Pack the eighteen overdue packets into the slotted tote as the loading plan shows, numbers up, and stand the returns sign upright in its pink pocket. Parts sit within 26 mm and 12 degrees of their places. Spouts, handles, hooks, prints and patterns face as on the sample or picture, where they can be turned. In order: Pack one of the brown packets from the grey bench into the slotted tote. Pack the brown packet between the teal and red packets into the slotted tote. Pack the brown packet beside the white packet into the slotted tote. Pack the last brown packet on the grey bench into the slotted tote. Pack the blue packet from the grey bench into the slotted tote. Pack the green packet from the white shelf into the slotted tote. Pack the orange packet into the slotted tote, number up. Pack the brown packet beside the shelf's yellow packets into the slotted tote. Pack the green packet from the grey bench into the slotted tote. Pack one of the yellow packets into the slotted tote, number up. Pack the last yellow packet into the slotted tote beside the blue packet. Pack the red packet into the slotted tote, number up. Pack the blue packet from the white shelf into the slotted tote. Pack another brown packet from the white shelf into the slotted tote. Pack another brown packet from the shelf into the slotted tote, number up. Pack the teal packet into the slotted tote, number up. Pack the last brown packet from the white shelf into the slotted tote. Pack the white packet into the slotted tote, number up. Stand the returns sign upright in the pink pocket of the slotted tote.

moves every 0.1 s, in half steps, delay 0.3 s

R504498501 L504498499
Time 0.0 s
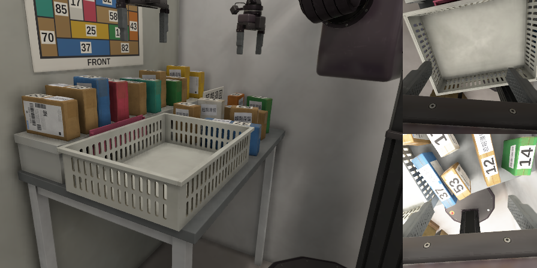C517 R544505531500600500567500574110e620404531 L465497448500600500567500574110e520417395

hold
R502496499
R502490499e494494500 L502500501e493496504
R504486501e494488500 Le491492504
R504484501e494484500 Le491490502
R504482499e494482500 Le491488502
R502476499e494478500 Le489486501
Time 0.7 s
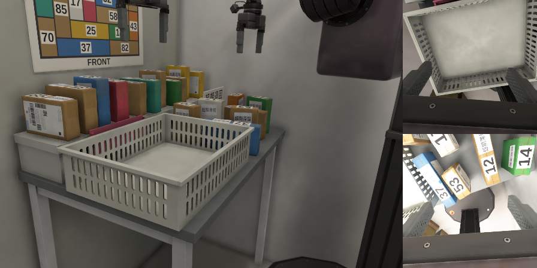C517 R544503531500600500567500574110e620403531 L465497448500600500567500574110e519416395

R502472499e494476500 Le487486501
R504470501e496474501 Le487484501
R504468501e496470501 Le487480503
R504464501e494466500 Le485478502
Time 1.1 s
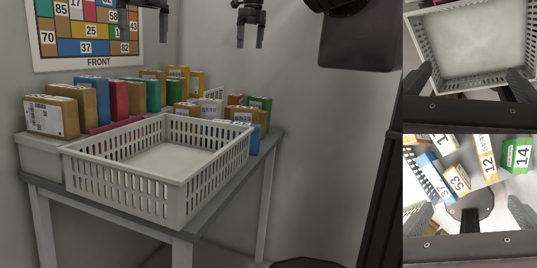C517 R544498530500600500567500574110e620398531 L465497448500600500567500574110e517413394

R504462499e494464500 Le485478502
R502460499e494464500 L504500499e485478502
R502458499e494462500 Le484476504
R504456501e494460500 Le484474506
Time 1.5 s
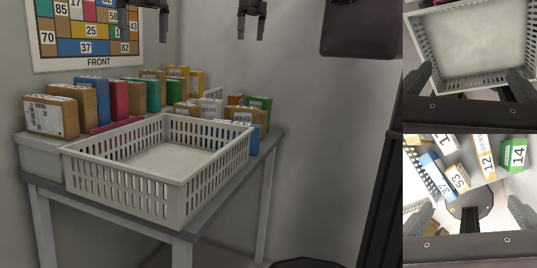C517 R544490531500600500567500574110e620390531 L465497448500600500567500574110e515408393

R504456501e496460499 Le484474506
R504456501e496460499 Le486476506
R504454499e496462499 Le486476506
R504454499e496462499 Le485476508
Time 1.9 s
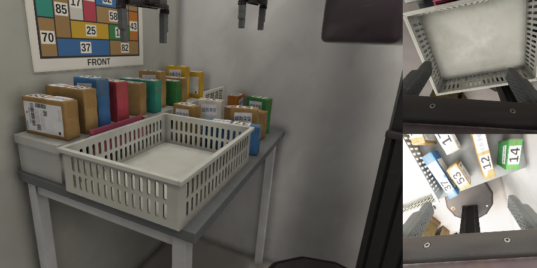C517 R544481531500600500567500574110e620381531 L465498448500600500567500574110e512403393

R502454499e496462499 Le485476508
R502458501e494462498 Le485478510
R504460501e494462500 Le485478510
R504460501e494462500 Le485476510
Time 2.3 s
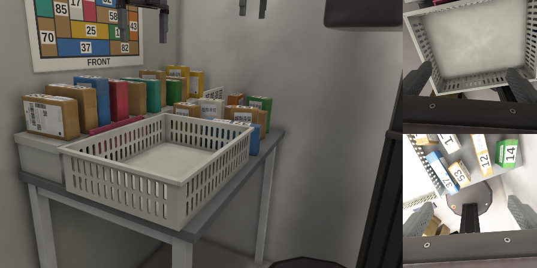C517 R544471530500600500567500574110e621372531 L465498448500600500567500574110e509397394

R504462499e494462500 Le486476513
R504464499e492464500 L504496499e486476513
R504464501e491464502 Le486476513
R504466501e491464504 Le485476515
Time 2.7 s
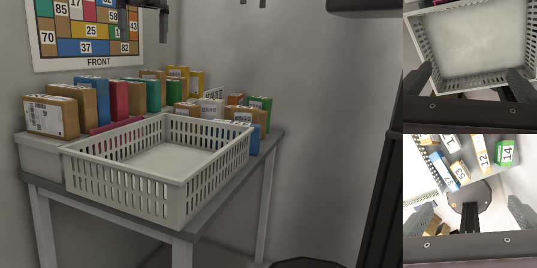C517 R544462531500600500567500574110e621363531 L465498448500600500567500574110e506392395

R504470499e491468504 Le485478515
R504474499e491474502 Le488484513
R504476501e494480498 Le491488510
R504478501e494484498 Le493490510
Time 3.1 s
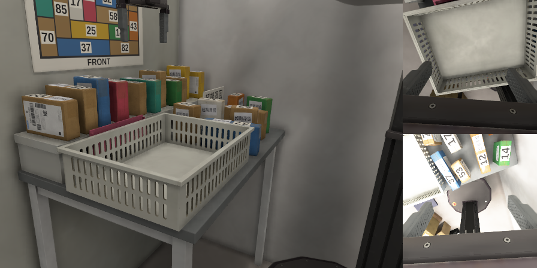C517 R544454531500600500567500574110e620355531 L465498448500600500567500574110e504387397

R504482499e494486498 Le493492509
R504486499e494490500
Re494496500
R502496501
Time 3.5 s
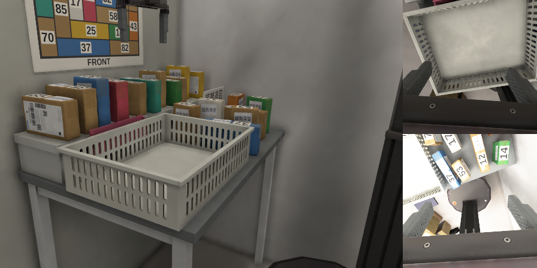C517 R544450531500600500567500574110e620350531 L465498448500600500567500574110e503384398

hold
hold
hold
L504496499 B500500498
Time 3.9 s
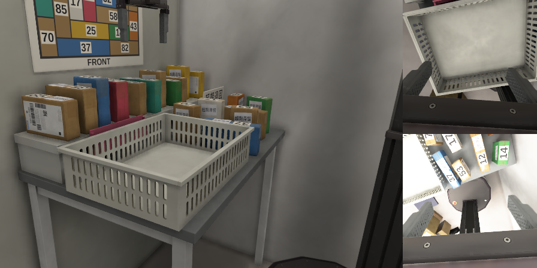C517 R544450531500600500567500574110e620349531 L465498448500600500567500574110e502384398

B498502492
B495506481
B493510469
B491513458
B489515449
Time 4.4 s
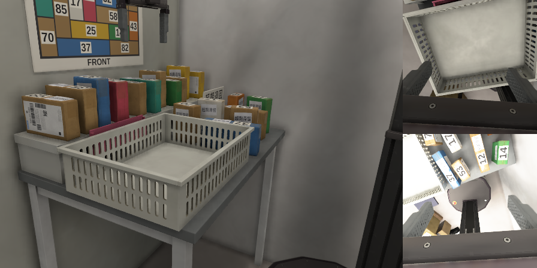C517 R546450531500600500569500573110e622349530 L465498450500600500569500573110e501384400

B487517441
B485520434
B484522429
B484523426
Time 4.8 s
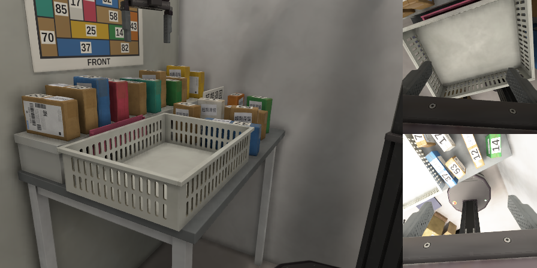C517 R557450533500600500578500563110e634349520 L466498464500600500578500563110e494384410

R503498497 B484523424
B484523423
B484522425
B485521429
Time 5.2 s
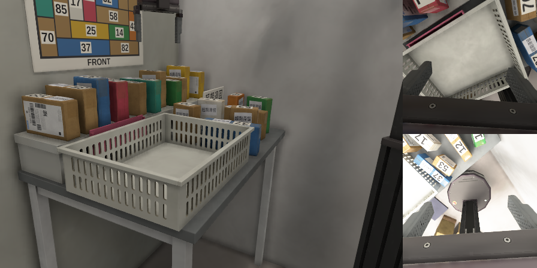C517 R575450533500600500590500544110e647349503 L471497485500600500590500544110e487384427

B486520435
B487518441
B489515448
B491512458
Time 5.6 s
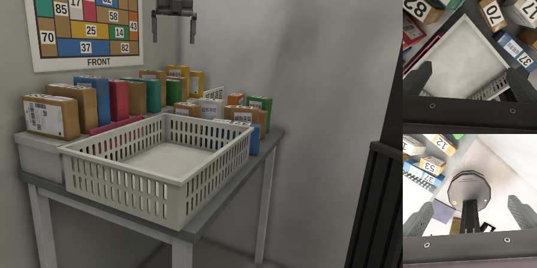C517 R593450529500600500597500523110e657349484 L481497506500600500597500523110e483384446

B493509468
B495506480
B498503491
hold
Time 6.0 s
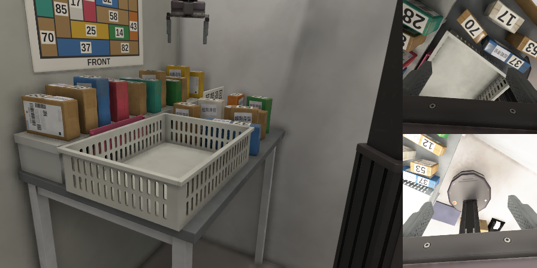C517 R605449523500600500600500507110e660349472 L491497518500600500600500507110e484384457

hold
hold
hold
hold
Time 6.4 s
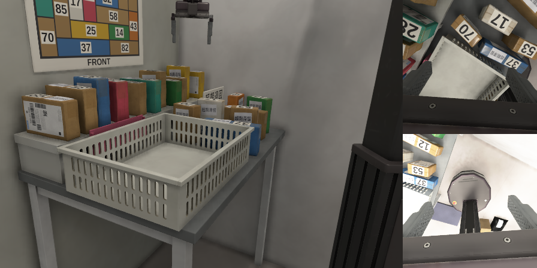C517 R606450523500600500600500505110e661349470 L492497520500600500600500505110e483384458

R503514497500510500500
R506532500500522500500
R508558502500540500500
R510580503500554500500
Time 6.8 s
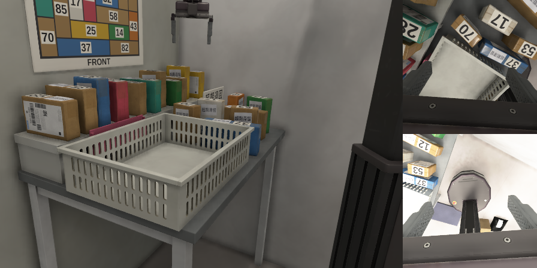C517 R606450523500600500600500504110e661350471 L492497520500600500600500505110e483384458

R512596503502566501500
R514606502502574501500e510570574
R514610502499576502500e526596586
R514612502501576502500e534618586
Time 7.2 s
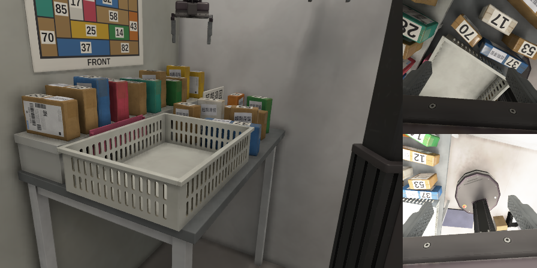C517 R607465524500600500596499471110e661358482 L492497520500600500600500505110e483384458

R514612502502578501500e520612568
R514612502500578500500e502604551
R511610497500576500500e507608541
R508612488502576501500e505608533
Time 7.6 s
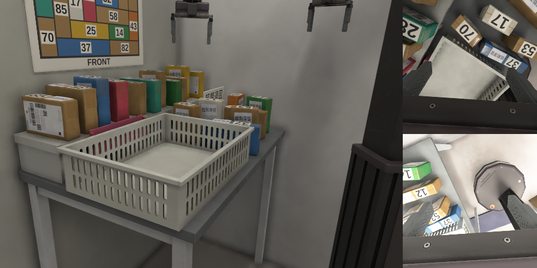C517 R610490525500600500563500423110e668380499 L492497520500600500600500505110e483384458

R507614475502576501500
R506614462500576500500
R501608446500572500500e507612506 Le504504509
R499602431502568501500e507610498
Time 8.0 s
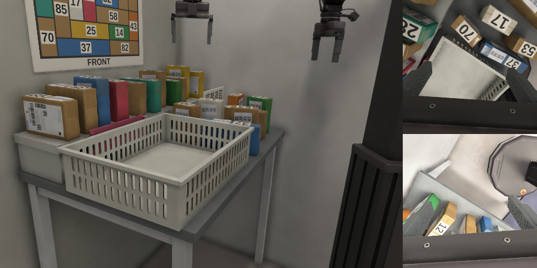C517 R611515524500600500509500400110e669403506 L492497520500600500600500505110e483384458

R497594416502560501500
R492586404500554500500
R489580399500550500500
R489578399502548501500
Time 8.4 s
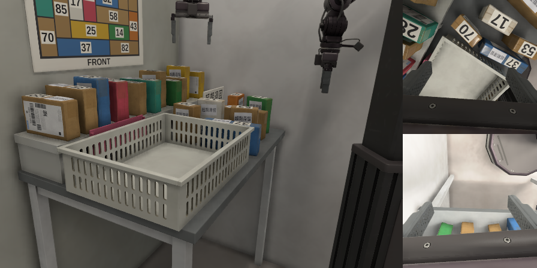C517 R612539511500600500457500410110e669425506 L492497520500600500600500505110e483384458

R491576398502548501500
R491576398499548502500
R491576398499546502500
R489576399500546500500
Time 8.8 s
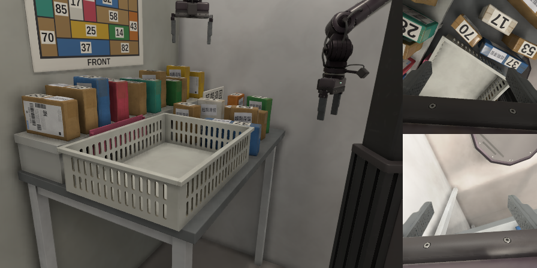C517 R609557490500600500426500433110e666444501 L492497520500600500600500505110e483384458

R489576397500546500500
R489576397500546500500
R489576397502546501500
R491576400502546501500
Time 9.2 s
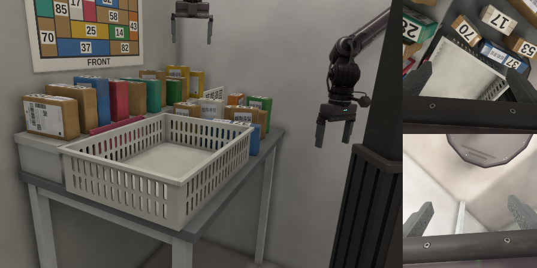C517 R607574467500600500407500464110e663463490 L492497520500600500600500505110e483384458

R491576400499546502500
R491576400499546502500
R489576397502546501500e463546409
R489574399502546501500e457538403
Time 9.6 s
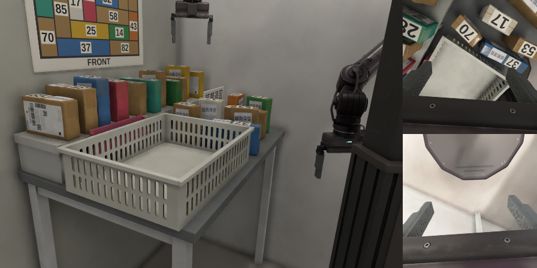C517 R604592445501600500400501499110e659478473 L492497520500600500600500505110e483384458

R490564412499540502500e461528404
R493554427499534502500
R495538451500524500500
R499522468500514500500
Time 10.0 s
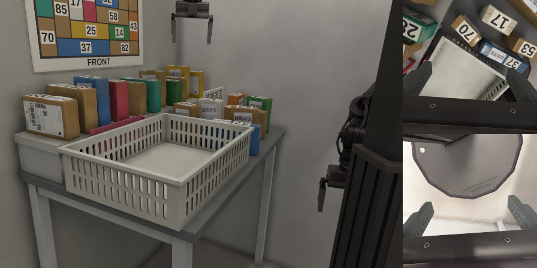C517 R602609423500600500406500534110e651487451 L492497520500600500600500505110e483384458

R500512485502508501500e495504474
R502506492e503502482
hold
hold
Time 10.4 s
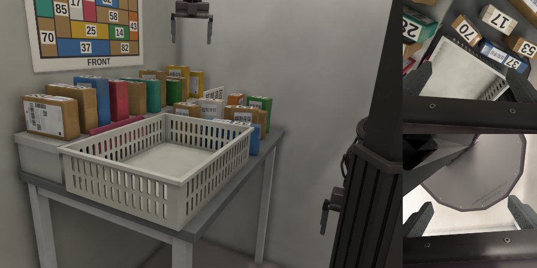C517 R600616413500600500412500548110e646488439 L492497520500600500600500505110e484384458

hold
hold
hold
R502500499
hold
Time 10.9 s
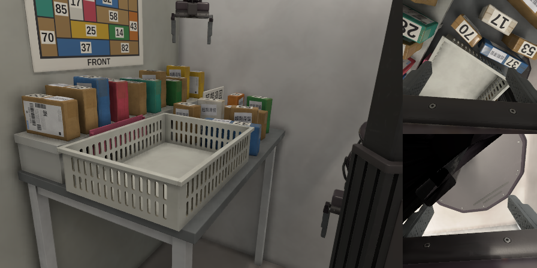C517 R600617413500600501413500549110e646489438 L492497520500600500600500505110e483384458

hold
R502500499
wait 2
B501500504
B505498514
B511497528
B517496541
B521495553
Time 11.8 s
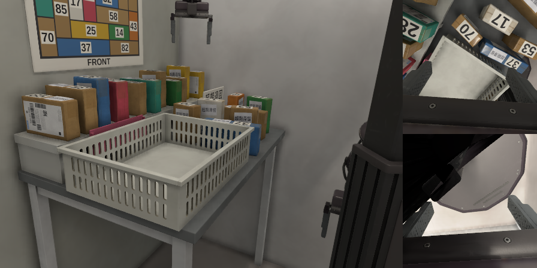C517 R601617413500600501412500547110e646489440 L490497518500600500600500507110e483384457

B525494562
B527494568
B528494571
B527494571
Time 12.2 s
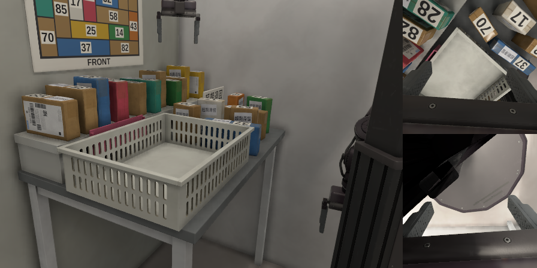C517 R602617422500600501406500533110e642489456 L476497509500600500597500522110e479384448

B526494567
B523495560
B519496550
B515496539
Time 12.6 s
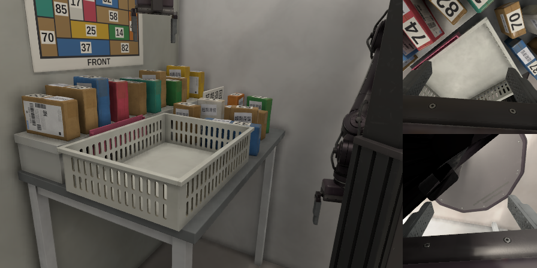C517 R601617435500600501401500512110e634489476 L460497492500600500590500543110e476384432

B510497525
B504499511
hold
hold
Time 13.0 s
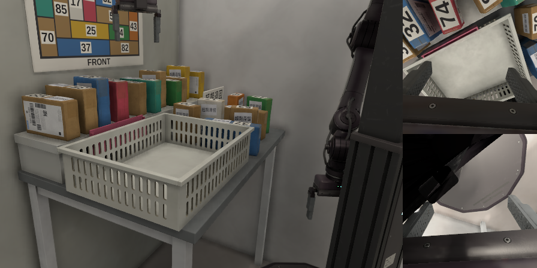C517 R600617441500600501400500500110e627489486 L452498481500600500584500554110e475384423

hold
hold
hold
R502500501 L510504488500506500500
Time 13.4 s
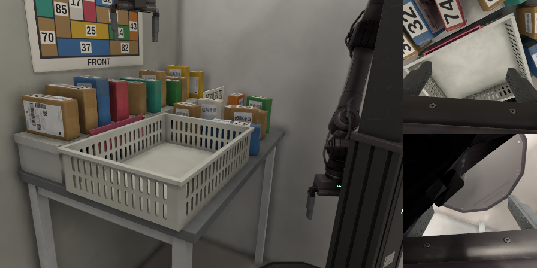C517 R600617441500600501400500499110e627489486 L452497480500600500584500554110e475384423

L519510468500514500500
L532518445500522500500
L542526425500530500500
L550532412500536500500
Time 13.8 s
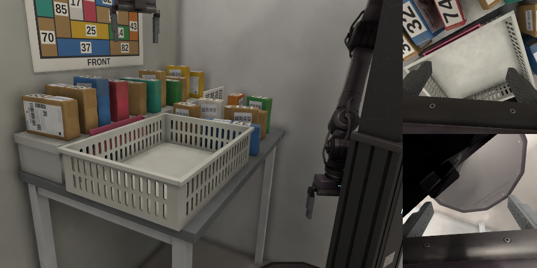C517 R600617442500600500400500499110e627489486 L454499478500600500587500549110e475384420

L556538406500540500500e513508431
L558540404500542500500e518496443
L558538406499544502500e522482460
L558538404499544502500e522472481
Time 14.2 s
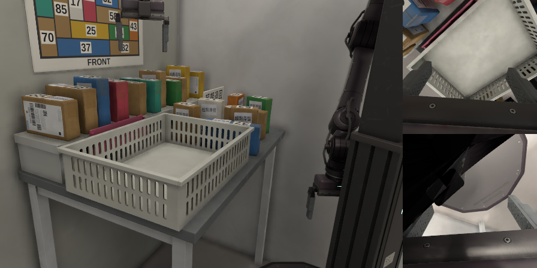C517 R600617441500600501400500499110e627489486 L464506459501600500597499525110e477387405

L561540407500546500500e516474494
L575544432498554499500
L587544464498564499500
L585536516500562500500
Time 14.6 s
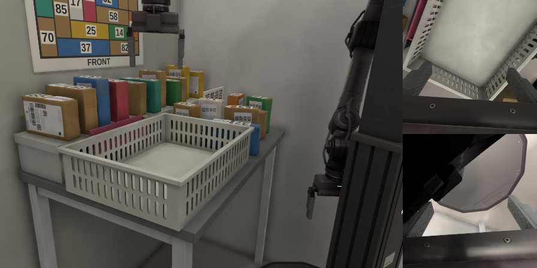C517 R600617441500600501400500499110e627489486 L476515439500600500600500491110e481382400

L575526559500554500500
L552514558500536500500
L526504534500516500500
L517500521500510500500e498546485
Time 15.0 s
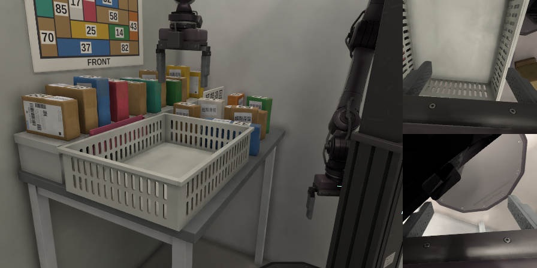C517 R600617441500600501400500499110e627489486 L494524441500600500585500448110e477395398

L515502521500508500500
L513502520500508500500
L512502518500508500500
L514502518499508502500
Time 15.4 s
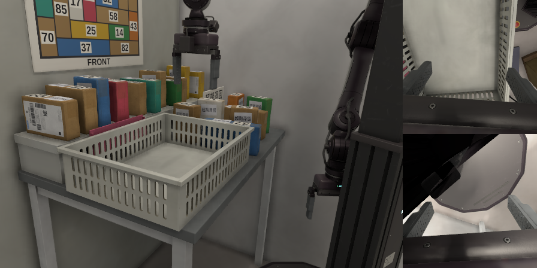C517 R600617441500600501400500499110e626488486 L498524448500600500579500439110e476409393

L517500521499508502500
L516500523500508500500
L519504528500512500500
L527506539500516500500e509570534
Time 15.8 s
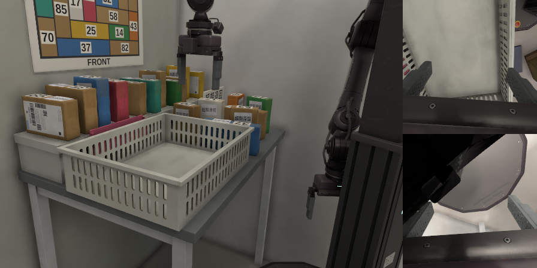C517 R600617441500600501400500499110e626488486 L501525453500600500575500433110e484433385

L532504549500520500500e491552556
L531504552500522500500e474522570
L531504552500522500500e470506577
L534506555500522500500e471504581
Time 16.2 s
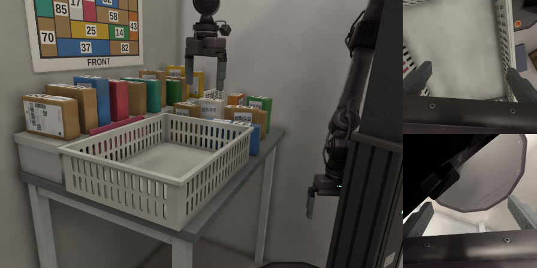C517 R600617441500600501400500499110e627489487 L506526460500600500567500426110e485446392

L538506558500524500500e476504587
L536508562500526500500e483506591
L545512577500532500500e490510607
L553516594500538500500e500508627
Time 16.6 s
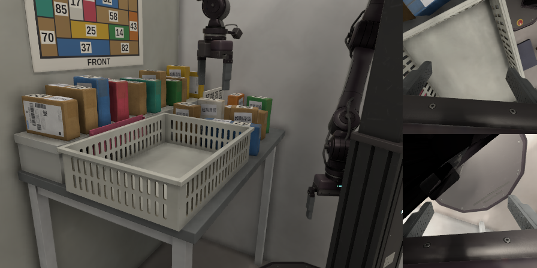C517 R600617441500600501400500499110e627489486 L512528473500600500553500415110e479448410

L554518603502542501500e508496635
L552520604502544501460e514480635
L547524605500542500460e523466633
L543526604500542500460e539468625
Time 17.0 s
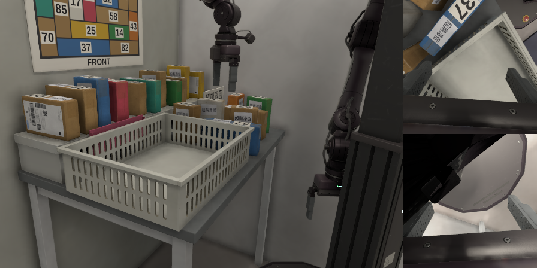C517 R600617441500600500400500499110e627489486 L524532496500600500523500403110e478449437

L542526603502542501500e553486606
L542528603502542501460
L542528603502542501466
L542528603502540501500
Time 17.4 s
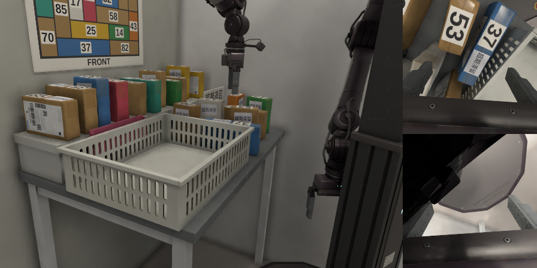C517 R600617441500600501400500499110e626489486 L532538516500600499494499400094e487444465

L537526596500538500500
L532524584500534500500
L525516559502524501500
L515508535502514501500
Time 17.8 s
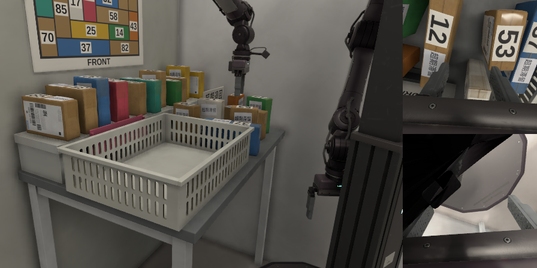C517 R600617441500600501400500499110e627489486 L540545539500600499464499407060e505445483

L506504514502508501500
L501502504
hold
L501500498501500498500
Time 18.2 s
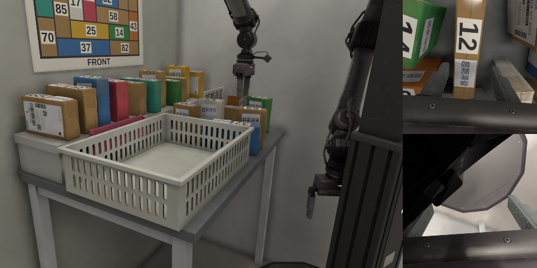C517 R600617441500600501400500499110e627489486 L544547549500600500451499413060e517445489

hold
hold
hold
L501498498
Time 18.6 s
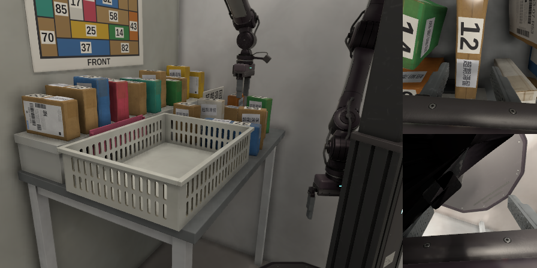C517 R600617441500600501400500499110e627489486 L544547549500600500451500413060e517445489

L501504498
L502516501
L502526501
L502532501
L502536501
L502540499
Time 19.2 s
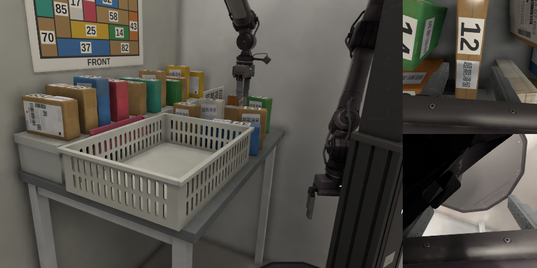C517 R600617441500600501400500499110e627489486 L544550549500600500451500413060e519446489

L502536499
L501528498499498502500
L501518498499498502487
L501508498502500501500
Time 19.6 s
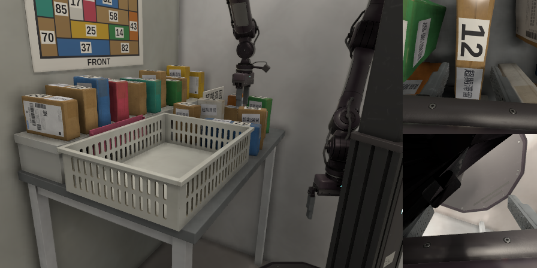C517 R600617441500600501400500499110e627489486 L544559550500600500451500413060e527451489

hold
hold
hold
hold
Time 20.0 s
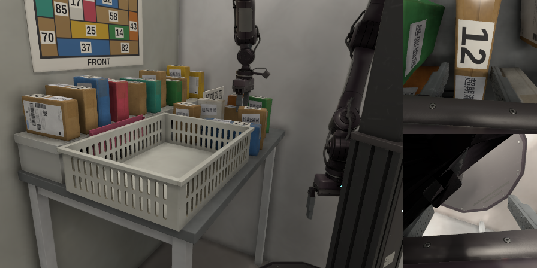C517 R600617441500600501400500499110e627489486 L544562550500600500452500413059e531452489

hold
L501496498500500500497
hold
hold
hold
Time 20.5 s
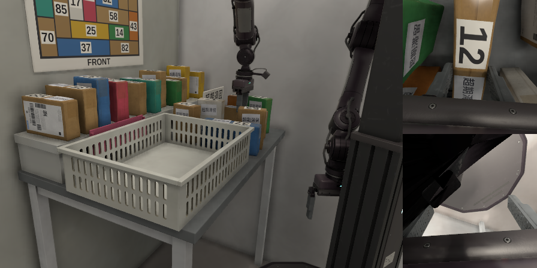C517 R600617441500600501400500499110e627489486 L544562550500600500452500412050e531452489

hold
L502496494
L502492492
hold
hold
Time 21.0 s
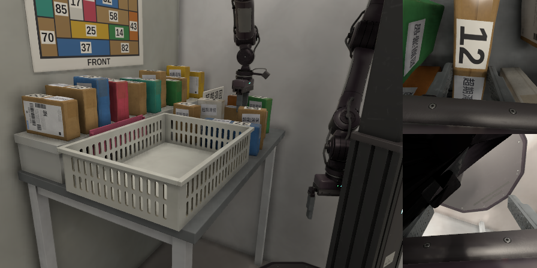C517 R600617441500600501400500499110e627489486 L544563550500600500452500412050e530452489

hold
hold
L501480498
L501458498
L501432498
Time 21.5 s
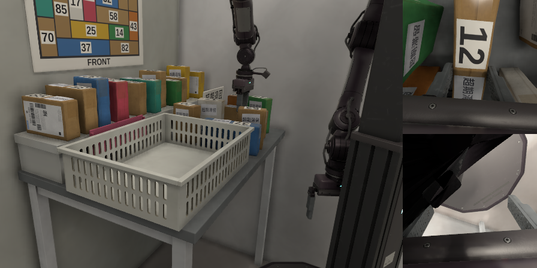C517 R600617441500600501400500499110e627489486 L544562550500600500452500412050e529452489

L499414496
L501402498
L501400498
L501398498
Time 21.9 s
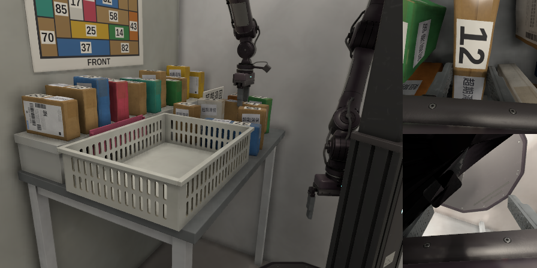C517 R600617441500600500400500499110e627489486 L545551550500600500452500412050e518446489

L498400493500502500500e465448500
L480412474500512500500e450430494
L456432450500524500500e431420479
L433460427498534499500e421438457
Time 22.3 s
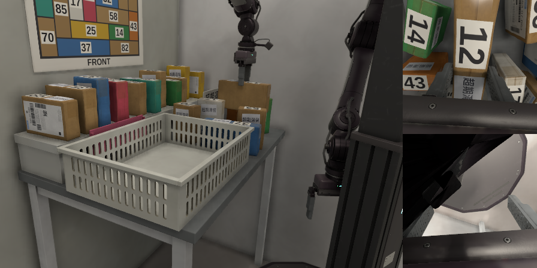C517 R600617441500600501400500499110e627489486 L544530549500600500451500413050e509436489

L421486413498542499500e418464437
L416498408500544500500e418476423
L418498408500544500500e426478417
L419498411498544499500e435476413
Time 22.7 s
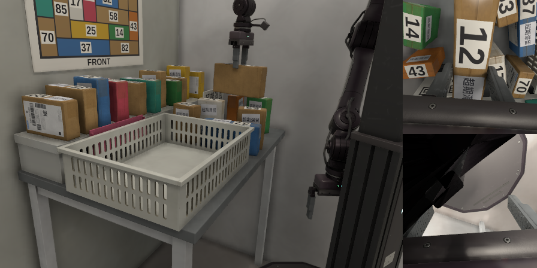C517 R600617442500600501400500499110e626488486 L533518538500600500435500424050e492422479

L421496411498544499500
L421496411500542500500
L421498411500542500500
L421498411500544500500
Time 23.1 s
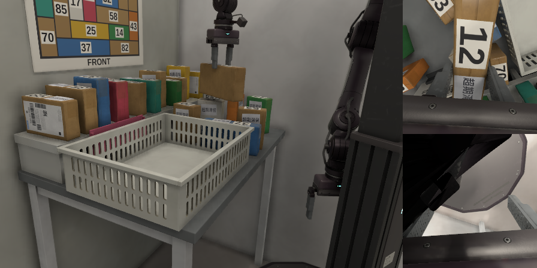C517 R600617441500600501400500499110e627489486 L515518518500600500413500451050e477417459

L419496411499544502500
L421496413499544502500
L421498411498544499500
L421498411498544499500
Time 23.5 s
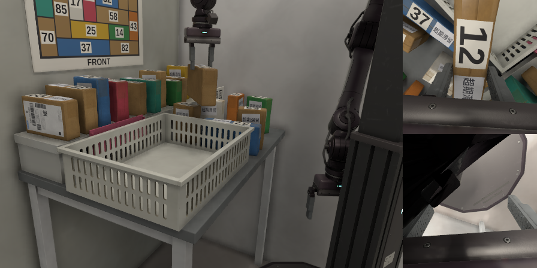C517 R600617441500600501400500499110e627489487 L496518498500600501402500482050e469414435

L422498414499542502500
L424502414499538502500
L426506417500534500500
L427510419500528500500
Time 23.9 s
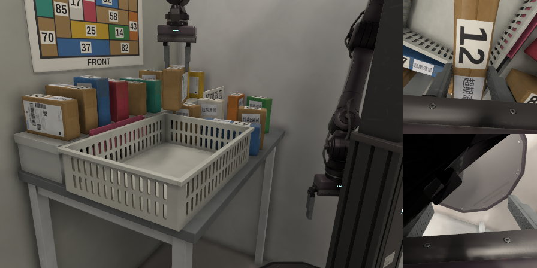C517 R600617441500600501400500499110e627489487 L476518476500600500402500519050e470414411

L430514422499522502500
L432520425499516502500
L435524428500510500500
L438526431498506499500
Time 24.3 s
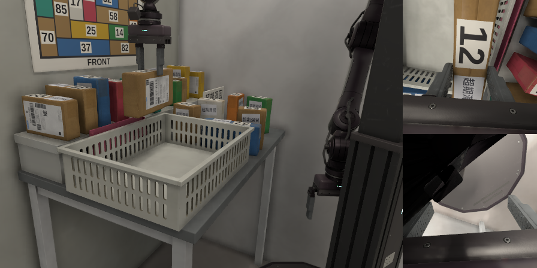C517 R600617441500600501400500499110e627489487 L459521458500600501408500540050e475416395

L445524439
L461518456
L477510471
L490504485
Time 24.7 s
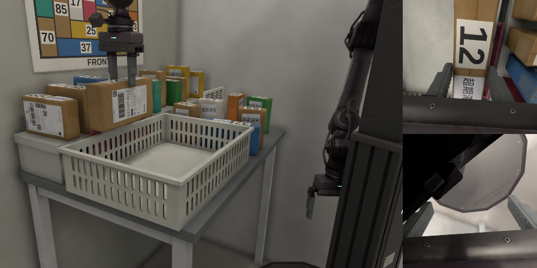C517 R600617441500600501400500499110e627489487 L445527443501600500411501545050e478417390

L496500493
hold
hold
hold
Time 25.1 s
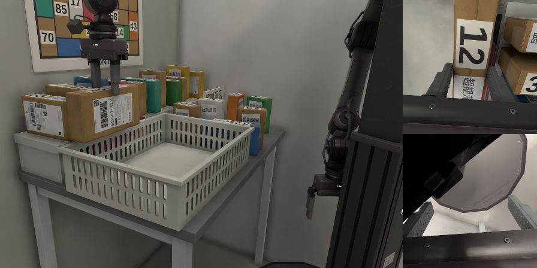C517 R600617441500600501400500499110e627489487 L441530439500600500410500545050e478417390

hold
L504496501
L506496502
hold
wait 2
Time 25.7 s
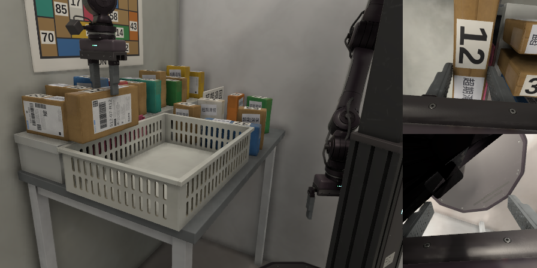C517 R600617441500600501400500499110e627489487 L441530439500600500410500544050e478417390

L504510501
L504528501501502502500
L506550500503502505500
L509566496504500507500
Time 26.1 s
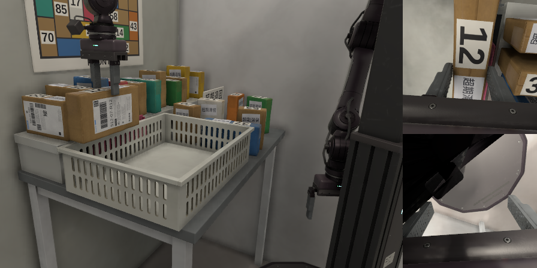C517 R600617441500600501400500499110e627489487 L442531439500600500410500544050e477417391

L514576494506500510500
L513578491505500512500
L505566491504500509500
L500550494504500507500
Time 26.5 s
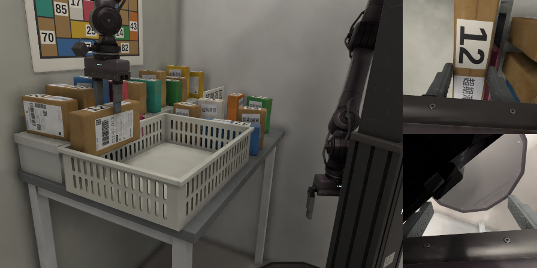C517 R600617441500600501400500499110e627489487 L443546439495600503411495545050e475420396

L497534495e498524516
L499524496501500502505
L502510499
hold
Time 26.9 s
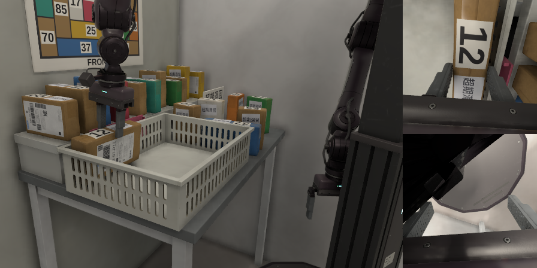C517 R600617441500600501400500499110e627489487 L442559437490599506411488545050e473425402

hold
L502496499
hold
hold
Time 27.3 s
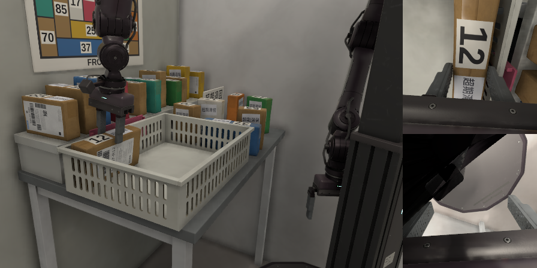C517 R600617441500600501400500499110e627489487 L443560437489599506411488545050e473426402

hold
L498494501
L493492504
L488494507
L488498507
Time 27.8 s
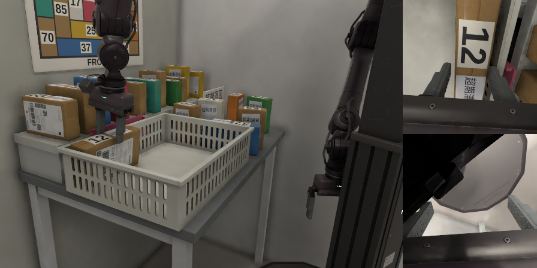C517 R600617441500600501400500499110e627489487 L442560437489599506411488545055e473426402

L492496506
L499492502
L502476501
L502456499499500498500
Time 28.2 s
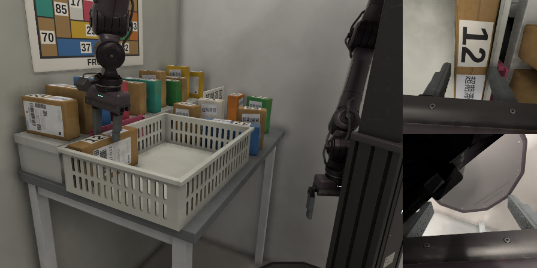C517 R600617441500600501400500499110e627489487 L439559439489599506411488545055e473426404

L504432499497500495500
L504414499496500493500
L504404499494496490500
L505404504493488490500
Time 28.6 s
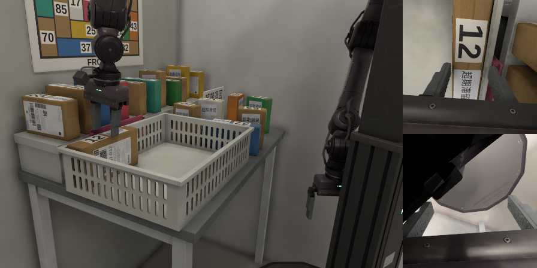C517 R600617441500600501400500499110e627489487 L439553439491599505411490545055e474422398

L504418522494458490500
L501438540498426493500
L498464551499408496500
L497484553499400498500
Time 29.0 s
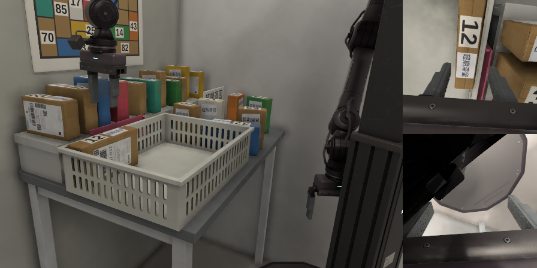C517 R600617441500600501400500499110e627489487 L440531441498600501405498531055e477418392

L499492554500398500500
L499492554500398500500
L497492553500398500500e485502546
L499492554499398502500
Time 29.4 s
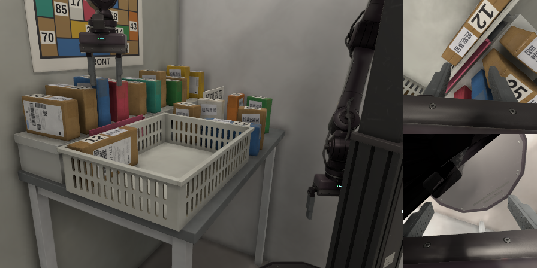C517 R600617441500600501400500499110e627489487 L439526451500600500405500468055e474419399

L497492555499398502500
L499494554500398500500
L499492554500398500500
L497492553499398502500
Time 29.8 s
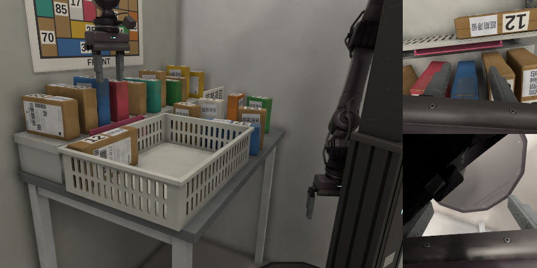C517 R600617441500600501400500499110e627489487 L438524463500600500454500411055e471420409

L497492553499398502500
L499492554500398500500e499510549
L499492554502398501500e498510551
L497492553499398502500e501512554
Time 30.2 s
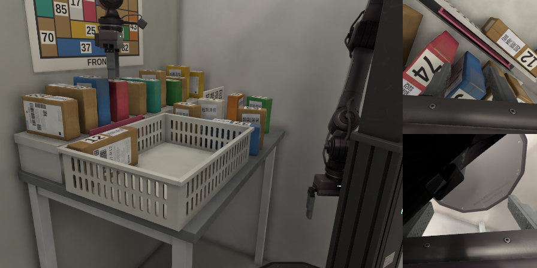C517 R600617441500600501400500499110e627489487 L436523475500600499530500405055e470423419

L498494551499400502500
L499492554500400500500
L499492554500398500500
L499492554500398500500
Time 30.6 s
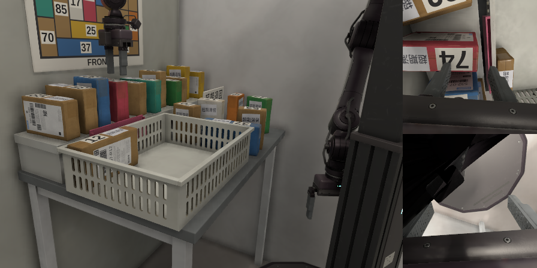C517 R600617441500600501400500499110e627489486 L435522487500600500588500453055e470426430

L499492554499398502500
L499492554499398502500
L497492553502398501500
L498492551502402501500
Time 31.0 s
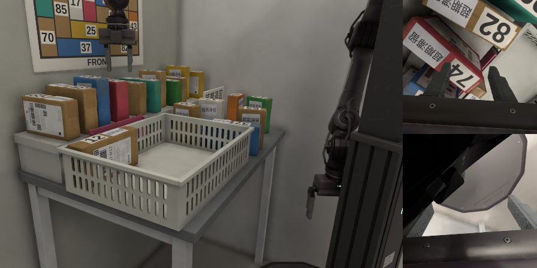C517 R600617441500600501400500499110e627489486 L434521500500600500596500528055e472430443

L501494540499422502500
L503494526499448502500
L503494513500470500500
L503496505500484500500
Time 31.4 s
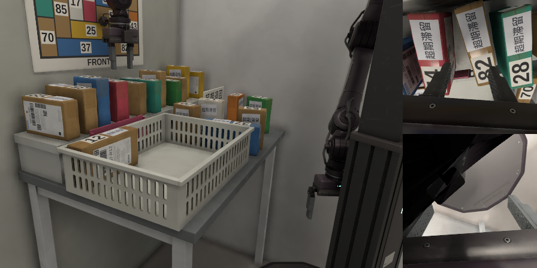C517 R600617441500600501400500499110e627489486 L433520511500600500551500586055e478431457

hold
L504496499
L505496497502500501500
hold
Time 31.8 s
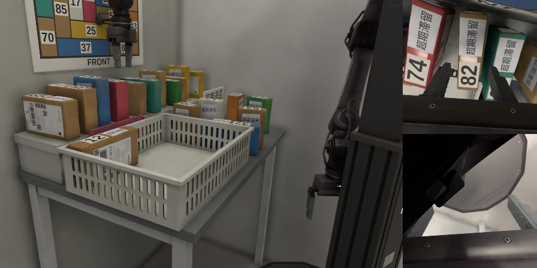C517 R600617441500600501400500499110e627489486 L433520515500600499532501595055e481431463

hold
L505512497
L505528497
L507534498
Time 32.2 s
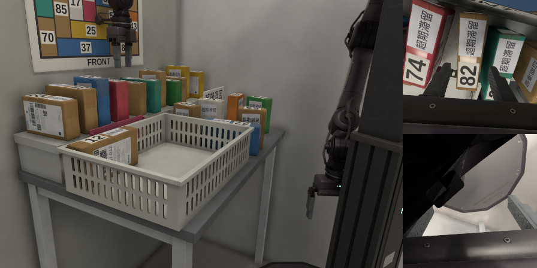C517 R600617441500600501400500499110e627489486 L433520515500600500532500595055e480431461

L505534497499498502500
L504530499
Re498502501 L504528499e524510525
L505526497e522506519
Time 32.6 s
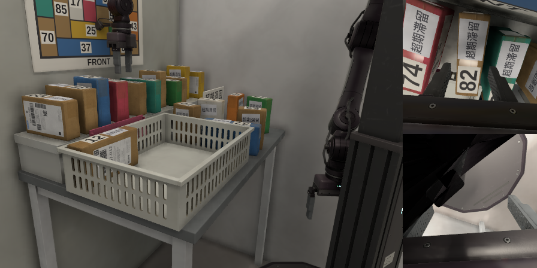C517 R600617441500600501400500499110e627489486 L433526515500600500531500595055e485434468

L509532490e520512516
L513530485
L510518493
L509518496501500498493
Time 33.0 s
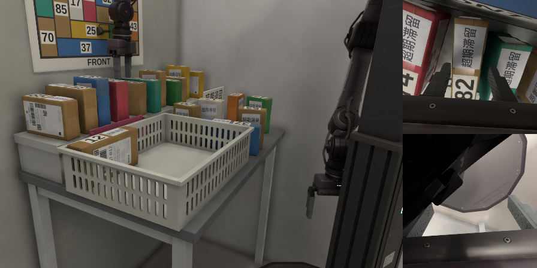C517 R600617441500600501400500499110e626488486 L432531516499600501530500595055e489436472

hold
Le496506493
hold
hold
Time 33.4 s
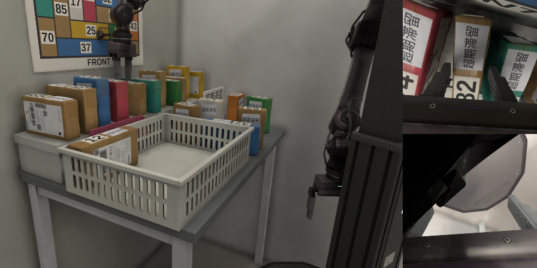C517 R600617441500600501400500499110e626488486 L432532515499600499531501595055e489436473

L509518496
hold
hold
L509518496503500497507
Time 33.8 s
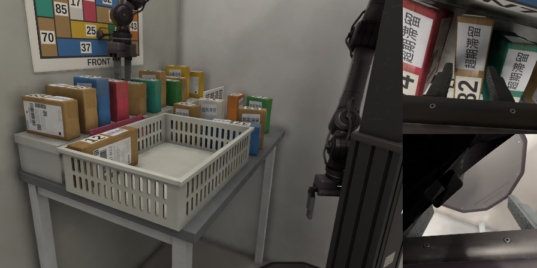C517 R600617441500600501400500499110e626489486 L432532515499600499531502595049e489436472

hold
hold
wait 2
L509518496
hold
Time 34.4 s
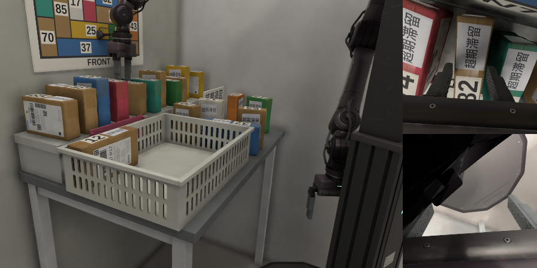C517 R600617441500600501400500499110e626489486 L432532515499600499531501595056e489436472

hold
L510508494e487498486
L510494494e474484476
L508474494e460468464
L507454496e461458462
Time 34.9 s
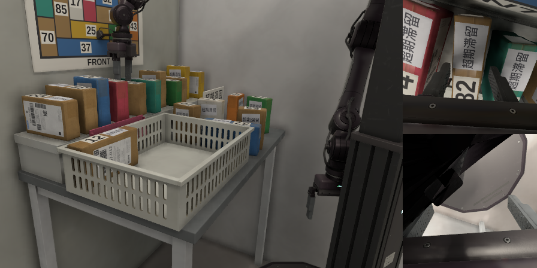C517 R600617441500600501400500499110e626489486 L432532515499600499531501595056e488435471

L508452494502500499500
L510466494
L509482496501500498500
L506492500
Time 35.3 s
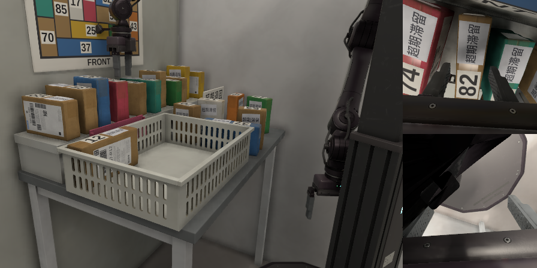C517 R600617441500600501400500499110e626488486 L433525514500600500531500595056e480427463

hold
hold
L505496495
hold
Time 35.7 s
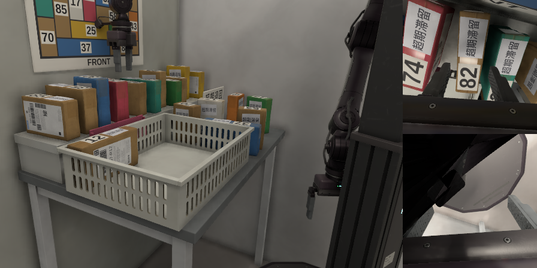C517 R600617441500600501400500499110e626488486 L433523514501600501531499595056e479426462

hold
hold
hold
L505500497
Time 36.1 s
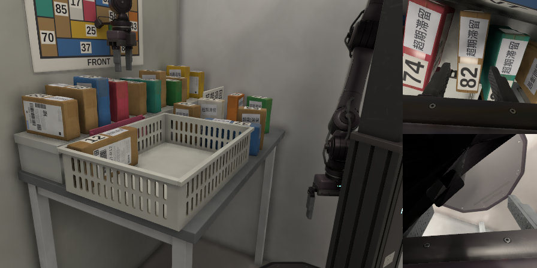C517 R600617441500600501400500499110e626488486 L433522514501600501531499595056e479426461

hold
hold
hold
L514508496
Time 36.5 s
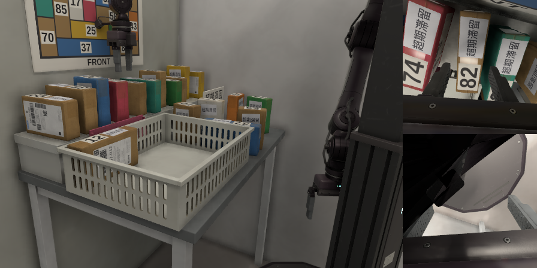C517 R600617441500600501400500499110e626488486 L433523514501600501531499595056e479426461

L521520493499498502500
L519534493
L514542496
L511540497
L506528500501500502491
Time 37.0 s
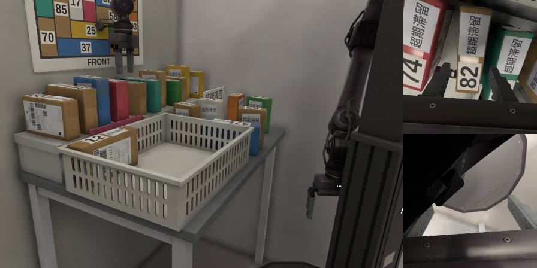C517 R600617441500600501400500499110e626488486 L436527513501600500530500595056e478428459

L504514499
L503502497500500500500
hold
hold
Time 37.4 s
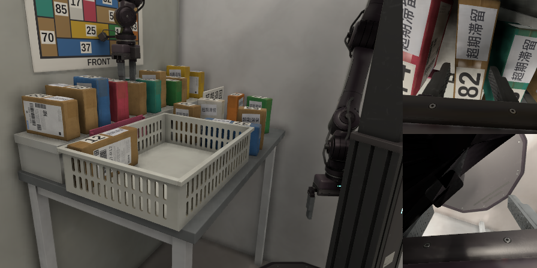C517 R600617441500600501400500499110e626488486 L437534513500600500530500595056e480432461

hold
hold
hold
L506496500
hold
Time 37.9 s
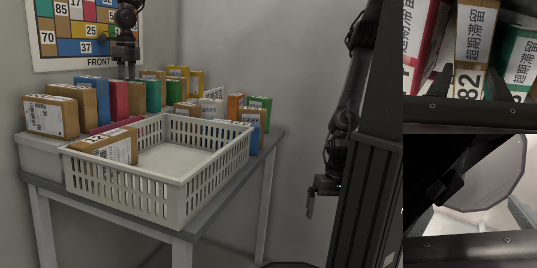C517 R600617441500600501400500499110e626488486 L436535513500600500530500595049e480432461

L504494499
hold
hold
L505482497
L507464498
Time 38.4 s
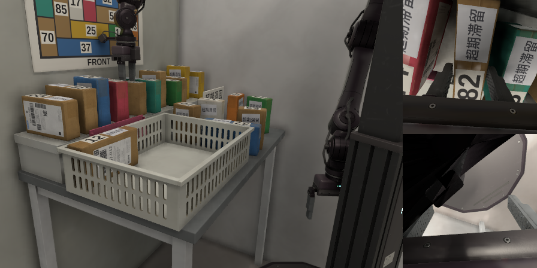C517 R600617441500600501400500499110e626488486 L436534513500600500530500595049e480432461

L514440494
L529428487
L560446478
L594474468
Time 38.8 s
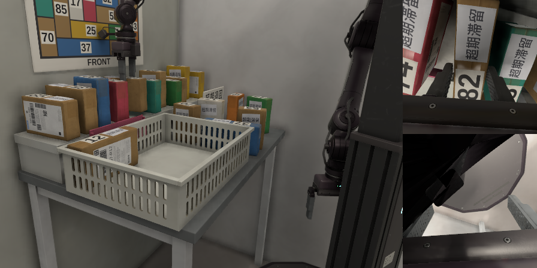C517 R600617441500600501400500499110e626488486 L438528513500600500530500595049e477428457

L609490466
L612496465
L612498465e492496460
L612500465500502500500
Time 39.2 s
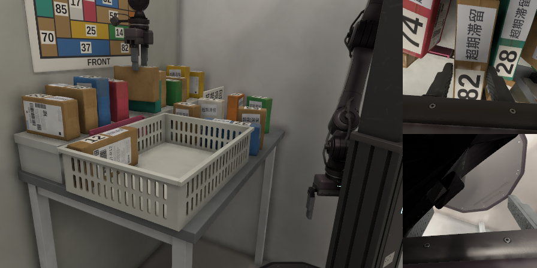C517 R600617441500600501400500499110e626488486 L454520507500600500530500595049e471424440

L611498461500510500500
L607498453499522498500
L598498447499540498500
L588498440500558500500
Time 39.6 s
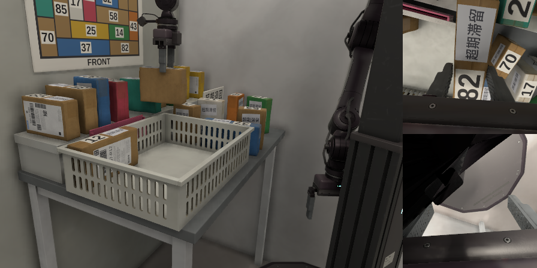C517 R600617441500600501400500499110e626489486 L478520499499600500533500594049e469424431

L574498438500568500500
L563498439500574500500e499490473
L556498441500576500500
L554498442498574499500
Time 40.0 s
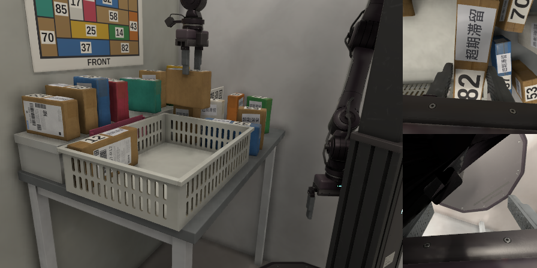C517 R600617441500600501400500499110e626489486 L497520486500600500567500574049e469424424

L556498441498574499500
L556498441500576500500
L554498440500576500500
L554502442498572499500
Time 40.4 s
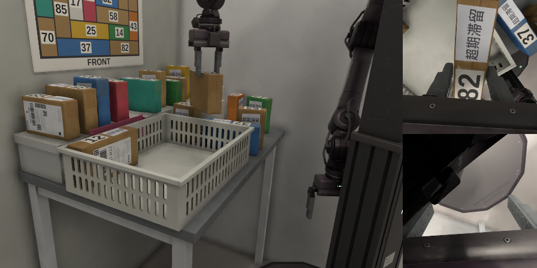C517 R600617441500600501400500499110e626489486 L509520474500600500597500525049e470423419

L548520449498566499500
L541536458500556500500
L526536474500534500500
L511528489
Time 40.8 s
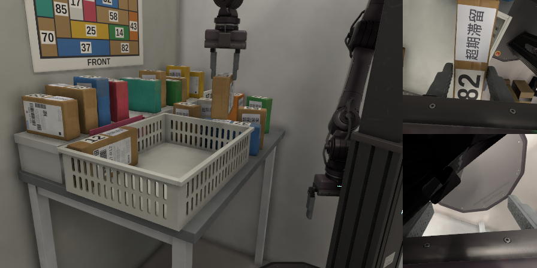C517 R600617441500600501400500499110e626489486 L521524460500600500594500465049e470425415

L503516497500502500500
L502506501
L504502499
hold
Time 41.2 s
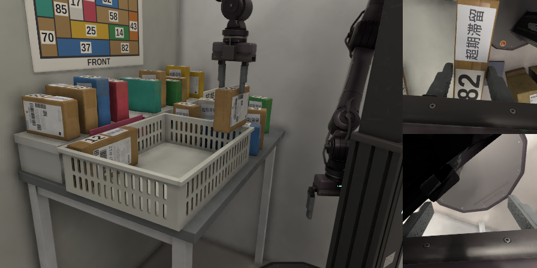C517 R600617441500600501400500499110e626489486 L523529458500600500590500456049e471429415

hold
hold
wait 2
L499498502
hold
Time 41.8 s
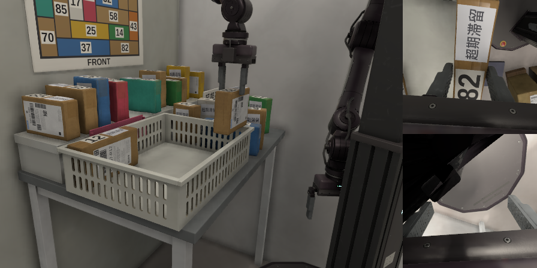C517 R600617441500600501400500499110e626489486 L523530458500600500590500456049e471429415

L502498501502502501500
hold
hold
L502512499
L502530499498500499500
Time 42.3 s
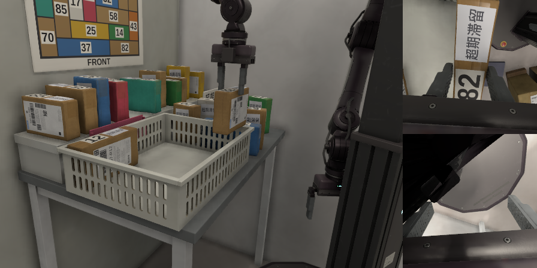C517 R600617441500600501400500499110e626489486 L523530458500600500589500455049e471429415

L498550499497500497500
L495566503496500493500
L493576504494500490500e504524522
L495578505494500490500e504526530
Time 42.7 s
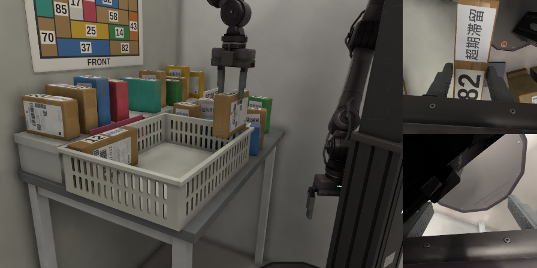C517 R600617441500600501400500499110e626489486 L523535458501600500589499455049e471431416

L500566506498500493500e507528527
L507552504498500493500e508526525
L509536505
L506524502500500500505
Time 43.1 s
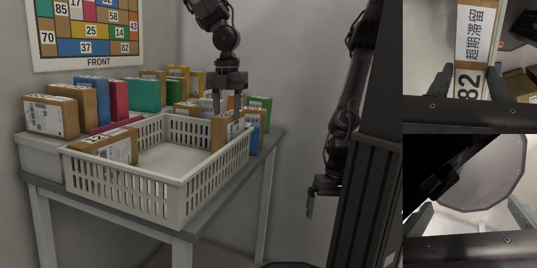C517 R600617441500600501400500499110e626489486 L521552459508600495589491455049e472438422

L502510499
L502502499500500500500
hold
hold
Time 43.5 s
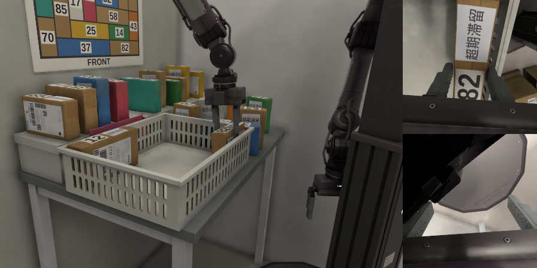C517 R600617441500600501400500499110e626489487 L522560460510599495589489455049e473441425

hold
L507496498
L514494494
L517496492
L517498492
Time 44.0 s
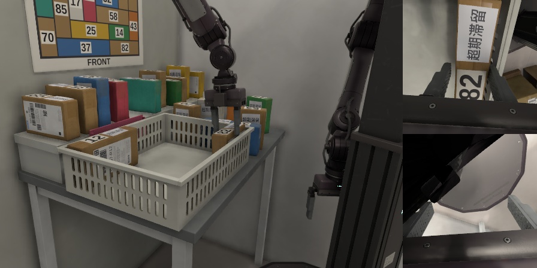C517 R600617441500600501400500499110e626489486 L522560460510599495589489455054e473441425

L512496495
L507490498
L502476499501500502500
L499460504504498507507
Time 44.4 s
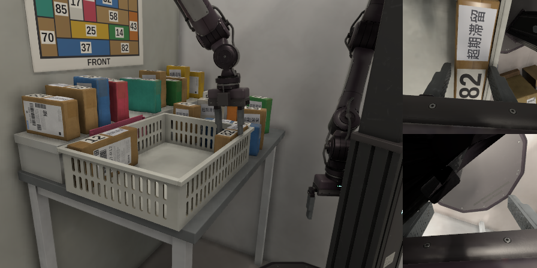C517 R600617441500600501400500499110e626489486 L525559458510599495589489455054e474442425

L487454525506486514500
L474456549508472517500
L458466575503454511500e498490531
L448478597501442504500e500496546
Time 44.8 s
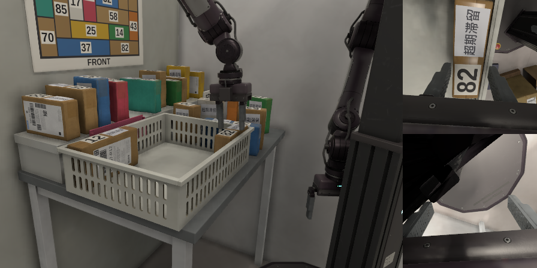C517 R600617441500600501400500499110e626489486 L525553459506600497590493457054e473439423

L445484607500438500500e502500551
L445486605500436500500e506504552
L446484603500436500500e510504555
L446482603500436500500
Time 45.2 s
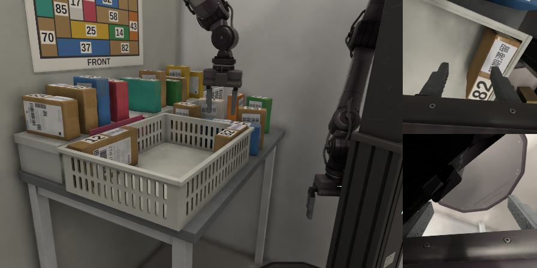C517 R600617441500600501400500499110e626489486 L514547477500600500600500492061e473438431

L446482603499436502500
L446484603499436502500
L450486596502442501500
L456486583502450501500
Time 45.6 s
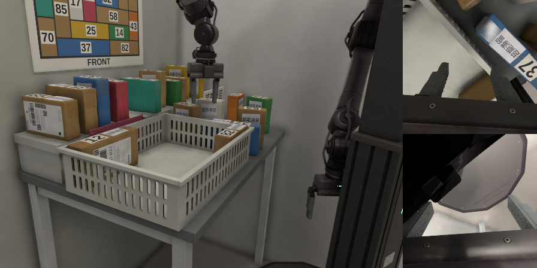C517 R600617441500600501400500499110e626488486 L501544501500600500591500540061e475439444

L469490558499464502500e520498547
L482492534499478502500e514494533
L491494518502488501500
L498496508502494501500
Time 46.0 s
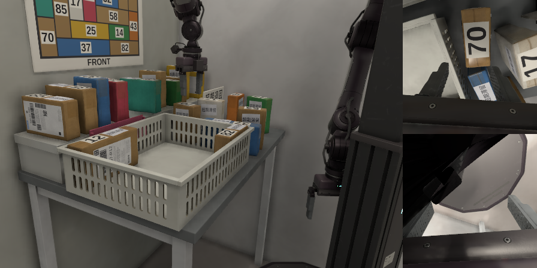C517 R600617441500600501400500499110e626488486 L491541521500600500567500574061e480440456

L501498502
hold
hold
hold
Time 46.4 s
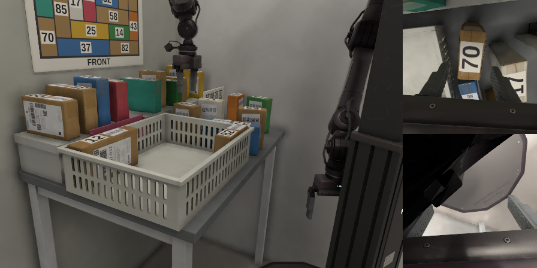C517 R600617441500600501400500499110e626489486 L488540524500600500561500580061e481440458

L502512499
L504526499
L504542499
L502552499
L504548499
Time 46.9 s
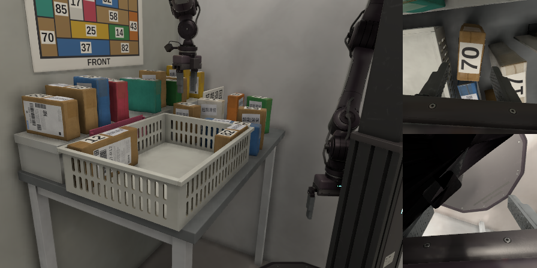C517 R600617441500600501400500499110e626489486 L488542524500600500561500579061e482441458

L502536501
L502528499
L502522499
L502510499
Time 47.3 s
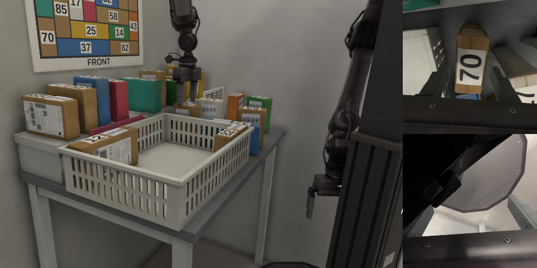C517 R600617441500600501400500499110e626489486 L489553525500600500561500579061e486446461

L502502499
hold
L502498499500498500486
hold
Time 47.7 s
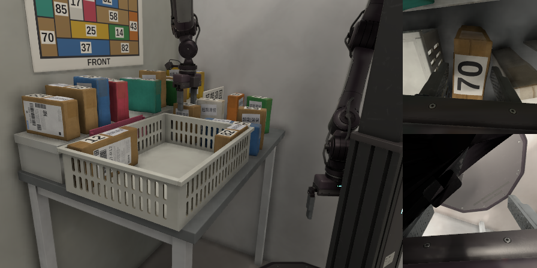C517 R600617441500600501400500499110e626488486 L489557524500600500561500579061e487448461

hold
hold
hold
hold
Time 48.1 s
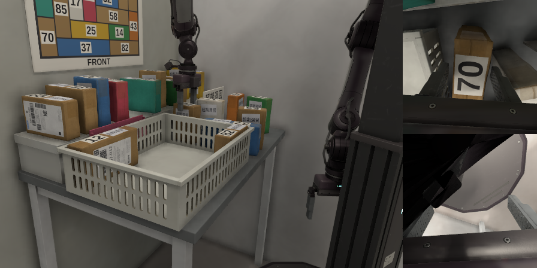C517 R600617441500600501400500499110e626489486 L489557524500600500560500580050e487448461

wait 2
L502482499
L502462499
L502436501e479468494
L504414499
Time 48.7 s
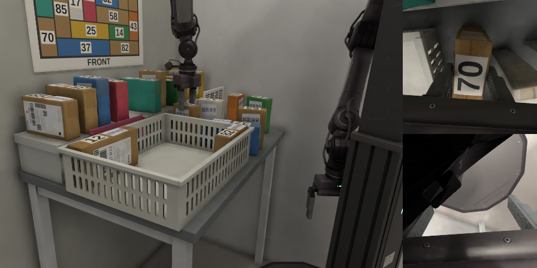C517 R600617441500600501400500499110e626489486 L488555524500600500560500580049e486448461

L504402501
L504402499
L502404486
L501412467
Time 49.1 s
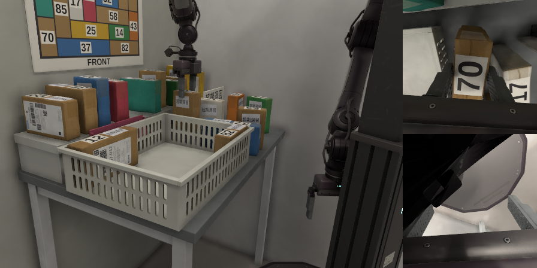C517 R600617441500600501400500499110e626488486 L489539524500600500560500580049e481440457

L499438435500496500500e466458443
L499470402498494499500e466460422
L498488383498494499500e473476405
L498496381500494500500e482486395
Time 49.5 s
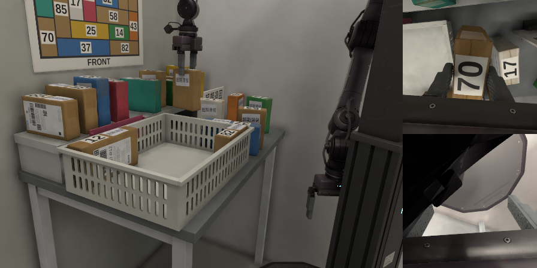C517 R600617441500600500400500499110e626488486 L488522517500600501559500581049e474431448

L500498382500494500500
L500498384500494500500
L499498385500494500500
L500498384498494499500
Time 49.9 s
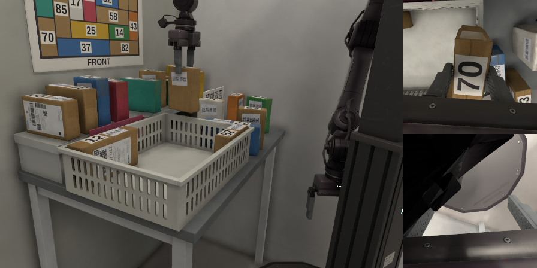C517 R600617441500600501400500499110e626488486 L487521491500600500555500583049e470427424

L498496383498494499500
L498496383500494500500
L498498383499494502500
L498498383498494501500
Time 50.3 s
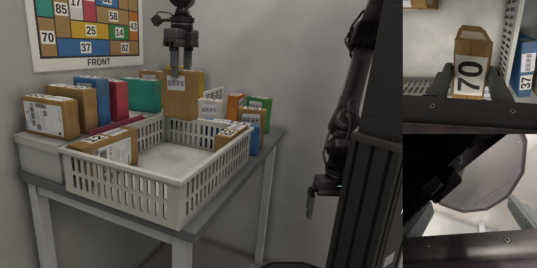C517 R600617441500600501400500499110e626488486 L486521465500600500551500586049e474421399

L499498385498494499500
L498500389
L497502391500496500500e571452433
L498504396
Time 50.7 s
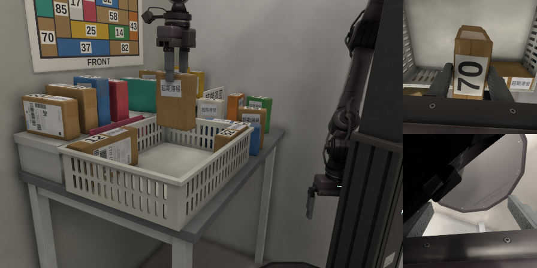C517 R600617441500600501400500499110e626488486 L486521440500600500547500588049e486410378

L500506398498496499500
L498506398
L497506406
L499508415
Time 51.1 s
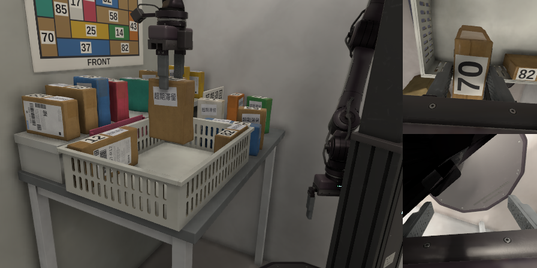C517 R600617441500600501400500499110e626488486 L485523416500600500545500589049e500400366

L499506437499500502500
L501502461
L504500480
L501498490
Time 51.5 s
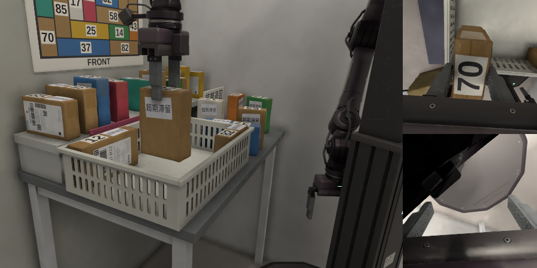C517 R600617441500600501400500499110e626488486 L484525398500600500545500589049e508393363

hold
hold
hold
L504512501
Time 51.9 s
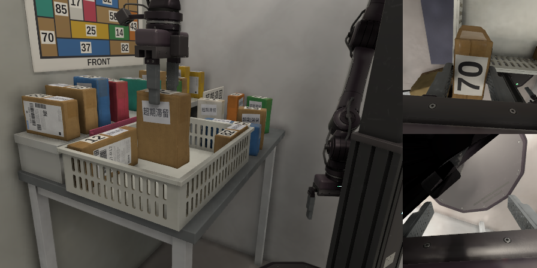C517 R600617441500600501400500499110e626488486 L484525395500600499545501589049e509392363

L504530501e480524505
L501550502e466538511
L501568502e451546519
L502578501
L501578498e431546547
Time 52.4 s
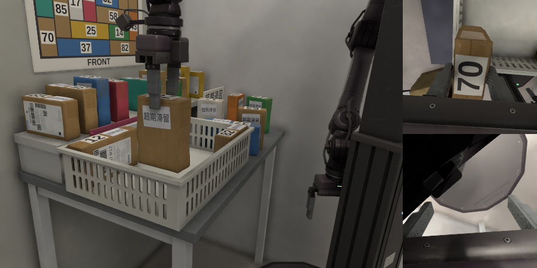C517 R600617441500600501400500499110e626489487 L484530395500600499545501589049e505397364

L504566493e435540554
L507552490e449532548
L506534493
L505522495502500501508
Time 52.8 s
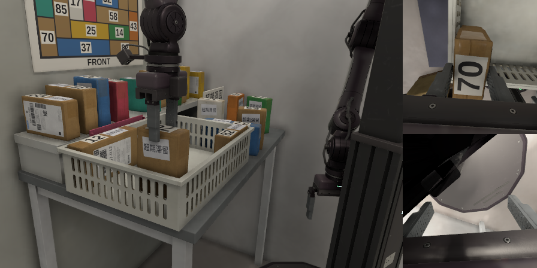C517 R600617441500600501400500499110e626489486 L484548395500600500545501589049e490407373

L505510497
hold
hold
L502498501
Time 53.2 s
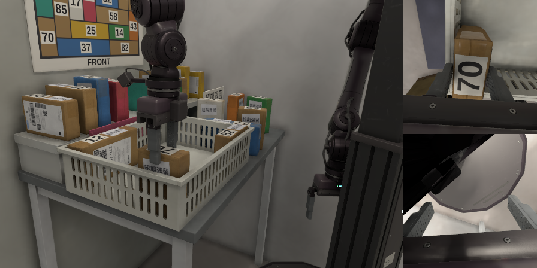C517 R600617441500600501400500499110e626489487 L484556393499600500545500589049e486411378

hold
hold
hold
L502482501
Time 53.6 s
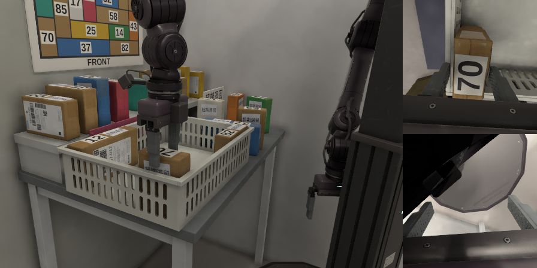C517 R600617441500600501400500499110e626489486 L484556393500600500545500589057e486411378

L504462501e514470487
L503440503500502500500
L507424512498510499504
L514436547500538500500
L522458583500566500500
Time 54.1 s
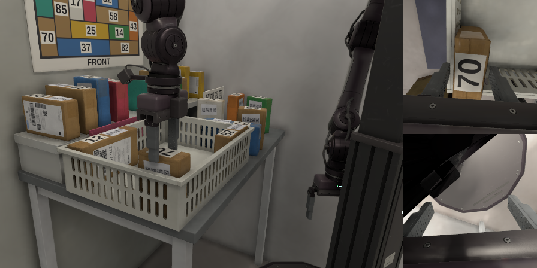C517 R600617441500600501400500499110e626488486 L485550393500600500545500589057e489405375

L526480605500582500500
L526494613500588500500
L528500614498590499500
L528500614500590500500
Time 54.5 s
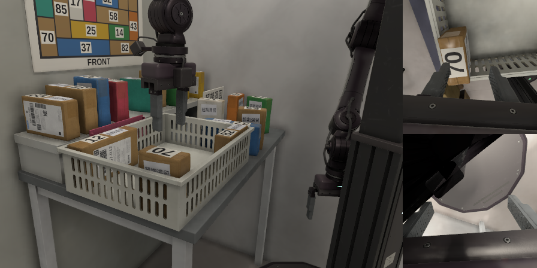C517 R600617441500600501400500499110e626488486 L488538406500600500573500568061e491401374

L530498614500590500500
L535498612500590500500
L542498608500590500500
L552498604500590500500
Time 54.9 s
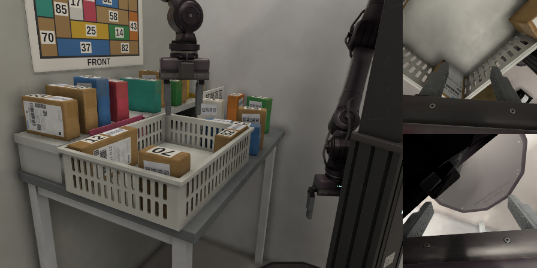C517 R600617441500600501400500499110e626488486 L493538431500600500600500506061e481414384

L564500599500592500500e471566594
L571500593500590500500e478560606
L572498591500590500500
L574498590500588500500
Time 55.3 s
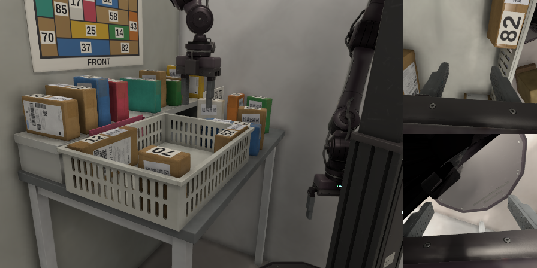C517 R600617441500600501400500499110e626489486 L505538458500600500574500433061e474429402

L574498591502582501500
L570500590500576500500
L564500591500560500500e527526620
L560500590500544500500
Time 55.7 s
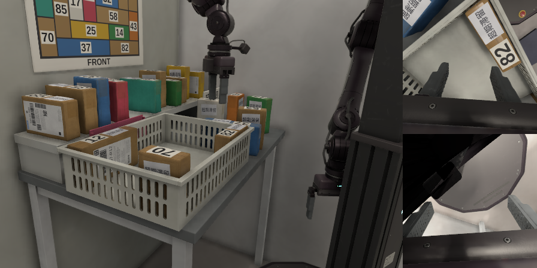C517 R600617441500600501400500499110e626488486 L518538476500600500524500403061e474441427

L556502589500530500500
L552502587502518501500
L545502583502510501500e545492590
L541502576500506500500e544484581
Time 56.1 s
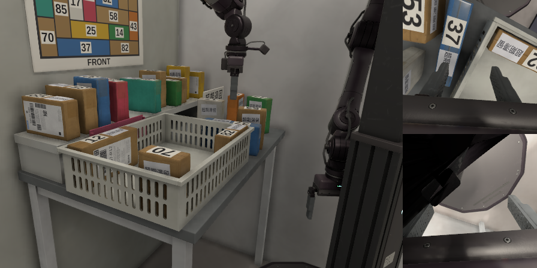C517 R600617441500600500400500499110e626489486 L533539498500600499480499402061e481447452

L530502556e535494553
L518502532
L508500517
L506498508
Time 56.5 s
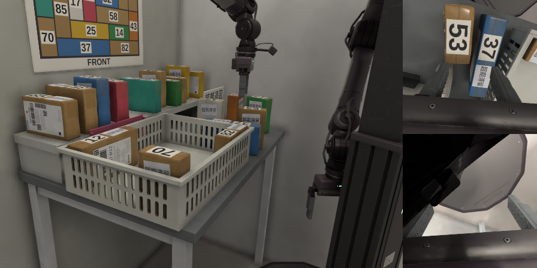C517 R600617441500600501400500499110e626488486 L541539514500600499474499403061e491445469

hold
hold
hold
hold
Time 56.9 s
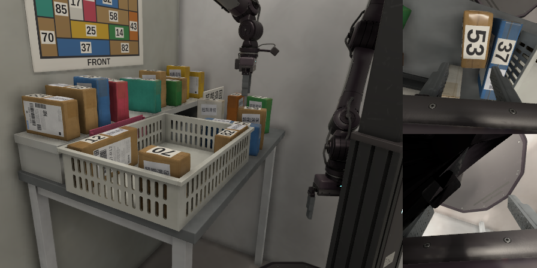C517 R600617441500600501400500499110e626489486 L542540518500600499474500403061e492446471

hold
L501500496
hold
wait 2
L508508494
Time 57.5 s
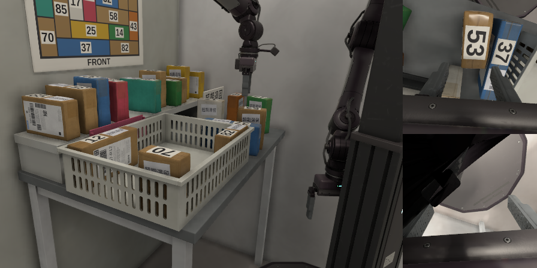C517 R600617441500600501400500499110e626489486 L542540517500600500474500403061e492446470

L515518490
L522524489502498501500
L524526488
L523530486
L520534489
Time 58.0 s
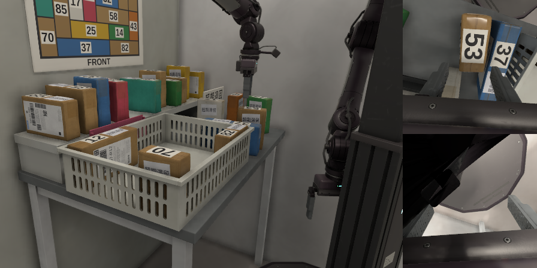C517 R600617441500600501400500499110e626489486 L544543516500600500475500403061e494448470

L512536493
L505534497
L501530498
L501524498500500500486
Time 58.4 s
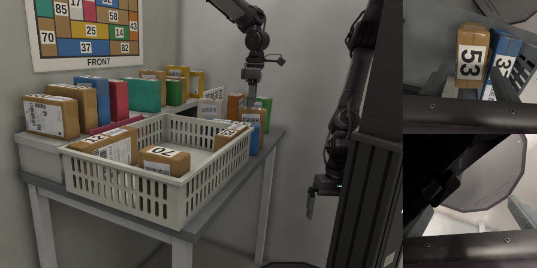C517 R600617441500600501400500499110e626489486 L549551514500600500475500403061e497452470

L502514499
hold
hold
hold
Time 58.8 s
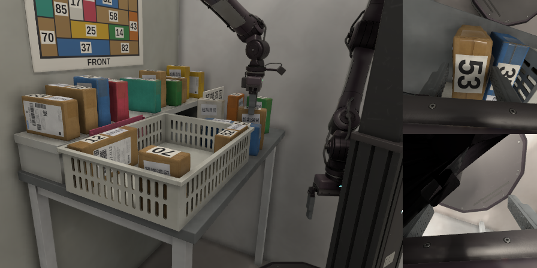C517 R600617441500600501400500499110e626489486 L549556514500600500475500403061e498454470

hold
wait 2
L501482498
L501460498
L502434501
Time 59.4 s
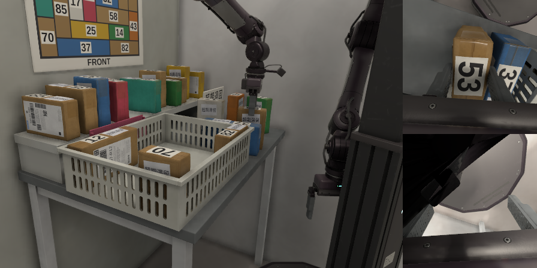C517 R600617441500600501400500499110e626489486 L549557514500600500475500403049e498455470

L502412501e478458511
L502402501e477434523
L499400498e477412529
L485404487500506500500e472398519
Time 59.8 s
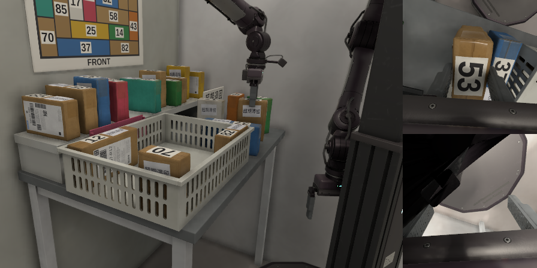C517 R600617441500600501400500499110e626489486 L549543514500600500475500403049e495449471

L468414472500516500500e465394500
L441446450500530500500e449424461
L417478433500544500500e436452424
L405494425498550499500
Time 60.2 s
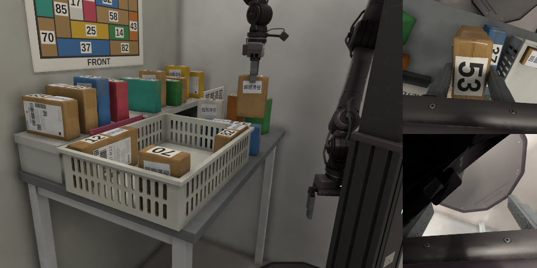C517 R600617441500600500400500499110e626488486 L545523511500600501470501405049e488428474

L403496425500550500500
L405498423500548500500
L409498424499548502500
L409498424499550502500
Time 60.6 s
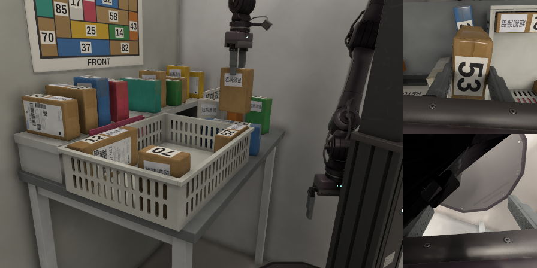C517 R600617441500600501400500499110e626489486 L525520496500600500439501421049e474419453

L410498423499550502500
L410498423500550500500
L410498421500550500500
L410498421499550502500
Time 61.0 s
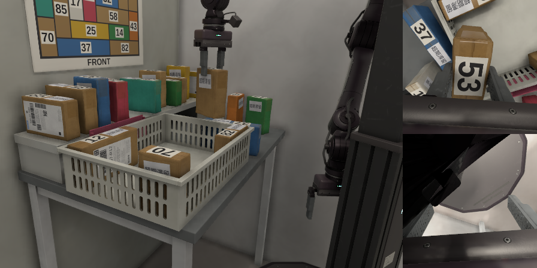C517 R600617441500600501400500499110e626489486 L505520479500600500414500449049e469416425

L412496421499550502500
L413496419498550501500
L415496418500550500500
L413498417500552500500
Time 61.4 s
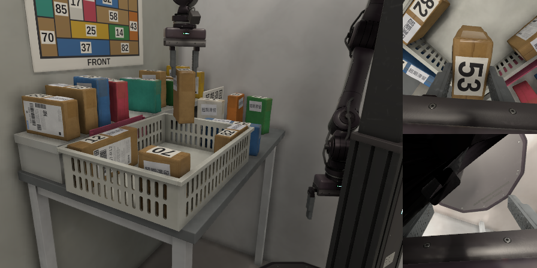C517 R600617441500600501400500499110e626489486 L484520461500600501401500484049e475416397

L415498418499550502500
L420498423499546502500
L432500433499542502500
L454504456499530502500
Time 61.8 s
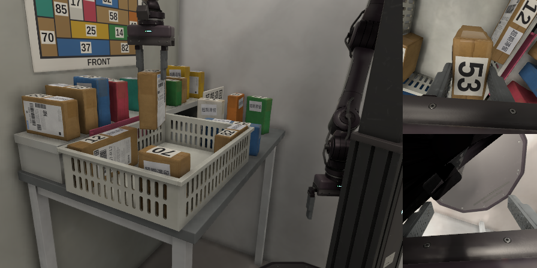C517 R600617441500600501400500499110e626489486 L465520443500600500402500522049e484417380

L476508475500516500500
L491506489500508500500
L497502495499504502500
hold
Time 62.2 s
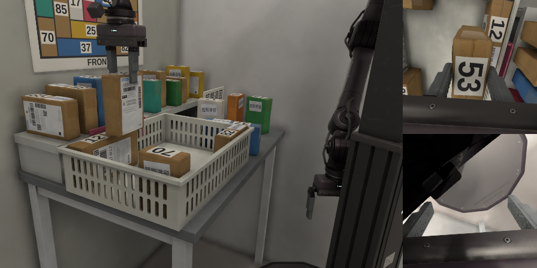C517 R600617441500600501400500499110e626489487 L453522432501600501410500543049e487417377

L503498497
hold
hold
hold
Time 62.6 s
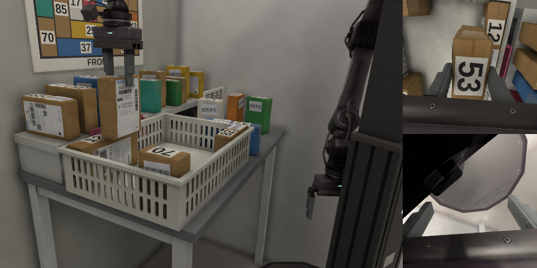C517 R600617441500600501400500499110e627489487 L452523431500600500410500545049e487417377

hold
L503496503
hold
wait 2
L504510499
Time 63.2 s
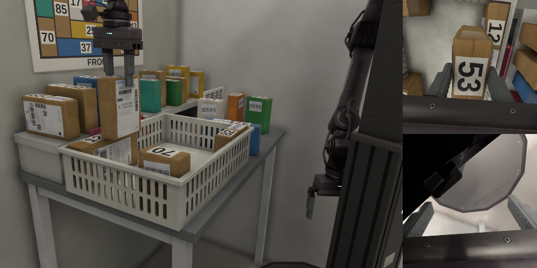C517 R600617441500600501400500499110e626489486 L452523432500600500410500545049e487417377

L504530499
L502554501
L500572500
L502582499
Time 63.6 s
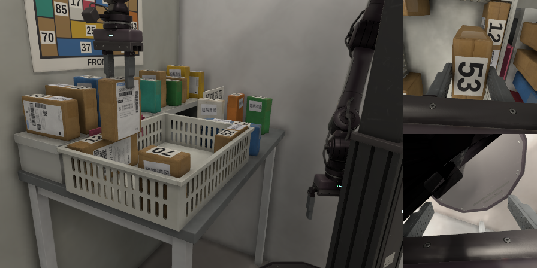C517 R600617441500600501400500499110e626489486 L453528432500600500410500544049e485417378

L502582499
L499572502
L497556503
L499538502e489524532
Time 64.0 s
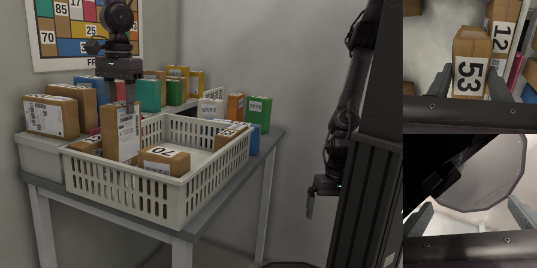C517 R600617441500600501400500499110e626489487 L452545432500600500410500544049e478418389

L500524500500500500508
L502512499
hold
hold
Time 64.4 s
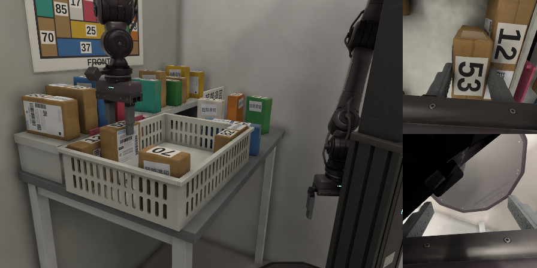C517 R600617441500600501400500499110e626489486 L451555432500600500410500544049e475423397

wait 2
L502482499
L502464499
L506440502
L512426508500494500504
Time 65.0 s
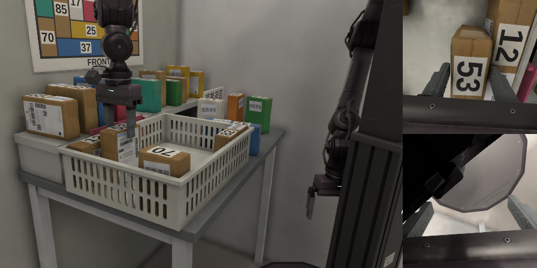C517 R600617441500600501400500499110e626489486 L451555432500600500410500545057e475422397

L536434527500472500500
L559454550498448499500
L575476567498434499500
L585492576500428500500
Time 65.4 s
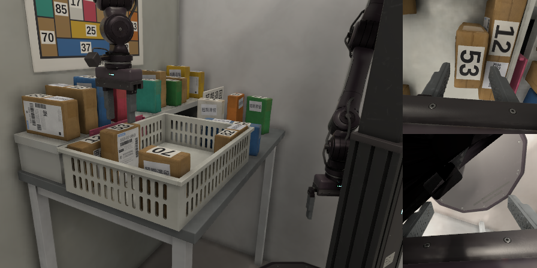C517 R600617441500600501400500499110e626489486 L455541435500600501407500536057e479418388

L587500574500426500500
L588498572500426500500
L588498572500426500500
L588498572500426500500e478522577
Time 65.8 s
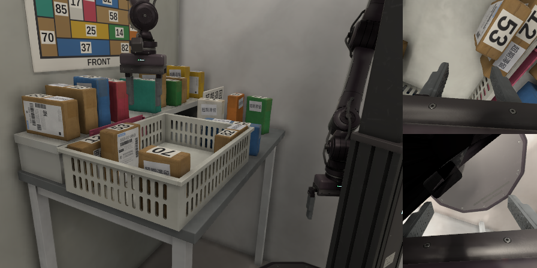C517 R600617441500600501400500499110e626489486 L469538449500600500400500491061e476420395

L586500572500428500500
L583502573500432500500
L584508569500440500500
L580512568500450500500
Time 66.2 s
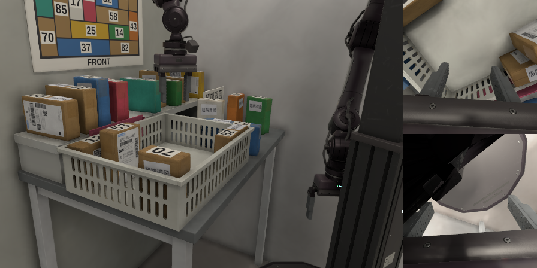C517 R600617441500600501400500499110e626489486 L490538467500600500424500435061e471425410

L577516565500460500500
L576520563500468500500e518538592
L572524560500476500500e524536590
L569526559500484500500
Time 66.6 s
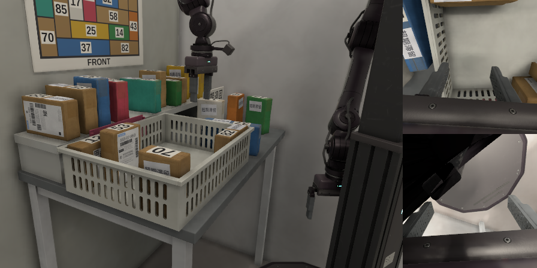C517 R600617441500600501400500499110e626489486 L506540481500600500452500412061e471434430

L565528556502492501500
L561528550502496501500
L545522533
L528512520
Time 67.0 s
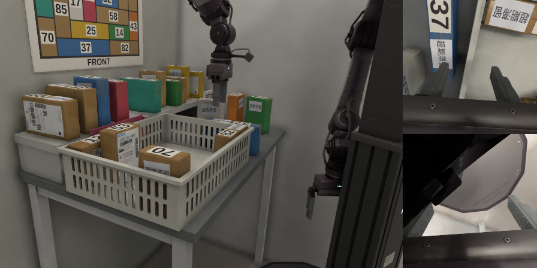C517 R600617441500600501400500499110e626489486 L521546495500600499466500406061e478442449

L514506510
L507502506
hold
hold
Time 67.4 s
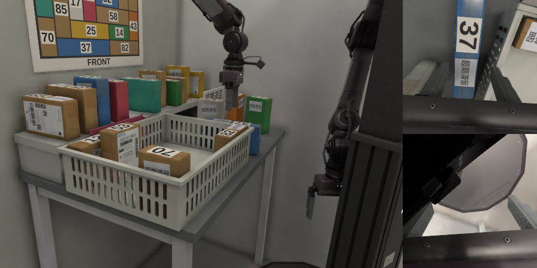C517 R600617441500600501400500499110e626489486 L529550502500600500467500405061e483446456

L502498499
hold
hold
hold
hold
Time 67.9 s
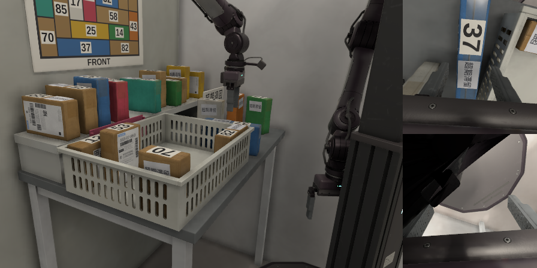C517 R600617441500600501400500499110e626489486 L529551502500600500467500406061e483446456

L501500498
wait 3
L502514499
L502530499
L502548499
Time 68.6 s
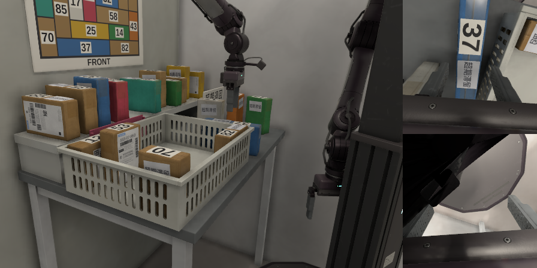C517 R600617441500600501400500499110e626489486 L529551502500600500467500405061e483446456

L502558499
L502548501
L502530501
L502514499
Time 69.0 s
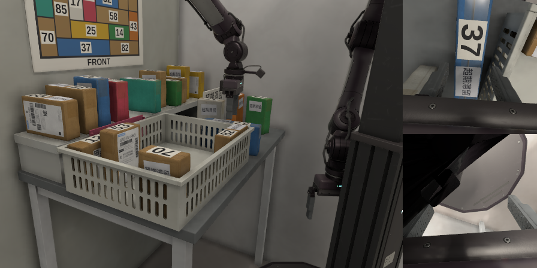C517 R600617441500600501400500499110e626489486 L529561502500600500467500406061e486451457

hold
hold
L502498499500500500486
hold
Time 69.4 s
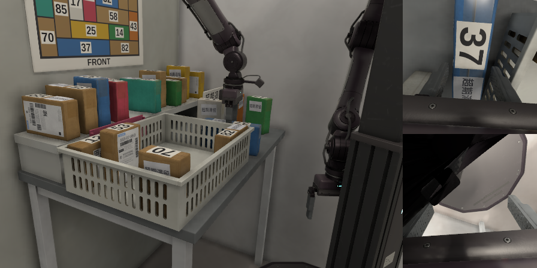C517 R600617441500600501400500499110e626489486 L529565502500600500467500406061e487453457

L502500501
hold
hold
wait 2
L502498499499500502497
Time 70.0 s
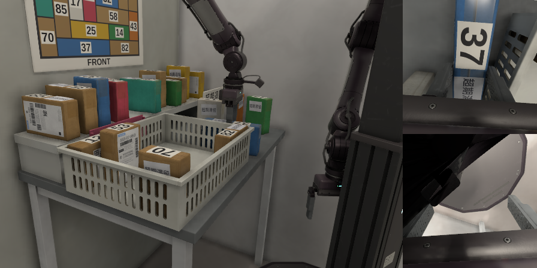C517 R600617441500600501400500499110e626489486 L529565502500600500467500405050e487453457

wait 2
L502484499
L502464499e487480501
L502438501e479466500
L502420499
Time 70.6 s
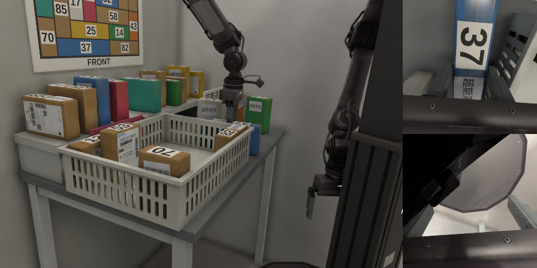C517 R600617441500600501400500499110e626489486 L529564502500600499467499405050e487453457

L502408501
L502406499500502500500
L500406492500508500500
L495410480500518500500
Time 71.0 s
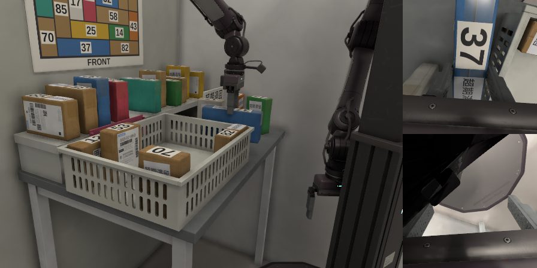C517 R600617441500600501400500499110e626489486 L529548502500600500467500405050e482445456

L483430456500540500500
L473452432500562500500
L471470419500574500500
L469482417498576499500e474468422
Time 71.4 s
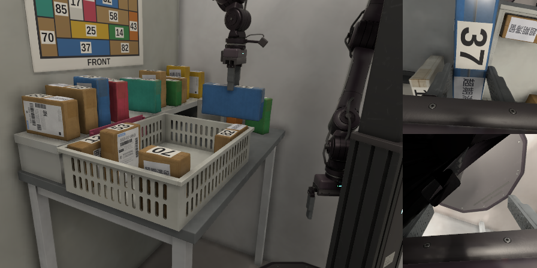C517 R600617441500600500400500499110e626489486 L527530497500600500452500412050e476436451

L469486419498576499500e480466417
L470484421500576500500e486468409
L468484420500576500500e493470398
L469484419500576500500e505470393
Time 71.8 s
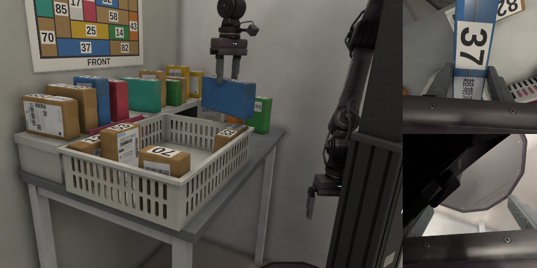C517 R600617441500600501400500499110e626488486 L520525479500600500412500452050e470428433

L477484419500578500500
L485484415500574500500
L489490407499560502500
L488496403499542502500
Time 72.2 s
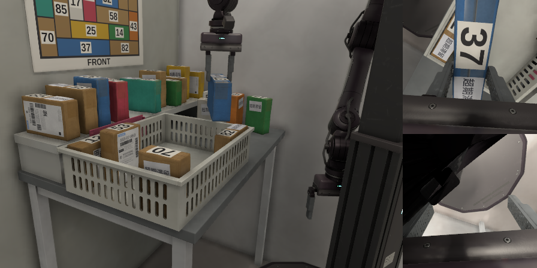C517 R600617441500600501400500499110e626489487 L513522459500600500401500516050e471422409

L485502400498526499500
L480506403498514499500
L477508411
L477508421
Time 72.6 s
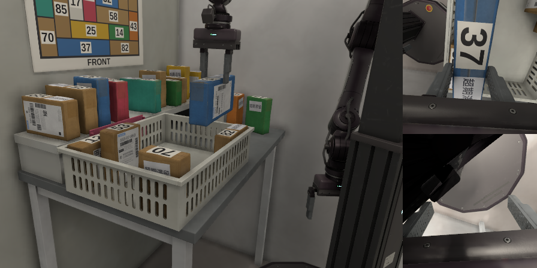C517 R600617441500600501400500499110e627489487 L509522438500600500410500543050e484416381

L483504443500502500500
L491502464
L495500480
L498498491e513500491
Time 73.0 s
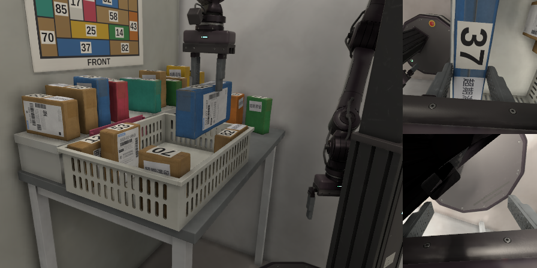C517 R600617441500600501400500499110e627489487 L505523423500600500410500544050e500407365

hold
L502498501499500502500
hold
hold
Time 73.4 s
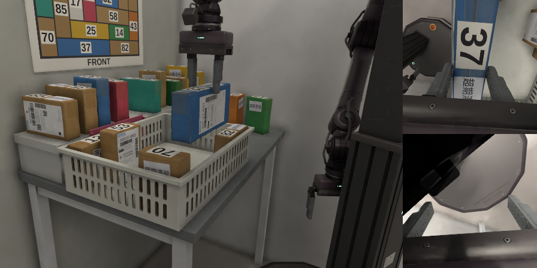C517 R600617441500600501400500499110e626488486 L504524421500600500411500545050e503406363

hold
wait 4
L504510501
L504528501
L499550502499500496500e447516539
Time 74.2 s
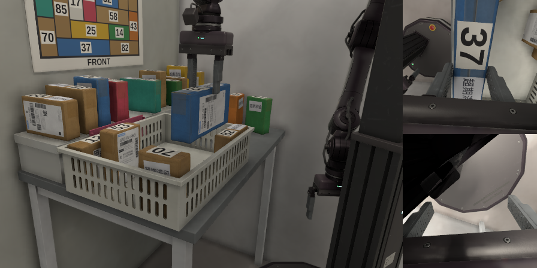C517 R600617441500600501400500499110e626488486 L504524421500600500411500545050e503406363

L495566503498500493500e424524562
L495576505496500493500e424534572
L496580505496500493500e430542578
L499582504496500493500e443552575
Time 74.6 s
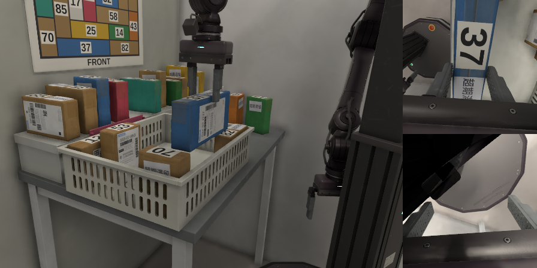C517 R600617441500600501400500499110e626489486 L504533421502600499411502545050e492409372

L499578502496500493500
L500564500496500493500
L505550497498500493500
L507536498
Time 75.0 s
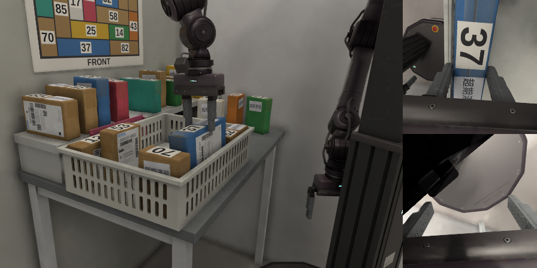C517 R600617441500600500400500499110e626488486 L502551422508600496411509545050e479420388

L505524497498500499505
L502510499
hold
hold
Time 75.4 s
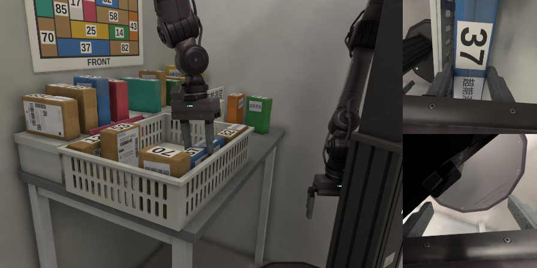C517 R600617441500600501400500499110e626488486 L503562422512599494411513544050e476427396

hold
hold
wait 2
L501498498
hold
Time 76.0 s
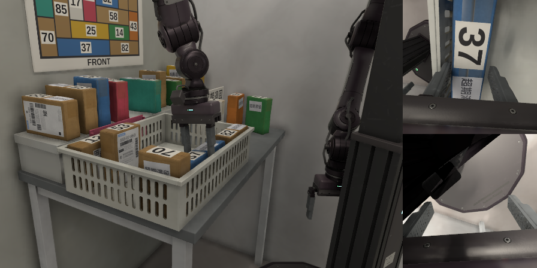C517 R600617441500600501400500499110e626488486 L503563422512599494411514544055e476427396

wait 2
L502492499498500493500
L502484499494500486500
L507484498494500486500
L511488497494500490500
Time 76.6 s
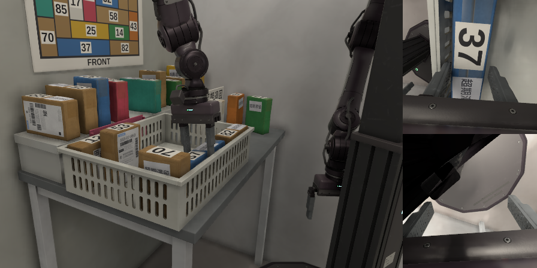C517 R600617441500600501400500499110e626488486 L503563421513599493411514544055e476427396

L516494494
L519498493
L515498492
L507494496
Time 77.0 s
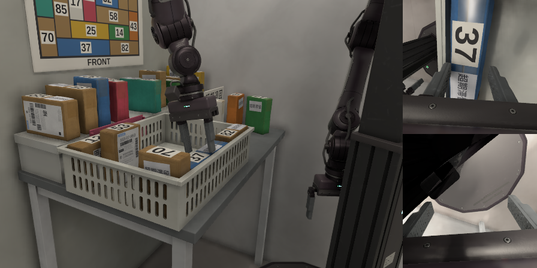C517 R600617441500600501400500499110e626488486 L504560421521597489413524543055e476426396

L502482501502500507500
L497470503508500515500
L488462507515502527500
L481462509517500534500
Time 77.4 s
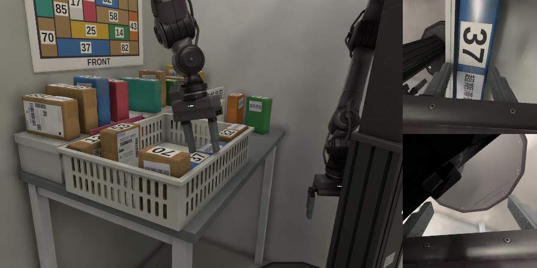C517 R600617441500600501400500499110e626488486 L506559420520597490413522543055e477425394

L478472512511500522500
L477486514504500507500
L482494514
L492498506
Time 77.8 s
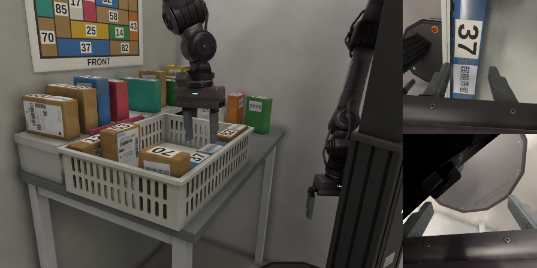C517 R600617441500600501400500499110e626488486 L502552421502600499411502545055e480418385

L497498503
L502498501
hold
hold
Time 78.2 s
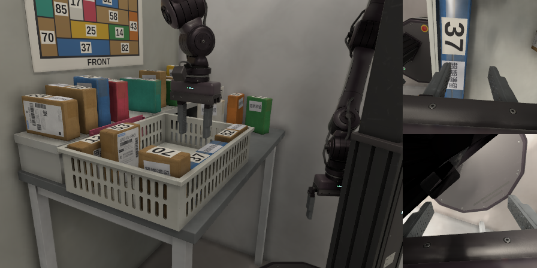C517 R600617441500600501400500499110e626488486 L499551424500600500411500545055e481418385

hold
hold
hold
L504500501
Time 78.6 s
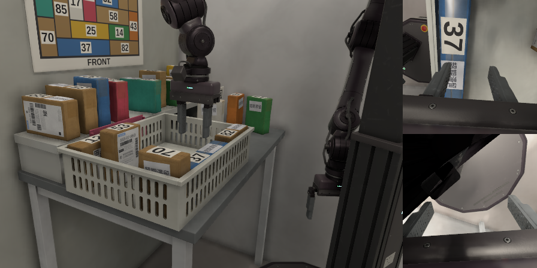C517 R600617441500600501400500499110e626488486 L499551424500600500411500545055e481418385

hold
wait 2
B501498496
L502498499 B506494485
B512487470
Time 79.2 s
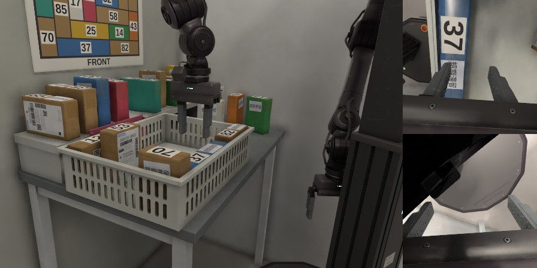C517 R600617441500600501400500499110e626488486 L499551424500600500411500545055e480418386

B518480455
B522474444
B525470436
B527469431
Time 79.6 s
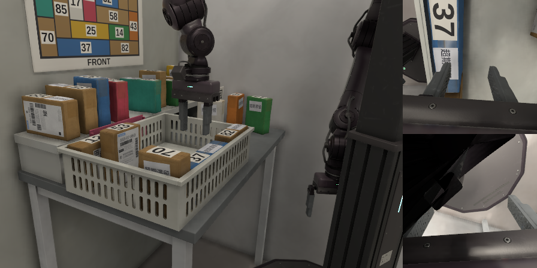C517 R602617449500600501401500510110e632488491 L500551442500600500416500554055e478418402

B527469432
B525471436
B521474443
B517480455
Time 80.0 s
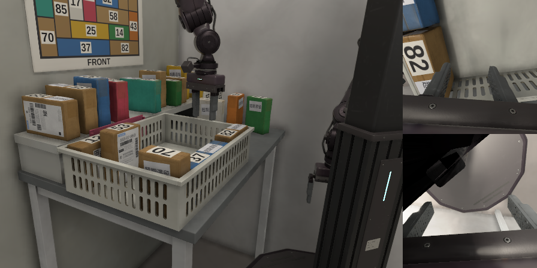C517 R609617465500600500404500528110e647488500 L507551477500600500427501569055e479418445

B512486469
B506493484
hold
hold
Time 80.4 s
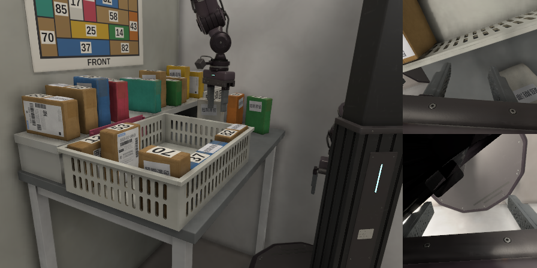C517 R617617475500600500409500541110e659488504 L518551502500600499438500578055e484418474

hold
hold
hold
hold
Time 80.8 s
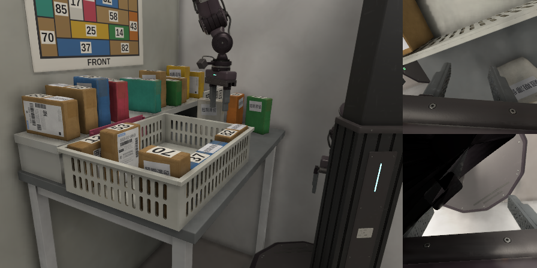C517 R616617474500600501409500542110e659488504 L517551501500600500438500579055e485418475

hold
hold
hold
L501482498
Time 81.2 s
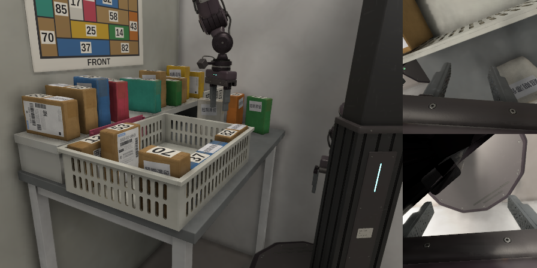C517 R617617475500600500409500542110e660488504 L518551503500600500438500579055e485418475

R502500501 L501466502500492500500
L495462509500462500500
L487466517500428500500
L479472523500410500500
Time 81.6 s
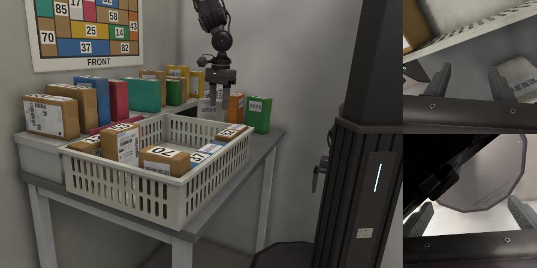C517 R616617475500600501409500542110e660488504 L517546503501600500433501575055e485415473

L476480525500402500500
L476482525500400500500
L478482525500400500500
L478482525500400500500e500502492
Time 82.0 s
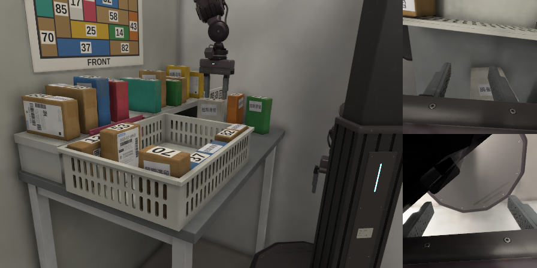C517 R617617475500600501409500542110e660488504 L513541507501600500403501525055e486412469

L478482525499400502500e502504492
L479482523500400500500e501502496
L477482523500400500500e499504498
L476482525498400499500e500506500
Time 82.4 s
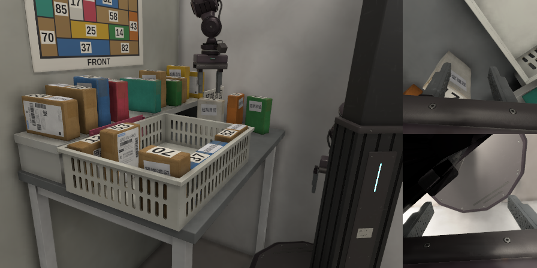C517 R616617475500600501409500542110e660489504 L508538513500600501413501451055e486412467

L478482525500400500500
L478482525500400500500
L478482525499400502500
L480482526500400500500
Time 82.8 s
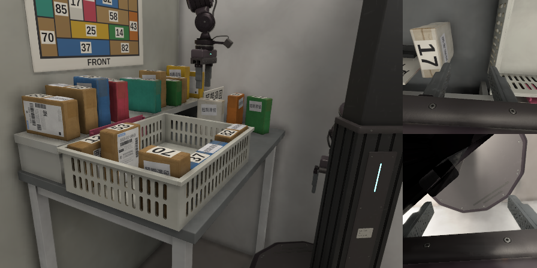C517 R616617475500600501409500542110e660489505 L502534519501600501471501404055e486413467

L478482525500400500500
L477482523500400500500
L478482525500400500500
L479482523500400500500
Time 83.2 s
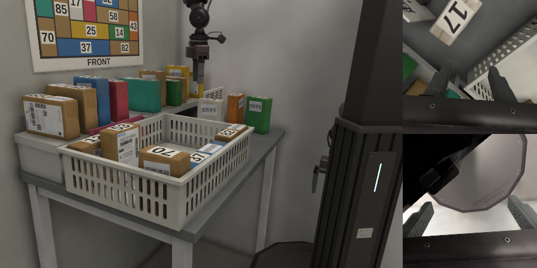C517 R616617475500600501409500542110e660489505 L497530525500600500545500411055e486413468

L478482525500400500500
L478482525500402500500
L476482526500402500500
L470482531500402500500
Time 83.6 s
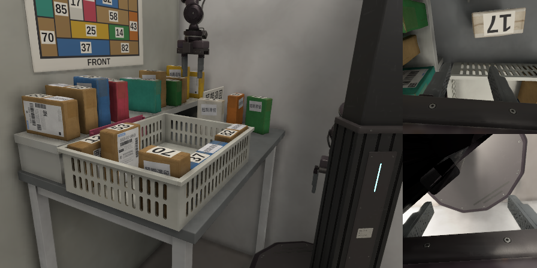C517 R616617475500600501409500542110e660489505 L492527531500600501594500467055e485414470

L467482536500402500500
L460482545500402500500
L452484553500406500500
L442484565500420500500
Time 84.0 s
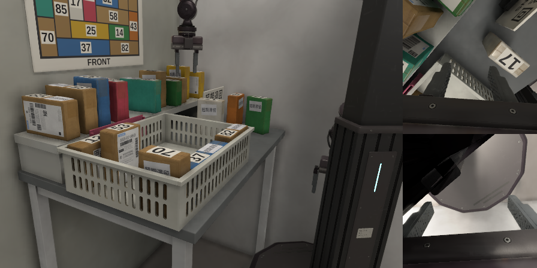C517 R616617475500600501409500542110e660489505 L485523538500600500592500540055e485415474

Re498498499 L437488569500436500500e500508573
L437492569500458500500
L442490567501478502500
L461496543
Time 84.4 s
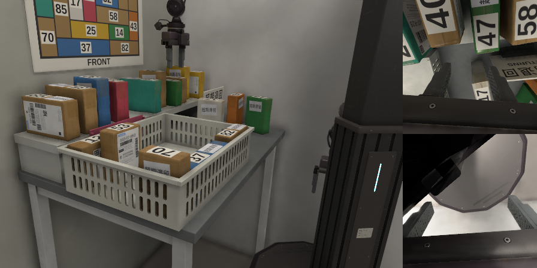C517 R616617475500600501409500542110e660489505 L470520554501600500548500588055e484418487

L476498525
L487498511
L495496505
L500498500500500500500
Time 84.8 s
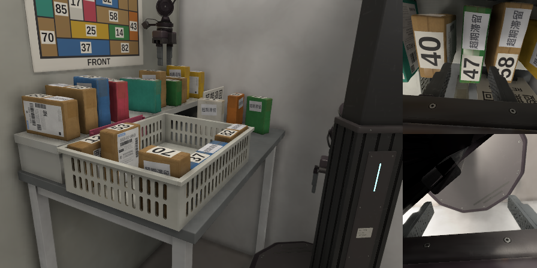C517 R616617475500600500409500542110e660489504 L462520563500600500543500590055e486419499

L502498501
hold
hold
hold
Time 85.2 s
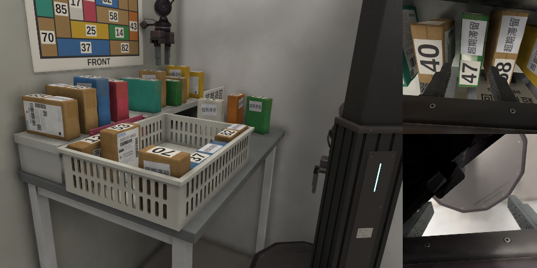C517 R616617475500600501409500542110e660489504 L461520564500600500543500590055e486419501

hold
L503496497
L503496497
hold
hold
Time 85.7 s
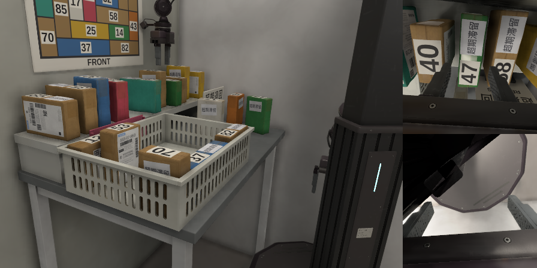C517 R616617475500600501409500542110e660489504 L461520564500600500543500590055e486419501

L504508499493500504500
L506524500488500507500
L506546500
L503560497498500501500
L501560496
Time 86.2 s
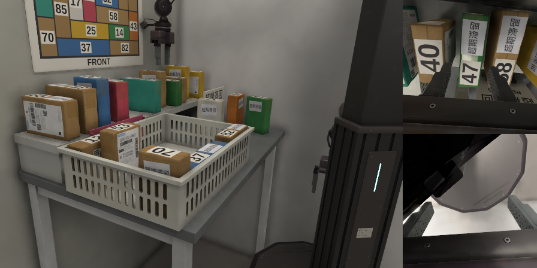C517 R616617475500600501409500542110e660489504 L461521564499600497543504590055e487420505

L501550496
L503530497507500498500
L502510499512500495500
L502498499509500496500
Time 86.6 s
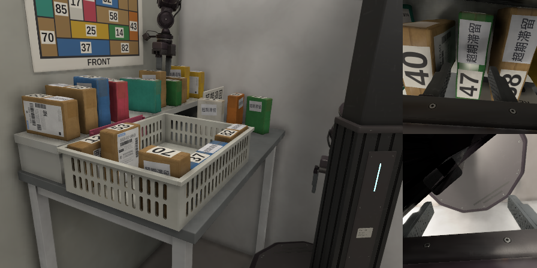C517 R616617475500600501409500542110e660489504 L461534564498600494543507590055e489426510

L503496497
hold
L502498499500500500493
hold
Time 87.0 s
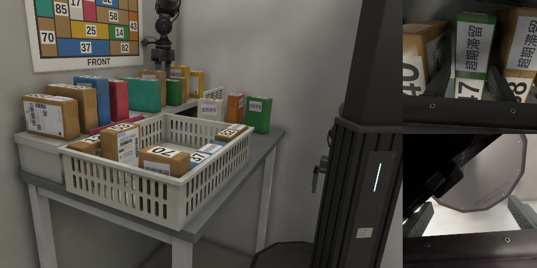C517 R616617475500600501409500542110e660489504 L461537564500600500543500590055e488426507

hold
hold
hold
hold
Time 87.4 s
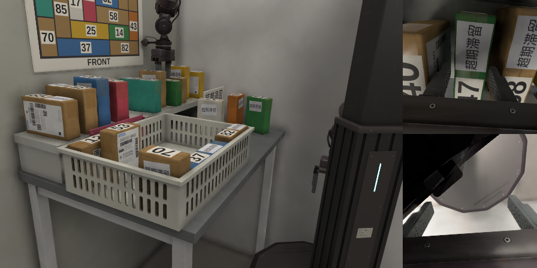C517 R616617475500600500409500542110e660489504 L461537564500600500543500590049e488426507

L502482499
L503462497
L507436496
L519418491e486466467
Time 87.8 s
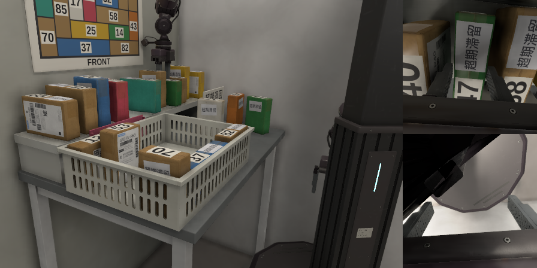C517 R616617475500600500409500542110e660489504 L461535564500600500543500590049e488426507

L551430475e486466448
L582458459
L600480449
L604492446
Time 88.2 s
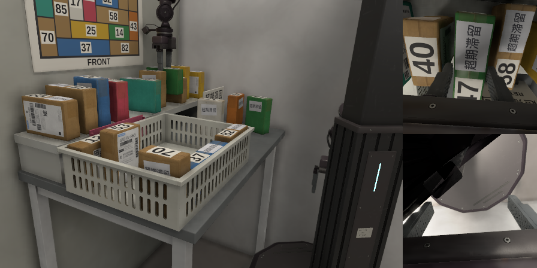C517 R616617475500600500409500542110e660489504 L466521561500600500543500590049e485419497

L600498439501508498500
L587498427501520498500
L545498407500540500500
L499498394500558500500
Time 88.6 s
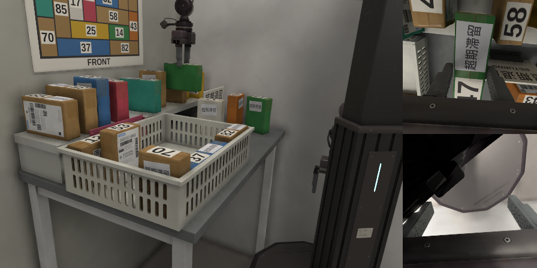C517 R617617475500600501409500542110e660489505 L488519550500600500545500589049e484417484

L464500390501568498500
L448498396501570498500
L442498396498572499500e529478419
Re499498498 L441498398498572501500
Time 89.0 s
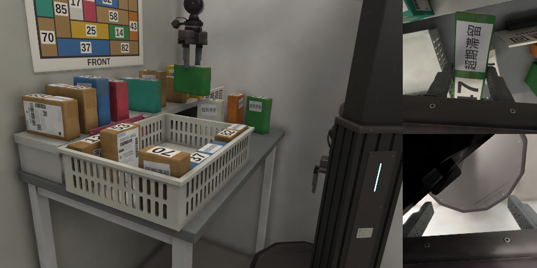C517 R616617475500600501409500542110e660489505 L488519525500600501580499560049e487413464

L443498399499572502500
L444498395500574500500
L442496396500574500500
L443502401499570502500
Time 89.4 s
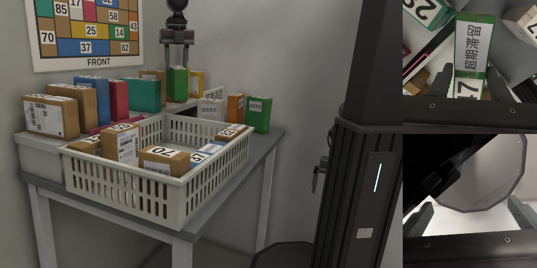C517 R616617475500600501409500542110e660489504 L477520505500600500599500516049e495408447

L454524419499558502500
L467544439499544502500
L483542466499526502500
L494530490
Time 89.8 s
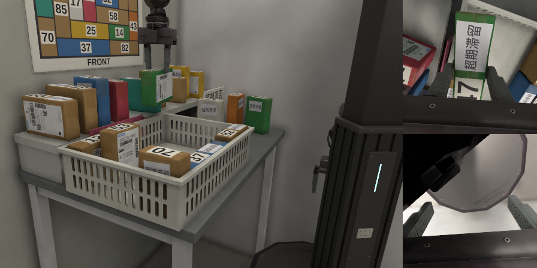C517 R617617475500600501409500542110e660488504 L465522484500600500594500466049e499401442

L502518501
L504508499500500500500
hold
L502498499
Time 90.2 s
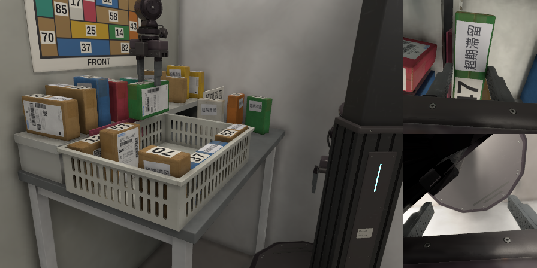C517 R616617475500600501409500542110e660489504 L462530480500600500589500455049e496403445

hold
hold
hold
hold
hold
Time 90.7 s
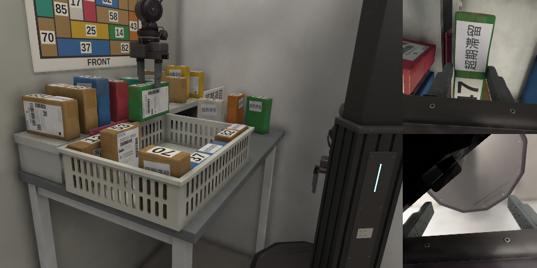C517 R616617475500600501409500542110e660488504 L462530480500600500589500455049e496403445

L504498501
hold
L502498501
hold
L502496501
L502504501
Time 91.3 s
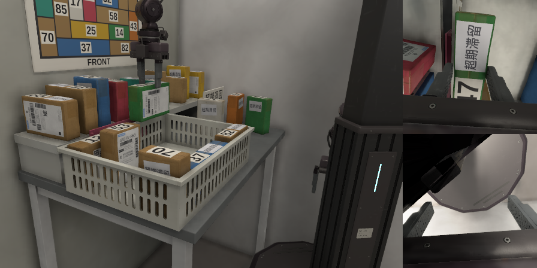C517 R616617475500600501409500542110e660488504 L462531480500600500589500455049e496403445

L502520499
L504542499501502502500
L507564498502500507500
L511578497504500509500
L510582494507500512500e469528564
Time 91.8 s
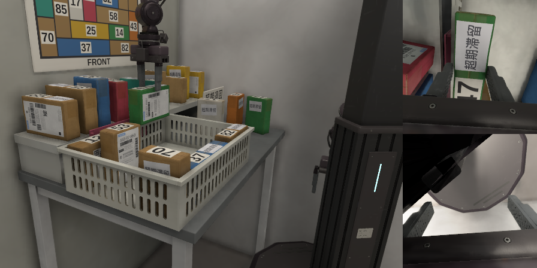C517 R617617475500600501409500542110e660488504 L462536480499600501589501455049e494405448

L507574491507500512500e465530588
L503562490504500509500e470534591
L498546493
L499532496501500502500
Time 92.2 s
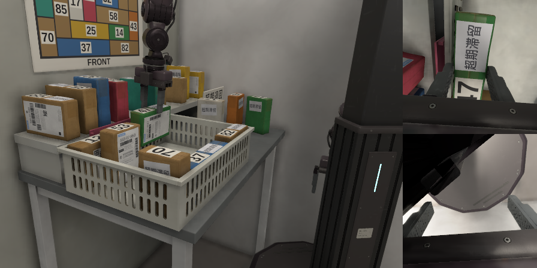C517 R616617475500600501409500542110e660489505 L463556479490599505589511455049e488412462

L501520496501500502505
hold
hold
hold
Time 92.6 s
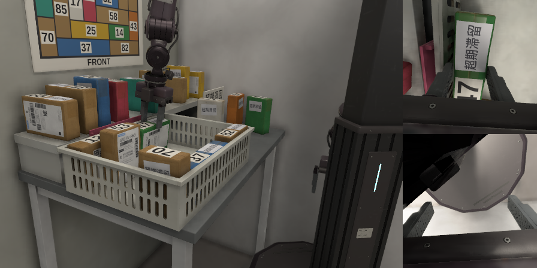C517 R616617475500600501409500542110e660489504 L463562479488599506589513455049e485418474

hold
hold
L502492499504500507500
L500484500507500512500
L496484501506500510500
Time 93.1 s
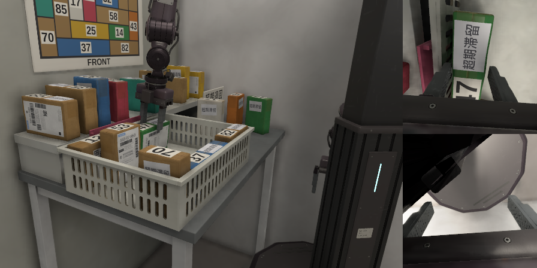C517 R616617475500600501409500542110e660489504 L463562479488599506588513455054e485419474

L492492506504500507500
L488496507
L488498507
L493496504
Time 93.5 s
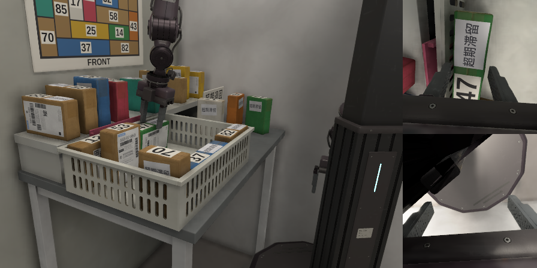C517 R616617475500600501409500542110e660489504 L462560479481598509587521456054e485417472

L499490502499500498500e498494499
Re498500499 L503476497494500490500e501480490
L509464498490500483507e505470481
L525458515488500476500e506472479
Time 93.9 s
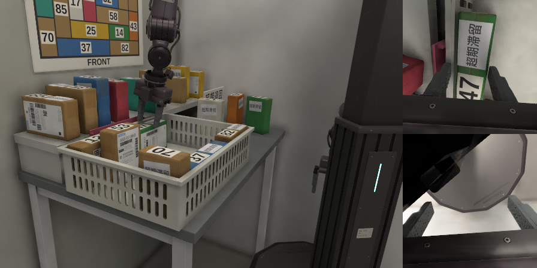C517 R616617475500600501409500542110e659488504 L460560480481598510587521456054e485416472

L544460544489500474500
L561468565492500483500
L567476585
L572480591
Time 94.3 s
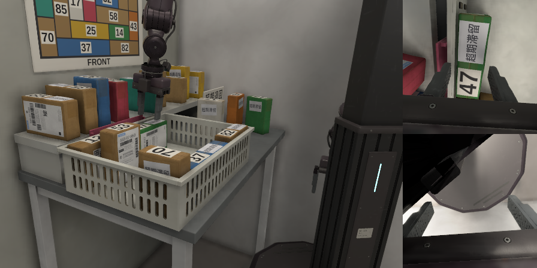C517 R616617475500600501409500542110e660489505 L463552483495600503589506455060e486410467

L574480590498498499500
L574480591
L572480591
L572482591
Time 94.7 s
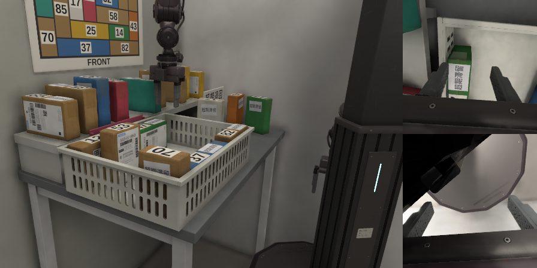C517 R616617475500600501409500542110e660489505 L478547501500600500589500455061e486411468

L573482589
L573480589
L573480589
L573480589
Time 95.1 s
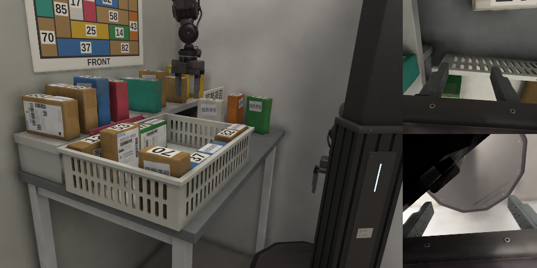C517 R616617475500600501409500542110e660489504 L493543522500600500590500456061e485417476

L573482589500498500500e505530576
L571484587e512526584
L569486586
L568492582
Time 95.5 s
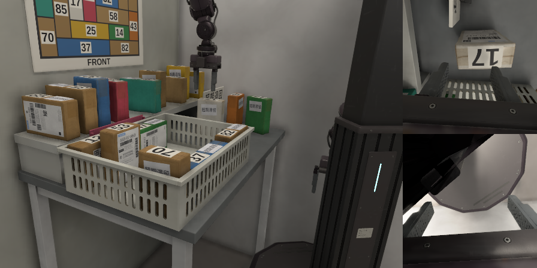C517 R616617475500600501409500542110e660488504 L509539542500600500590500456061e485424491

L568496582
L565500581
L563502578
L560504573
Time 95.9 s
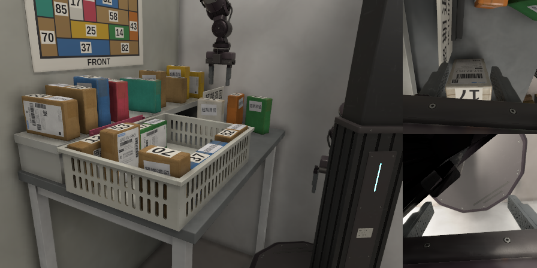C517 R616617475500600501409500542110e660488504 L525537563500600500590499456061e490431510

L556504566502500501500
L541504547
L525502528
L513500514
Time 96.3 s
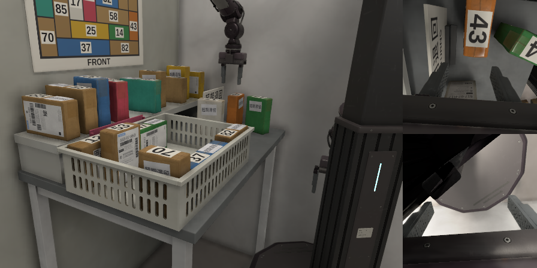C517 R617617475500600501409500542110e660488504 L537538578500600499590499456061e500436526

L509500507
hold
L502498499
hold
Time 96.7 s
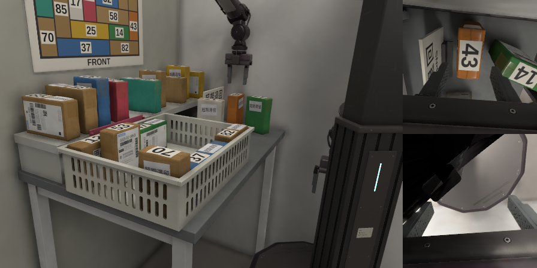C517 R616617475500600501409500542110e660488504 L542539585500600500590500457061e504437530

hold
hold
hold
L501498496
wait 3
L502512499
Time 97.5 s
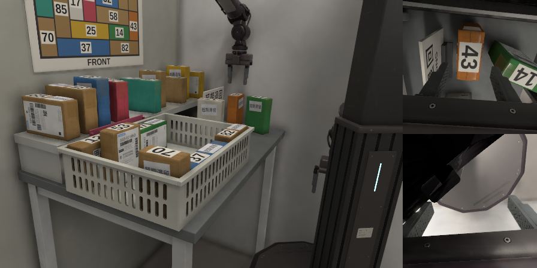C517 R616617475500600501409500542110e660488504 L542539585500600500590500457061e504437530

L502526499
L502542499
L501554498500498500500e520520512
L502550499
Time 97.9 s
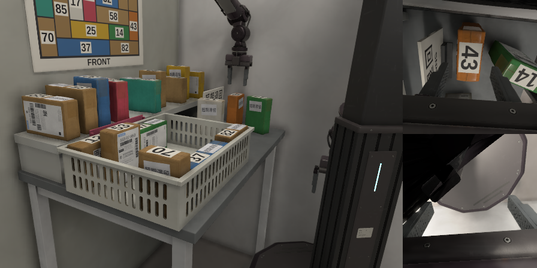C517 R616617475500600501409500542110e660488504 L542542585500600500590500457061e505439530

L502538499
L503528497
L501522498
hold
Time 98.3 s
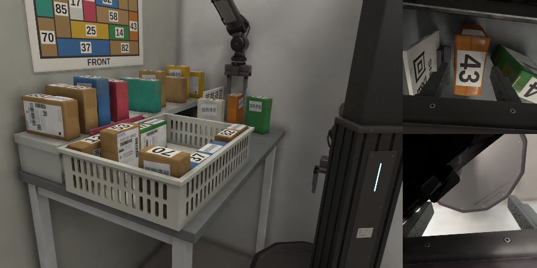C517 R616617475500600501409500542110e660488504 L542553585500600500590499457061e508443532

L501502498
L502498499
L502498499500500500486
hold
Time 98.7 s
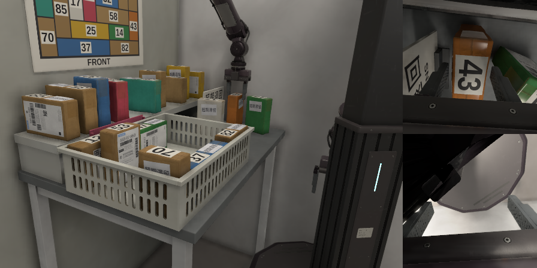C517 R616617475500600501409500542110e660488504 L542556585500600500590500457061e509444532

L502498499
hold
hold
hold
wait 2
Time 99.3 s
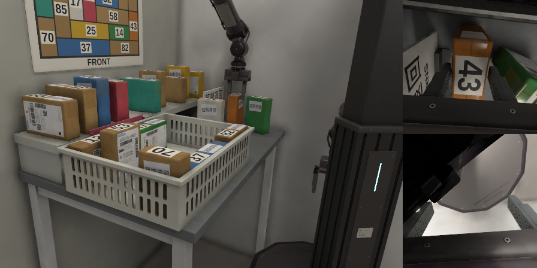C517 R616617475500600501409500542110e660488504 L542556585500600500590500457049e510445533

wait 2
L503482497
L503462497
L500436500
L501416498
L502406499
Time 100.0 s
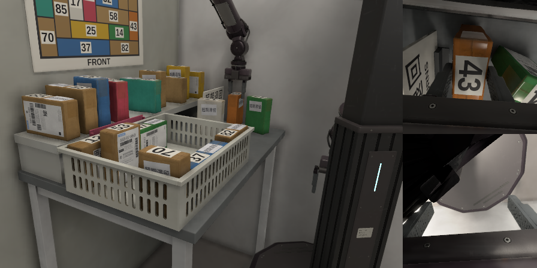C517 R616617475500600500409500542110e660489504 L542552585500600500590499457049e508443532

L502404499e480456496
L502402499
L502404494499504502500
L492412475500516500500e475446485
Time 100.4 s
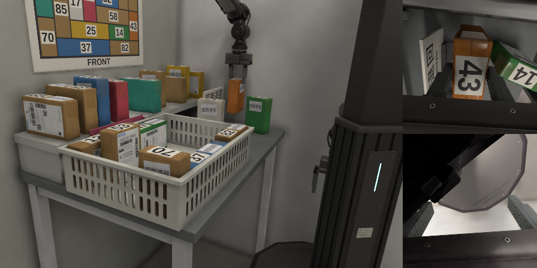C517 R617617475500600501409500542110e659488504 L542533585501600500590500457049e502434530

L481424451500530500500e464432467
L469454419500548500500e455448439
L462482398500562500500
L459496389500568500500
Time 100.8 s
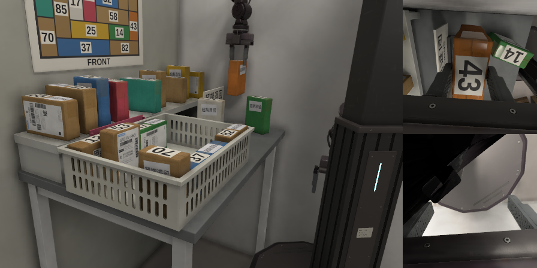C517 R617617475500600501409500542110e659488504 L539514580500600500585500447049e496422525

L458498391500570500500
L459500389498570501500
L462498392499570502500
L464498390500570500500
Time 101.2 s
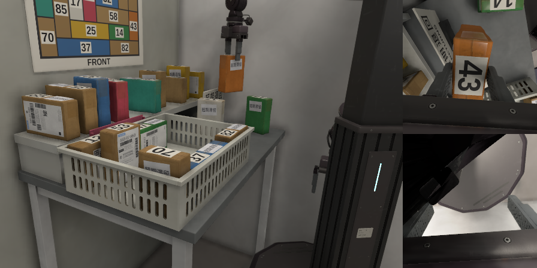C517 R616617475500600501409500542110e660489505 L530512556500600501548500412049e486419503

L470498386500570500500
L479498382499570502500
L489498383498566501500
L492506390498550499500
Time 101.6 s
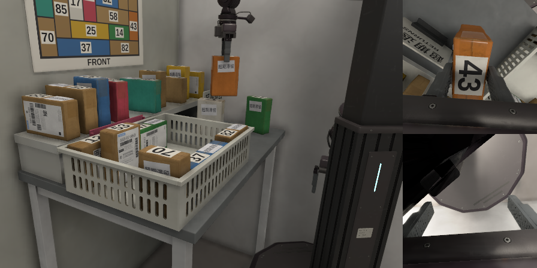C517 R616617475500600501409500542110e660489505 L521512529500600501491501400049e485416475

L489514393500534500500
L483520398500520500500e562456397
L480524403500510500500e567460411
L477526411500504500500e561462432
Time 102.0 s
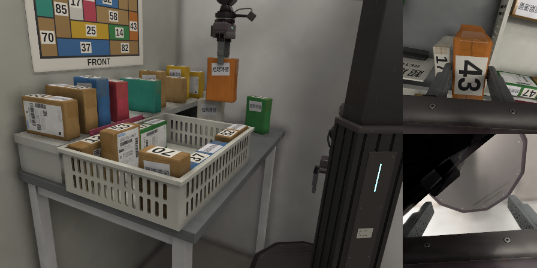C517 R617617475500600501409500542110e660489505 L519514507500600500460500408049e494408448

L479522419e551462452
L486516440e528464481
L492510462e511470499
L495504482e503482503
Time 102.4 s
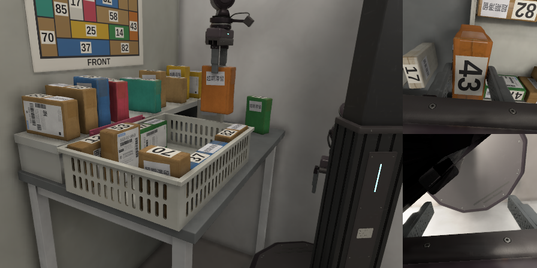C517 R617617475500600501409500542110e660488504 L514520486500600500456500410049e507399433

L498500493
L502498499
hold
L502498499500502500500
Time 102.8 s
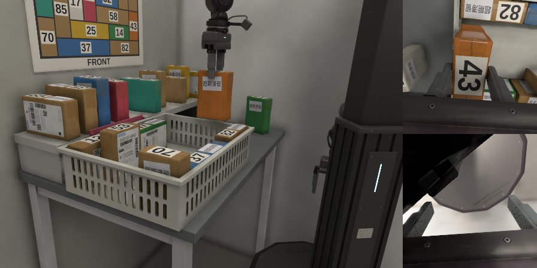C517 R616617475500600501409500542110e660489504 L512522482500600500455500410049e509395433

hold
hold
hold
hold
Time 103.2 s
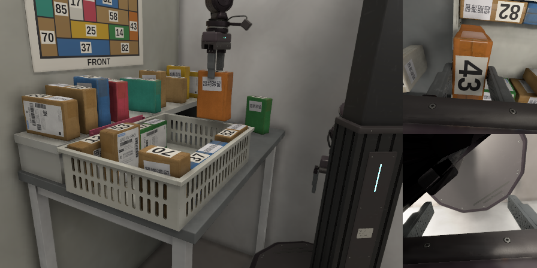C517 R616617475500600501409500542110e660489505 L512522482500600500455500411049e509395433

L504498501
hold
L504498501
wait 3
L502514501
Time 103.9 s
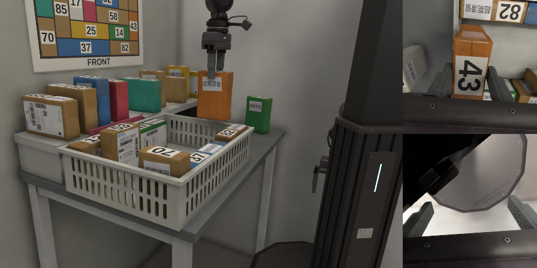C517 R616617475500600501409500542110e660489504 L513522482500600500455500411049e508395433

L502532501
L500556500
L500574500
L500584500e432542587
L502584499e425538620
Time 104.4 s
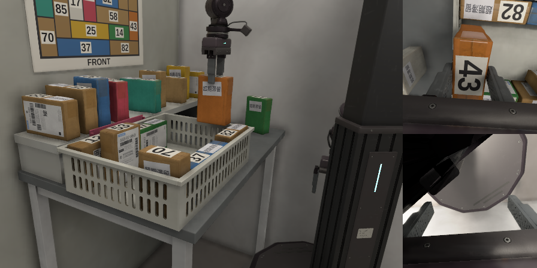C517 R617617475500600501409500542110e660489504 L513532482500600500455500411049e503400437

L510572501e442544619
L515556504e462544597
L514538502e481536567
L508524500500500500508
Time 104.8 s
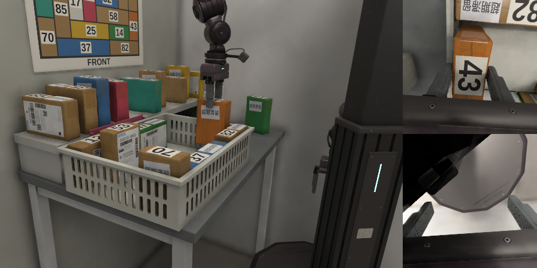C517 R616617475500600501409500542110e660488504 L513550483500600500455500411049e489409459

L504512499
hold
hold
hold
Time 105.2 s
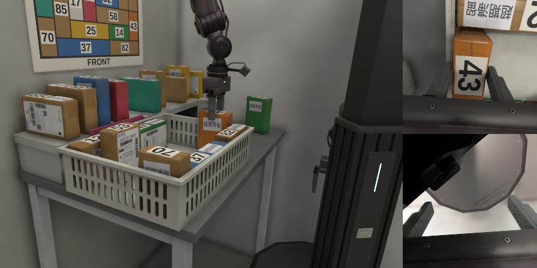C517 R617617475500600501409500542110e660488504 L515555483500600500455500411053e486415470

hold
L502484501
L502466501500498500500e508470471
Re499500502 L500442506500492500500e513450460
L493426517499482502504e520442452
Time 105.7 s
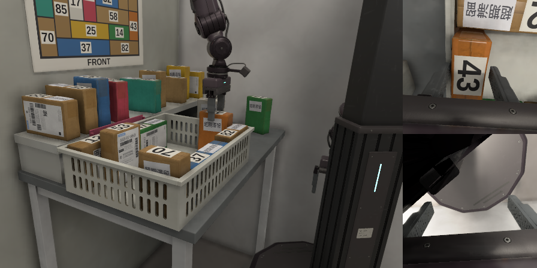C517 R616617475500600501409500542110e660488504 L514554483500600500455500411057e486414469

L476434547499454502500e519458455
L463452581500424500500e510490474
L454464597500410500500e500514494
L451468600500408500500
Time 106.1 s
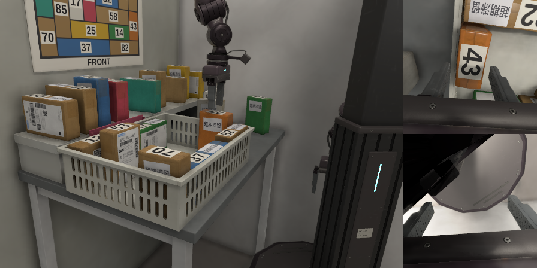C517 R616617475500600501409500542110e660489505 L513541486500600500465500406057e489404459

L453468599500408500500
L453468599500406500500
L454468597500406500500
L456466598500406500500
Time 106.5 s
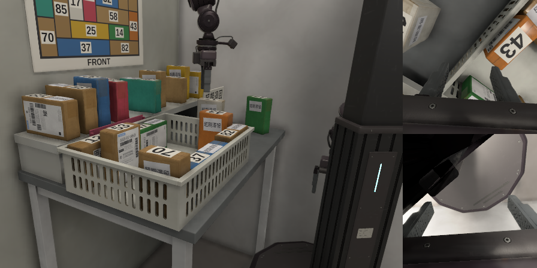C517 R616617475500600501409500542110e659488504 L502533507500600500531500405061e488408461

L454466597500406500500
L454468597499406502500
L454468597499408502500
L454468597500408500500
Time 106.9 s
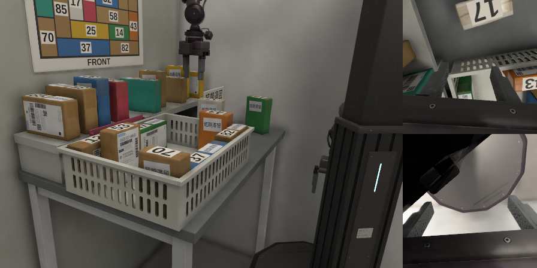C517 R616617475500600501409500542110e659488504 L492526529500600500586500448061e485414471

L454468597500406500500
L454468595499406502500
L454466595501408502500e509512592
L455468593501410502500e518506592
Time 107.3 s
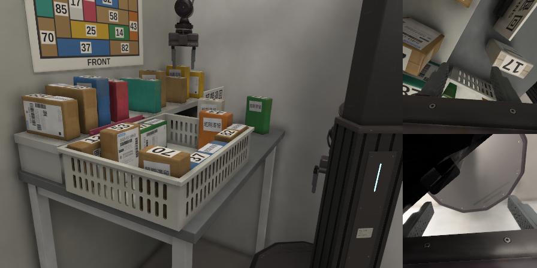C517 R616617475500600501409500542110e660488504 L481520551501600500599500517061e484419487

L458482584502418501500e523510594
L466500567500432500500
L480514540499458502500
L492522514501484502500
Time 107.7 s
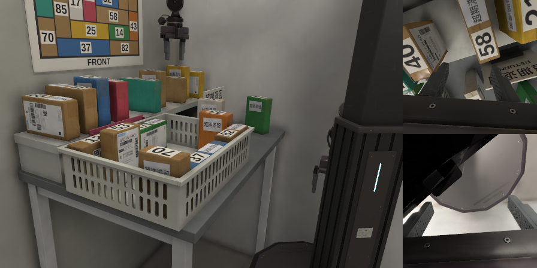C517 R616617475500600500409500542110e660489504 L470513573500600500565500576061e488421507

L498516499501496502500
L501508496
hold
L502500499500500500500
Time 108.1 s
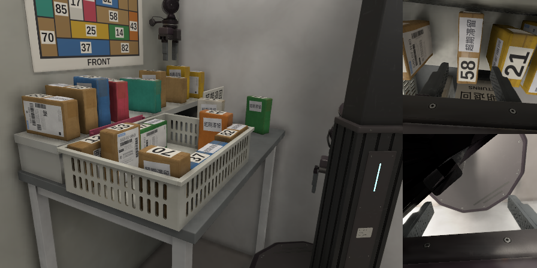C517 R617617475500600500409500542110e660488504 L466517581500600500542500591061e491424515

hold
hold
hold
hold
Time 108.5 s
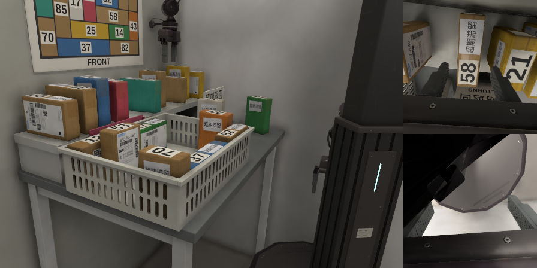C517 R616617475500600501409500542110e660488504 L466518581500600500542500591061e492424516

L504496495
L504494495
hold
hold
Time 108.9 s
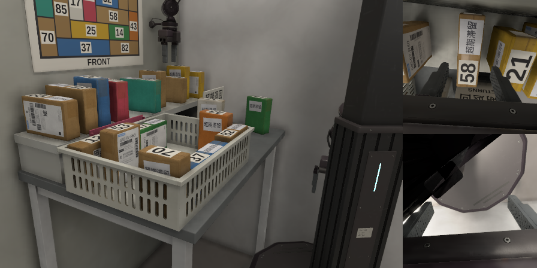C517 R616617475500600501409500542110e660488504 L466518581500600500542500591061e491424516

L503498497
hold
L503502497
L502514499
L502532499
L503552497
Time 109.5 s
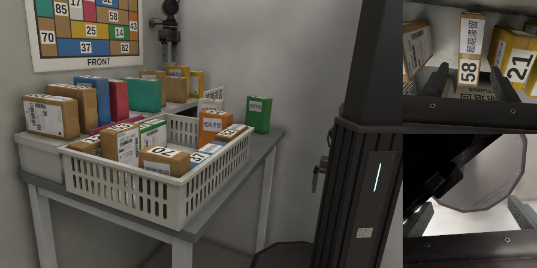C517 R616617475500600501409500542110e660488504 L466518580500600500542500591061e491424515

L501562496
L503558497
L502546499
L503532497502500501500
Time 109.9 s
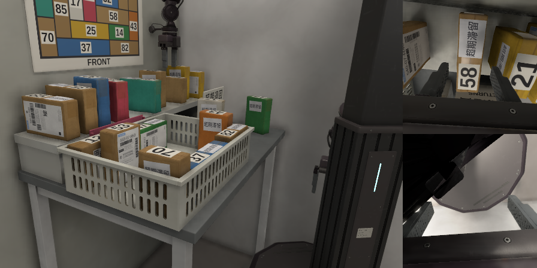C517 R616617475500600501409500542110e660488504 L466527580500600499542501591061e494429519

L503520497
hold
hold
L502498499500500500486
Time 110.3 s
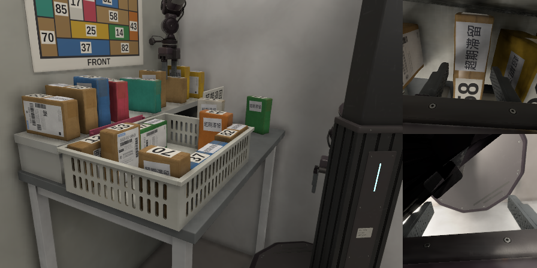C517 R616617475500600501409500542110e660488504 L466537580500600500542500591061e496433521

hold
hold
hold
hold
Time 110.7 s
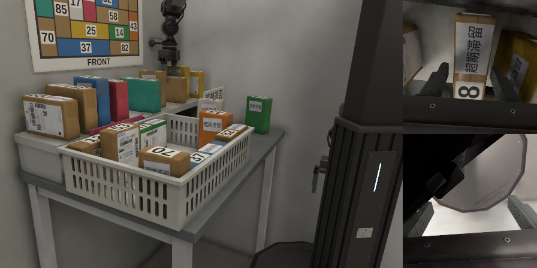C517 R616617475500600501409500542110e660488504 L466537580500600500542500591061e497434522

hold
hold
hold
L503480497
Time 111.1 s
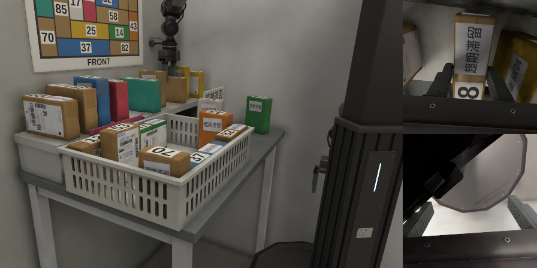C517 R616617475500600501409500542110e660488504 L466538580500600500542500591049e497434522

L508462494
L532444484
L557432466500502500500
L570432443500510500500e461456418
L570444422500518500500
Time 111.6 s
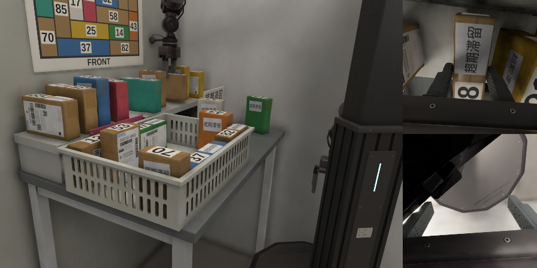C517 R616617475500600500409500542110e660488504 L468531579500600500542500591049e493430516

L557464402500530500500
L538482386500542500500
L525492380499548498500
L520496377499550498500
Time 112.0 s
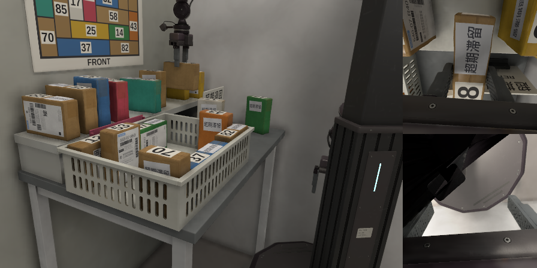C517 R617617475500600501409500542110e660489504 L482519563499600500554500584049e485421495

L518498378500550500500
L518498378500550500500
L520498379498550499500e525460405
L518496378498550499500
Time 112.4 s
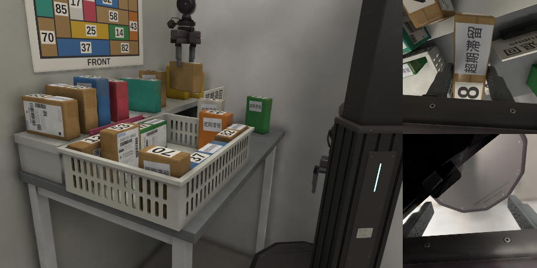C517 R616617475500600501409500542110e660489504 L486519537499600501581500558049e485413472

L518498378498548499500
L516498376498548499500
L517496380500550500500
L517496380500550500500e556442441
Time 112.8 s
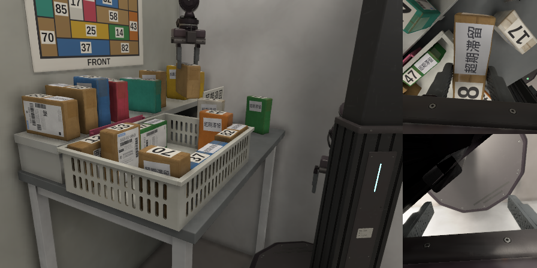C517 R617617475500600501409500542110e659488504 L490519510500600500597500524049e492403452

L518498378498550499500e558446448
L517498380498550499500e557448460
L517500388500546500500e541446487
L513504404500540500500e513444520
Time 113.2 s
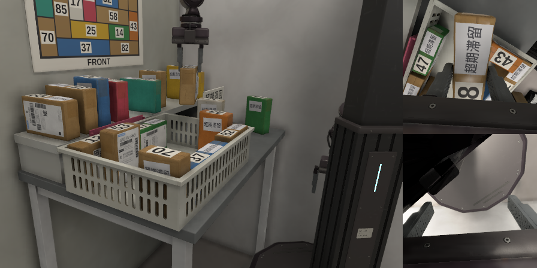C517 R616617475500600501409500542110e660488504 L494519480500600500598500482049e505390439

L508510436500528500500e490466535
L505516468498514499500e483494524
L504512487498506499500e489506511
L504506493
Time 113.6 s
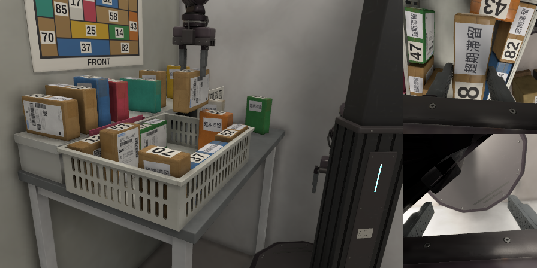C517 R617617475500600501409500542110e659488504 L496521462500600500590500457049e509380440

L503500497499502502500
hold
hold
hold
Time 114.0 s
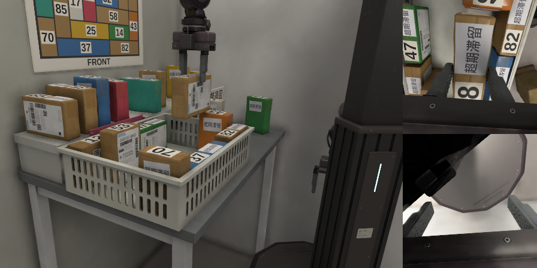C517 R616617475500600501409500542110e660489505 L496523461500600500589500455049e508381442

hold
hold
L502498501
L503498503
hold
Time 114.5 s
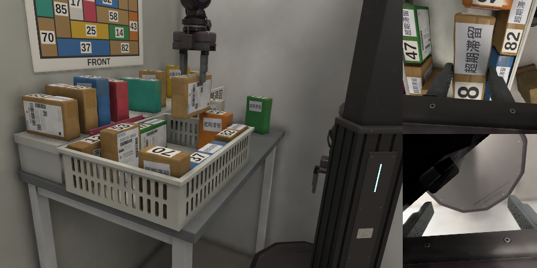C517 R616617475500600501409500542110e660489505 L496523461500600500589500455049e508381442

L501498502
hold
hold
L502512499
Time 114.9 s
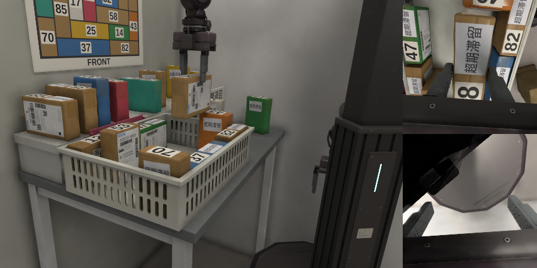C517 R616617475500600501409500542110e660489505 L496523462500600500589500455049e507381442

L502530499
L502552501
L502570501
L502580501
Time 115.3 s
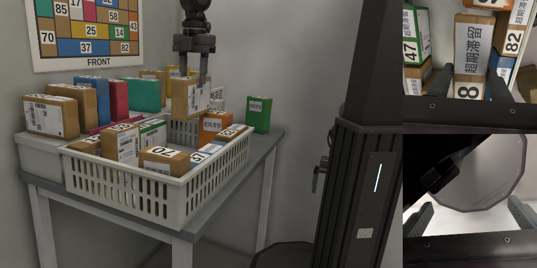C517 R617617475500600501409500542110e660489505 L496526462500600500589500455049e505384443

L500584500e443576561
L502584501e438578595
L504578501500500500500e447580608
L507568506e466578590
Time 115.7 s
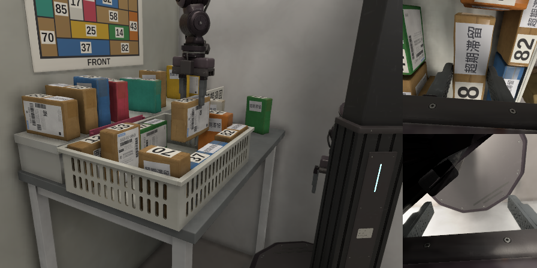C517 R616617475500600501409500542110e660489505 L496547462500600500589500455049e493400452

L508554508e483566568
L507536504
L506524500500500500508
L504512499
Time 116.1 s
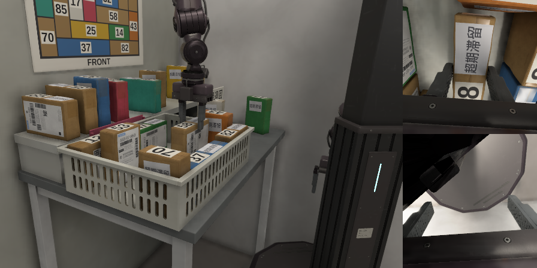C517 R616617475500600500409500542110e659488504 L496560463500600500589500455049e485416472

hold
hold
hold
hold
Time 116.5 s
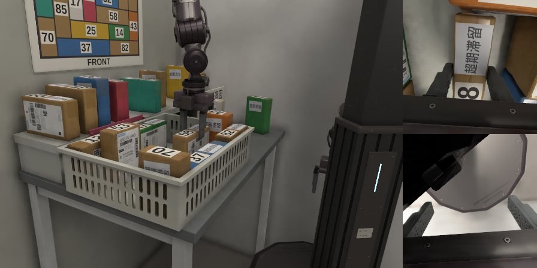C517 R617617475500600501409500542110e659488504 L497564463500600500589500455049e485420475

hold
hold
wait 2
L501498498
L501498496
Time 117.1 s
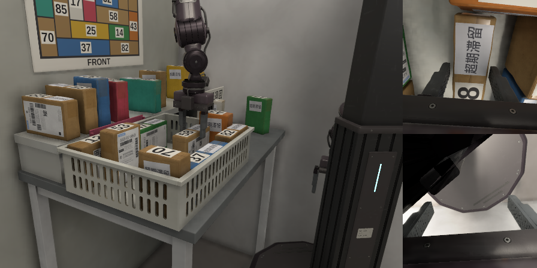C517 R616617475500600501409500542110e659488504 L497564463500600500589500455057e485420475

hold
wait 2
L502484501
L504464501
Re498502499 L504440501e506438462
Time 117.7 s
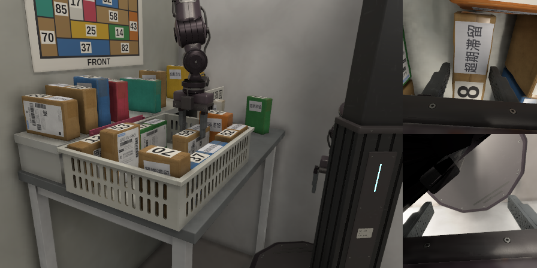C517 R616617475500600501409500542110e659488504 L497564463500600500589500455057e485420475

L506426510500506500504e509422467
Re500502500 L516430538500520500500e511430476
L529450575502534501500
L538472594500544500500
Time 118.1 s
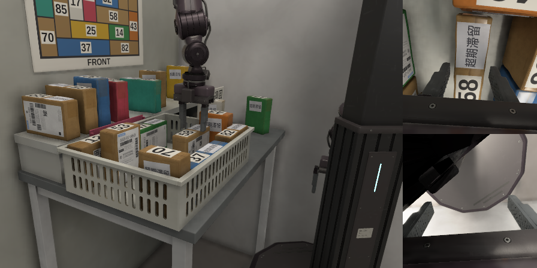C517 R616617475500600501409500542110e659488504 L497555463500600500589500455057e486407468

L543486606500546500500
L545492606500548500500
L545492606500548500500
L545492604500548500500
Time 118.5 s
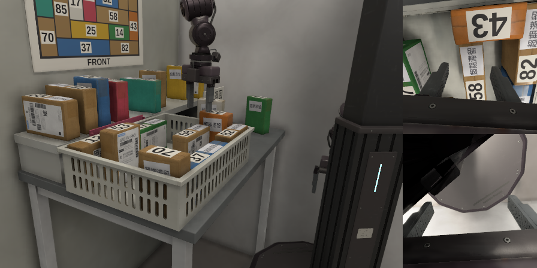C517 R617617475500600501409500542110e660488504 L503545480500600500574500432061e487403467

L550492601500550500500
L556492597500550500500
L565492593500550500500
L574492583500548500500
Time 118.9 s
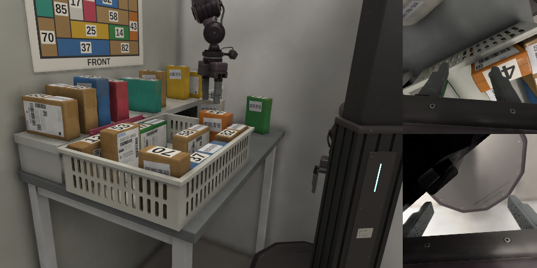C517 R616617475500600501409500542110e660488504 L513543503500600500544500410061e485412473

L582492577500548500500
L585492576500548500500e513564580
L583492575499548502500e521560593
L579490580501550502500e530556594
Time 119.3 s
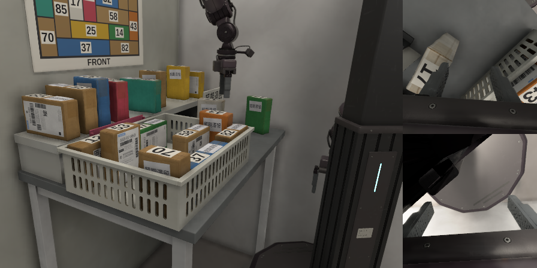C517 R616617475500600501409500542110e660488504 L527542523501600500507500400061e485426486

L578490584500550500500
L576492584500548500500
L572492583500546500500
L566492577500544500500
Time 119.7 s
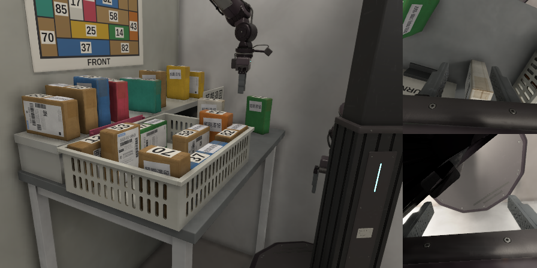C517 R616617475500600501409500542110e660489504 L545540542500600500469500405061e492439506

L558492568500538500500
L541494547502526501500
L526496526502516501500
L513498512500508500500
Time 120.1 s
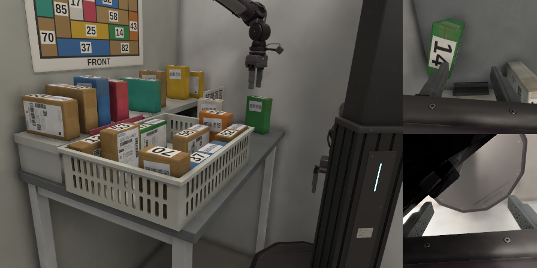C517 R617617475500600501409500542110e660488504 L561539561500600499436500423061e503445524

L507498506500504500500
hold
hold
hold
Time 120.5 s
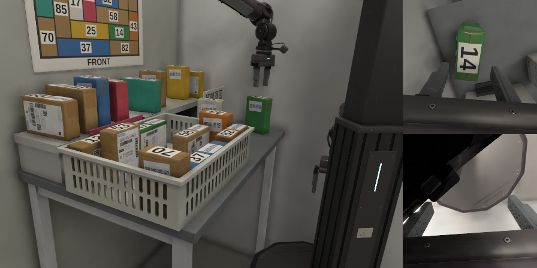C517 R616617475500600501409500542110e659488504 L565538566500600500430500429061e506445528

L502510499
L502526499
L501544496
L502552499
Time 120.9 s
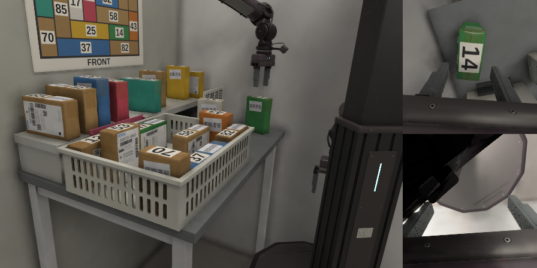C517 R616617475500600501409500542110e659488504 L565540566500600500430500429061e507446528

L502548499
L502538499
L502528499
L501520498
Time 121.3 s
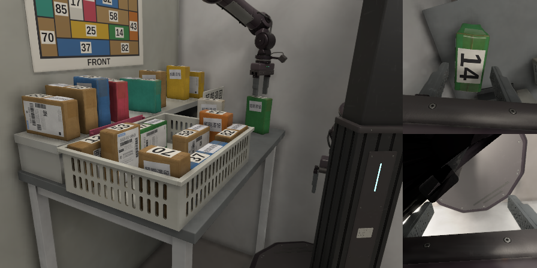C517 R616617475500600501409500542110e659488504 L565550566500600500430500429061e509450528

L501512498
hold
hold
L502498499500500500486
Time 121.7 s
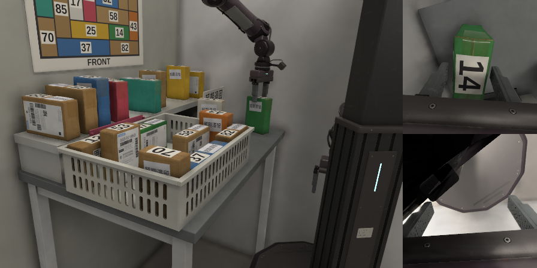C517 R617617475500600501409500542110e659488504 L564555566500600500430500429061e510452528

hold
hold
hold
hold
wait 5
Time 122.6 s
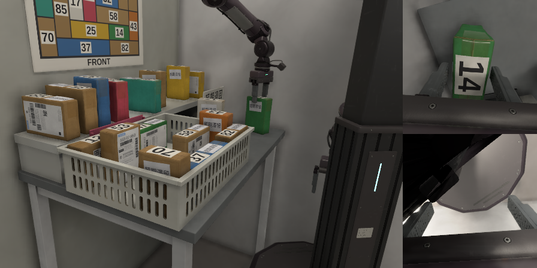C517 R616617475500600501409500542110e659488504 L565555566500600500430500429050e510452528

L503484497e495488505
L503464497
L502438501
L502418499
L502406499
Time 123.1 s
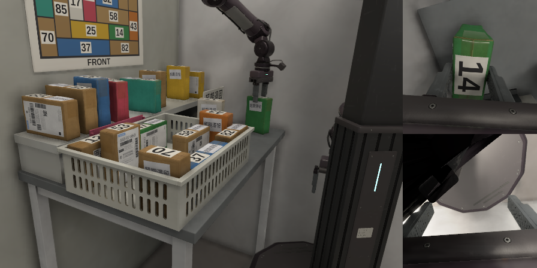C517 R616617475500600501409500542110e660489504 L565553566500600500430500429049e509450528

L501404498e480444513
L501404498500502500500e481424522
L496406491500504500500e482426514
L476422466500510500500e466444480
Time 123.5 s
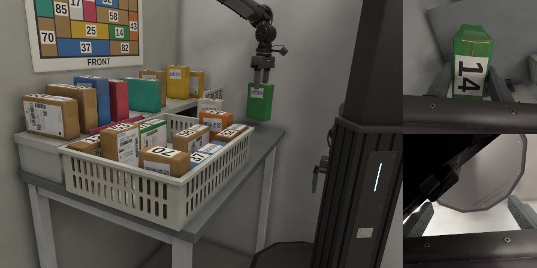C517 R616617475500600501409500542110e659488504 L565535566500600500430500429049e505441529

L455442439500520500500e453460447
L439466421500528500500
L431484412500532500500
L428494409500534500500
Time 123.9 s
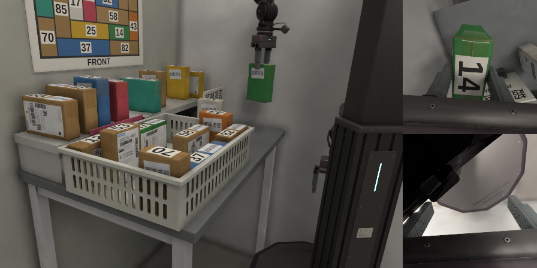C517 R617617475500600500409500542110e659488504 L561517561500600500426500433049e497428525

L427494411499534502500
L427492413499532502500
L426492415498532499500
L422494416498534499500
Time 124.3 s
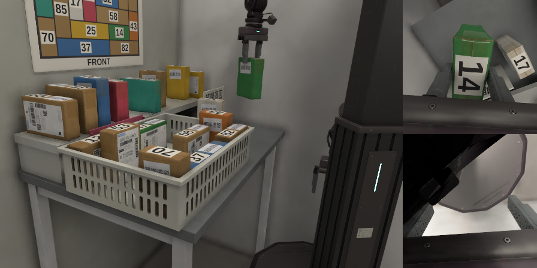C517 R616617475500600501409500542110e659488504 L545514542500600501411501454049e486422500

L420494415499534502500
L423492412499534502500e537448353
Re500500500 L432492410500534500500
L442492403500534500500e570446378
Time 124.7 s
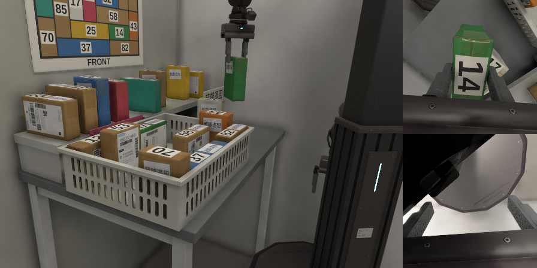C517 R616617475500600501409500542110e660488504 L525512521500600500402500480049e486412467

L453492393499534502500e580432394
L466490391499534502500e591432405
L478492388500534500500e596432423
L491494385500534500500e584408466
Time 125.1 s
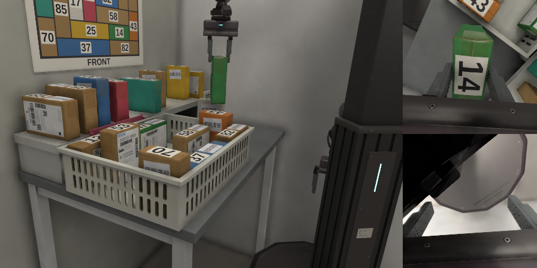C517 R616617475500600501409500542110e660488504 L513511503500600500400500502049e501400440

L499494385499534502500e561388511
L503496395498532501500e531396544
L505500410498526499500e505422557
L504508441500518500500e488462542
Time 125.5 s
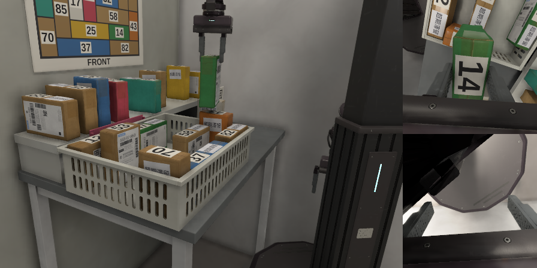C517 R617617475500600501409500542110e660488504 L509510478500600501404500527049e519380432

L502514469499510502500e481494524
L504512487e481502515
L504504495500502500500e485500515
hold
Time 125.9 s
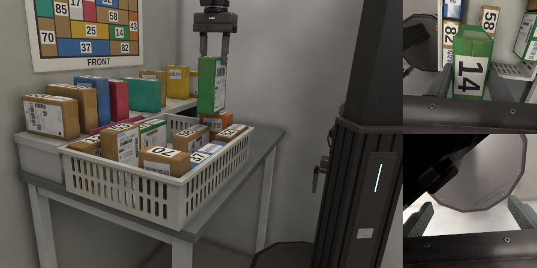C517 R616617475500600501409500542110e660488504 L510512461500600500410500544049e518370440

hold
L502498501
hold
hold
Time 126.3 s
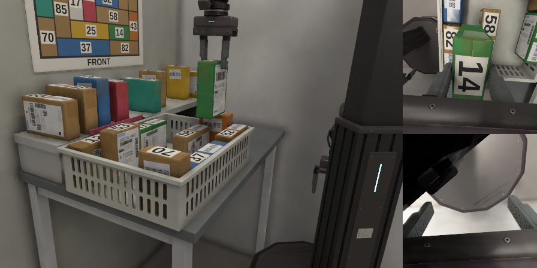C517 R617617475500600501409500542110e660488504 L510513460500600500411500545049e516370442

hold
hold
hold
L504498501
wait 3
L502510501e483510508
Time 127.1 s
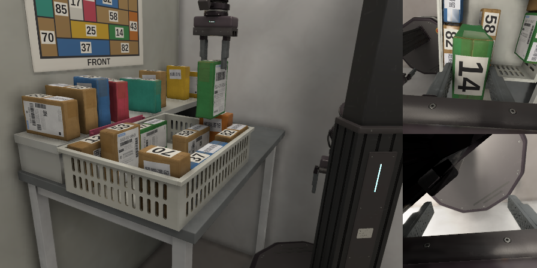C517 R616617475500600501409500542110e660488504 L510513460500600500411500545049e516370442

L501524502e467522516
L502538501e448534529
L502550501e434546542
L502560501e436560534
L502564501e443568532
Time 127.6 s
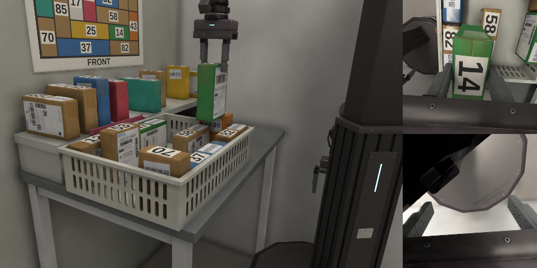C517 R617617475500600501409500542110e660488504 L510517460500600500411500545049e509374446

L502564501e443572548
L504564499e442574565
L504566499500502500500e451578565
L503564503e462578560
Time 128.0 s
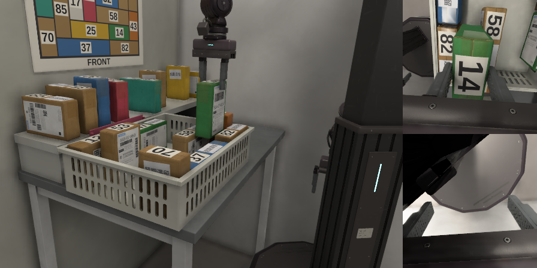C517 R616617475500600501409500542110e660489504 L510531460500600500411500545049e495389455

L506558508e474568549
Re500500500 L511550511e485560537
L509536511
L507524504500500500508
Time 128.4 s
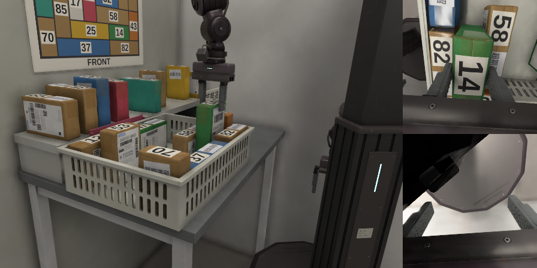C517 R616617475500600501409500542110e659488504 L510546461500600500411500546049e486406468

L504512501
hold
L501502498
hold
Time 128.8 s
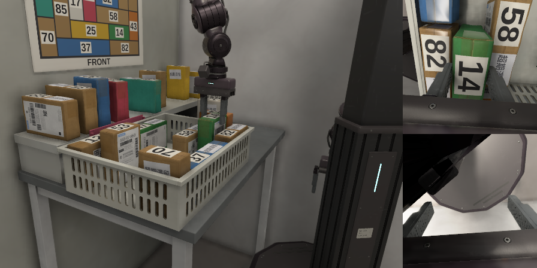C517 R616617475500600501409500542110e660488504 L512553463500600500411500546049e485413471

hold
hold
hold
hold
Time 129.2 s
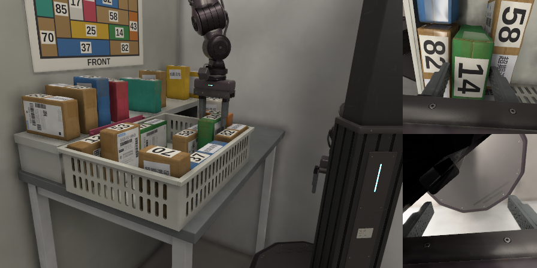C517 R616617475500600501409500542110e660488504 L511554463500600500411500546057e485414472

L502484499
L502468501
L501448504
L498436514
L491450545
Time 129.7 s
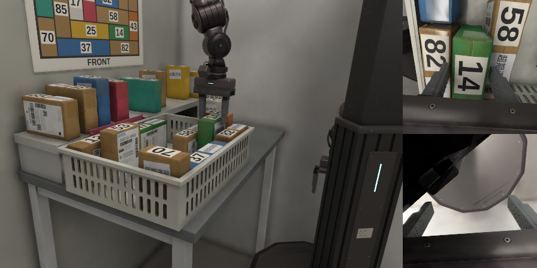C517 R616617475500600501409500542110e660488504 L511551463500600500411500546057e486410470

L486472579
L487488598
L491496606
L501500606
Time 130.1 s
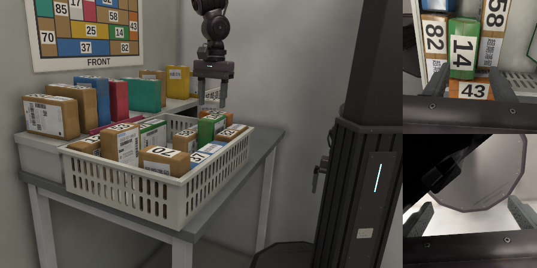C517 R617617475500600501409500542110e660488504 L509540472500600501411500546057e488398465

L509500602
L511500593
L511502578
L508506552
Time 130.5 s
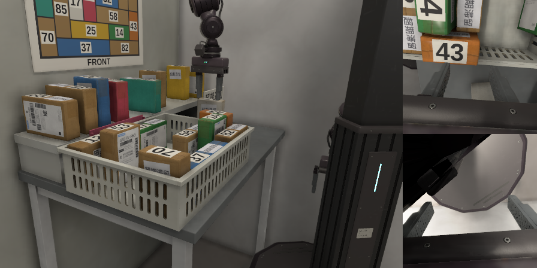C517 R616617475500600501409500542110e660488504 L509540496500600500411500546057e487403468

L505510526
L503508511
L503504503
hold
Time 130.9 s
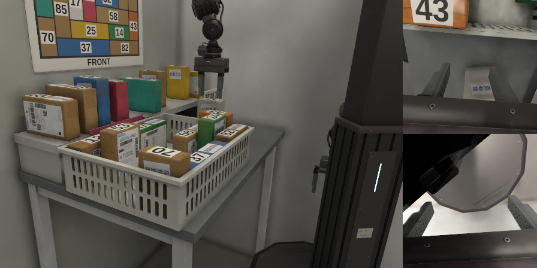C517 R616617475500600501409500542110e660488504 L510542508500600500411500546057e485410472

hold
hold
hold
hold
L501498496
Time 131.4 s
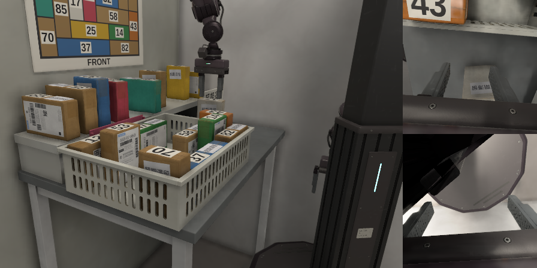C517 R616617475500600501409500542110e660488504 L510542509500600500411500546057e485411473

hold
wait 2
B502504500
B509514500
B517526500
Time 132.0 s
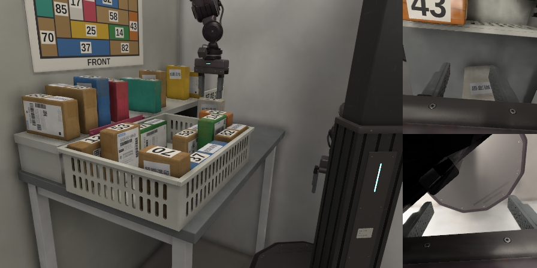C517 R616617475500600501409500542110e660488504 L510542509500600500411500546057e485411472

B523533500
B523533501
B517525501
B508512500
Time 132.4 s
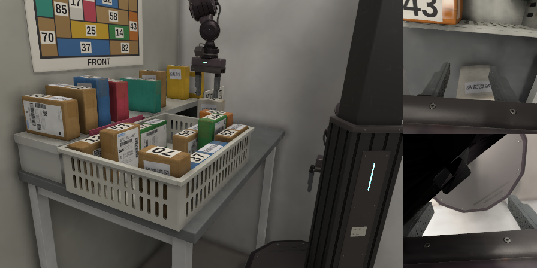C517 R609617479500600501409499542110e649488509 L503542512500600501411499546057e475411477

hold
hold
hold
hold
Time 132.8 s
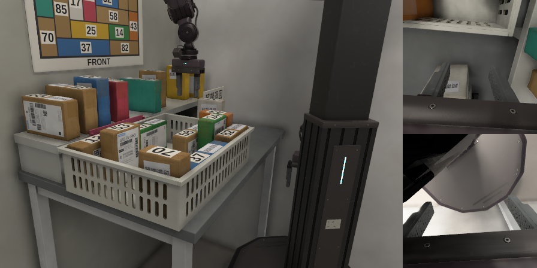C517 R597617485501600500409501542110e642489513 L490543519501600500411501545057e467410481

hold
hold
hold
hold
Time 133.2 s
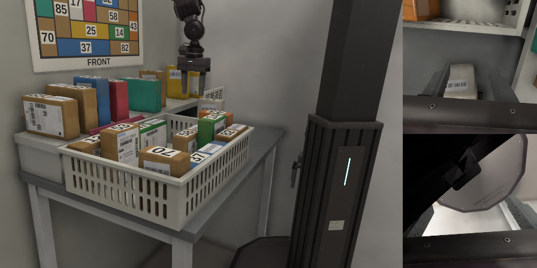C517 R600617484500600501409500542110e642488513 L493542517500600500411500546057e468411481

hold
R502500499 L501492511500486500540
L494488529500468500540
L488480551500444500540
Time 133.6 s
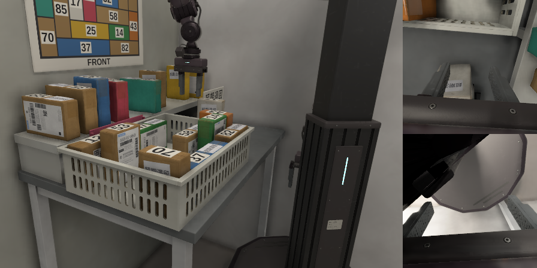C517 R599617484500600501409500542110e642488513 L493542517500600500411500546057e468411481

L485470567500426500540
L484464579500412500540
L485462583500404500540
L484462585500402500540
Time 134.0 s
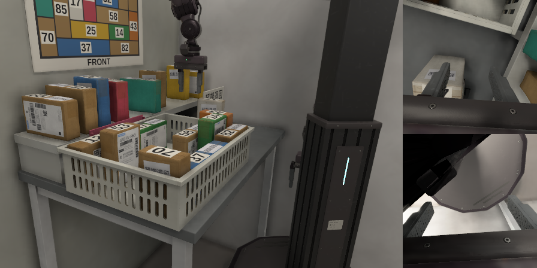C517 R599617484500600501409500542110e642488513 L490539526500600500401500515057e467412482

L484462585499402502540
L484462587499402502527
L482460586500402500500
L482462584500402500500
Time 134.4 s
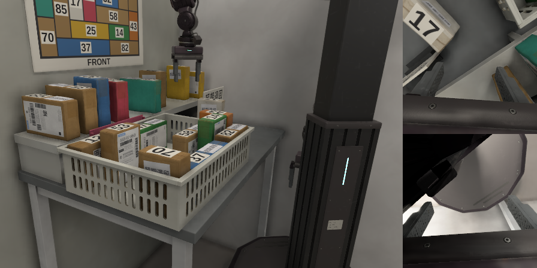C517 R599617484500600501409500542110e642488513 L486531544500600501415501447090e467418489

L484462585500402500500
L484462585500404500500e509524563
L482460584499402502500
L484460585499402502500
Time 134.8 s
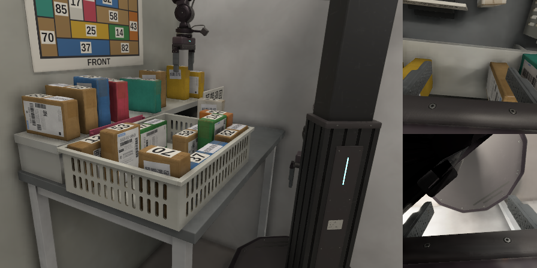C517 R599617484500600501409500542110e642488513 L482523564500600500474500403110e468425499

L485464581500404500500e519500574
L486466579502408501500e520480576
L486470573502418501500e522474571
L490484549500440500500e520480555
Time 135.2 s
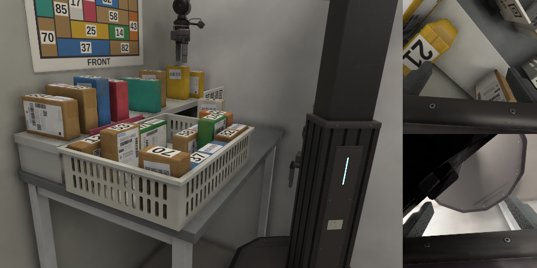C517 R599617484500600501409500542110e642488513 L478515583500600500547500412110e471428515

L494494529499464502500e516486533
L498500514501482502500
L501500504502492501500
L502500499500496500500
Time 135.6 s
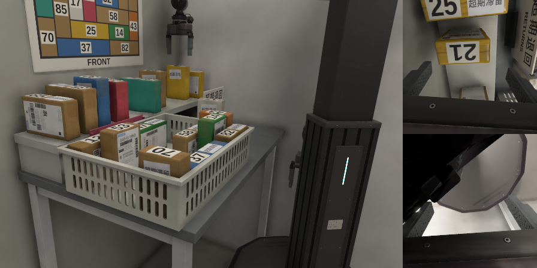C517 R599617484500600500409500542110e642489513 L475510597500600500586500448110e475423527

hold
L502498499
hold
L502500499
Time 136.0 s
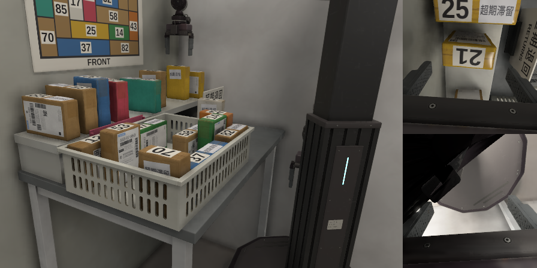C517 R599617484500600501409500542110e642489513 L474510598500600500589500454110e475423528

L503510497
L503524497
L502542499
L502554501
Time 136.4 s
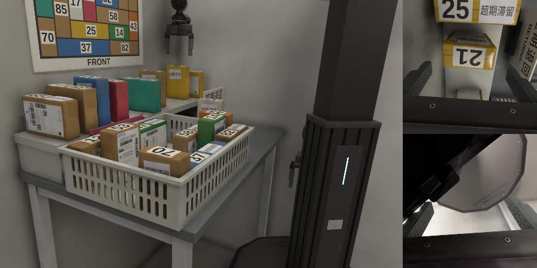C517 R599617484500600501409500542110e642489513 L474511599500600500589500454110e475423528

L502548501
L502536499502502501500
L503528497
L501522496
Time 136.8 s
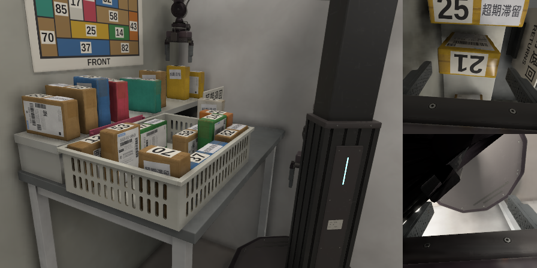C517 R599617484500600501409500542110e642489513 L474521599500600500589500454110e477428530

L502510499
hold
hold
L503498497500500500490
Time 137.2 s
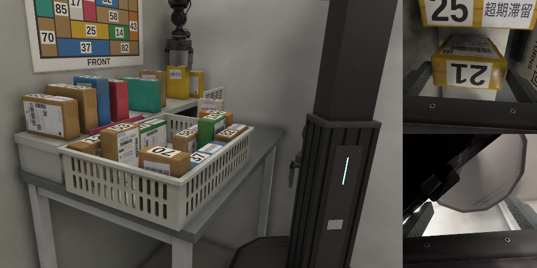C517 R599617484500600501409500542110e642489513 L474527599500600500588500453110e478430530

hold
hold
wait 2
L502498499
hold
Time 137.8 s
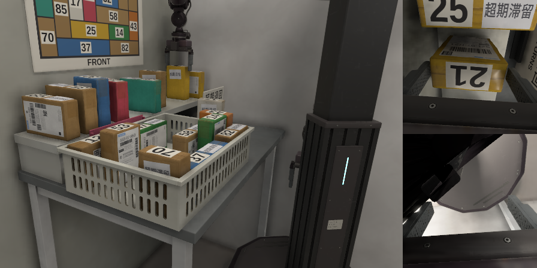C517 R599617484500600501409500542110e642489513 L474527599500600500588500453104e478430530

hold
L503482497
L508466494
L533456480
L560458457500504500500
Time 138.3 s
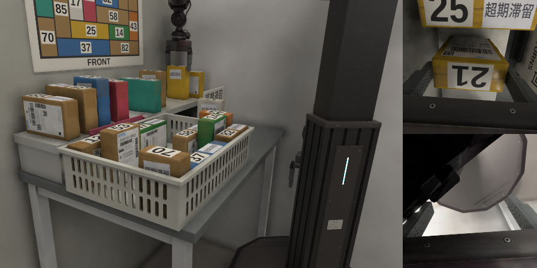C517 R599617484500600501409500542110e642489513 L474527599500600500588500453102e478429530

L564466427500516500500
L552478403500530500500
L525488389500542500500
L500494382500552500500
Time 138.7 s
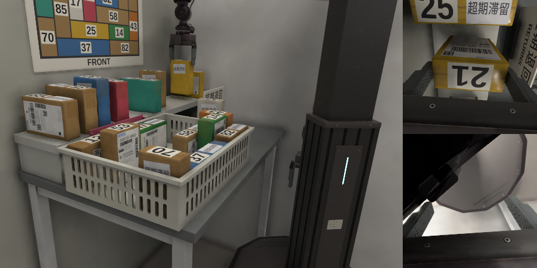C517 R599617484500600500409500542110e642489513 L482519592500600500587500450102e473426521

L486498380498556499500
L484498381498558499500
L485498384500558500500
L486498382500556500500
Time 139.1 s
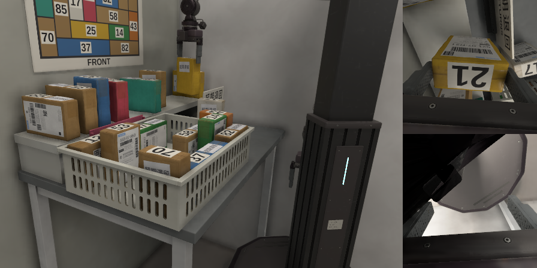C517 R599617484500600501409500542110e642489513 L486517568499600501565501424102e467420499

L484498381498556499500e516458399
L484496381498556499500e527458397
L484498381500556500500e536454400
L483498383500554500500
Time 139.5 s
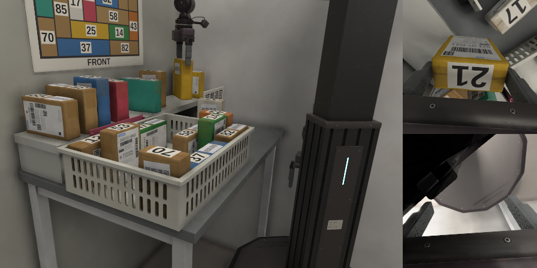C517 R599617484500600501409500542110e642489513 L482517542500600500527501404102e469411476

L484500385498550499500
L486500388498544499500
L485502390500536500500e553450444
L485504392500530500500e551458452
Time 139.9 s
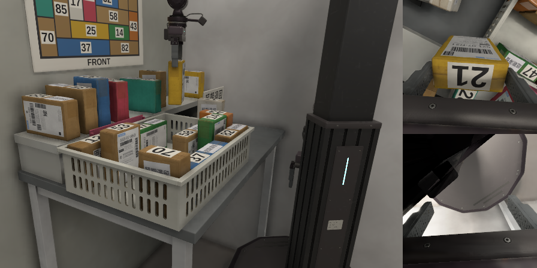C517 R599617484500600501409500542110e641488512 L478517516500600501486501401102e478400456

L486504396499522502500e545464465
R501498498 L485506400499516502500e539468473
L487508405500510500500e529472485
L489506414e513468506
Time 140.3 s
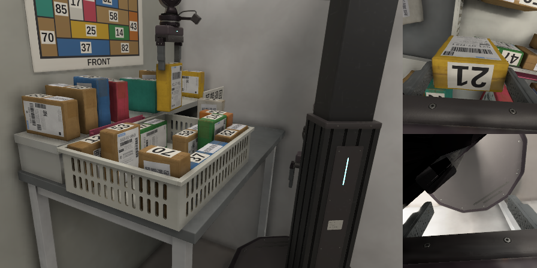C517 R599617484500600501409500542110e642488513 L475518492500600500461500408102e489390446

L491504435498502499500e498470522
L496502462e489480526
L499500481e491490516
L501500490
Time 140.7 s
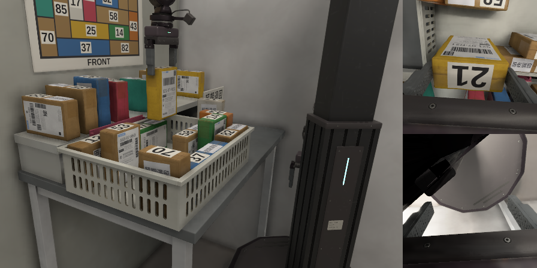C517 R599617484500600501409500542110e642488513 L472520472500600500456500410102e493383446

hold
L502498499
hold
hold
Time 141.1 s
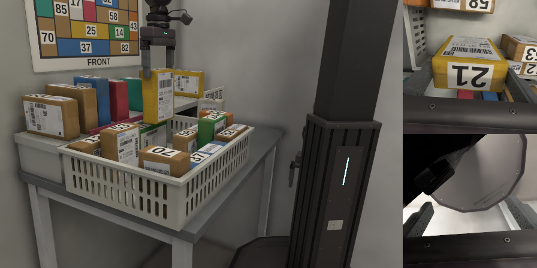C517 R599617484500600501409500542110e642488513 L471521468500600500455500411102e492381448

hold
hold
L501496502
hold
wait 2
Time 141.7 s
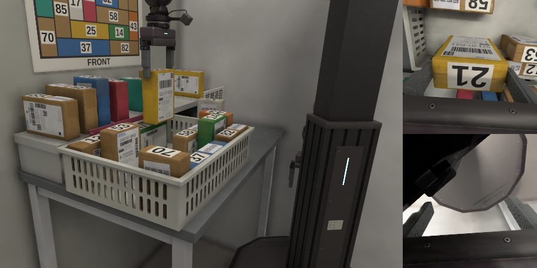C517 R599617484500600501409500542110e642488513 L471521468500600500455500411102e492381448

L502514501
L502532501
L502556501
L502574501
L502584501e454572524
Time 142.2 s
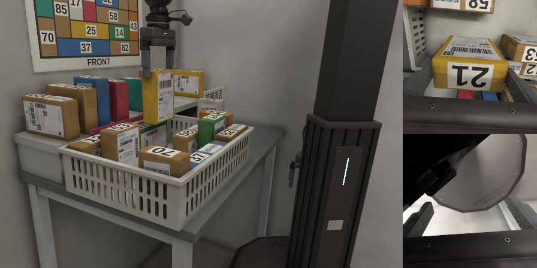C517 R599617484500600501409500542110e642488513 L471523469500600500455500411102e489384449

L500584500e459574526
L496572501e459564542
L494556500e463548552
L496538501e468534555
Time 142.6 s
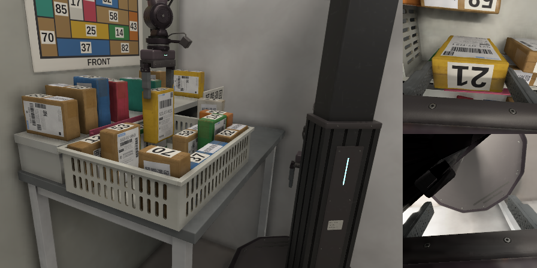C517 R599617484500600501409500542110e642488513 L471543469500600500455500411102e480399454

L500526500502500501508e473524551
Re497498497 L502512499e484514533
L502502499
hold
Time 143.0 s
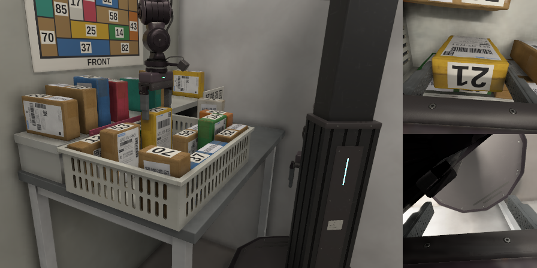C517 R599617484500600501409500542110e642488513 L469552469500600500455500411102e472407465

hold
hold
L502484501
L502466501e507472491
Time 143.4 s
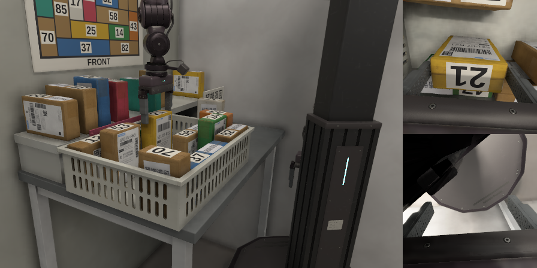C517 R599617484500600501409500542110e642488513 L469553469500600501455501411110e472408467

L504444499e514446487
L508430508e523436477
L517434536
L527450566
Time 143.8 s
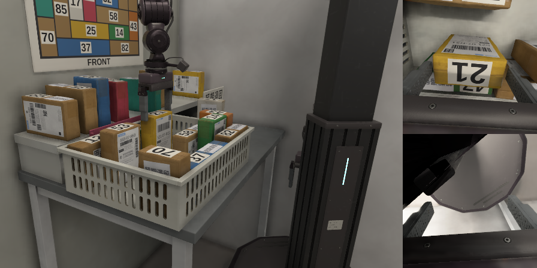C517 R599617484500600501409500542110e642489513 L469549469500600501455501411110e474401465

L534478584
L538500594
L539514596
L537518589
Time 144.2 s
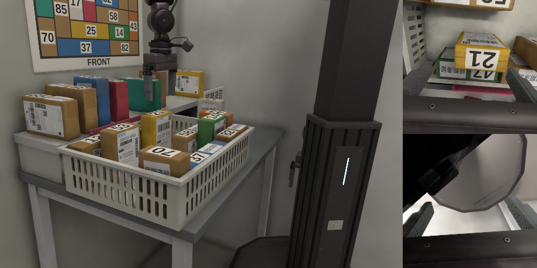C517 R599617484500600501409500542110e642489513 L474536481500600501455500411110e477393462

L535518581
L532516571
L523512550499500502500
L516508532
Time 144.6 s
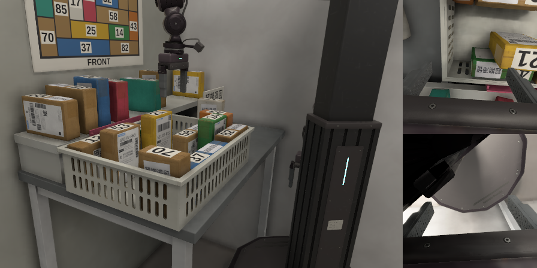C517 R599617484500600501409500542110e642489513 L481539499500600500455501411110e472402469

L510504517
L505500505
hold
hold
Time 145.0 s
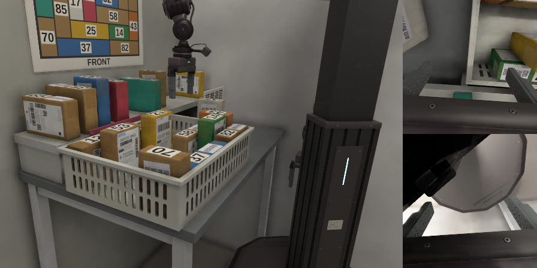C517 R599617484500600501409500542110e642489513 L485542509499600500455500411110e469408474

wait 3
L501500496
hold
hold
L502498499
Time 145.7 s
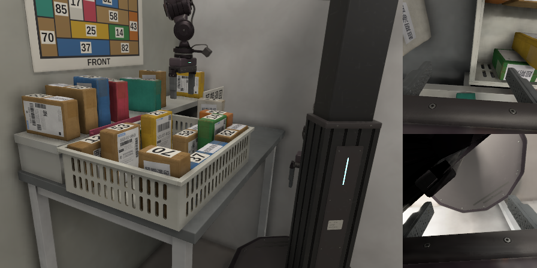C517 R599617484500600501409500542110e642489513 L485542509499600500455500411110e469408474

B500500499
B499498489
B496493472
B493489456
B493488451
B494489456
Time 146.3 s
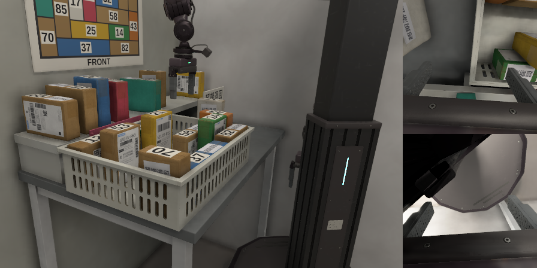C517 R599617484500600501410500544110e645489511 L486543512500600500453500412110e470408479

B496492471
B498497489
hold
hold
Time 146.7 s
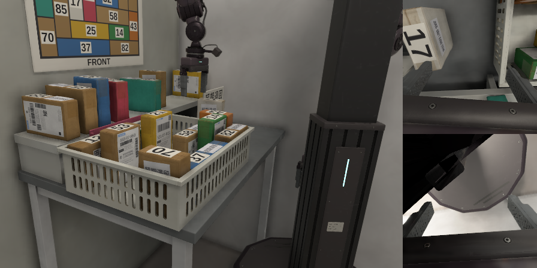C517 R606617481500600501417500556110e653489503 L498542525499600500441500419110e476408493

hold
hold
hold
hold
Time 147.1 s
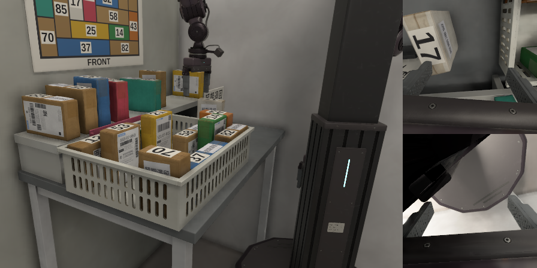C517 R604617481501600500417500556110e652489503 L497543525500600500441500419110e476408493

hold
hold
hold
L497494512
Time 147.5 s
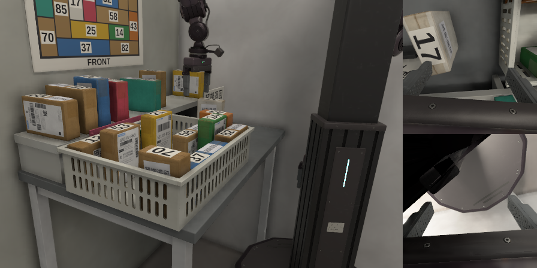C517 R605617481500600501417500556110e653489503 L498542525499600500441500419110e476408493

L492488529
L484484550
L479482561
L480484550
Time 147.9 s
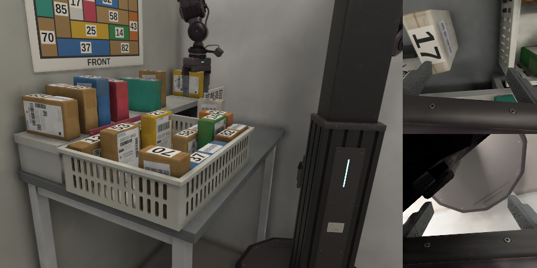C517 R605617481500600501417500556110e653489503 L497542527500600500441500419110e476408493

L487490532
L495492517501500498500
L500494506
L499496502
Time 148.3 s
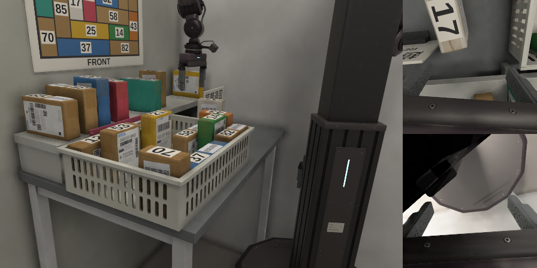C517 R605617481500600500417500556110e653489503 L492539538500600500441500419110e475410496

hold
hold
hold
B500499495
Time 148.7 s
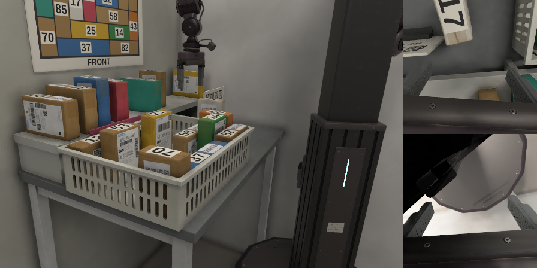C517 R605617481500600501417500556110e653489503 L491538540501600500441501419110e475410496

B498497480
B496493463
L505498497499500502500 B495491451
L507496498 B495491450
B496493459
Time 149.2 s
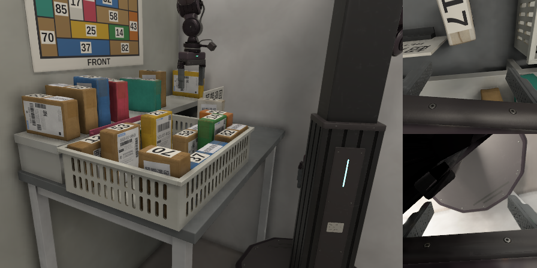C517 R606617481501600500420500560110e655489499 L494538544501600500438501422110e478410502

B498496478
hold
hold
hold
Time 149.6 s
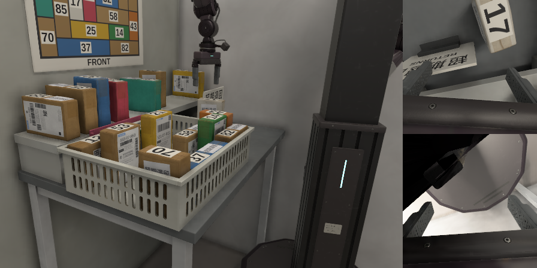C517 R610617478500600500429500570110e660489491 L509537557500600500428500431110e485410516

hold
hold
hold
hold
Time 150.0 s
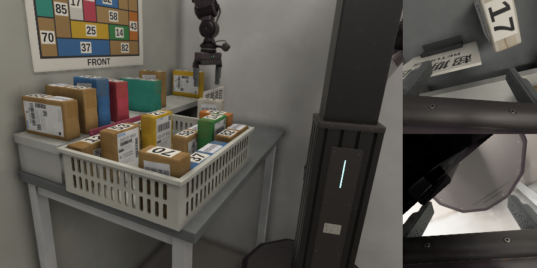C517 R609617478501600500429500570110e660489491 L507538557500600500428500431110e484410516

L499500498
hold
hold
B496503500
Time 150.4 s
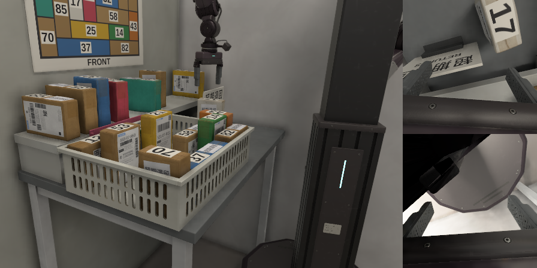C517 R610617478500600500429500570110e660489491 L508538557500600500428500431110e484410516

B487511500
B478519501
B475522501
B481516501
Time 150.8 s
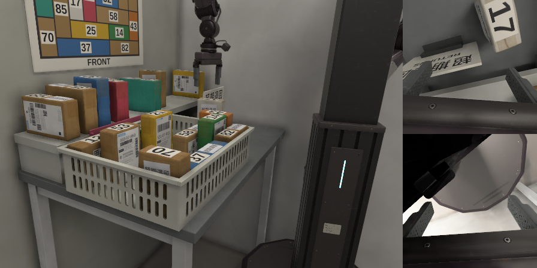C517 R608617478500600500429500570110e658489490 L507538556500600500428500431110e482410514

hold
hold
hold
hold
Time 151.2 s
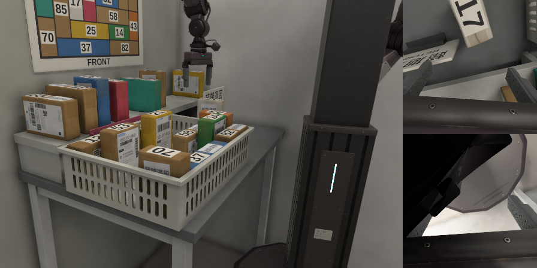C517 R597617469501600501428500570110e649489483 L495538546501600500428501431110e473410507

hold
hold
hold
hold
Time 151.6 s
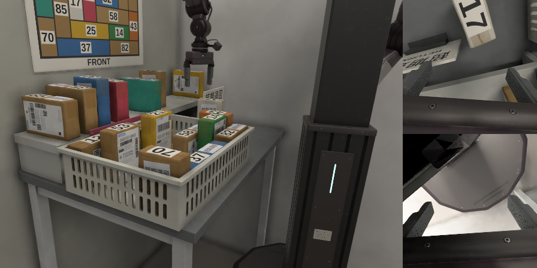C517 R601617471500600500429500570110e650489484 L499538550499600500428499431110e474410508

L508496502
hold
R501500498 L502498499 B503500500
R499498498 B512502500
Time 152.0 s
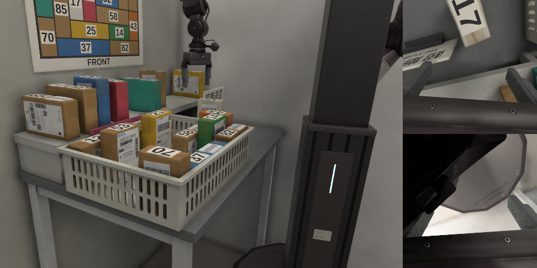C517 R599617470501600501428500570110e650489484 L497538548500600500428500431110e474410508

B525504500
R501500504 B536505500
B540505499
B536504499
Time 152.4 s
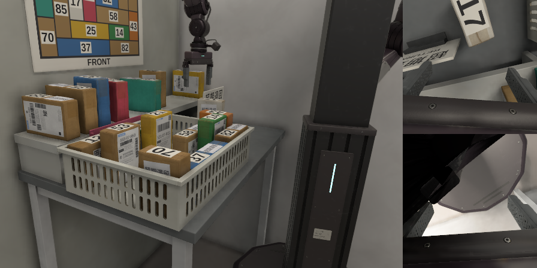C517 R599616473500600501428500570110e650489489 L498538551500600501428500431110e474410513

B525503499
hold
hold
hold
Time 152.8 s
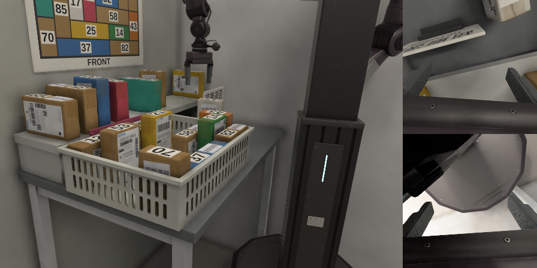C517 R601617492500600500429500570110e652489504 L499539570500600499428500431110e476410528

hold
hold
hold
hold
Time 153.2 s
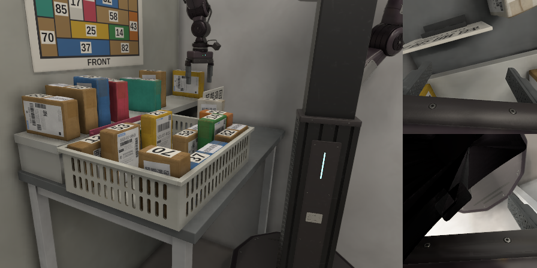C517 R600617489500600501429500570110e651489503 L499537567500600500428500431110e476410527

hold
hold
hold
R501500498 L509498505
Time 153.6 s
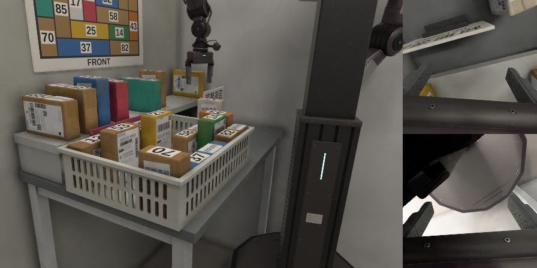C517 R601617492500600500429500570110e651489504 L499538570500600500428500431110e476410528

R501500502 L519498514
L529498521
L537498525
L530498519
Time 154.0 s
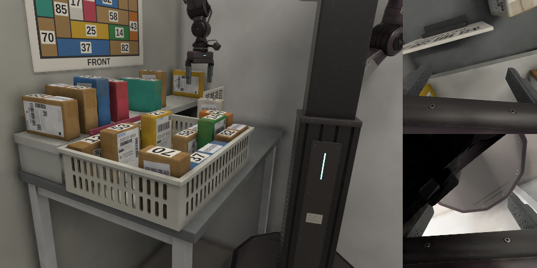C517 R601617491500600501429500570110e651489504 L500538570500600500428500431110e476411529

L520498510
L512498503
L508498502
hold
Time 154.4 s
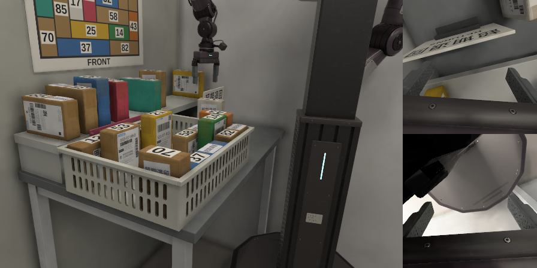C517 R601617491500600500429500570110e651489504 L507538575500600500428500431110e476414533

hold
hold
B499500501
B492502511
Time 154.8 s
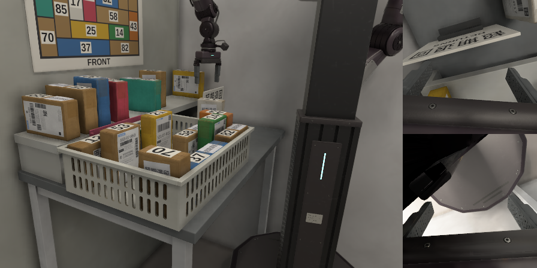C517 R601617491500600500429500570110e651489504 L508538575500600500428500431110e477414534

B479505528
B466507544
B461508551
B464508547
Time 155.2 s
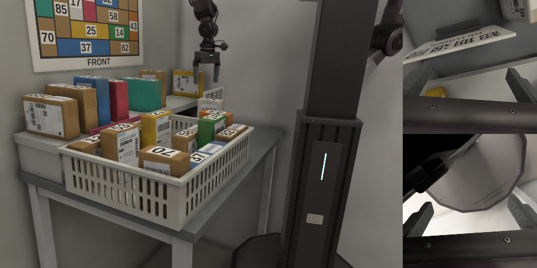C517 R599617487500600500425500566110e649489502 L501538566500600499432499427110e473414525

B474506534
B489502514
hold
hold
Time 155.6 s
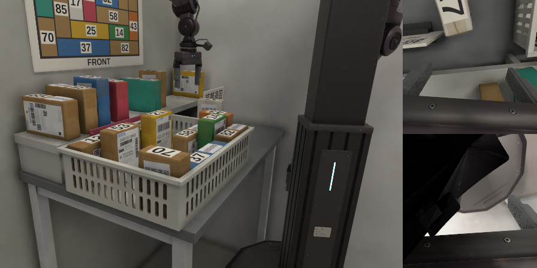C517 R592617471501600501417500556110e641489494 L486538537500600501441501419110e464414493

hold
hold
hold
hold
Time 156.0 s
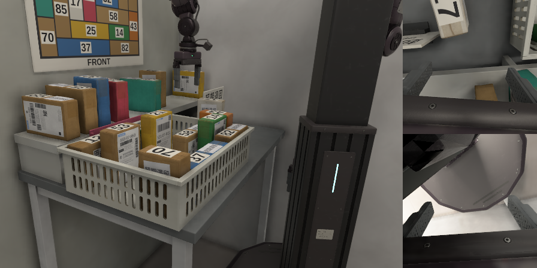C517 R594617474500600500417500556110e641489495 L488538541500600500441499419110e464414493

hold
hold
hold
L503494513500482500460
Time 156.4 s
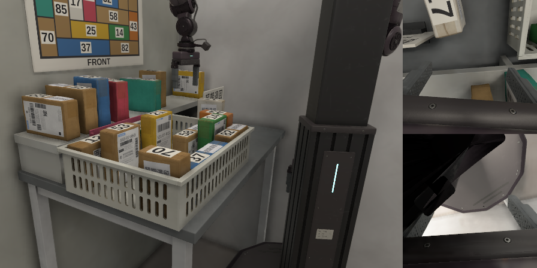C517 R593617472500600501417500556110e641489494 L487538538500600500441500419110e464414493

L499490527500462500460
L500486546500438500460
L501482565500416500500
L501478577498404501500
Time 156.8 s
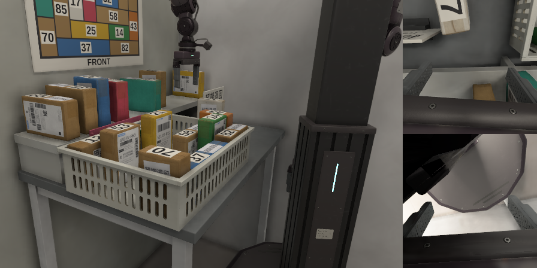C517 R593617473500600500417500556110e641489494 L487537543500600500453500412110e464415494

L501478579498400501463
L501478577500400500500
L500476575500400500500
L501476577500400500500
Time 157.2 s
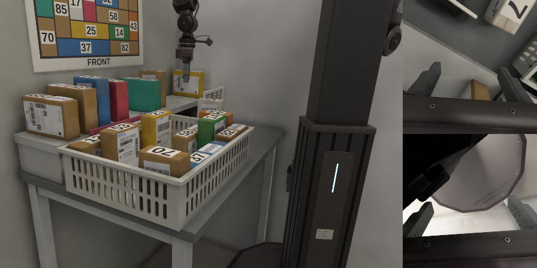C517 R593617473500600500417500556110e641489494 L486532561500600499530499404070e465420503

L501476577500400500500
L501478577498398499500e521516558
L501478579500398500500
L501476579500400500500
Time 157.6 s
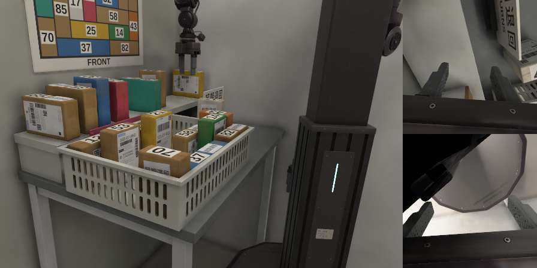C517 R593617473500600501417500556110e641489494 L486528576501600499582498443061e468425513

L501478577500400500500
L501476577502400501500
L499476577502400501500
L500478575500402500500
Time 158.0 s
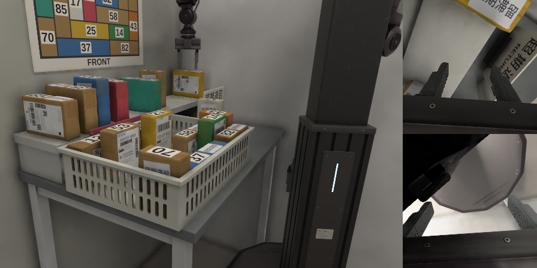C517 R593617473500600500417500556110e641489494 L486524594502600500598498517061e474429526

L501480569500410500500
L502482552502432501500
L500488531502456501500
L500492515502476501500
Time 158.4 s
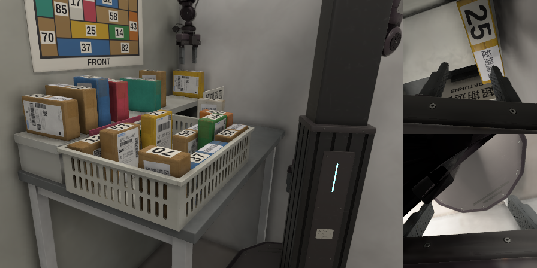C517 R593617473500600500417500556110e641489494 L485519611502600502561497579061e483432539

L501496504502488501500
hold
hold
hold
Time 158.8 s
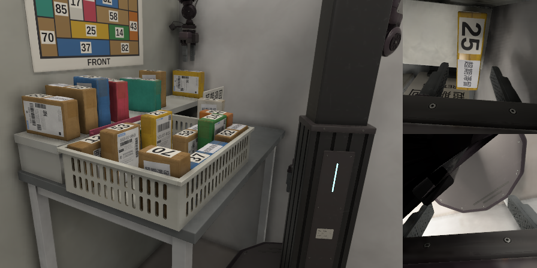C517 R593617473500600501417500556110e641489494 L485518616502600503542497591061e487432543

hold
hold
L504496495
hold
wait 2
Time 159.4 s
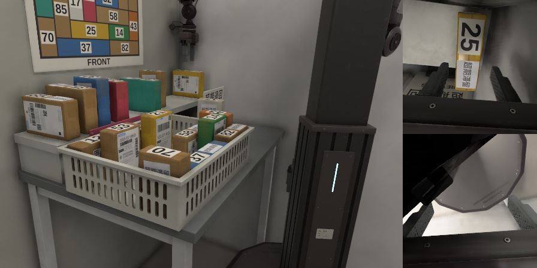C517 R593617473500600500417500556110e641489494 L485518616501600503542497591061e487432542

L502508499
L502520499
L502536499
L504548499
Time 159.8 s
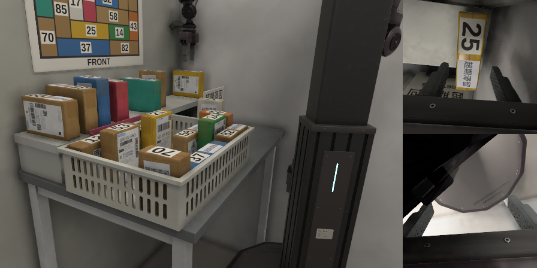C517 R593617473500600501417500556110e641489494 L485519616501600503542497591061e487432543

L502546499e522512517
L503538497
L501524498
L502518494
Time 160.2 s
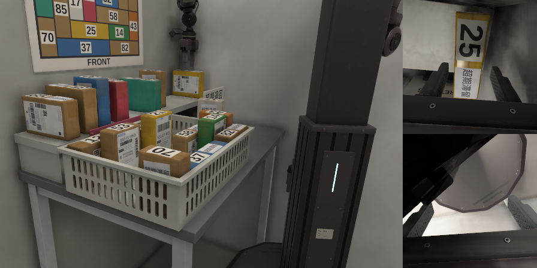C517 R593617473500600501417500556110e641489494 L485528616502600503542497591061e490436545

L503508497
hold
hold
L501498496500500500486
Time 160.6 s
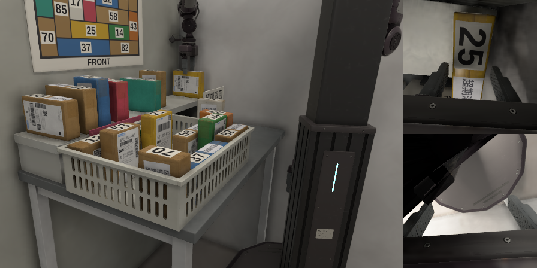C517 R593617473500600501417500556110e641489494 L485533616501600503542497591061e492437546

hold
L503498497
hold
hold
hold
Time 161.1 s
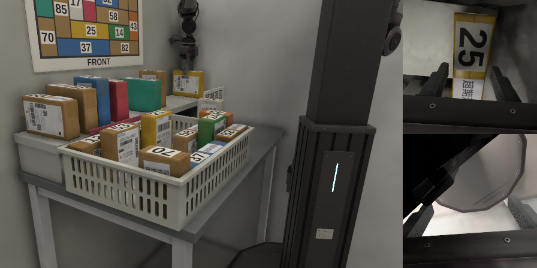C517 R593617473500600500417500556110e641489494 L485533616501600503542497591060e492437546

hold
L503496497500500500497
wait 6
L504478495
L504456495
L502430492502504501500
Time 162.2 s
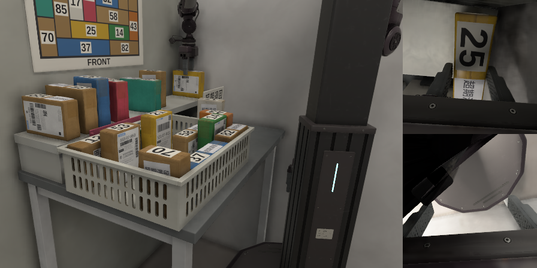C517 R593617473500600500417500556110e641489494 L485533616501600503542497591049e492437546

L506414479500510500500
L511428447500530500500
L518454414499550502500
L520474391498562501500
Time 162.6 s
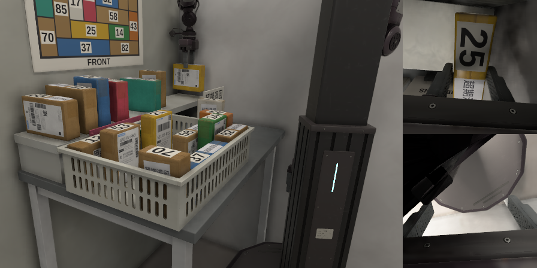C517 R593617473500600500417500556110e641489494 L485520615502600503545497589049e486432541

L523484382498570499500
L524490378498574499500
L525490376499574502500
L525490376499574502500
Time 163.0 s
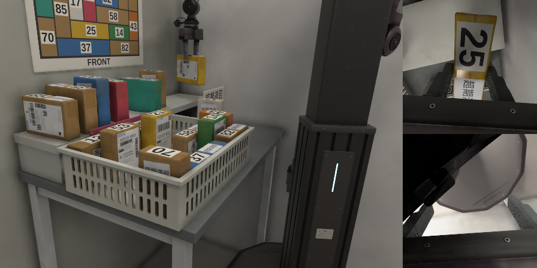C517 R593617473500600501417500556110e641489494 L489514593502600502579498561049e472428523

L525490376498574499500
L524490378498574499500
L522490377498574501500
L522490377499572502500e498450418
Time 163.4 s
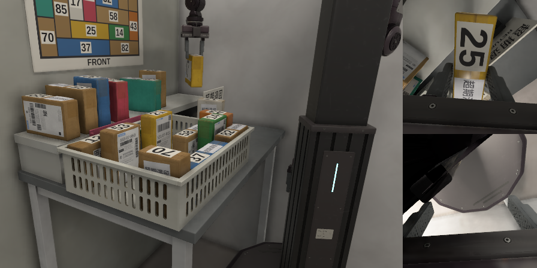C517 R593617473500600501417500556110e641489494 L495512563501600501600499502049e465419503

L524490378500572500500e507448417
L524492386500568500500e513450423
L519496397499562502500
L514504429500544500500
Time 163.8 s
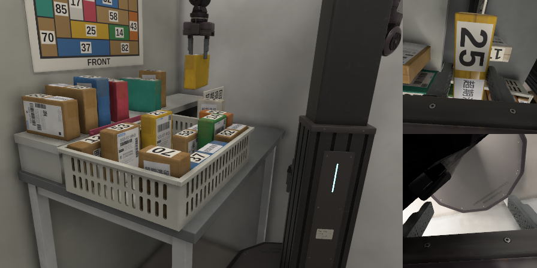C517 R593617473500600500417500556110e641489494 L499511540500600500589500455049e464407485

L509512461498524499500
L505512483498510499500
L502506492500504500500
hold
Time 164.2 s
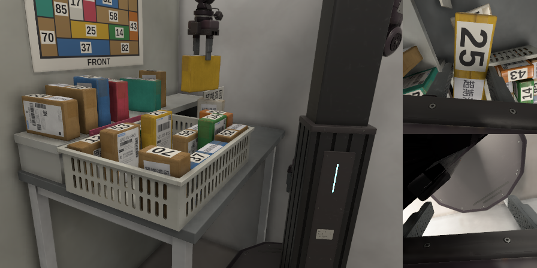C517 R593617473500600501417500556110e641489494 L502512524500600500568500427049e467399475

hold
L503496497
hold
hold
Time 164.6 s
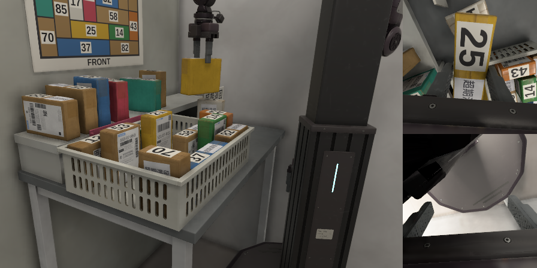C517 R593617473500600500417500556110e641489494 L502513523500600500567500426049e467399475

hold
L502498499
L502500501
hold
hold
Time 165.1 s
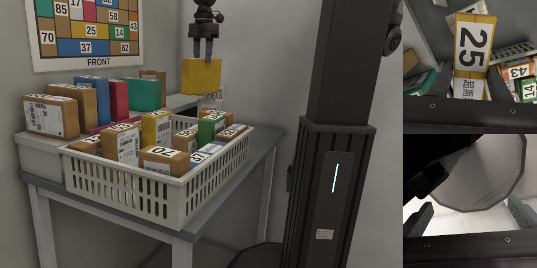C517 R593617473500600500417500556110e641489494 L502514523500600500567500426049e467399475

hold
B500500505
B500501515
B501502527
B502502539
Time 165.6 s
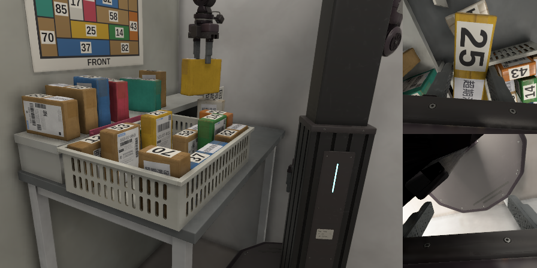C517 R593617473500600500417500556110e641489495 L502514523500600500568500426049e467399475

B503502549
B503503558
B503503565
B503503571
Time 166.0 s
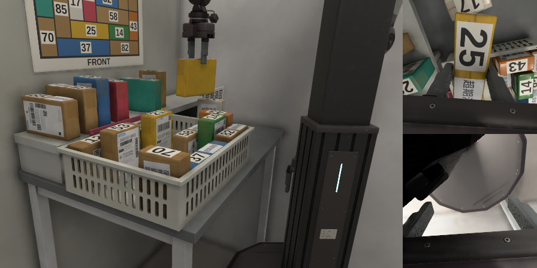C517 R592617473500600501411500546110e637489500 L495514513500600500576500435049e467399461

B503504574
L503496497 B503504576
B503504575
B504503572
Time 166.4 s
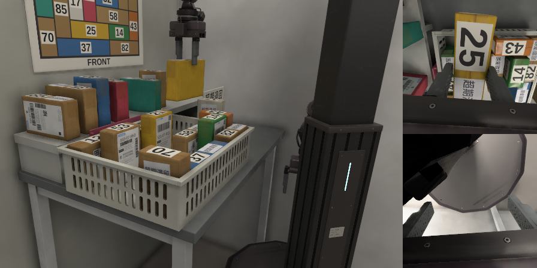C517 R591617474500600501404500526110e629489510 L488514493500600500588500452049e470399436

B504503567
B503503560
B502503552
B502502543
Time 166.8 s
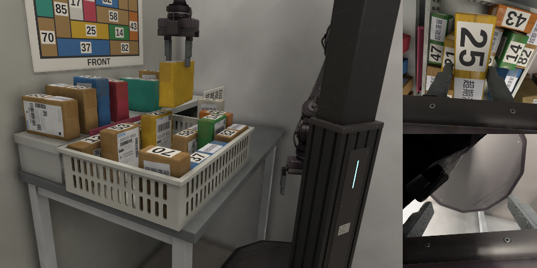C517 R589617475500600501400500504110e618489519 L484514470500600500596500473049e480399411

B501502531
B501501519
B500500508
hold
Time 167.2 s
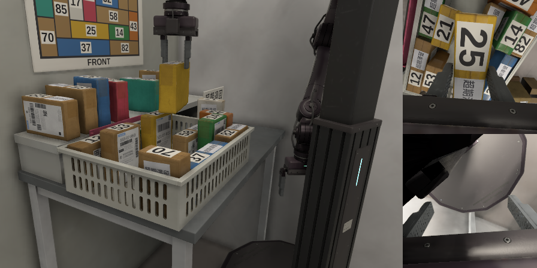C517 R587617475500600501400500490110e610489522 L484514455500600500599500487049e488399396

hold
hold
hold
hold
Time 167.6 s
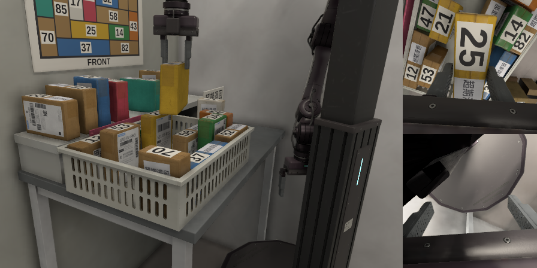C517 R587617475500600501401500489110e610489523 L485514454500600500599500487049e489399395

L500498492500524500500
L498498485500550500500
L497498481500566500500
L498498479500576500500
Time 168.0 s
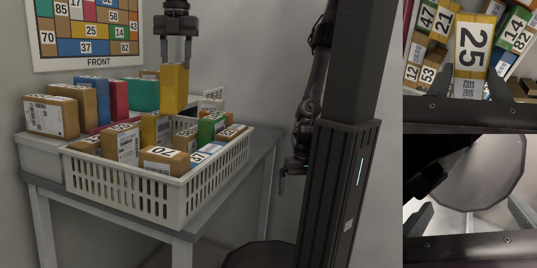C517 R587617475500600501401500489110e610489522 L484514454500600500598500480049e490399395

L498498477499578502500
L499500475499578502500e516484494
L501500475500580500500
L502498478500580500500
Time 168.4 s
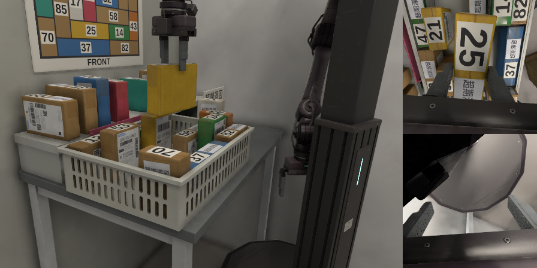C517 R587617475500600501401500489110e610489522 L483514449500600500573500432049e492395395

L505498474500578500500
L507500475500578500500
L509500476499580502500e515482498
L508500477500580500500
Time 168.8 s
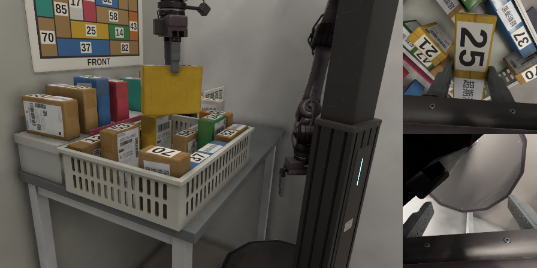C517 R587617475500600501401500489110e610489522 L483515443500600500514500401049e495390394

L511498476500578500500
L513498477500578500500
L516500480500580500500
L518500482500580500500
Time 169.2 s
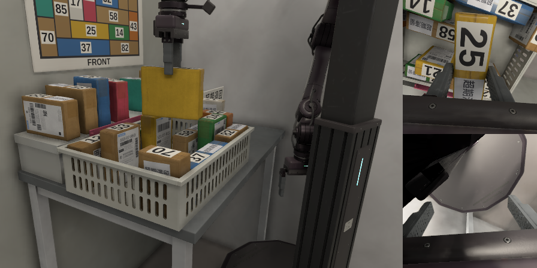C517 R587617475500600501401500489110e610489522 L484516438500600500462500407049e497386395

L521500485500578500500e505486505
L522500488500578500500e503490503
L524498488500580500500e502488507
L526498491500580500500
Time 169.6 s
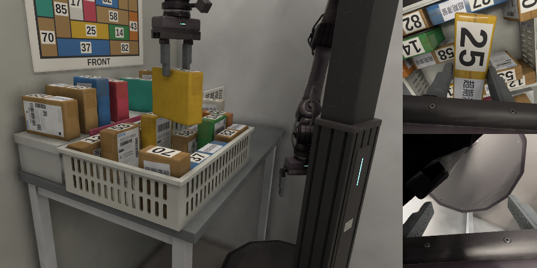C517 R587617475500600501401500489110e610489523 L488516434500600500416500446049e497382397

L525500492500580500500
L525500492500576500500
L523500494500564500500
L518498495500550500500
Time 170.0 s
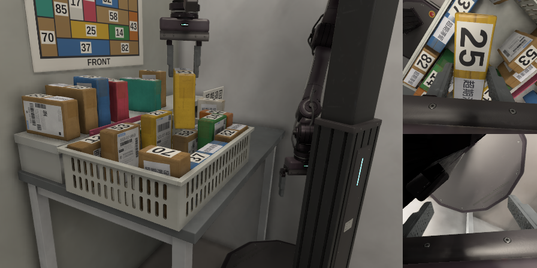C517 R587617475500600501401500489110e610489523 L492517432500600500400500504049e497380399

L511498497500532500500e502498501
L507496498500518500500
L504496499
hold
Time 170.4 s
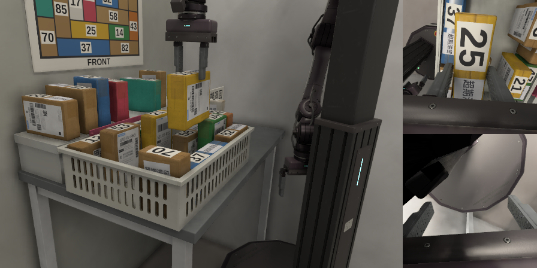C517 R587617475500600501401500489110e610489523 L496518431500600500409500543049e496379400

L502498501500500500500
hold
L504498501
L503508503
L501520502500502500500
L501536502
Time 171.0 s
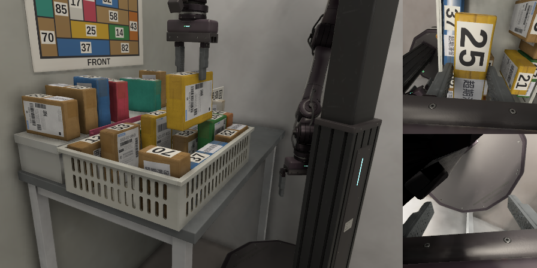C517 R587617475500600501401500489110e610489523 L496518431500600500410500544049e496379400

L501550502
L502560501
L502564499
L504566499
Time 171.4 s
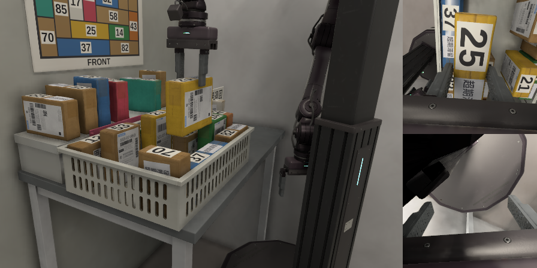C517 R587617475500600501401500489110e610489523 L496526431500600500411500545049e489387400

L504566501
L504564501
L503564503
L507558504
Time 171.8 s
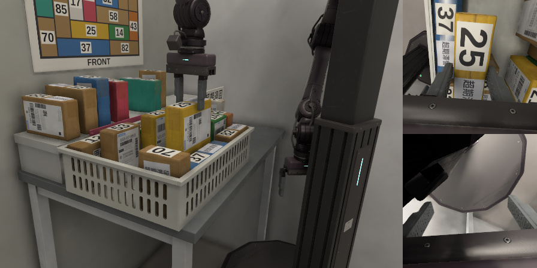C517 R587617475500600501401500489110e610489523 L496540431500600500411500545049e480403403

L509550507
L507538506
L505528504502500501508
L504512501
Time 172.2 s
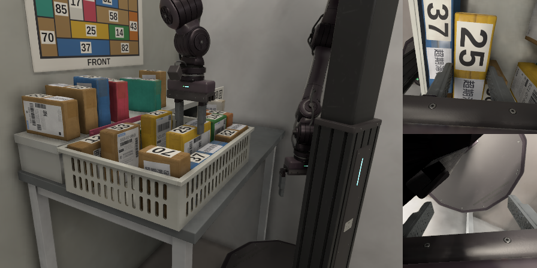C517 R587617475500600501401500489110e610489523 L496554432500600500411500545049e475417407

L502500501499500502500
L502500501
hold
hold
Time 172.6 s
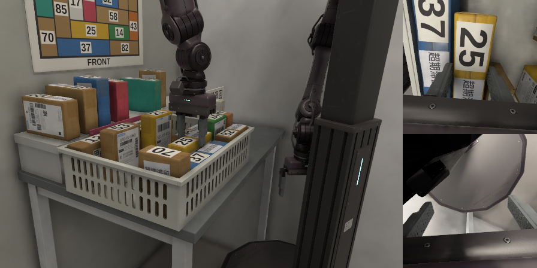C517 R587617475500600501401500489110e610489523 L497559433500600501411500545049e474420408

hold
hold
L502480499
L500460500500498500500
L490438506500484500500
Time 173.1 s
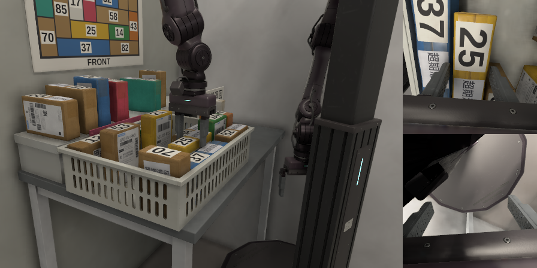C517 R587617475500600501401500489110e610489523 L497560433500600500411499545057e474421408

L480424511500466500504
L461438520500436500500e525446476
L445462532500412500500
L441474541500400500500
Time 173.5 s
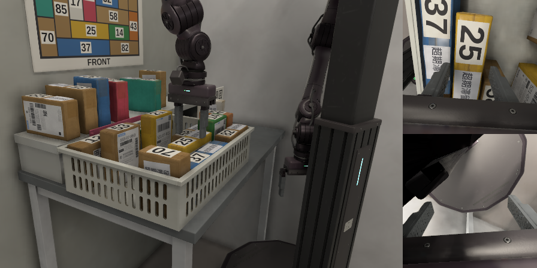C517 R587617475500600501401500489110e610489523 L495549433500600500407500537057e477409404

L441478541500398500500
L441476546500398500500
L447476549500398500500
L449476550500398500500
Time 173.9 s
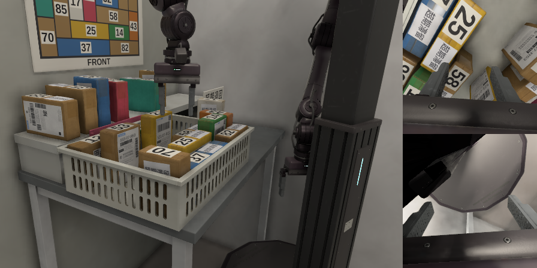C517 R587617475500600501401500489110e610489522 L481540442500600500407500463061e480406402

L449476550500398500500
L449476550498396499500
L449478550498396499500
L449478550500398500500
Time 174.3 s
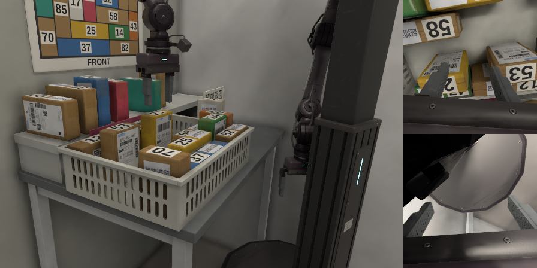C517 R587617475500600501401500489110e610489522 L471536451500600500451500413061e478409404

L448476552499398502500
L450476550499398502500
L450476552500398500500
L448476552500398500500
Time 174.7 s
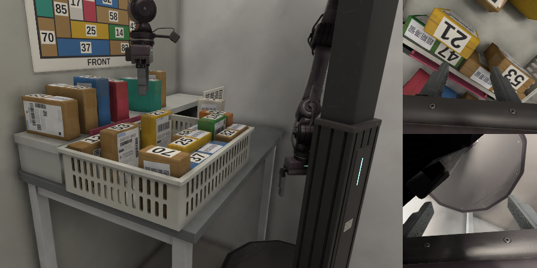C517 R587617475500600501401500489110e610489522 L458531462500600500527500404061e474415408

L448476552500398500500
L450476550499398502500
L450476550499398502500e477518545
L449474550500398500500
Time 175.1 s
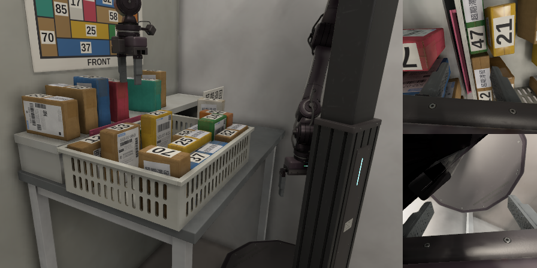C517 R587617475500600501401500489110e610489522 L446526474501600500587500451061e469421415

L448474552500398500500
L451478549499400502500
L453476547499406502500
L467482534500428500500
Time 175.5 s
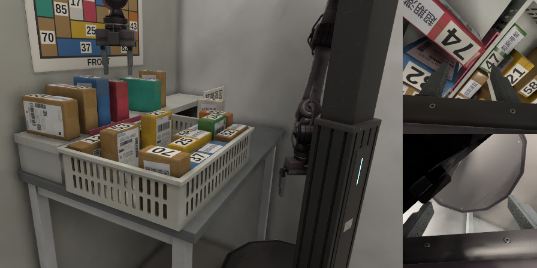C517 R587617475500600501401500489110e610489522 L434521485501600500597499526061e465425426

L481488522500454500500
L490492512499474502500
L496494505499486502500
hold
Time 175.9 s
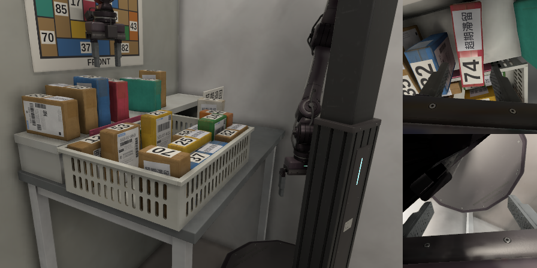C517 R587617475500600501401500489110e610489522 L425517494501600500564500577061e462428435

L502498501
hold
hold
L502508499
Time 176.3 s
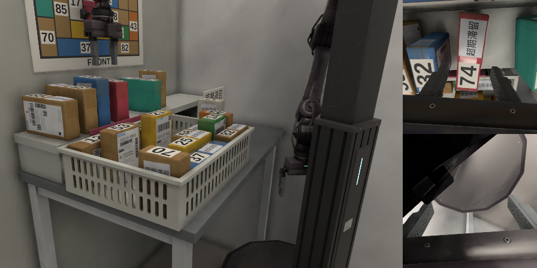C517 R587617475500600501401500489110e610489522 L424516495500600500556500583061e462428436

L504522499
L504538499
L502546499
L502544499
L502536501502500501500
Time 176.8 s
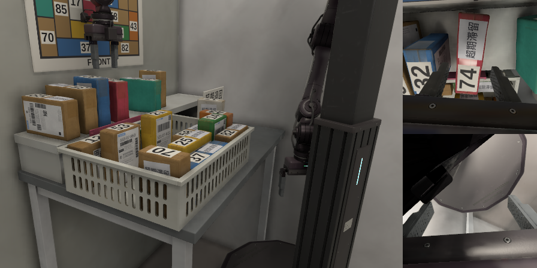C517 R587617475500600501401500489110e610489522 L424521495500600500556500583061e462430437

L504528501
L504518499
L504510499
hold
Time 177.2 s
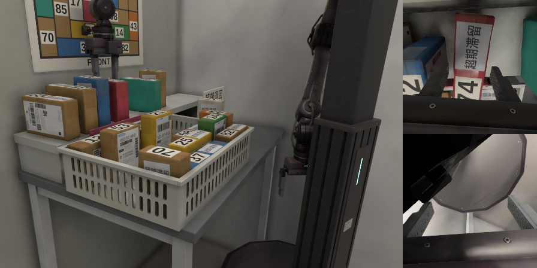C517 R587617475500600501401500489110e610489522 L423530495500600500556500583061e462433439

hold
L502496499500500500486
hold
L502498501
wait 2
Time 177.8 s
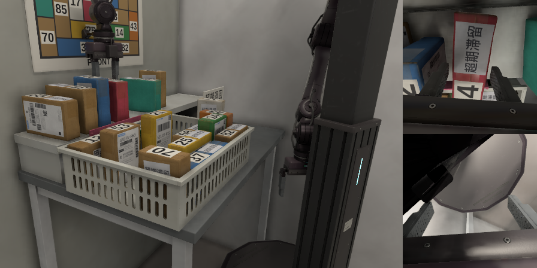C517 R587617475500600501401500489110e610489522 L424532495500600500556500583061e463434439

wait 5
L504496499
hold
hold
L504478499
L507460498e496480491
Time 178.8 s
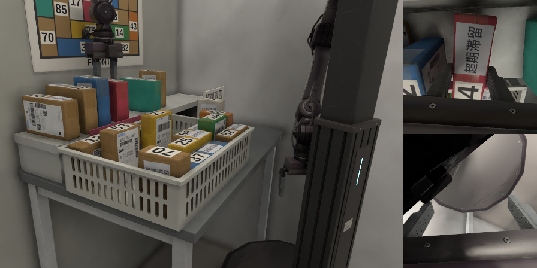C517 R587617475500600501401500489110e610489522 L424532495500600500556500583049e463434439

L523442486
L548434470
L574440450
L591454436
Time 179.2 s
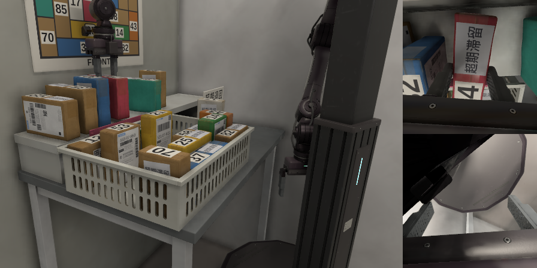C517 R587617475500600501401500489110e610489523 L424527495500600500556500583049e462430435

L598460432
L598462434
L595468429498496499500
L589474421500492500500
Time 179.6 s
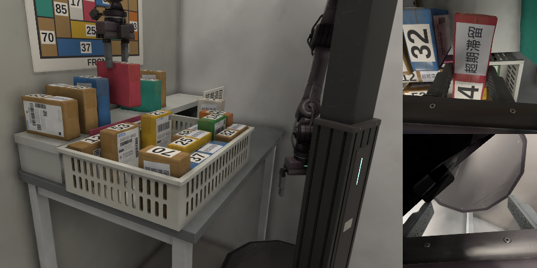C517 R587617475500600501401500489110e610489523 L441515483500600500556500583049e468421417

L577488410501486498500
L565504402501482498500e571440439
L553520407501488498500
L543528421500494500500
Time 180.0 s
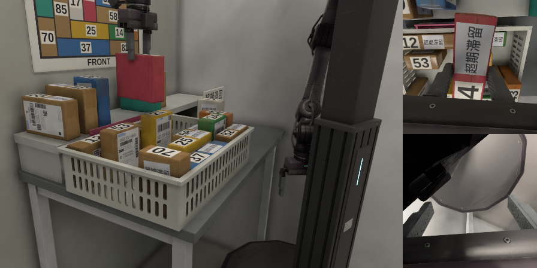C517 R587617475500600501401500489110e610489523 L460509467499600500553500585049e481407401

L531524442498496499500
L518514466
L509506482
L507502490
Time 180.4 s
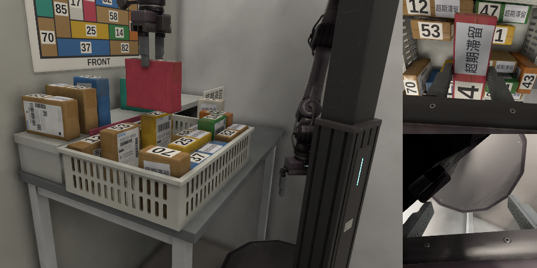C517 R587617475500600501401500489110e610489523 L471514448500600500545500589049e492397394

hold
hold
hold
L502512501
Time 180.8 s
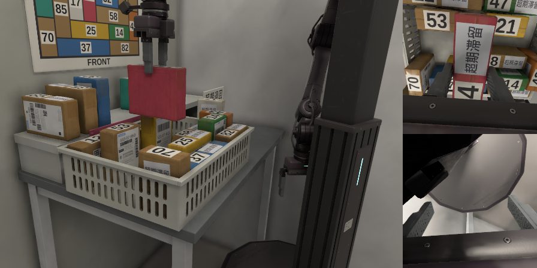C517 R587617475500600501401500489110e610489523 L473516444500600500545500589049e493396393

L501530502
L502554501
L504572501
L504582499
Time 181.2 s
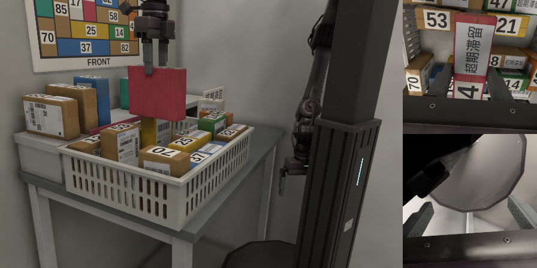C517 R587617475500600501401500489110e610489523 L473518444500600500545500589049e491398394

L502584501
L502586501
L504584499
L504570499
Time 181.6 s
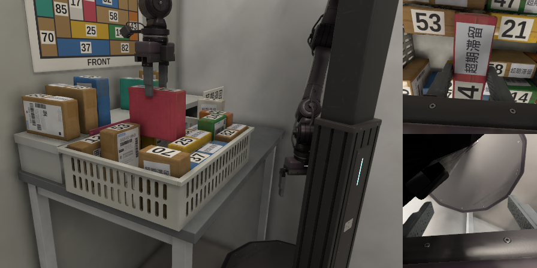C517 R587617475500600501401500489110e610489523 L473535444500600500545500589049e481407401

L504554499
L504538499
L502526501500500500508
L502512501
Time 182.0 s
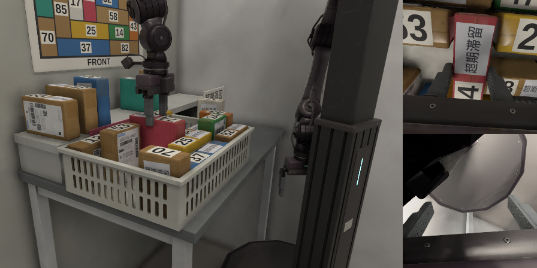C517 R587617475500600501401500489110e610489523 L472553445500600500545500589049e474418408

hold
L502498501
hold
hold
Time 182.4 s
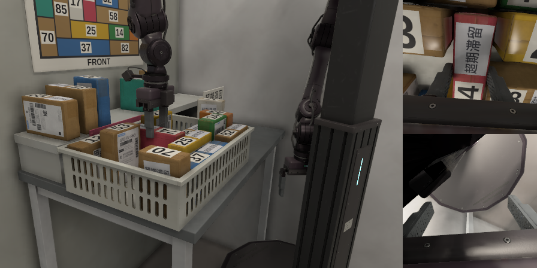C517 R587617475500600501401500489110e610489523 L473558444501600500545500589057e473421410

L502480501
L502460501
L500434500499506502500
L495414503500516500540
L477410514500542500540
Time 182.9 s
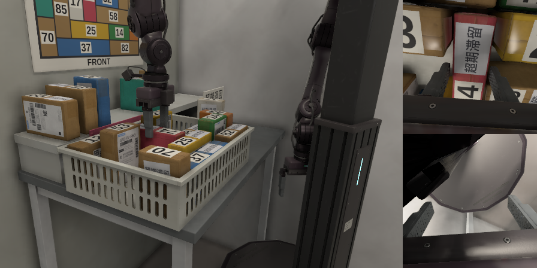C517 R587617475500600501401500489110e610489523 L472555445500600500545500589057e474418408

L460416524500572500540e526470474
L448424531500592500540
L442432536500600500534
L438438536498602499500
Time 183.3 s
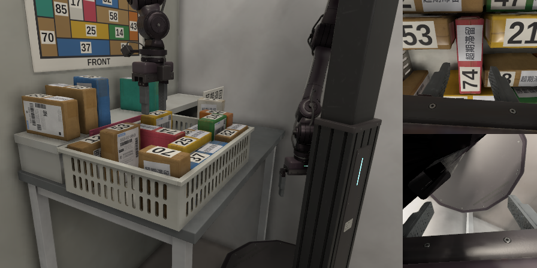C517 R587617475500600501401500489110e610489523 L469538447500600500565500576068e480408401

L430440541500598500500
L423444545500588500500
L418452548499578502500
L416464549499560502500
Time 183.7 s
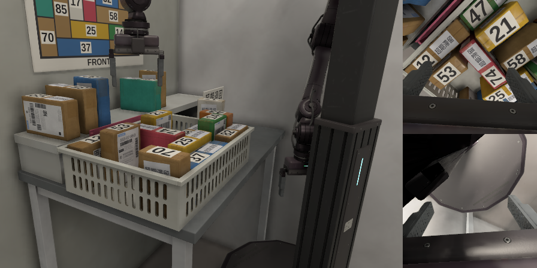C517 R587617475500600501401500489110e610489523 L455523454500600500599500512110e480408402

L413472550500542500500
L416482549500526500500
L425490545499514502500
L448494531
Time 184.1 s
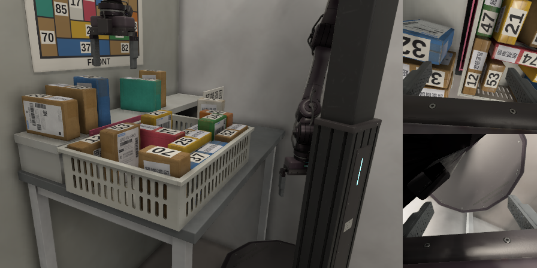C517 R587617475500600501401500489110e610489523 L436514465500600500592500460110e472416410

L468496518
L483498510
L493498504e492498514
L499498502500500500500
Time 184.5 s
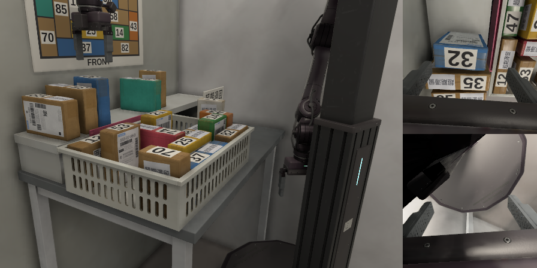C517 R587617475500600501401500489110e610489523 L420512473500600500587500451110e467422420

hold
hold
hold
L502512499
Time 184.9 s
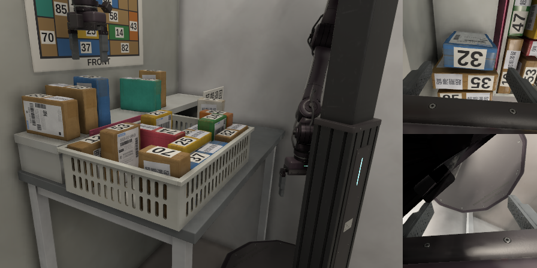C517 R587617475500600501401500489110e610489523 L419512474500600500587500452110e466422422

L503530497
L505548497
L502556499
L502546499
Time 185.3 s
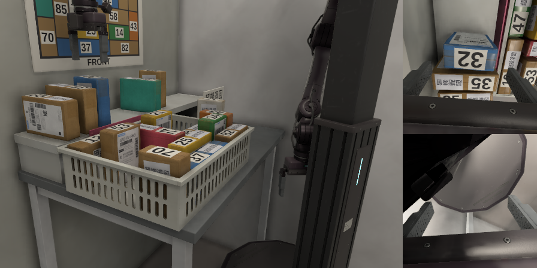C517 R587617475500600501401500489110e610489523 L419515474500600500587500452110e466423423

L502530499
L504514499
hold
hold
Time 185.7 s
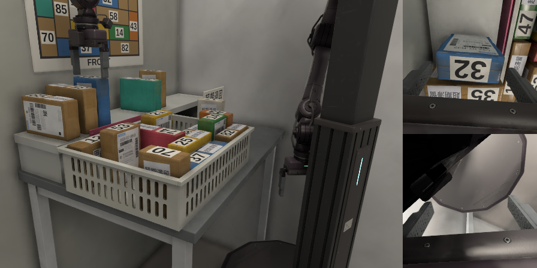C517 R587617475500600501401500489110e610489523 L419525474500600500587500452110e465426425

L502498499499500502491
hold
L502498501500500500500
hold
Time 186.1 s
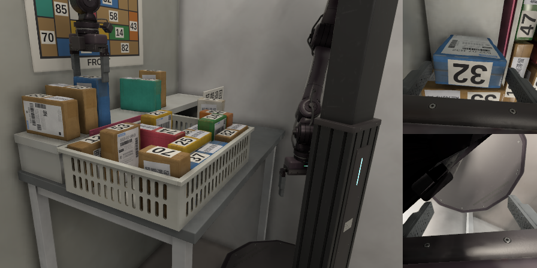C517 R587617475500600501401500489110e610489523 L419526474500600500587500452110e465426425

hold
L504498499500500500497
hold
hold
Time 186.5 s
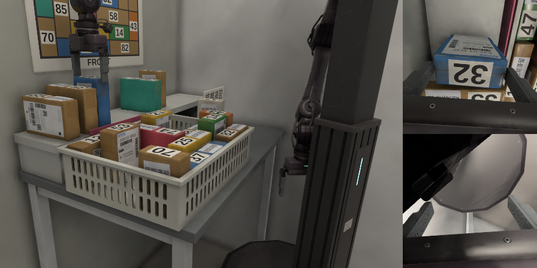C517 R587617475500600501401500489110e610489523 L419527474500600500587500452102e465426425

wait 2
L504482499
L504464499
L513438499500506500500
L528426496500518500500
L563442489500542500500
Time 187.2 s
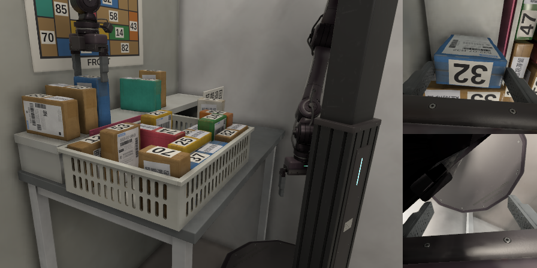C517 R587617475500600501401500489110e610489523 L419524474500600500587500451101e465425424

L597468482500564500500
L609482481500574500500
L614486480500578500500
L613488482500578500500
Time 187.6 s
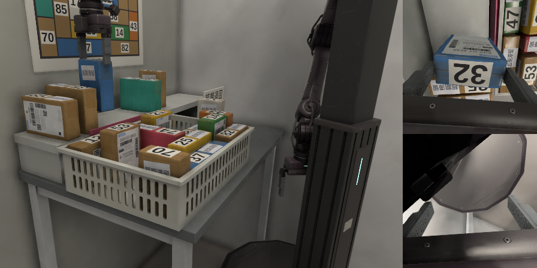C517 R587617475500600501401500489110e610489523 L428512472500600500574500433101e470418414

L611488481501576498500
L613490482501576498500
L611490481500576500500
L603492481500570500500
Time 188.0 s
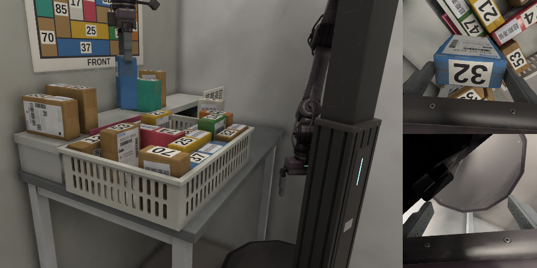C517 R587617475500600501401500489110e610489523 L453509468499600500524500403101e478410404

L589496486500560500500
L559506490499540498500
L531514494499520498500
L515512498500508500500
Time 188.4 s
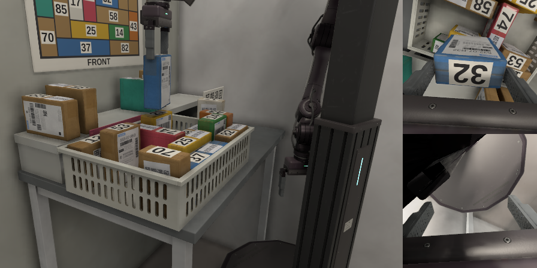C517 R587617475500600501401500489110e610489523 L475508464499600500469500405101e483404399

L508506500500504500500
hold
hold
hold
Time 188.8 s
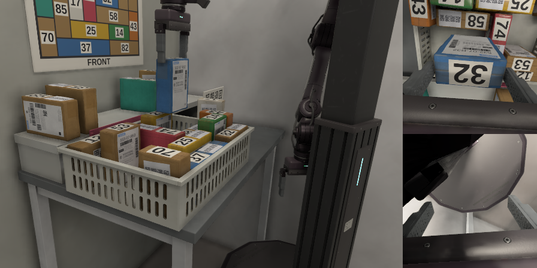C517 R587617475500600501401500489110e610489523 L482511463499600500455500411101e483404400

L502508499
L502522499
R502500501 L502538499
L502552501
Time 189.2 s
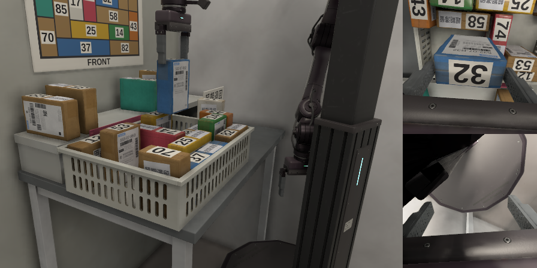C517 R587617475500600501401500489110e610489523 L482512463500600500455500411101e482405400

L502560501
L504564499
L504566499
L502566499
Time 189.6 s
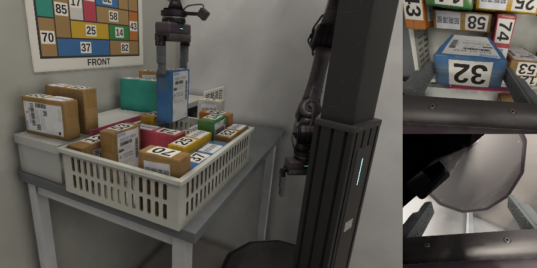C517 R587617475500600501401500489110e610489523 L482523463500600500455500411101e478409404

L502566499
L502566499
L501560496
L500552494
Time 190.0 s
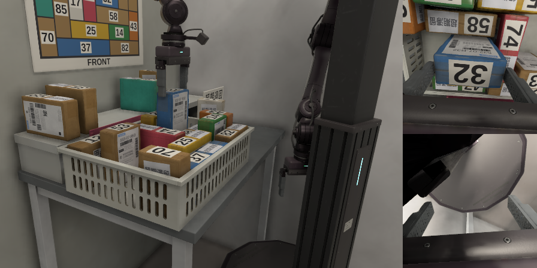C517 R587617475500600501401500489110e610489523 L482537463500600500455500411101e473417409

L499538496
L503528497500500500508
L502514499
L502502499
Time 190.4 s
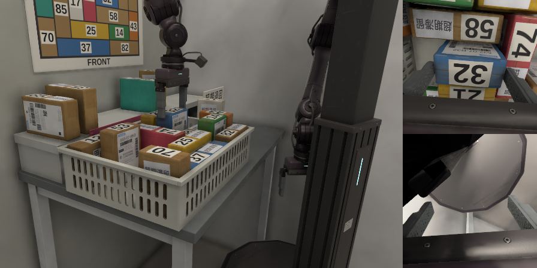C517 R587617475500600501401500489110e610489523 L481550462500600500455500411101e471424413

hold
hold
hold
L502482501
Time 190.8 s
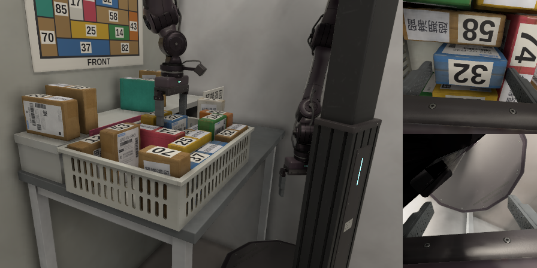C517 R587617475500600501401500489110e610489523 L481553462500600500455500411109e471426414

L502462501
L500436500500494500500
L492420498500484500460
L467428499500456500460
L442444498500426500460
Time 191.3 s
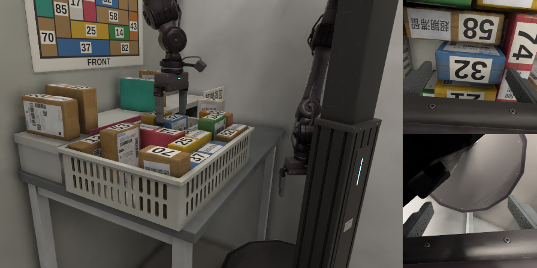C517 R587617475500600501401500489110e610489523 L481545462500600500456500410109e472420411

L428462498500408500500
L424476497500404500461
L424480497500402500500
L424478497500402500500
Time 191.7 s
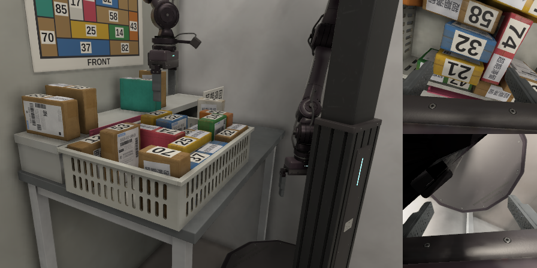C517 R587617475500600501401500489110e610489523 L472533462500600500495500400092e475413406

L426478498500402500500
L426480498500402500500
L424480497499400502500
L424480497499400502500
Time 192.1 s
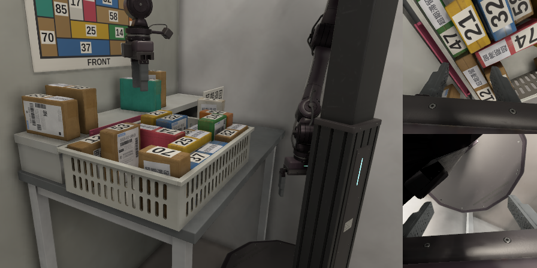C517 R587617475500600501401500489110e610489523 L454529461500600500564500423060e475413407

L426480498500402500500
L426480496500402500500
L426478498500402500500
L426478498500404500500e479518529
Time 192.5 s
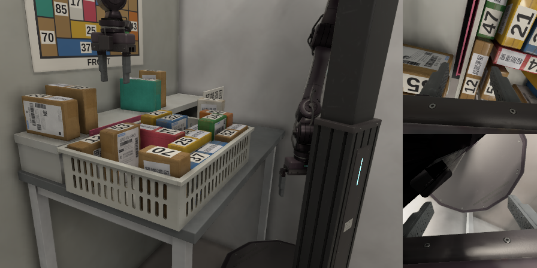C517 R587617475500600501401500489110e610489523 L437524461500600500599500489060e473416410

L426480498500404500500e477518537
L432480497499410502500
L453486497499434502500
L471490498500460500500
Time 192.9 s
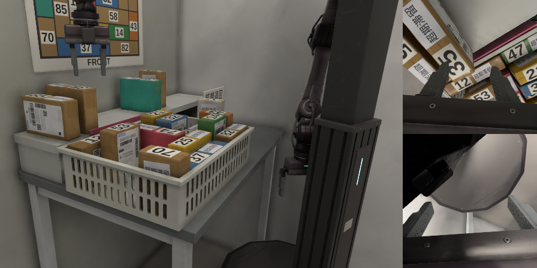C517 R587617475500600501401500489110e610488522 L418520460500600501575499567060e469420416

L486492498500478500500
L494494498499488502500
hold
hold
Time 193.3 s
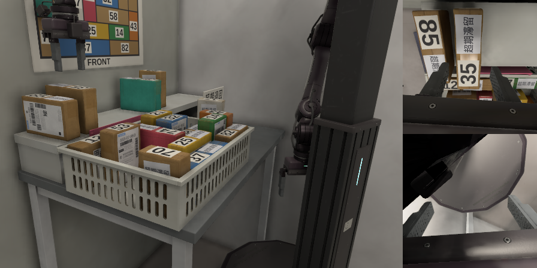C517 R587617475500600501401500489110e610489522 L409518459500600501547499588060e467422421

L504498501500500500500
hold
L502500501
L502514499
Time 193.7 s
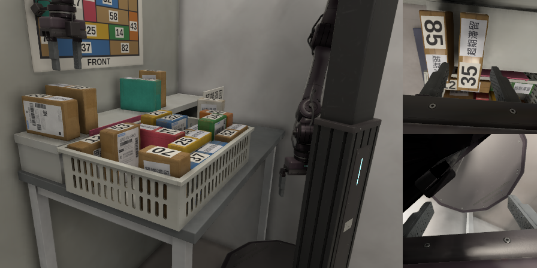C517 R587617475500600501401500489110e610489522 L409518459500600500544500590060e467422421

L504530499
L504548501
L504558501
L502548499
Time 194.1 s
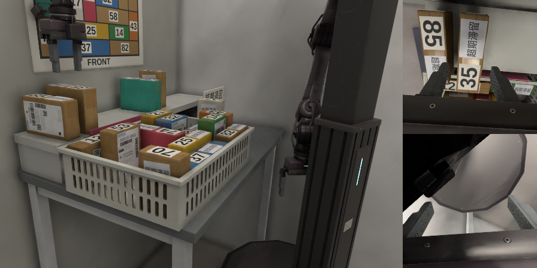C517 R587617475500600501401500489110e610489522 L409521459500600500544500590060e466424422

L502530499
L504514499
hold
L504496499500500500500
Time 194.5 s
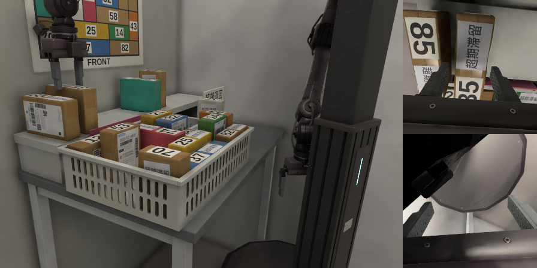C517 R587617475500600501401500489110e610489522 L409532460500600500544500590060e465428425

L502496501500500500487
hold
hold
L504498499
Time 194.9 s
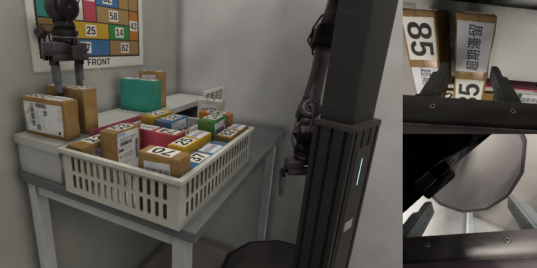C517 R587617475500600501401500489110e610489522 L409532459500600500544500590060e465428426

hold
hold
hold
hold
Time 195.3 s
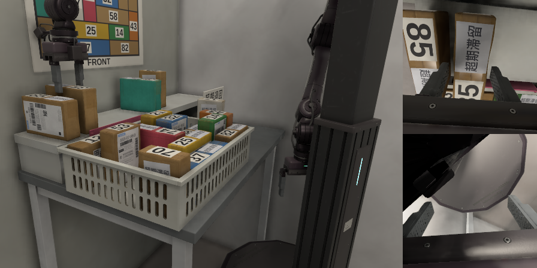C517 R587617475500600501401500489110e610489522 L409533460500600500544500590059e465428426

hold
hold
L502480499
L504460501
L517436507
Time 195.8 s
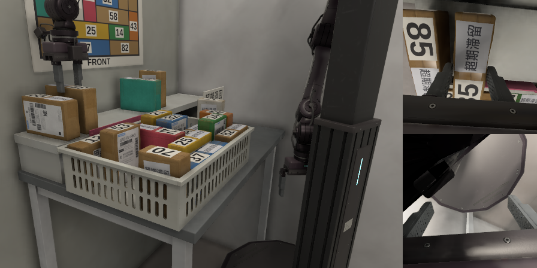C517 R587617475500600501401500489110e610489522 L409532459500600500544500590049e465428426

L537424517
L568442532
L597470546
L610488552
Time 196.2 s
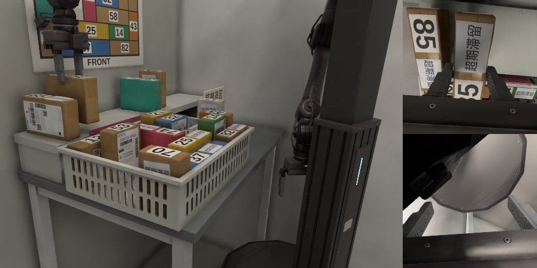C517 R587617475500600501401500489110e610489523 L412521461500600500544500590049e467423420

L611490554
L610490554
L611492554
L611490554501502498500
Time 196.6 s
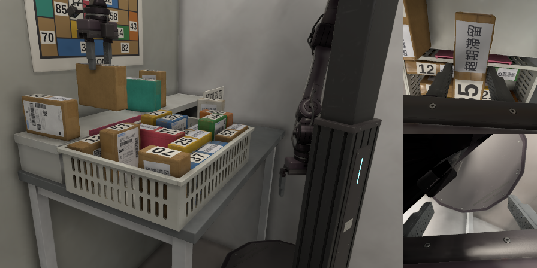C517 R587617475500600501401500489110e610489523 L434517472499600500544500590049e470419414

L611490554
L611490554e483514531
L610490554
L602492552
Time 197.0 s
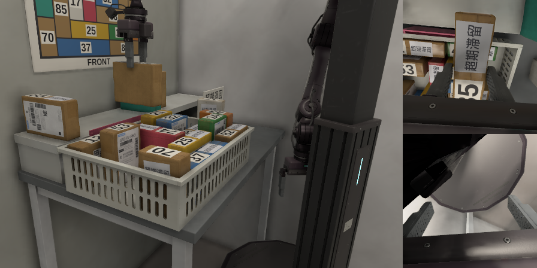C517 R587617475500600501401500489110e610489522 L458516484500600500544500590049e469421417

L592500543
L563508528500500500500
L534512514
L517510505
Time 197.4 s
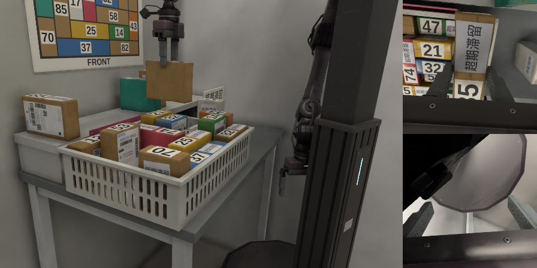C517 R587617475500600501401500489110e610489522 L482515496500600500545500590049e464427427

L510504501
hold
L504498501
hold
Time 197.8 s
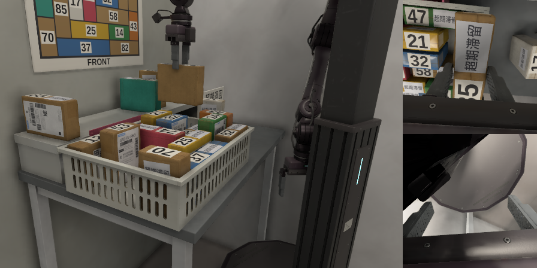C517 R587617475500600501401500489110e610489522 L484518497500600500544500590049e464430431

L502496501
hold
hold
hold
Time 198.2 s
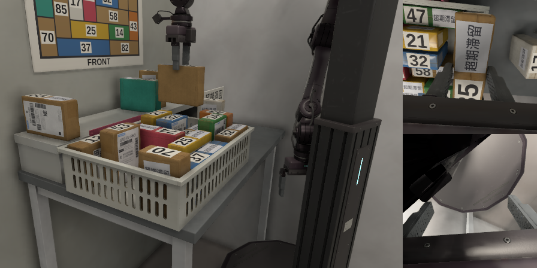C517 R587617475500600501401500489110e610489522 L484518498500600500545500590049e464430431

L502496499
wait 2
L504508501
L504522499
L502536499
L502546501
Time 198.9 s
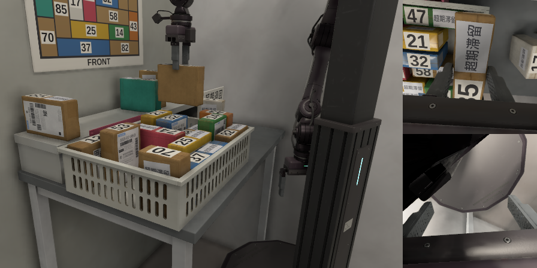C517 R587617475500600501401500489110e610489522 L484519498500600500545500590049e464430431

L504556501
L504564499
L502566499
L502564499
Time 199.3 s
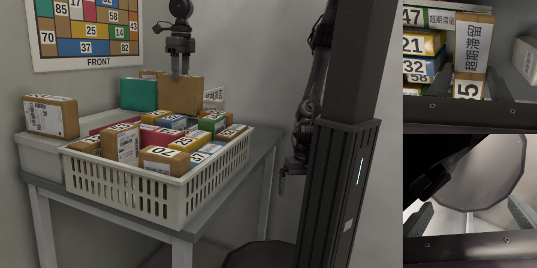C517 R587617475500600501401500489110e610489522 L484529498500600500544500590049e464434432

L504562501
L504562499
L504558499e503520518
L504552499
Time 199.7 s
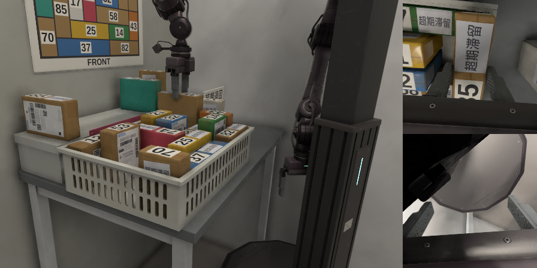C517 R587617475500600501401500489110e610489522 L484547498500600500545500590049e465440435

L502538501
L504526499500502500508
L504512499
L504502499
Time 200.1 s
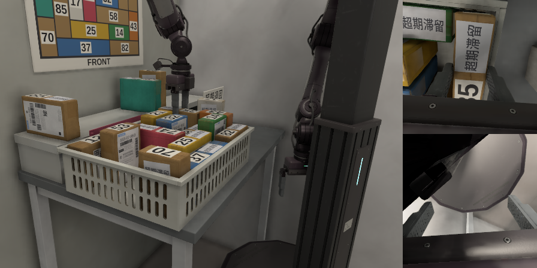C517 R587617475500600501401500489110e610489522 L484558498500600500545500589049e467445438

hold
hold
hold
hold
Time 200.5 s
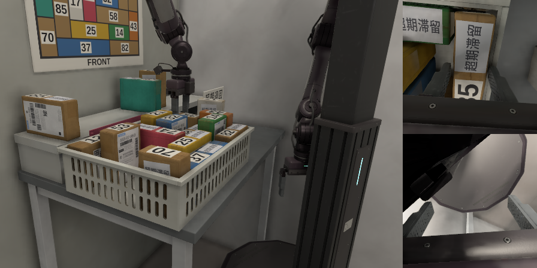C517 R587617475500600501401500489110e610489522 L485559498500600500545500589057e467446439

hold
L502482499
L501464498
L495444496
L484430489500498500504
L458438472
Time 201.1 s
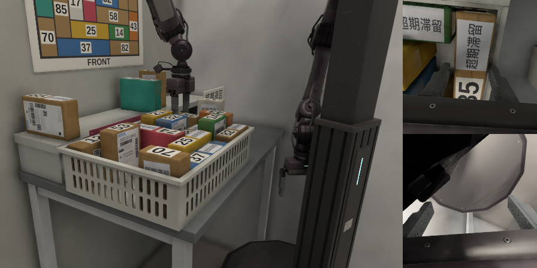C517 R587617475500600501401500489110e610489522 L485555497500600500545500589057e466444437

L430456453
L414466443500498500500
L409472439
L411474440500498500500
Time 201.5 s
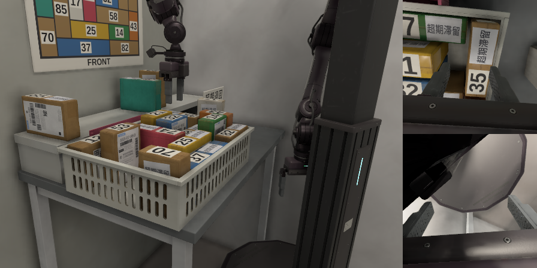C517 R587617475500600501401500489110e610489522 L475543492500600500545500590057e466435428

L412474442
L412474442499498502500
L411474442
L411474440500498500500
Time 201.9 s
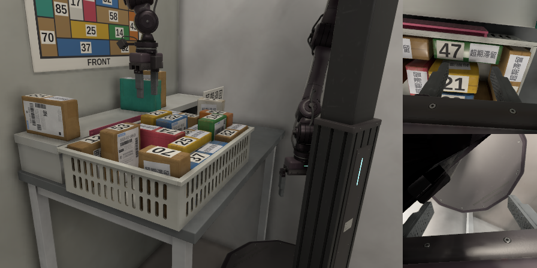C517 R587617475500600501401500489110e610489522 L455537478500600500543499590061e468425418

L411474440500496500500
L411472440
L411472442
L412472442500498500500
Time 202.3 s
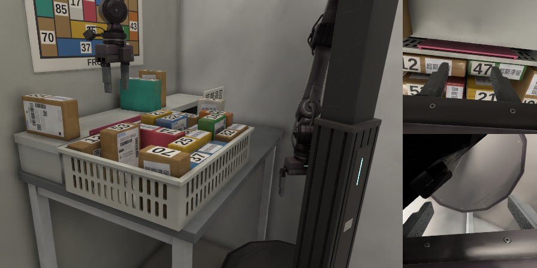C517 R587617475500600501401500489110e610489522 L435532465500600501541499591061e470421414

L416476443
L420476446498498501500
L432478454
L453484466499498502500e484508527
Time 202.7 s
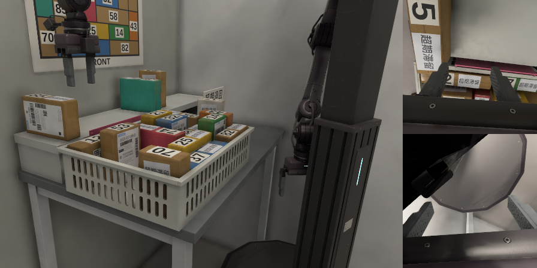C517 R587617475500600501401500489110e610489522 L412525450501600501540499592061e469421416

L472490480
L486492490
L498496493
L501496498
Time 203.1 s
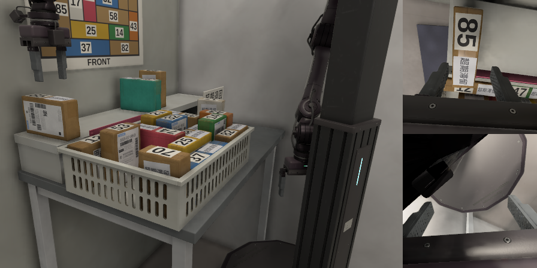C517 R587617475500600501401500489110e610489523 L403523444500600501539500592061e467423421

hold
hold
hold
hold
hold
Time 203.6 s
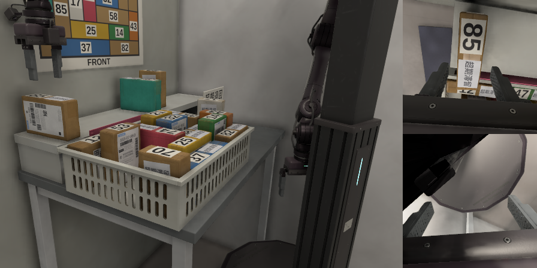C517 R587617475500600501401500489110e610489523 L402523444500600500539500592061e466423421

L506498500
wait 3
L504508501
L504520501
L504536499
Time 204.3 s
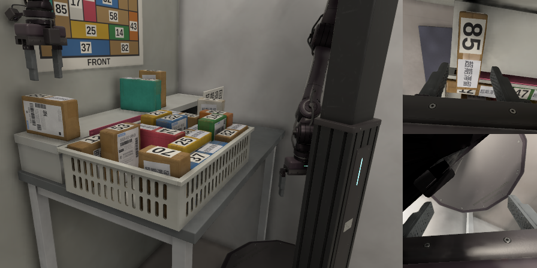C517 R587617475500600501401500489110e610489523 L402523444500600500539500592061e467423421

L502546499
L502546501
L504538501500500500500
L504526499
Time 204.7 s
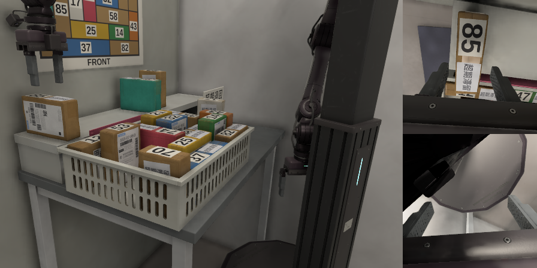C517 R587617475500600501401500489110e610489523 L402529444500600500539500592061e466427424

L504518499
hold
L504500499
hold
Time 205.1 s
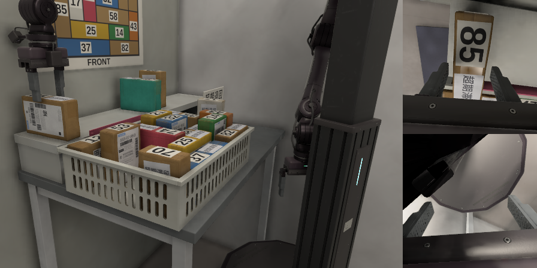C517 R587617475500600501401500489110e610489523 L402537444500600500539500592061e465431428

L504498501500500500486
hold
hold
L502498499
hold
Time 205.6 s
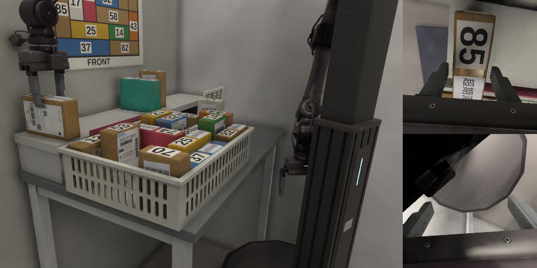C517 R587617475500600501401500489110e610489523 L402538444500600500539500592061e465431428

hold
hold
hold
L504482499
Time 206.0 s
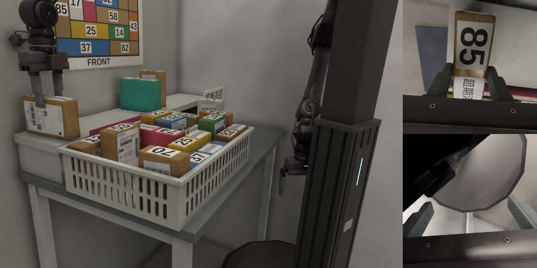C517 R587617475500600501401500489110e610489523 L402538444500600500539500592049e465431428

L504462499500502500500
L512438495500512500500
L525426492499526502500
L542444483499548502500
L557470476500568500500
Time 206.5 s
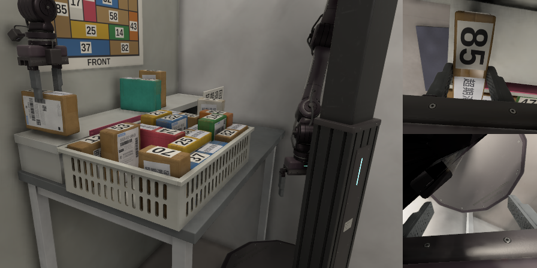C517 R587617475500600501401500489110e610489523 L402531443501600500543500590049e466427424

L563488474501576498500
L563494476501578498500
L563494476500578500500
L563492474500578500500
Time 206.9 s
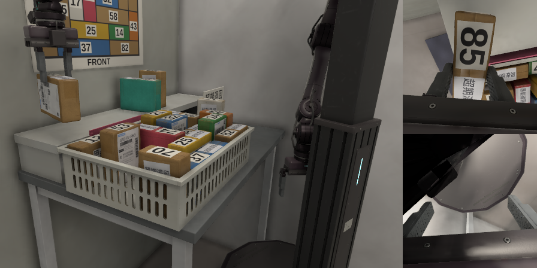C517 R587617475500600501401500489110e610489523 L415523438500600500583500555049e472417411

L563492474500578500500
L563492474500578500500e528468473
L563492474500578500500e530472473
L561494476500578500500
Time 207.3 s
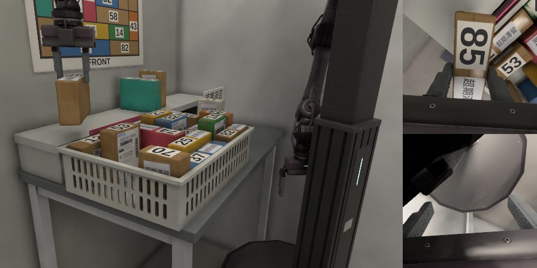C517 R587617475500600501401500489110e610489523 L428523433500600500600500498049e479409403

L563494474500578500500
L563494474500576500500
L561492476500576500500
L563492476500578500500
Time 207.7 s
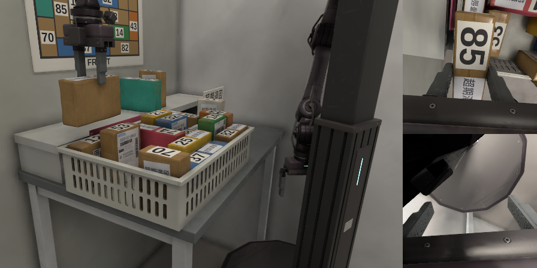C517 R587617475500600501401500489110e610489523 L440522428500600500586500448049e486401398

L563492474500578500500
L563494474500578500500e524466496
L561494476500578500500e524470496
L561494474500580500500
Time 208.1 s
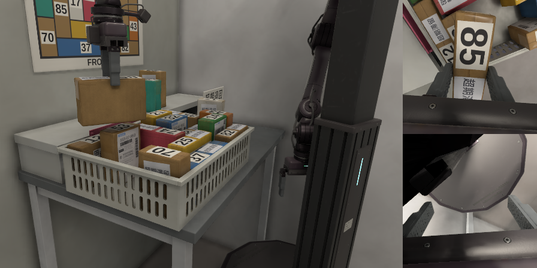C517 R587617475500600501401500489110e610489523 L453521423499600500542500409049e491392396

L561496474500578500500
L560500478500572500500
L544508485500552500500
L526514491501530498500
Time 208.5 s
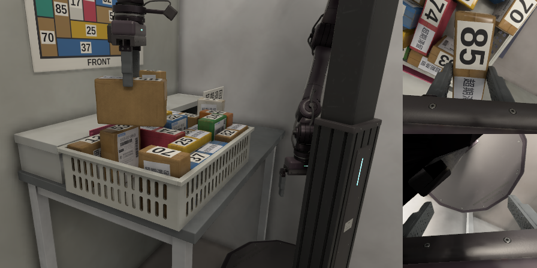C517 R587617475500600501401500489110e610489523 L466521417499600500483500401049e496384396

L512512495499516498500
L504504499500508500500
L504498499
hold
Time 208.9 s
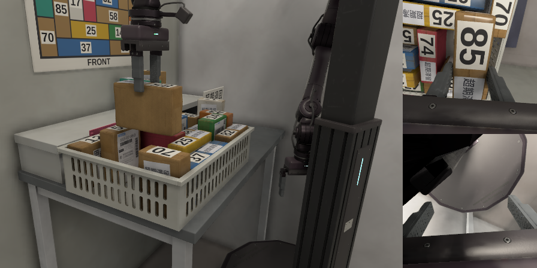C517 R587617475500600501401500489110e610489523 L473523415500600500457500410049e495383398

hold
hold
L502498501
hold
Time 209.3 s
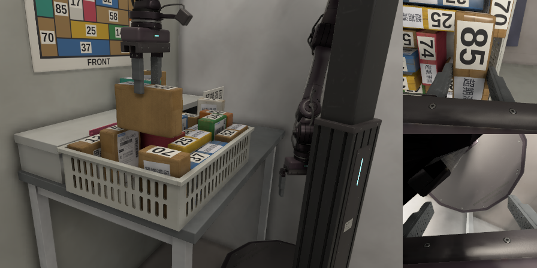C517 R587617475500600501401500489110e610489523 L473523414500600501455500410049e495383398

L502498501
L500498500
hold
hold
L504498501
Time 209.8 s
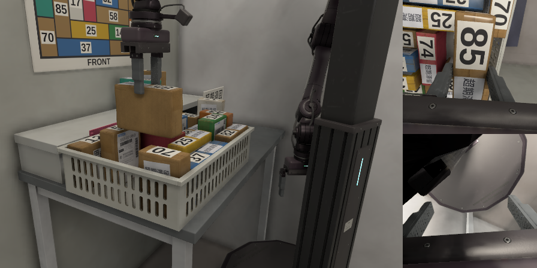C517 R587617475500600501401500489110e610489523 L473524414500600500456500410049e495384398

hold
L504504501499502502500
L504514501
L504528501
L504540501
L502552501
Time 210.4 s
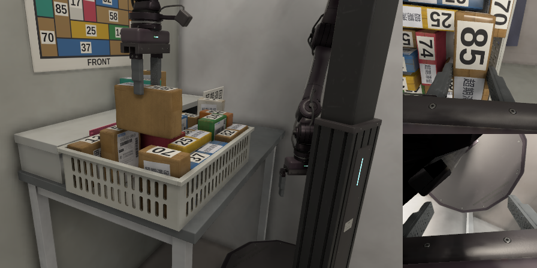C517 R587617475500600501401500489110e610489523 L473526415499600500455500411049e493385398

L502560501
L502564501
L502564501
L504564501
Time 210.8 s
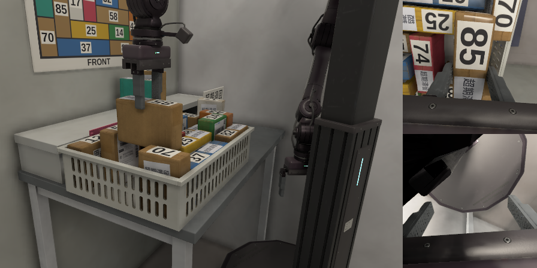C517 R587617475500600501401500489110e610489523 L473536415499600500455500411049e486395399

L504564501
L502560501
L501554498
L501544498
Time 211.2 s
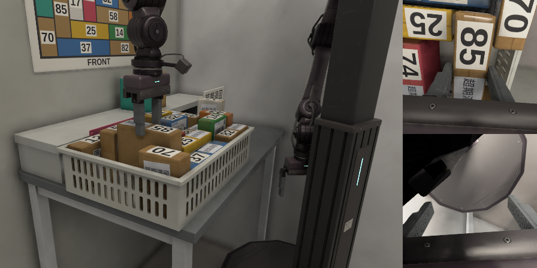C517 R587617475500600501401500489110e610489523 L473551415499600500455500411049e479408403

L502532499
L502518501500500500508
L502506501
hold
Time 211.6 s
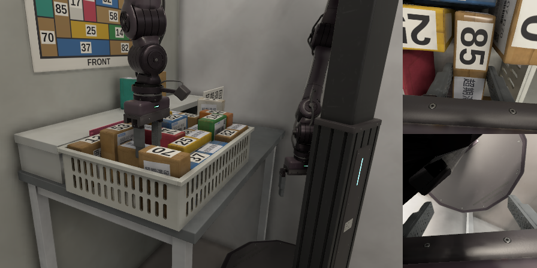C517 R587617475500600501401500489110e610489523 L472563414499600500455500411049e475418407

hold
hold
hold
hold
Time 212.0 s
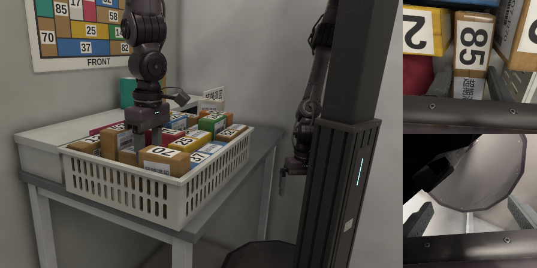C517 R587617475500600501401500489110e610489522 L473564415499600500455500411052e475419408

hold
hold
hold
L502496499
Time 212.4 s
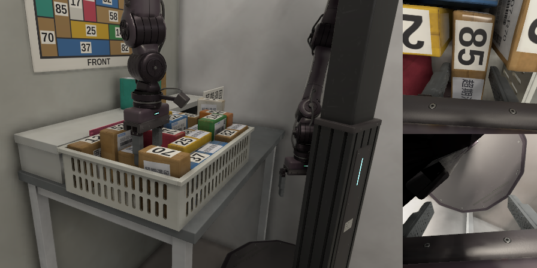C517 R587617475500600501401500489110e610489523 L472565414499600500455500411057e475419408

hold
hold
hold
L504482501
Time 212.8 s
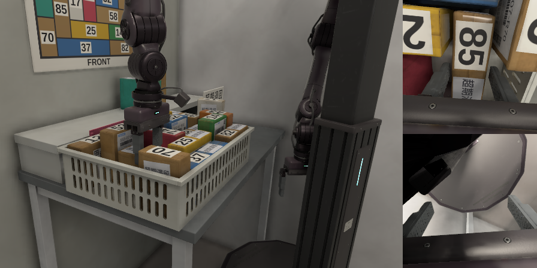C517 R587617475500600501401500489110e610489523 L472564414499600500455500411057e475419407

L501462502
L497440510500492500500
L497424526500478500504e529440471
L489434561500450500500e525462476
L482454593500424500500
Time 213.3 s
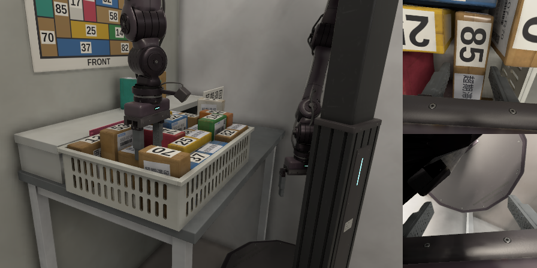C517 R587617475500600501401500489110e610489523 L472557415500600500457500410057e477412405

L475466609500412500500
L472470613498410499500
L472468613500408500500
L475468611500408500500
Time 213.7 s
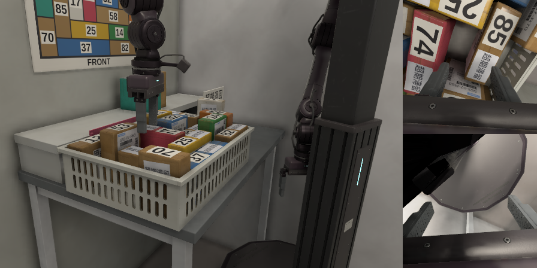C517 R588617475500600501401500489110e610489522 L468545433499600500506500400061e480408402

L477468610500408500500
L477468612500406500500
L477468610500406500500
L475468609500408500500
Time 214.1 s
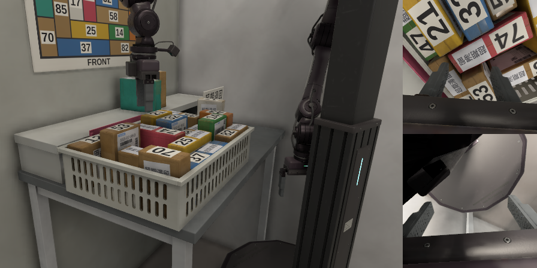C517 R587617475500600501401500489110e610489522 L462539455500600500562500422061e475415407

L475468611500408500500
L477468612500408500500
L477468610500408500500e470528583
L477468610500408500500
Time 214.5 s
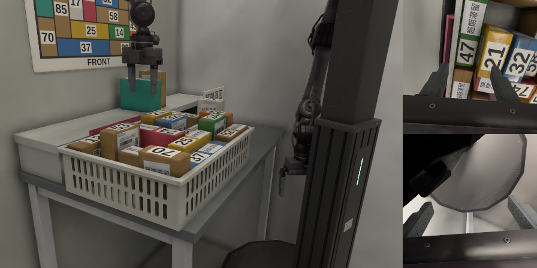C517 R587617475500600501401500489110e610489522 L456532479500600500598500481061e467424420

L477468610499408502500
L478468608499408502500
L479470598500416500500e490502593
L482474584500428500500e495490586
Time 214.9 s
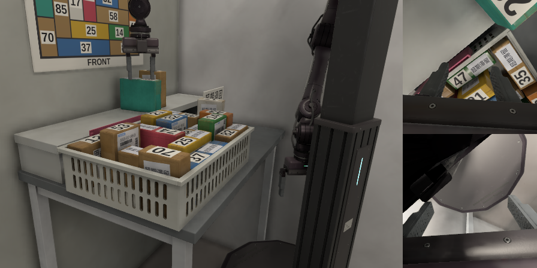C517 R587617475500600501401500489110e610489523 L450526504501600500588500548061e462431440

L488480559501450502500e497486562
L495488534501470502500e499492539
L500492516500484500500e501496519
L502496507500492500500
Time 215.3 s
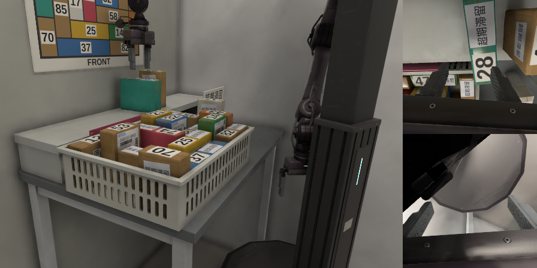C517 R587617475500600501401500489110e610489522 L446520525501600500546500589061e460430457

hold
hold
hold
hold
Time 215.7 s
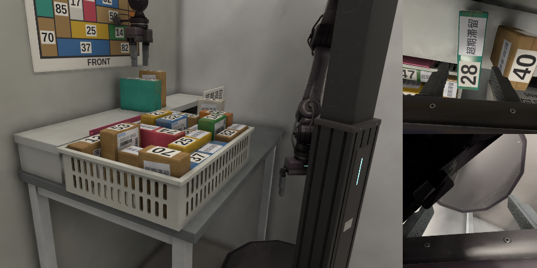C517 R587617475500600501401500489110e610489523 L445519528500600500535500594061e460429460

hold
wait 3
L502512499
L502528499
L504544499
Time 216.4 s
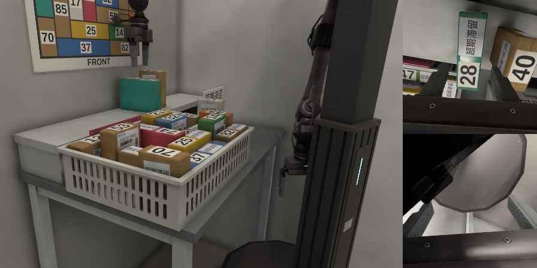C517 R587617475500600501401500489110e610489523 L445519528500600500535500594061e460429460

L504554499
L504546501
L504532499
L504514499
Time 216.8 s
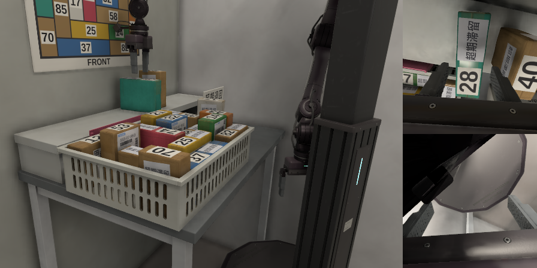C517 R587617475500600501401500489110e610489523 L445528528500600500535500594061e461433462

hold
hold
L502496499500500500486
L502498501
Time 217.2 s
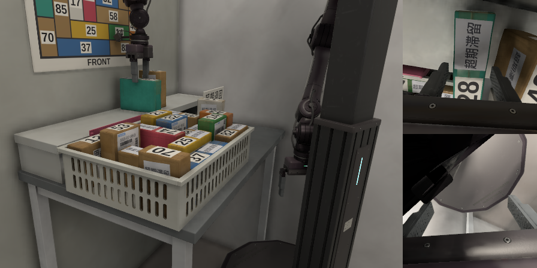C517 R587617475500600501401500489110e610489523 L445533528500600500535500594061e462435462

hold
hold
hold
L504498499
hold
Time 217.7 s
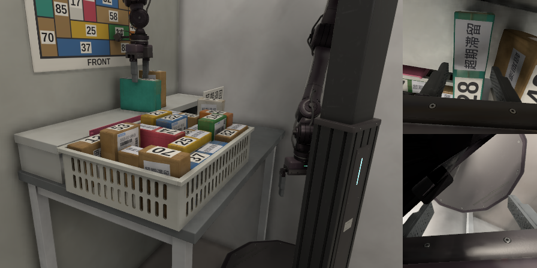C517 R587617475500600501401500489110e610489523 L445533528500600500535500594050e462435463

hold
L504482499
L504464493
L504456464
L508456427500502500500
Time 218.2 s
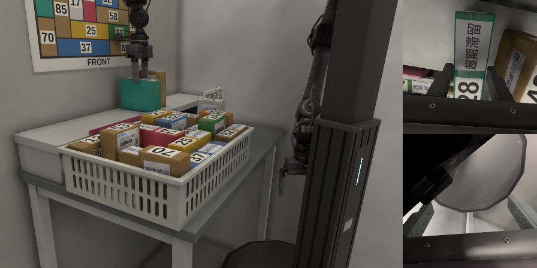C517 R587617475500600501401500489110e610489523 L445532528500600499535500593049e462435462

L509460401502504501500
L511464387500504500500
L514468385500504500500e512460397
L513468387500504500500
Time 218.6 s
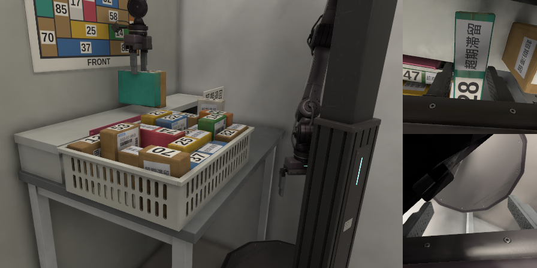C517 R587617475500600501401500489110e610489523 L446522511500600500537500593049e460430446

L513468387498504499500
L513468387498504499500
L511468387500504500500
L512468385500504500500
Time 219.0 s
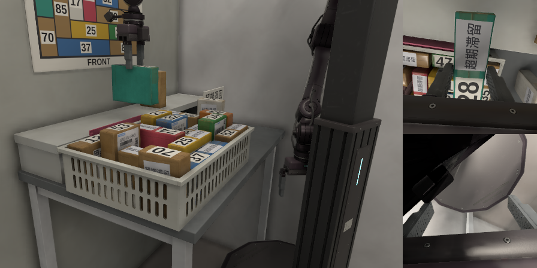C517 R587617475500600501401500489110e610489523 L448517489500600500540500592049e466421423

L512470385
L511472387500504500500
L513480389
L513488389498502499500
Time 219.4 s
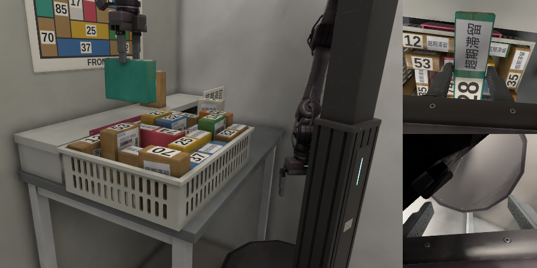C517 R587617475500600501401500489110e610489523 L450510464500600500542500591049e479412402

L511498393498502499500
L511508395
L510518399e551478475
L511524403
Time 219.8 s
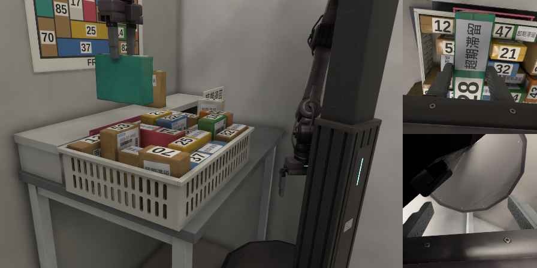C517 R587617475500600501401500489110e610489523 L452508439501600500544500590049e495403391

L508530411
L508532419
L508524442
L506514464
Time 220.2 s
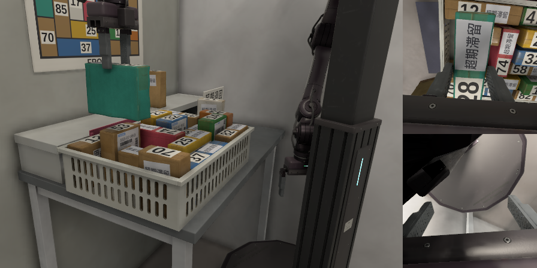C517 R587617475500600501401500489110e610489523 L454515416501600500544500590049e503398387

L502506484499502502500
L504500493
L503498497
hold
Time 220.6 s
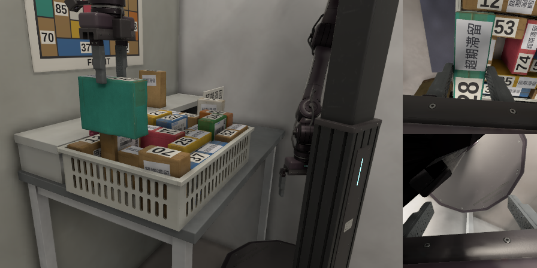C517 R587617475500600501401500489110e610489523 L455519409500600500545500589049e505398387

hold
hold
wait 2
L503496505
hold
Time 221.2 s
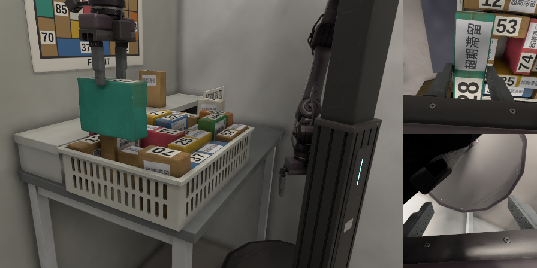C517 R587617475500600501401500489110e610489523 L455519408500600500545500589049e505398386

hold
hold
L502508501
L500520500
L500536500
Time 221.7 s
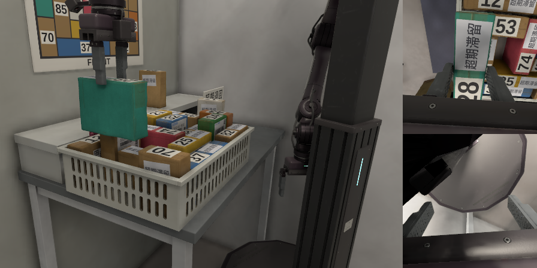C517 R587617475500600501401500489110e610489523 L455519408500600500545500589049e505398387

L502548501
L504556501e465530513
L502562501e465534513
L502564499500500500500
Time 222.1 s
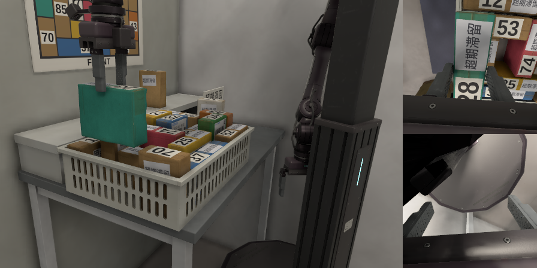C517 R587617475500600501401500489110e610489523 L455525409500600500545500589049e500401388

L502562501
L504562501
L502560501e444526543
L502556499e443526548
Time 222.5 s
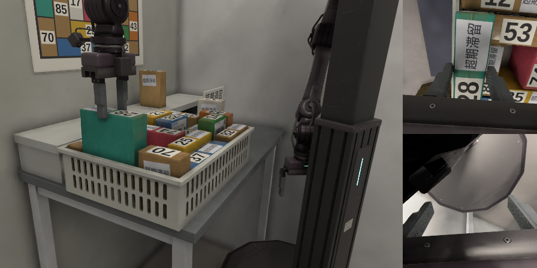C517 R587617475500600501401500489110e610489522 L454542408500600500545500589049e491408392

L504550499e450528546
L504536501
L504526501500500500508
L502512499
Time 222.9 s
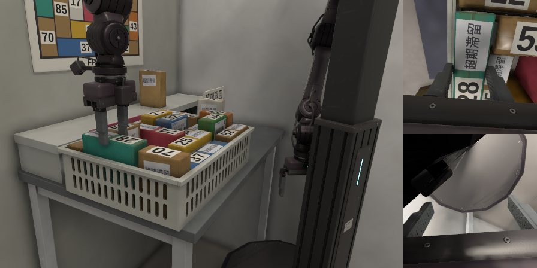C517 R587617475500600501401500489110e610489523 L454554408500600500545500589049e479414402

hold
hold
hold
L502498501
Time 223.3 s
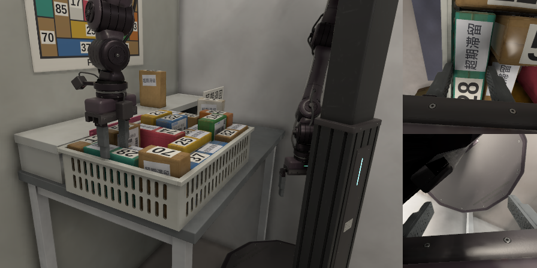C517 R587617475500600501401500489110e610488522 L454559409500600500545500589051e476417405

hold
hold
hold
L504482501
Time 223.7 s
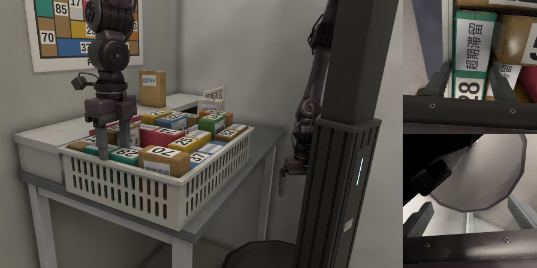C517 R587617475500600501401500489110e610488522 L455559408500600500545500589057e476417405

L503462503
Re499502498 L504438509500504500500e532460467
L503424526500512500540
L502432561500524500540
L501450598500538500540
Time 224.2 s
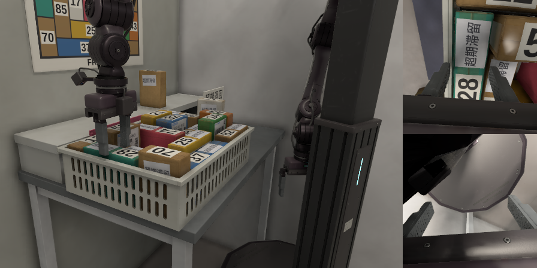C517 R587617475500600501401500489110e610489522 L455552410500600500546500589057e481411400

L501462615500544500540
L500466618500546500534
L500466616500546500500
L501466615500544500500
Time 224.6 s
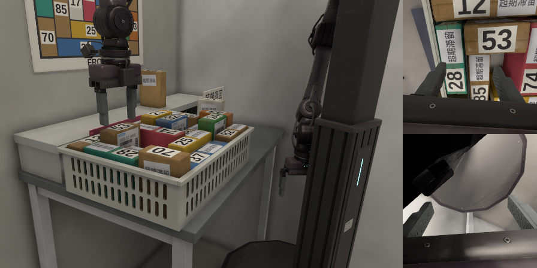C517 R588617475500600501401500489110e610489522 L455540424500600500564500577083e484407398

L501466613500544500500
L503464615500546500500
L501464615500546500500
L501466615500544500500
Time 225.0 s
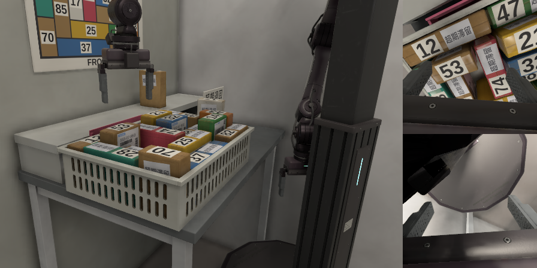C517 R587617475500600501401500489110e610489522 L454533450500600500586500551110e478412404

L501466615500544500500
L501466613500544500500
L502466611500544500500
L502466611500544500500e466520590
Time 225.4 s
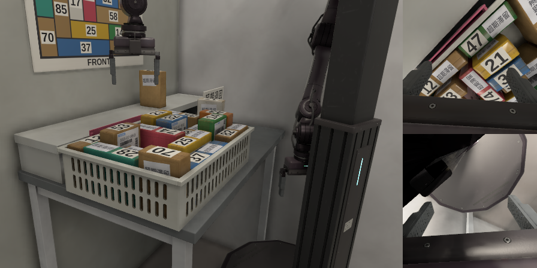C517 R587617475500600501401500489110e610489522 L453526476500600500598500518110e469420416

L503468613500540500500e470512598
L502472611499534502500e478512602
L503478607500528500500e484502601
L504480605500522500500e490484603
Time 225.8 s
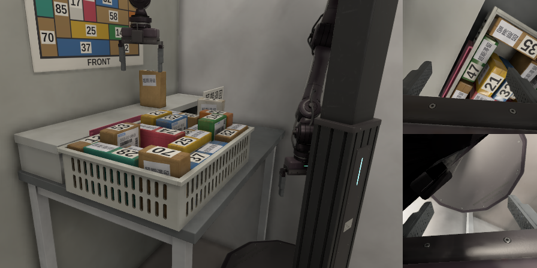C517 R587617475500600501401500489110e610489522 L453519501500600500599500484110e461425435

L502484604502518501500e497478607
Re499502502 L502488602502514501500e506474605
L503492594e512474605
L500494587499504502500e521482593
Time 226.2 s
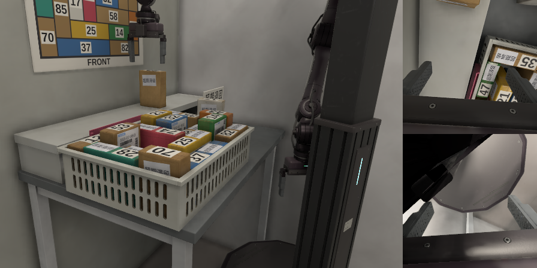C517 R587617475500600501401500489110e610488522 L453514525501600500593499464110e459423458

Re499500502 L501496565e520492570
L504498538
L503496519
L502498507
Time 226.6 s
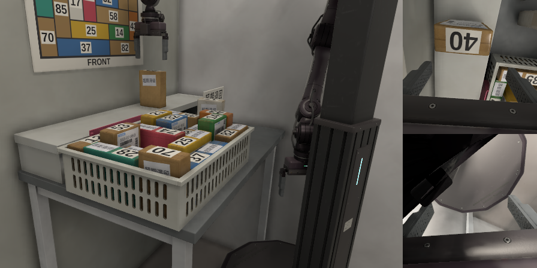C517 R587617475500600500401500489110e610489523 L453513545500600499591499459110e463419478

hold
hold
L504498501
hold
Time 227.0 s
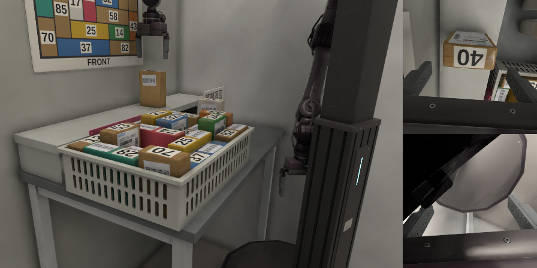C517 R587617475500600501401500489110e610489522 L452513549500600500591500459110e464419481

hold
hold
L503498497
hold
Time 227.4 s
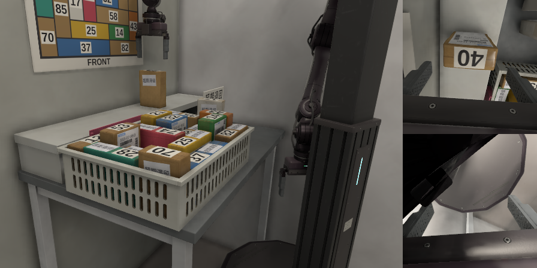C517 R587617475500600501401500489110e610489522 L452513549500600500591500459110e464419481

L505498497
hold
hold
hold
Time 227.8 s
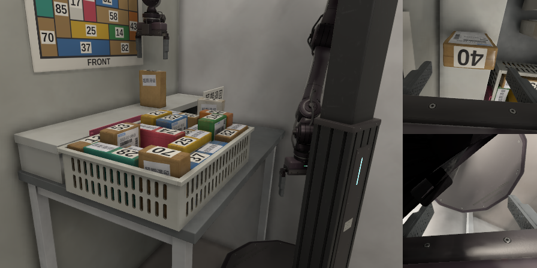C517 R587617475500600501401500489110e610489522 L453513549500600500591500459110e464419481

L502510501
L502526501
L504542499
L502552499502498501500
L502548499
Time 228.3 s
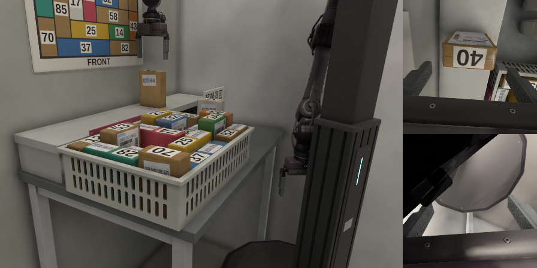C517 R587617475500600501401500489110e610489522 L452515549500600500591500459110e464420482

L502538499
L504528499
L504520499
L502510499
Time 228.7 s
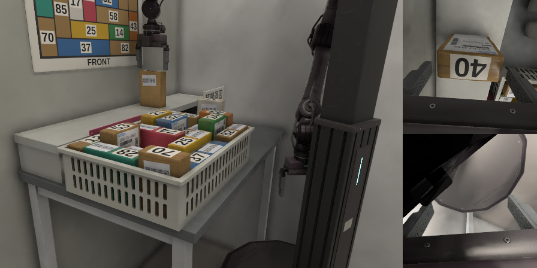C517 R587617475500600501401500489110e610489522 L452525549500600500592500460110e465426483

hold
hold
L504498499500500500491
hold
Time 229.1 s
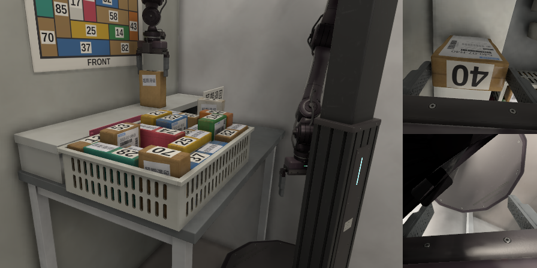C517 R587617475500600501401500489110e610489522 L452529549500600500592500460110e466427484

hold
L502498501
hold
L502498499499500502497
hold
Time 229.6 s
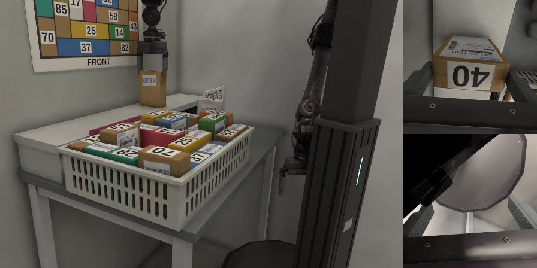C517 R587617475500600501401500489110e610489522 L453529549500600500591500460102e466427484

hold
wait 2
L502482499
L506464493
L520454466500502500500
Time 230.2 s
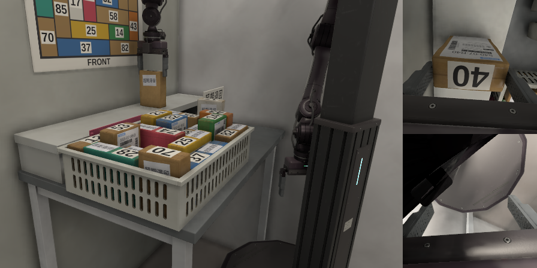C517 R587617475500600501401500489110e610489522 L453529549500600500591500460101e466427484

L535454433e472468430
L544454411500502500500
L552460398500504500500
L553468394500504500500
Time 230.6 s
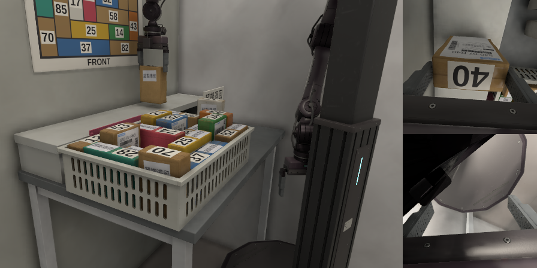C517 R587617475500600501401500489110e610489522 L456521542500600500591500459101e462422474

L553472401500504500500
L552480403
L550486402498502499500
L550492404
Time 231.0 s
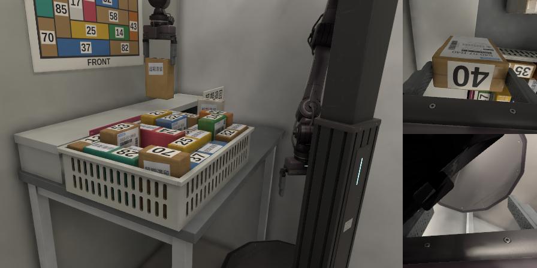C517 R587617475500600501401500489110e610489522 L467514519499600501590501457101e459419451

L549496406
L546502409501502498500
L542504418
L531504440
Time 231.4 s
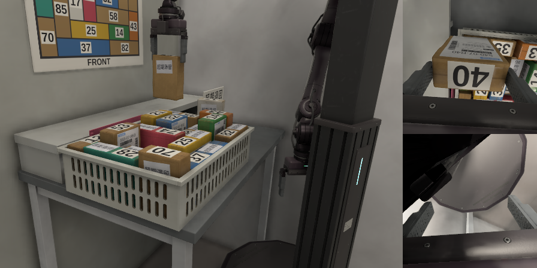C517 R587617475500600501401500489110e610489522 L477512498499600500590501456101e462418431

L520502464498500499500
L513502483
L507500491
hold
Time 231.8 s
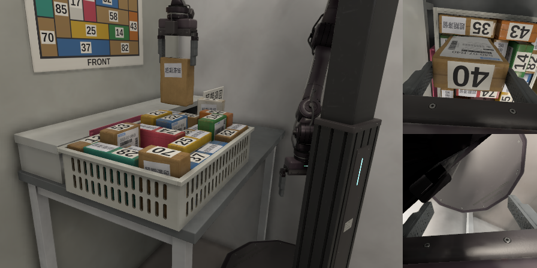C517 R587617475500600501401500489110e610489522 L483513485500600501589500455101e468418418

hold
hold
L504508499
L504522499
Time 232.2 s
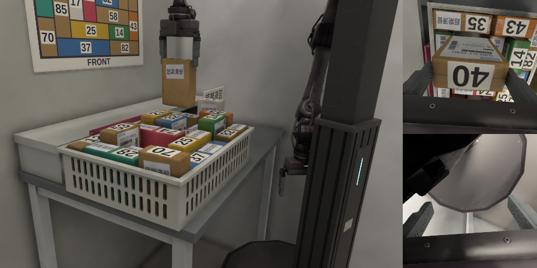C517 R587617475500600501401500489110e610489522 L484514483500600500589500455101e468418417

L502538499
L502552501
L502560501e489510526
L502564499
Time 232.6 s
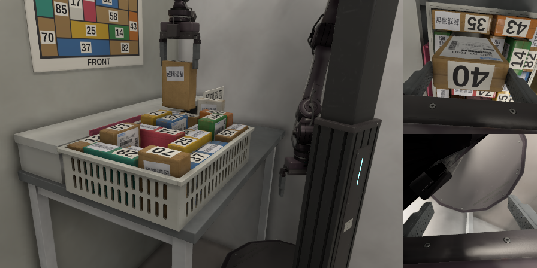C517 R587617475500600501401500489110e610489522 L484518483500600500589500455101e467419419

L502564501
L504566499
L504566499
L502564499
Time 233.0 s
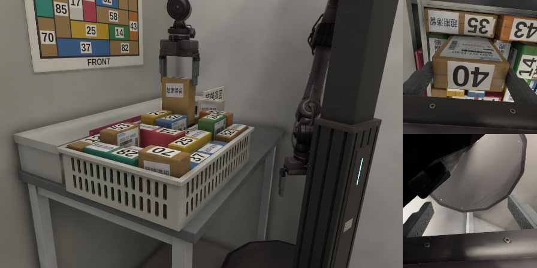C517 R587617475500600501401500489110e610489522 L484532483500600500589500455101e465422425

L502560499
L504552499e495522534
L504540501
L502526501501500502508
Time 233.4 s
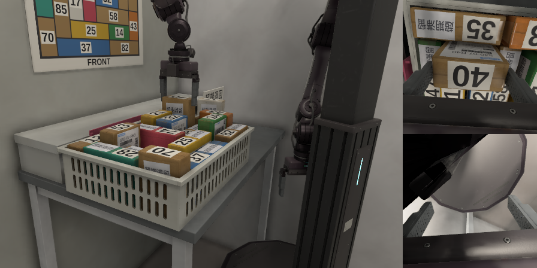C517 R587617475500600501401500489110e610489522 L484547483500600500589500455101e463428432

L504512499
L502502499500500500500
L502500499
hold
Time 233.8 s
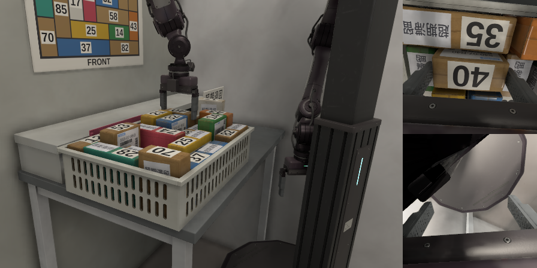C517 R587617475500600501401500489110e610489522 L484555483500600500589501455102e463431436

hold
hold
hold
L502498501
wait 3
L504484501
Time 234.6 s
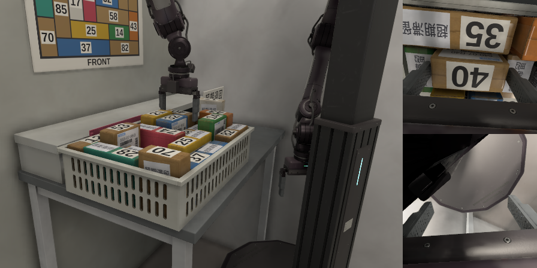C517 R587617475500600501401500489110e610489522 L484556483500600500589500455109e463431436

L504466501
L504444501500502500500
L506428508500508500460
L521434535500528500460
L538452565500550500460
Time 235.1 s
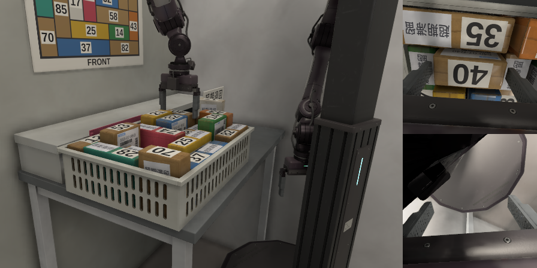C517 R587617475500600501401500489110e610489522 L485551484500600500589500455109e463428432

L546474586498566501500e480510600
L551490598498574501500e484514622
L553496600500576500461e496512624
L556496597500576500500e508510621
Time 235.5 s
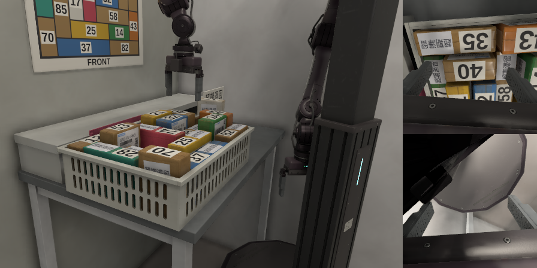C517 R587617475500600501401500489110e610489522 L490538493500600501574500432107e460427442

L557496593500576500500e518506619
L555496592502576501500e530506614
L548498586502568501500e532502599
L542498572500556500500e532500580
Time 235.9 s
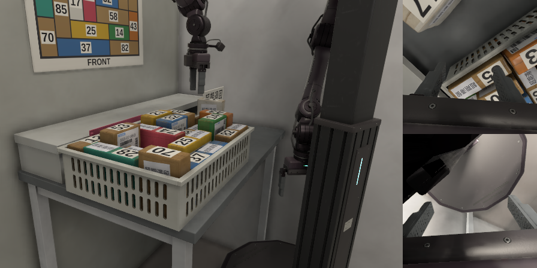C517 R587617475500600501401500489110e610489522 L501538515500600500524500403069e462430470

L529496552500540500500e525496557
L519496530500524500500
L509498513502512501500
L505500505502506501500
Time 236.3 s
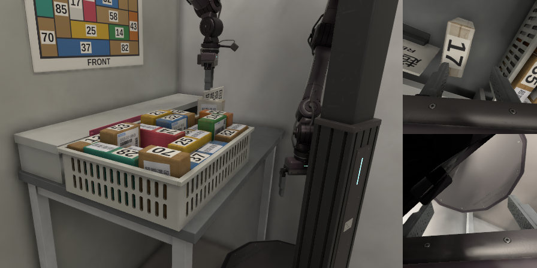C517 R587617475500600500401500489110e610489522 L511537533500600500476500403060e468429488

hold
hold
L502498499500500500500
hold
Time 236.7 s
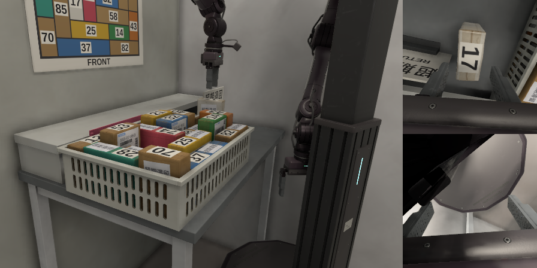C517 R587617475500600501401500489110e610489522 L512537536500600500467500406060e470429490

L502502501
L502512501
L502524499
L502542499
L501554498
L501550498
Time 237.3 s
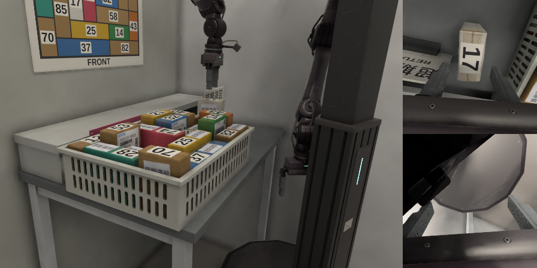C517 R587617475500600501401500489110e610489522 L512539536500600500467500406060e470431491

L502536499
L502528499
L502522499
L502512499
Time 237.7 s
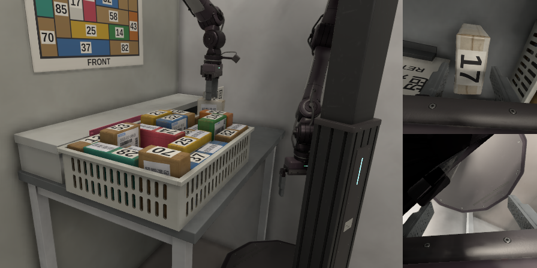C517 R587617475500600501401500489110e610489522 L512550536500600500467500406060e473437492

hold
L502498501
L502498501500500500487
hold
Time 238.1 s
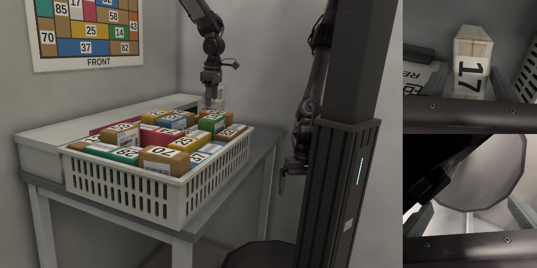C517 R587617475500600501401500489110e610489522 L512554536500600500467500406060e474439492

hold
hold
hold
hold
hold
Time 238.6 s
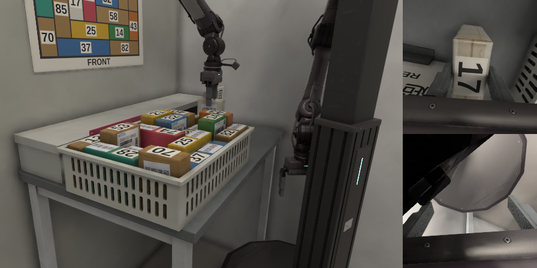C517 R587617475500600501401500489110e610489522 L512554536500600500467500406049e474439492

hold
L502482499
L502462499
L502438501
L502418501e481454493
L502406501e481446493
L501402496e480442488
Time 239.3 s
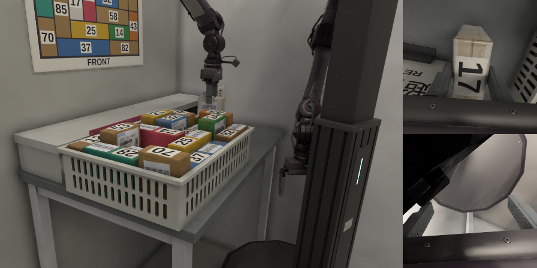C517 R587617475500600501401500489110e610489522 L512549536500600500467500406049e471435491

L497402489500502500500
L491408473
L479430442500502500500
L466452416500504500500
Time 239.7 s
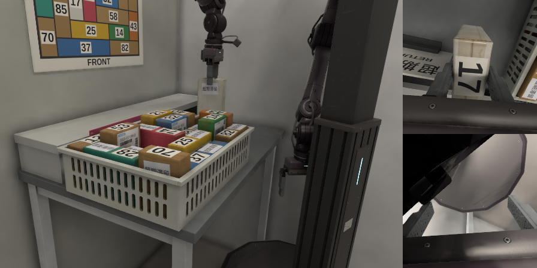C517 R587617475500600501401500489110e610489522 L512528536500600500467500406049e467423487

L458466399500504500500
L457472394500504500500
L458476392498506499500e489482370
L458476392498506499500e502484359
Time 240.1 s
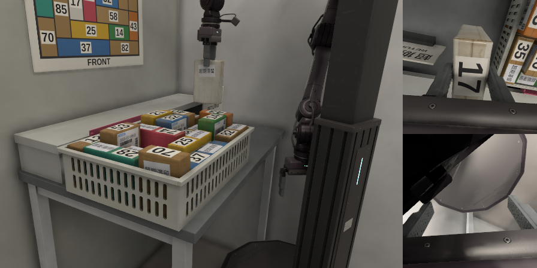C517 R587617475500600501401500489110e610489522 L504514519500600501464500407049e460416468

L459476395500504500500
L461476395499504502500
L461476394499506502500
L462476392
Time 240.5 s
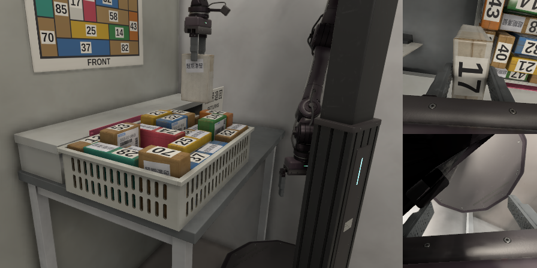C517 R587617475500600501401500489110e610489522 L496509498500600500461500408049e461413436

L468476391500504500500
L472478392500504500500e622500378
L474494393498504499500e613468407
L472508394e606444434
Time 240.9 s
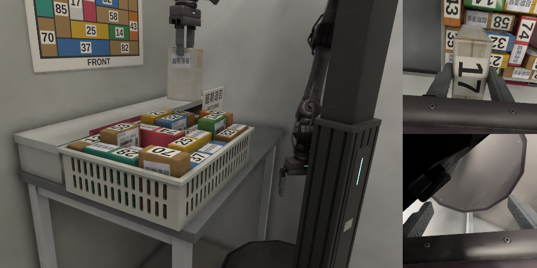C517 R587617475500600501401500489110e610489522 L487505474500600501457501410049e481418401

L469518402e589444457
L468524408e573462471
L470526415e557480481
L474526422e543486487
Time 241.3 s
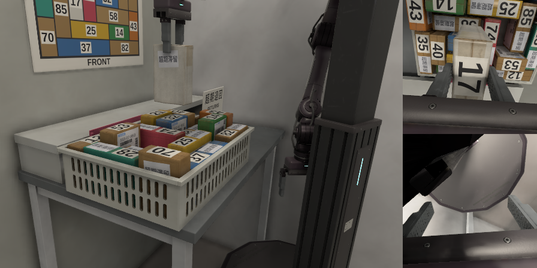C517 R587617475500600501401500489110e610489523 L481505451501600501455501411049e504409385

L483520443e527492493
L491510466
L496504484
L500500494
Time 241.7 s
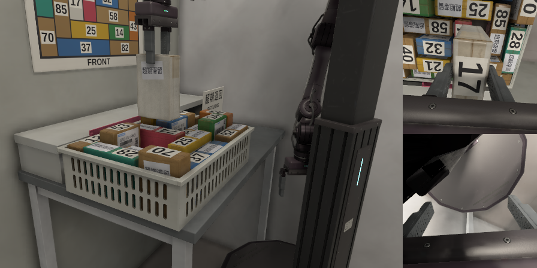C517 R587617475500600501401500489110e610489523 L474511433501600500455501411049e514405382

L501498498
hold
hold
hold
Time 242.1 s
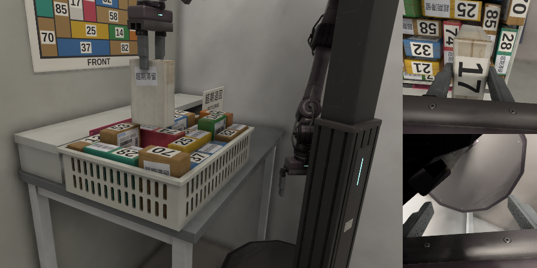C517 R587617475500600501401500489110e610489523 L473512429500600500455500411049e515405382

L504508501
L504522501499502502500
L502536501
L502548501e473520507
L502558501
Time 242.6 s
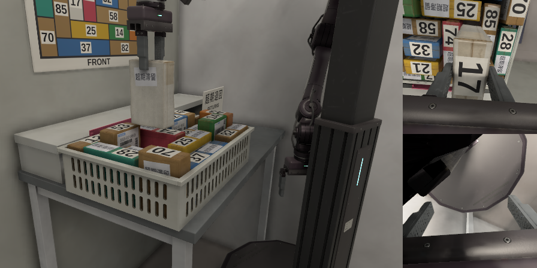C517 R587617475500600501401500489110e610489523 L473514429500600500455500411049e513405382

L504562501
L504562501
L502562501
L502562501
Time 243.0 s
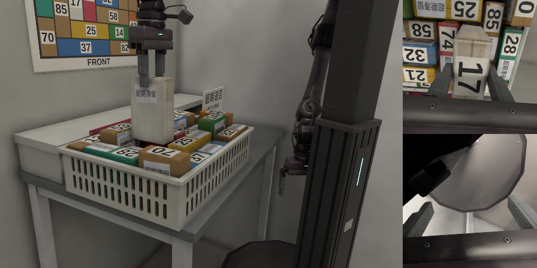C517 R587617475500600501401500489110e610489523 L473526429500600500454500411049e506409384

L502562501e431510539
L502558501e426504548
L504552501e435510548
L504538501e454512537
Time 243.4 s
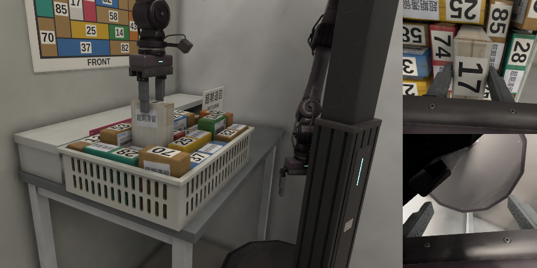C517 R587617475500600501401500489110e610489522 L472543429500600500454500411049e493412390

L504524499500500500508
L504510499
hold
L502498499
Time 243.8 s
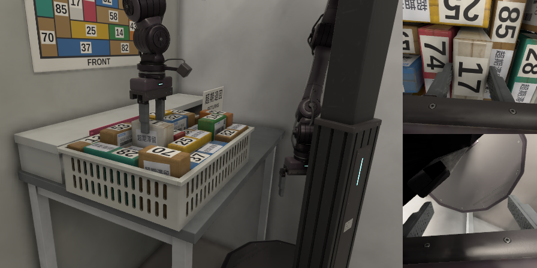C517 R587617475500600501401500489110e610489522 L473552429500600500454500411049e482414399

hold
hold
hold
hold
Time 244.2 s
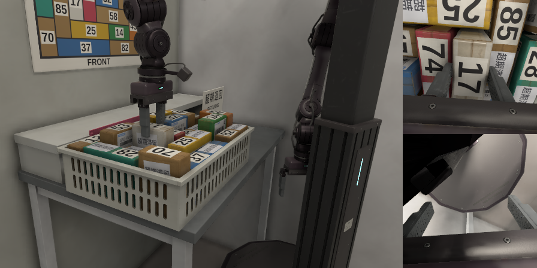C517 R587617475500600501401500489110e610489522 L473553429500600500454500411057e482414399

L502484501
L504464501e518478486
L505440504500498500500e526458480
L507424512500494500478e542458470
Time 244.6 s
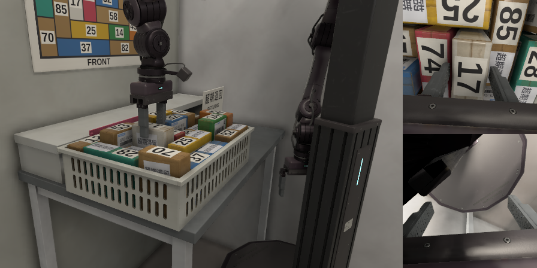C517 R587617475500600501401500489110e610489522 L473551429500600500454500411057e483414398

L516434546500486500500
L525456580500476500500
L529478602500470500500
L531492611500468500500
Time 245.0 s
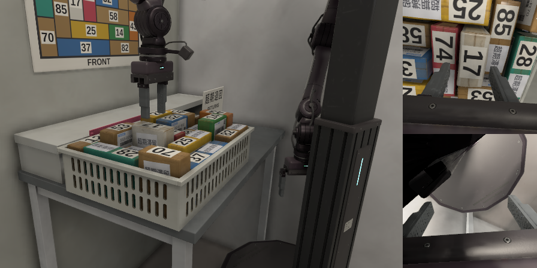C517 R587617475500600501401500489110e610489523 L475537436500600500462500408050e490406393

L534496614500466500500
L535496612500464500500
L536496610500464500500
L536498610500466500500
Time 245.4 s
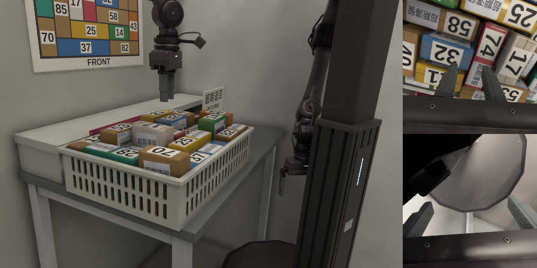C517 R587617475500600501401500489110e610489523 L481535457500600500482500402035e479414402

L536498610500466500500
L536496610500464500500e455536616
L536496610500464500500e465530623
L536496610500466500500
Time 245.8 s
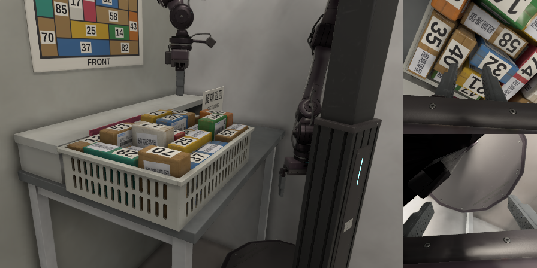C517 R587617475500600501401500489110e610489523 L488535482500600500508500400035e466424423

L537496610500466500500
L537496610500464500500
L536498610500464500500
L536498608500466500500
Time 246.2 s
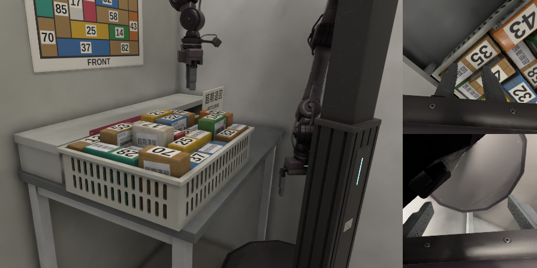C517 R587617475500600501401500489110e610489522 L495534506500600500534500406035e460431450

L536496610500466500500e528516606
L536496610502466501500
L535496612502466501500
L536496608500466500500
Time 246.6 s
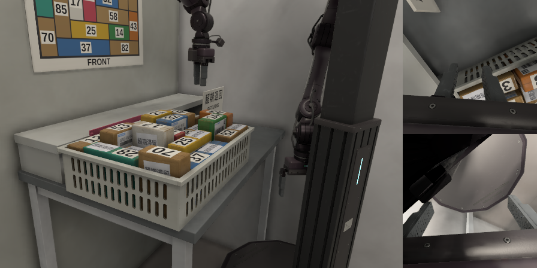C517 R587617475500600501401500489110e610489522 L503534534500600500560500420035e465437475

L536496610500466500500
L534496607502466501500
L531496598501470502500
L528496585501474502500
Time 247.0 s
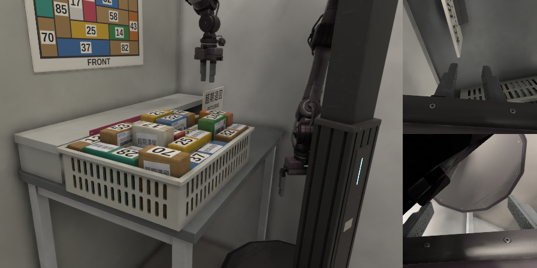C517 R587617475500600501401500489110e610489522 L509533556501600499577499436035e476440495

L520498562502480501500
L511498536502488501500
L504498516
L502498507500498500500
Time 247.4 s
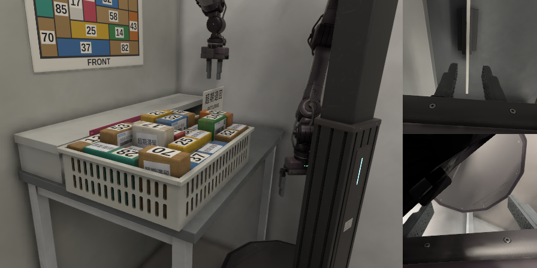C517 R588617475500600500401500489110e610489522 L515533574500600500588500453035e490441510

hold
L500498500
hold
hold
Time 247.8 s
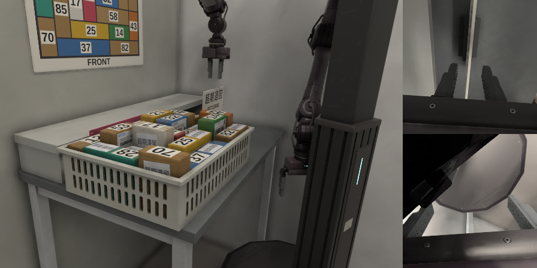C517 R587617475500600501401500489110e610489522 L516533577500600499590500455035e493440512

hold
hold
L501500496
hold
L501498496
L501498496
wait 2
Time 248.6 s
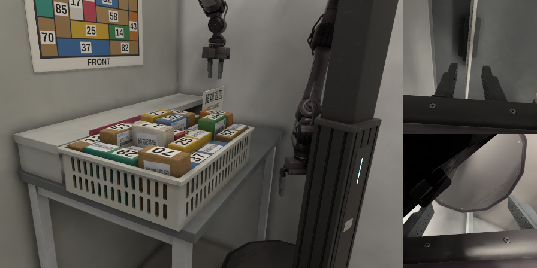C517 R587617475500600501401500489110e610489522 L516533577500600500589500455035e493440512

L501514498
L501532498
L501550496
L502558499
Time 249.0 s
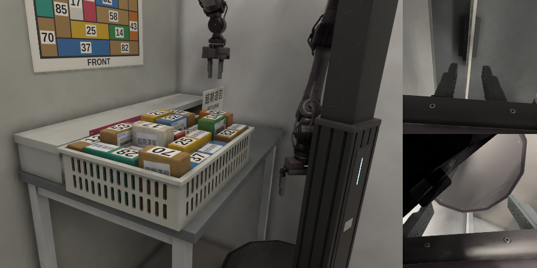C517 R587617475500600501401500489110e610489522 L516535577500600499589500455035e493441512

L502552499502500501500
L502538499
L499530496
L501524496
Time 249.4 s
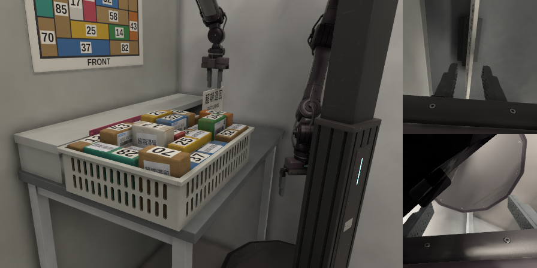C517 R587617475500600500401500489110e610489522 L516546577500600500589500455035e498446512

L501512498
hold
L501500498
L501500498500500500497
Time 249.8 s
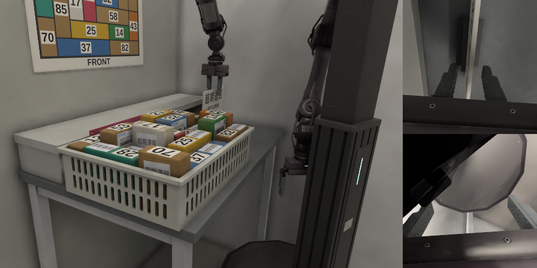C517 R587617475500600501401500489110e610489522 L516551577500600500589500455035e501449512

hold
hold
hold
hold
L502498499500500500497
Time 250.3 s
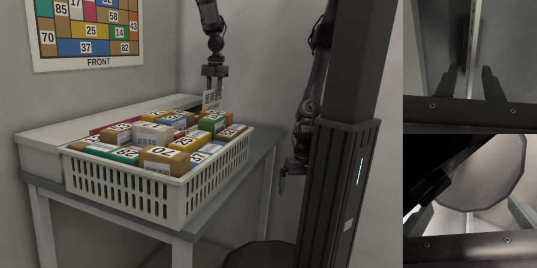C517 R587617475500600501401500489110e610489522 L516552577500600500589500455035e501449513

hold
L501500496500500500497
hold
L501498498500500500497
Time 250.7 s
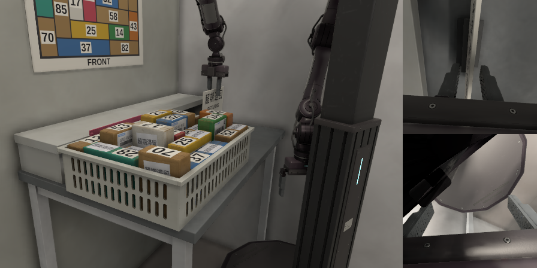C517 R587617475500600501401500489110e610489522 L516552577500600500589500455029e501449513

hold
L502498499500500500497
hold
L501498496500500500497
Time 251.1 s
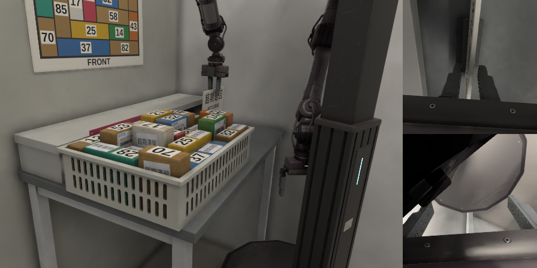C517 R587617475500600501401500489110e610489522 L516552577500600500589500455023e501449513

hold
L501498498500500500497
hold
L502498499502500501497
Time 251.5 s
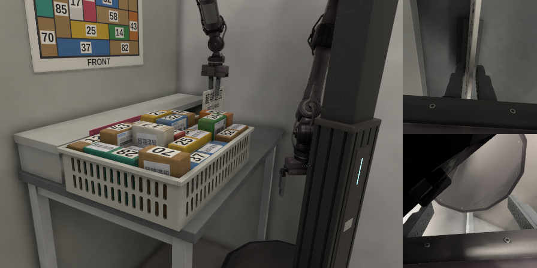C517 R587617475500600501401500489110e610489522 L516552577500600500589500455017e501449513

hold
L501498496500500500497
hold
L501498498500500500497
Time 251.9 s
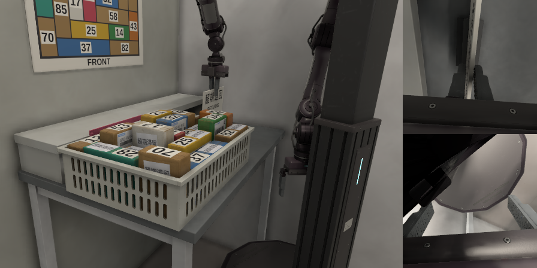C517 R587617475500600500401500489110e610489522 L516552577500600500589500455011e501449512

hold
hold
hold
hold
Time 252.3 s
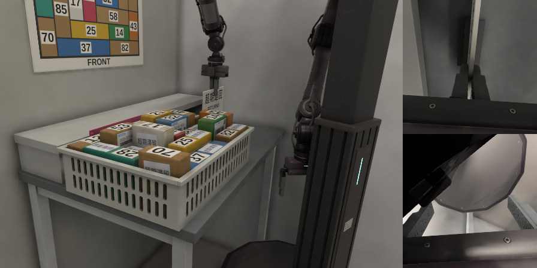C517 R587617475500600501401500489110e610489522 L516552577500600500589500455005e501449512

L501482498500500500506
L501460498e481478501
L501434498e469466500
L499414496e462462495
L490406483e451456488
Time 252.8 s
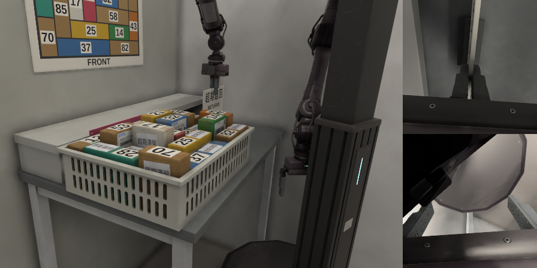C517 R587617475500600501401500489110e610489522 L516548577500600500589500455005e499447512

L478410467e439442479
L461432439e425438458
L443456413e418442437
L436470401e420452421
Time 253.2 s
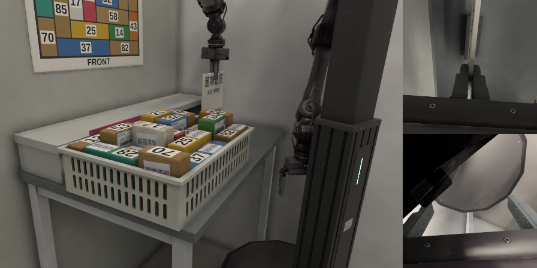C517 R588617475500600500401500489110e610489522 L513529574500600501589500455005e487436509

L436474397
L435476399
L436476401
L436476401
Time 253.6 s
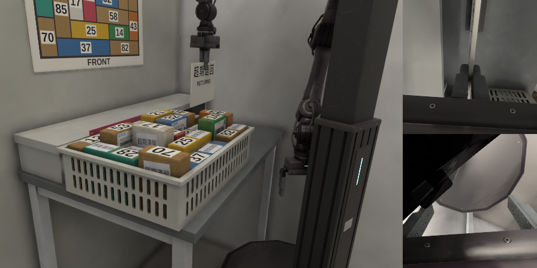C517 R587617475500600501401500489110e610489522 L500521553500600501589500455005e470426491

L438476402e468478391
L438474402e478474392
L438476404e488476389
L436476403
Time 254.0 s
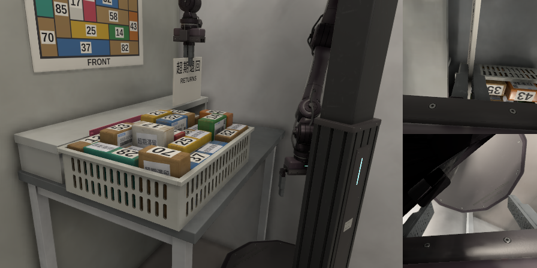C517 R587617475500600501401500489110e610489522 L484515528500600501589500455005e460422467

L438478404
L440482404
L440488404
L441496408
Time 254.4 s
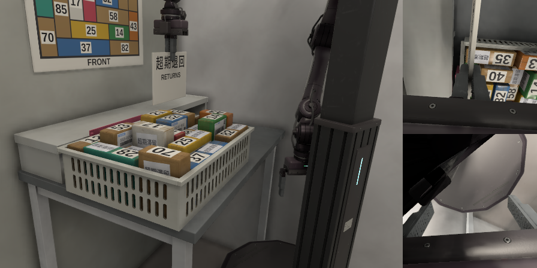C517 R587617475500600501401500489110e610489522 L469511507500600501589500455005e460418441

L442504411
L443512413
L447518416
L449524421
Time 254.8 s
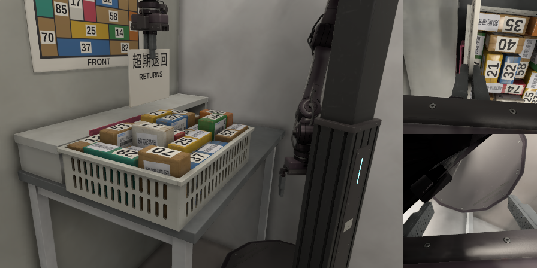C517 R587617475500600501401500489110e610489523 L457511489500600500589500455005e466417421

L456524429
L469518448
L482510468
L492506483
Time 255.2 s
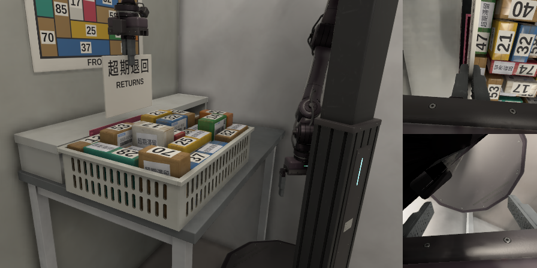C517 R587617475500600501401500489110e610489523 L444516470500600500589500455005e473416410

L498502493
L501498498
hold
hold
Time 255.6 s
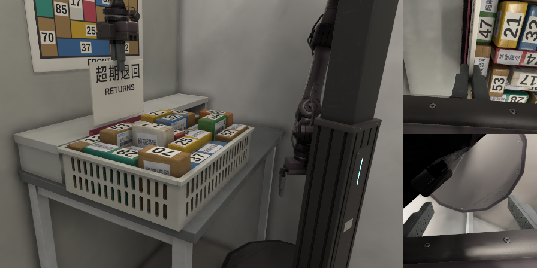C517 R587617475500600501401500489110e610489523 L442518467500600500589500455005e474416408

hold
hold
L506496502
hold
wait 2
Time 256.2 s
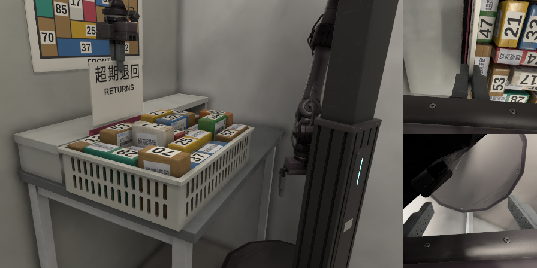C517 R587617475500600501401500489110e610489523 L442518467500600500589500455005e474416408

L502506501
L502516501
L504516499
L502512501
L500508500
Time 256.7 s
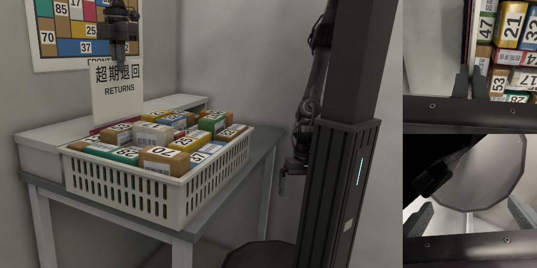C517 R587617475500600501401500489110e610489523 L442519467500600500589500455005e473416409

L500506500
L502506501
L501506502
L501508502
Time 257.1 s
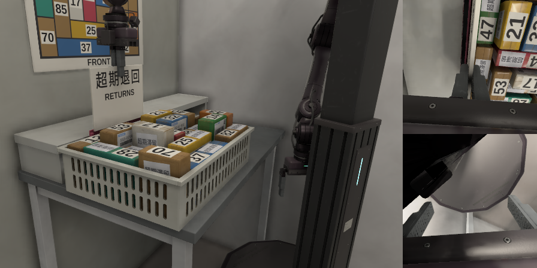C517 R587617475500600501401500489110e610489523 L442522467500600500589500455005e472417410

L502510501
L502512499
L502518499
L502526499
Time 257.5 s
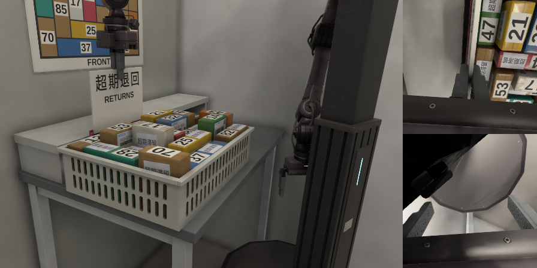C517 R587617475500600501401500489110e610489523 L442525467500600500589500455005e472417412

L504532499
L504534501
L504532501
L504524499
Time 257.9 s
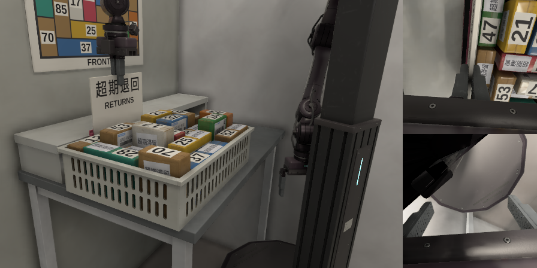C517 R587617475500600501401500489110e610489523 L442530467500600500589500455005e470418414

L503516497500500500535
L502508499
hold
hold
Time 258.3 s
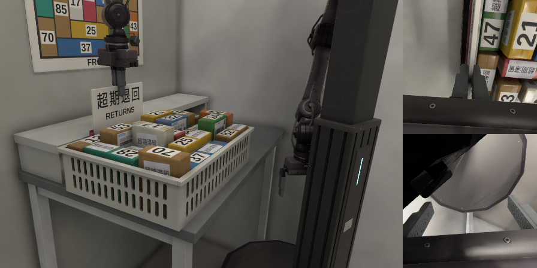C517 R587617475500600501401500489110e610489523 L442537467500600500589500455005e469420417

hold
L502498501
hold
hold
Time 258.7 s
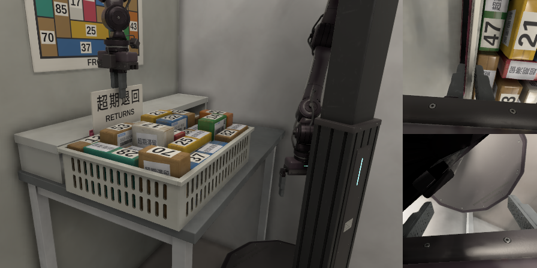C517 R587617475500600501401500489110e610489523 L442538467500600500589500455028e468420417

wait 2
L502482499500500500540
L502462501
L504438501
L510422503
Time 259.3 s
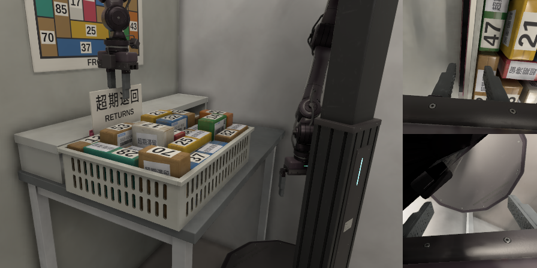C517 R587617475500600501401500489110e610489523 L442537467500600500589500455040e469420416

L531420517
L553428532
L574446548
L590466557
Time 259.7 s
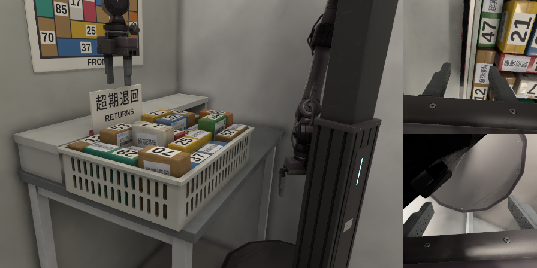C517 R587617475500600501401500489110e610489523 L443523468500600500589500455070e472417410

L592476557
L581480550
L559486535
L538490521e486498519
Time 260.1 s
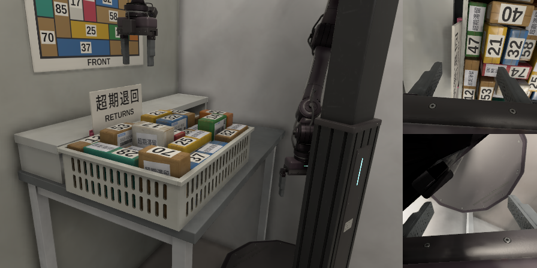C517 R587617475500600501401500489110e610489523 L460513479500600500589500455080e471417413

L520494510e490496512
L511496505e496496507
hold
hold
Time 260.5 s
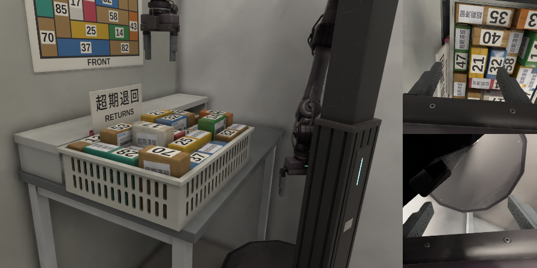C517 R587617475500600501401500489110e610489522 L470510486500600500589500455080e468417417

hold
hold
hold
hold
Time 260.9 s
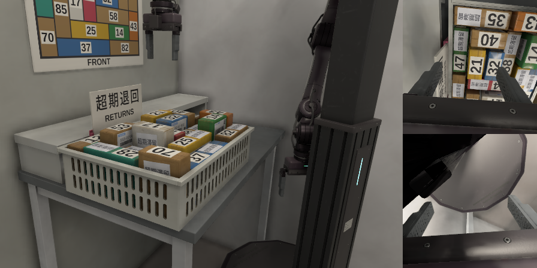C517 R587617475500600501401500489110e610489522 L471510486500600500589500455080e468417418

hold
hold
hold
hold
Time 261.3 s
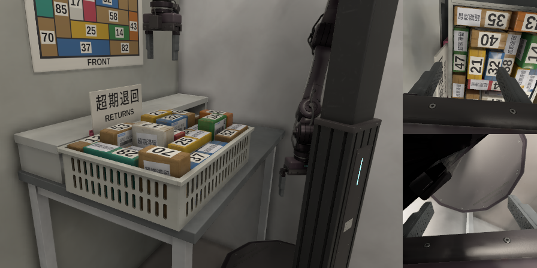C517 R587617475500600501401500489110e610489522 L471510486500600500589500455080e468417418

hold
hold
hold
hold
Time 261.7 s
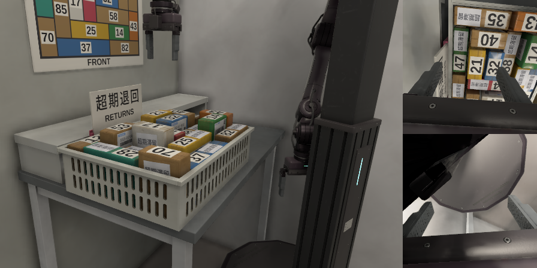C517 R587617475500600501401500489110e610489522 L471510486500600500589500455080e468417418

done
